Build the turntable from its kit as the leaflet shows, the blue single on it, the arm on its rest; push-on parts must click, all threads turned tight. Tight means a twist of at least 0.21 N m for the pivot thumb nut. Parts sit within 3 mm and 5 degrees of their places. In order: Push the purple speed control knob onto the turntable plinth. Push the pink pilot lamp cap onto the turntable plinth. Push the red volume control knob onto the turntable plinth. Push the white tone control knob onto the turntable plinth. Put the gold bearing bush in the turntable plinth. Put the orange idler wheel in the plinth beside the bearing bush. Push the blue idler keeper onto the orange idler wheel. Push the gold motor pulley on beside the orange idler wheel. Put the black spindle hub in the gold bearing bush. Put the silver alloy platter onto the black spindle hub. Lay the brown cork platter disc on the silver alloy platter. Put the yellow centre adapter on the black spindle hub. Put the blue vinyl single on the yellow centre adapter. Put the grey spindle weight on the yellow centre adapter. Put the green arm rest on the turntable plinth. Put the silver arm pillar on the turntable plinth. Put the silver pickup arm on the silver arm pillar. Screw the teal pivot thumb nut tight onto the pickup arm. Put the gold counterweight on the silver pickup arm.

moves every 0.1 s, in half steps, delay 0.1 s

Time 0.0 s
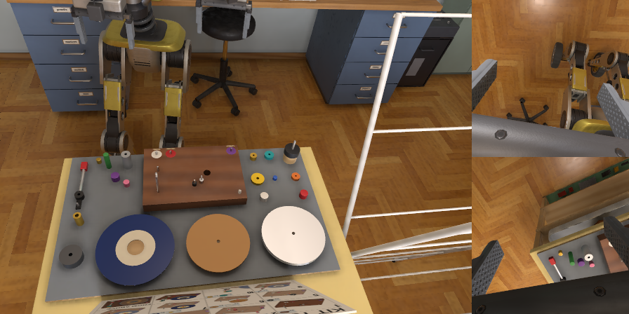C549 R430634457500600500600500496110e358590463 L502628472500600500400500504110e550577526

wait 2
L502500500500498500500
L504500502500496502500
L504500502498492504500
L506502501498490504500
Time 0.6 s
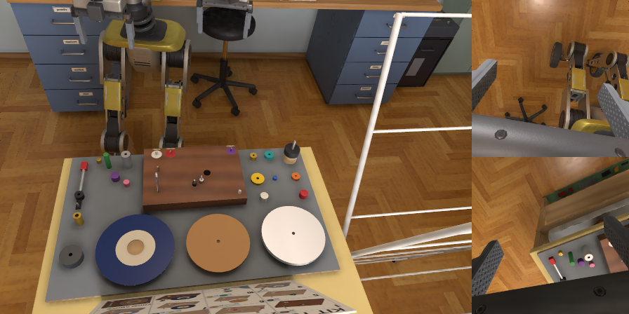C549 R430634457500600500600500496110e358590463 L503628472499600500400499502110e550578527

L508502501498486504500e506510513
L510502501499484506500e506512517
L510504503499482508500
L510506503499480510500
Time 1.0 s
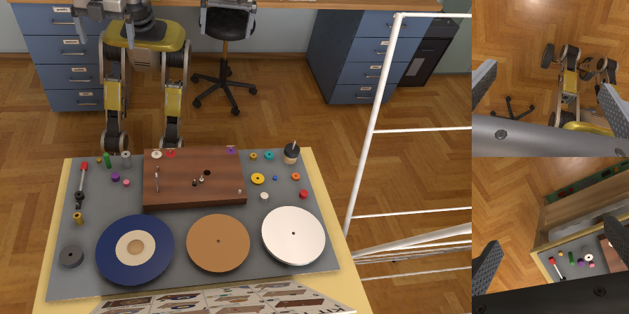C549 R429634457500600500600500496110e358590463 L504629473495600499401495491110e552581529

L508506503499480510500
L506506501501478510500
L504508502501478512500
L502510500502478514500e513540509
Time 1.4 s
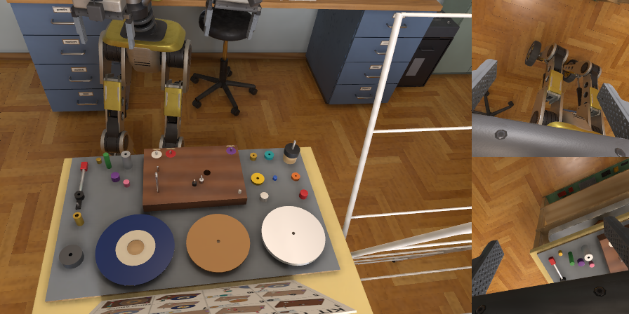C549 R430634457500600500600500496110e358590463 L506630473487599497404487475110e554588532

L500512500502478514500e514548502
L496512498504478514500e512544497
L492512497506480513500e511542495
L487512495506482513500e509542487
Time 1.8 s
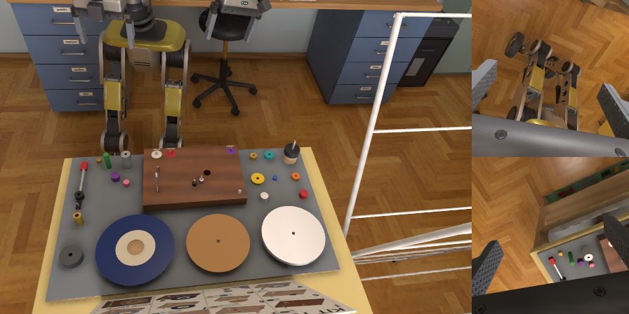C549 R430634457500600500600500496110e358590463 L506633473477597496412477459110e557597533

L483512494505482511500e508542481
L481510492507484511500e507540475
L477510492509486509500e505532469
L475508491509488507500e504528465
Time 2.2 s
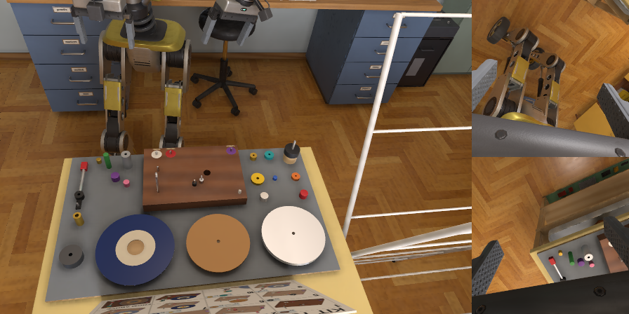C549 R430634457500600500600500496110e358590463 L502635471468595497420472447110e559606529

L473506491509488505500e502524464
L475504491508490503500
L475504491508490499500
Re500500502 L475502491508490497500e495504458
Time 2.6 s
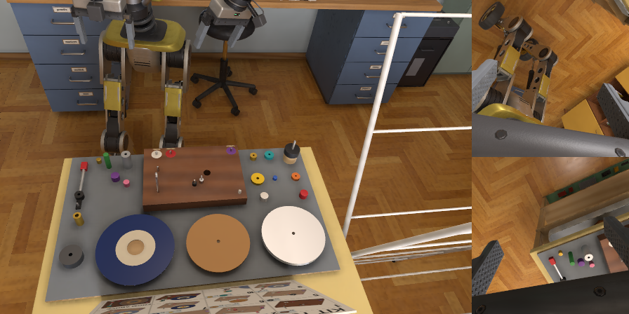C549 R430634457500600500600500496110e358590463 L496636470466594501425473439110e559611521

L475500493508490495500e492494463
Re500500500 L477498492507490491500e492486461
L481500492505492489500e490484463
L485498494503490488500e491480469
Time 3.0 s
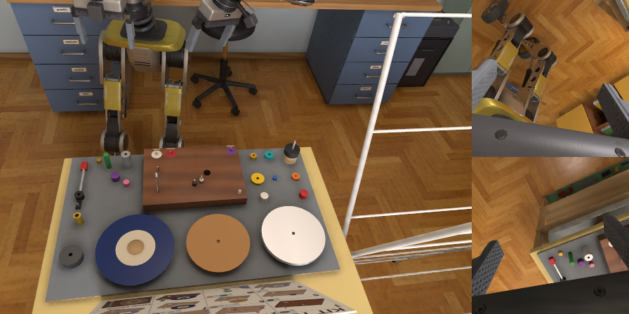C549 R430634457500600500600500496110e358590463 L491636468470595503429480432110e558610512

L489496495503490488500e489476471
L493496495502490486500e489474473
L495496492502488486500e492472479
L497496494500488486500e488468481
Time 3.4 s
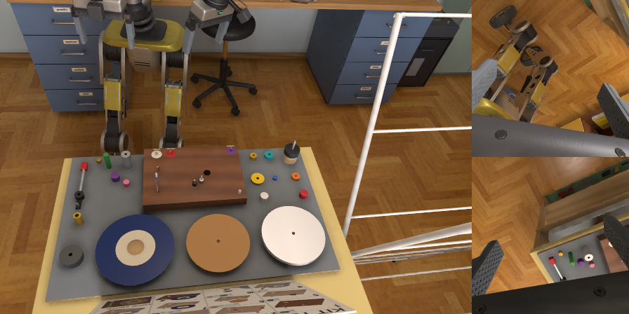C549 R430634457500600500600500496110e358590463 L489636466480598503433489427110e556606506

L502494496500488486500
L504494496498488486500e491474489
L506494495498488486500e491470493
L506494497499490488500
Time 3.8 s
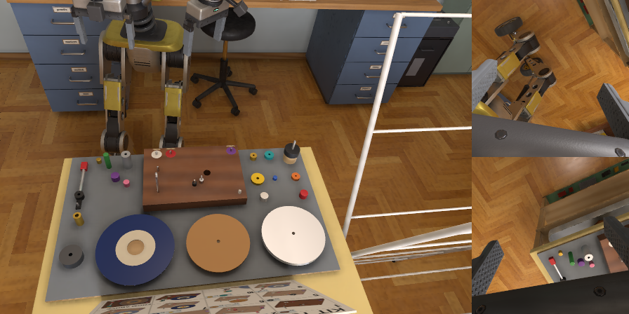C549 R430634457500600500600500496110e358590463 L490635465490600502439496421110e553600502

L506496497499492490500e494480497
L506496495497492492500
L504496498497492492500e494482499
L504498500499496494500
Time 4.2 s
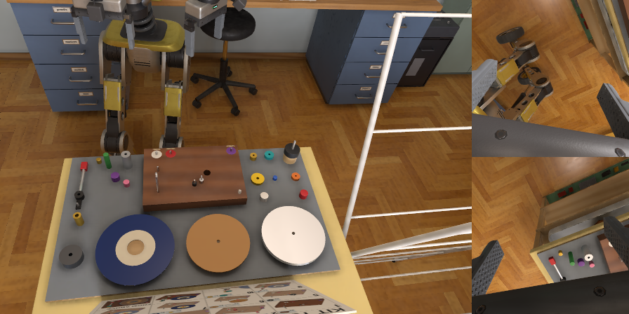C549 R430634457500600500600500496110e358590463 L491634465498600500445499417110e552595502

L502498500500498496500
hold
hold
hold
B500500502
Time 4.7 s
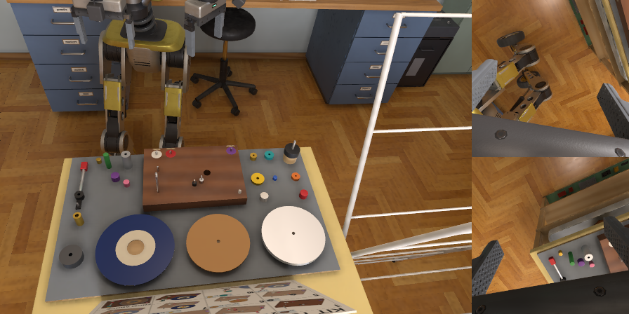C549 R430634457500600500600500496110e358590463 L491633465500600500446500416110e551593501

B500500510
B500500521
B500500532
R502500500 B499500541
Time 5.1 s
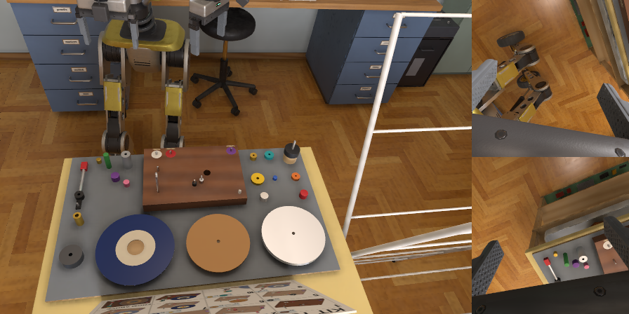C549 R433634457500600500600500500110e361590461 L494633467500600500449500414110e553593505

L502500502500498500500 B499500551
L502500502 B499500559
B499500566
B499500571
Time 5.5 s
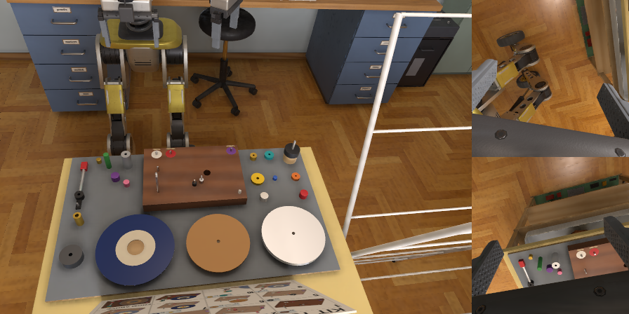C549 R447634459500600500599500516110e374590452 L506633479500600500465500406110e557593524

R500500502 B499500575
B499500578
B499500580
L500500502 B499500579
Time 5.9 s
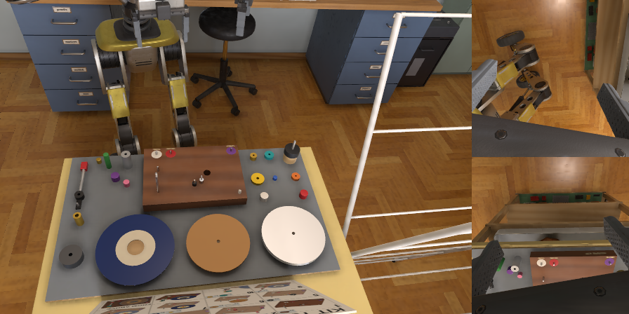C549 R466634466500600500592500538110e395590443 L518633499500600500487500401110e558593553

B499500577
B499500573
B500500568
B500499562
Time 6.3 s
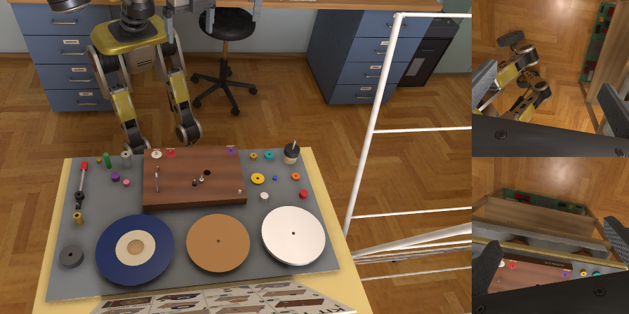C549 R482634477500600500581500558110e420590438 L526633521500600500510500400110e552594584

L500500498 B499499554
B499500545
B500501536
B500500526
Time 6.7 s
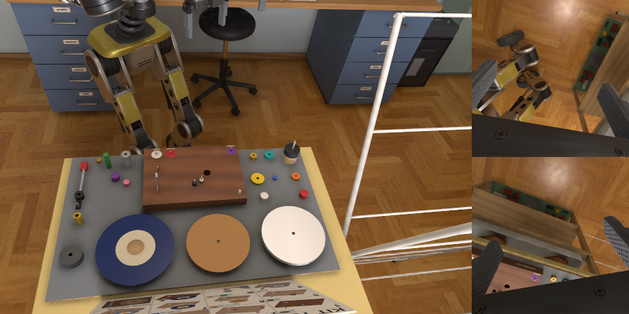C549 R491634486500600500571500570110e437590438 L528633536500600500525500403110e543594603

R500500498 L500500498 B500500514
B502500505
L500500498 B510500501
B523500502
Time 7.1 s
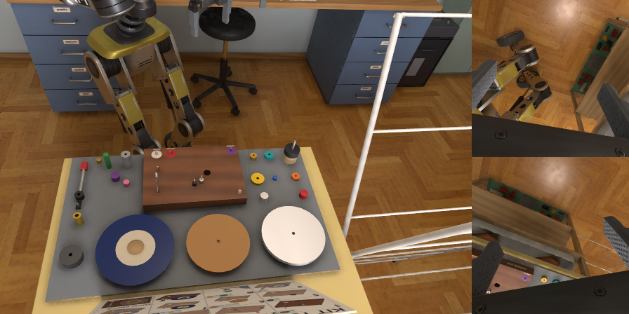C549 R494634488500600500569500573110e443590438 L528633539500600500529500404110e540593609

B537500503
B548500505
B556500506
B560501506
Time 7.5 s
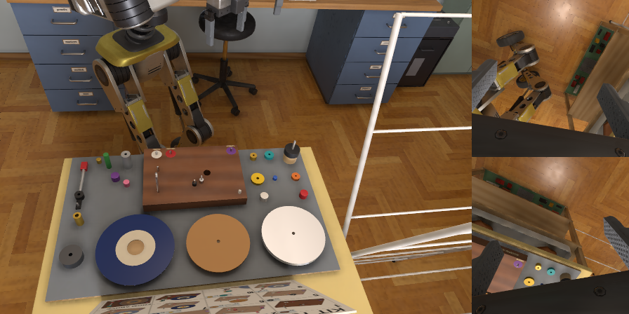C549 R507634477500600500568500574110e454590428 L541633528500600500530500405110e550593600

B562501506
B561500506
B556500506
B548500505
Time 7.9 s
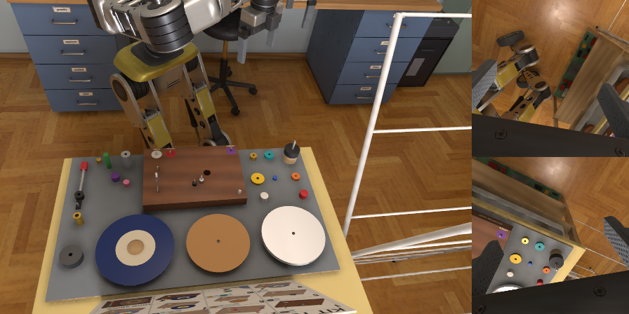C549 R528634460500600500566500575110e475590411 L561633512500600500532500405110e568593584

B537500504
B524500503
B511500501
B502500495
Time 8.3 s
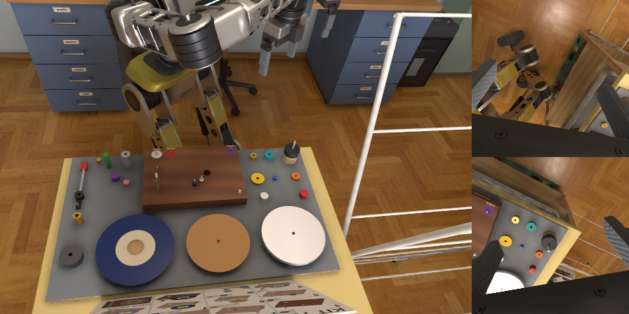C549 R539634451500600500566500575110e490590400 L572634503500600500533500406110e580593574

B499500485
B500500472
R500500496 L502500496500502500500 B502500459
B503500448
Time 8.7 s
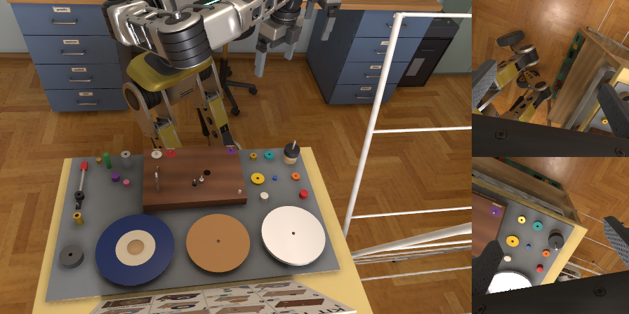C549 R536634447500600500570500571110e485590399 L572633498500600500527500404110e583593569

B504500440
B504500433
B503500428
L498500498 B503500424
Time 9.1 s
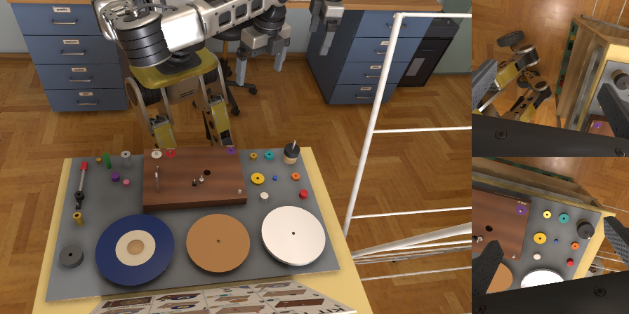C549 R525634435500600500582500557110e467590397 L570633478500600500508500400110e594593547

R498500500 B503500424
B503500425
B503500429
B503500435
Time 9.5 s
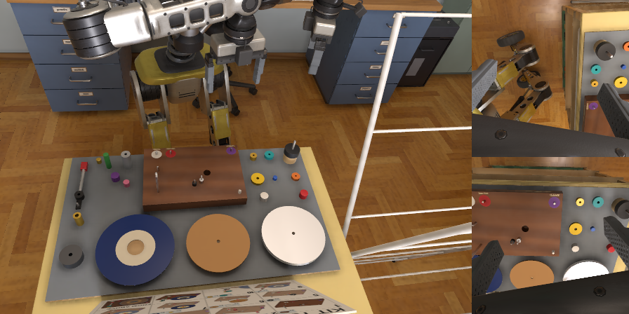C549 R509634424500600500593500537110e444590400 L562633456500600500485500401110e602593517

B503500444
L502500502 B502500454
B501499464
R502500502 B501499476
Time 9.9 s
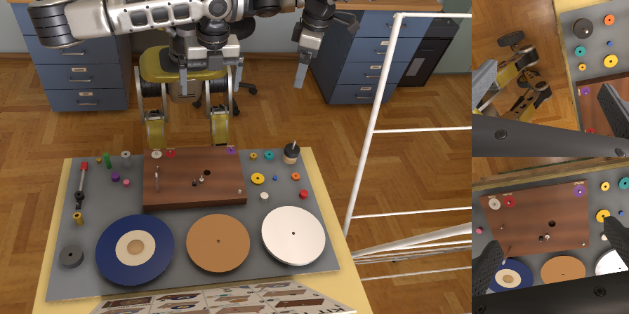C549 R496634418500600500598500522110e427590406 L554633441500600500469500405110e603593494

B501500489
L502500502
hold
hold
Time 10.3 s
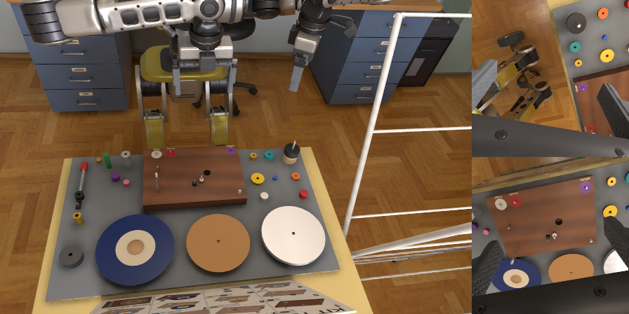C549 R494634418500600500598500519110e423590407 L552633439500600500466500406110e602593488

hold
hold
hold
R500502500 L500502500
R500514500e500514500 L500514500e500514500
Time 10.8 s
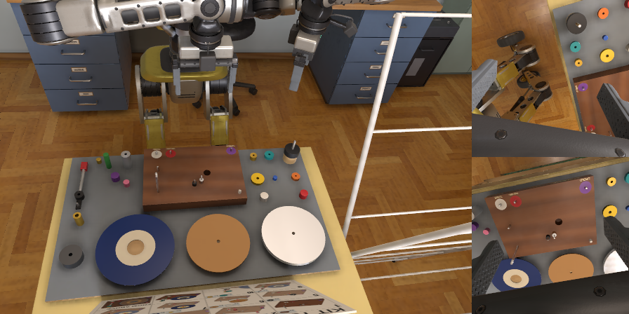C549 R494634418500600500598500519110e423590407 L552633439500600500466500406110e602593488

R500530500e500530500 L500530500e500530500
R500544500e500542500 L500544500e500542500
R500552500e500548498 L500552500e500546500
R500550500e500546498 L500548500e500546500
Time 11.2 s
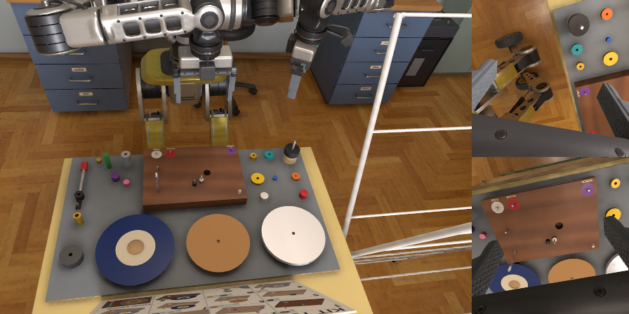C549 R494641418500600500598500519110e423596407 L552641439500600500466500406110e602599488

R500544500e500542500 L500544500e500544500
R500540500e500542500 L500542500e500542500
R500540500e500542500 L500540500e500540500
R500532500e500536502 L500532500e498536500
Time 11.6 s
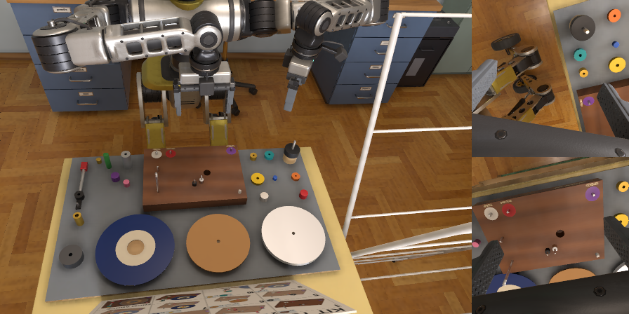C549 R494651418500600500598500519110e423605407 L552651439500600500466500406110e603609488

R500518500e500524502 L500518500e498526498
L500504500
hold
hold
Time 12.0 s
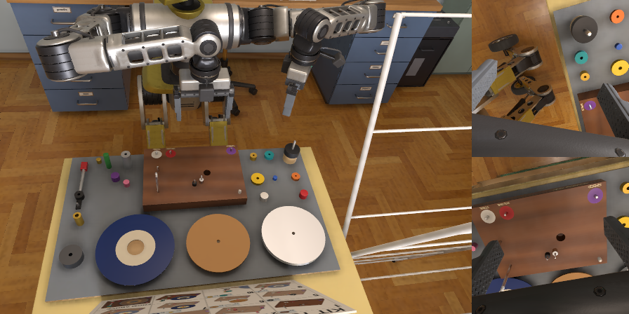C549 R494654418500600500598500519110e423611407 L552654439500600500466500406110e602614488

hold
R489496495 L508496495500496500500
R477494490500498500500 L517494490500492500500
R456504483 L534508480500486500500
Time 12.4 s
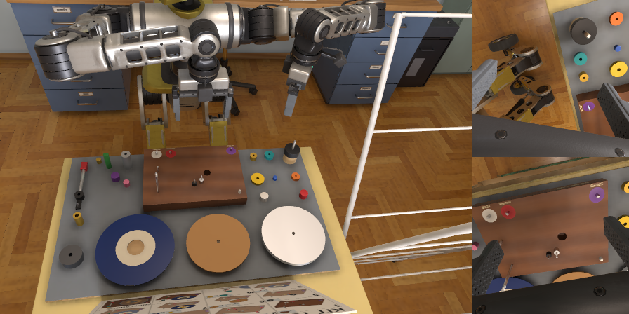C549 R492654417500600500598500519110e422611407 L553653438500600500468500405110e602614488

R439518477500496500500 L549532470500480500460
R424530468500494500500 L559552465500476500460
R414538465500494500460 L560566463500476500460
R412544466500494500460 L557570468500476500460
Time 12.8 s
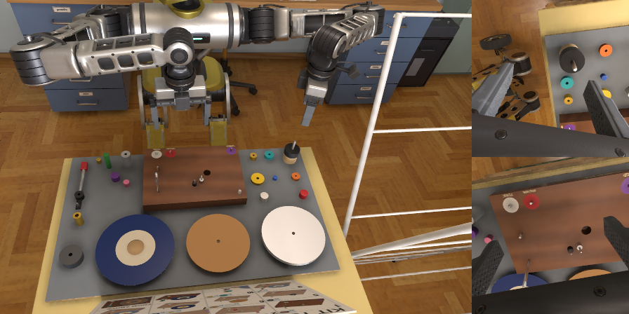C549 R478658411500600500597500522108e409615407 L564661432500600500483500401069e604619490

R414548465500494502460 L545566473500478498467
R414550467500492502466e418534527 L528552483500484498500
R414552467500492500500e419530535 L515536490498490500500
R416554467500494500500e428528538 L506520497498496500500
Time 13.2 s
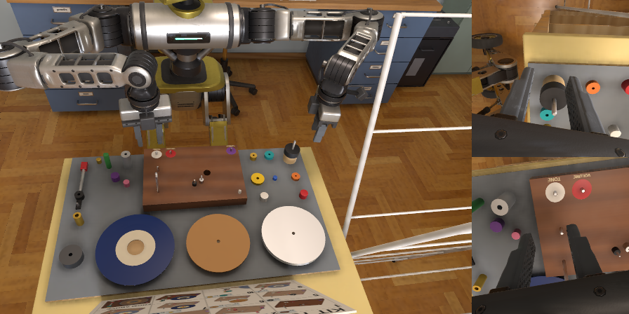C549 R459669404500600500596500527036e390623412 L572674427500600501497501400036e605623491

R420556469500494502500
R428554472
R437552477500496500500
R458542483
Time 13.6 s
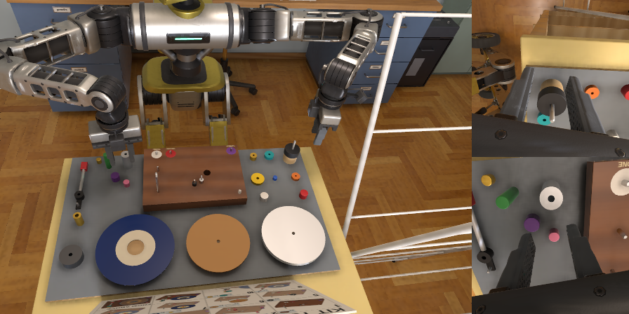C549 R443681397500600500595500531036e376630420 L573676427500600500498500400036e605624491

R477532490
R491516495
hold
R500500500
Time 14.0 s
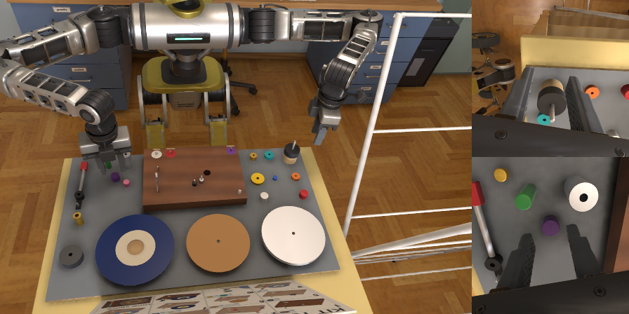C549 R438686395500600500595500532036e371633423 L573676427500600500498500400036e605624491

hold
R500502500
R500518502
R500532502500498500500
R500534500
R500526500
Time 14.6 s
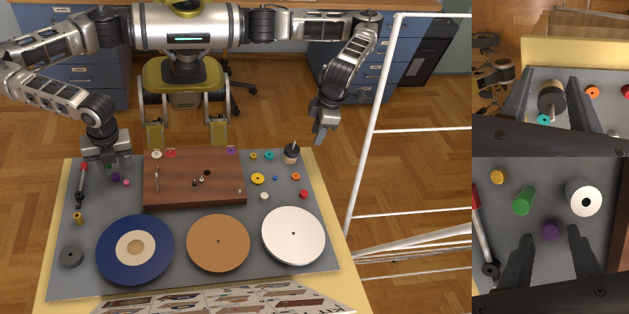C549 R438690396500600500595500532036e371634423 L573676427500600500498500400036e605624491

R502516500
hold
R500502500
R500500500500500500464
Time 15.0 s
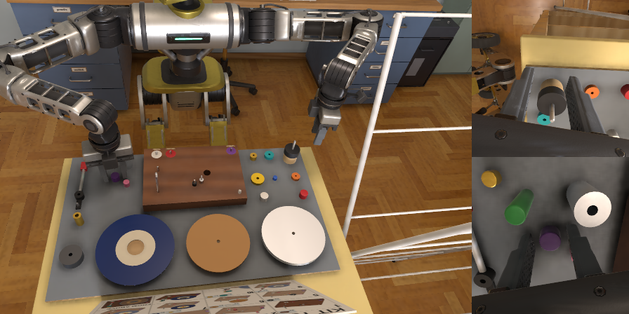C549 R438694396500600500594500533036e372636423 L573676427500600500498500400036e605624491

hold
R500500500
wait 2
R500490500
R502480502500502500500
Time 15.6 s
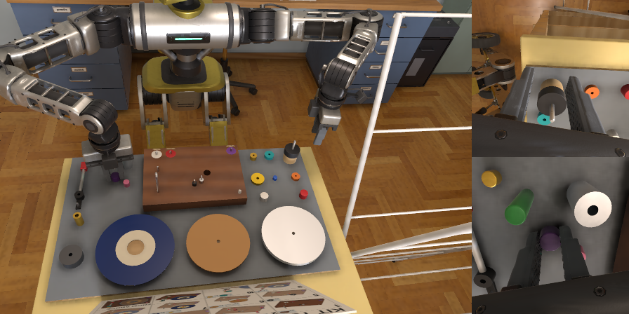C549 R438694396500600500594500533021e372636423 L573676427500600500498500400036e605624491

R515466504500504500500
R529456509500506500500
R550450517500508500500
R571452522500512500500
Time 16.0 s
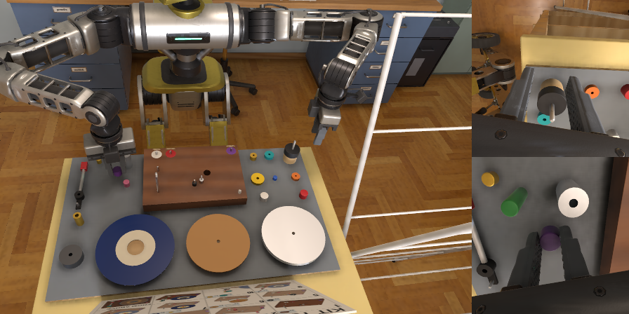C549 R441687397500600500595500530021e373633422 L573676427500600500498500400036e605624491

R585460527500516500500e569472454
R592466528500520500500
R594472530500522500500
R596476530500522500500
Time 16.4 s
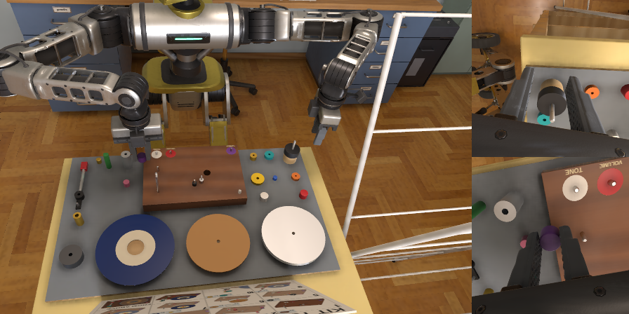C549 R459678402500600500598500519021e387628413 L573676427500600500498500400036e605624491

R598480529500522500500
R598484531500522498500
R596488532500522498500
R598490531500522498500e594480492
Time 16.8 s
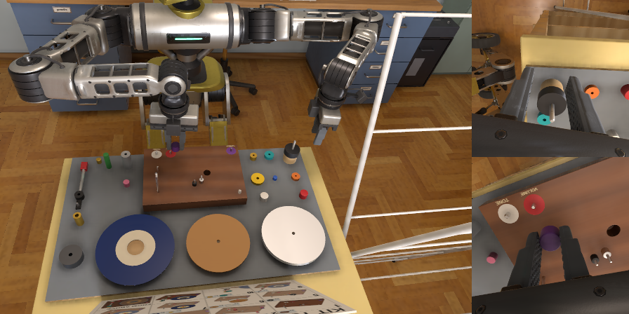C549 R480674409499600500600501502021e408624406 L573676427500600500498500400036e605624491

R600494531500520498500
R596498530500518500500
R588504529500514500500
R577508524500512498500
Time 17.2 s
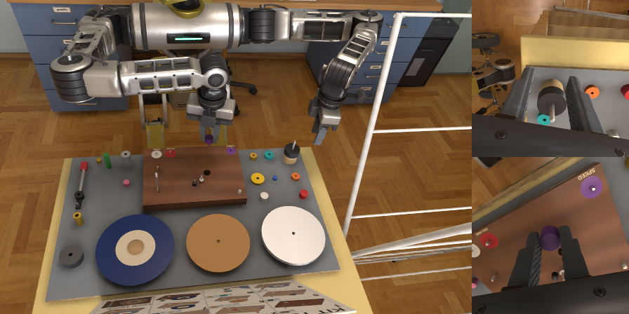C549 R501672416499600500599501487021e430621405 L573676427500600500498500400036e605624491

R556512516
R533514508500504498500
R515510504
hold
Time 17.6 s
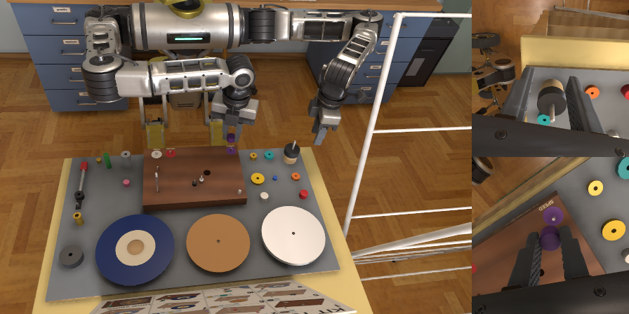C549 R513674420500600500598500481021e442622407 L573676427500600500498500400036e605624491

hold
hold
R500524500
R500546500
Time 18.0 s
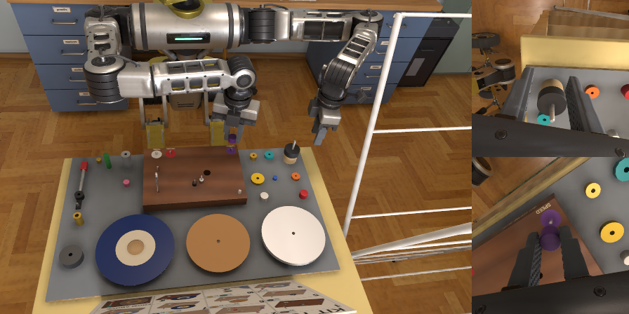C549 R514675420500600500598500481021e443622407 L573676427500600500498500400036e605624491

R500540500
R500522502
R500514502
R500514500
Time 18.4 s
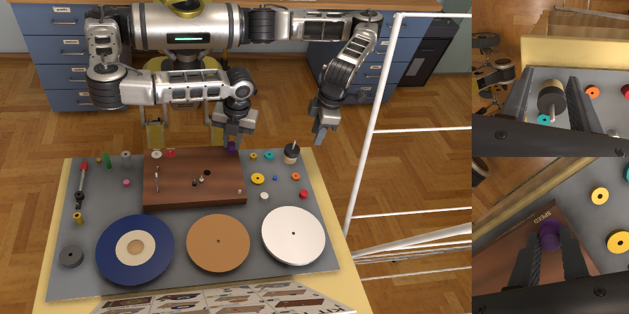C549 R514683420500600500598500480021e443626407 L573676427500600500498500400036e605624491

R500516500
R500518500
R500518500
R500522500
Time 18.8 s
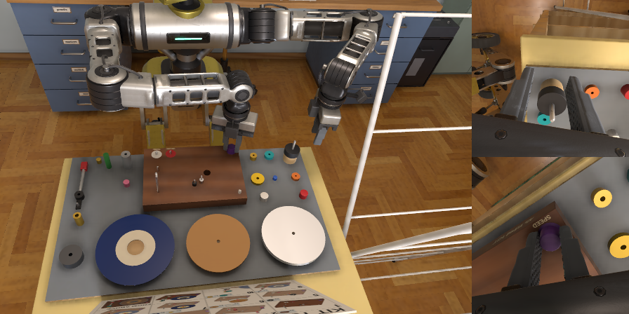C549 R514685420500600500598499481021e443628407 L573675427500600500498500400036e605624491

hold
hold
R500506500
R500498500
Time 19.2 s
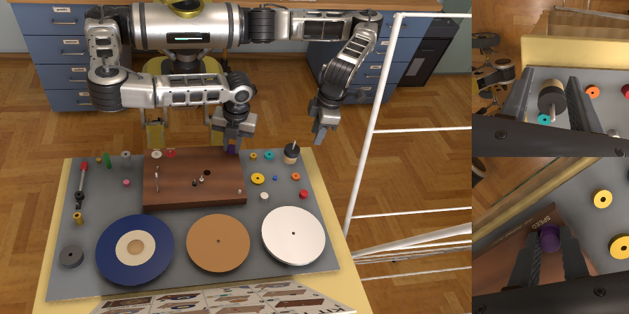C549 R514686420501600500598499481021e443628407 L573676427500600500498500400036e605624491

R500494500
hold
hold
R500500500
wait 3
R500500500500500500511
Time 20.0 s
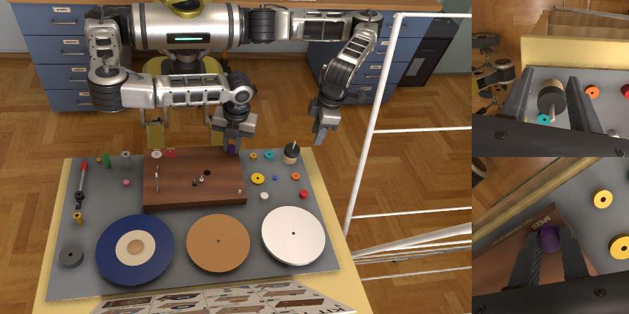C549 R514686420500600500598500481021e443628407 L573676427500600500498500400036e605624491

hold
hold
R500488500
R498474500
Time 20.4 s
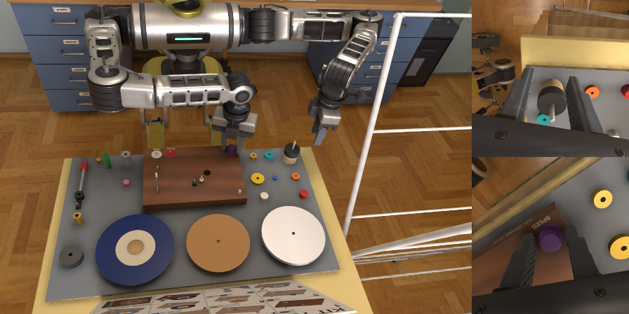C549 R514686420500600500598500481032e443628407 L573676427500600500498500400036e605624491

R494464499
R485460494
R462466482
R432478471500502502500
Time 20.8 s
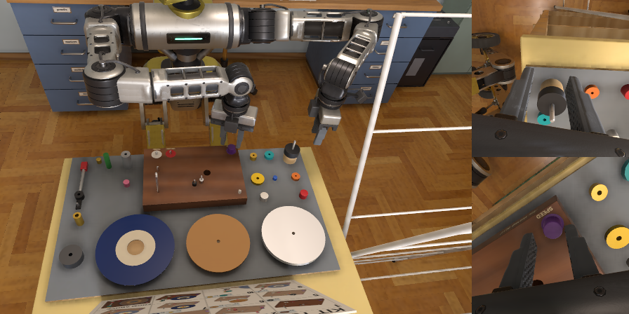C549 R513679419500600500598500481032e441624407 L573676427500600500498500400036e605624491

R416488465500506500500
R411492462500506500497
R409498462502506502500
R409502462502508502497
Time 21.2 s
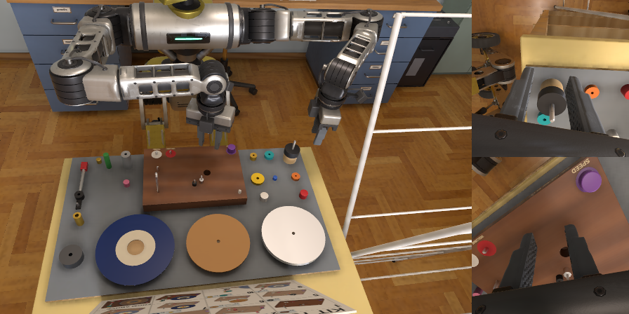C549 R496675412501600500597499478032e424623404 L573676427500600500498500400036e605624491

R409504462500508500500
R409506462500508500500
R411510462500508502500
R411512462500508502500
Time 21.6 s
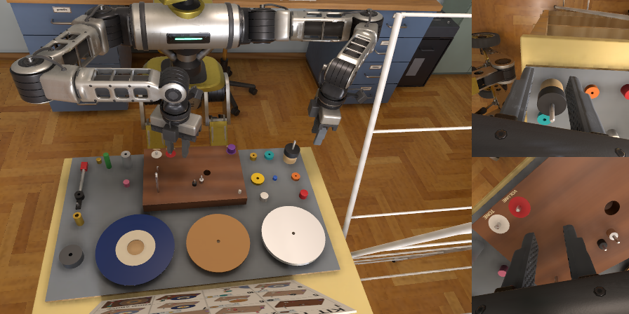C549 R476676404501600500596499472029e404625406 L573676427500600500498500400036e605624491

R411516464500508502500
R413520463500508500500
R422526466500506500500e437510533
R432532471500504502500
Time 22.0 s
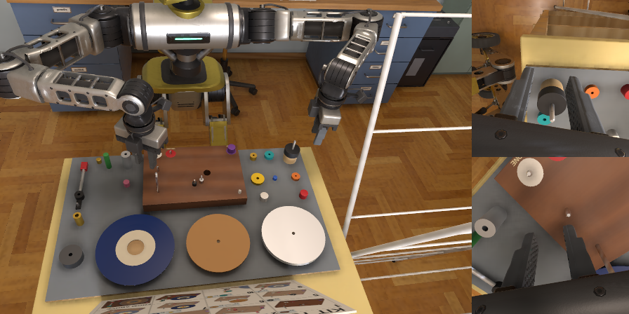C549 R457679396500600500594500466029e387629413 L573676427500600500498500400036e605624491

R454530481
R475528489498502500500
R489518495
hold
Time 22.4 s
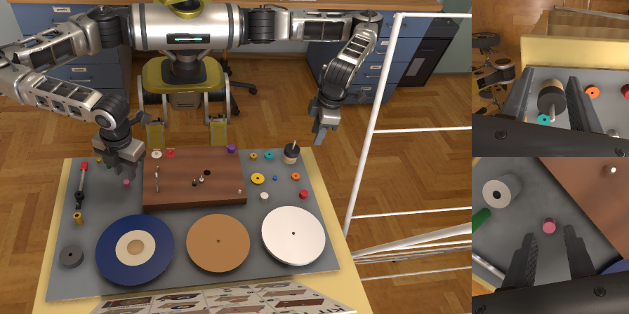C549 R447686391500600500593500464029e379631417 L573676427500600500498500400036e605624491

hold
hold
R502516502
R502534502502500500500
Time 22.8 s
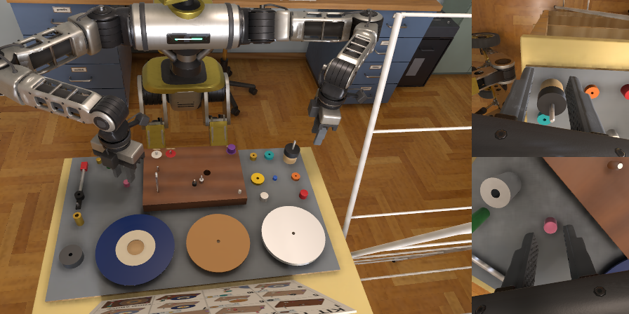C549 R446687391500600500593500464029e379632418 L573676427500600500498500400036e605624491

R500536502
R500526500
R500514500
hold
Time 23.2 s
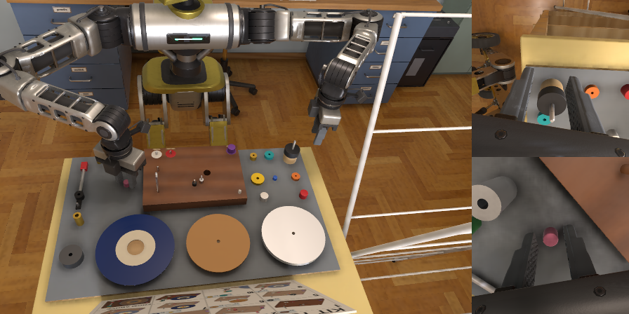C549 R446694391500600501593500464029e379634417 L573676427500600500498500400036e605624491

R500502500
R500502500500500500471
hold
hold
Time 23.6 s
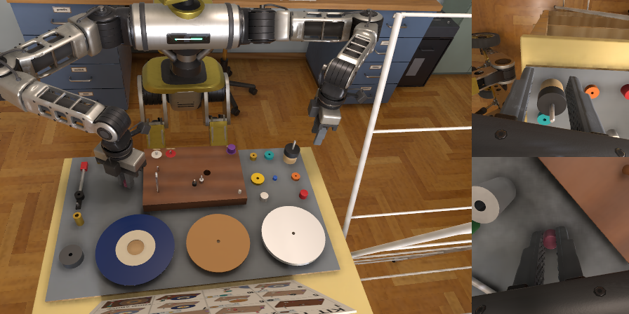C549 R446694391500600501593500464014e379635417 L573676427500600500498500400036e605624491

hold
R500498500
R500488500
R500474500
R500456500
R502442500
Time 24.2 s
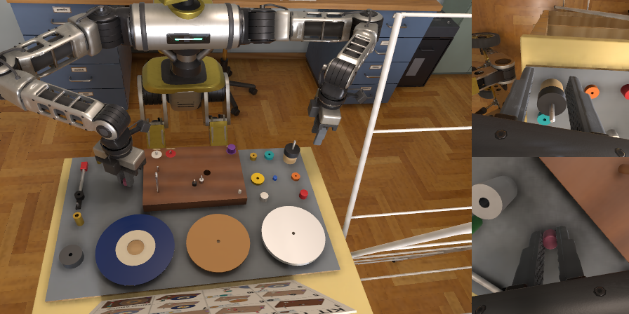C549 R446692391500600501593500464015e379634417 L573676427500600500498500400036e605624491

R510426499500502502500
R522416498500506502500
R544422495500510500500e540458479
R566436493500512500500
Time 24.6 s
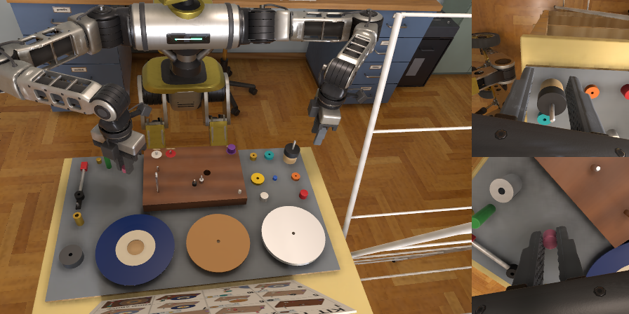C549 R449676391500600500593501462015e382628416 L573676427500600500498500400036e605624491

R585454491500518500500
R596472491500524500500
R598486491500528500500
R600494491498530498500
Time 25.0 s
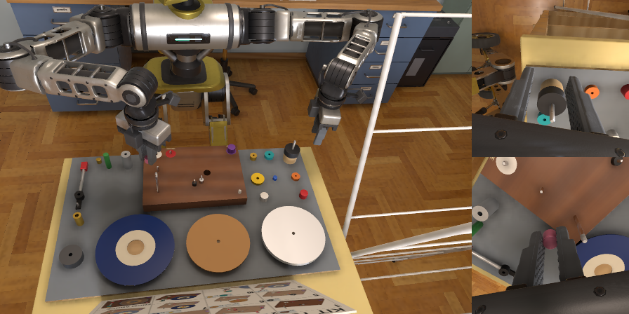C549 R466666389499600501587501450015e398621409 L573676427500600500498500400036e605625491

R600504491498532498500
R599510489498532500500
R599514489500532500500
R598518491500532498500
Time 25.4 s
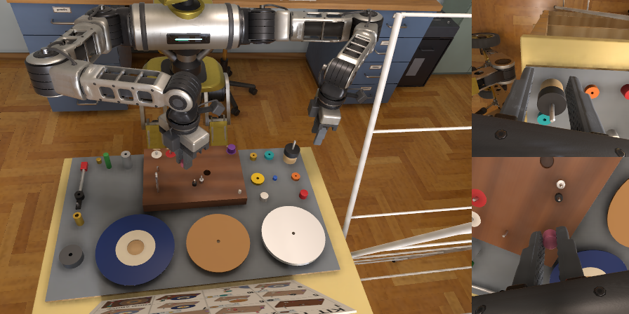C549 R487666387499600501573501431015e418619405 L573676427500600500498500400036e605625491

R596526491498528498500
R593530490498524500500
R585532491498520500500
R572534492498516498500
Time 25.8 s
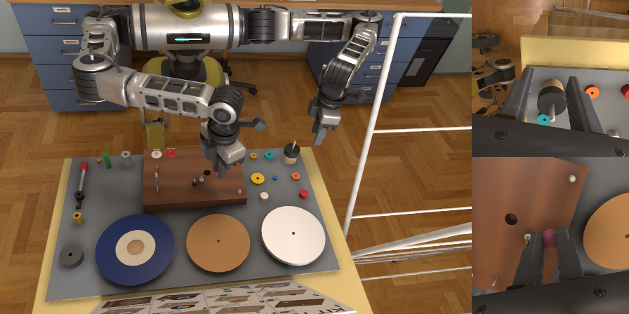C549 R508671386499600501556501417015e440622407 L573676427500600500498500400036e605625491

R547532493498512498500
R528526495
R512514497
R502506500500500500500
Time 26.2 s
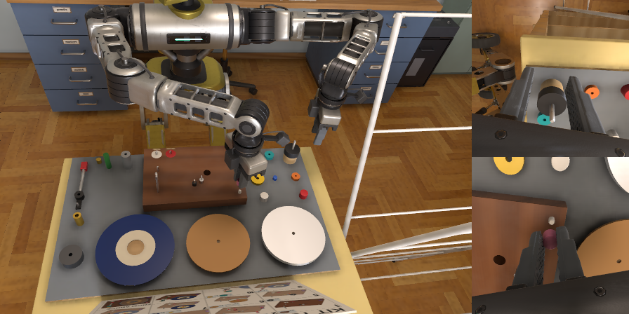C549 R520677385500600500548500412015e453625411 L573676427500600500498500400036e605625491

hold
hold
hold
R500516500
R500530500500500498500
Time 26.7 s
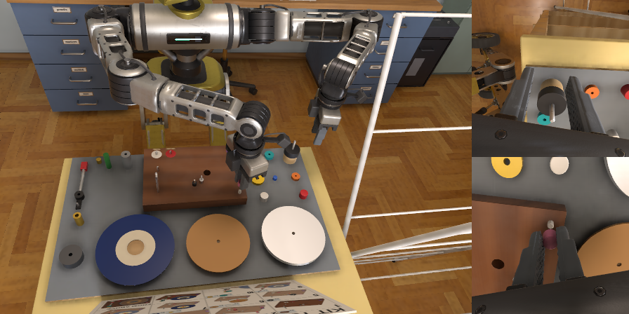C549 R520678385500600500548500412015e453626411 L573676427500600500498500400036e605625491

R500528498
R500518498
R502514500
R502514502
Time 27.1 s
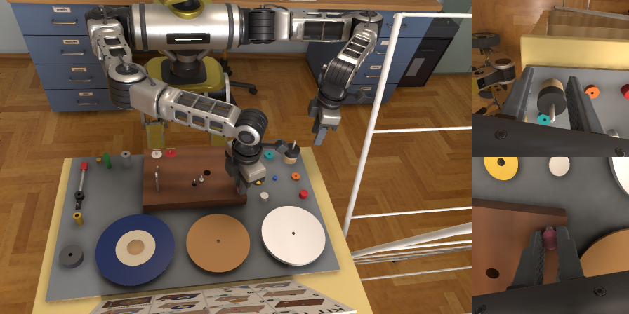C549 R520683384500600500548500412015e452628410 L573676427500600500498500400036e605625491

R500516500
R500518500
R500518500
R500520500
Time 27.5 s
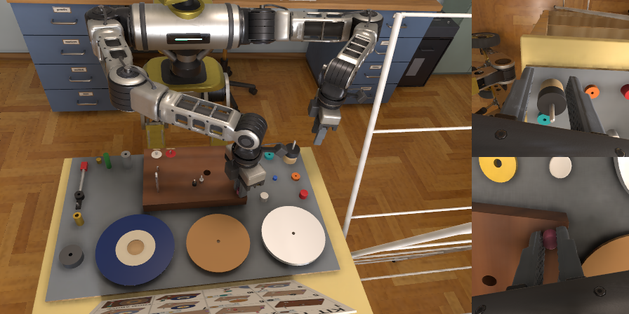C549 R520686384501600500548500412015e453630410 L573675427500600500498500400036e605625491

R500520500
R500518500
R500508500
R500498500
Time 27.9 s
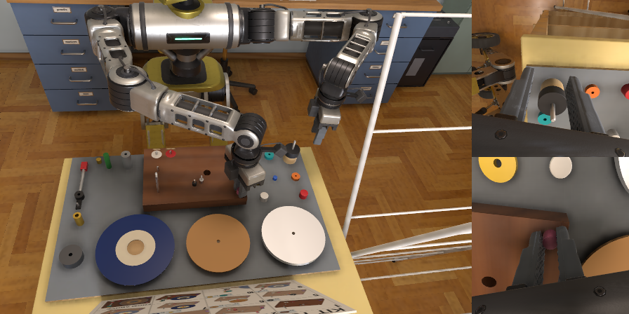C549 R520686385501600499548499412015e452630410 L573675427500600500498500400036e605625491

R500496500
hold
hold
hold
R500500500
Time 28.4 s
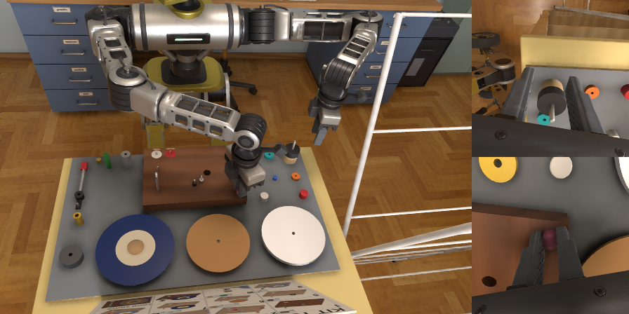C549 R520686385501600500548500412015e452630410 L573676427500600500498500400036e605625491

hold
hold
hold
R500500500500500500511
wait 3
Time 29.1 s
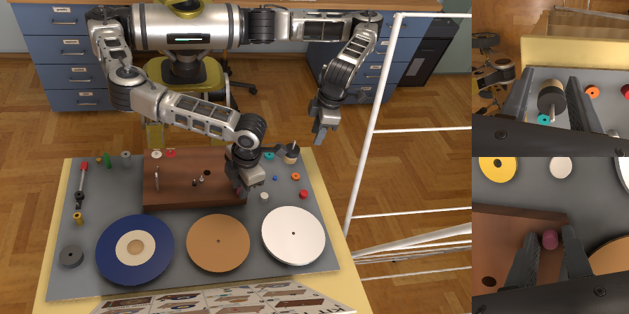C549 R520686384501600500548500412026e452630410 L573676427500600500498500400036e605625491

hold
R500488500 L496490496
R498474500 L487478493
R488458497 L470476479
R473446493 L451484461
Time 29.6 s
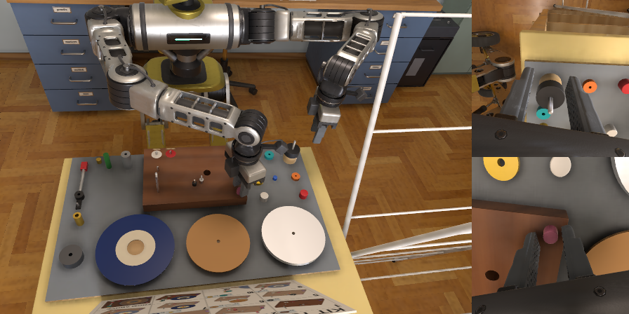C549 R520682385500600500548500413026e452629410 L571673426500600500498500400036e605623490

R450442487 L447500437
R428446482 L453518419
R411456478 L472532407
R405466476502500502500 L491540404e463496420
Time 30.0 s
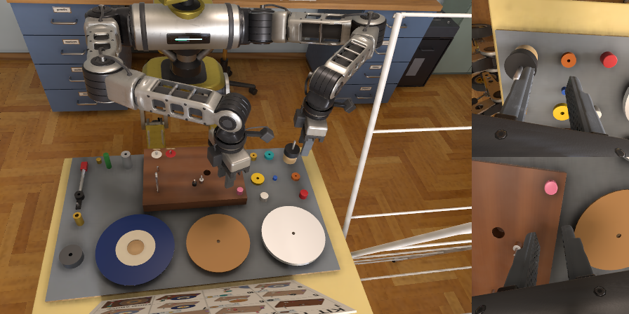C549 R507670381501600499548499412026e442622407 L561674411500600501498501400036e600618474

R403474477 L508544413e467502435
R403480479500500500506 L520544423
R401486477500500500500 L520538445
R401490475 L515532468
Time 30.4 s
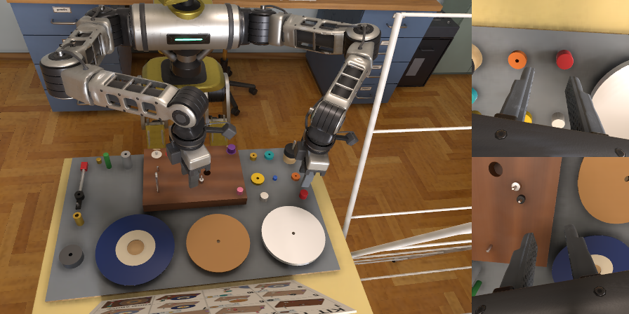C549 R486665376501600500548499412032e423620405 L563683393500600501498501400036e593619459

R399494477 L511520487
R399498477
R401504475
R401508477 L500500500
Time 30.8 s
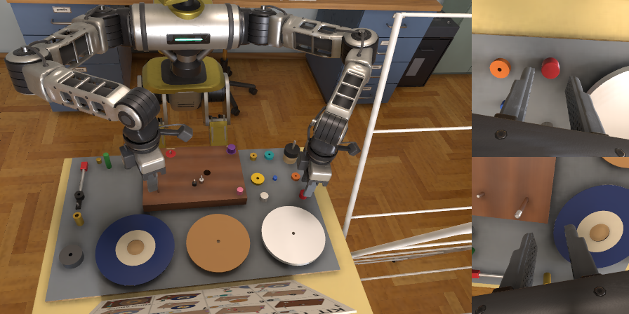C549 R464664371501600500548499412032e405620407 L564686391500600500498500400036e591621456

R401514477
R401518477
R403526477
R407534478
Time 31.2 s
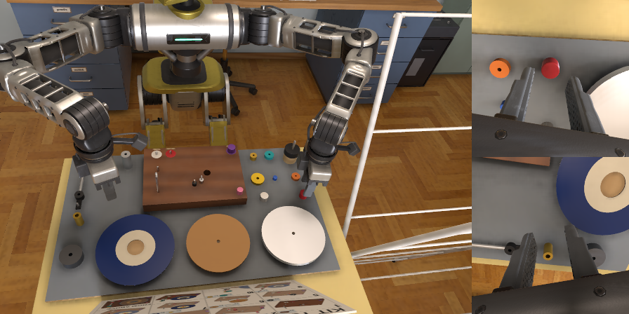C549 R443667366501600500548500412032e390623412 L564686391500600500498500400036e591621457

R417544481e456518523
R432554483e468516518
R456552489
R479542494
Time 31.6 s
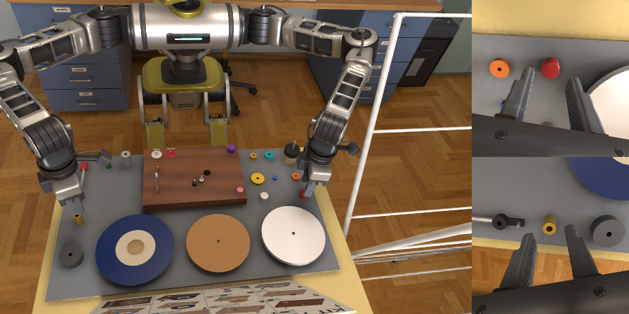C549 R426678362500600500548500412032e381627417 L564686391500600500498500400036e591620456

R494524499
R498510500
hold
hold
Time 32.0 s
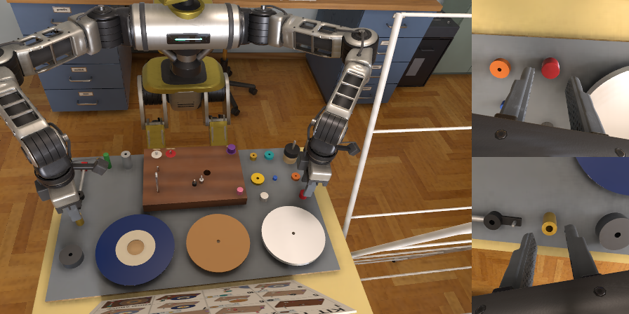C549 R425682361500600500548500413032e379630417 L564686391500600500498500400036e591621456

L500518500
L500534498
L498536498
L498524500
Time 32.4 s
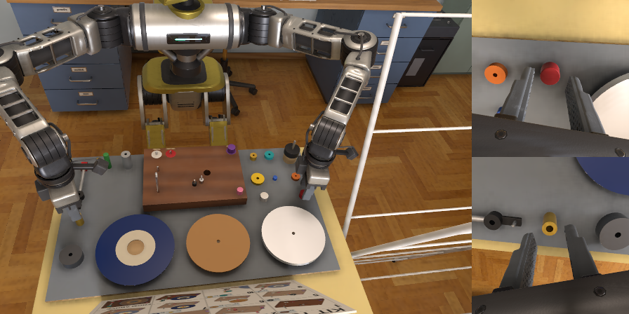C549 R425682361500600500548500412032e379630417 L564691390500600500498500400036e591622456

L500516502
L502508500
hold
hold
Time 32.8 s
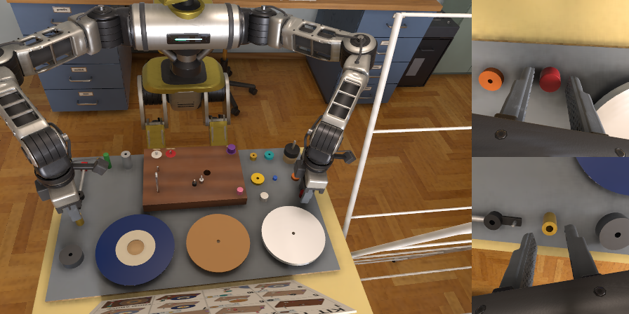C549 R425682361500600500548500412032e379630417 L564694391500600500498500400036e591624455

L500500500500498500464
hold
L500500500500500500500
hold
L498498500
L498492500
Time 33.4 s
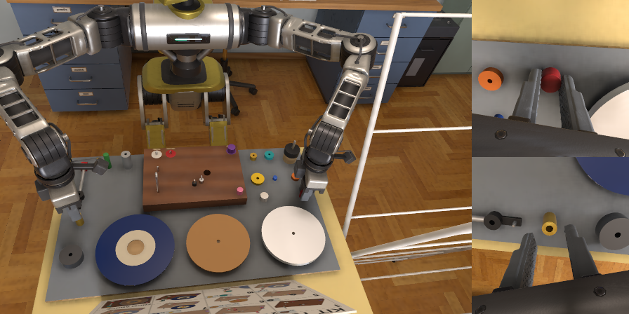C549 R425682361500600500548500412032e379630417 L564694391500600500498500400021e591624455

L492482501
L477476507
L455472511
L434470517
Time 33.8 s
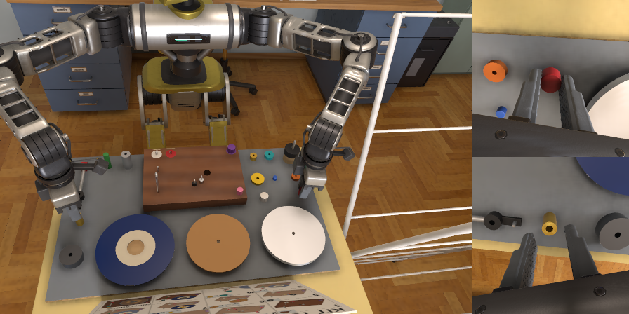C549 R425682361500600500548500412032e379630417 L562691391500600500498500400021e591622456

L418470521
L408472524e475474479
L404474525e469472473
L404476525e464476470
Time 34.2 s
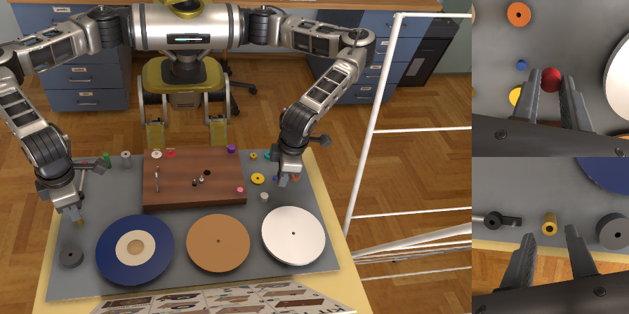C549 R425682361500600500548500412032e379630417 L545684395500600500498500400021e587618452

L402478525e460478468
L402480525
L402480525
L402480525
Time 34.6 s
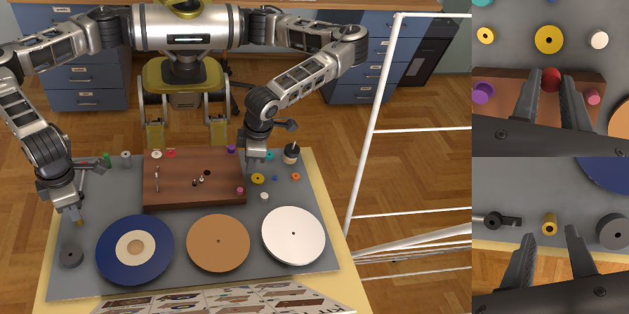C549 R425682361500600500548500412032e379630417 L524679401501600500498500400021e579613445

L402482525
L400484525
L400486525e428480470
L400488525e424480472
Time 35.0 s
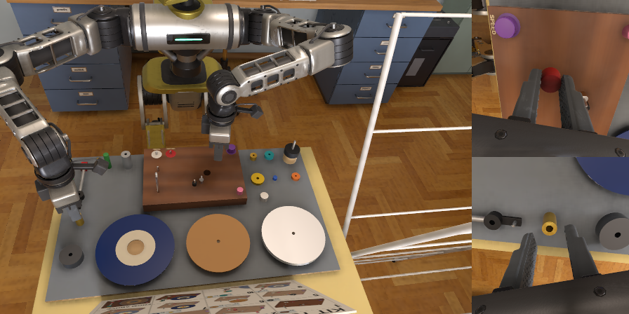C549 R425682361500600500548500412032e379630417 L502675406501600500498500400021e566609437

L402490525e423486476
R500500500 L410496524e425492480
L420500521
L443506514
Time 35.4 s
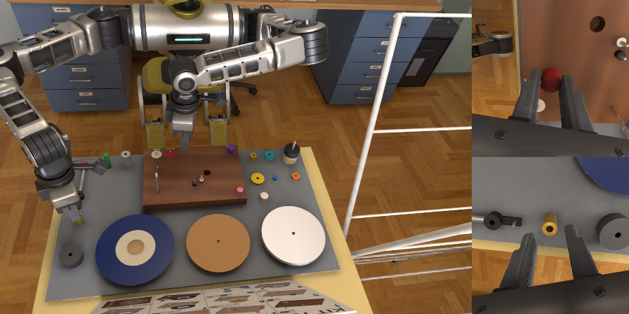C549 R425682361500600500548500412032e379630417 L481674411501600500498500400021e549606432

L467512508
L484508504
hold
L500500500
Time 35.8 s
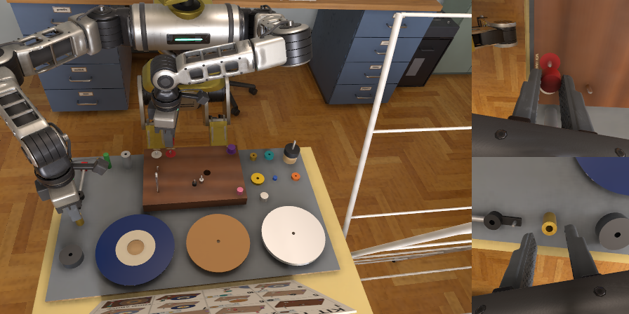C549 R425682361500600500548500412032e379630417 L472675413500600500498500400021e541606430

hold
hold
hold
L502524500499500508500
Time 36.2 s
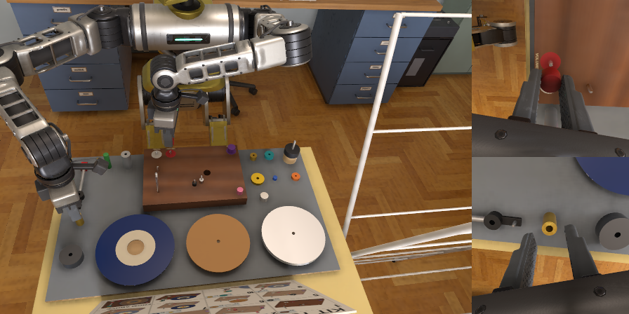C549 R425682361500600500548500412032e379630417 L472675413500600500498500400021e541606430

L502544500498500514500
L502540500497502512500
L500522500
L500514500500500500500
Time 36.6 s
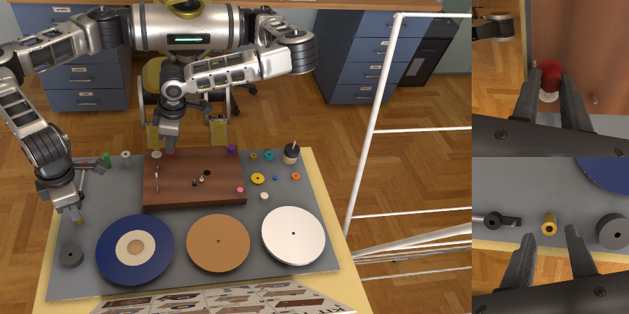C549 R425682361500600500548500412032e379630417 L473682413493600499498498400021e545610429

L500514500
L498516500
L500518500
L500518500
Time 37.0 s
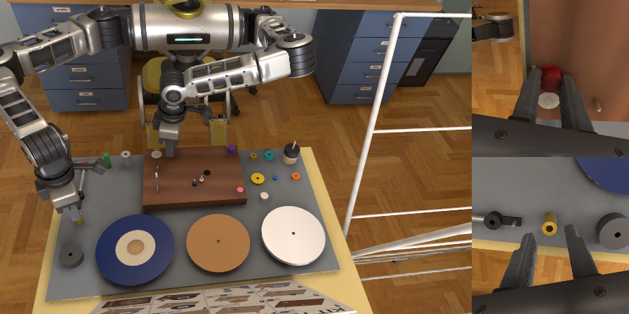C549 R425682361500600500548500412032e379630417 L473685413493600499498499400021e545612429

L500522500
L502522500
L502518500
L502508500
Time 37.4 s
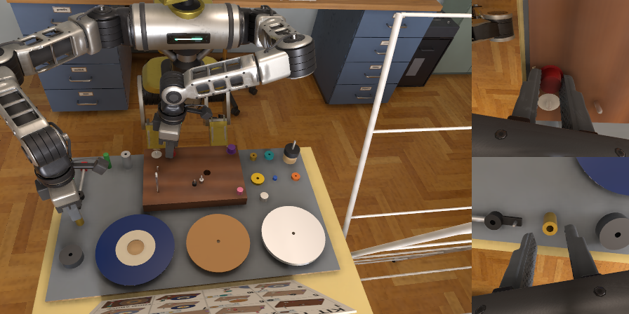C549 R425682361500600500548500412032e379630417 L472686413492600498498498400022e545613429

L502498500
L502496500
hold
hold
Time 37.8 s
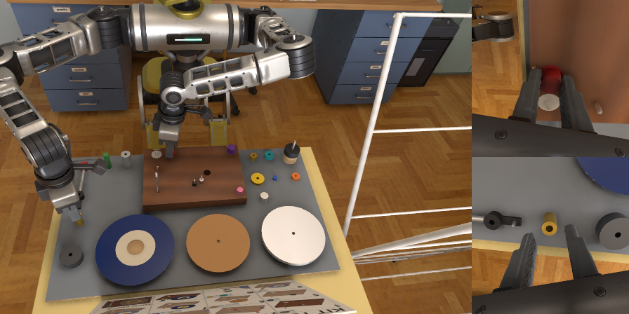C549 R425682361500600500548500412032e379630417 L472686413493600499498499400021e545613429

hold
L500500500500500500500
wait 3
L500500500500500500511
hold
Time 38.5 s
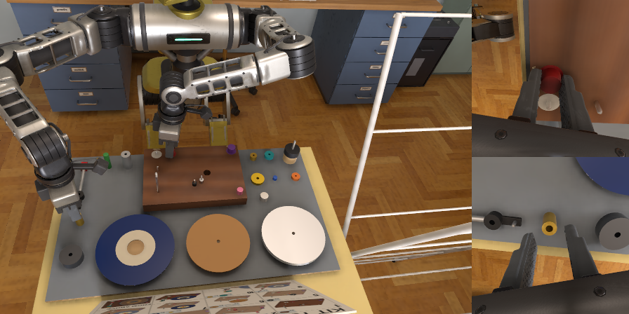C549 R425682361500600500548500412032e379630417 L472686413492600499498499400026e545613429

hold
L502488500
L502472500
L510460497
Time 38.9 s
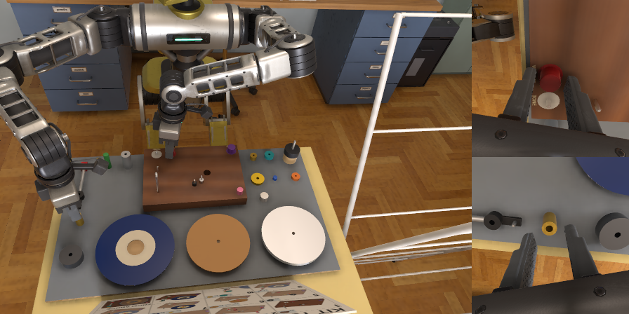C549 R425682361500600500548500412032e379630417 L473684413493600499498498400032e545612429

L521458492
L548466479500500498500
L575478468
L592488460502500498500
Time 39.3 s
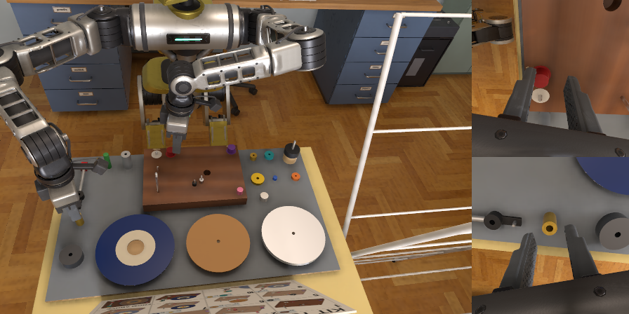C549 R425682361500600500548500412032e379630417 L480676410493600498498498400032e550609431

L598494459502500496504
L596500459
L596504459500500496500
L596508457501500494500e547508525
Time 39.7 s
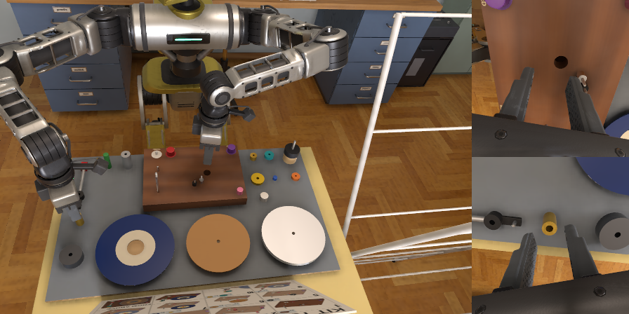C549 R425682361500600500548500412032e379630417 L501675402495600499498499400036e565611436

L596510459e541508524
L596514459500500496500e539512522
L594520459500500496500
L586526462502500496500
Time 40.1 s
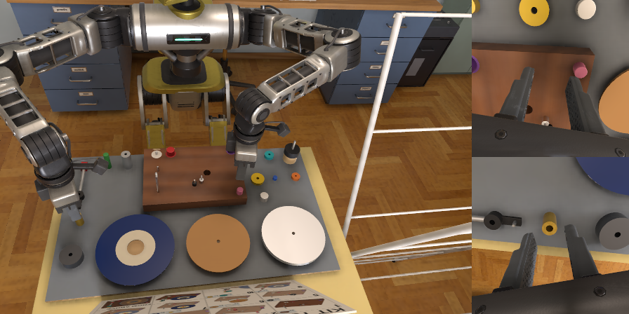C549 R425682361500600500548500412032e379630417 L522678393498600500498500400036e574613441

L575532468
L554534478500500498500
L529530487
L511518495
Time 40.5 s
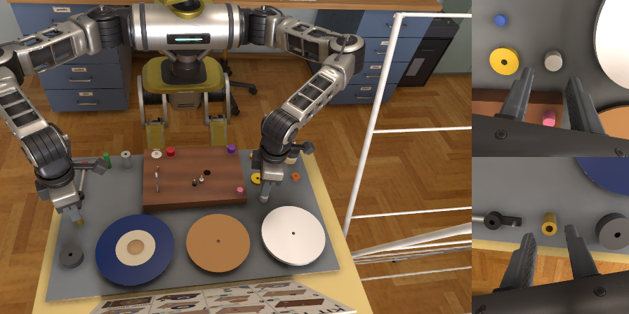C549 R425682361500600500548500412032e379630417 L536685387499600501498501400036e579618444

L504508498
L500502500
hold
hold
hold
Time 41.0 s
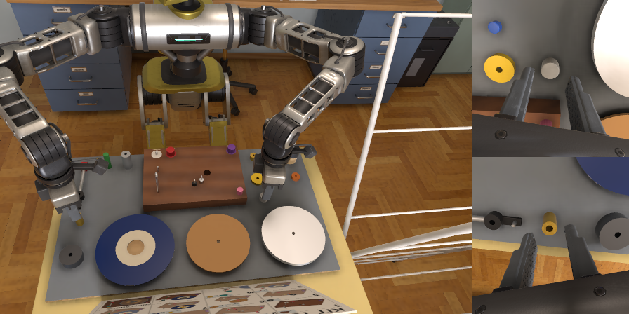C549 R425682361500600500548500412032e379630417 L537686386500600500498500400036e579620443

L500516500500500498500
L498534500
L498536500
L500526500
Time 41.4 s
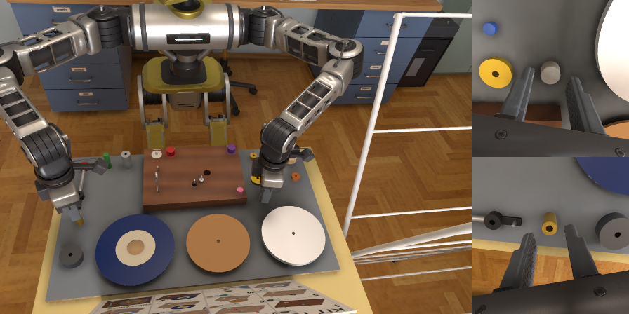C549 R425682361500600500548500412032e379630417 L537691386501600500498500400036e579621443

L502516500
L500508500
hold
hold
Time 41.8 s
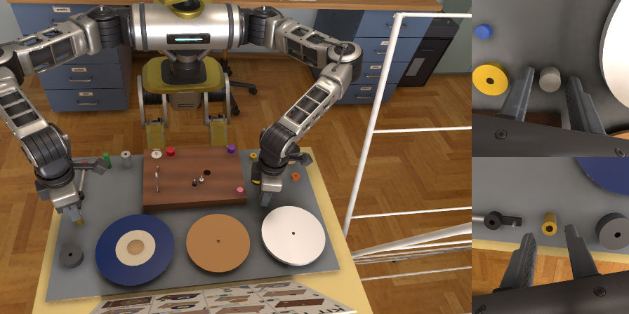C549 R425682361500600500548500412032e379630417 L537694386501600500498500400036e579623442

L500500500500498500464
hold
hold
hold
hold
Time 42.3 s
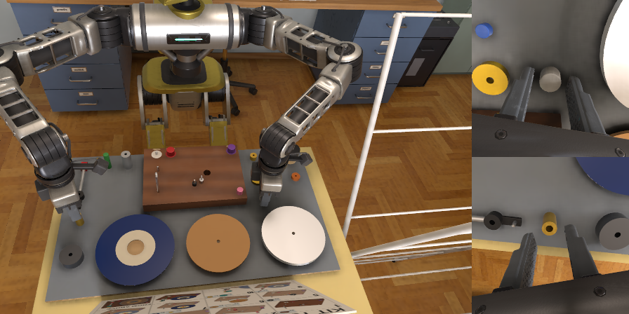C549 R425682361500600500548500412032e379630417 L537694386501600500499500400036e579623442

hold
hold
L500490500
L498478500
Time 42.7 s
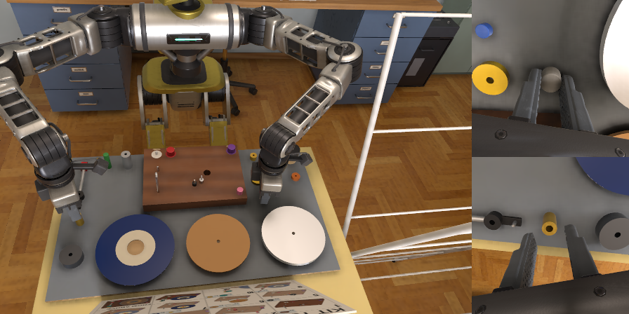C549 R425682361500600500548500412032e379630417 L537694386501600500499500400021e579623442

L490462503
L479450508
L458444517
L436444523e475462493
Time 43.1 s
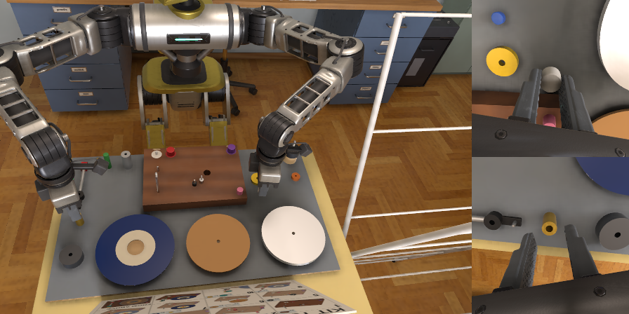C549 R425682361500600500548500412032e379630417 L533685388500600500499500400021e579620443

L420452527
L411460530
L407470534
L405476535
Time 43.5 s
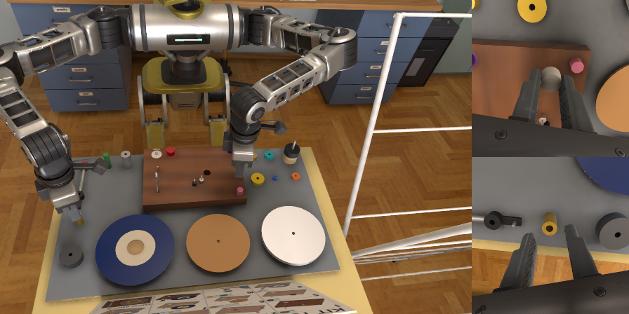C549 R425682361500600500548500412032e379630417 L516675394501600500499500400021e572613440

L403482535
L403486533
L403492533e433482479
L403496535e430482482
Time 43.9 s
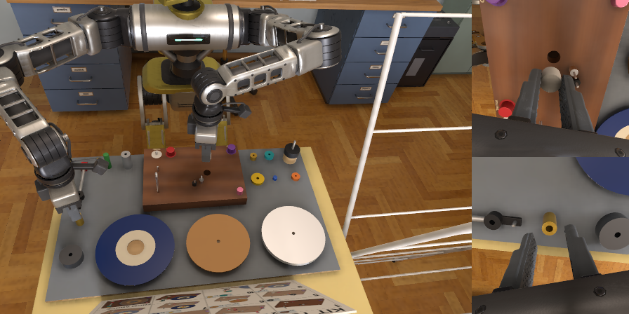C549 R425682361500600500548500412032e379630417 L495671401501600500499500400021e560609435

L403498535
L403502535
L411510532
L422514527
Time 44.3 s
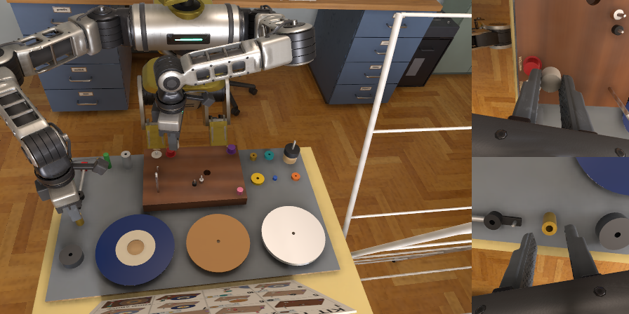C549 R425682361500600500548500412032e379630417 L474671408501600500499500400021e543606431

L446518518
L467518512
L486512504
L496504500
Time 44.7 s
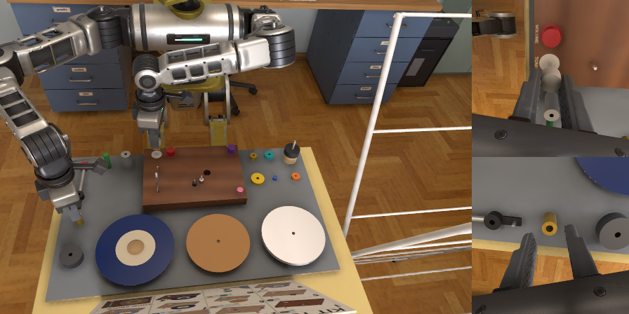C549 R425682361500600500548500412032e379630417 L463675412501600500499500400021e532608429

hold
hold
L500524502499502510500
L500546502498502518500
L502540500
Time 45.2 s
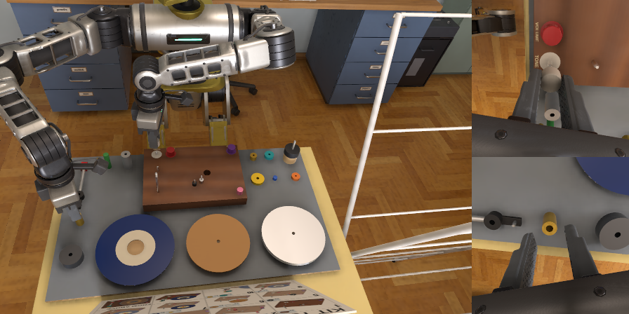C549 R425682361500600500548500412032e379630417 L463677412498600500498500400021e533609429

L500522500498500504500
L498514500
L500514500
L500516500
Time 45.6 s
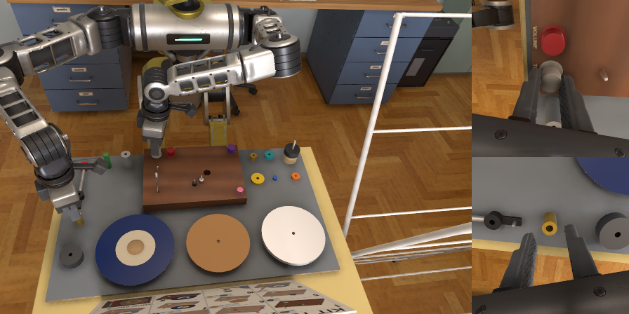C549 R425682361500600500548500412032e379630417 L463683412492600499498498400021e536613428

L500520500
L502520500
L502524500
L502524500
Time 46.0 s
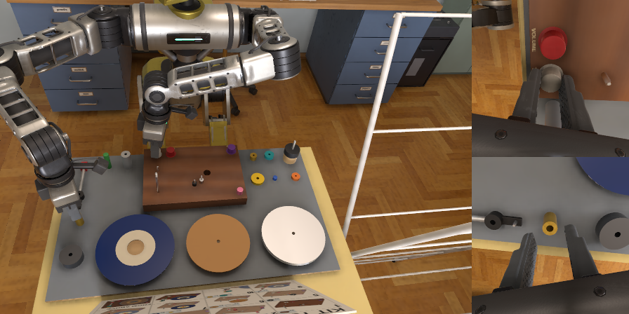C549 R425682361500600500548500412032e379630417 L463685412491600498498498400022e536614427

L502520502
L504508502
L504498502
L502496502
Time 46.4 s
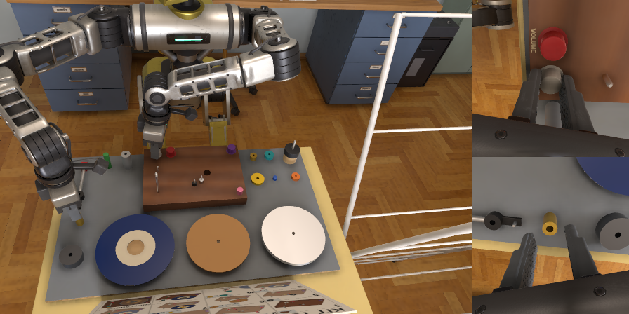C549 R425682361500600500548500412032e379630417 L463686412491600498498498400022e536614427

hold
hold
hold
R500516502
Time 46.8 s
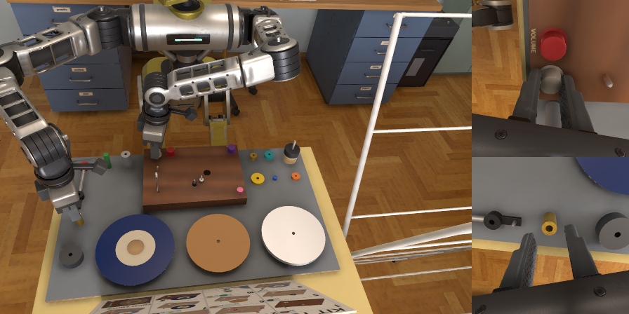C549 R425682361500600500548500412032e379630417 L463686412491600499498498400021e536614427

R500532502
R500534502
R500526500
R500516502
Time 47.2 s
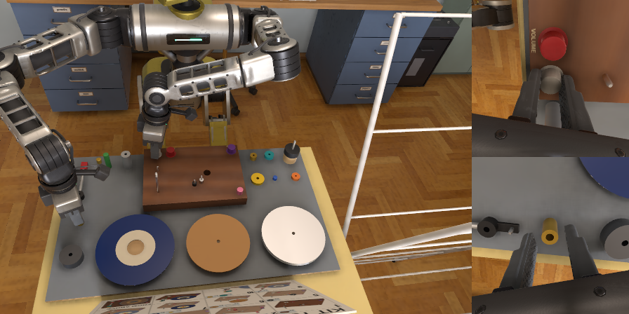C549 R425688361500600500548500412032e379632417 L463686412491600499498498400021e536614427

R500508500
R500502500
hold
R500500502500500502468 L502494502500500500511
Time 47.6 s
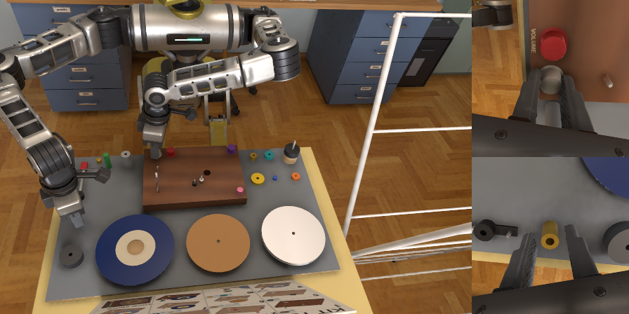C549 R425690361500600500548500412032e379633417 L463686412491600499498498400021e536614427

hold
R502498500500500500500
hold
hold
R500500500 L502488500
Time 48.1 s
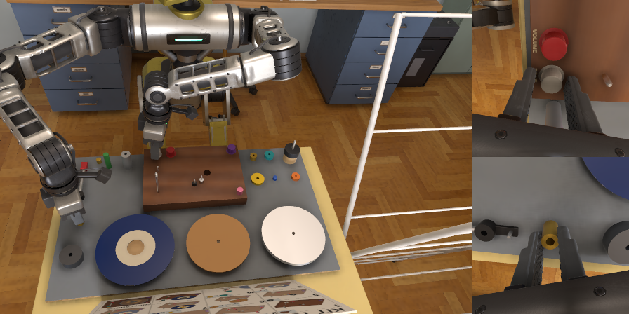C549 R425689361500600500548500412017e379633417 L463685412491600499498498400032e537614427

L502476498
L508466495
R500498500 L519462490
R500490500 L544464477502500498500
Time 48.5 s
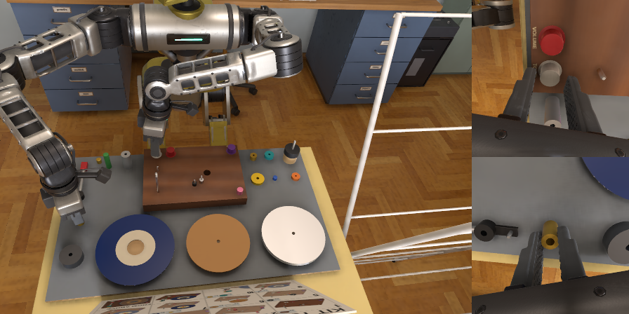C549 R425689361500600500548500412017e379633417 L464681412491600499498498400032e538612428

R500478500 L568472462e552486512
R504464504 L584480455
R513450507 L588486456500500498500
R528436513 L587490454500500496500
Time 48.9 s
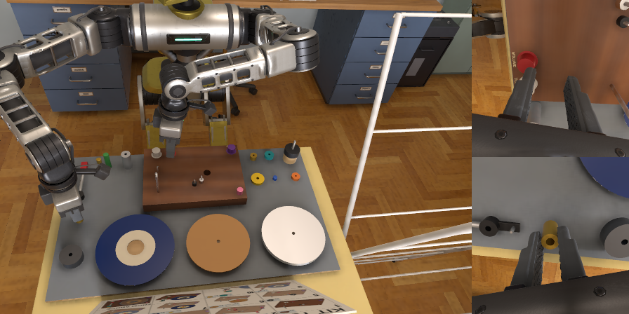C549 R425685362500600500548500412017e379631417 L477675405492600499498499400032e548609430

R540428520 L587490452500500496506
R555432528 L587492454502500496500
R568440535 L587494454502500496500
R577450538 L587496454500500496500
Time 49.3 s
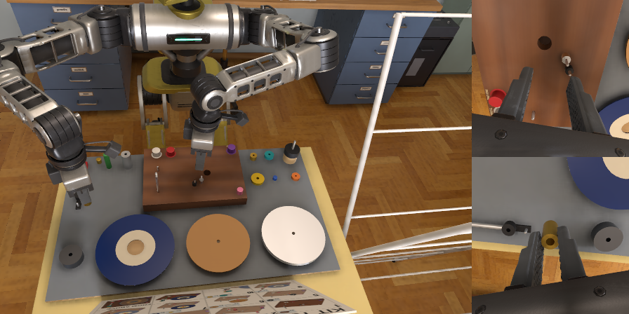C549 R433671366500600500548500412017e382626416 L496672395495600500498499400038e560611434

R579456540 L589496454500500496500
R583464541e544472483 L589498452500500496500
R585470543 L587500452500500496500
R587480545 L587502454500500496500
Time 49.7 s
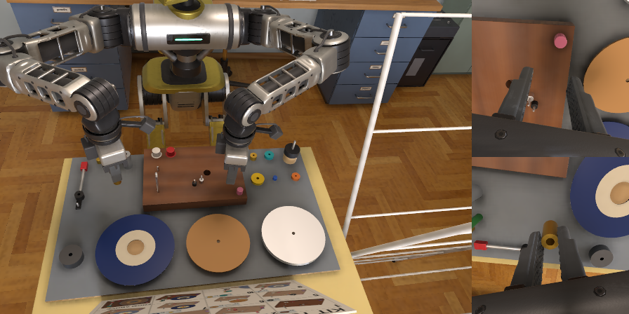C549 R450661375500600500548500412017e391620412 L515672385497600500498500400038e567613437

R587486545 L585504454500500496500
R589492544 L578508457
R589498544 L568512464500500498500e502508498
R587508545 L547516475
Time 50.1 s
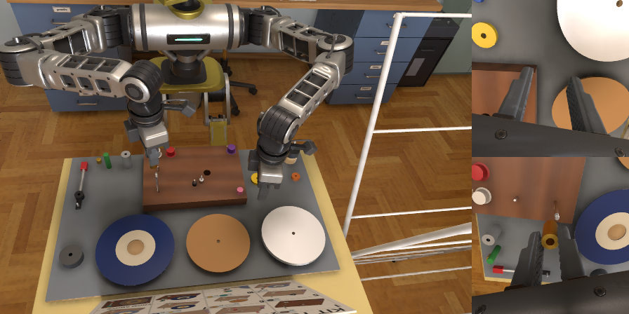C549 R470658384499600500548500412017e403617408 L534673375499600500498500400038e570616438

R585518543 L527514485
R583532541 L511510493
R577544538
R562558529e550518494
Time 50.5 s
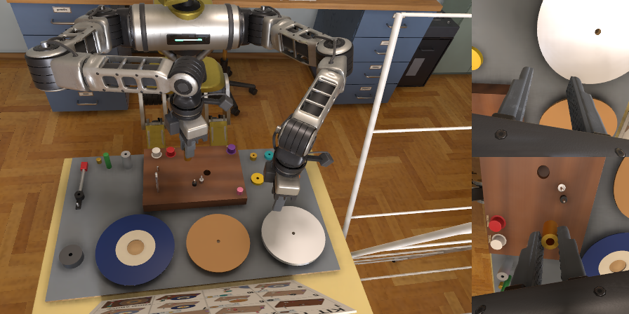C549 R488661394499600500548500412017e418617406 L541676371500600500498500400038e570618437

R543564521e534520496
R524556513
R509542505
R502522502
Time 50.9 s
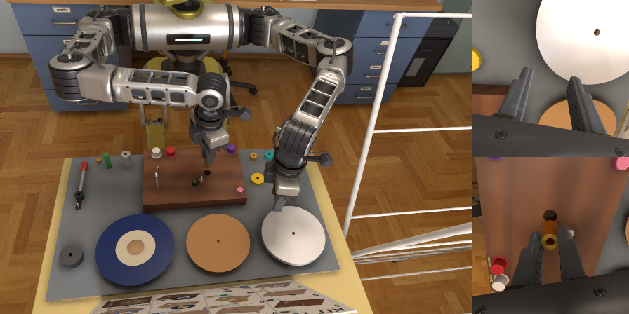C549 R498674399500600500548500412017e427621405 L541676371500600500498500400038e570618437

hold
R500500500
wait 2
R498508500
R496518498502500502500
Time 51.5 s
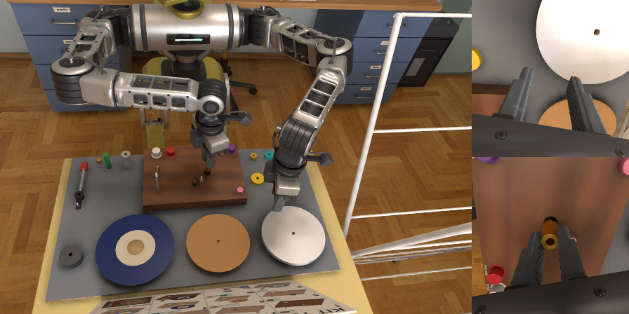C549 R499677399500600500548500412017e427623405 L541675371500600500498500400038e570618437

R496520498
R500516500
R500512500
R500514500
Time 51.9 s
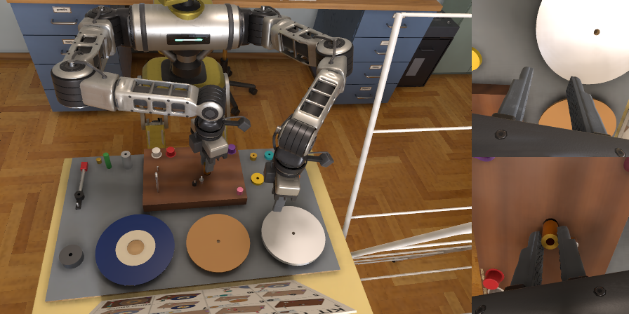C549 R498681399499600501548502412017e427625404 L541675371500600500498500400038e570618437

R500522500
R500528500
R500522500
R500512500
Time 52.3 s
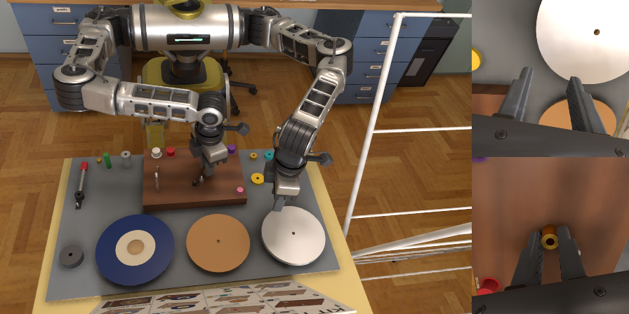C549 R498685399499600501548501412017e427627404 L541675371500600500498500400038e570618437

hold
hold
R500504500500500500511
hold
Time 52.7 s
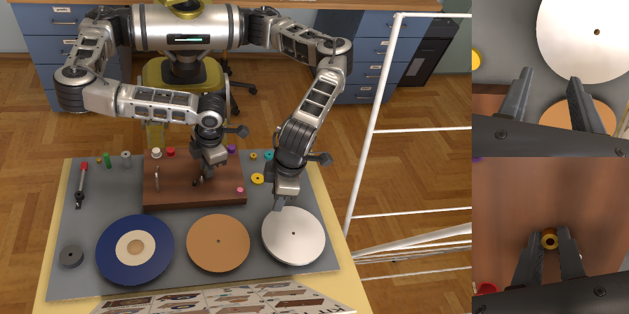C549 R498687399499600501548501412017e427628404 L541675371500600500498500400038e570618437

hold
hold
R500500500 L500500502
R500488500 L505492508
R498472500 L510486517
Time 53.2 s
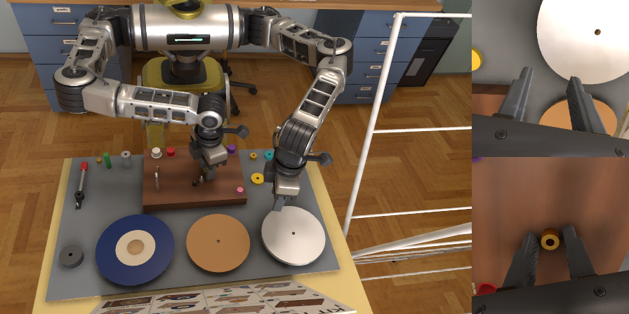C549 R498687399499600501548501412028e427628404 L541675372500600500498500400038e570618437

R490456503 L520490536
R476450505 L532500555
R448452506 L542512572
R418458509500500500500 L545520580
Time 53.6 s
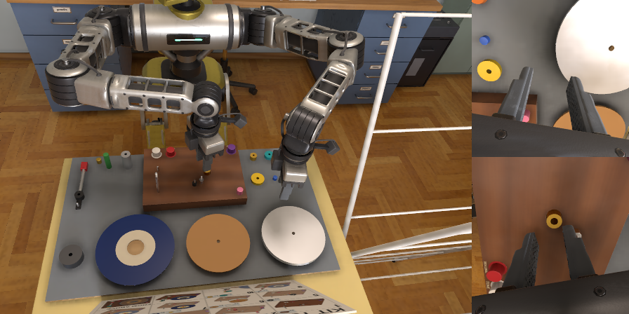C549 R494677400499600501548501412028e424624404 L546674381500600499498499400038e578616443

R403468513 L547530583
R399476513 L545536582
R399482513 L542540572
R397484513500500500500 L535542559e534514551
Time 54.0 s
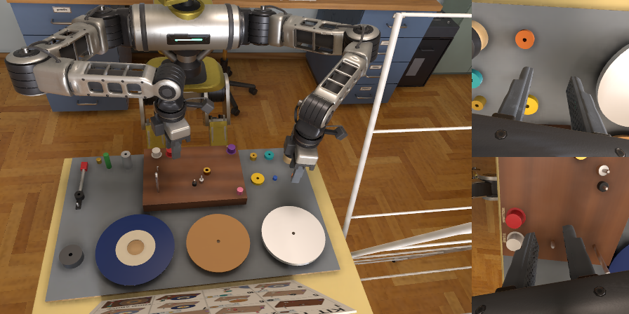C549 R474671402500600500548500412028e405621407 L556681399500600499498499400038e592619459

R397488513 L523538540
R397492513 L512528521
R395496512 L505516508
R395500512
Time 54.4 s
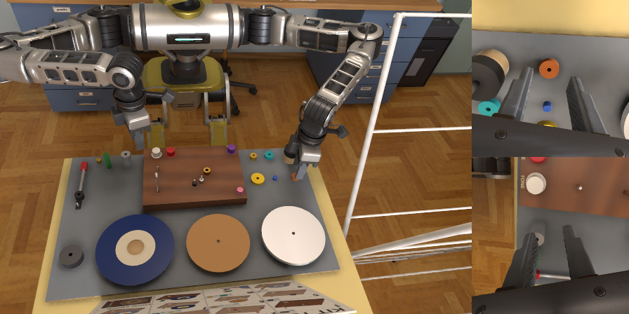C549 R451668405500600500548500412028e383622416 L561688406500600500498500400038e598622467

R395504514e418514574
R401508513e426516577
R419520511e439522569
R439536509e458522555
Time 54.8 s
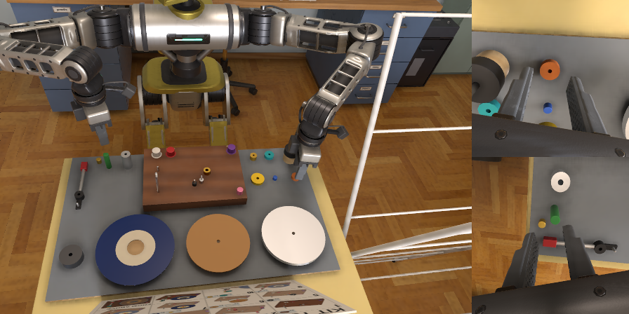C549 R429670407500600500548500412028e365626431 L560688406500600500498500400038e598622467

R466558504 L500500500
R490574501
R500566500
R500546500
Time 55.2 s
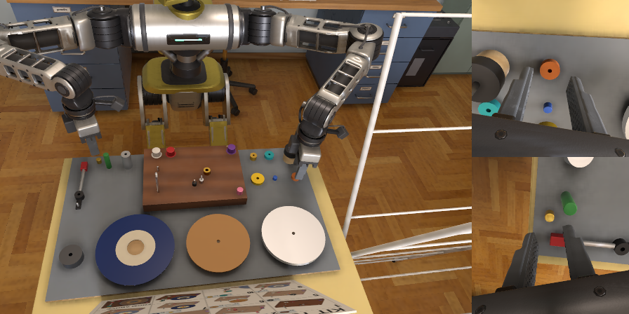C549 R423683408500600501548501413028e359631439 L560688406500600500498500400038e598622467

R500522500
R500506500
hold
hold
L500516500500500498500
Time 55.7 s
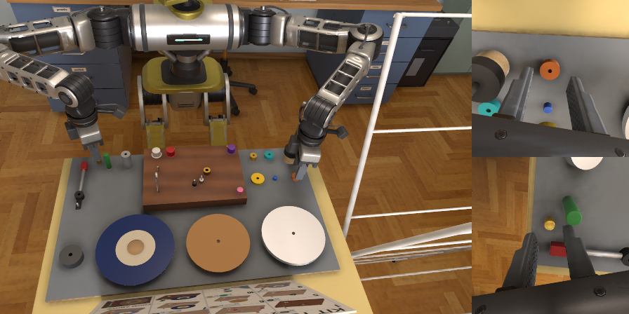C549 R423687408500600500548501412028e358633439 L560688406500600500498500400038e598622467

L500532500
L500532502
L500522500
L500514500
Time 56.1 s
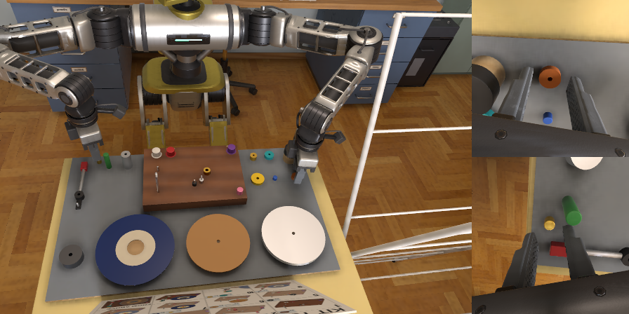C549 R423687408500600500548501412028e358633439 L561694406501600500498500400038e598624466

L500508500
hold
hold
L500500500502500500462
hold
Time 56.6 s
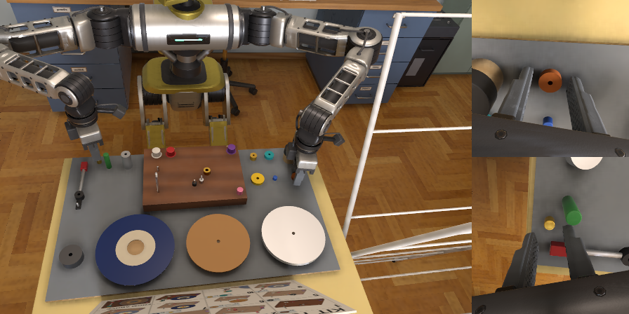C549 R423687408500600500548501412028e358633439 L560695406500600500498500400038e598625466

hold
hold
L500498500
L498490500
L494482499
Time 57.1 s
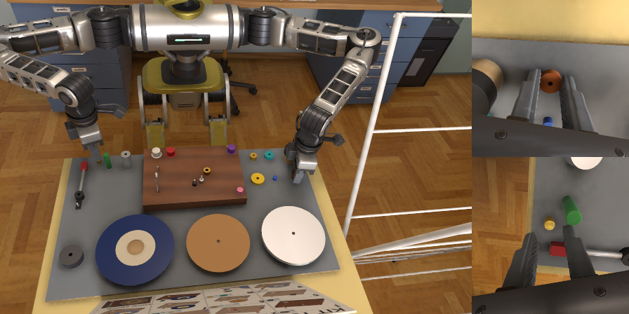C549 R423687408500600500548501412028e358633439 L561695406501600501498501400023e597625465

L479474496498498500500
L461466492500496500500
L442462486500496500500
L426460482500496500500e465470454
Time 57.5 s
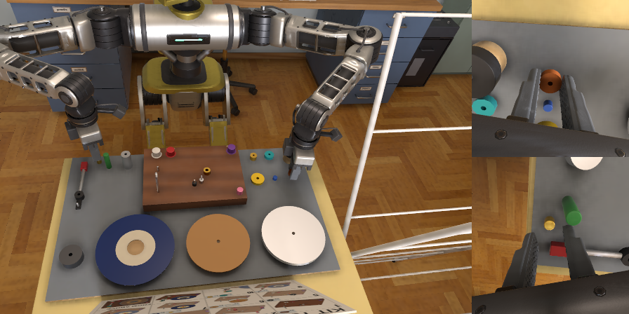C549 R423687408500600500548501412028e358633439 L556690405501600500499500400023e596622464

L415460481500494500500e456468447
L409462480500492500500e450468445
L407464478500492502500
L407466478500492502500
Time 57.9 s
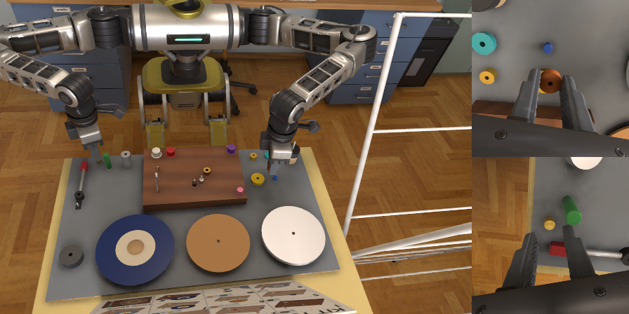C549 R423687408500600500548501412028e358632439 L538681401501600500504500400023e587616453

L407468480500492500500
L407470480498492500500
L405474478498492502500
L405476478500492502500
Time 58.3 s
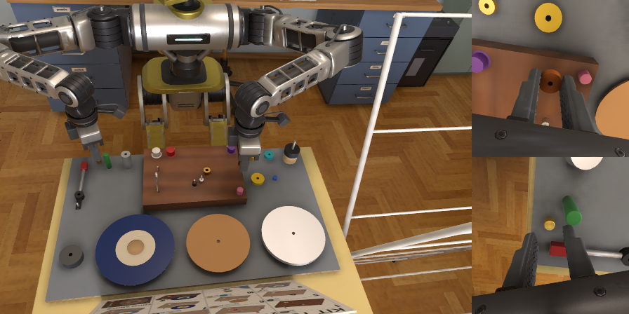C549 R423687408500600500548501412028e358632439 L518674396501600500510500400023e573612441

L411484480500494500500
L424490482
L446502488500498500500
L467510494500498502500e473498491
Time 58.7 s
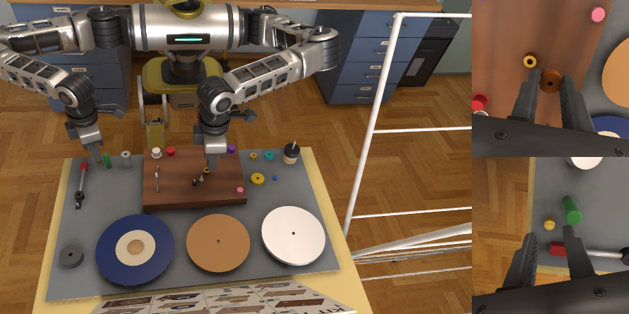C549 R423687408500600500548501412028e358632439 L499670392501600500514500401023e558610433

L486508498e488496497
Le498498500
L500500500
hold
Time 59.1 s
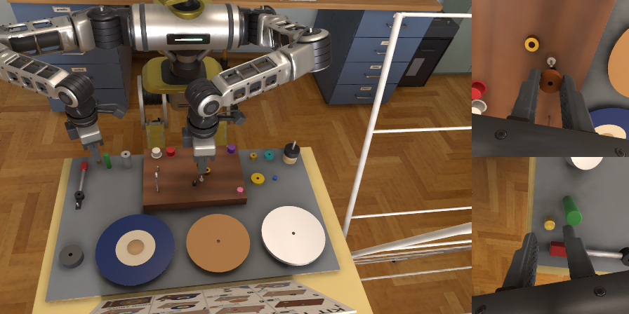C549 R423687408500600500548501412028e358633439 L495671391500600501515501401023e554610432

hold
L502524498
L502546498498500500500
L502542500
L500522500
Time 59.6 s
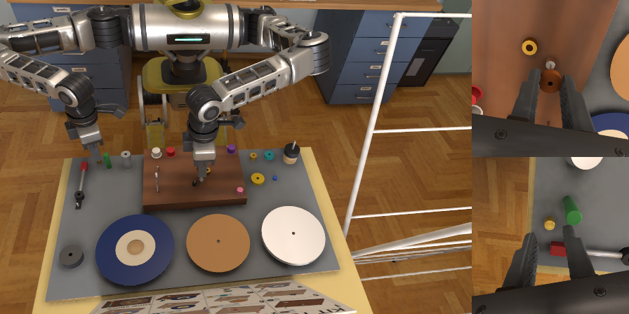C549 R423687408500600500548501412028e358632439 L495676391500600500515500401023e554612431

L500514500
L500514500
L500516500
L500518500
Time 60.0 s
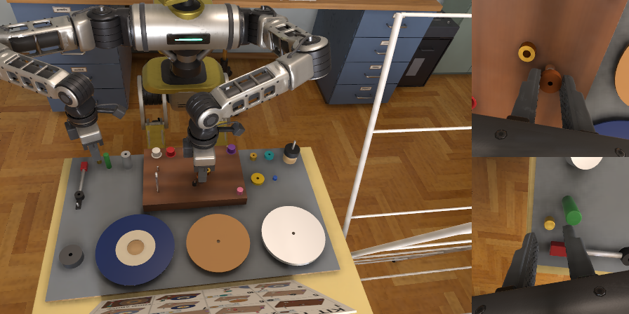C549 R423687408500600500548501412028e358632439 L495681391500600500515500401023e554614431

L500514500
L500510500
hold
hold
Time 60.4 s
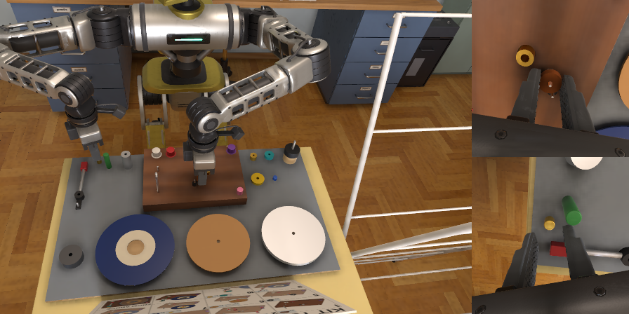C549 R423687408500600500548501412028e358632439 L495684391500600500515500401023e554616430

hold
L500500500500500498511
hold
hold
hold
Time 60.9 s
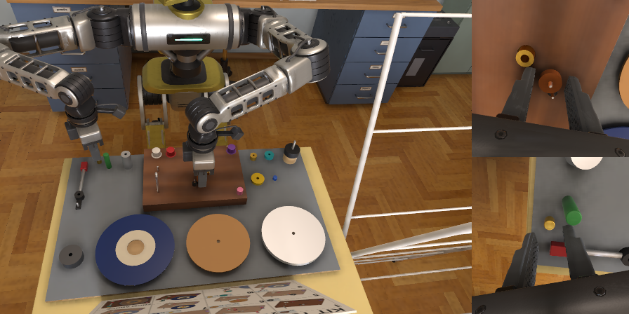C549 R423687408500600500548501412028e358632439 L495684391501600500515499401034e554615430

L500494500
L502482500
L516472502500498502500
L539466510500496500500
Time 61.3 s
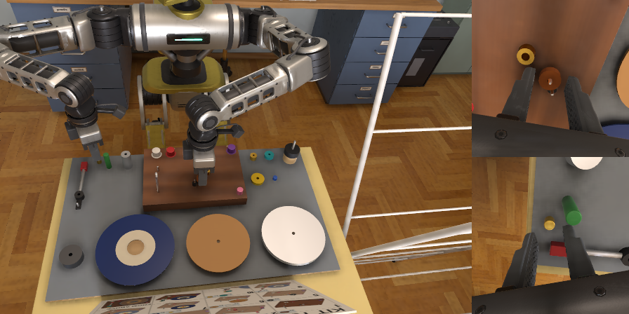C549 R423687408500600500548501412028e358632439 L496681391501600500515499401034e554615430

L566472517500494500500
L587486523500492500500
L599500525502492500493
L603508525502490500500e578502552
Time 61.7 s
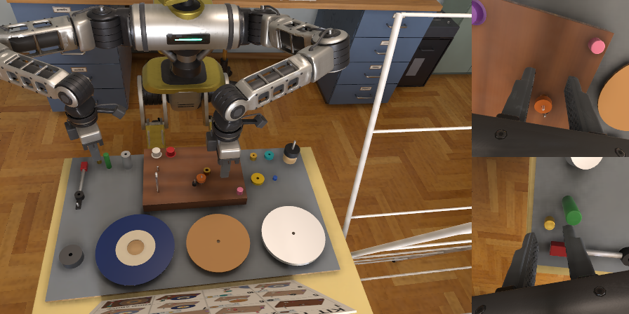C549 R423687408500600500548501412028e358632439 L511677395500600499520499402034e566612437

L601518525500488500500e572504554
L599524525500488500500
L595528524502490500500
L587534521502492500500
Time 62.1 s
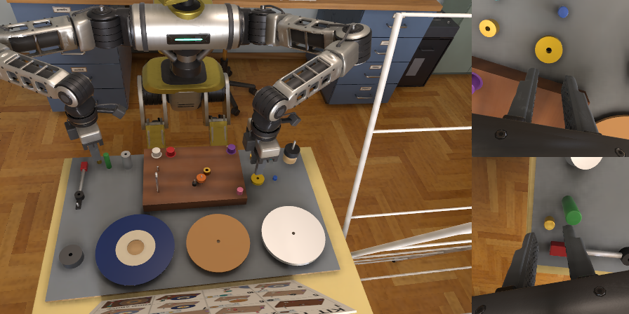C549 R423687408500600500548500412028e358632439 L533681400500600500528500404027e582614449

L566534517500494498500
L540530512500496498500
L519520504
L506510501500498500500
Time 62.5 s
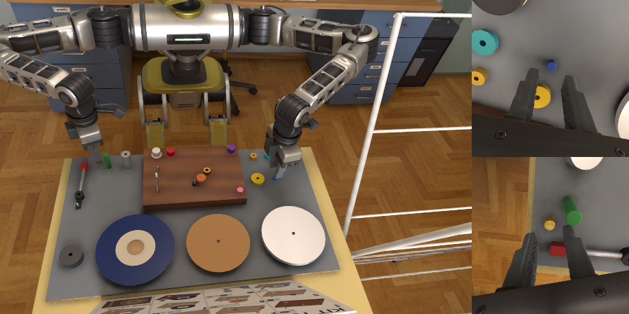C549 R423687408500600500548501412028e358632439 L545687404500600500532500405027e591618457

L502502500
hold
hold
L500514500
L500530498
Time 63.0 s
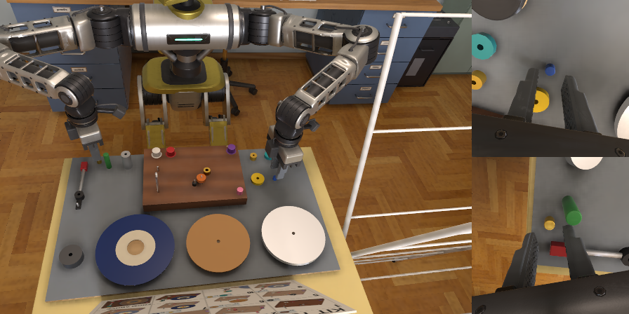C549 R423687408500600500548501412028e358632439 L546688404500600500532500405027e592619458

L498532500502502500500
L500522500
L500512500500500500500
L500508500
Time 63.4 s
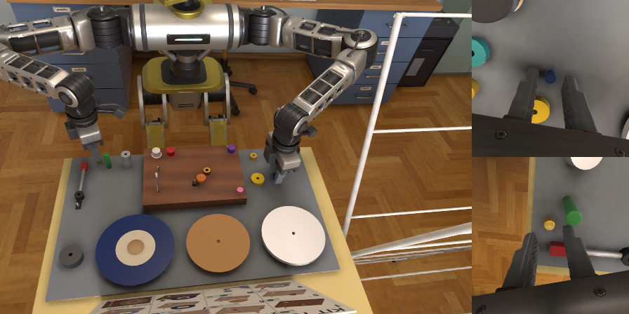C549 R423687408500600500548501412028e358632439 L546694404500600501532500405027e591621456

hold
hold
L500500500500500500473
hold
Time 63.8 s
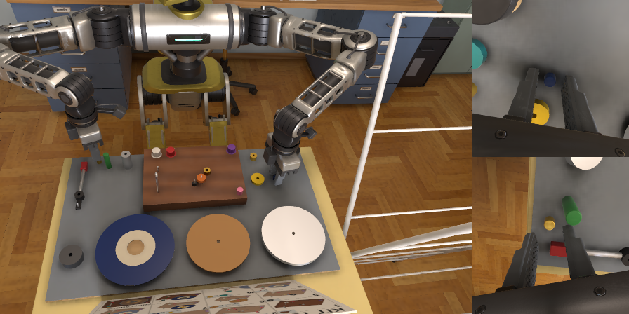C549 R423687408500600500548501412028e358632439 L546695404500600501532500405027e591622456

hold
hold
L500498500
L498490500
L496482498
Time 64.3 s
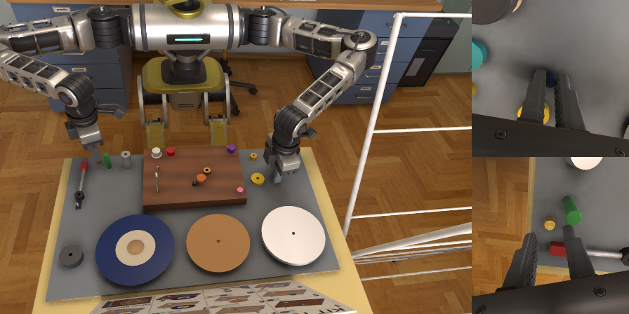C549 R423687408500600500548501412028e358632439 L546695404500600501532500405012e591622456

L483474496500498500500
L469468491500496500500
L450462487500496500500e469470471
L434460483500494500500e460470462
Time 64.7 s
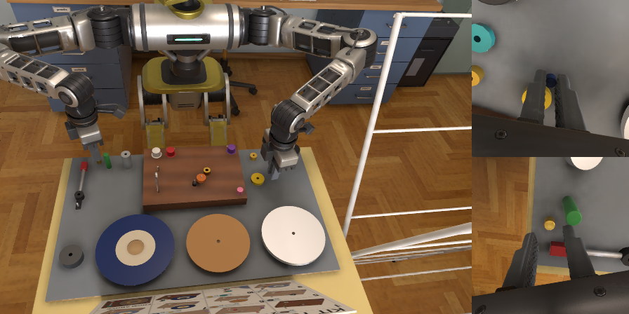C549 R423687408500600500548501412028e358632439 L542689403500600500533500406012e590619454

L421460481500492500500e451474457
L415462479500490500500
L413464479500490500500
L411466480498490500500
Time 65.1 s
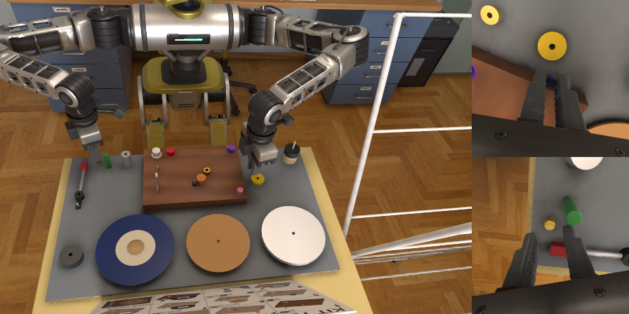C549 R423687408500600500548501412028e358633439 L526681399501600501539500408012e579613445

L411470478498490502500
L411476478500492502500
L419484481500494500500
L430492484500494500500
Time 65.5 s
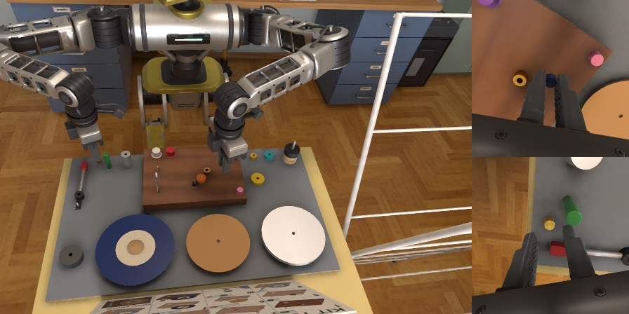C549 R423687408500600500548501412028e358633439 L507674394500600501545500411012e564610436

L450502487
L471510493498498500500
L490510497
L498504498
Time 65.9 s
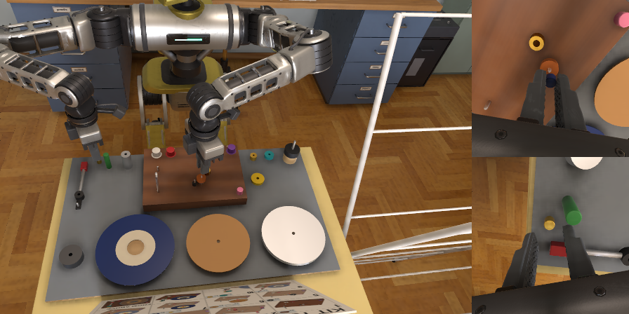C549 R423687408500600500548501412028e358633439 L495674391500600500548500412012e554611432

hold
hold
hold
L500512502
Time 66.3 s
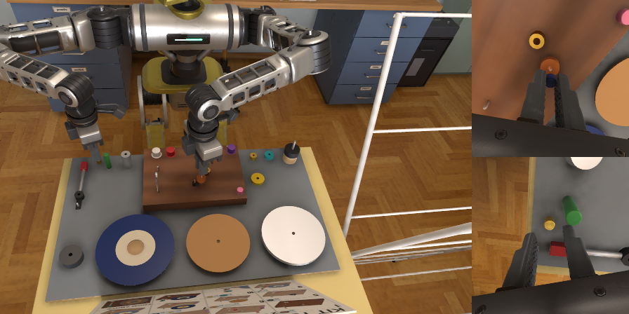C549 R423687408500600500548501412028e358633439 L495675391500600500548500412012e554611432

L500522502
L500522500e498504498
L500516498e498502498
L500514500e500504498
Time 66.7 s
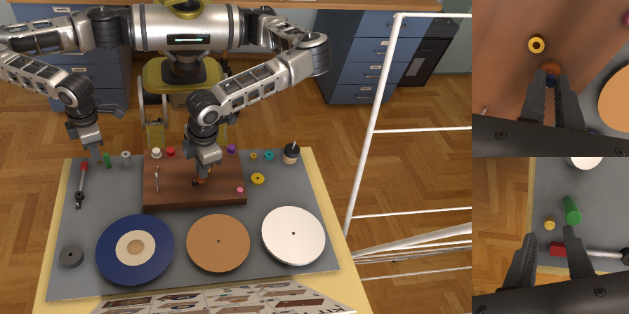C549 R423687408500600500548501412028e358633439 L495679391500600500548500412012e554612431

L500514500
L500512500
L500512500
L500514500
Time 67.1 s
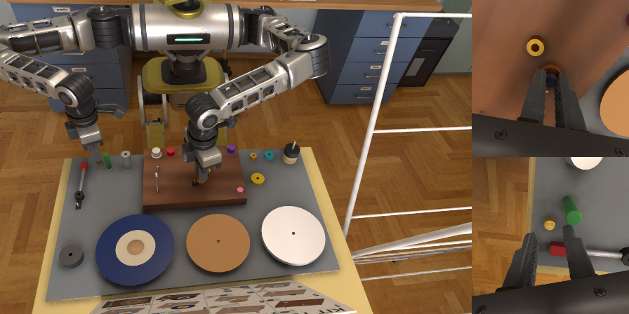C549 R423687408500600500548501412028e358632439 L495681391500600500548500412012e554613431

L500520500502500502500
L500522500
L498518500502500500500
L500508500
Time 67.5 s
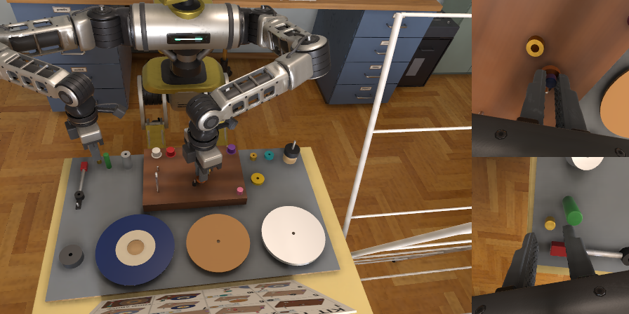C549 R423687408500600500548500412028e358632439 L495681391500600500548500412012e554614431

L500498500
L500496502
hold
hold
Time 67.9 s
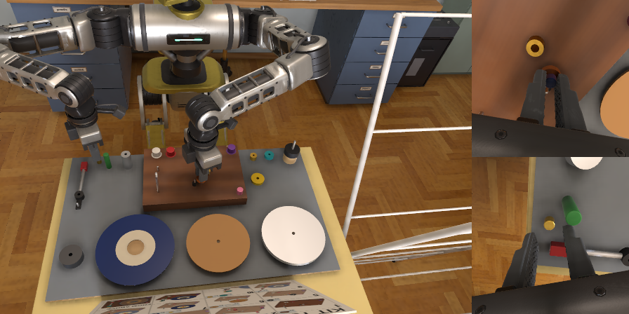C549 R423687408500600501548501412028e358633439 L495681391500600500548500412012e554614431

R500518500
R500534500498500498500
R500536502
R500526502
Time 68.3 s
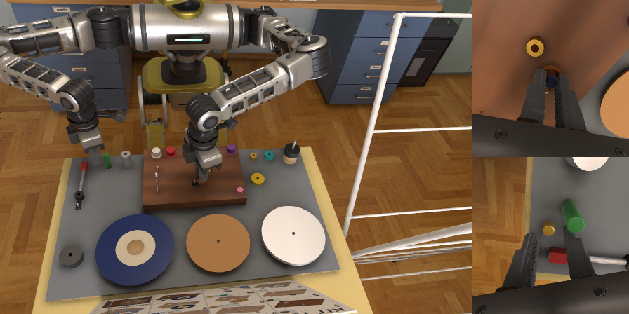C549 R423692408500600500548500412028e358634440 L495681391500600500548500412012e554613431

R500514500
R500508500
hold
hold
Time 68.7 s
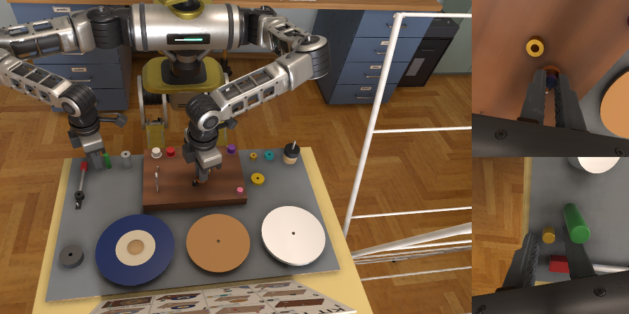C549 R423695408500600500548500412028e358635440 L495681391500600500548500412012e554613431

R500500500500500500472 L498496500500500500511
hold
hold
R500500500
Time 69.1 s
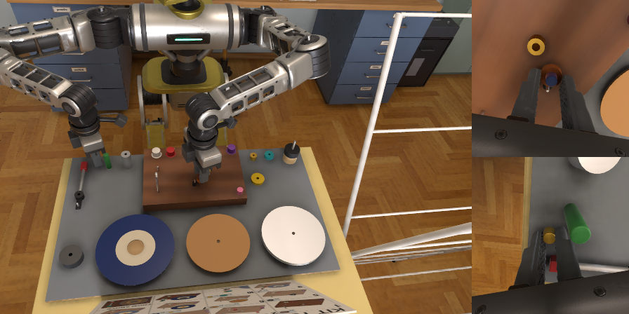C549 R423695408500600500548500412012e358635440 L495681391500600500548500412023e554613431

R500498500 L502500500
R500486500 L502490502
R500472500 L506478503
R500452502 L521470512
R502434500 L541466522
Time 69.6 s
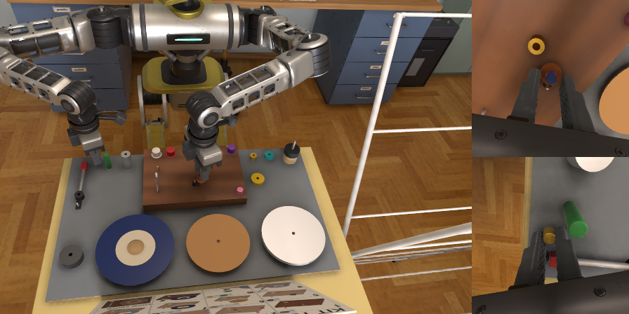C549 R423692408500600500548499412012e358634440 L495679391500600500548500412023e554612431

R514418496 L564470531
R527412491 L581480539
R553420484e542460445 L589488544e580488553
R576438478 L590494546500500500535
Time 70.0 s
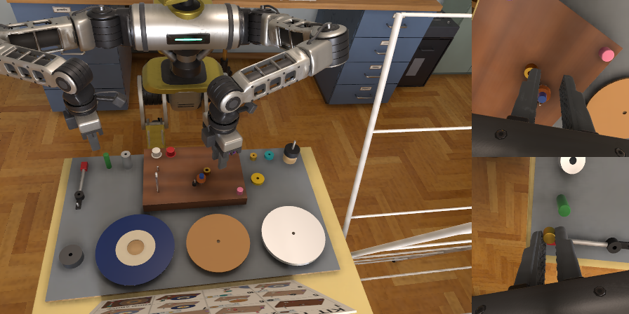C549 R426675407501600499548499412012e360630437 L508672398500600500548500412023e567609438

R589458472 L590498546
R597476469 L589502544
R601490469500500500500 L589504544
R603500468 L590506546502500498500
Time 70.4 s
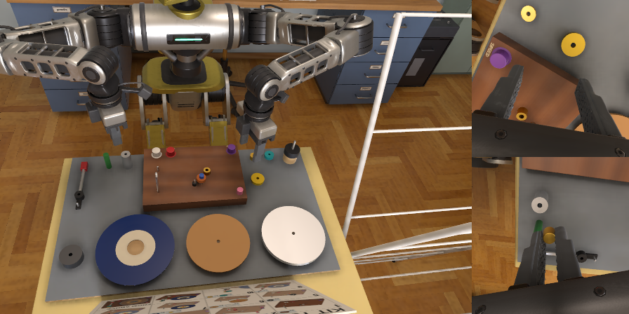C549 R445665402500600500548500412012e376622421 L527672408499600499548500412058e584609452

R601508469e593486451 L589510544e555520576
R601514469 L587514543e549524577
R599520467 L579518542e542530574
R597526469 L566522535e533530565
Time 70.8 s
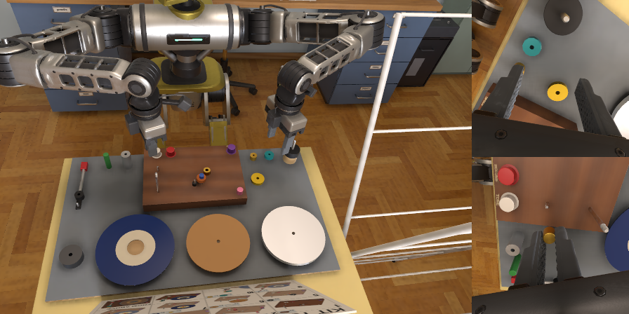C549 R467666395500600500548501412012e397619410 L547674417500600500548500412058e597614469

R589532472 L547522523e521524544
R578534475 L528520513e511518523
R552532480 L511512507e505506511
R529528489 L502504502
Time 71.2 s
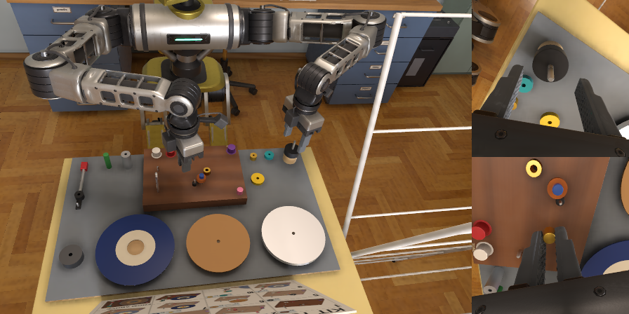C549 R486672389500600500548501412012e416621405 L557678423500600500548500412058e602620480

R511516493
hold
hold
hold
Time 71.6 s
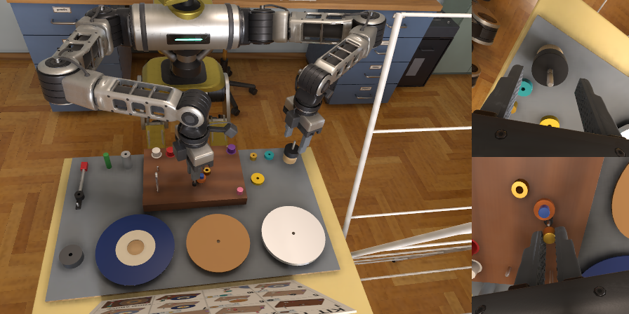C549 R490676388500600500548500412012e420623405 L558679423500600500548500412058e602620480

R498514502
R498526502
R498526500
R498518500
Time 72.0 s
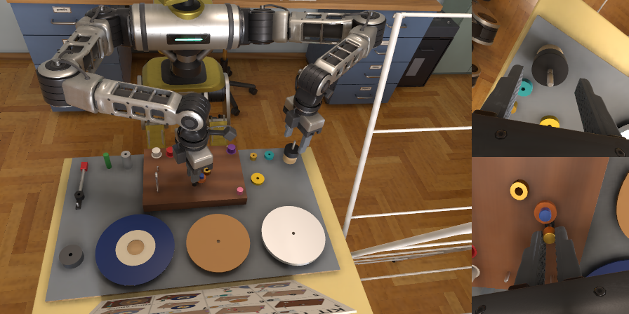C549 R490679388500600500548500412012e420625404 L558679423500600500548500412058e602620480

R498514500
R500514500
R500516500
R500516500
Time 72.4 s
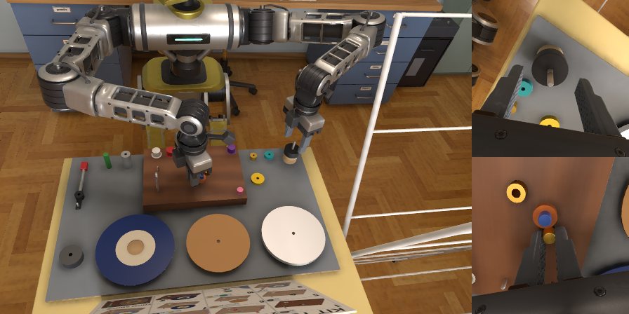C549 R490683388500600500548500412012e419626404 L558679423500600500548500412058e602620480

R500518500
R500522500
R500522500
hold
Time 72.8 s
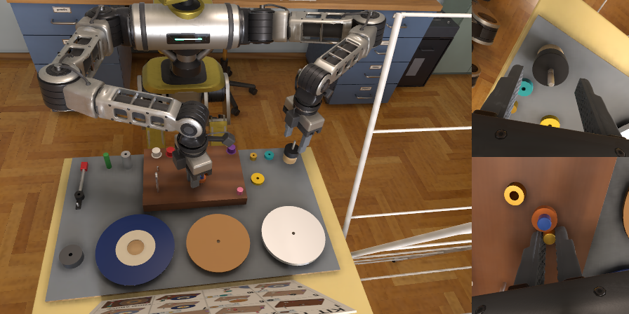C549 R490684388501600500548499412013e419627404 L558679423500600500548500412058e602620480

R498506500
R498496500
R498494500
hold
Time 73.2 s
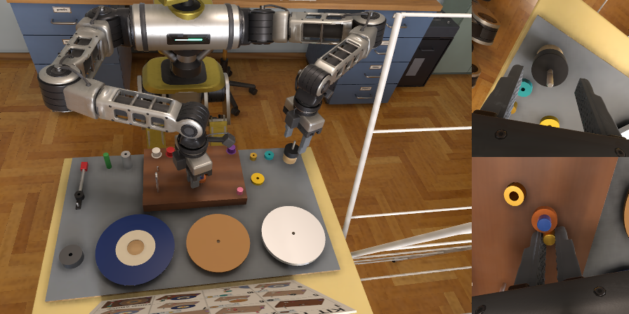C549 R490684388500600500548500412012e419628404 L558679423500600500548500412058e602620480

hold
hold
L498520500
L498538502
L500540502
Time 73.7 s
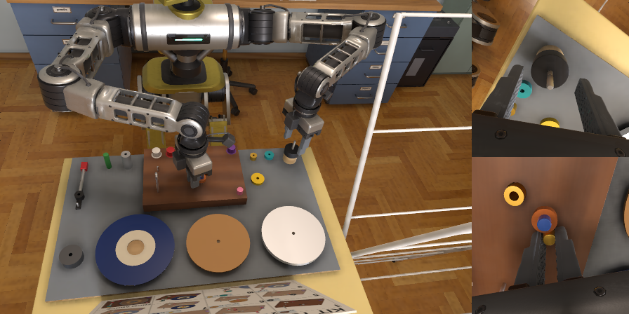C549 R490684388500600500548500412012e419628404 L558682423500600500548500412058e602620480

L500530500
L500518500
L500508500
hold
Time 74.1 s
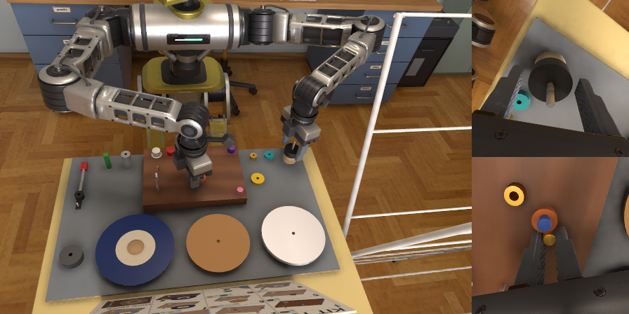C549 R490684388500600500548500412012e419628404 L558687423500600500548500412058e602622479

hold
R498494500500500502511 L500500500500500500460
L500500500500500500460
L500500500500500500460
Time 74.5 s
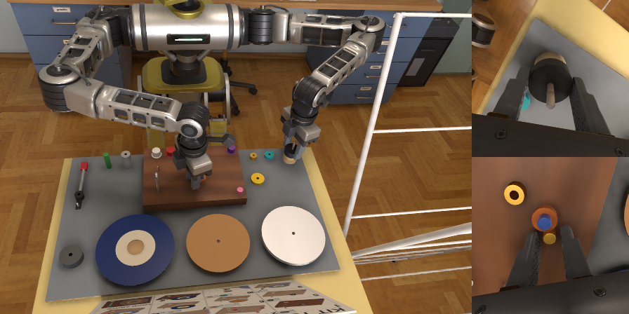C549 R490684388500600500548500412023e419627404 L558688423500600500548500412043e602623479

L500500500500500500490
R502498500 L500498500500500500490
R502488500 L500488500500500500490
R500478500502502498500 L500474500
R499466494503506494500 L498458500
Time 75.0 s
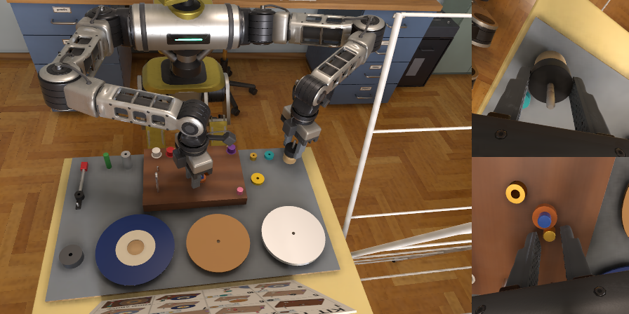C549 R490682388500600500548500412023e420627404 L558686423500600500548500412043e602622479

R496458484505512487500 L492448497
R492456467508518483500 L470448487500498500500
R488458449510522479500 L443452478500496500500e475460453
R485468435508522479500 L422460468500496500500e460450434
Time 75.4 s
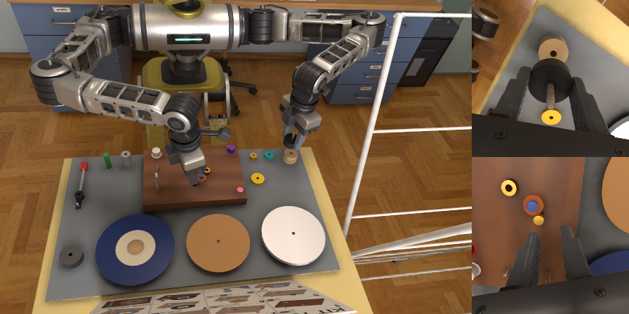C549 R489673383510599504539500408023e416625405 L553675422500600500549500413043e601619477

R482478428508524477540 L411464464500494500500
R481486424508524477540 L407470464500492500500
R479494422506522477540 L405474464500490502500
R481498424504522477540 L405476462500490502500
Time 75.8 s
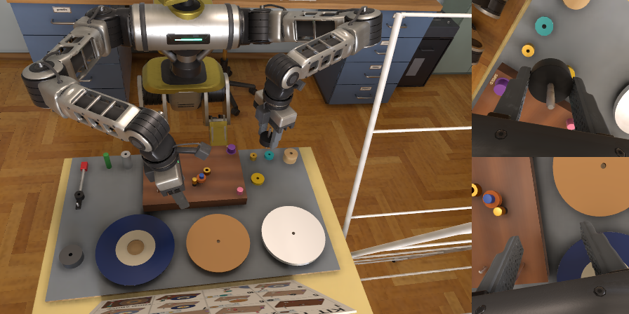C549 R485669367528596507522501402063e412627405 L534668414501600500553500415043e591609462

R481504424502524478536 L405478462498492500500
R481508424499524476500 L405482462498492500500e423474440
R482514426499524476500 L407486462500490502500e420478447
R487516435499522476500 L411490464500492502500
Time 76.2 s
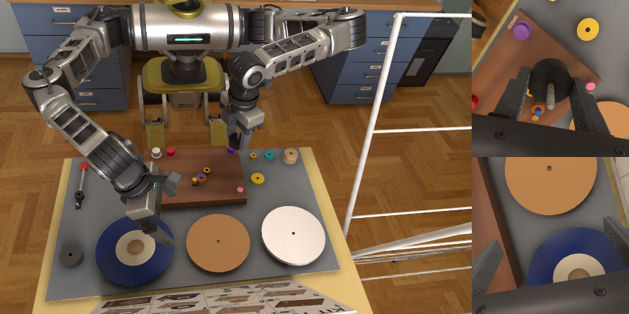C549 R481670351545589502505500400110e411631405 L514663405500600500559500419043e575603447

R490518449500522478500 L422498468498494500500
R494516466498518484500 L445506478
R496516482499512490500 L468512487500498500500
R501510494499506494500 L487510495
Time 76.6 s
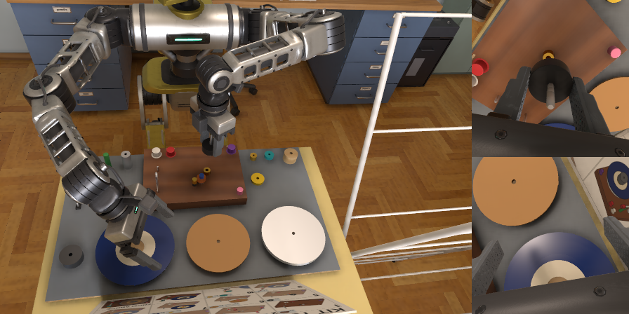C549 R479673341557582495491500400110e410636405 L499664399501600500562500422043e560602438

hold
hold
hold
hold
L500520498
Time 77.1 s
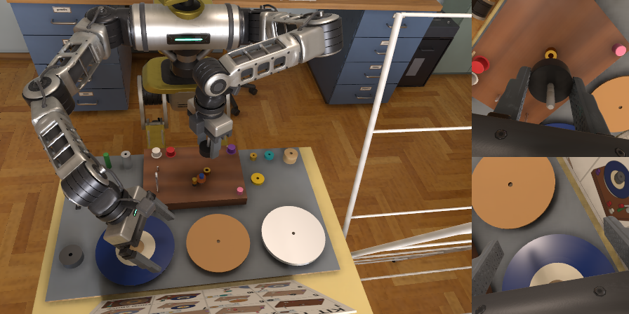C549 R479674340558581494489500401110e409637405 L498665399500600501563500422043e559603437

L500540496
L500550498
L500546498
L500534500
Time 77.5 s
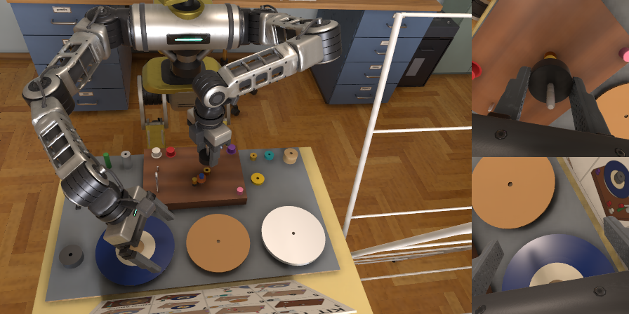C549 R479674340558581494489500401110e409637405 L498673399500600501563500422043e559606435

L500520500
L500512500
L500514500
L500522500
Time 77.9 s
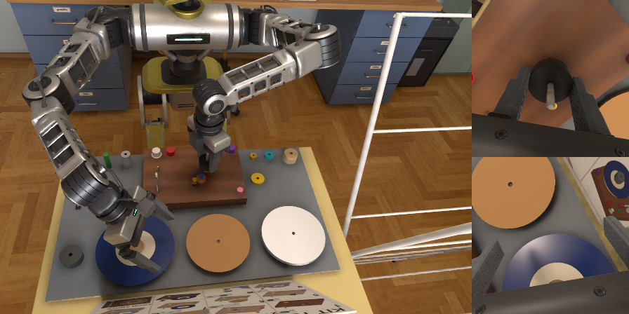C549 R479674340558581494489500401110e409637405 L498677399500600501563500422043e559608434

L502528500
L502522500
L500512500
hold
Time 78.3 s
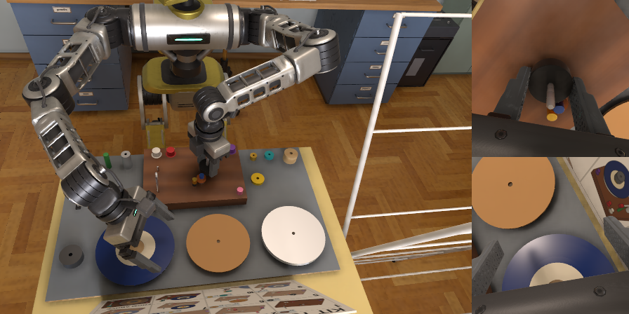C549 R479674340558581494489500401110e409637405 L498682399500600501563500422043e559611434

hold
hold
L500500500500500500511
hold
hold
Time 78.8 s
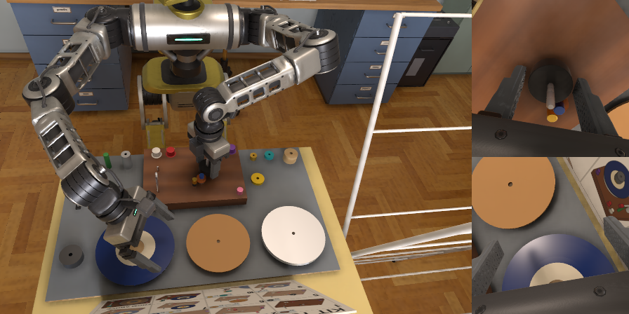C549 R479674340558581494489500401110e409637405 L498683399500600500563500422054e559611433

hold
L500492500
L500478502
L500458500
L502436500
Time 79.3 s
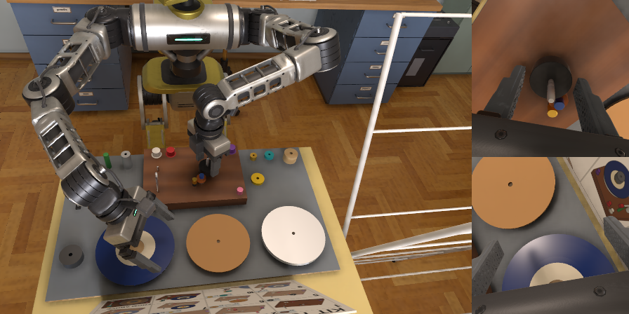C549 R479674340558581494489500401110e409637405 L498679399500600500563500422054e559610434

L511430495e504466518
L528438485500502500500
L551456474500506500500
L574474462500510500500
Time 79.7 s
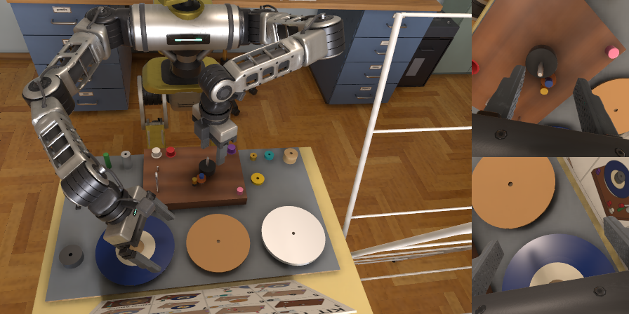C549 R479674340558581494489500401110e409637405 L502666396500600500562500421054e560604437

R504496502 L587490454500514500500
R511490505 L591502452500518498500
R527486509 L591510454500520498540
R548488517 L591514454500522500540
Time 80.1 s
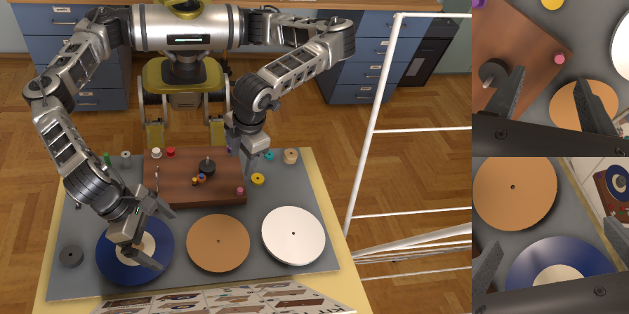C549 R481673341558581494489500401110e409637405 L521664387501600500552500415054e568607440

R567492525 L593518453500522500540
R580498529 L591520452500524500521
R588504531 L587524452500524500500
R592510532 L589526454500524500500e501518494
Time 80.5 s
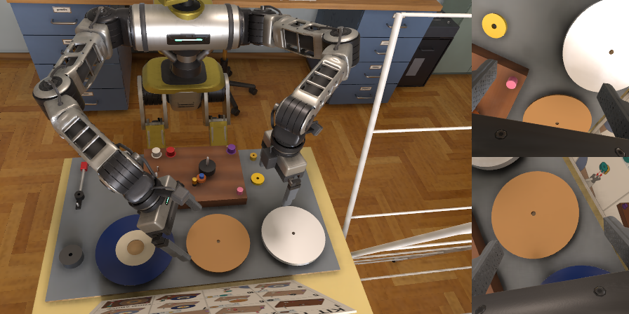C549 R496672347558581494489500401110e415636404 L541668377500600501537501407110e573613441

R592512532 L590530456498522500500e499520490
R590514532 L585532454498520498500
R588518533 L582534457500516498500
R588522533 L572536460500514500500
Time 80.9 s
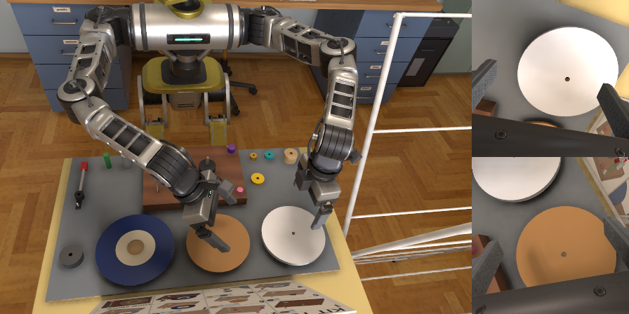C549 R516674354558581494489500401110e427636404 L560675367500600501522501402110e573618439

R582524529 L557534470498510500500
R573526526 L536530480498506498500
R555526520 L517518488
R534524512 L506508495
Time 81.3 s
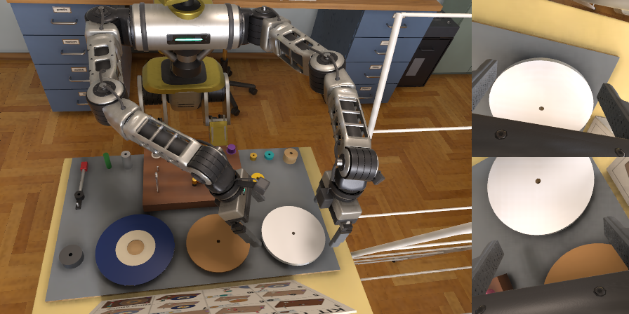C549 R533680360558581494489500401110e441638406 L571681362500600500516500401110e567625434

R515518504
R506508501 L498500500500500500500
hold
hold
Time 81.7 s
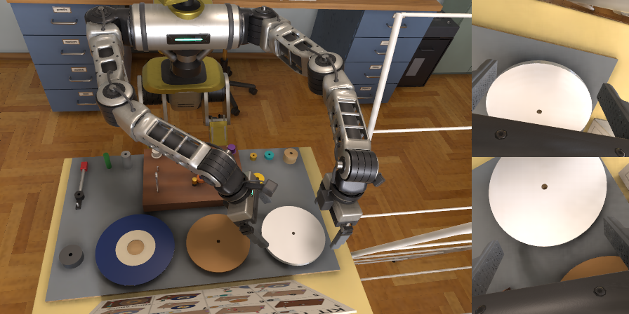C549 R536683361558581494489500401110e446639408 L572682362500600500516500401110e567626433

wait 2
R500522500 L500524500
R500544500 L500546498
R502552500 L500550498
R502540500 L498538498
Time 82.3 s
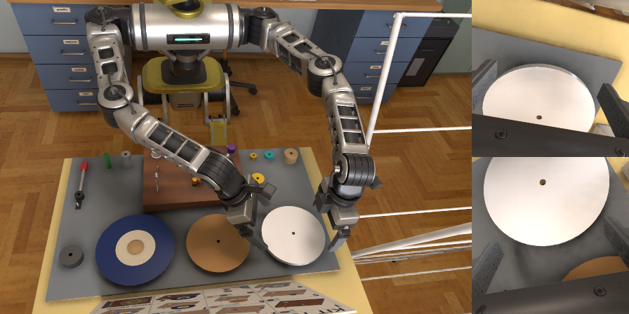C549 R536687361558581494489500401110e446642408 L571687361500600500516500401110e567628433

R502524500 L498526500
R500512500 L498514500
R500504500
R500502500
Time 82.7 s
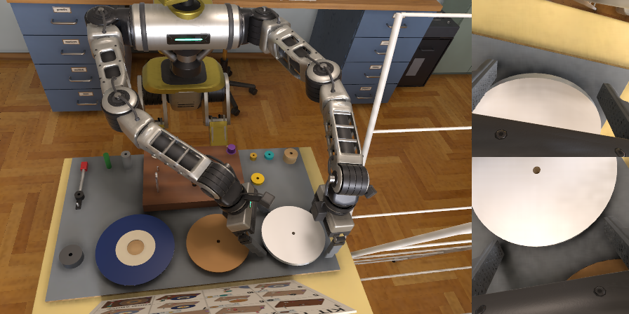C549 R536693361558581494489500401110e447645409 L571693361500600500516500401110e567631433

hold
R500500502500500500471 L500500500500502500471
R500500500
L500500500500500500500
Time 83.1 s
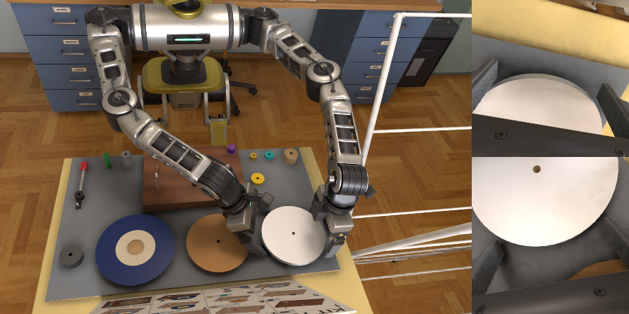C549 R536694361558581494489500401106e447645409 L571693361500600500515500401096e567631433

hold
hold
R504500500 L498500500
R506500499 L494500499
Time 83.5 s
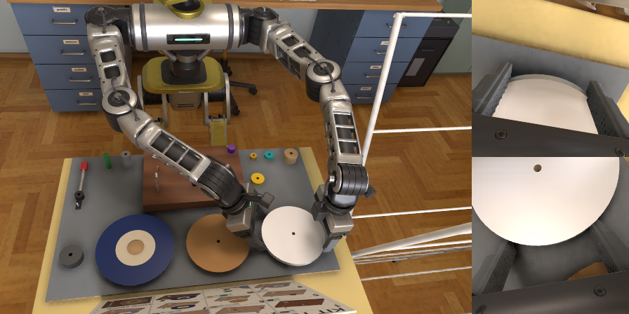C549 R536694361558581494489500401081e447645409 L571693361500600500515500401082e567631433

R508498499 L492500499
R510498499 L488500499
R510498499
hold
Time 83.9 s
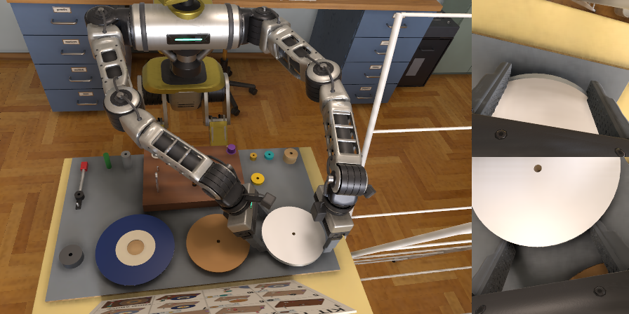C549 R537694361557582494489500401082e449645409 L571693361501600500517500401082e567631433

hold
R510490501 L488494499
R508482501 L488484499
R506468503 L484472504
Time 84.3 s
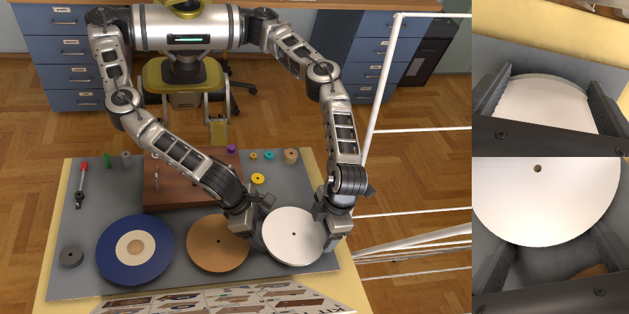C549 R537693361557582494489500401082e449645409 L571692361501600500517500401082e566631433

R501458508 L479462508
R490452515 L468456516
R477450525 L454452523
R462446534 L441448535
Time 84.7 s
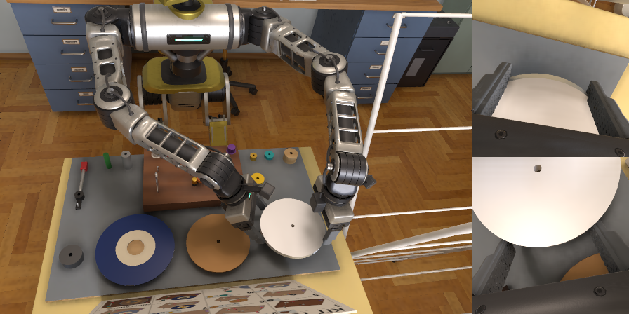C549 R534686363557582494489500401082e444641407 L568685363502600500517500401082e569627435

R452444543 L432448542
R443446551e408466488 L423450549
R436448555 L415452554
R432452558 L412454558
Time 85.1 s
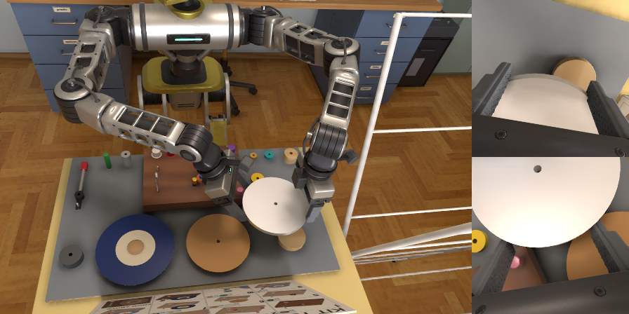C549 R521676372557582493488500401083e426635404 L555675372502600500517500401082e575619440

R432456558 L412456558
R432460558 L412462560e500466514
R430464560 L410466560
R428470560 L410472560
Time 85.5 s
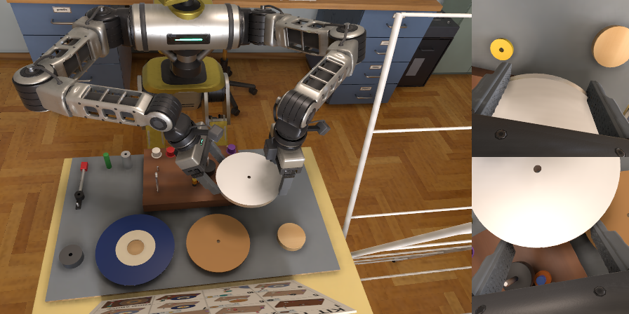C549 R505668384557582493488500401083e406630406 L539667384502600500517500401082e577612445

R430476560 L410478560
R436488557 L416490558
R443498551 L425500551
R458510539e447502530 L438514539
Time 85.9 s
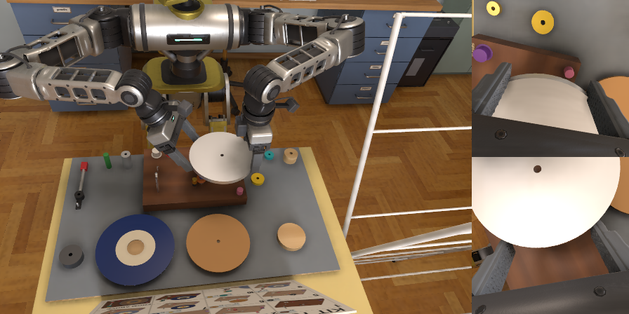C549 R488665396557582493488500401083e388629412 L523664396502600500517500401082e575607445

R473520527 L453522527
R488522517 L470524517
R499518508 L481520508e497500494
R504510504 L486512504
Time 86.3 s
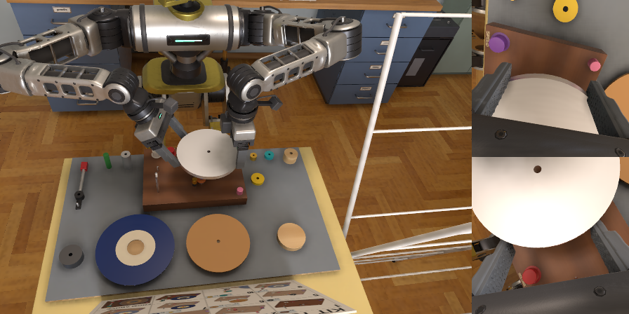C549 R482669401557582493488500401083e380630417 L516668401501600501517500401082e573608443

hold
hold
hold
R510502503 L490502503
R511508505 L492508505
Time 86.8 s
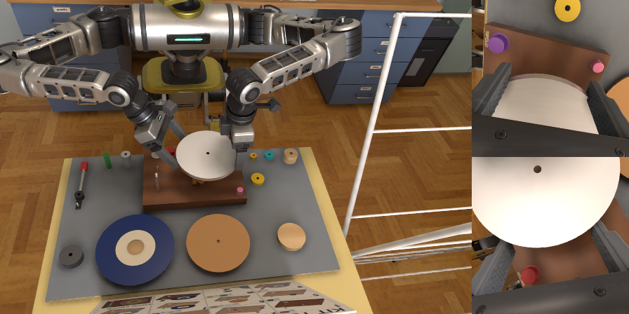C549 R482671401557582493488500401083e379630417 L516670401501600501517500401082e573608443

R511510505 L491512505
R508512503 L490514503
R508516501 L490518501
R508522501 L490524501
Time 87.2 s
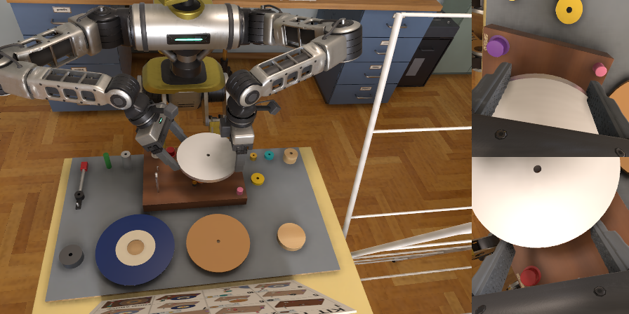C549 R482674401557582493488500401083e379632417 L516673402501600501517500401082e574609443

R508524503 L490526503
R508522503 L490524503
R508514501 L490516501
R508508501 L490510501
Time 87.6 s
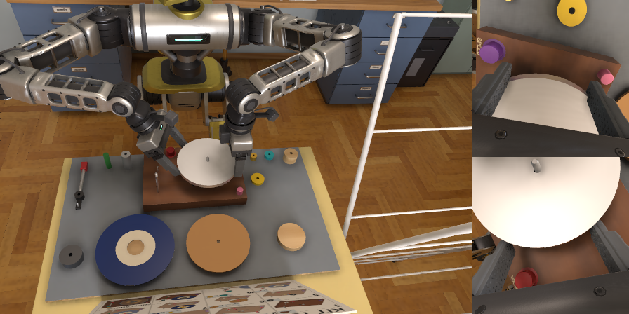C549 R482679402557582493488500401083e379634417 L516678402501600501517500401082e574611442

hold
hold
R508496501
hold
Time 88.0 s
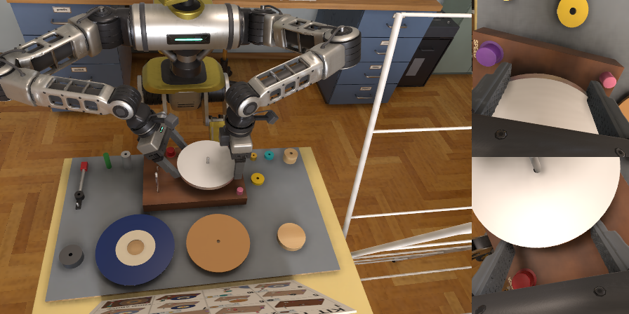C549 R482681402557582493488500401083e379635417 L516680402501600501517500401082e574612442

hold
R504496502 L496498502
R500496502 L500498504
R494496503 L506496503
R490494501500498498500 L508494501
R492488501 L506488499
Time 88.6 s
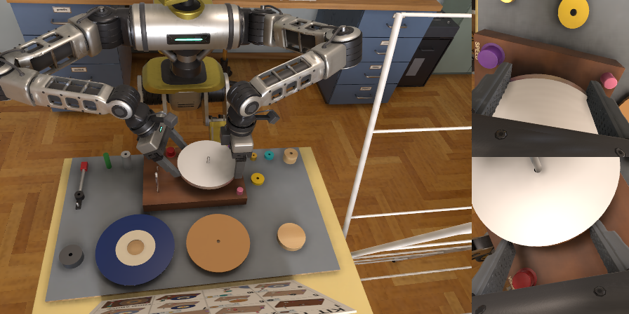C549 R481680402558581493489500401081e378635418 L517680402500600500516500401081e575612442

R498478500 L502478500
R500462500 L502462500
R502446496 L502446498
R503430488501496506500 L501428490498500504500
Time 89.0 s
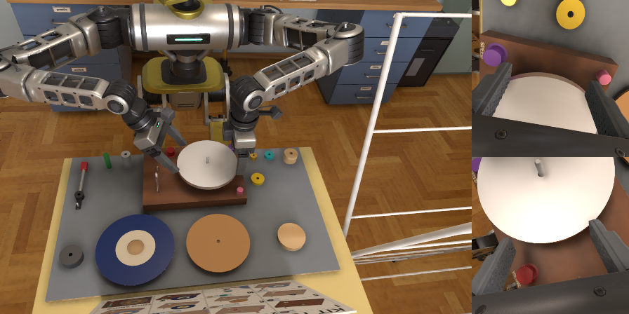C549 R481675402559581494489500401081e377634419 L518675402500600500515500401081e576611444

R503416475499492510500 L500416482499500510500e500470514
R508410465499490510500 L505414469499500510500
R509412455501492510529 L507414457499500508529
R511422438501492510500 L508422443499500508500
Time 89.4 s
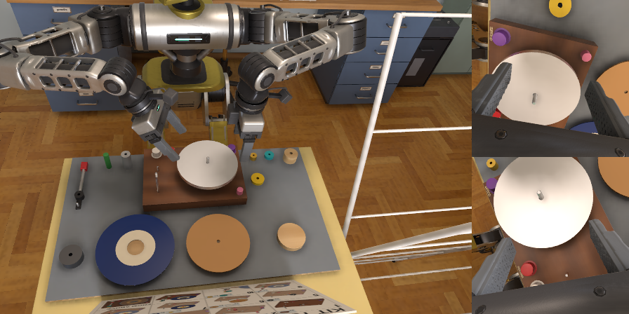C549 R481658397554584496494499400081e382626416 L518657398494600499515500401081e575605446

R514430426499492510500 L511432432499500510500
R517446414499492510500 L514446422497500510500
R518462405499492510500 L514464412497500510500
R519486397499490512500 L516488404497500512500
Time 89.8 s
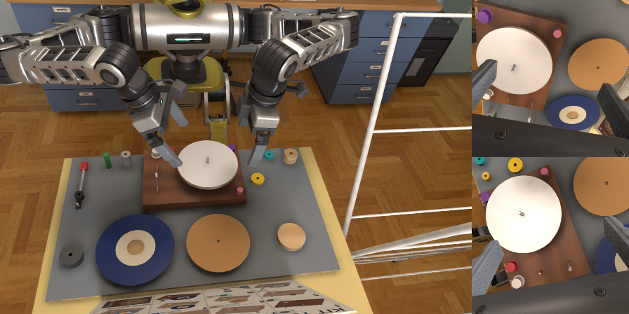C549 R484643382548588500500500400110e396618410 L520642384487599498515500401110e569603442

R519510395497490512500 L516512404497500512500
R517538403497492512500 L516538412497500510500
R515562416497494510500 L514560422497500510500
R511580434497494510500 L509580439497498508500
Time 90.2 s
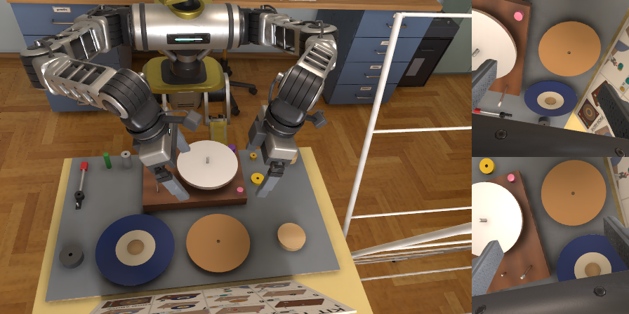C549 R489644361540592503508500400110e417616406 L524644365478598498515501401110e555608433

R507592451497494508500 L507592457497498506500
R503600470499496506500 L505598473498500504500
R500602482498498504500 L502600486498500504500
R501594490498498504500 L499594492
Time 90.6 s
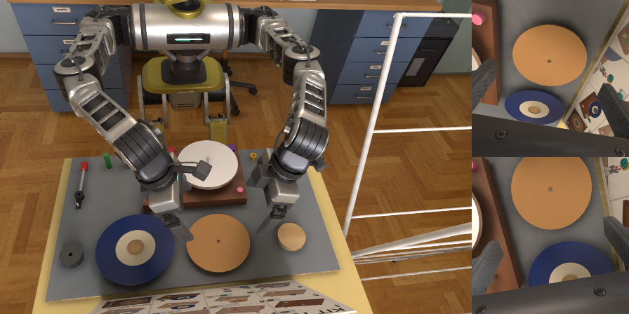C549 R490662350534594505513500401110e429624405 L526662355473596497515501401110e549620428

R500582496498498504500 L502582498498500502500
R500564498498498504500 L500564500498500504500
R500544496498498504500 L500544500
R500522498 L500522500
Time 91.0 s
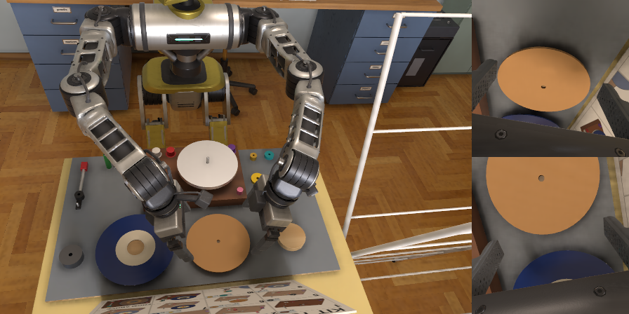C549 R490680349532595505515500401110e430632404 L526680354470595496515500401110e554629428

hold
R498500500
hold
R500504500 L500502500
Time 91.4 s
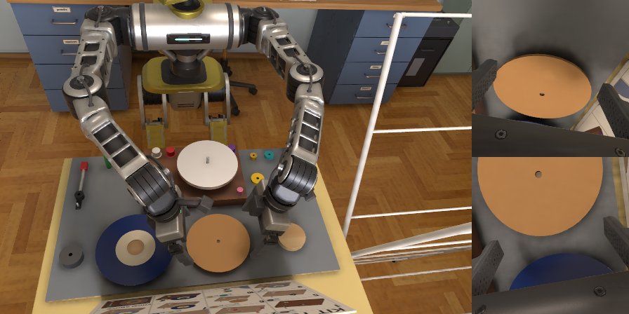C549 R490683349530595504515500401110e431633404 L525683354470595495515500401110e554630428

R502520500 L500518500
R502538502 L498538500
R502542502 L498542500
R502532500 L498534500
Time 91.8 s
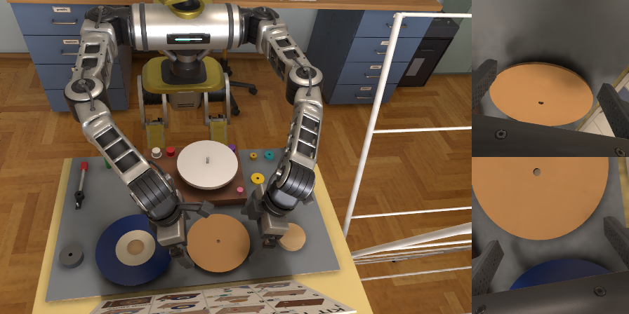C549 R491689349530595504515500401110e431636404 L525688354470595496515500401110e554632428

R502520500 L498520500
R502512500 L500512498
hold
hold
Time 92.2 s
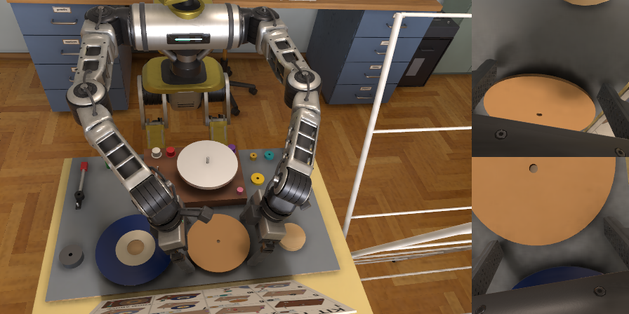C549 R491693349530595504515500401110e431638404 L525692354470595495515500401110e554635427

hold
R500500500502500500473 L500500500500500500473
hold
R500500500500500500500
hold
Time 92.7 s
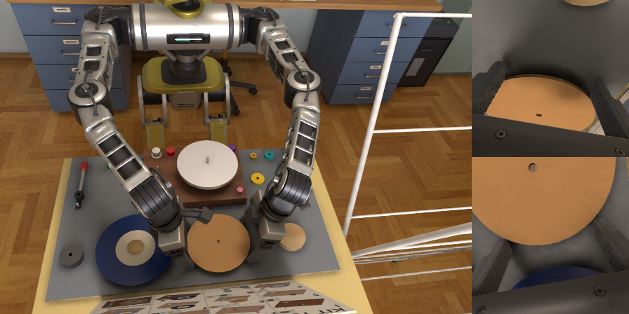C549 R491693349530595505515501401083e432638404 L525693354470595495515500401083e553635427

R502500500 L498500500
R504500502 L496500500
R506500501 L494500501
hold
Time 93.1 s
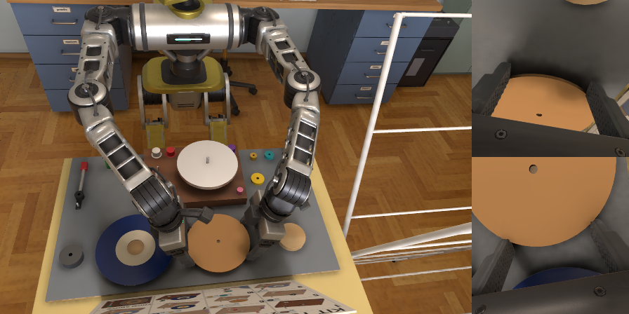C549 R491693349530595505515500401083e432638404 L525693354470595495515500401083e553635427

R506500501 L494500499
hold
hold
R506490501 L494490501
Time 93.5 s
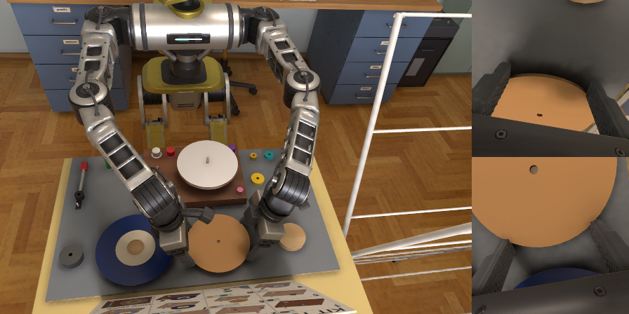C549 R491693349530595505515500401083e432638404 L525693354470595495515500401084e553635427

R506478501 L492478501
R508462501 L492462501
R506452501 L492452501
R507442505 L492444503
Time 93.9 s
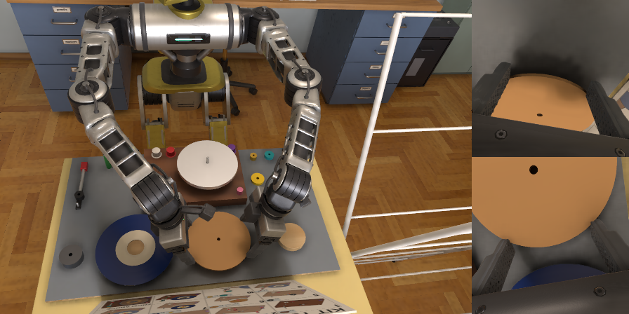C549 R491689349530595505515500401083e432636404 L525688354471596495515500401084e553633427

R505438511 L491440509
R502446534 L485444532e540456520
R494454559e425472498 L480454557e568458533
R491460580 L477462579e579466544
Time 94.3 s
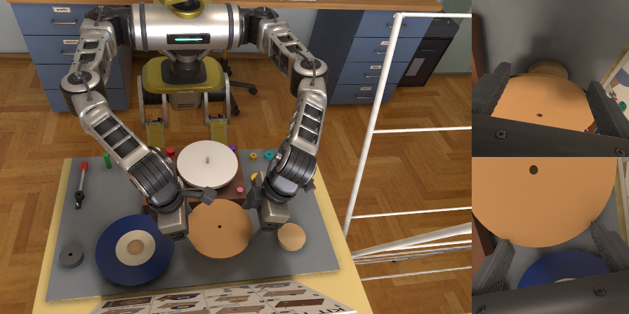C549 R491677352529595505515500401083e428630404 L524677357471596495515500401084e558625429

R488464596 L474464593e578470550
R487470604 L473468602e570472551
R486474606 L471472604e560476550
R485480602 L473480600e549484545
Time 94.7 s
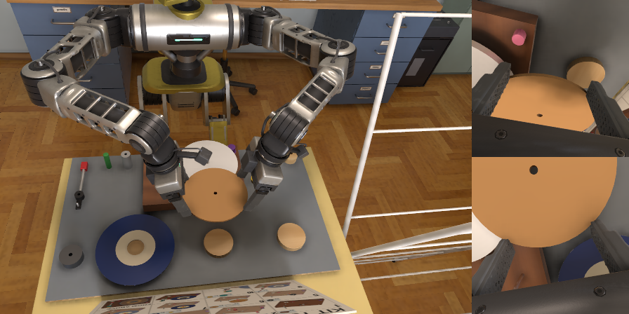C549 R487669370530595504515499401083e409625405 L520669375471596495516499401084e574618440

R488486594 L474488591e541490540
R491494580 L479496579e530488533
R493502565 L481502564e523494526
R497508547 L485508544
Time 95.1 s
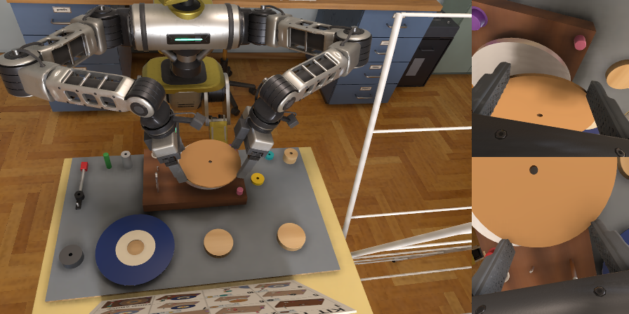C549 R483667390530595504515499401083e398623408 L516667395471595495516499401084e583615449

R501512528 L489512525
R504510516 L491510513
R505504508 L492504505
hold
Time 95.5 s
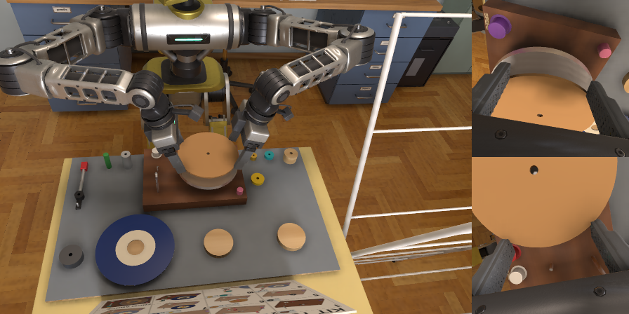C549 R482669396529595504515500401083e395624409 L515669401471596496515500401084e586616451

hold
R506504501 L492502499
R506506501 L492506499
R506510501 L494510499
R506512501 L494512501
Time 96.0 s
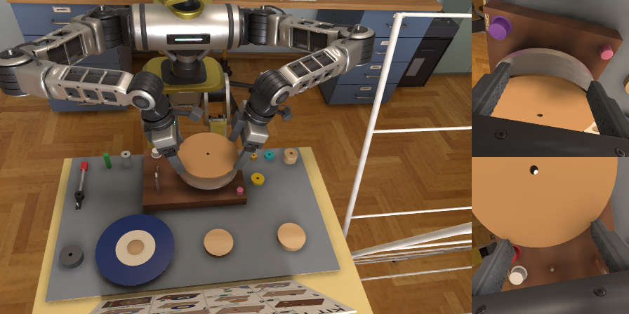C549 R482670396529596505515500401083e395624409 L515670402471596496515500401084e586616451

R506514501 L494514501
R506516501 L494516499
R506522501 L494522499
R504528504 L492528501
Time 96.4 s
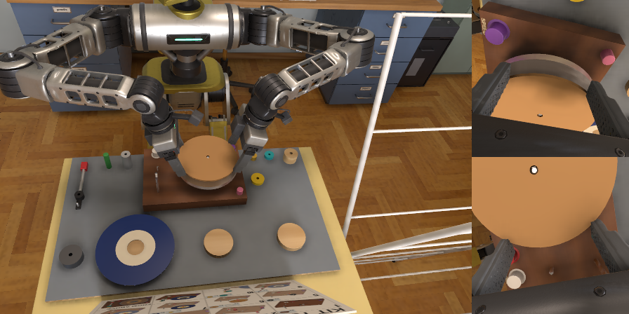C549 R482673396529595505515500401083e395626409 L515673402471595496515500401084e586617451

R504522504 L492522501
R506512501 L494512499
R506504501
hold
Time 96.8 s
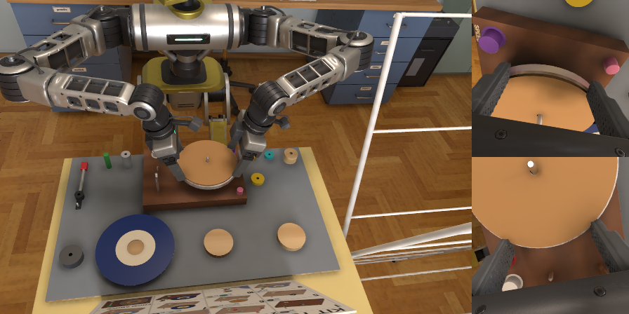C549 R482677397530595505515500401083e395628409 L515677402471595496515500401084e586619450

hold
R502504502 L498504500
R498504500 L502502500
R494502499 L506502501
R490500499 L510498501
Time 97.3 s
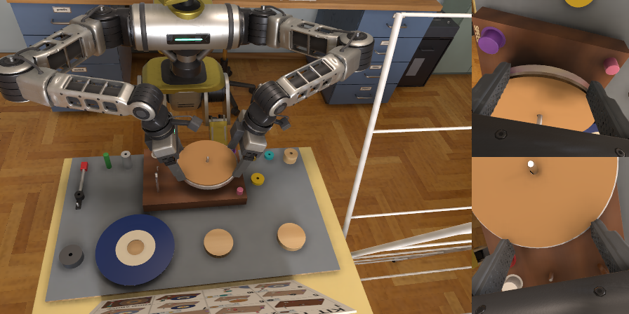C549 R482677397530595505515500401083e394628409 L515677402470595496515500401083e586619451

R494488499 L508488501
R496478496 L504480500
R490472485 L516488500500500496500
R479474470 L532504498501500490468
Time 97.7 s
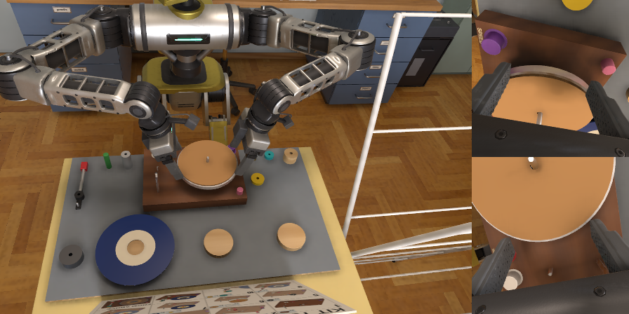C549 R480675396530595505515500401083e393627410 L516675402470595496515500401083e587619452

R462484450500500504500 L548528499504500481500
R450496431 L556546498503500473500e498496498
R443504422499500506500 L556552498505500469500
R441508420497500508527 L546544499505500471500
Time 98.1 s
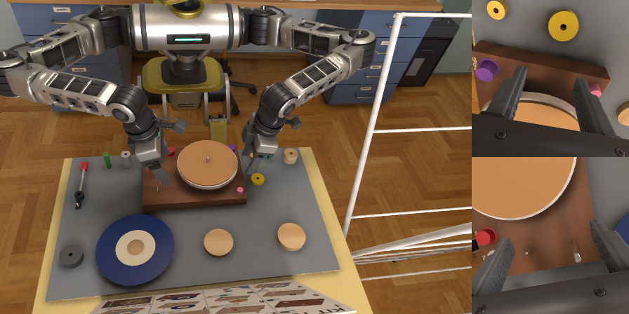C549 R473671386529596505515500401083e391627411 L526680402482598497515500401051e588619453

R441512420497500508500 L532534500504500477500
R441514420499500508500 L516522500500500484500
R441516420499500510500 L506512499
R443518422497500510500 L502504500
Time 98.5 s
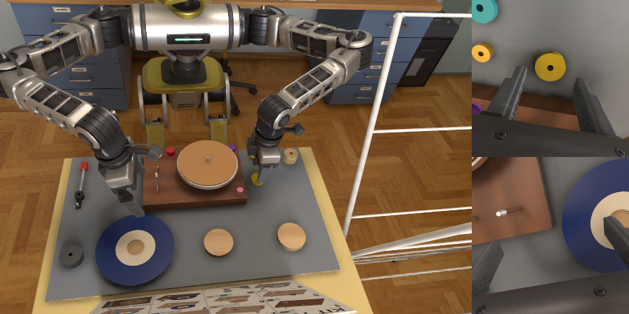C549 R460673368523597504515500401110e391628411 L533688402499600500515500401051e586619450

R443522422497500510500
R443526424499500508500
R448528431499500506500 L500500500
R457528442497500506500
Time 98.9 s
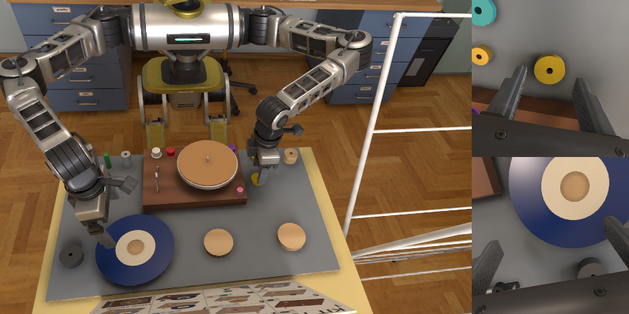C549 R447678352517598504516501401110e397629408 L533688402500600499515500401051e585619450

R471526459
R485522475
R493514489
hold
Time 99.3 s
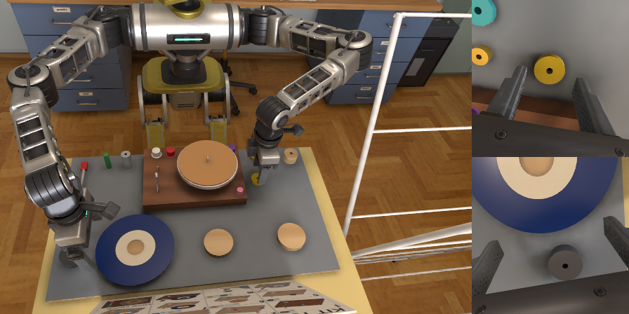C549 R441684342514599503516500401110e402632406 L533688402500600499515500401051e585619450

R500500500
hold
L500502500
L500516500502498500500
L500530502
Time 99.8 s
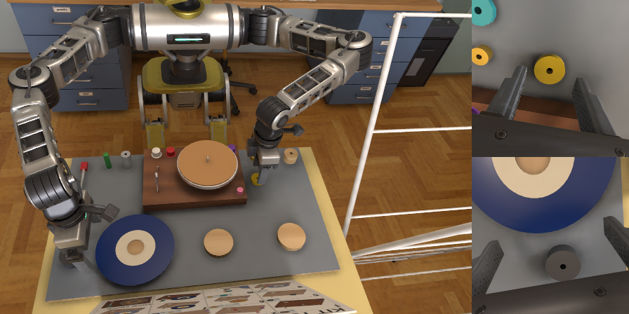C549 R440684342514599502516500401110e402632406 L533688402500600499515500401051e585619450

L500530502502500498500
L498522500
L498514500500500500500
L500508500
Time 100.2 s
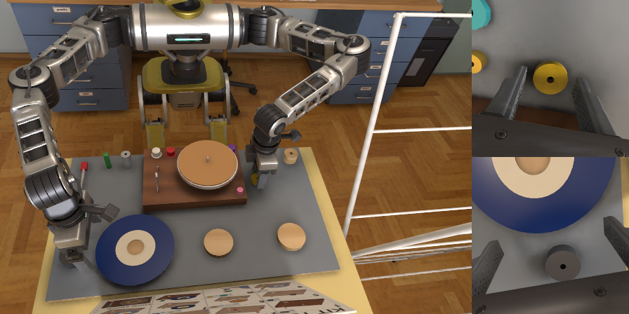C549 R440684342514599502516500401110e402632406 L533694402501600501515501401051e585621448

hold
hold
L500500500500500500460
L500500500500500500460
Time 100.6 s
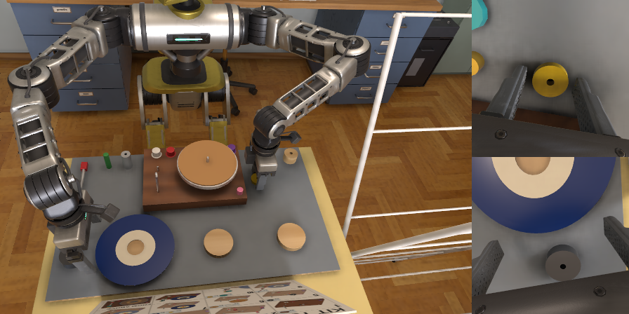C549 R440684342514599502516500401110e402632406 L533695402500600501516501401051e585622448

L500500500500500500460
L500500500500500500490
L500498500500500500490
L500486500500500500490
L500472500
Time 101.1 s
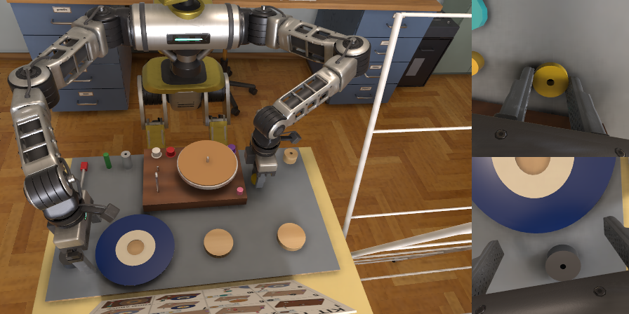C549 R440684342514599502516500401110e402632406 L533695402501600501516501401036e585622448

L500454500
L498440500
L484426500e490462503
L468420498e477456494
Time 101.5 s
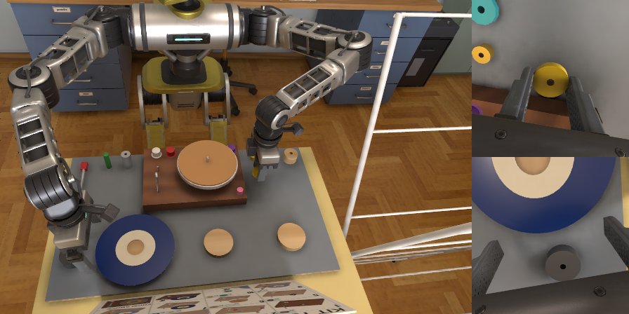C549 R440684342514599502516500401110e402632406 L533686402500600501516500401036e585618450

L445422496
L429430496
L417440495
L413448494
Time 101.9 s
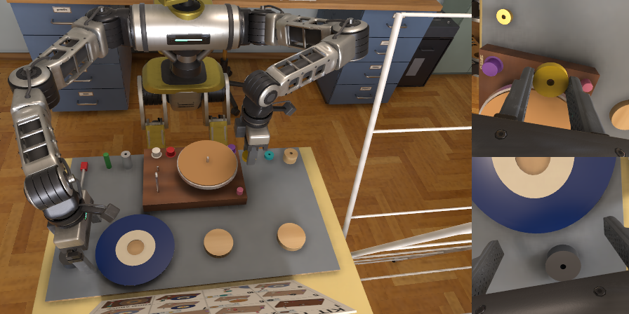C549 R440684342514599502516500401110e402632406 L522669401501600501516501401036e578609446

L415460493
L423476494
L445494496498500502500
L468508498
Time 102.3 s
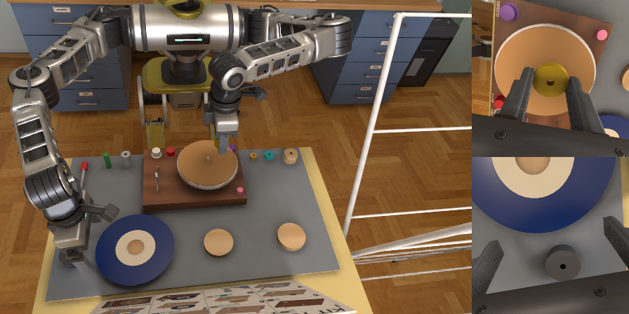C549 R440684342514599502516500401110e402632406 L504660400501600501516501401036e564604439

L486510500e489496495
hold
hold
hold
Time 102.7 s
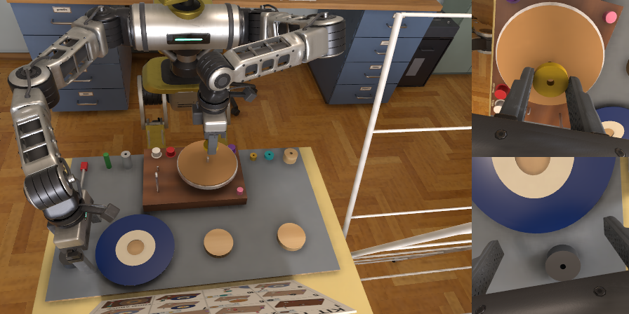C549 R440684342514599502516500401110e402632406 L500661400500600500516500401036e561604437

hold
hold
L494514497
L489528495502500498500
L491534495
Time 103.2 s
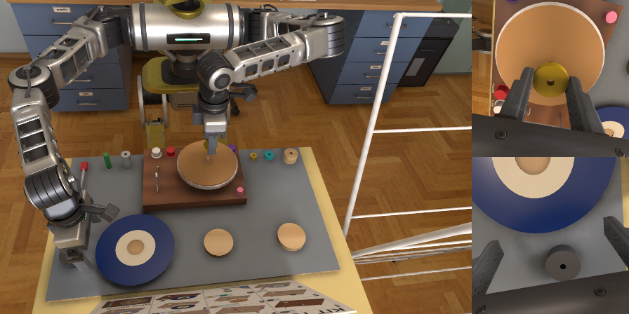C549 R440684342514599502516500401110e402632406 L499663399500600500516500401036e561604437

L496530498
L500524500
L500518500
L500514500
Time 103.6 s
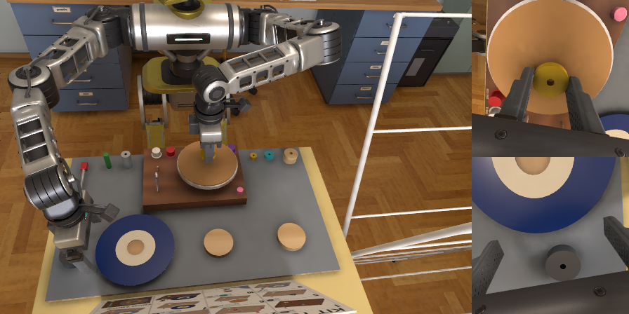C549 R440684342514599502516500401110e402632406 L498669399501600501516501401036e559607435

L500514500
L500518500
L500520500
L500516500
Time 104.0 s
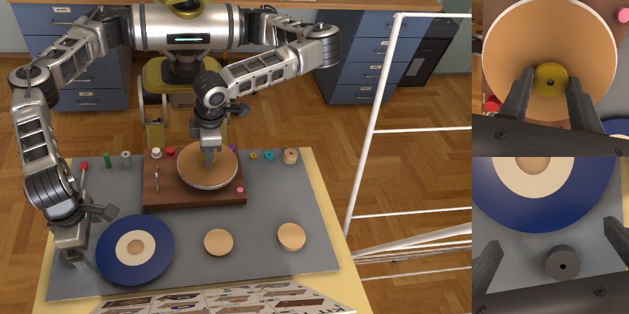C549 R440684342514599502516500401110e402632406 L498672399501600501516501401036e559609435

L500510500
L500506500
L500502500
hold
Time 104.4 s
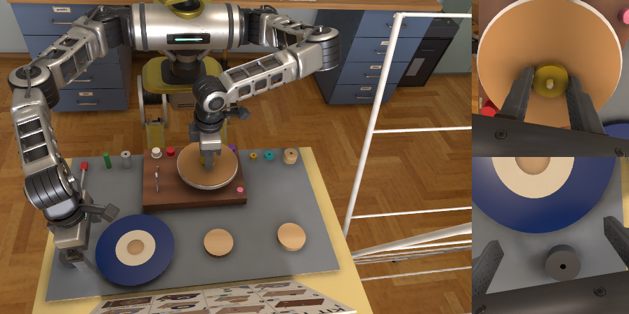C549 R440684342514599502516500401110e402632406 L498675399501600501516501401036e560610434

hold
L500500500500500500511
hold
hold
hold
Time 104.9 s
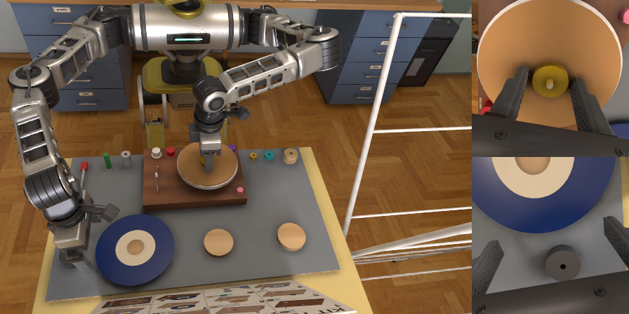C549 R440684342514599502516500401110e402632406 L498675399501600501516501401047e560610434

L500494500
L500484500
L497472492498500502500
L492460481499500506500
L486462461499498510500
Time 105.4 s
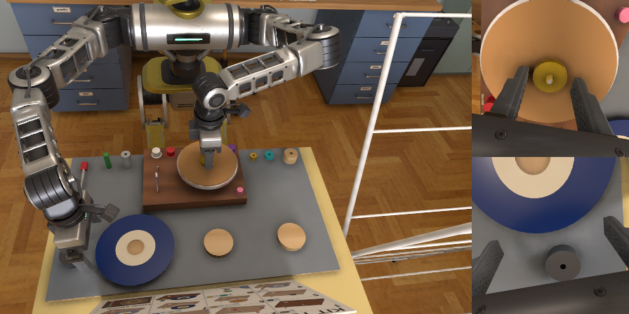C549 R440684342514599502516500401110e402632406 L498672398500600500516500401047e559609435

L475474436498496514500
L469490419496494521540
L466506411495492525540
L464520411493492527540
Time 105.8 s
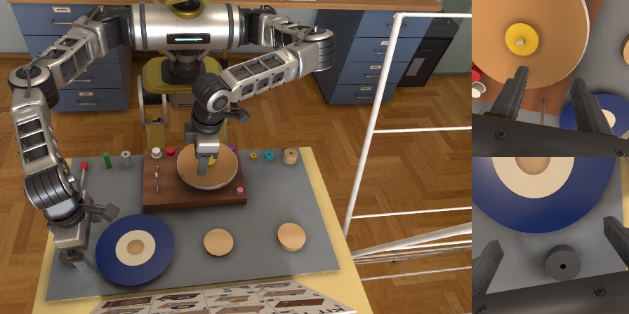C549 R440684342514599502516500401110e402632406 L493666386489599499518501402052e555611432

L464530411493492527527
L466536413493494527500
L468544415493494527500
L472550425493492525500
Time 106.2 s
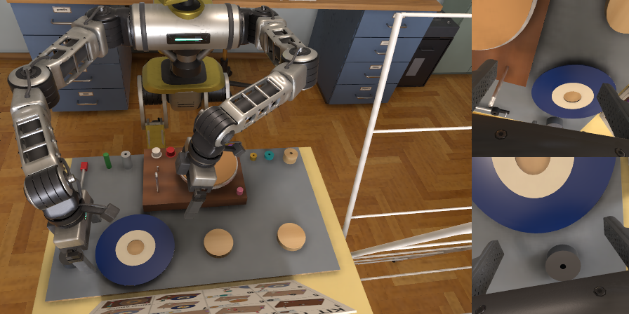C549 R440684342514599502516500401110e402632406 L486671367470595494523501403110e547621427

L475552438492494519500
L483546456494496515500
L489538475495496509500
L495526489496498504500
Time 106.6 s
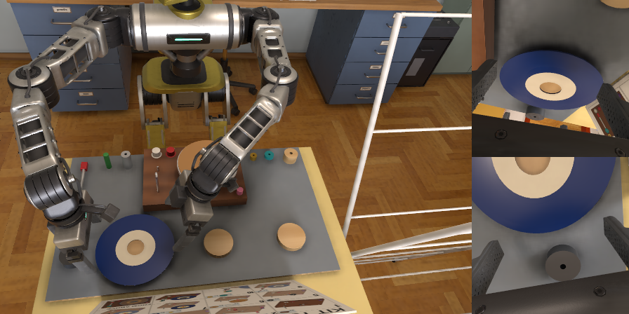C549 R440684342514599502516500401110e402632406 L481682354457589489527501404110e537632424

hold
hold
hold
hold
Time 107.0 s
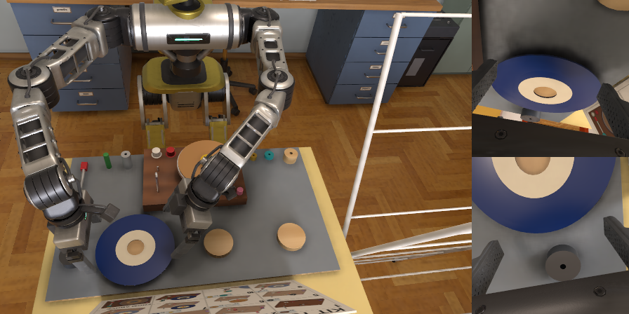C549 R440684342514599502516500401110e402632406 L480685352455588487528500404110e536634424

R502518500 L500520500
R502536500 L500538500
R502542500500500502500 L500542500
R502532500 L498532498
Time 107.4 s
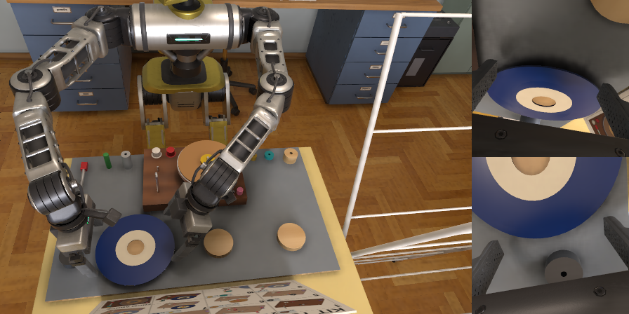C549 R441689342514599502516500401110e402634406 L480690352455588487528500404110e536636424

R502520502 L498520500
R500512500 L498510500
R500504500 L500504500
hold
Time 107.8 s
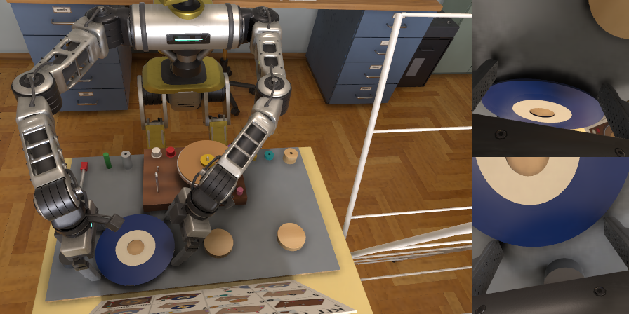C549 R441693342513599502516500401110e403636406 L480694352455588487528500404110e535639424

hold
R500500500500500500473 L500500500500500500474
hold
hold
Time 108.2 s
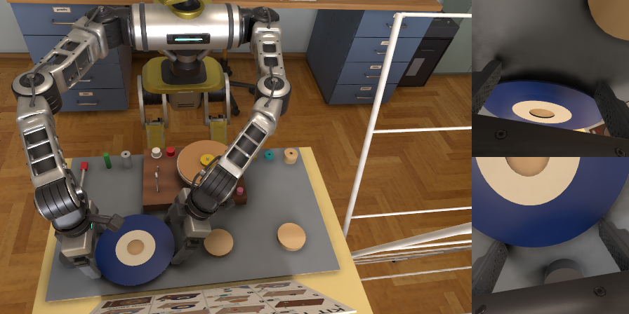C549 R441693342513599502516500401085e403636406 L480694352455588487528500404087e535639424

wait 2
R502500500 L498500498
R504500500 L496500498
R506500501 L494500499
hold
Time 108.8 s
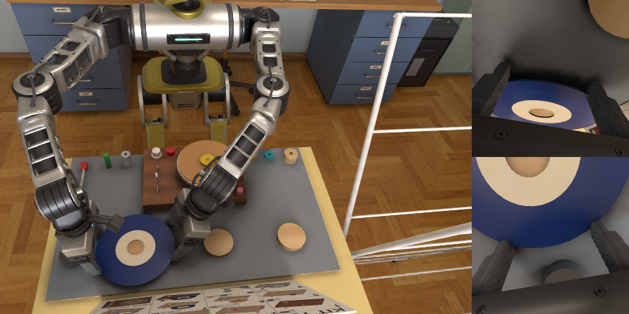C549 R441693342513599502516500401083e403636406 L480694352455589487528500404084e535639424

L494500501
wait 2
R506490501 L494490501
R508478501 L494478501
R508464501 L494464501500500502500
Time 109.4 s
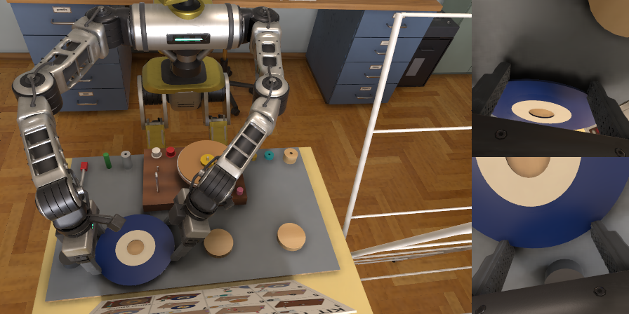C549 R441693342513599502516500401083e403636406 L480694352456589487528500404084e534639424

R508452501 L494454501
R508438501 L494440501
R511428507 L497428506
R521422522e491458507 L508420521
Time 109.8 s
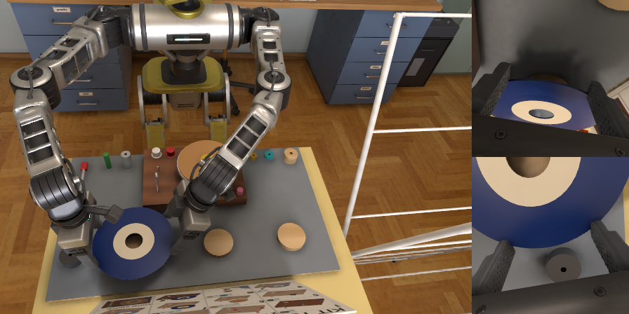C549 R441683342512599502516500401083e403631406 L480684352456589487528500404084e535634424

R535422540 L521420540e572446514
R549432561 L535430561
R559448576 L545446576
R564462584 L549462583
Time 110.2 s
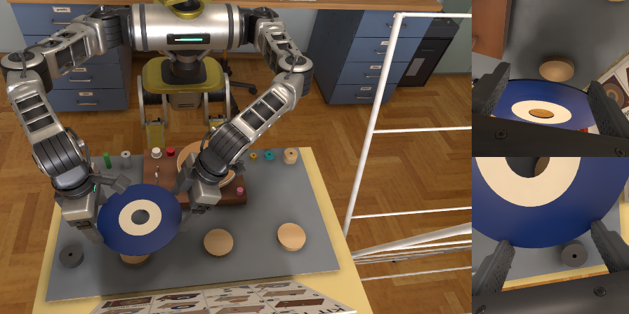C549 R447668350512599502516500401083e400623408 L485668359456589487528500404084e549623427

R566474587 L552474587
R568486591 L554486589
R568494591 L554492589
R568500591 L554500589
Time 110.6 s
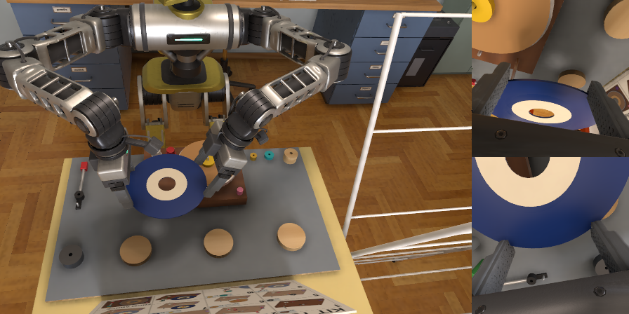C549 R459662368512599501516499401083e396620410 L498663377456589486528500404084e571619437

R566506589e510490499 L554508587
R561514582 L549516581
R554520572 L542522570
R545528557 L530526555
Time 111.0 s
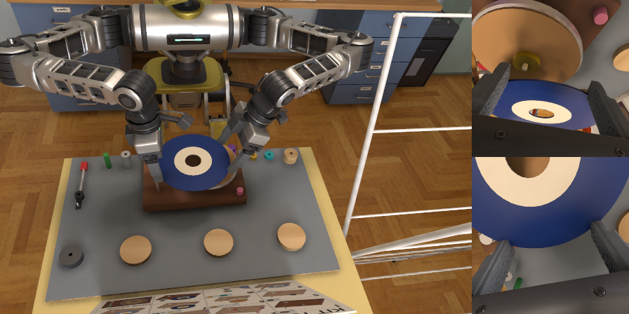C549 R472663386512599501516499401083e398618410 L510664396455589487528500404084e587620452

R535530544 L521528542e528508537
R523526528 L511526525
R516522514 L501522512
L496514504
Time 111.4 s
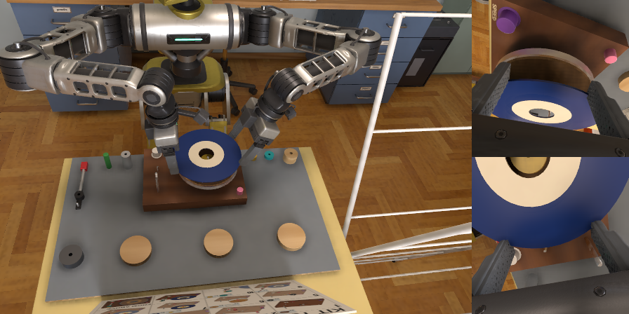C549 R478669395512599502516500401083e401620408 L516670405455589487528500404084e594622460

hold
R506498503
R506500503 L494500501
hold
hold
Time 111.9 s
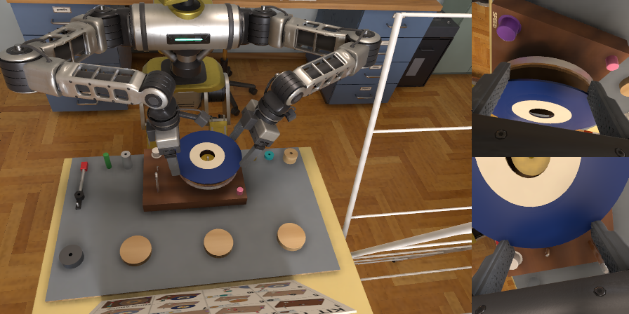C549 R478671396512599502516500401083e401621408 L516672405456589487528500404084e594623460

R508506501 L496506500
R510512501 L498514498
R508514501 L496516498
R508514501 L494514501
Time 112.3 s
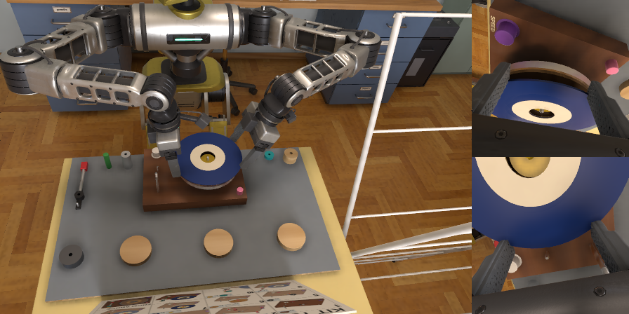C549 R479673395512599502516500401083e401621408 L517674405456589487528500404084e595624461

R506514503 L494514501
R506514503 L494514501
R506512503 L494512501
R506510503 L494510501
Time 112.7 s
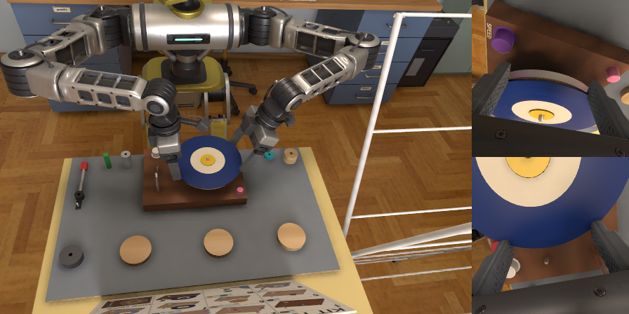C549 R479676396512599502516500401083e401623408 L517677405456589487528500404084e595625461

R506506501
R506502501
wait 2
R502502502 L498502500
R500502500 L502502502
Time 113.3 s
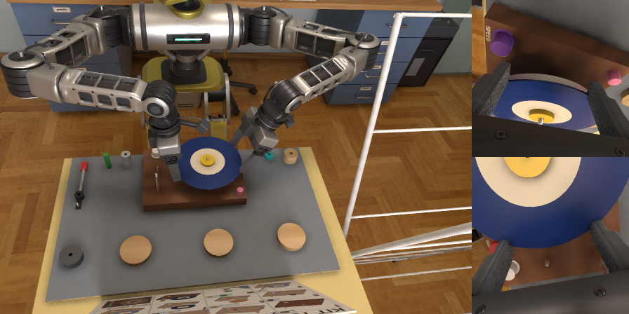C549 R479677396512599502516500401083e401623408 L517678405455589487528500404084e595626461

R496500500 L506500503
R490496499 L508496503
R492484499 L506486501
R498470500 L502472500
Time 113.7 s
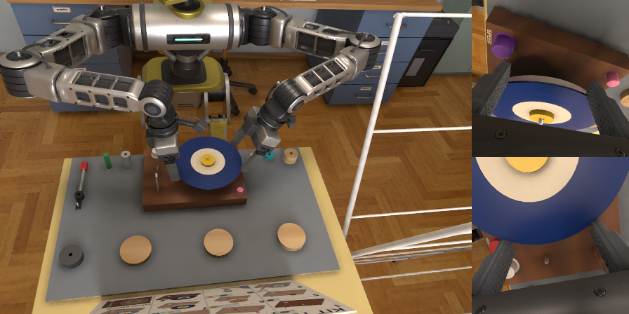C549 R477676396513599502516500401083e399624408 L518677406455588487528500404084e596626462

R500446500500502500500 L502450500500498498500
R498426496500506500500 L502432502500496496500
R491412489500516502500 L504416502503492492500
R484406480500524504500 L508406501505486487500e483444496
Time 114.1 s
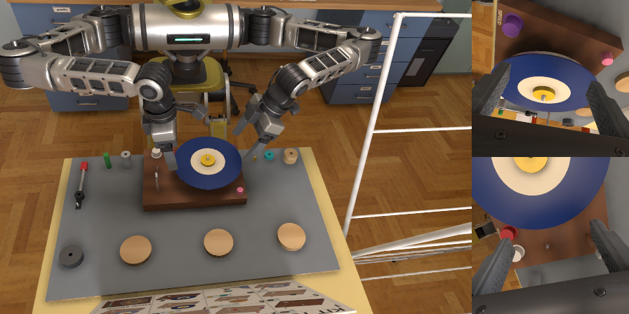C549 R477663395514599502512500401083e399619409 L519665406457589486530500405084e595622462

R468412463500530504500 L514402500506480483500e480436498
R454426449500534504500 L523404504508474481500e476438499
R442452434500536504500 L533408506510474481500e478444502
R436476427500536504479 L543416509510474481460
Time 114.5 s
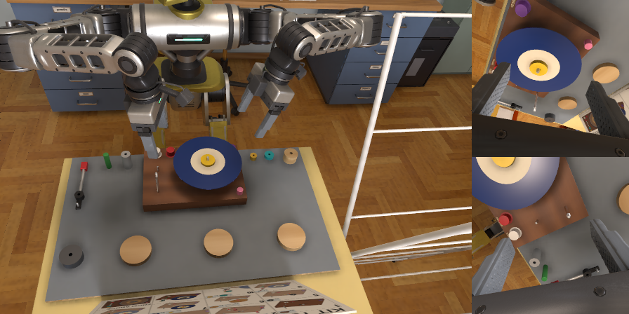C549 R469646386511599499489500401083e399611412 L523644407471594485545500411084e591610462

R431500423500534504500 L552442512512474481460
R431516421500534504500 L558476514512476481469
R433532423501536506500 L562520515514476482500
R436540427500536504500e494512499 L562556515514474482500
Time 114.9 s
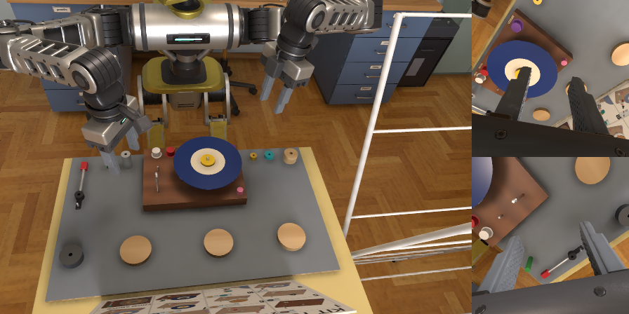C549 R455646369508600498463501407062e395611413 L534634409487599490561500421042e589602464

R438548428500536504500 L550580513514476484500
R438552430500534504500 L535592510513478487500e512522503
R443562436500534504500 L521598506509486491500
R445566440500536504500 L510598503506492495500
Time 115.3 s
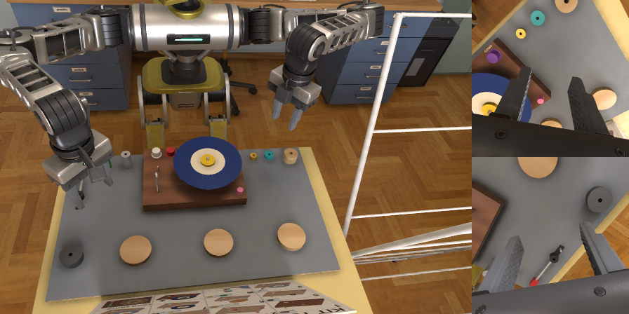C549 R441657354504600498440501420062e395615412 L544652412498600499574500433042e592607466

R449572443502536504500 L504594502
R454578447502534504500 L502584500
R463580458502534504500 L500564500
R472576467502532502500 L498544500
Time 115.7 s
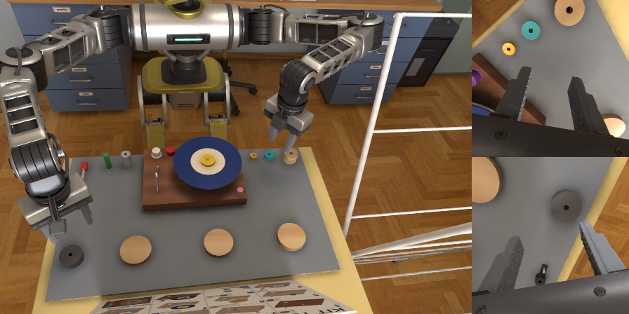C549 R430673342501600499421500439062e399622409 L545671412500600500575500434042e594614465

R484562480500522502500 L500522500
R493546491500514502500
R498524498
hold
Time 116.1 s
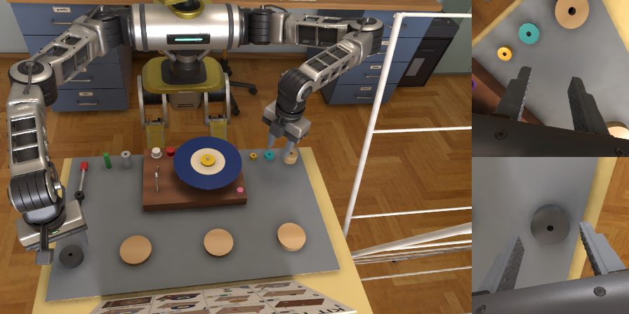C549 R427685339500600501412500452062e403629406 L545676413500600500575500434042e595616464

hold
hold
R500520500
R500538502
R500540502
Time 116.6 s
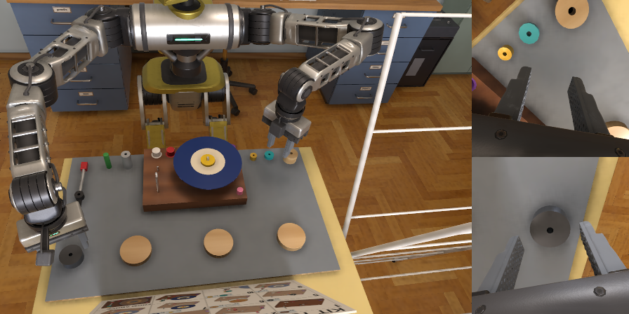C549 R427687339500600500413500452062e403630406 L545675413500600500575500434042e595616464

R500528502
R500518500
hold
R500502500
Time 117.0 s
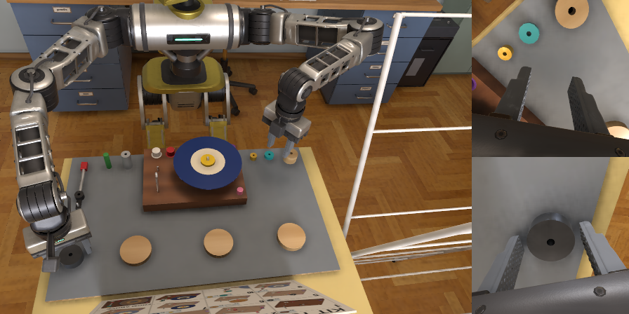C549 R427694339500600500413500452062e402633406 L545675413500600500575500434042e595616464

hold
R500500500498502498460
R500500500500502498460
R500500500500500500460
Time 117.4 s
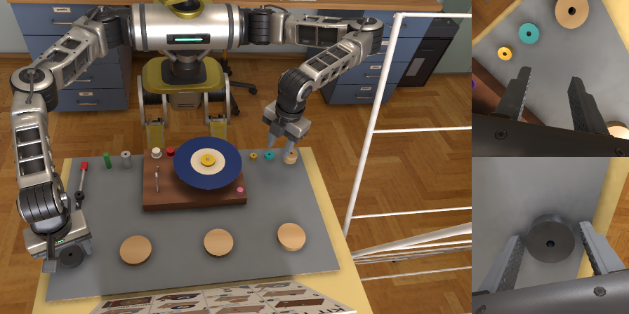C549 R427694339500600500412500452054e402633406 L545675413500600500575500434042e595616464

R500500500500500500490
R500496500500500500490
R500486500500500500490
R507472505
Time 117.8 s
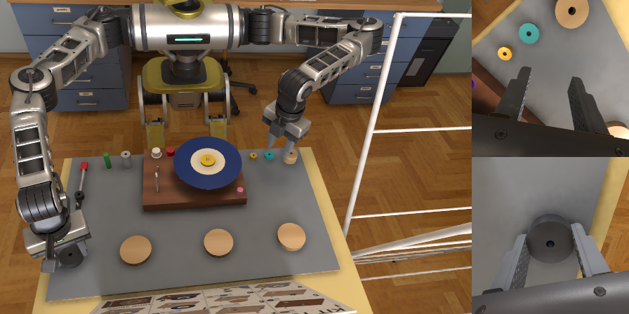C549 R427694339500600500412500452045e402633406 L545675412500600500575500434042e595616464

R515456512 L500500500
R527446523
R540442536
R554442548
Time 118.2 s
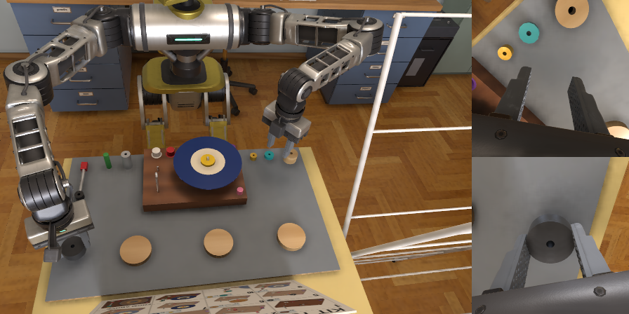C549 R430686342500600499412500452045e400629407 L545676412500600500575500434042e595616464

R562446555
R565450559
R567454561
R569458563e508470503
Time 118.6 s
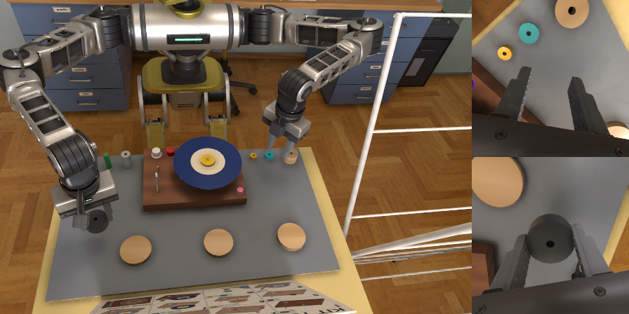C549 R443675353500600499412500452045e397623409 L545676412500600500575500434042e595616464

R571460563
R571464563
R571466563
R571468563
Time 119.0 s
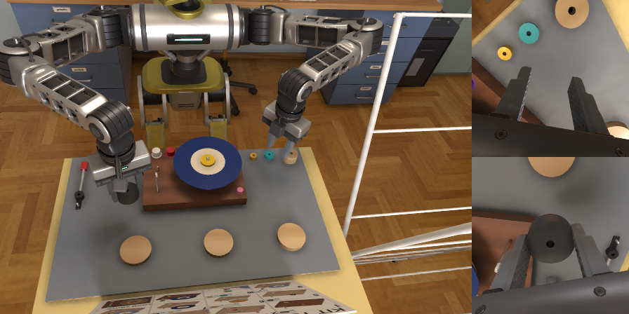C549 R458666367500600499412500452045e400617409 L545676412500600500575500434042e595616464

R572468565
R572472565
R574474564
R574478564
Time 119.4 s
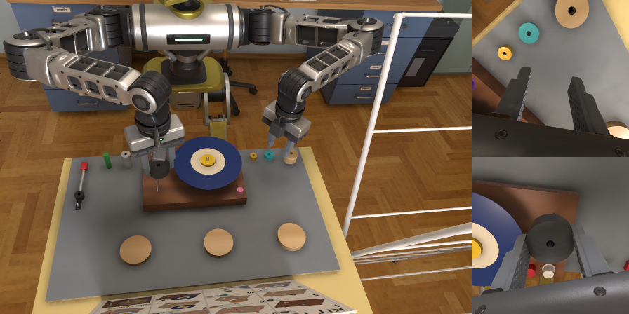C549 R473660381500600499412500452045e407613409 L545676412500600500575500434042e595616464

R574482566
R572488565502500500500e555480502
R565496557e553482504
R549506545
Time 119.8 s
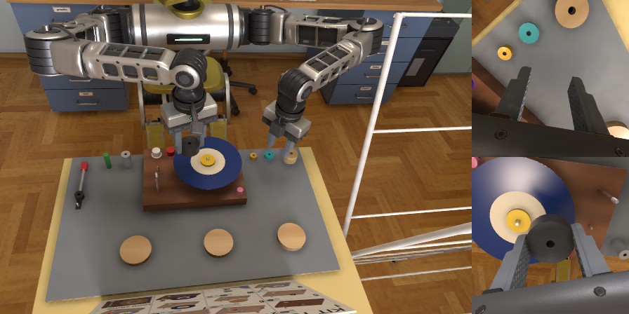C549 R489656395500600500412500452045e419608409 L545675412500600500575500434042e595616464

R531516529
R516514514
R504508504
R500500500
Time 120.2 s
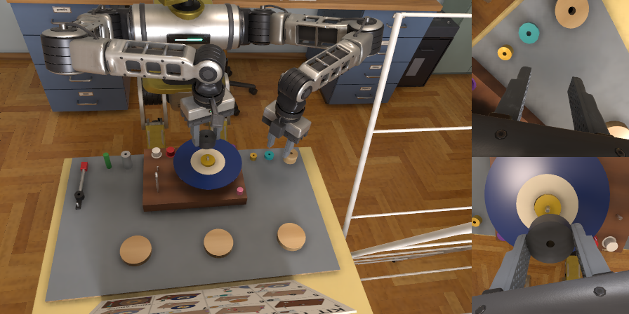C549 R497659402500600500412500452045e425608409 L545676412500600500575500434042e595616464

hold
hold
R505514489
R510532479
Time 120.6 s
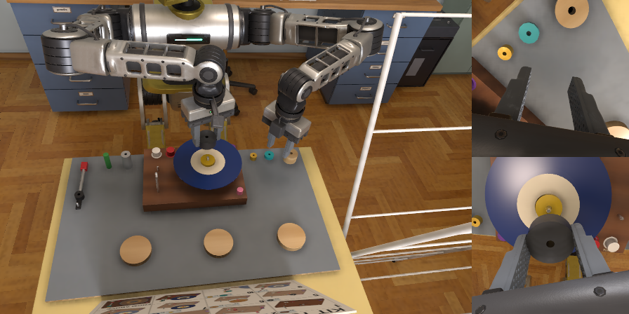C549 R497659402500600500412500452045e425608409 L545676412500600500575500434042e595616464

R508542483
R504538496
R500526502
R500516500
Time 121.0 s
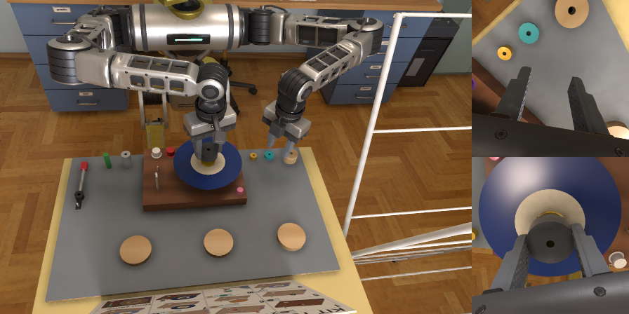C549 R498668399500600500412500452045e427612407 L545676412500600500575500434042e595616464

R500512500
R498512500
R498512500
R500510502
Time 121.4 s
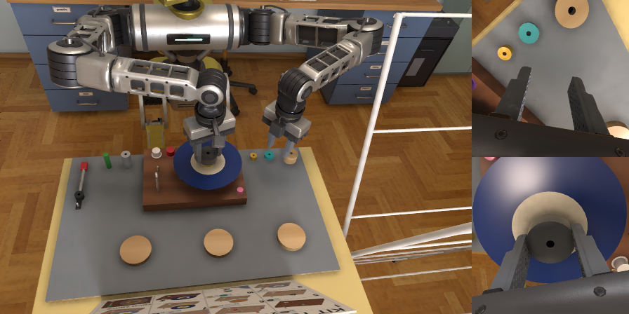C549 R498671399500600500412500452045e426614407 L545676412500600500575500434042e595616464

hold
hold
hold
R500502500500500500513
hold
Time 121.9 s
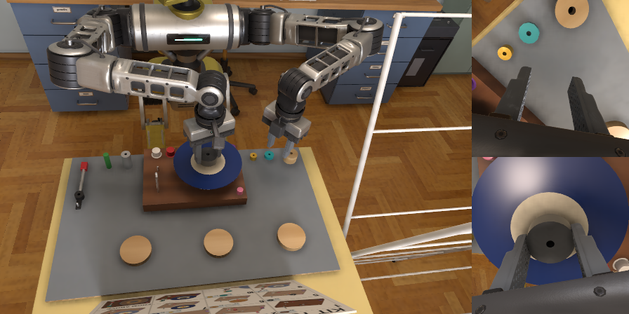C549 R498672399500600500412500452045e426614407 L545676412500600500575500434042e595616464

hold
hold
R500498500
R500486500 L499500506
R500472500 L496504515e501494506
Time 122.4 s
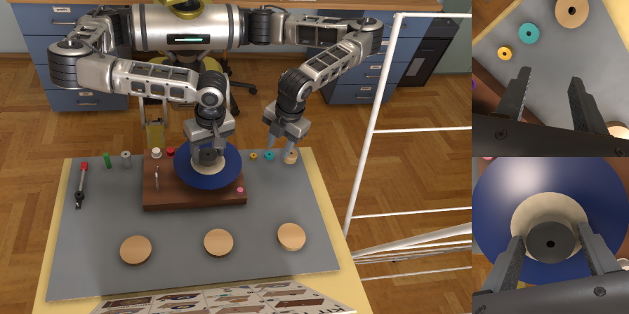C549 R498672399500600500412500452058e426614407 L545676413500600500575500434042e595617464

R492454501 L495516527
R478446502 L494530535
R450454506 L492540539
R422470507 L492542535
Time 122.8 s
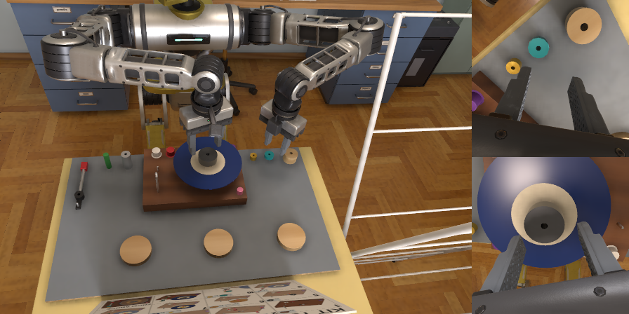C549 R495662400500600500412500452058e424611408 L543680419500600500575500434042e596617467

R404488509 L493536525
R396502509500500500470 L495524513
R394514510 L499512506
R396520509
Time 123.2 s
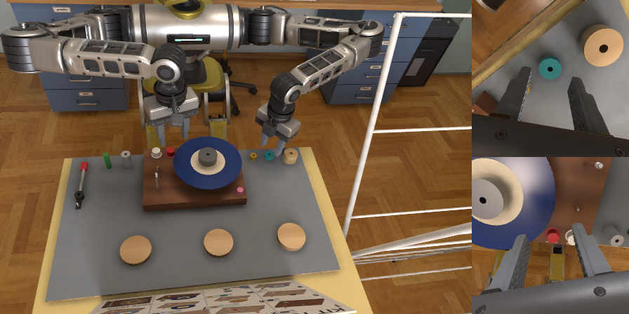C549 R474660401501600499412500452032e405610410 L542687423500600500575500434042e598620468

R398526509e405520535
R398530509e408522542
R400534509
R403538511
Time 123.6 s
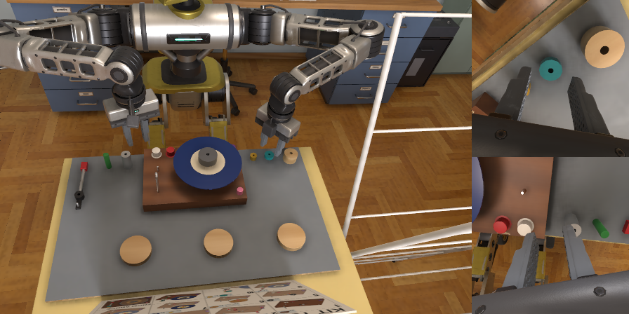C549 R452666403501600499412500452028e384615418 L542687423499600500575500434042e598620468

R411540510
R424542508 L500500500500500498500
R448536504
R470528501
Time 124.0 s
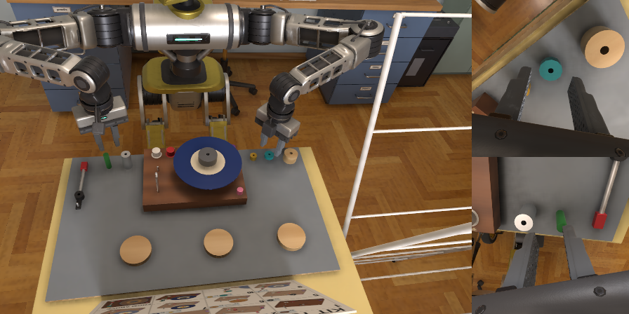C549 R434674405501600500412500452028e367623429 L542687423500600500575500434042e598620468

R488514501
hold
R500500500
hold
R500504500
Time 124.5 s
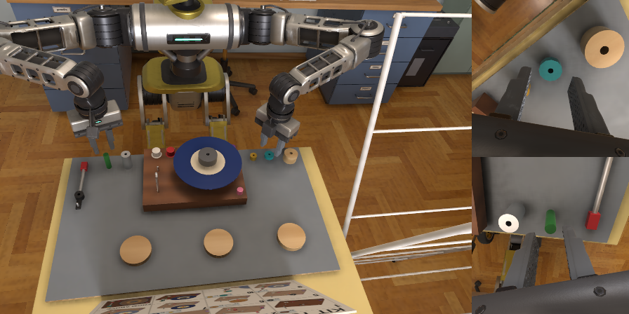C549 R432677405500600500412500452028e364625432 L542687423500600500575500434042e598620468

R500524500502498502500
R500544502
R500544500
R500534500
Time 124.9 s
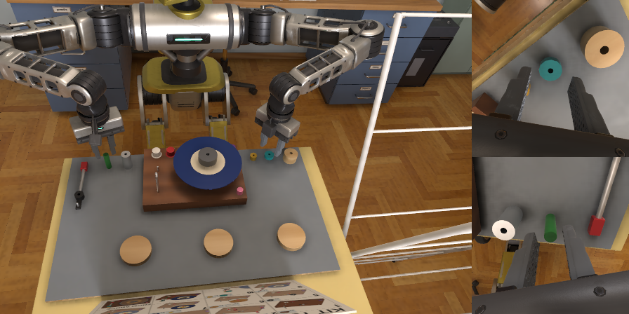C549 R432683405499600501413500451028e365627431 L542687423500600500575500434042e598620468

R500522500
R500510500
hold
hold
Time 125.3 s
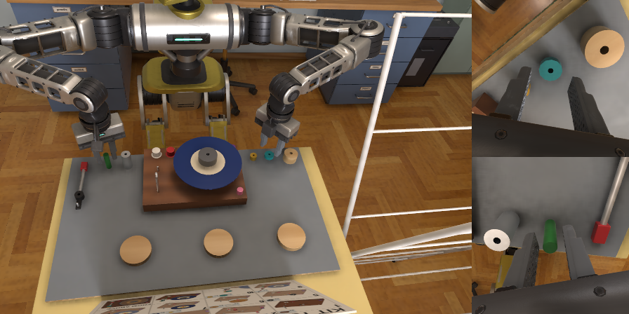C549 R432687405499600501413500451028e365628431 L542687423500600500575500434042e598620468

R500500500500500500472
hold
hold
hold
R500494500
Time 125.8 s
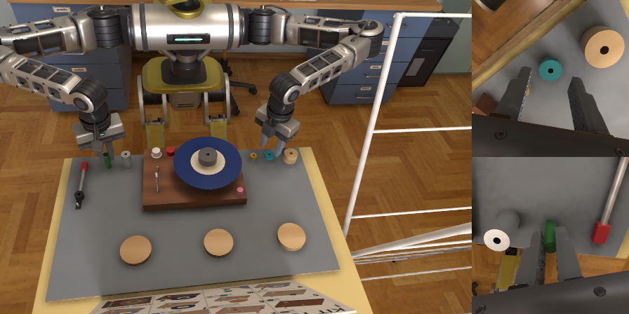C549 R431687405499600501413500451013e365629431 L542687423500600500575500434042e598620468

R500486500
R502470500e498486502
R502454500e500480502
R514442496e511474491
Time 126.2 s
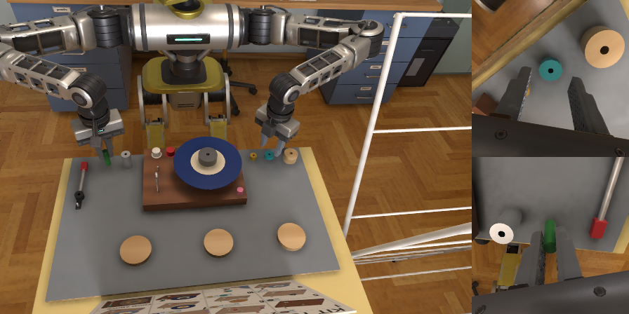C549 R432683405500600500413500451013e365627431 L542687423500600500575500434042e598620468

R533434492e527468475
R555436488e544460461
R571446484
R585460483
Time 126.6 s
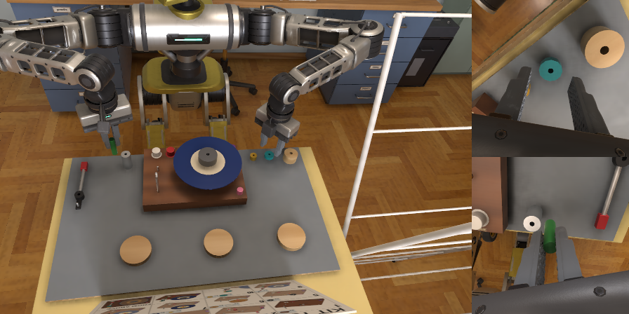C549 R440669403499600501413500451013e370620427 L542687423500600500575500434042e598620468

R590474480
R588490480498502498500
R581504483
R561512487
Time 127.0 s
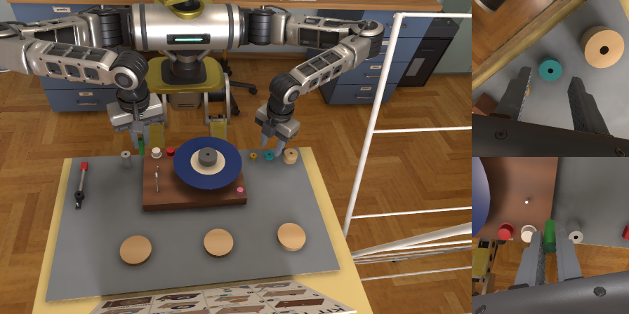C549 R459665399499600500412500452013e387614416 L542687423500600500575500434042e598620468

R535518492
R516518496 L500500500
hold
hold
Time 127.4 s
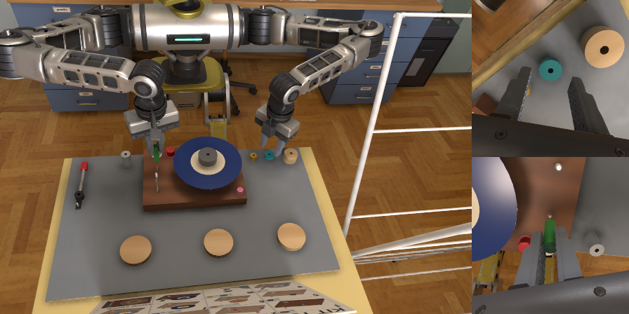C549 R466668398500600500412500452013e395615411 L542687423500600500575500434042e598620468

hold
R500518500
R500534500
R498532500
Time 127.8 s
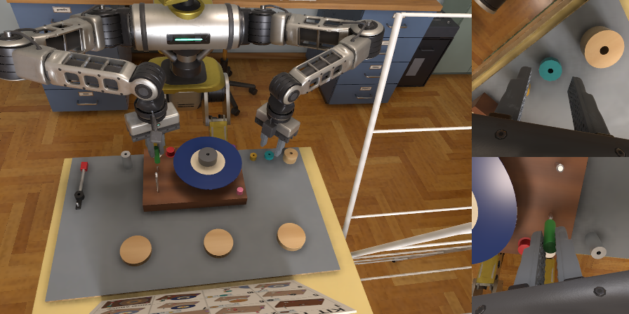C549 R466671398500600500412500452013e395616411 L542687423500600500575500434042e598620468

R498520500
R500514500
R500514500
R500518500
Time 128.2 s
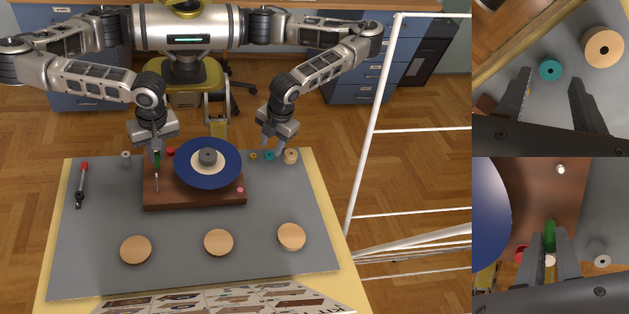C549 R466675398500600500412500452013e395618411 L542687423500600500575500434042e598620468

R500520500
R500516500
R500512500
hold
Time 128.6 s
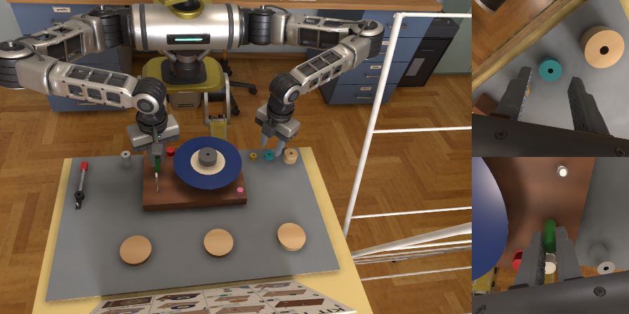C549 R466679398500600500412500452013e395620410 L542687423500600500575500434042e598620468

hold
R500502500502500500511
hold
R500498500
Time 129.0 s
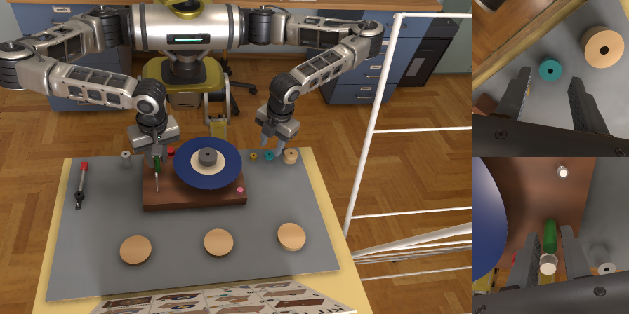C549 R466679398500600501412500452024e395620410 L542687423500600500575500434042e598620468

R500484500
R500468500e499476506
R500446500e501468508
R496434500500500500514
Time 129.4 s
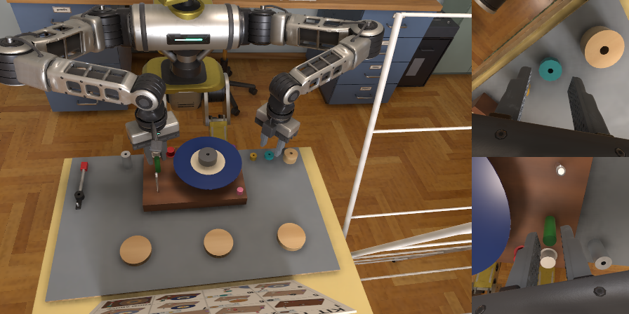C549 R466674398500600501412500452024e395618411 L542687423500600500575500434042e598620468

R481448508
R462474516
R436504525
R421528531
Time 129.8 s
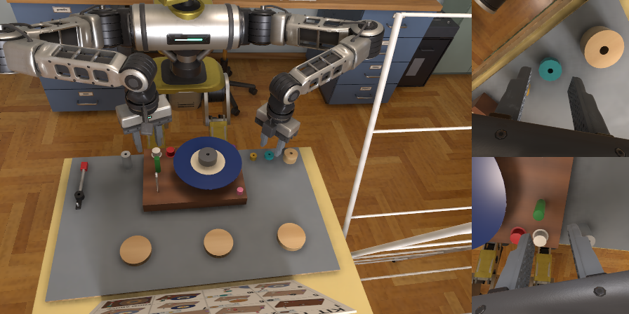C549 R460665400500600500412500452038e391614414 L542687423500600500575500434042e598620468

R423546531
R439550527
R462544516
R481532508
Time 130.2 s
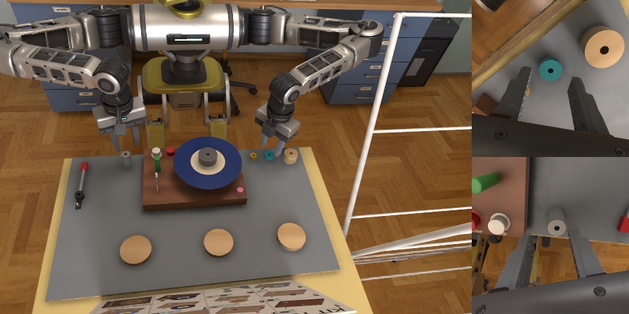C549 R445675406500600500412501452038e376620422 L542687423500600500575500434042e598620468

R492518503
hold
hold
R500500500498500500500
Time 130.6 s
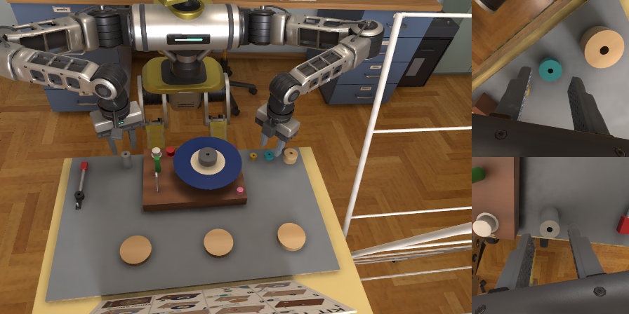C549 R444678407500600501412500452038e373623423 L542687423500600500575500434042e598620468

hold
hold
R502522502502498500500
R502544502
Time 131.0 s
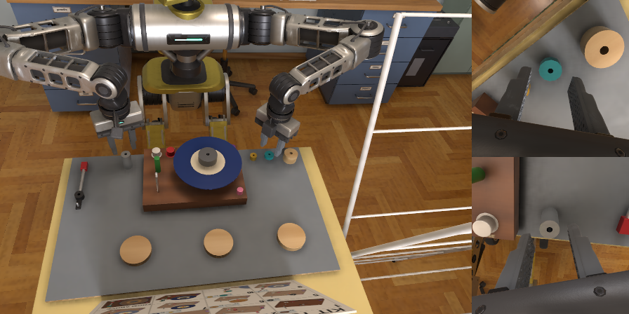C549 R444678407500600500412500452038e373623423 L542687423500600500575500434042e598620468

R500546502e504512496
R500534500
R500520500
R500510500
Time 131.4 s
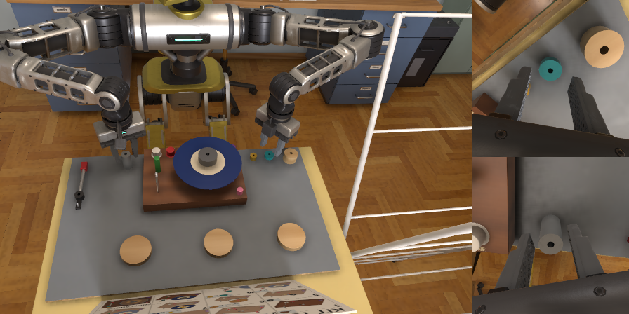C549 R444687407500600501413500451038e374625422 L542687423500600500575500434042e598620468

hold
R500500500
R500500500500500500462
hold
hold
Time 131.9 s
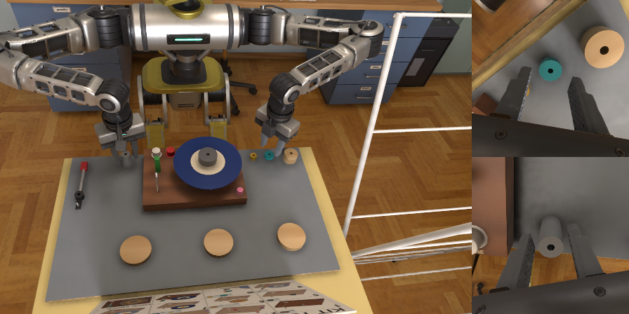C549 R444688407500600501413500451023e374626422 L542687423500600500575500434042e598620468

hold
hold
R500490500
R502480498
R509464489
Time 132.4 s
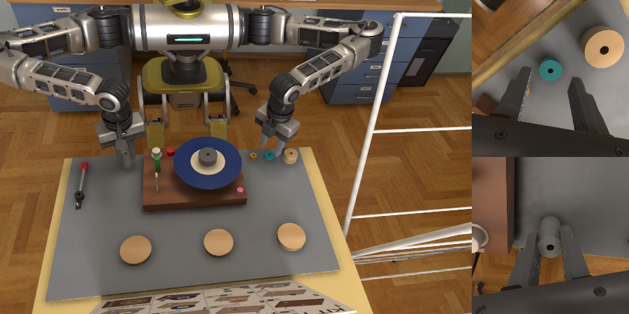C549 R444687407500600501413500451022e374626422 L542687423500600500575500434042e598620468

R518450480
R531436468
R538428462
R545424455
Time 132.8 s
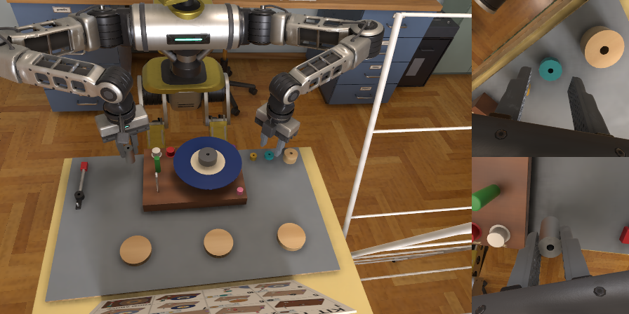C549 R449675402500600501413500451022e378621420 L542687423500600500575500434042e598620468

R549424450
R550426446e562460477
R550430446498502500500e564460481
R549438448e564468483
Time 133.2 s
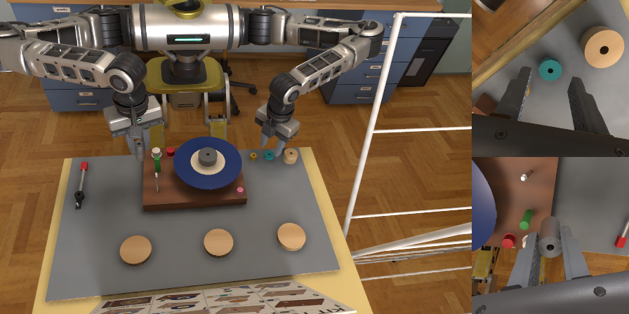C549 R459659391500600501413501451022e390614414 L542687423500600500575500434042e598620468

R545450453e561476485
R534472464
R522494477
R511502489
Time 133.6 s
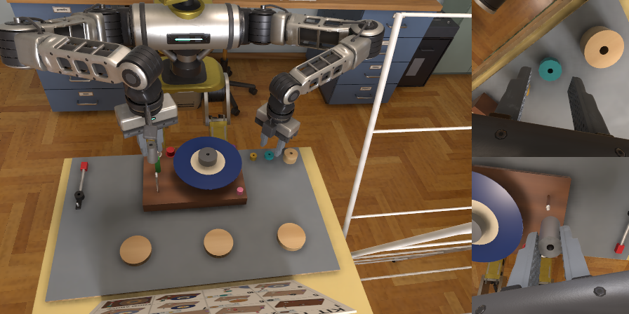C549 R468650382500600500412500452022e403608411 L542687423500600500575500434042e598620468

hold
R500500500
hold
hold
R500516500
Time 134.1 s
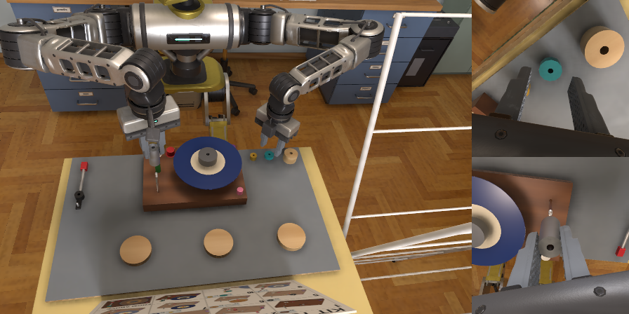C549 R469650381500600500412500452022e404608411 L542687423500600500575500434042e598620468

R498532500
R498540500
R500536500
R500526500
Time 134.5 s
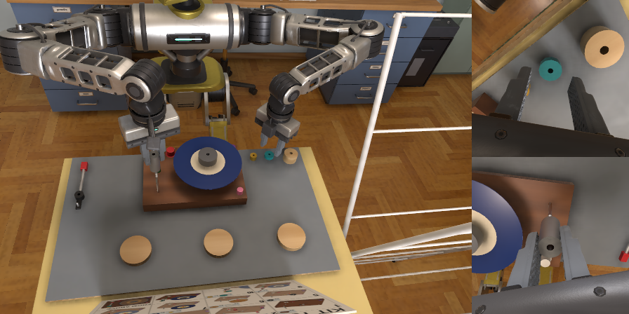C549 R469657381500600500412500452022e403611410 L542687423500600500575500434042e598620468

R500518500
R500514500
R500514500
R500516500
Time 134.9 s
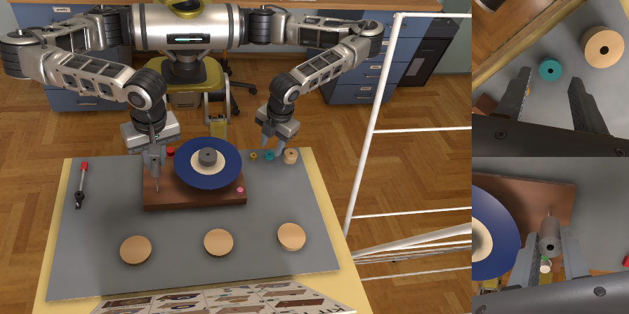C549 R469661381500600500412500452022e403613409 L542687423500600500575500434042e598620468

R500518500
R500516500
R500510500
hold
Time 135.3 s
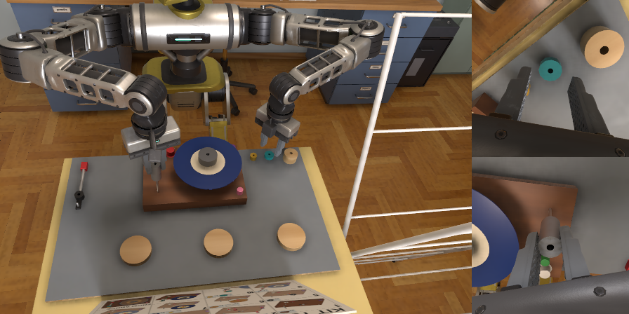C549 R469664381500600500412500452022e402615409 L542687423500600500575500434042e598620468

hold
hold
R500518500
R500536500
R500544500
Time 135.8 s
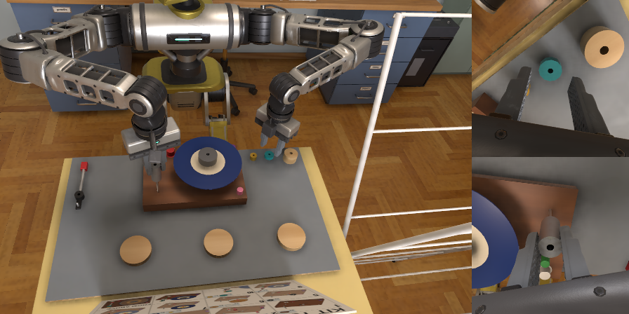C549 R469666381500600500412500452022e402615409 L542687423500600500575500434042e598620468

R500542500
R500542500
R500542502
R500530500
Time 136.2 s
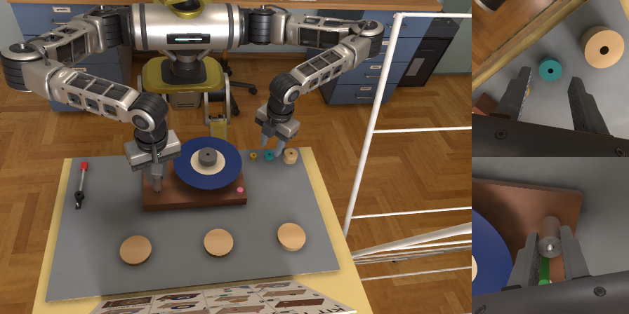C549 R469676381500600500412500452022e402620408 L542687423500600500575500434042e598620468

R500516500
hold
hold
R500504500500500500512
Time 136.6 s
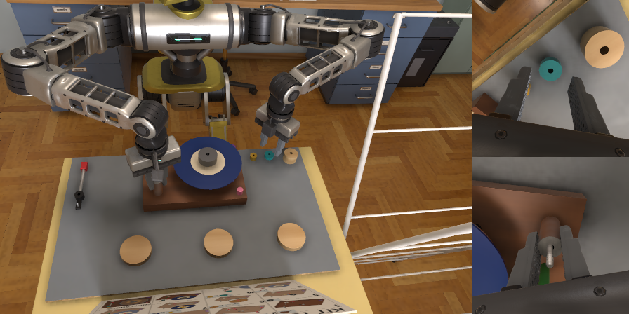C549 R469679381500600500412500452022e402622408 L542687424500600500575500434042e598620468

hold
hold
hold
R500496500
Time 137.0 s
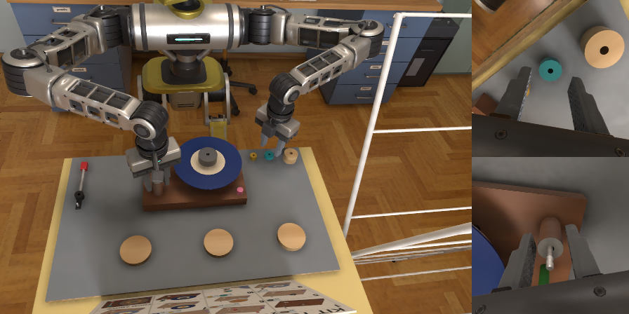C549 R469680381500600500412500452034e402622408 L542687423500600500575500434042e598620468

R500484500
R500470500
R500450500
R498434500
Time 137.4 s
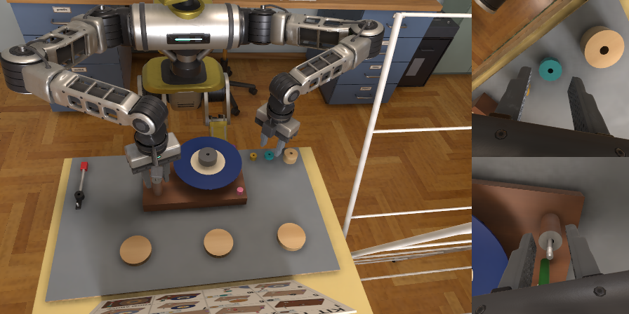C549 R469675381500600500412500452034e401621408 L542687423500600500575500434042e598620468

R488434499e493466511
R470446499500504500500
R443472496500508500500
R421498497500512500503
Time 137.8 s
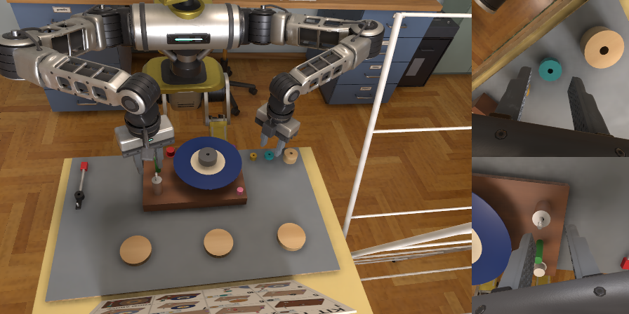C549 R464663381500600500411500454034e399614410 L542687423500600500575500434042e598620468

R409520496502516500500
R407532496502518500500
R411542496500520500500
R413546498500520502500
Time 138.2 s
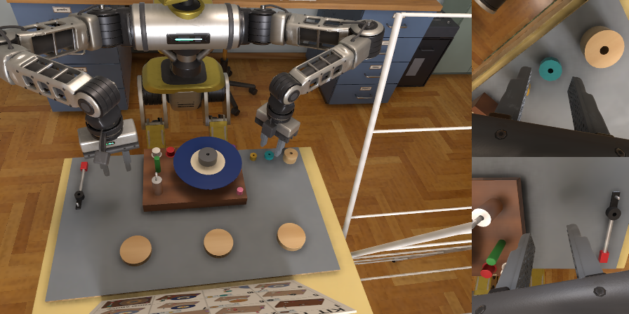C549 R445667380501600500406501465037e385618416 L542687423500600500575500434042e598620468

R415552497500520502500
R419556495500518500500
R429554496500516500500e461520532
R441550498500514500500
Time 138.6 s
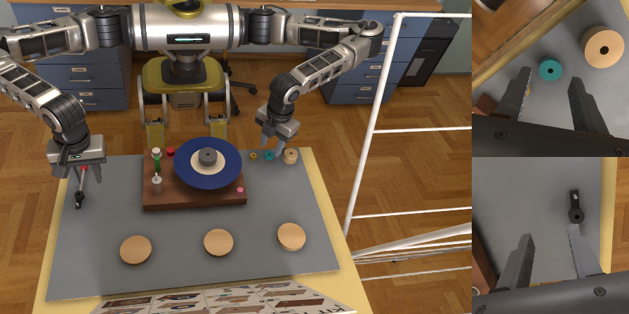C549 R427679379501600500402501479037e372624424 L542687423500600500575500434042e598620468

R462540498
R478532500500504502500
R492516499
R498504500500502500500
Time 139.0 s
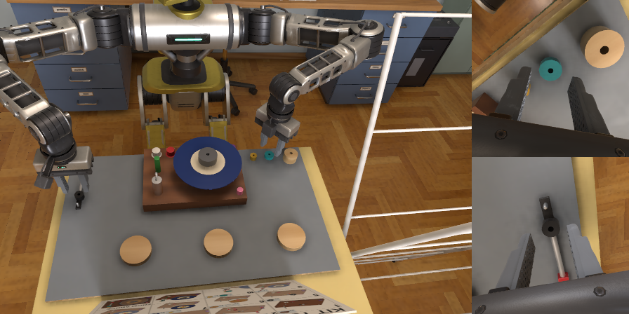C549 R419687379500600500401500484037e367627428 L542687423500600500575500434042e598620468

hold
hold
R502518502
R502536504
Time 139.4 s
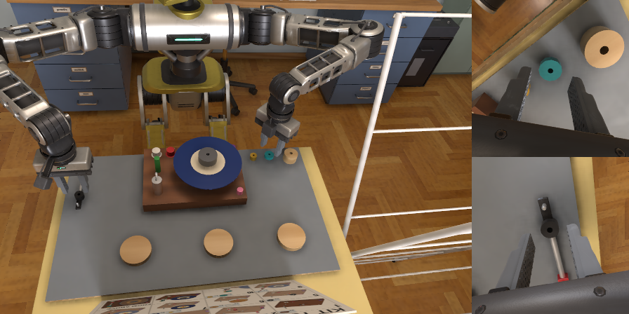C549 R419687379500600500401500485037e367628429 L542687423500600500575500434042e598620468

R500536502
R500526500
R500516500
R500508500
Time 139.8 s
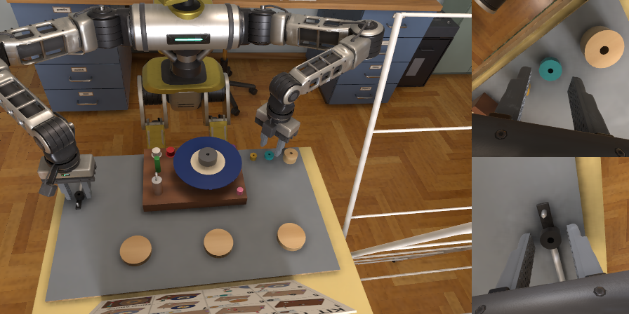C549 R420694379500600500401500485037e367630428 L542687423500600500575500434042e598620468

R500502500
hold
R500500500500500500463
hold
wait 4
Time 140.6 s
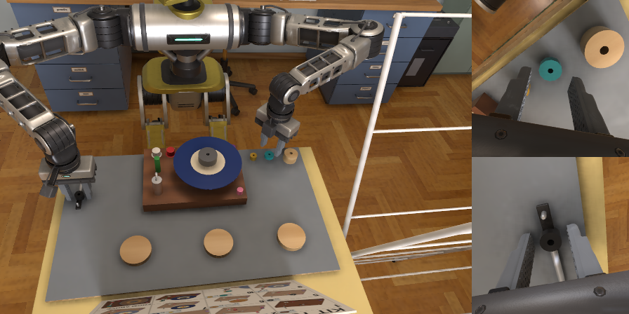C549 R420695379500600500401500485037e367630428 L542687423500600500575500434042e598620468

hold
hold
R500496500
R502486500
R510474501
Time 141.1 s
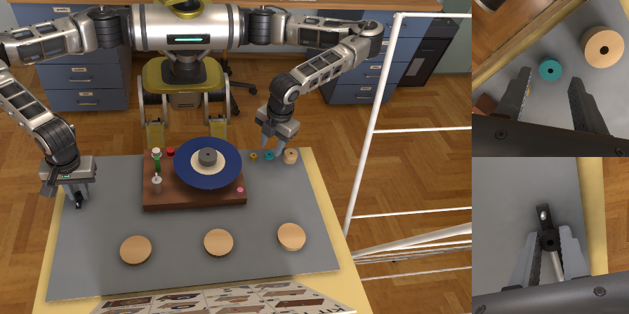C549 R420695379500600500401500485021e367630428 L542687423500600500575500434042e598620468

R524462501
R542452501
R559442502
R571440502e541468467
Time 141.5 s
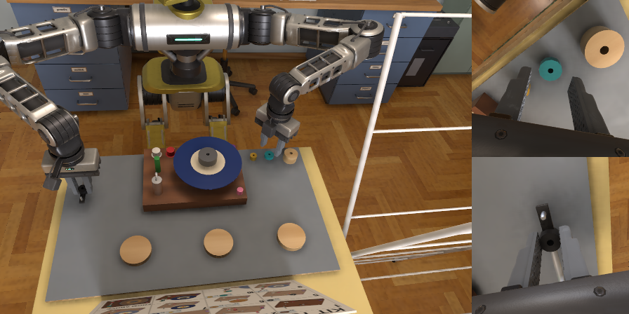C549 R425687380500600500401500485021e369627426 L542687423500600500575500434042e598620468

R579438503e550462464
R583440505
R585442503
R585444503
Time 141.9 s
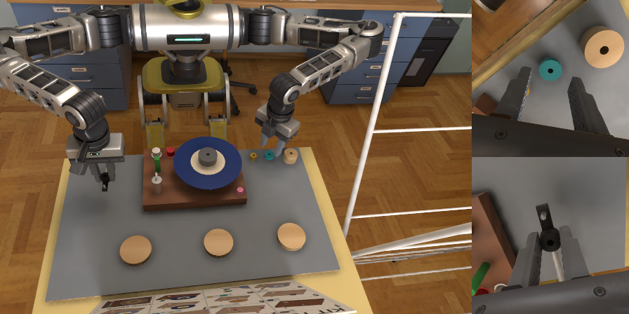C549 R441673380500600500401500485021e380620418 L542687423500600500575500434042e598620468

R587446502
R585452503
R579460503
R565476503
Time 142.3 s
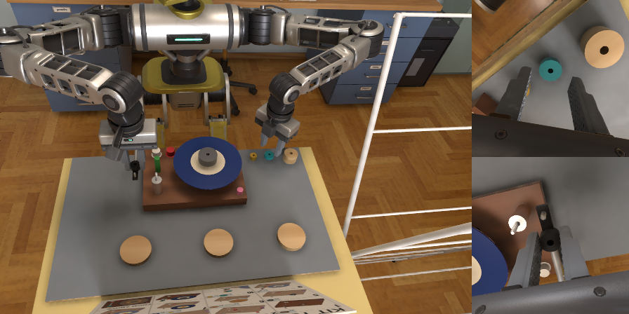C549 R460662381500600500401500485021e395614412 L542687423500600500575500434042e598620468

R544494501
R524504501
hold
hold
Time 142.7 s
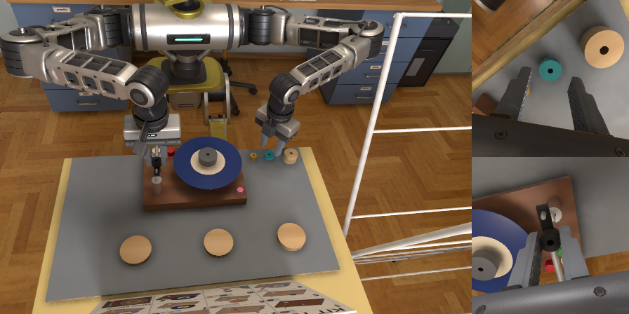C549 R470659382500600500401500485021e404612409 L542687423500600500575500434042e598620468

hold
hold
R494524499
R490544497
R492538497
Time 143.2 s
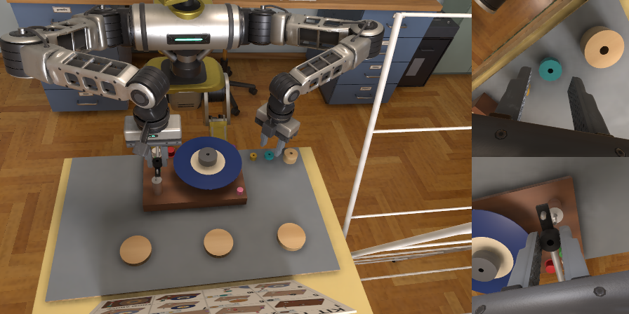C549 R470661382500600500401500485021e403613409 L542687424500600500575500434042e598620468

R498522498
R500514500
R500514500
R500516500e500500500
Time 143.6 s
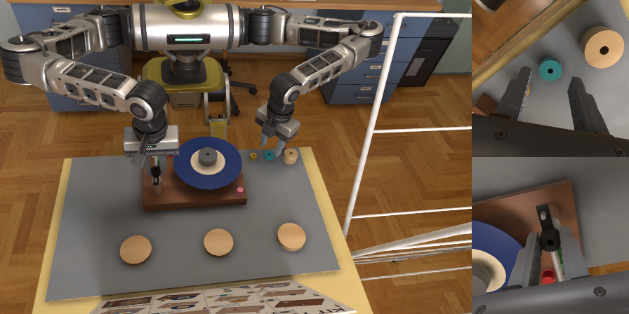C549 R469667381500600500401500485021e402616409 L542687423500600500575500434042e598620468

R500518500
R500514500
R498510500
hold
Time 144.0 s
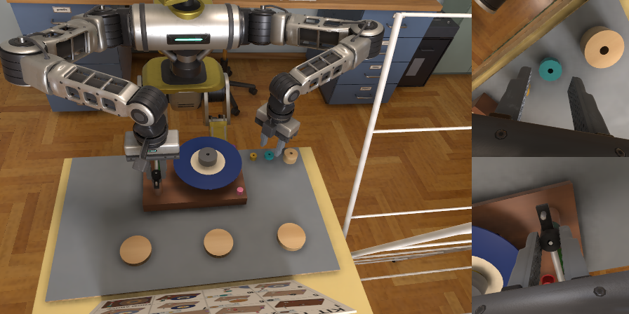C549 R469671381500600500401500485021e402617409 L542687423500600500575500434042e598620468

R500502500
hold
hold
R500506500
R500510500
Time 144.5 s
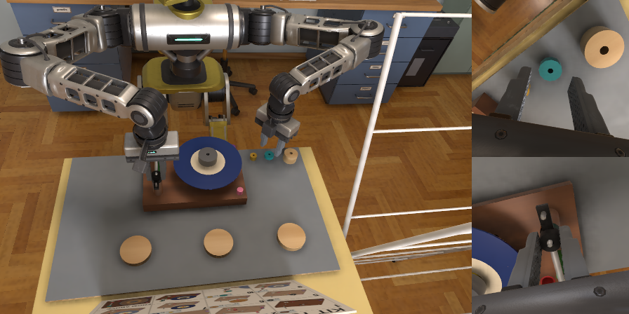C549 R469672381500600500401500485021e402617409 L542687423500600500575500434042e598620468

R500512500
R500510500
R500506500
hold
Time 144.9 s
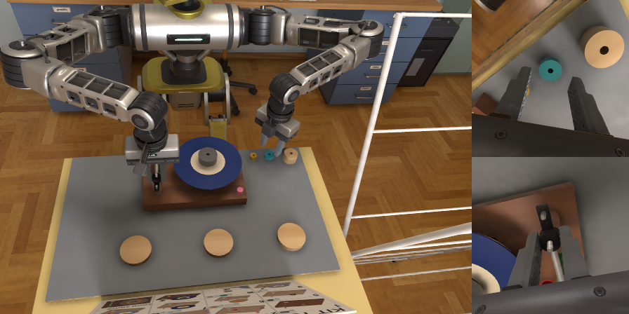C549 R469674381500600500401500485021e402618408 L542687423500600500575500434042e598620468

hold
L500518500
L500534500
L500536500
L502526500
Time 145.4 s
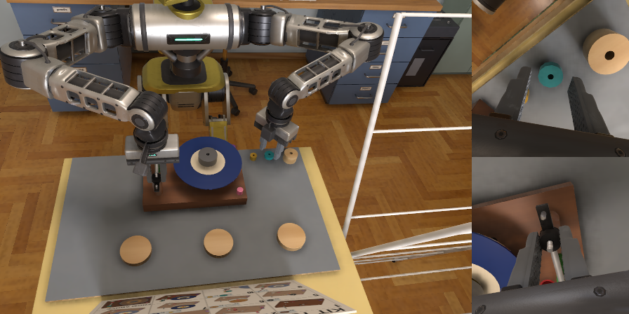C549 R469674381500600500401500485021e402618408 L542692424500600500575500434042e598622467

L500516500
hold
L500502500
R500502500500500500511 L500500500500500500460
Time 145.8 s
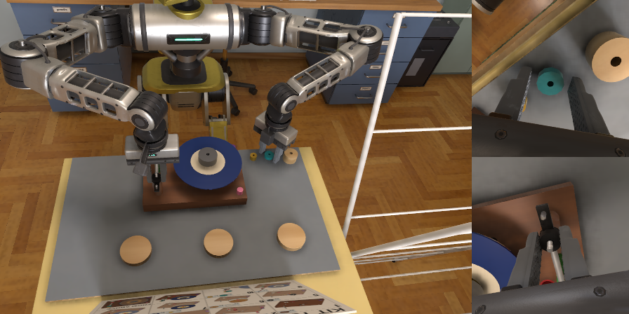C549 R469674381500600500401500485021e402618408 L542694424500600500575500434042e598623466

hold
L500500500
hold
R500498500 L500500500
R500486500 L500490500500498500500
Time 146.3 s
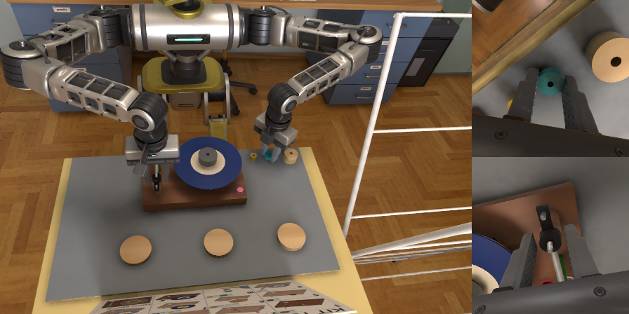C549 R469674381500600500401500485032e402618408 L542695423500600500575500434027e598623466

R500472500 L498478498500496500500
R494456505 L491462495500488500500
R483446512 L481448490500478500500e489470489
R459444529 L464438480500472500500e475460471
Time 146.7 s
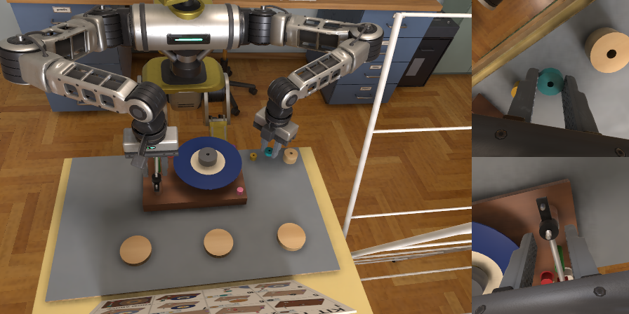C549 R468667382500600500401500485032e401616409 L541689423500600500580500439027e597622466

R437450545500500500518 L448434469500468500500e463456456
R423460553 L434436463500464500500
R420468557 L425440460500464500500
R418474559 L423446456500464500500
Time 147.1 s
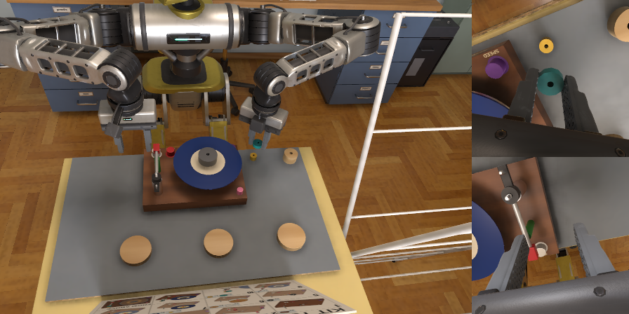C549 R454657392500600500401500485050e389612415 L529675416500600500592500461027e590613458

R418480559 L421452454500466502500
R416486560 L416458453500466502500
R416492560 L414462453500464500500e416468453
R422498555 L414464453498464500500e413470459
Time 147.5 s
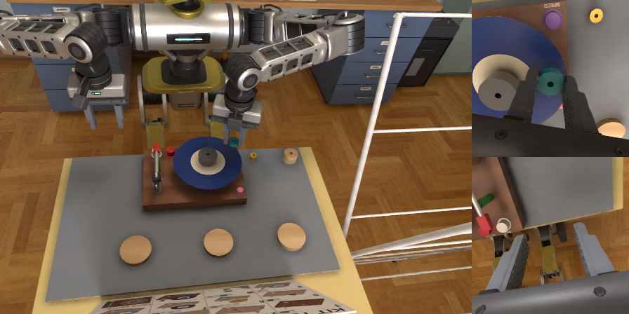C549 R436653404500600499401500485050e372614427 L512665406500600501599500487027e575605445

R433506548 L414468451498466500500e411478464
R453512533 L414472449498466500500
R472518521 L412476449500466500500
R489512509 L412482449500464500500
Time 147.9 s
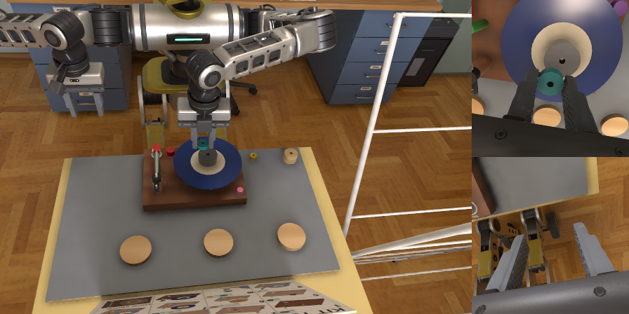C549 R424654413500600499401500485050e360620439 L493658395501600501599499513027e554600437

L412488451498464500500
L416496453498466500500
L427504458498468502500
L450516469498476500500
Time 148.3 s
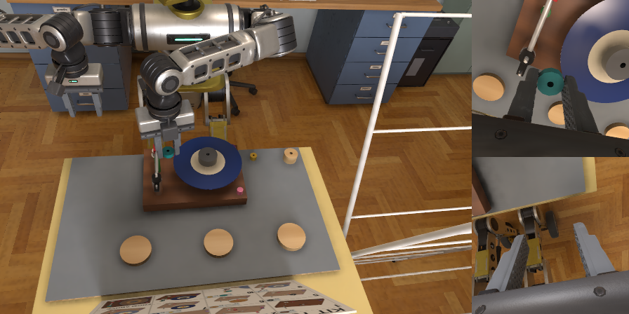C549 R423655414500600500401500485050e359621441 L474655385500600501592499538027e531602431

L474520483498484500500
R500500500 L491516493
hold
L500500500500500500500
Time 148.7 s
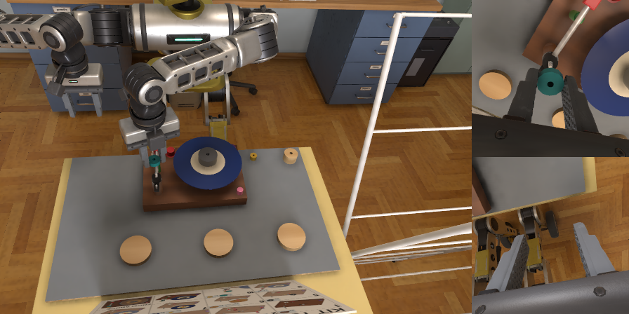C549 R423655414500600500401500485050e359621441 L469659381500600500588500548027e521606430

L500500500
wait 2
L502524498
L504546496502500502500
L504542496
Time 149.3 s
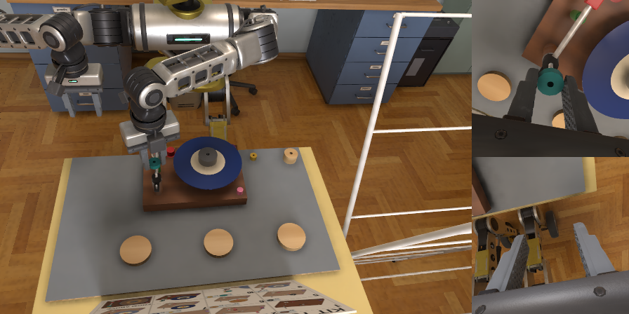C549 R423655414500600500401500485050e359621441 L469662381500600500588500548027e522607430

L502522498
L500514500
L500514500
L500514500
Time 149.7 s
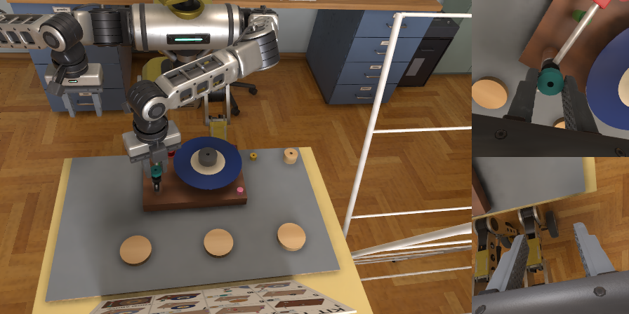C549 R423655414500600500401500485050e359621441 L469667381499600501588500548027e523610429

L500518500
hold
L500502498
hold
hold
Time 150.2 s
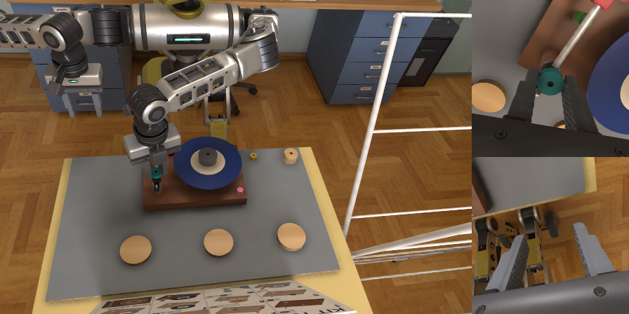C549 R423655414500600500401500485050e359621441 L469669381499600501588500548027e523611428

L500502498500524500500
L500502498498550500500
L500502498498576502500
L500502498500594502500
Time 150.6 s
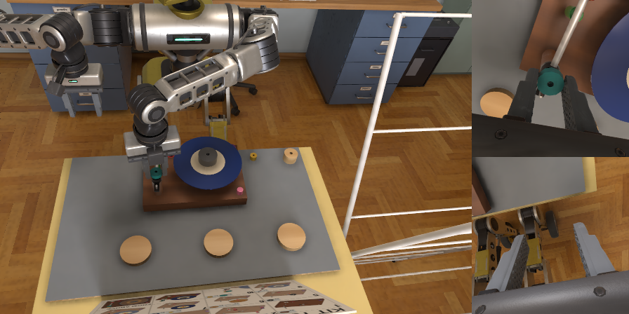C549 R423655414500600500401500485050e359621441 L469669381500600501597500525027e523612428

L500502498500602502500
L500502498498606502500
L500502498498606502500
L502502498500604502500
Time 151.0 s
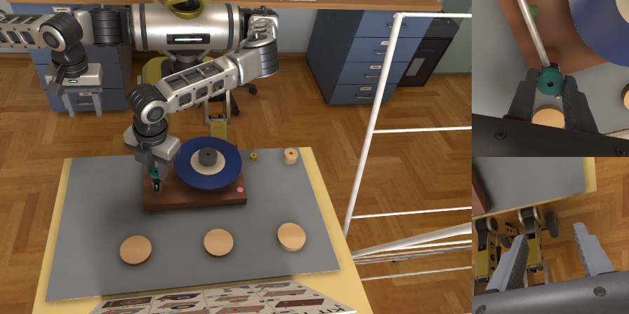C549 R423655414500600500401500485050e359621441 L469669381500600501587501451027e524614427

L502502498500604502500
L502502498500606502500
L502502498500606502500
L502502498500604502500
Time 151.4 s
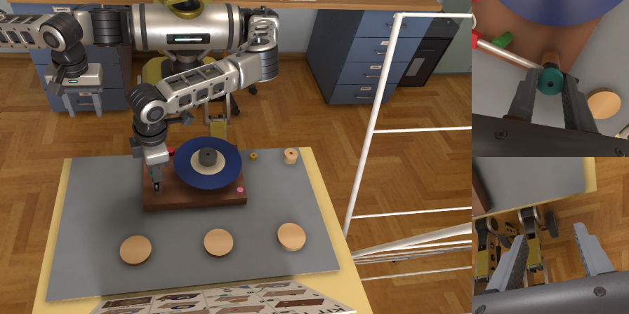C549 R423655414500600500401500485050e359621441 L469669381500600501528501404027e524616427

L502502498500604502500
L502502498500606502500
L502502496500606502500
L502502496500604502500
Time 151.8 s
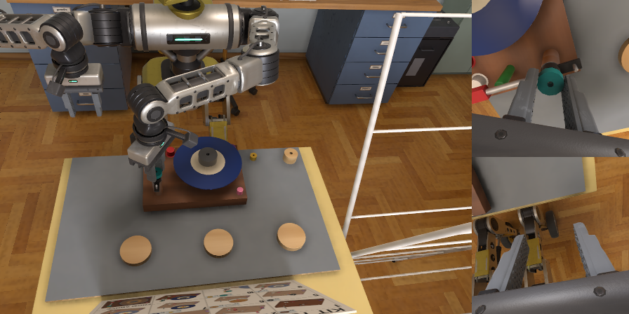C549 R423655414500600500401500485050e359621441 L469669381500600501453501412027e525618426

L502502496498604502500
L502502496498606502500
L502502496498606502500e502500500
L502502496498604502500
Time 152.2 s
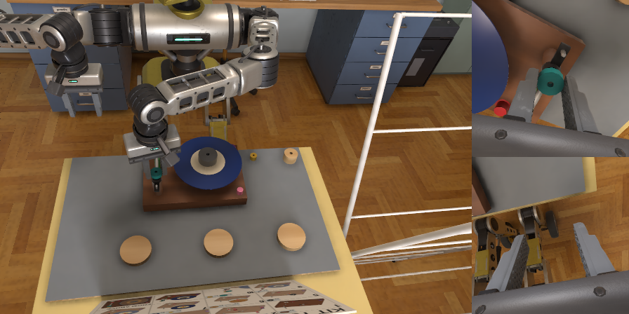C549 R423655414500600500401500485050e359621441 L469669381500600502404500471027e525620426

L502500496498604502500
L502500496498602502500
L502500496498584502500
L500500496500560502500
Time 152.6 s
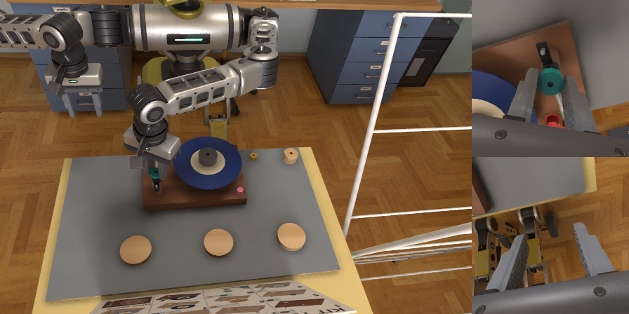C549 R423655414500600500401500485050e359621441 L469669381500600501410500543027e525620426

L500500496500532502500
hold
hold
L500500500500500500500
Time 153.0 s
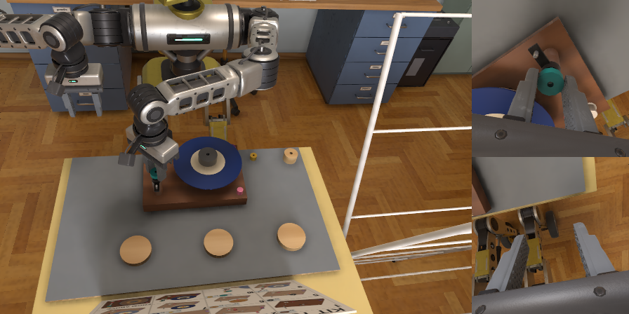C549 R423655414500600500401500485050e359621441 L469669381500600501420499561027e525620426

hold
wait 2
L500500500500500500510
hold
hold
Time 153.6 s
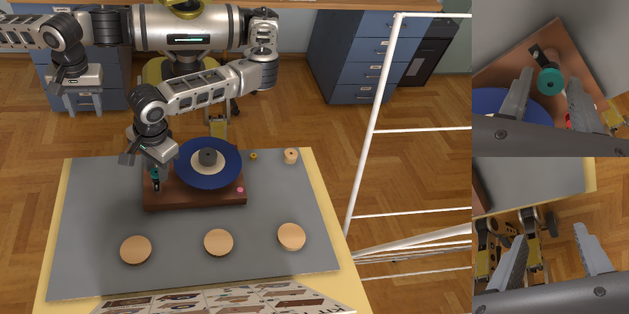C549 R423655414500600500401500485050e359621441 L469669381500600501420499561037e525620426

L500500498498490500500
L500502496498476500500
L500500498498460500500
L500500500500448500500
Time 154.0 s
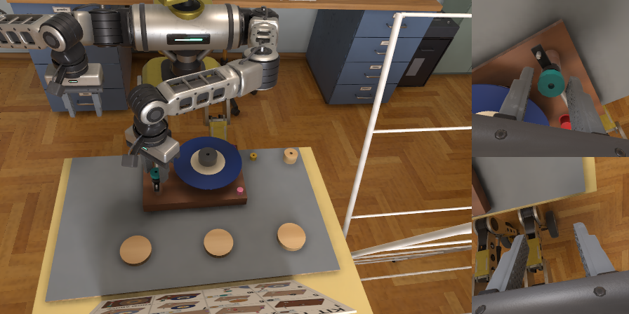C549 R423655414500600500401500485050e359621441 L469670381500600500414500550037e525620426

L500500500500430500500
L500500500500410500500
L500500500500398500500
L500500500500396500500
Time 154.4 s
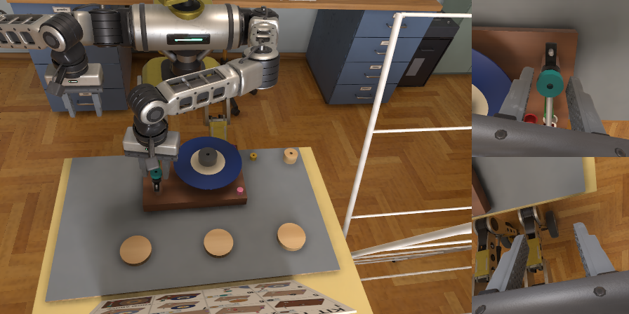C549 R423655414500600500401500485050e359621441 L469670381500600500400500495037e525620426

L500500500500396500500
L500500500500396500500
L500500500500396500500
L500500500500396500500
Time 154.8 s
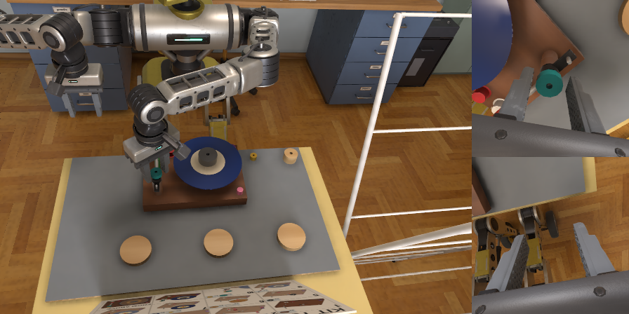C549 R423655414500600500401500485050e359621441 L469670381500600500433500426037e525619426

L500500500500396500500
L500500500500396500500
L500500500500396500500
L500500500500396500500
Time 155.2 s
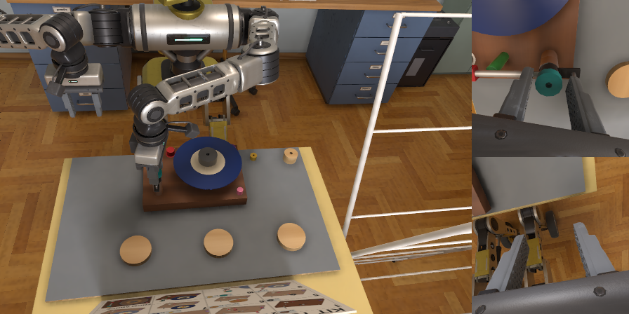C549 R423655414500600500401500485050e359621441 L469670381500600500504500400037e525617426

L500500500500396500500e498486504
L500500500500396500500
L500500500500396500500
L500500500500396500500
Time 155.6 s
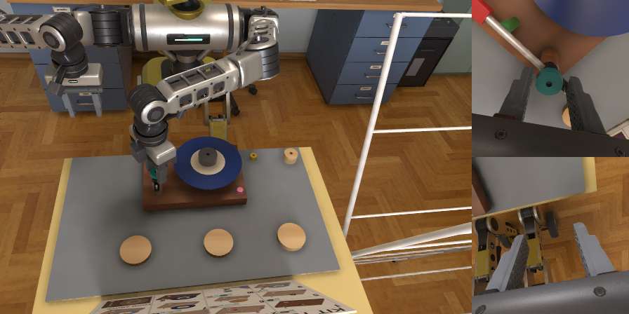C549 R423655414500600500401500485050e359621441 L469670381500600500573500432037e524615427

L500500500500396500500
L500500500500396500500
L500500500500396500500
L500500500500396500500
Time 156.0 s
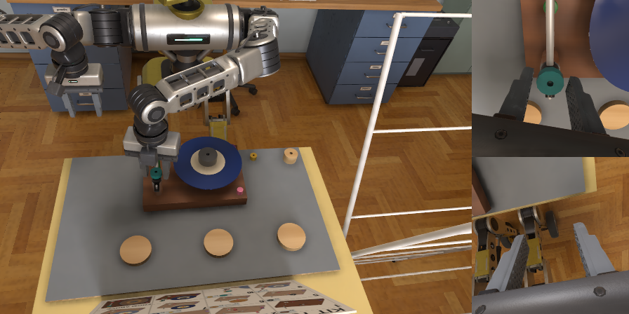C549 R423655414500600500401500485050e359621441 L469670381500600500600500503037e524613428

L498500500500396500500
L500500502500396498500
L500500500500396500500
L500500500500396500500e493484507
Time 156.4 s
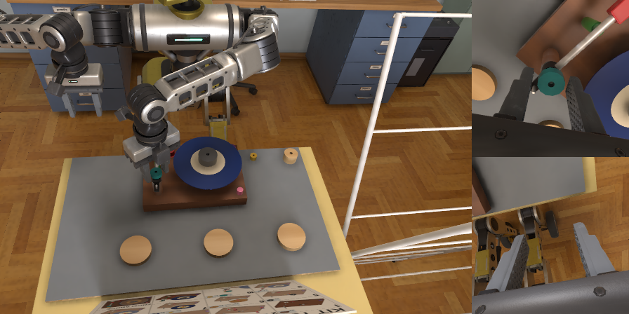C549 R423655414500600500401500485050e359621441 L469670381500600500569500572037e523611428

L500500500500396500500
L500498500500398500500
L500500500500414500500
L500500500500434500500
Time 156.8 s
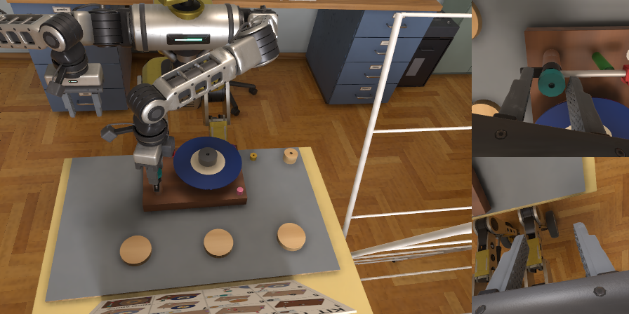C549 R423655414500600500401500485050e359621441 L469669381500600500501500600037e522608430

L500500500500462500500
hold
hold
L500500500500500500463
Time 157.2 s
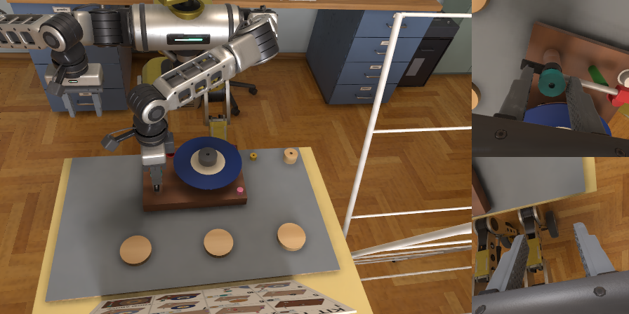C549 R423655414500600500401500485050e359621441 L469670381500600500477500597037e521607430

hold
hold
hold
L500500498500502500500
L500500498500520500500
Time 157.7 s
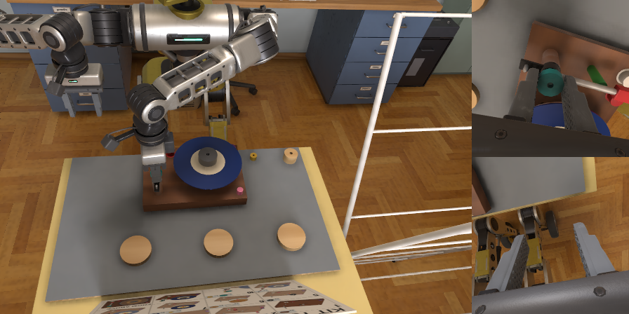C549 R423655414500600500401500485050e359621441 L469670381500600500477500597027e521607430

L500500498500546500500
L500500498500574500500
L500500498500594500500
L500500498500606502500
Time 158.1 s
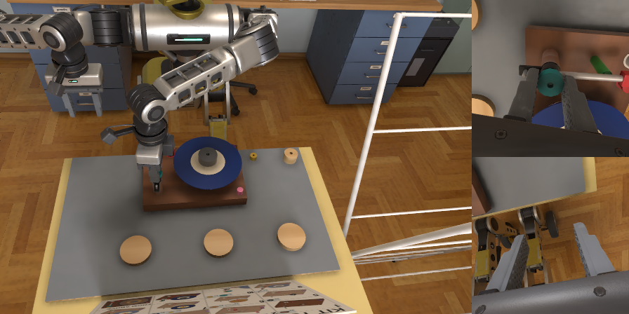C549 R423655414500600500401500485050e359621441 L469670381500600500508500600027e522608430

L500500498500610502500
L500500498500610500500
L500500498500608500500
L500500498500608500500
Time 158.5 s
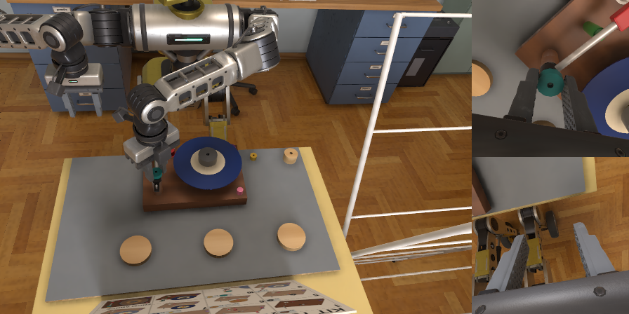C549 R423655414500600500401500485050e359621441 L469670381500600500577500564026e523611428

L500500498500608500500
L500500498500608500500
L500500498500608502500
L500500498500610502500
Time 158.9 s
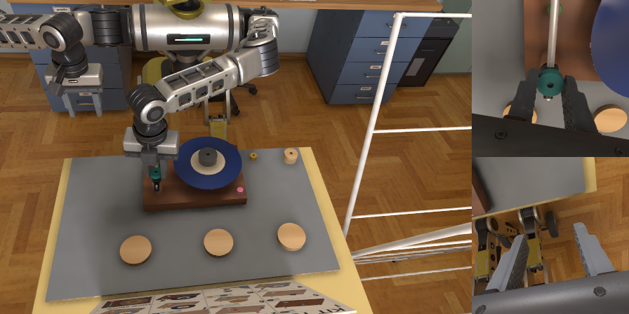C549 R423655414500600500401500485050e359621441 L469670381501600500599499489026e524614428

L500500498500610500500
L500500498500608502500
L500500498500608502500
L500500498500608500500
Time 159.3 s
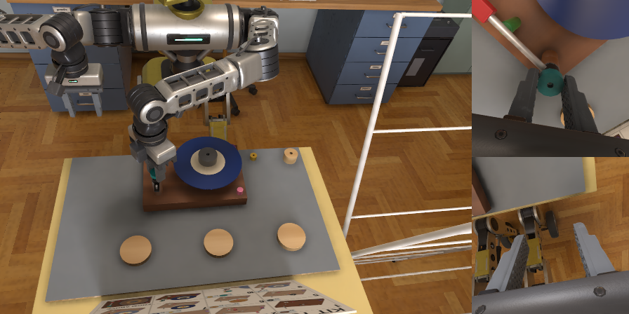C549 R423655414500600500401500485050e359621441 L469670381500600500561500421026e524616427

L500498498500608500500
L500498498500608502500
L500498498500608502500
L500498498500610500500
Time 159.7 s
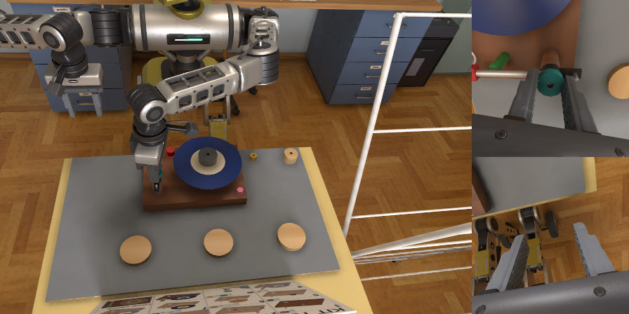C549 R423655414500600500401500485050e359621441 L469670381500600500485500401026e525618426

L500498498500610500500e498500500
L500498498500608500500
L500498498500608500500
L500498498500608500500
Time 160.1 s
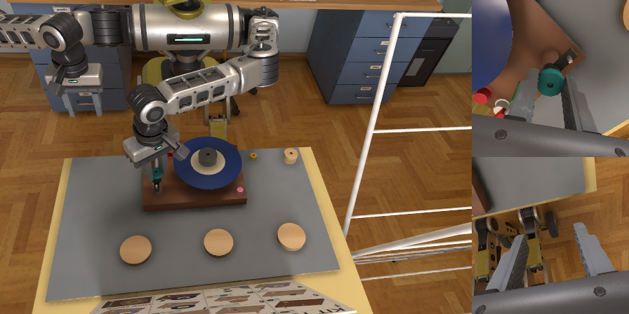C549 R423655414500600500401500485050e359621441 L469670381500600500418500442026e525619426

L500498498500608500500
L500498498500608500500
L500498498500608500500
L500498498500590502500
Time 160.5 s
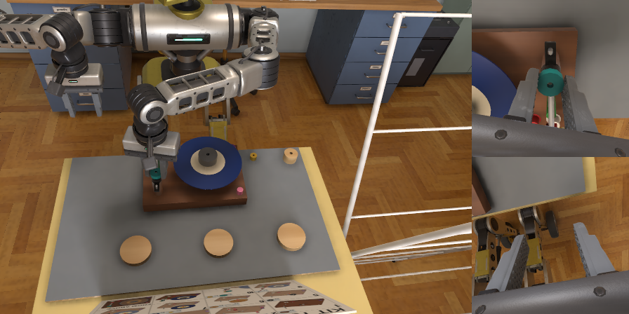C549 R423655414500600500401500485050e359621441 L469670381500600500402500519026e525620426

L500498498500568502500
L500498498500540500500
hold
hold
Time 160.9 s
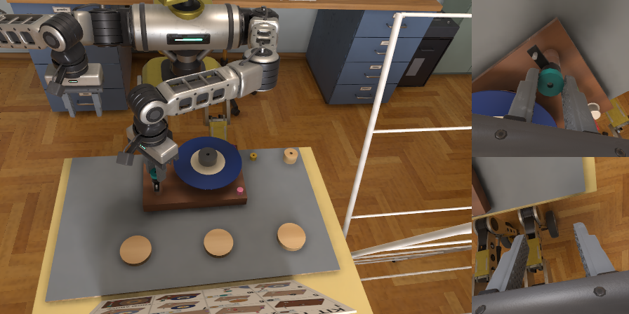C549 R423655414500600500401500485050e359621441 L469670381500600500424500565026e525621426

L500498498498500500511
hold
hold
hold
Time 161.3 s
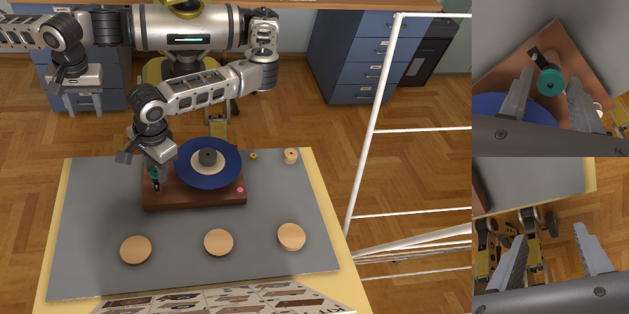C549 R423655414500600500401500485050e359621441 L469670381500600500425500566037e525621426

hold
L500500500500490500500
L500500500500476500500
L500500500500460500500
L500500500500448500500
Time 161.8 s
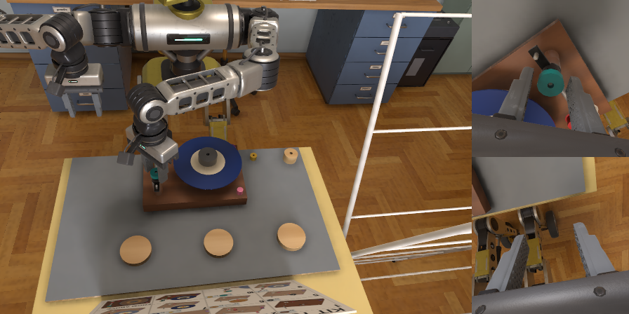C549 R423655414500600500401500485050e359621441 L469670381500600500419500559037e525621426

L500500500500428502500
L500500500500408502500
L502500500500398500500
L500500500500396500500
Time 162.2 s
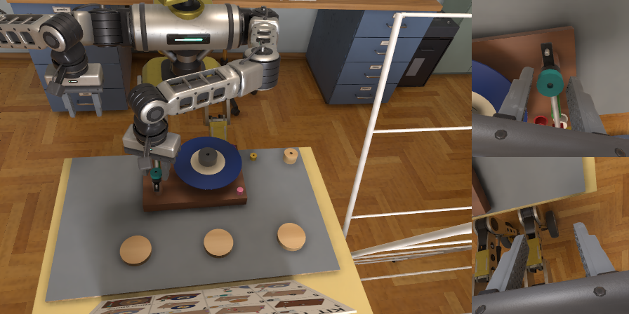C549 R423655414500600500401500485050e359621441 L469670381500600500401500511037e525620426

L500500500500396500500
L500500500500396500500
L500500500500396500500e498490502
L500500500500396500500
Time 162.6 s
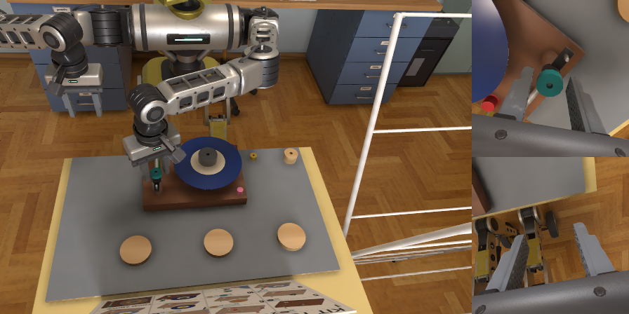C549 R423655414500600500401500485050e359621441 L469670381500600500422500438037e525619426

L500500500500396500500
L500500500500396500500
L500500500500396500500
L500500500500396500500
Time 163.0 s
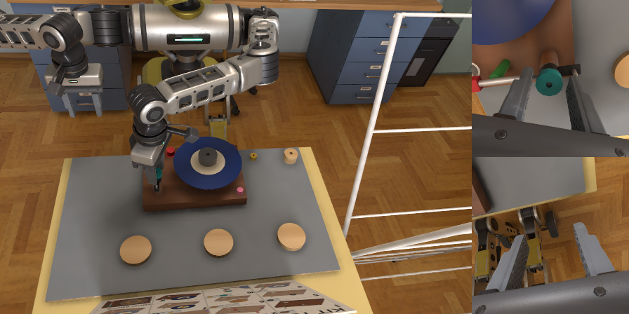C549 R423655414500600500401500485050e359621441 L469670381500600500488500401037e525617426

L500500500500396500500
L500500500500396500500
L500500500500396500500e499484506
L500500500498396500500
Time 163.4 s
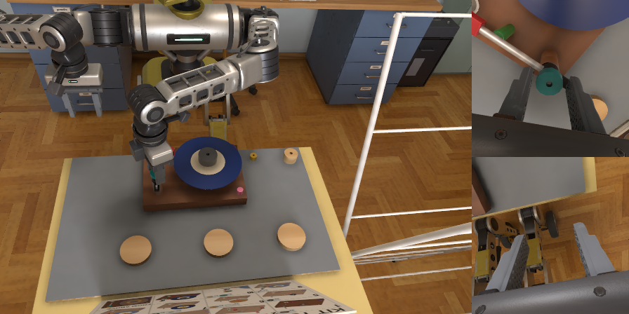C549 R423655414500600500401500485050e359621441 L469670381500600501561500421037e524616427

L500498500500396500500
L500500500500396500500
L500500500500396500500
L500500500500396500500
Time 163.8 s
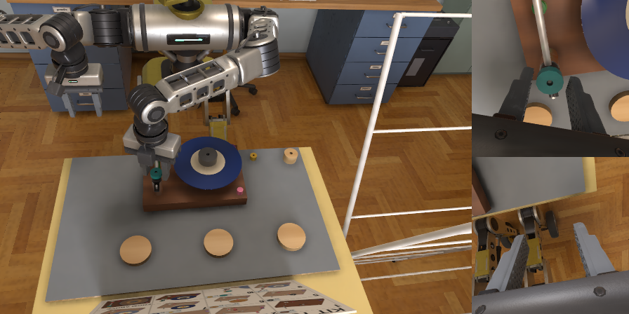C549 R423655414500600500401500485050e359621441 L469670381500600500599500487037e524613428

L500500500500396500500
L500500500500396500500
L498500502500396500500
L500500500500396500500
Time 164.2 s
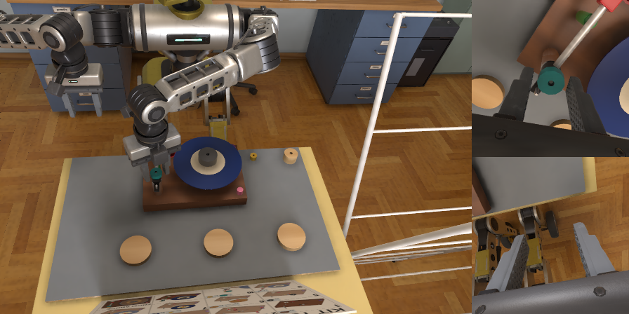C549 R423655414500600500401500485050e359621441 L469670381500600500580500560037e523611428

L500500500500396500500
L500500500500398500500
L500500500500414500500
L500500500502436500500
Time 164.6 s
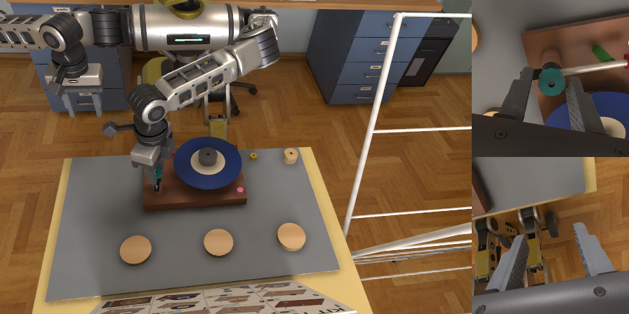C549 R423655414500600500401500485050e359621441 L469670381500600500515500599037e522609429

L500500500502462500500
L500500500500486500500
hold
L500500500500502500463
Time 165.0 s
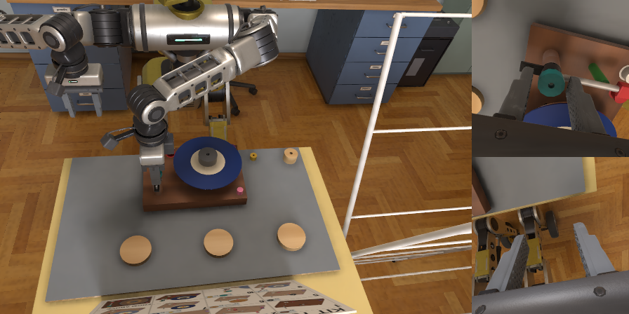C549 R423655414500600500401500485050e359621441 L469670381500600500483500599037e521608430

L500500500
L500500500500500500500
hold
L500500498500502500500
L500500498500520500500
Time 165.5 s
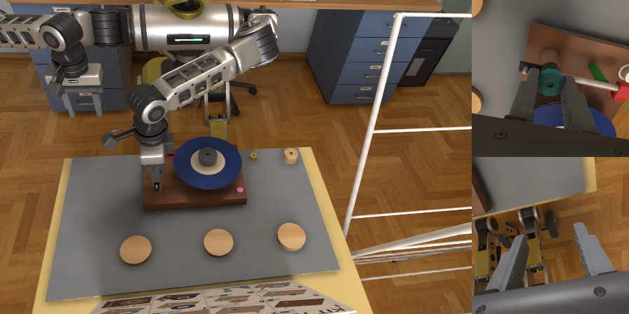C549 R423655414500600500401500485050e359621441 L469670381500600501484499599026e522608430

L500500498498544500500
L500500498498572500500
L500500498500594500500
L500500498500604500500
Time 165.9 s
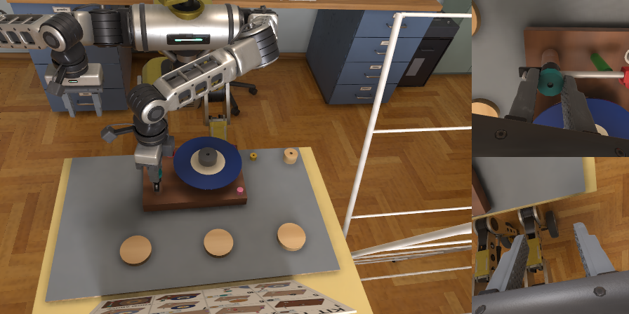C549 R423655414500600500401500485050e359621441 L469670381500600500515500599026e522609429

L502500498500606500500
L502500498500606500500
L500500498500606502500
L500500498500608502500
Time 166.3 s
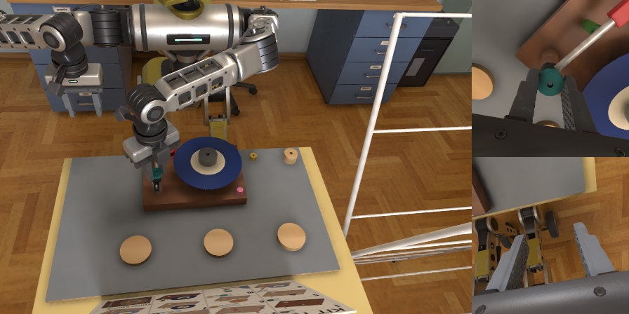C549 R423655414500600500401500485050e359621441 L469670381501600500580499560026e523612428

L500500498500608502500
L500500498500606502500
L500500496500606502500
L500500496500608502500e502502500
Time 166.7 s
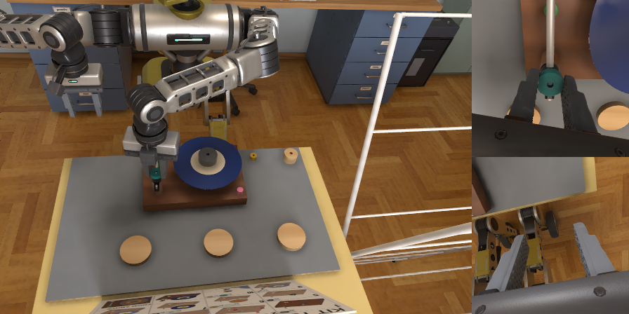C549 R423655414500600500401500485050e359621441 L469670381501600500599499484026e524614427

L500500498500606502500
L500498498500606502500
L500498498500606502500
L500498498500608502500
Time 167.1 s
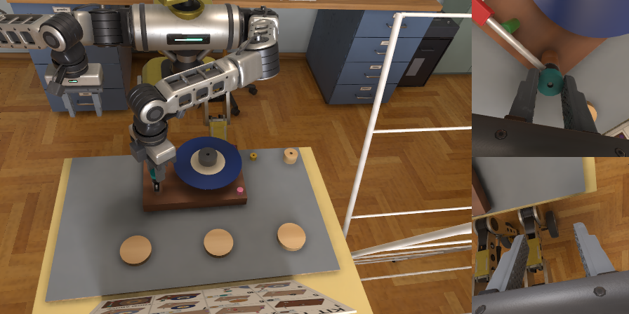C549 R423655414500600500401500485050e359621441 L469670381501600500558500418026e524615427

L500498498500608500500
L500498498500606500500
L500498498500606500500
L500498498500606500500
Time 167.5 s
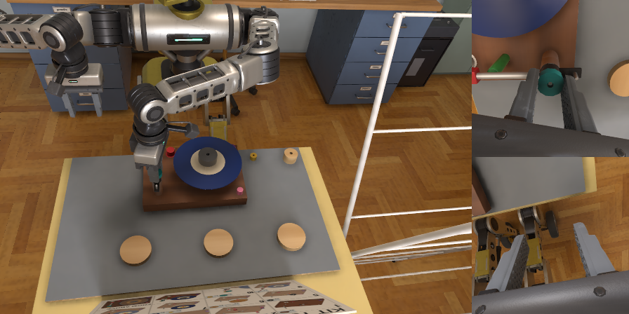C549 R423655414500600500401500485050e359621441 L469670381500600500482500402026e525617426

L500498498502606500500
L500498498502608500500
L500498498500608500500
L500498498500606500500
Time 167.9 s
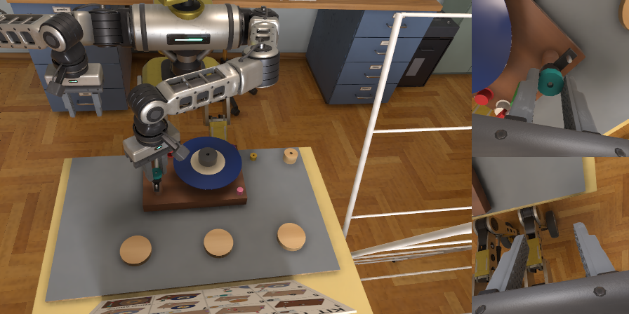C549 R423655414500600500401500485050e359621441 L469670381500600500417500445026e525619426

L500498498500606500500
L500498498500606500500
L500498498500606500500
L500498498500590500500
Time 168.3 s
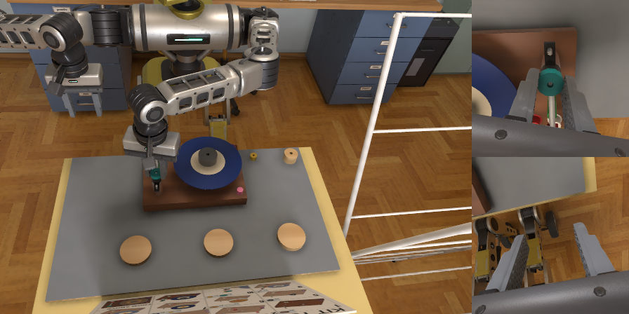C549 R423655414500600500401500485050e359621441 L469670381500600500402500520026e525620426

L500498498500566500500
L500498498500538500500
hold
hold
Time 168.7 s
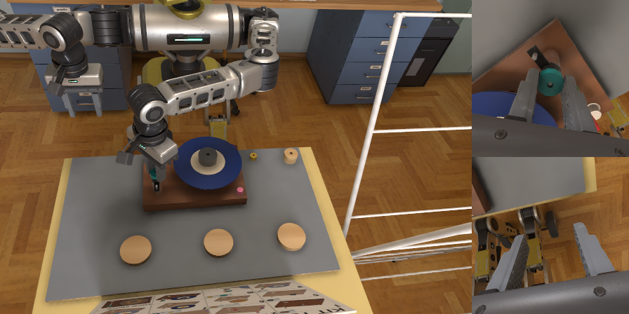C549 R423655414500600500401500485050e359621441 L469670381500600500425500566026e525621426

L502498498500500502512
hold
L500498500502498500500
L498500500500488500500
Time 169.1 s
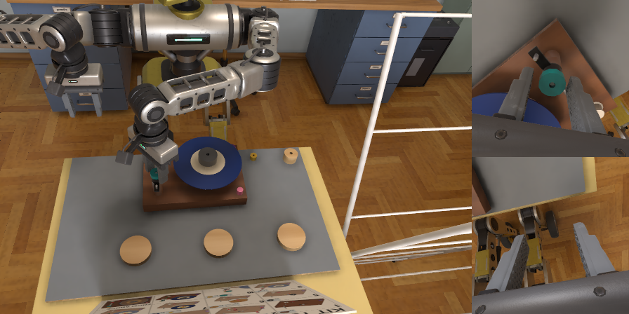C549 R423655414500600500401500485050e359621441 L469670381500600500426500567038e526621425

L498500500500474500500
L502500500500460500500
L500500500500446500500
L500500500500424500500
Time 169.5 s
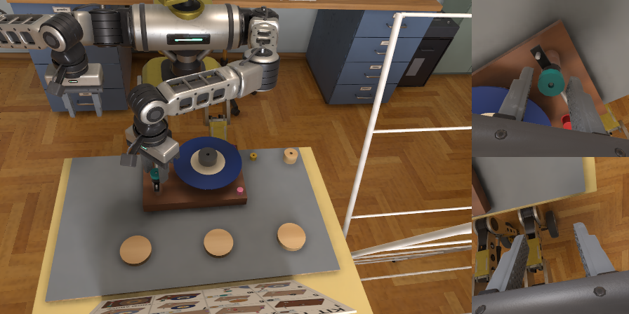C549 R423655414500600500401500485050e359621441 L469670381500600500415500553038e525621426

L500500500500404500500
L500500500500394500500
L500500500500390500500
L500500500500390500500e498488502
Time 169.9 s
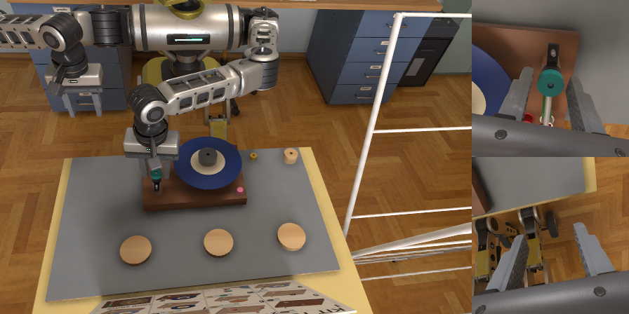C549 R423655414500600500401500485050e359621441 L469670381500600500401500489038e525620426

L500500500500390500500
L500500500500390500500
L500500500500390500500
L500500500500390500500
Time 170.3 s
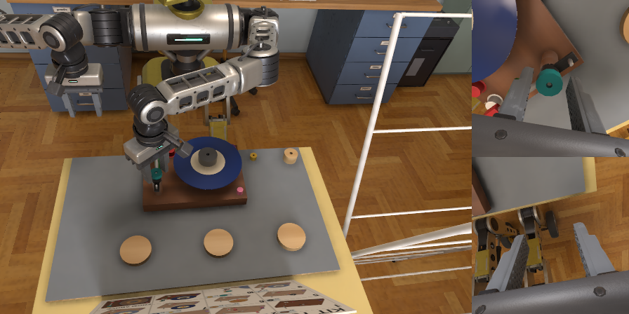C549 R423655414500600500401500485050e359621441 L469670381500600500441500419038e525618426

L500500500500390500500
L500500500500390500500
L500500500500390500500
L500500500500390500500
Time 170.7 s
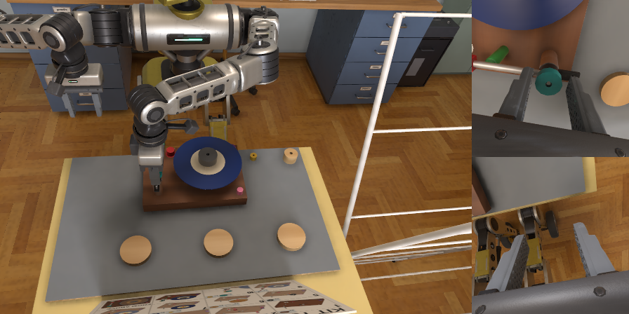C549 R423655414500600500401500485050e359621441 L469670381500600500519500402038e525617426

L500500500500390500500
L500500500500390500500
L498500502500390500500e496484504
L500500500500390498500
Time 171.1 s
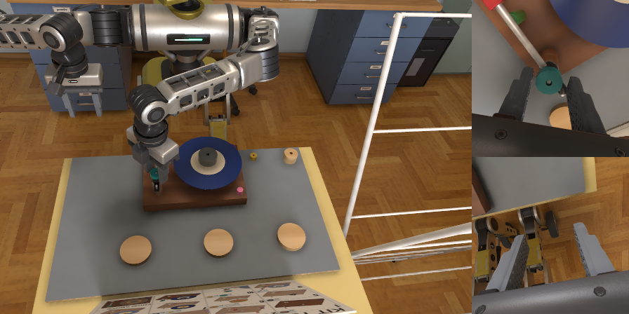C549 R423655414500600500401500485050e359621441 L469670381500600500585500447038e524615427

L500498500500390498500
L500500500500390500500
L500500500500390500500
L500500500500390500500
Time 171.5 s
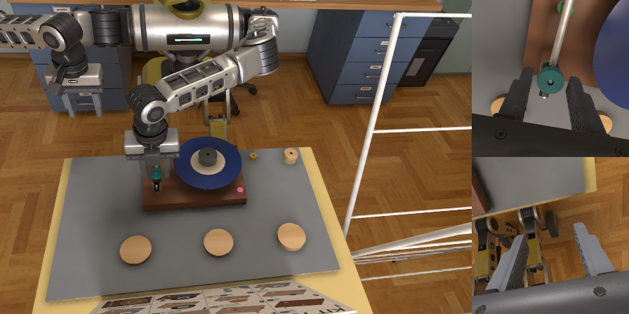C549 R423655414500600500401500485050e359621441 L469670381500600500596500526038e523613428

L500500500500390500500
L500500500500390500500
L498500500500390500500
L500500500500408500500
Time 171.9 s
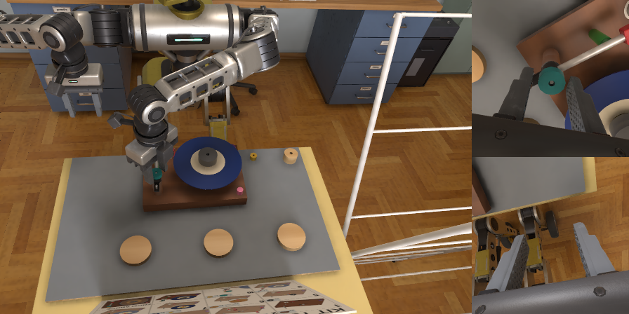C549 R423655414500600500401500485050e359621441 L469670381500600500546500589038e523610429

L500500500500432500500
L500500500500460500500
hold
hold
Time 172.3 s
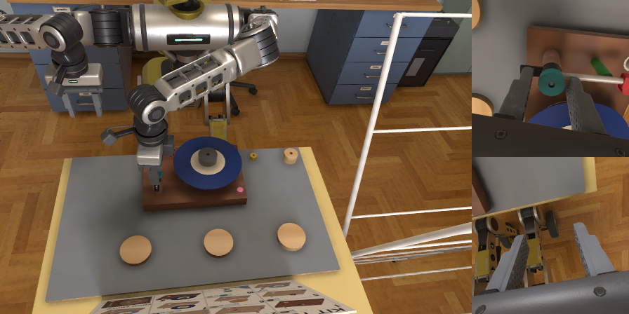C549 R423655414500600500401500485050e359621441 L469670381500600500495500600038e522609429

L502500500500500500463
hold
hold
hold
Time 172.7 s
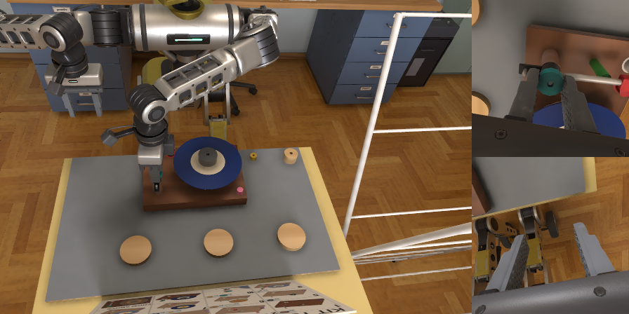C549 R423655414500600500401500485050e359621441 L469670381500600500494500600026e522609429

L500500498500502500500
L500500498500520500500
L500500498500544500500
L500500498500570500500
L500500498500592500500
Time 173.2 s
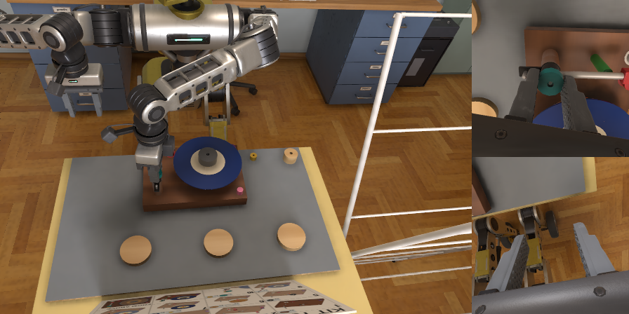C549 R423655414500600500401500485050e359621441 L469670381500600500509500600026e522609429

L500500498500604500500
L500500498500606500500
L500498498500606500500
L500498498500606500500
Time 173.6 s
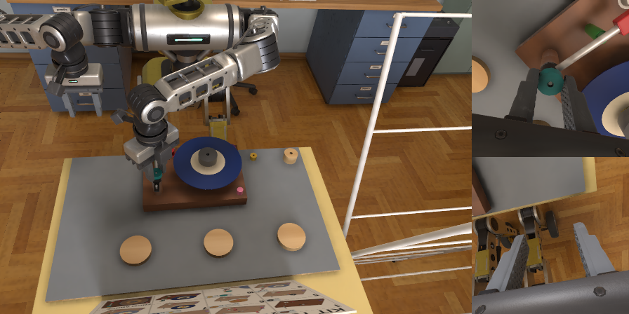C549 R423655414500600500401500485050e359621441 L469670381500600500573500568026e523612428

L500498498500606500500
L500498498500606500500
L500498498500606500500
L500498498500606502500
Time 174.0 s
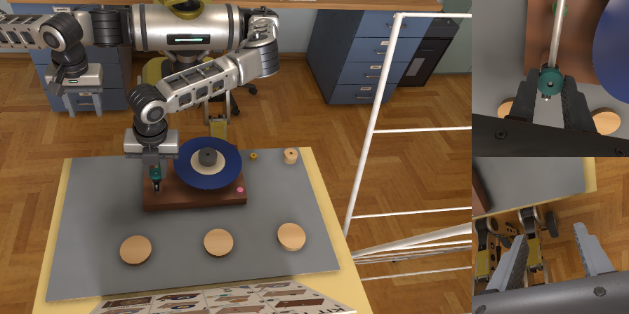C549 R423655414500600500401500485050e359621441 L469670381500600500600500497026e524614427

L500498498500606502500
L500498498500606502500e500502498
L500498498500606502500
L500498498500606500500
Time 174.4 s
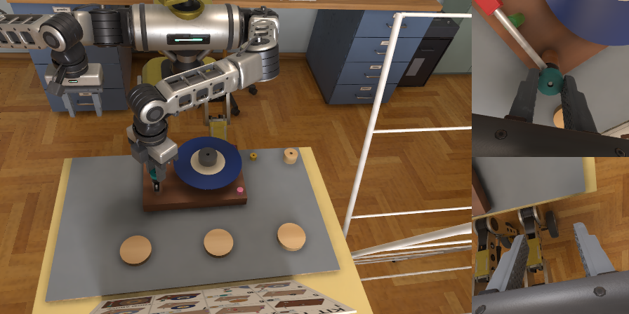C549 R423655414500600500401500485050e359621441 L469670381500600500569500428026e524615427

L500498498500606500500
L500498498502606500500
L500498498502606500500
L500498498500606502500
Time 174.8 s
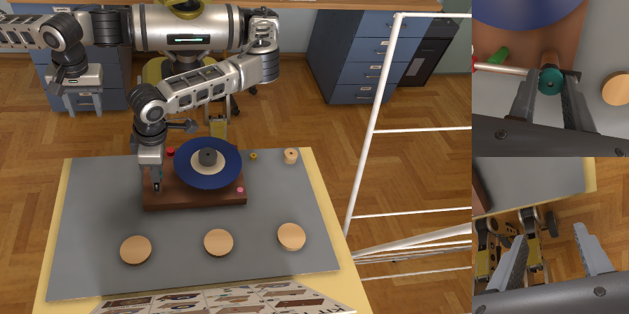C549 R423655414500600500401500485050e359621441 L469670381500600500498500400026e525617426

L500498498500606502500
L500498498500606500500
L500498498500606500500
L500498498500606500500
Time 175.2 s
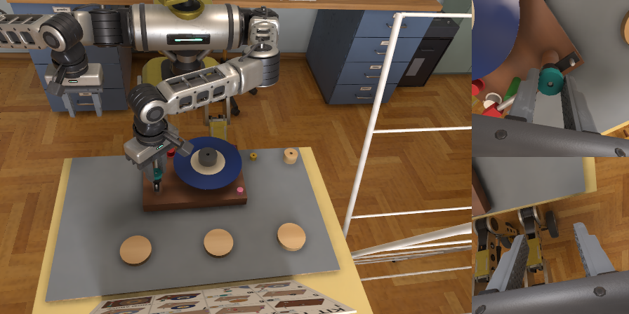C549 R423655414500600500401500485050e359621441 L469670381500600500428500431026e525619426

L500498498500606500500
L500498498500606500500
L500498498500606500500
L500498498500604500500
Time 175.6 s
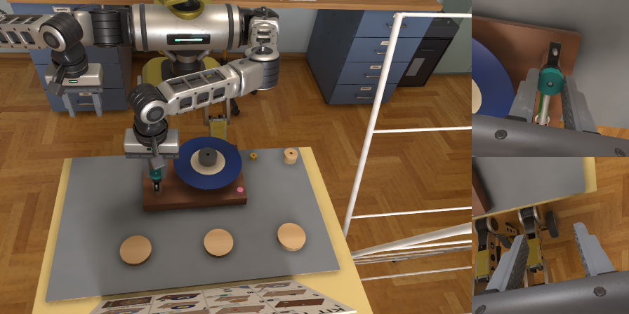C549 R423655414500600500401500485050e359621441 L469670381500600500400500502026e525620426

L500498498500588500500
L500498498500566500500
L500498498500540500500
hold
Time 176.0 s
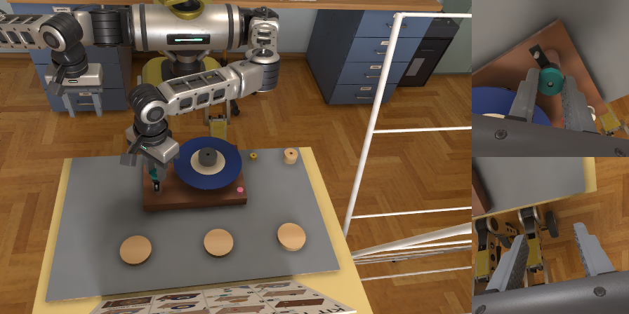C549 R423655414500600500401500485050e359621441 L469670381500600500421500561026e526621425

hold
L500498498500500500512
hold
L500498498
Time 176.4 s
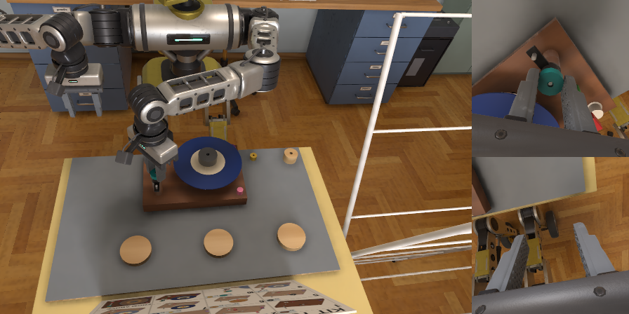C549 R423655414500600500401500485050e359621441 L469670381500600500425500567036e526621425

hold
hold
L500500502500490500500
L500500500500474500500
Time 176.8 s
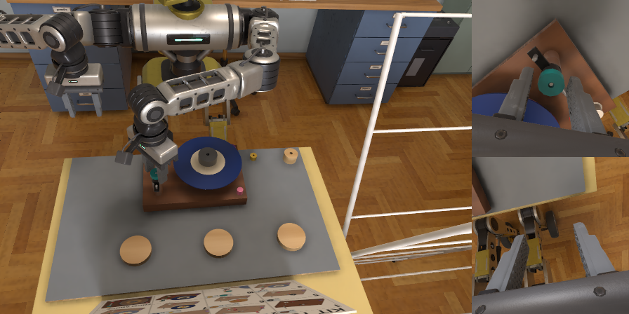C549 R423655414500600500401500485050e359621441 L469670381500600500425500567038e525621426

L500500500500458500500
L500500500500446500500
L500500500500426500500
L500500500500404500500
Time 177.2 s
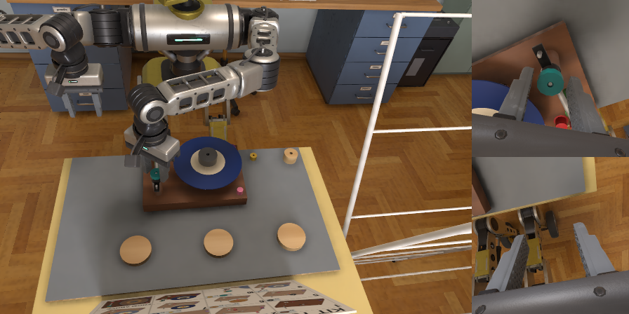C549 R423655414500600500401500485050e359621441 L469670381500600500410500543038e525621426

L500500500500392500500
L500500500500390500500
L500500500500390500500e498488502
L500500500500390500500
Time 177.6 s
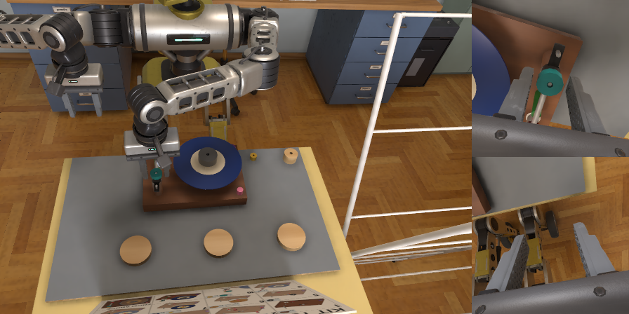C549 R423655414500600500401500485050e359621441 L469670381500600500405500468038e525620426

L500500500500390500500
L500500500500390500500
L500500500500390500500
L500500500500390500500
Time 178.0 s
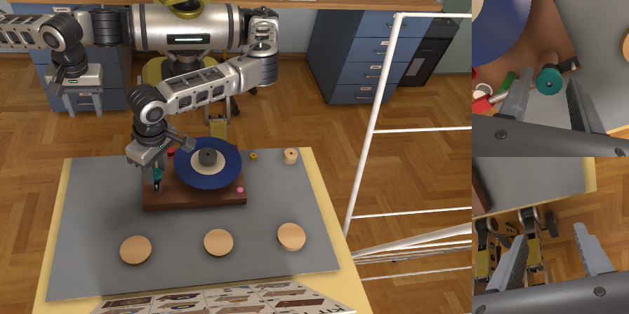C549 R423656414500600500401500485050e359621441 L469670381501600500459500409038e525618426

L500500500500390500500
L500500500500390500500
L500500500498390500500
L500500500498390500500
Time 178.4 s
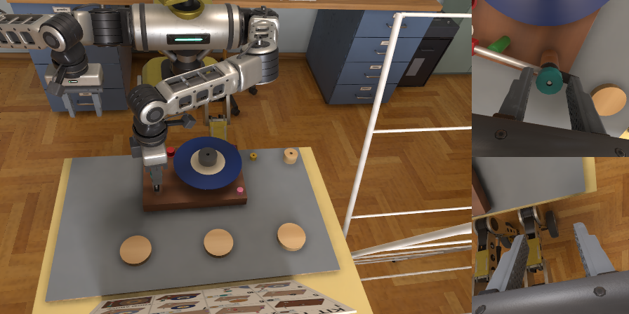C549 R423655414500600500401500485050e359621441 L469670381500600501539500408038e524617427

L502500500500390500500
L500498500500390500500e494484505
L500498500500390500500
L500500500500390500500
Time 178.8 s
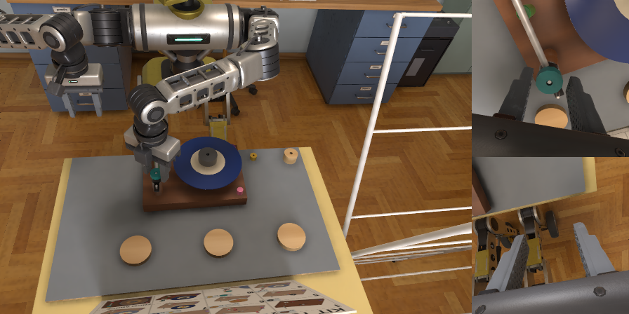C549 R423656414500600500401500485050e359621441 L469670381500600500594500466038e524614427

L500500500500390500500
L500500500500390500500
L498500500500390500500
L500500500500390500500
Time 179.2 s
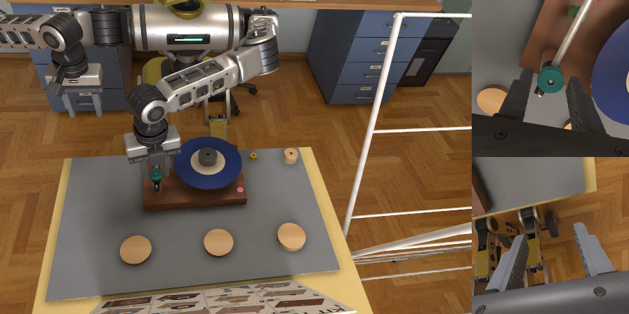C549 R423655414500600500401500485050e359621441 L469669381500600500589500546038e524612428

L500500500500390500500
L500500500500392500500
L498500500500408500500
L500500500500432500500
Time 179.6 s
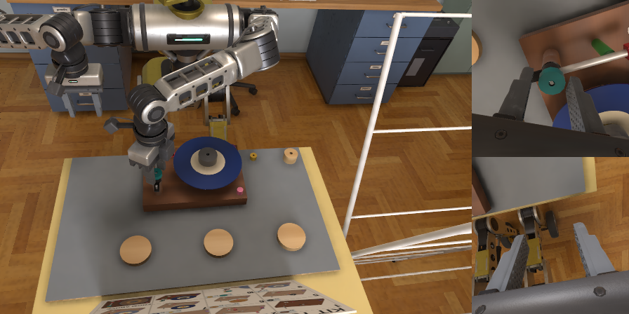C549 R423655414500600500401500485050e359621441 L469670381500600500528500596038e523610429

L502500500500460500500
hold
L500500500
L500500500500500500463
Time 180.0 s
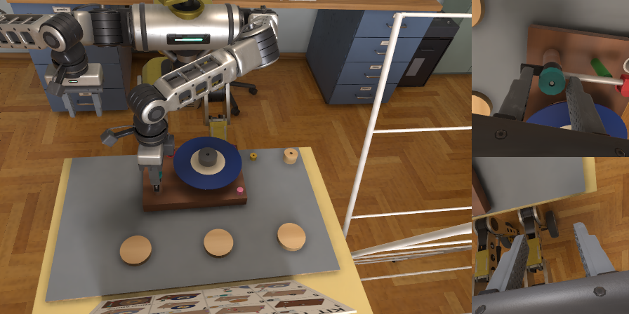C549 R423655414500600500401500485050e359621441 L469670381500600500494500600038e522609429

hold
hold
L500500498
L500500498500502500500
L500500498500522500500
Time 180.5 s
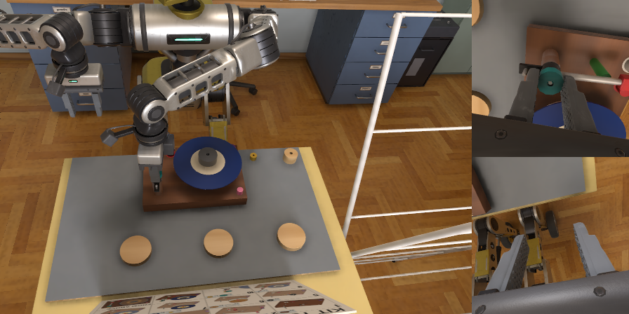C549 R423655414500600500401500485050e359621441 L469670381500600500494500600026e522609429

L500500498500546500500
L500500498500574500500
L500500498500598500500
L500500498500608500500
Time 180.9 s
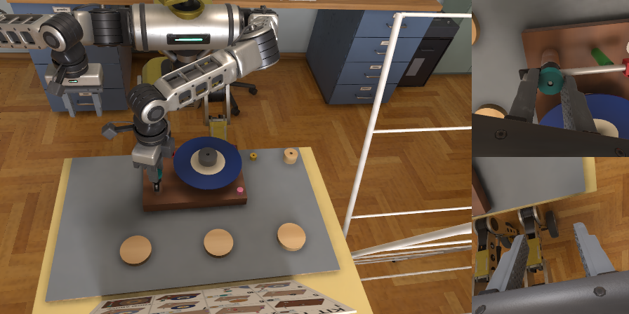C549 R423655414500600500401500485050e359621441 L469670381500600500526500597026e523610429

L500500498500612500500
L500500498500612500500
L500500498500612500500
L500500498500612500500
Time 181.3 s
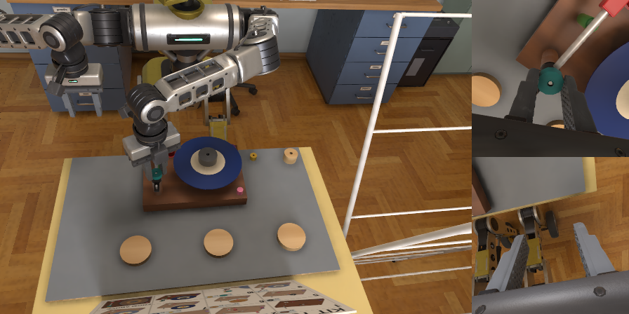C549 R423655414500600500401500485050e359621441 L469670381500600500588500548026e524613428

L500500498500612500500
L500500498500612500500
L500500498500612500500e502504500
L500500498500612500500
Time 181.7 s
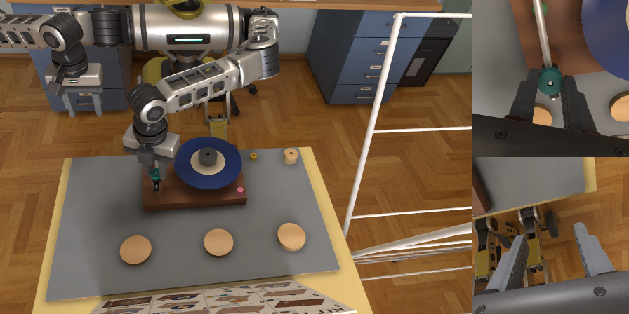C549 R423655414500600500401500485050e359621441 L469670381500600500595500467026e524615427

L500500498502612500500
L500500498502610500500
L500500498500610502500
L500498498500612502500
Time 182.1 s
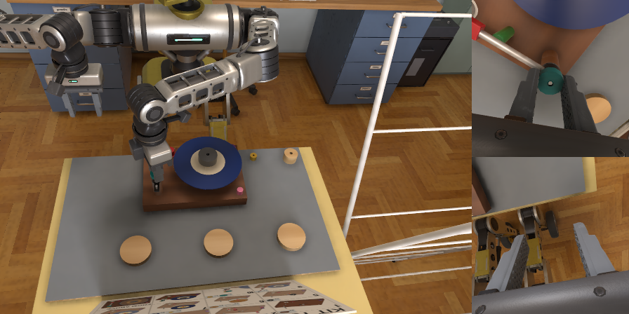C549 R423655414500600500401500485050e359621441 L469670381501600500540500408026e524616427

L502498498500610500500
L502498498500594500500
L502498498500570500500
L500498498500540500500
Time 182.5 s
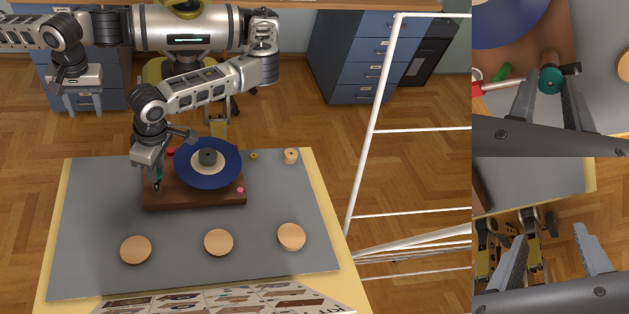C549 R423655414500600500401500485050e359621441 L469670381500600500465500406026e525618426

hold
hold
L502498498500512500500
L502498498500526500500
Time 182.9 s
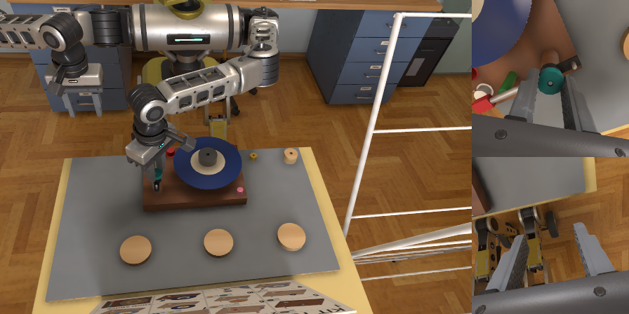C549 R423655414500600500401500485050e359621441 L469670381500600500449500414026e525619426

L502498498500540500500
L500498498500550500500
L500498498500554500500
L500498498500556500500
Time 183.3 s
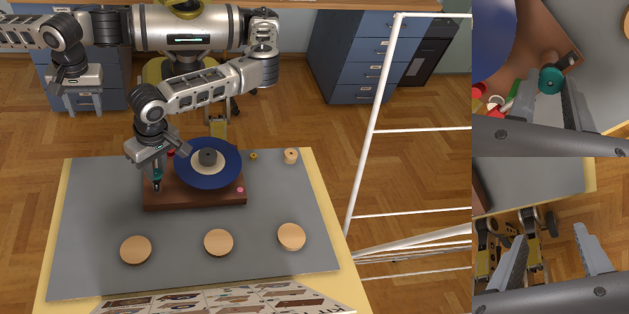C549 R423655414500600500401500485050e359621441 L469670381500600500427500431026e525619426

L502498498500558500500
L502498498500556500500
L502498498500550500500
L500498498500544500500
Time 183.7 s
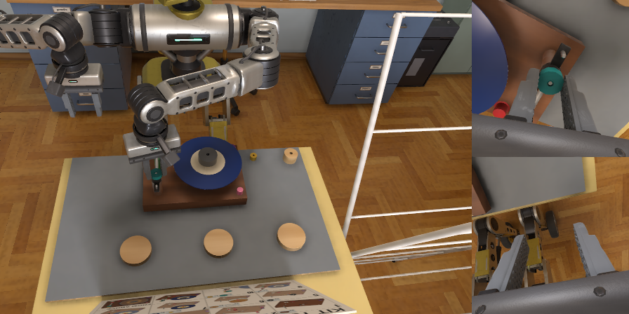C549 R423655414500600500401500485050e359621441 L469670381500600500406500465026e525620426

L500498498500538500500
L500498498500534500500
L500498498500530500500
L500498498500528500500
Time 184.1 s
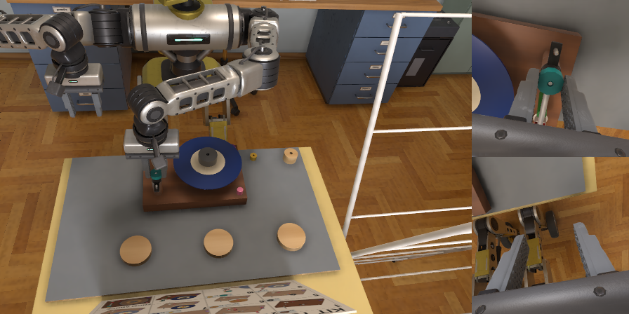C549 R423655414500600500401500485050e359621441 L469670381500600500400500492026e525620426

L500498498500528500500
L500498500498526500500
L500498500500526500500
L500498500500526500500
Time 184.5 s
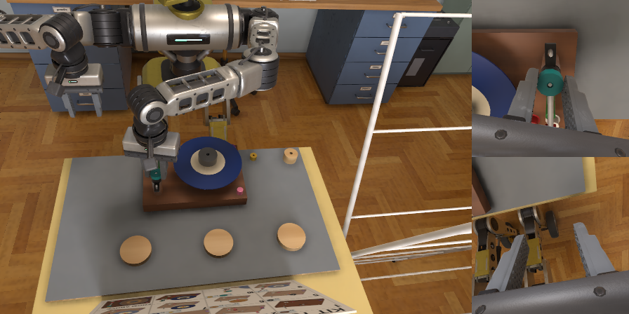C549 R423655414500600500401500485050e359621441 L469670381500600500400500510027e525621426

L500498500500526500500
L502498502500524500500
L502500502500518500500
L502500500500512500500
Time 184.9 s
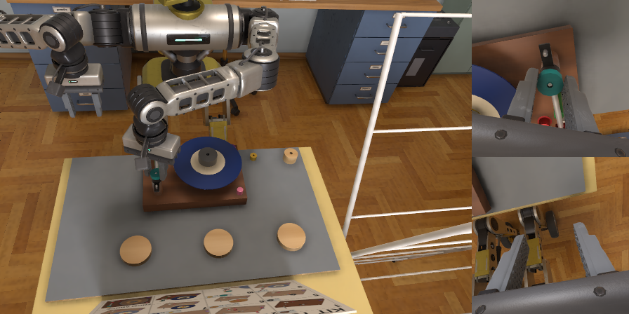C549 R423655414500600500401500485050e359621441 L469670381500600500404500527028e525621426

hold
hold
L502500500500502500510
hold
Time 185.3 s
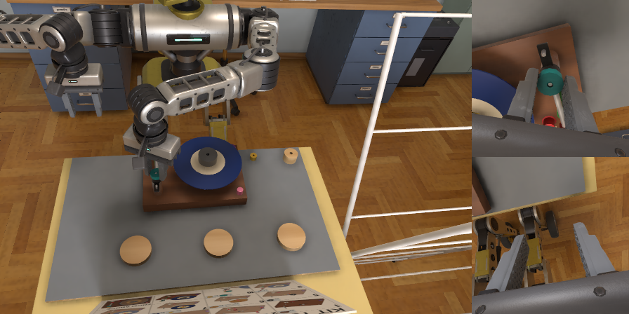C549 R423655414500600500401500485050e359621441 L469670381500600500405500532027e525621426

hold
hold
L498498500
L498486500
L502472502
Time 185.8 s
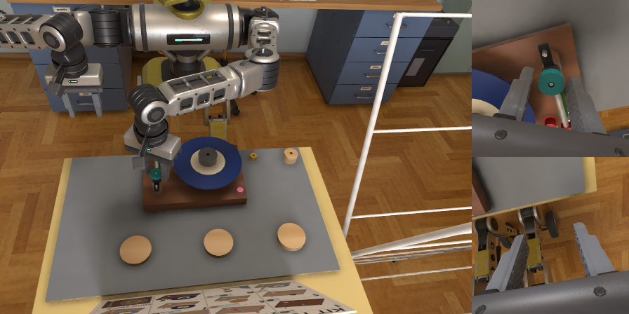C549 R423655414500600500401500485050e359621441 L469670381500600500406500533037e525621426

L515458510500498500500
L532452521498494500500
L557460538496490500500
L578474550496486500500e608474514
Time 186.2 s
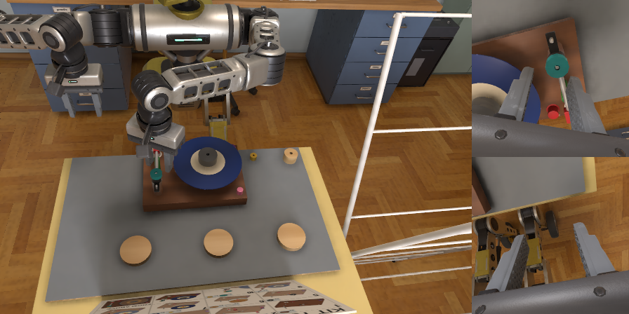C549 R423655414500600500401500485050e359621441 L472662383500600499405500531037e530617426

L589490555494482503500
L589502557494478503497
L589512557494476501500
L589516557492474501500
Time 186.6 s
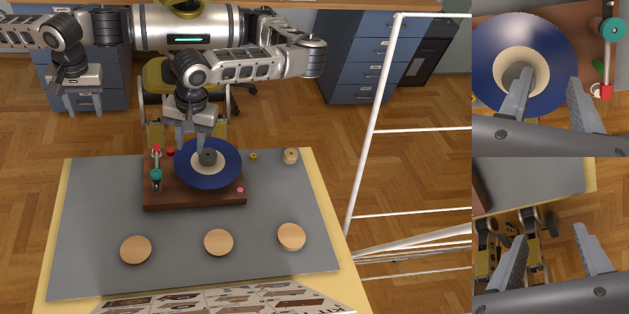C549 R423655414500600500401500485050e359621441 L490659394499600494402500518036e554613431

L589522557492474501500
L589528555492476499500
L586536553494476499500
L582542553494478499500e577518564
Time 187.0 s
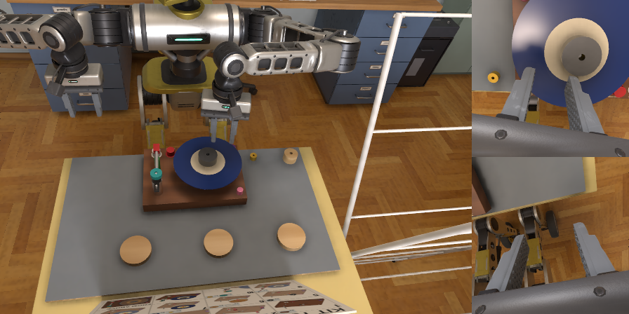C549 R423655414500600500401500485050e359621441 L509663407500599487400500500034e575615442

L580550551496484498500e572522568
L572558546498488500500
R500500500 L554568536498492500500
L535570522500496498500
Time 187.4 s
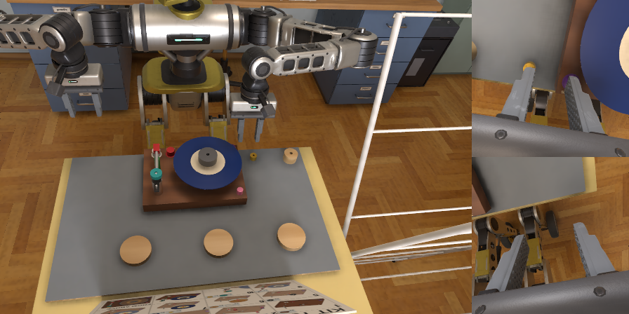C549 R423656414500600500401500485050e359621441 L526674418502599483401500487034e591621456

L517558510500498498500
L506542503
L500522500
hold
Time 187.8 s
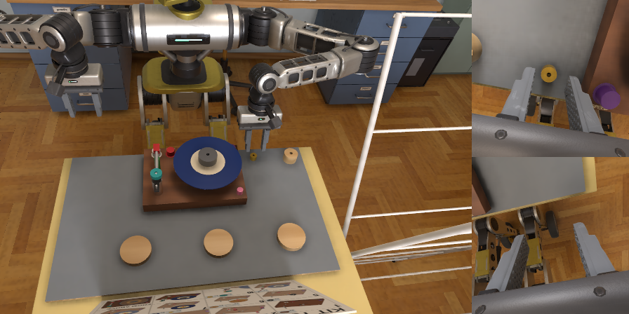C549 R423655414500600500401500485050e359621441 L531686421503598483401500485034e595627460

hold
hold
L500516502
L500534504
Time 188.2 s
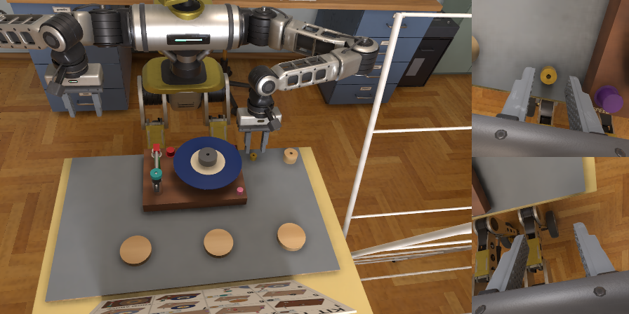C549 R423656414500600500401500485050e359621441 L531687421503598483401500485034e595628460

L500536504
L500526502500500502500
L500514500
L500506498
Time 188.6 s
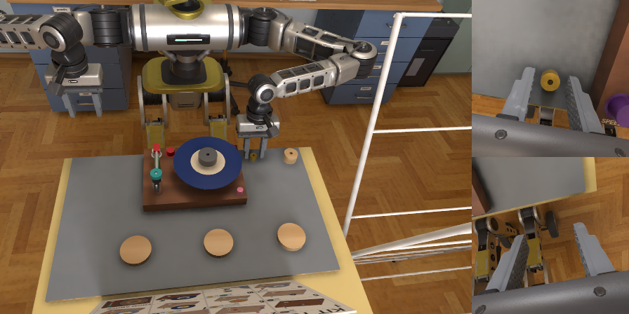C549 R423656414500600500401500485050e359621441 L531694422502599483401500485034e595631460

L500502498
hold
hold
L500500500500500500466
hold
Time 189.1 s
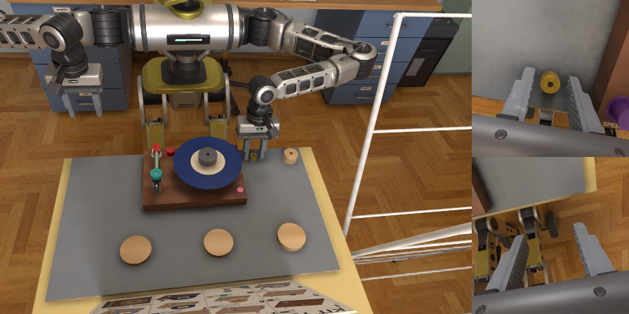C549 R423656414500600500401500485050e359621441 L531694421502598483401500485034e595632460

hold
hold
L500498500
L500490500
L500478500
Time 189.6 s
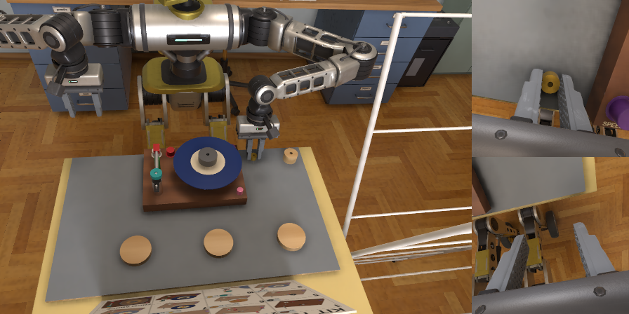C549 R423656414500600500401500485050e359621441 L531694421502599483401500485019e595632460

L498462498
L493448495e493470495
L483432488e484460484
L472422479e471454471
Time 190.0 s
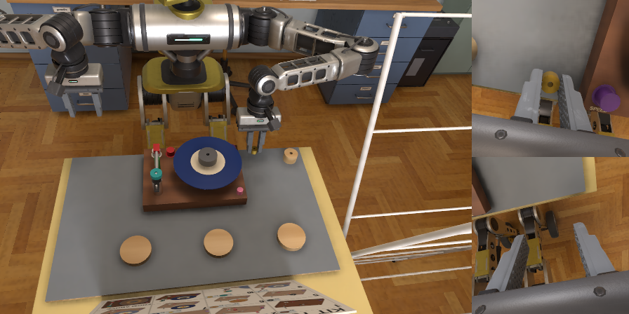C549 R423655414500600500401500485050e359621441 L530685420502598483401500485019e595628460

L458422466e461458458
L445430458e448462447
L436442451e437464443
L432452447500500500500
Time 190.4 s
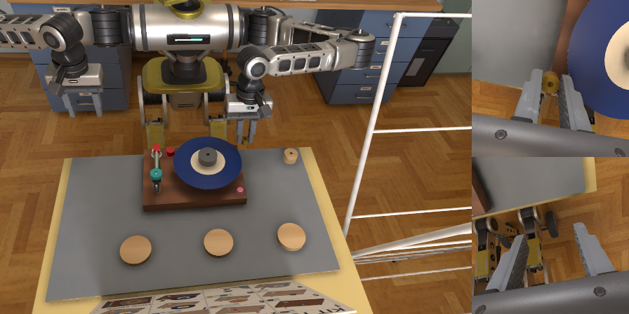C549 R423656414500600500401500485050e359621441 L520669413502599483401500485019e587619451

L427462444
L423470440
L421478438
L421484438
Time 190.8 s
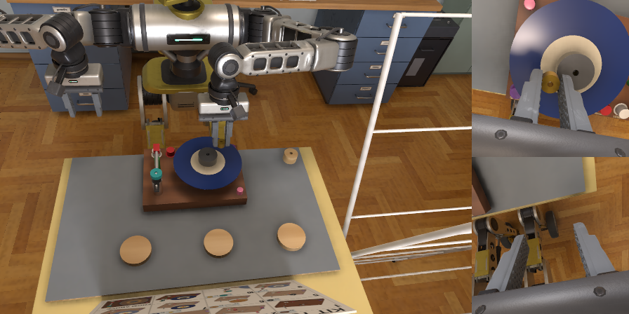C549 R423655414500600500401500485050e359621441 L504661400503599484401500485019e570613439

L421492438
L421498438
L421504436
L423508438
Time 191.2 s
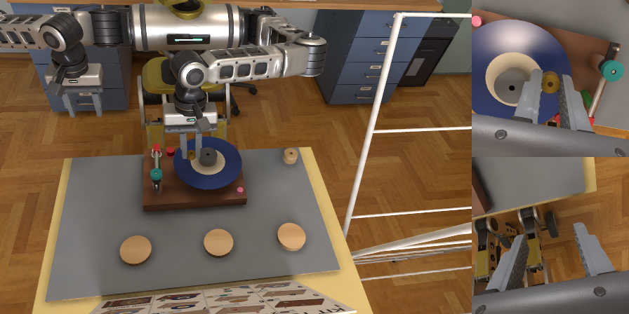C549 R423656414500600500401500485050e359621441 L487659387503599484401500485019e551612430

L429514443
L440520450
L458524464
L477522478
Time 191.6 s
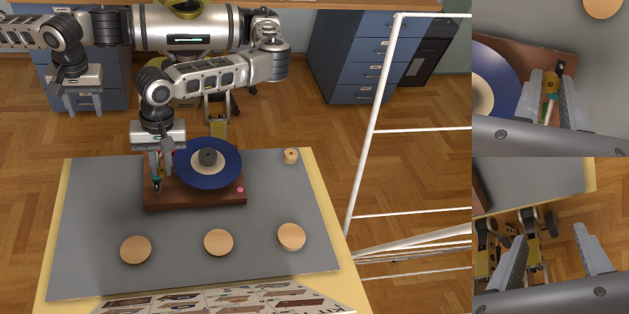C549 R423656414500600500401500485050e359621441 L472662376503599484401500485019e530615427

L491512489
hold
hold
hold
L500512500
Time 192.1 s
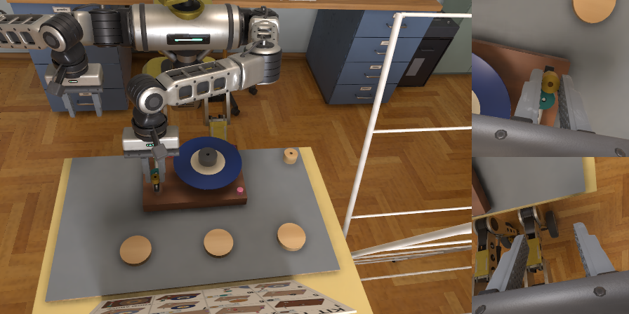C549 R423656414500600500401500485050e359621441 L470664374502598483401500485019e526617426

L500522502
L500522502
L502516500
L500514500
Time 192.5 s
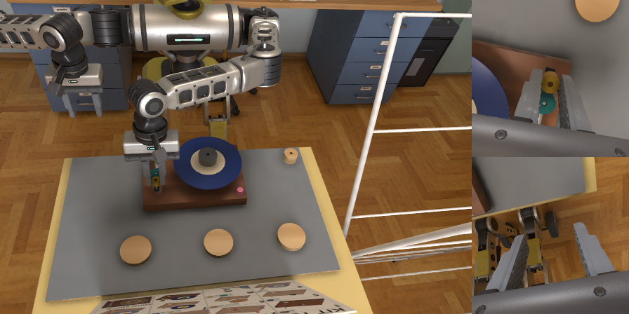C549 R423656414500600500401500485050e359621441 L470668374503598483401500485019e526619426

L500514500
L500516500
L500516500
L500510500
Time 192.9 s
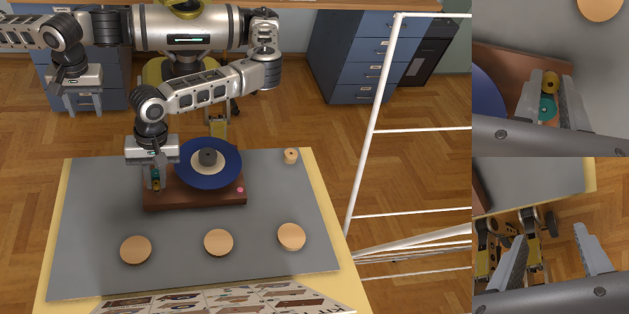C549 R423656414500600500401500485050e359621441 L470671374503598483401500485019e527620426

hold
hold
L500502500500500500511
hold
hold
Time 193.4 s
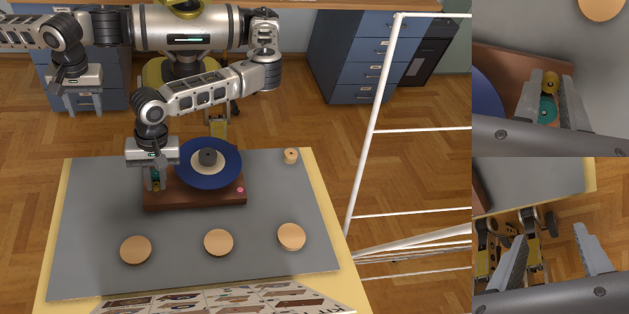C549 R423656414500600500401500485050e359621441 L470672374502598483401500485020e527621425

hold
L502494500
L500482500
L504466502
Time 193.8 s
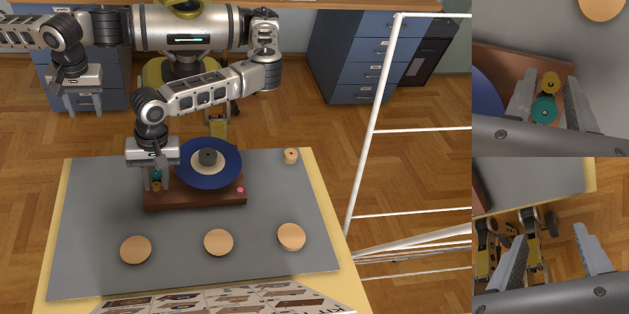C549 R423656414500600500401500485050e359621441 L470672374503598483401500485030e527621426

L511454505
L532450515502500500500
L558456530
L579464540504500500500
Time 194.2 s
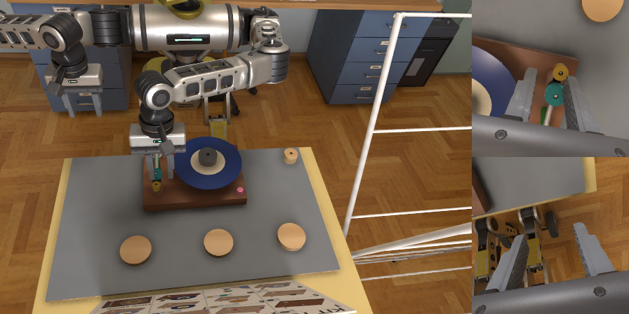C549 R423656414500600500401500485050e359621441 L475662376503599483401500485030e530616426

L587470545
L588476547506500501500e595482526
L590482548508500501500
L592486548508500501520
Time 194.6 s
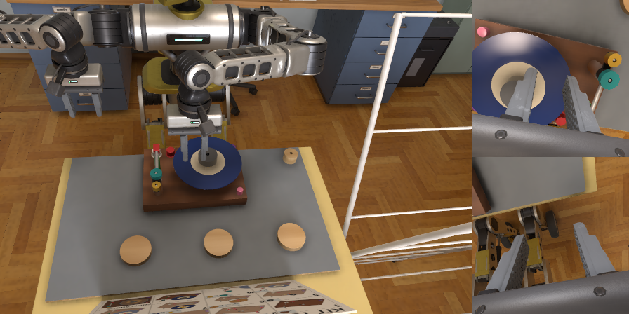C549 R423656414500600500401500485050e359621441 L493656386502599486401500485030e550612430

L590488546508500501500
L590490548510500499500
L590490548510500499500
L592492548508500501500
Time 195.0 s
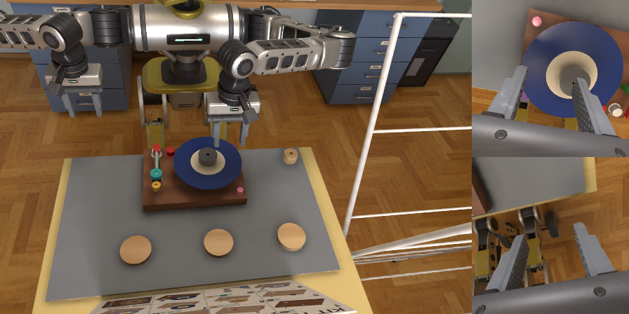C549 R423656414500600500401500485050e359621441 L513653396501600492401500485050e569612439

L592496548508500501500
L592498548508500501500
L590500546508500499500e562510566
L585504545506500499500
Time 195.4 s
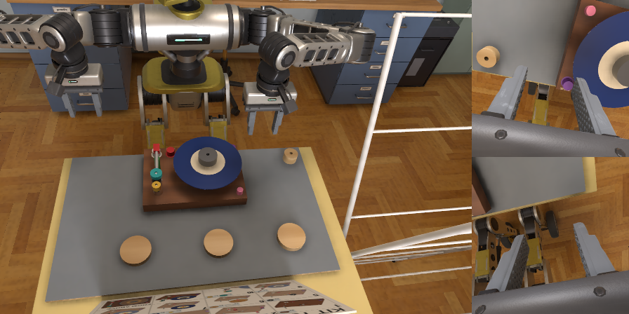C549 R423656414500600500401500485050e359621441 L533652407500600497401499485050e585615451

L579508540504500500500
L562512531504500500500
L540516520
L519512510
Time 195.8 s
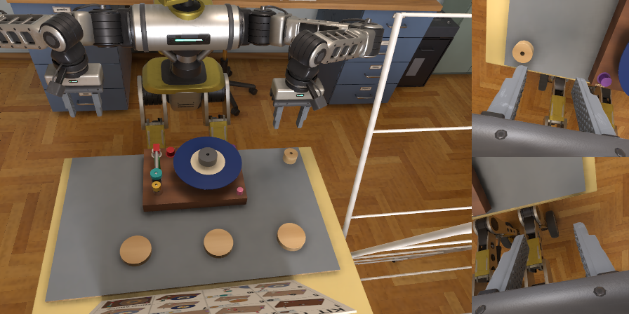C549 R423655414500600500401500485050e359621441 L548654415500600499401500485050e595618464

L506506503502500500500
L502502502
hold
L500500500
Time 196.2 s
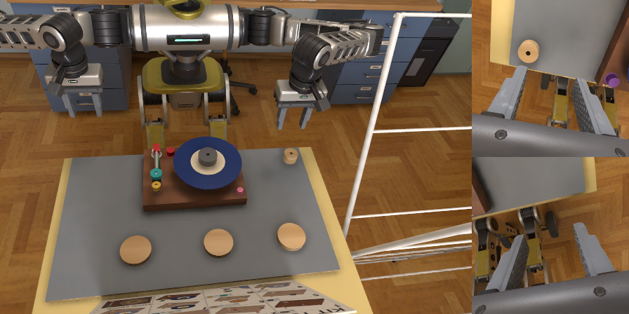C549 R423656414500600500401500485050e359621441 L549656416500600500401500485050e597620466

hold
hold
hold
hold
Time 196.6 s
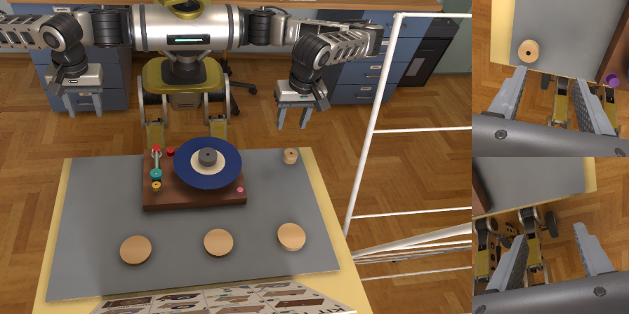C549 R423656414500600500401500485050e359621441 L549656416500600500401500485050e597620466

hold
hold
hold
hold
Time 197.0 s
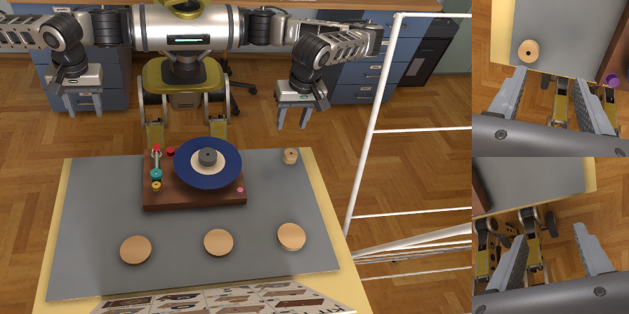C549 R423656414500600500401500485050e359621441 L549656416500600500401500485050e597620466

done
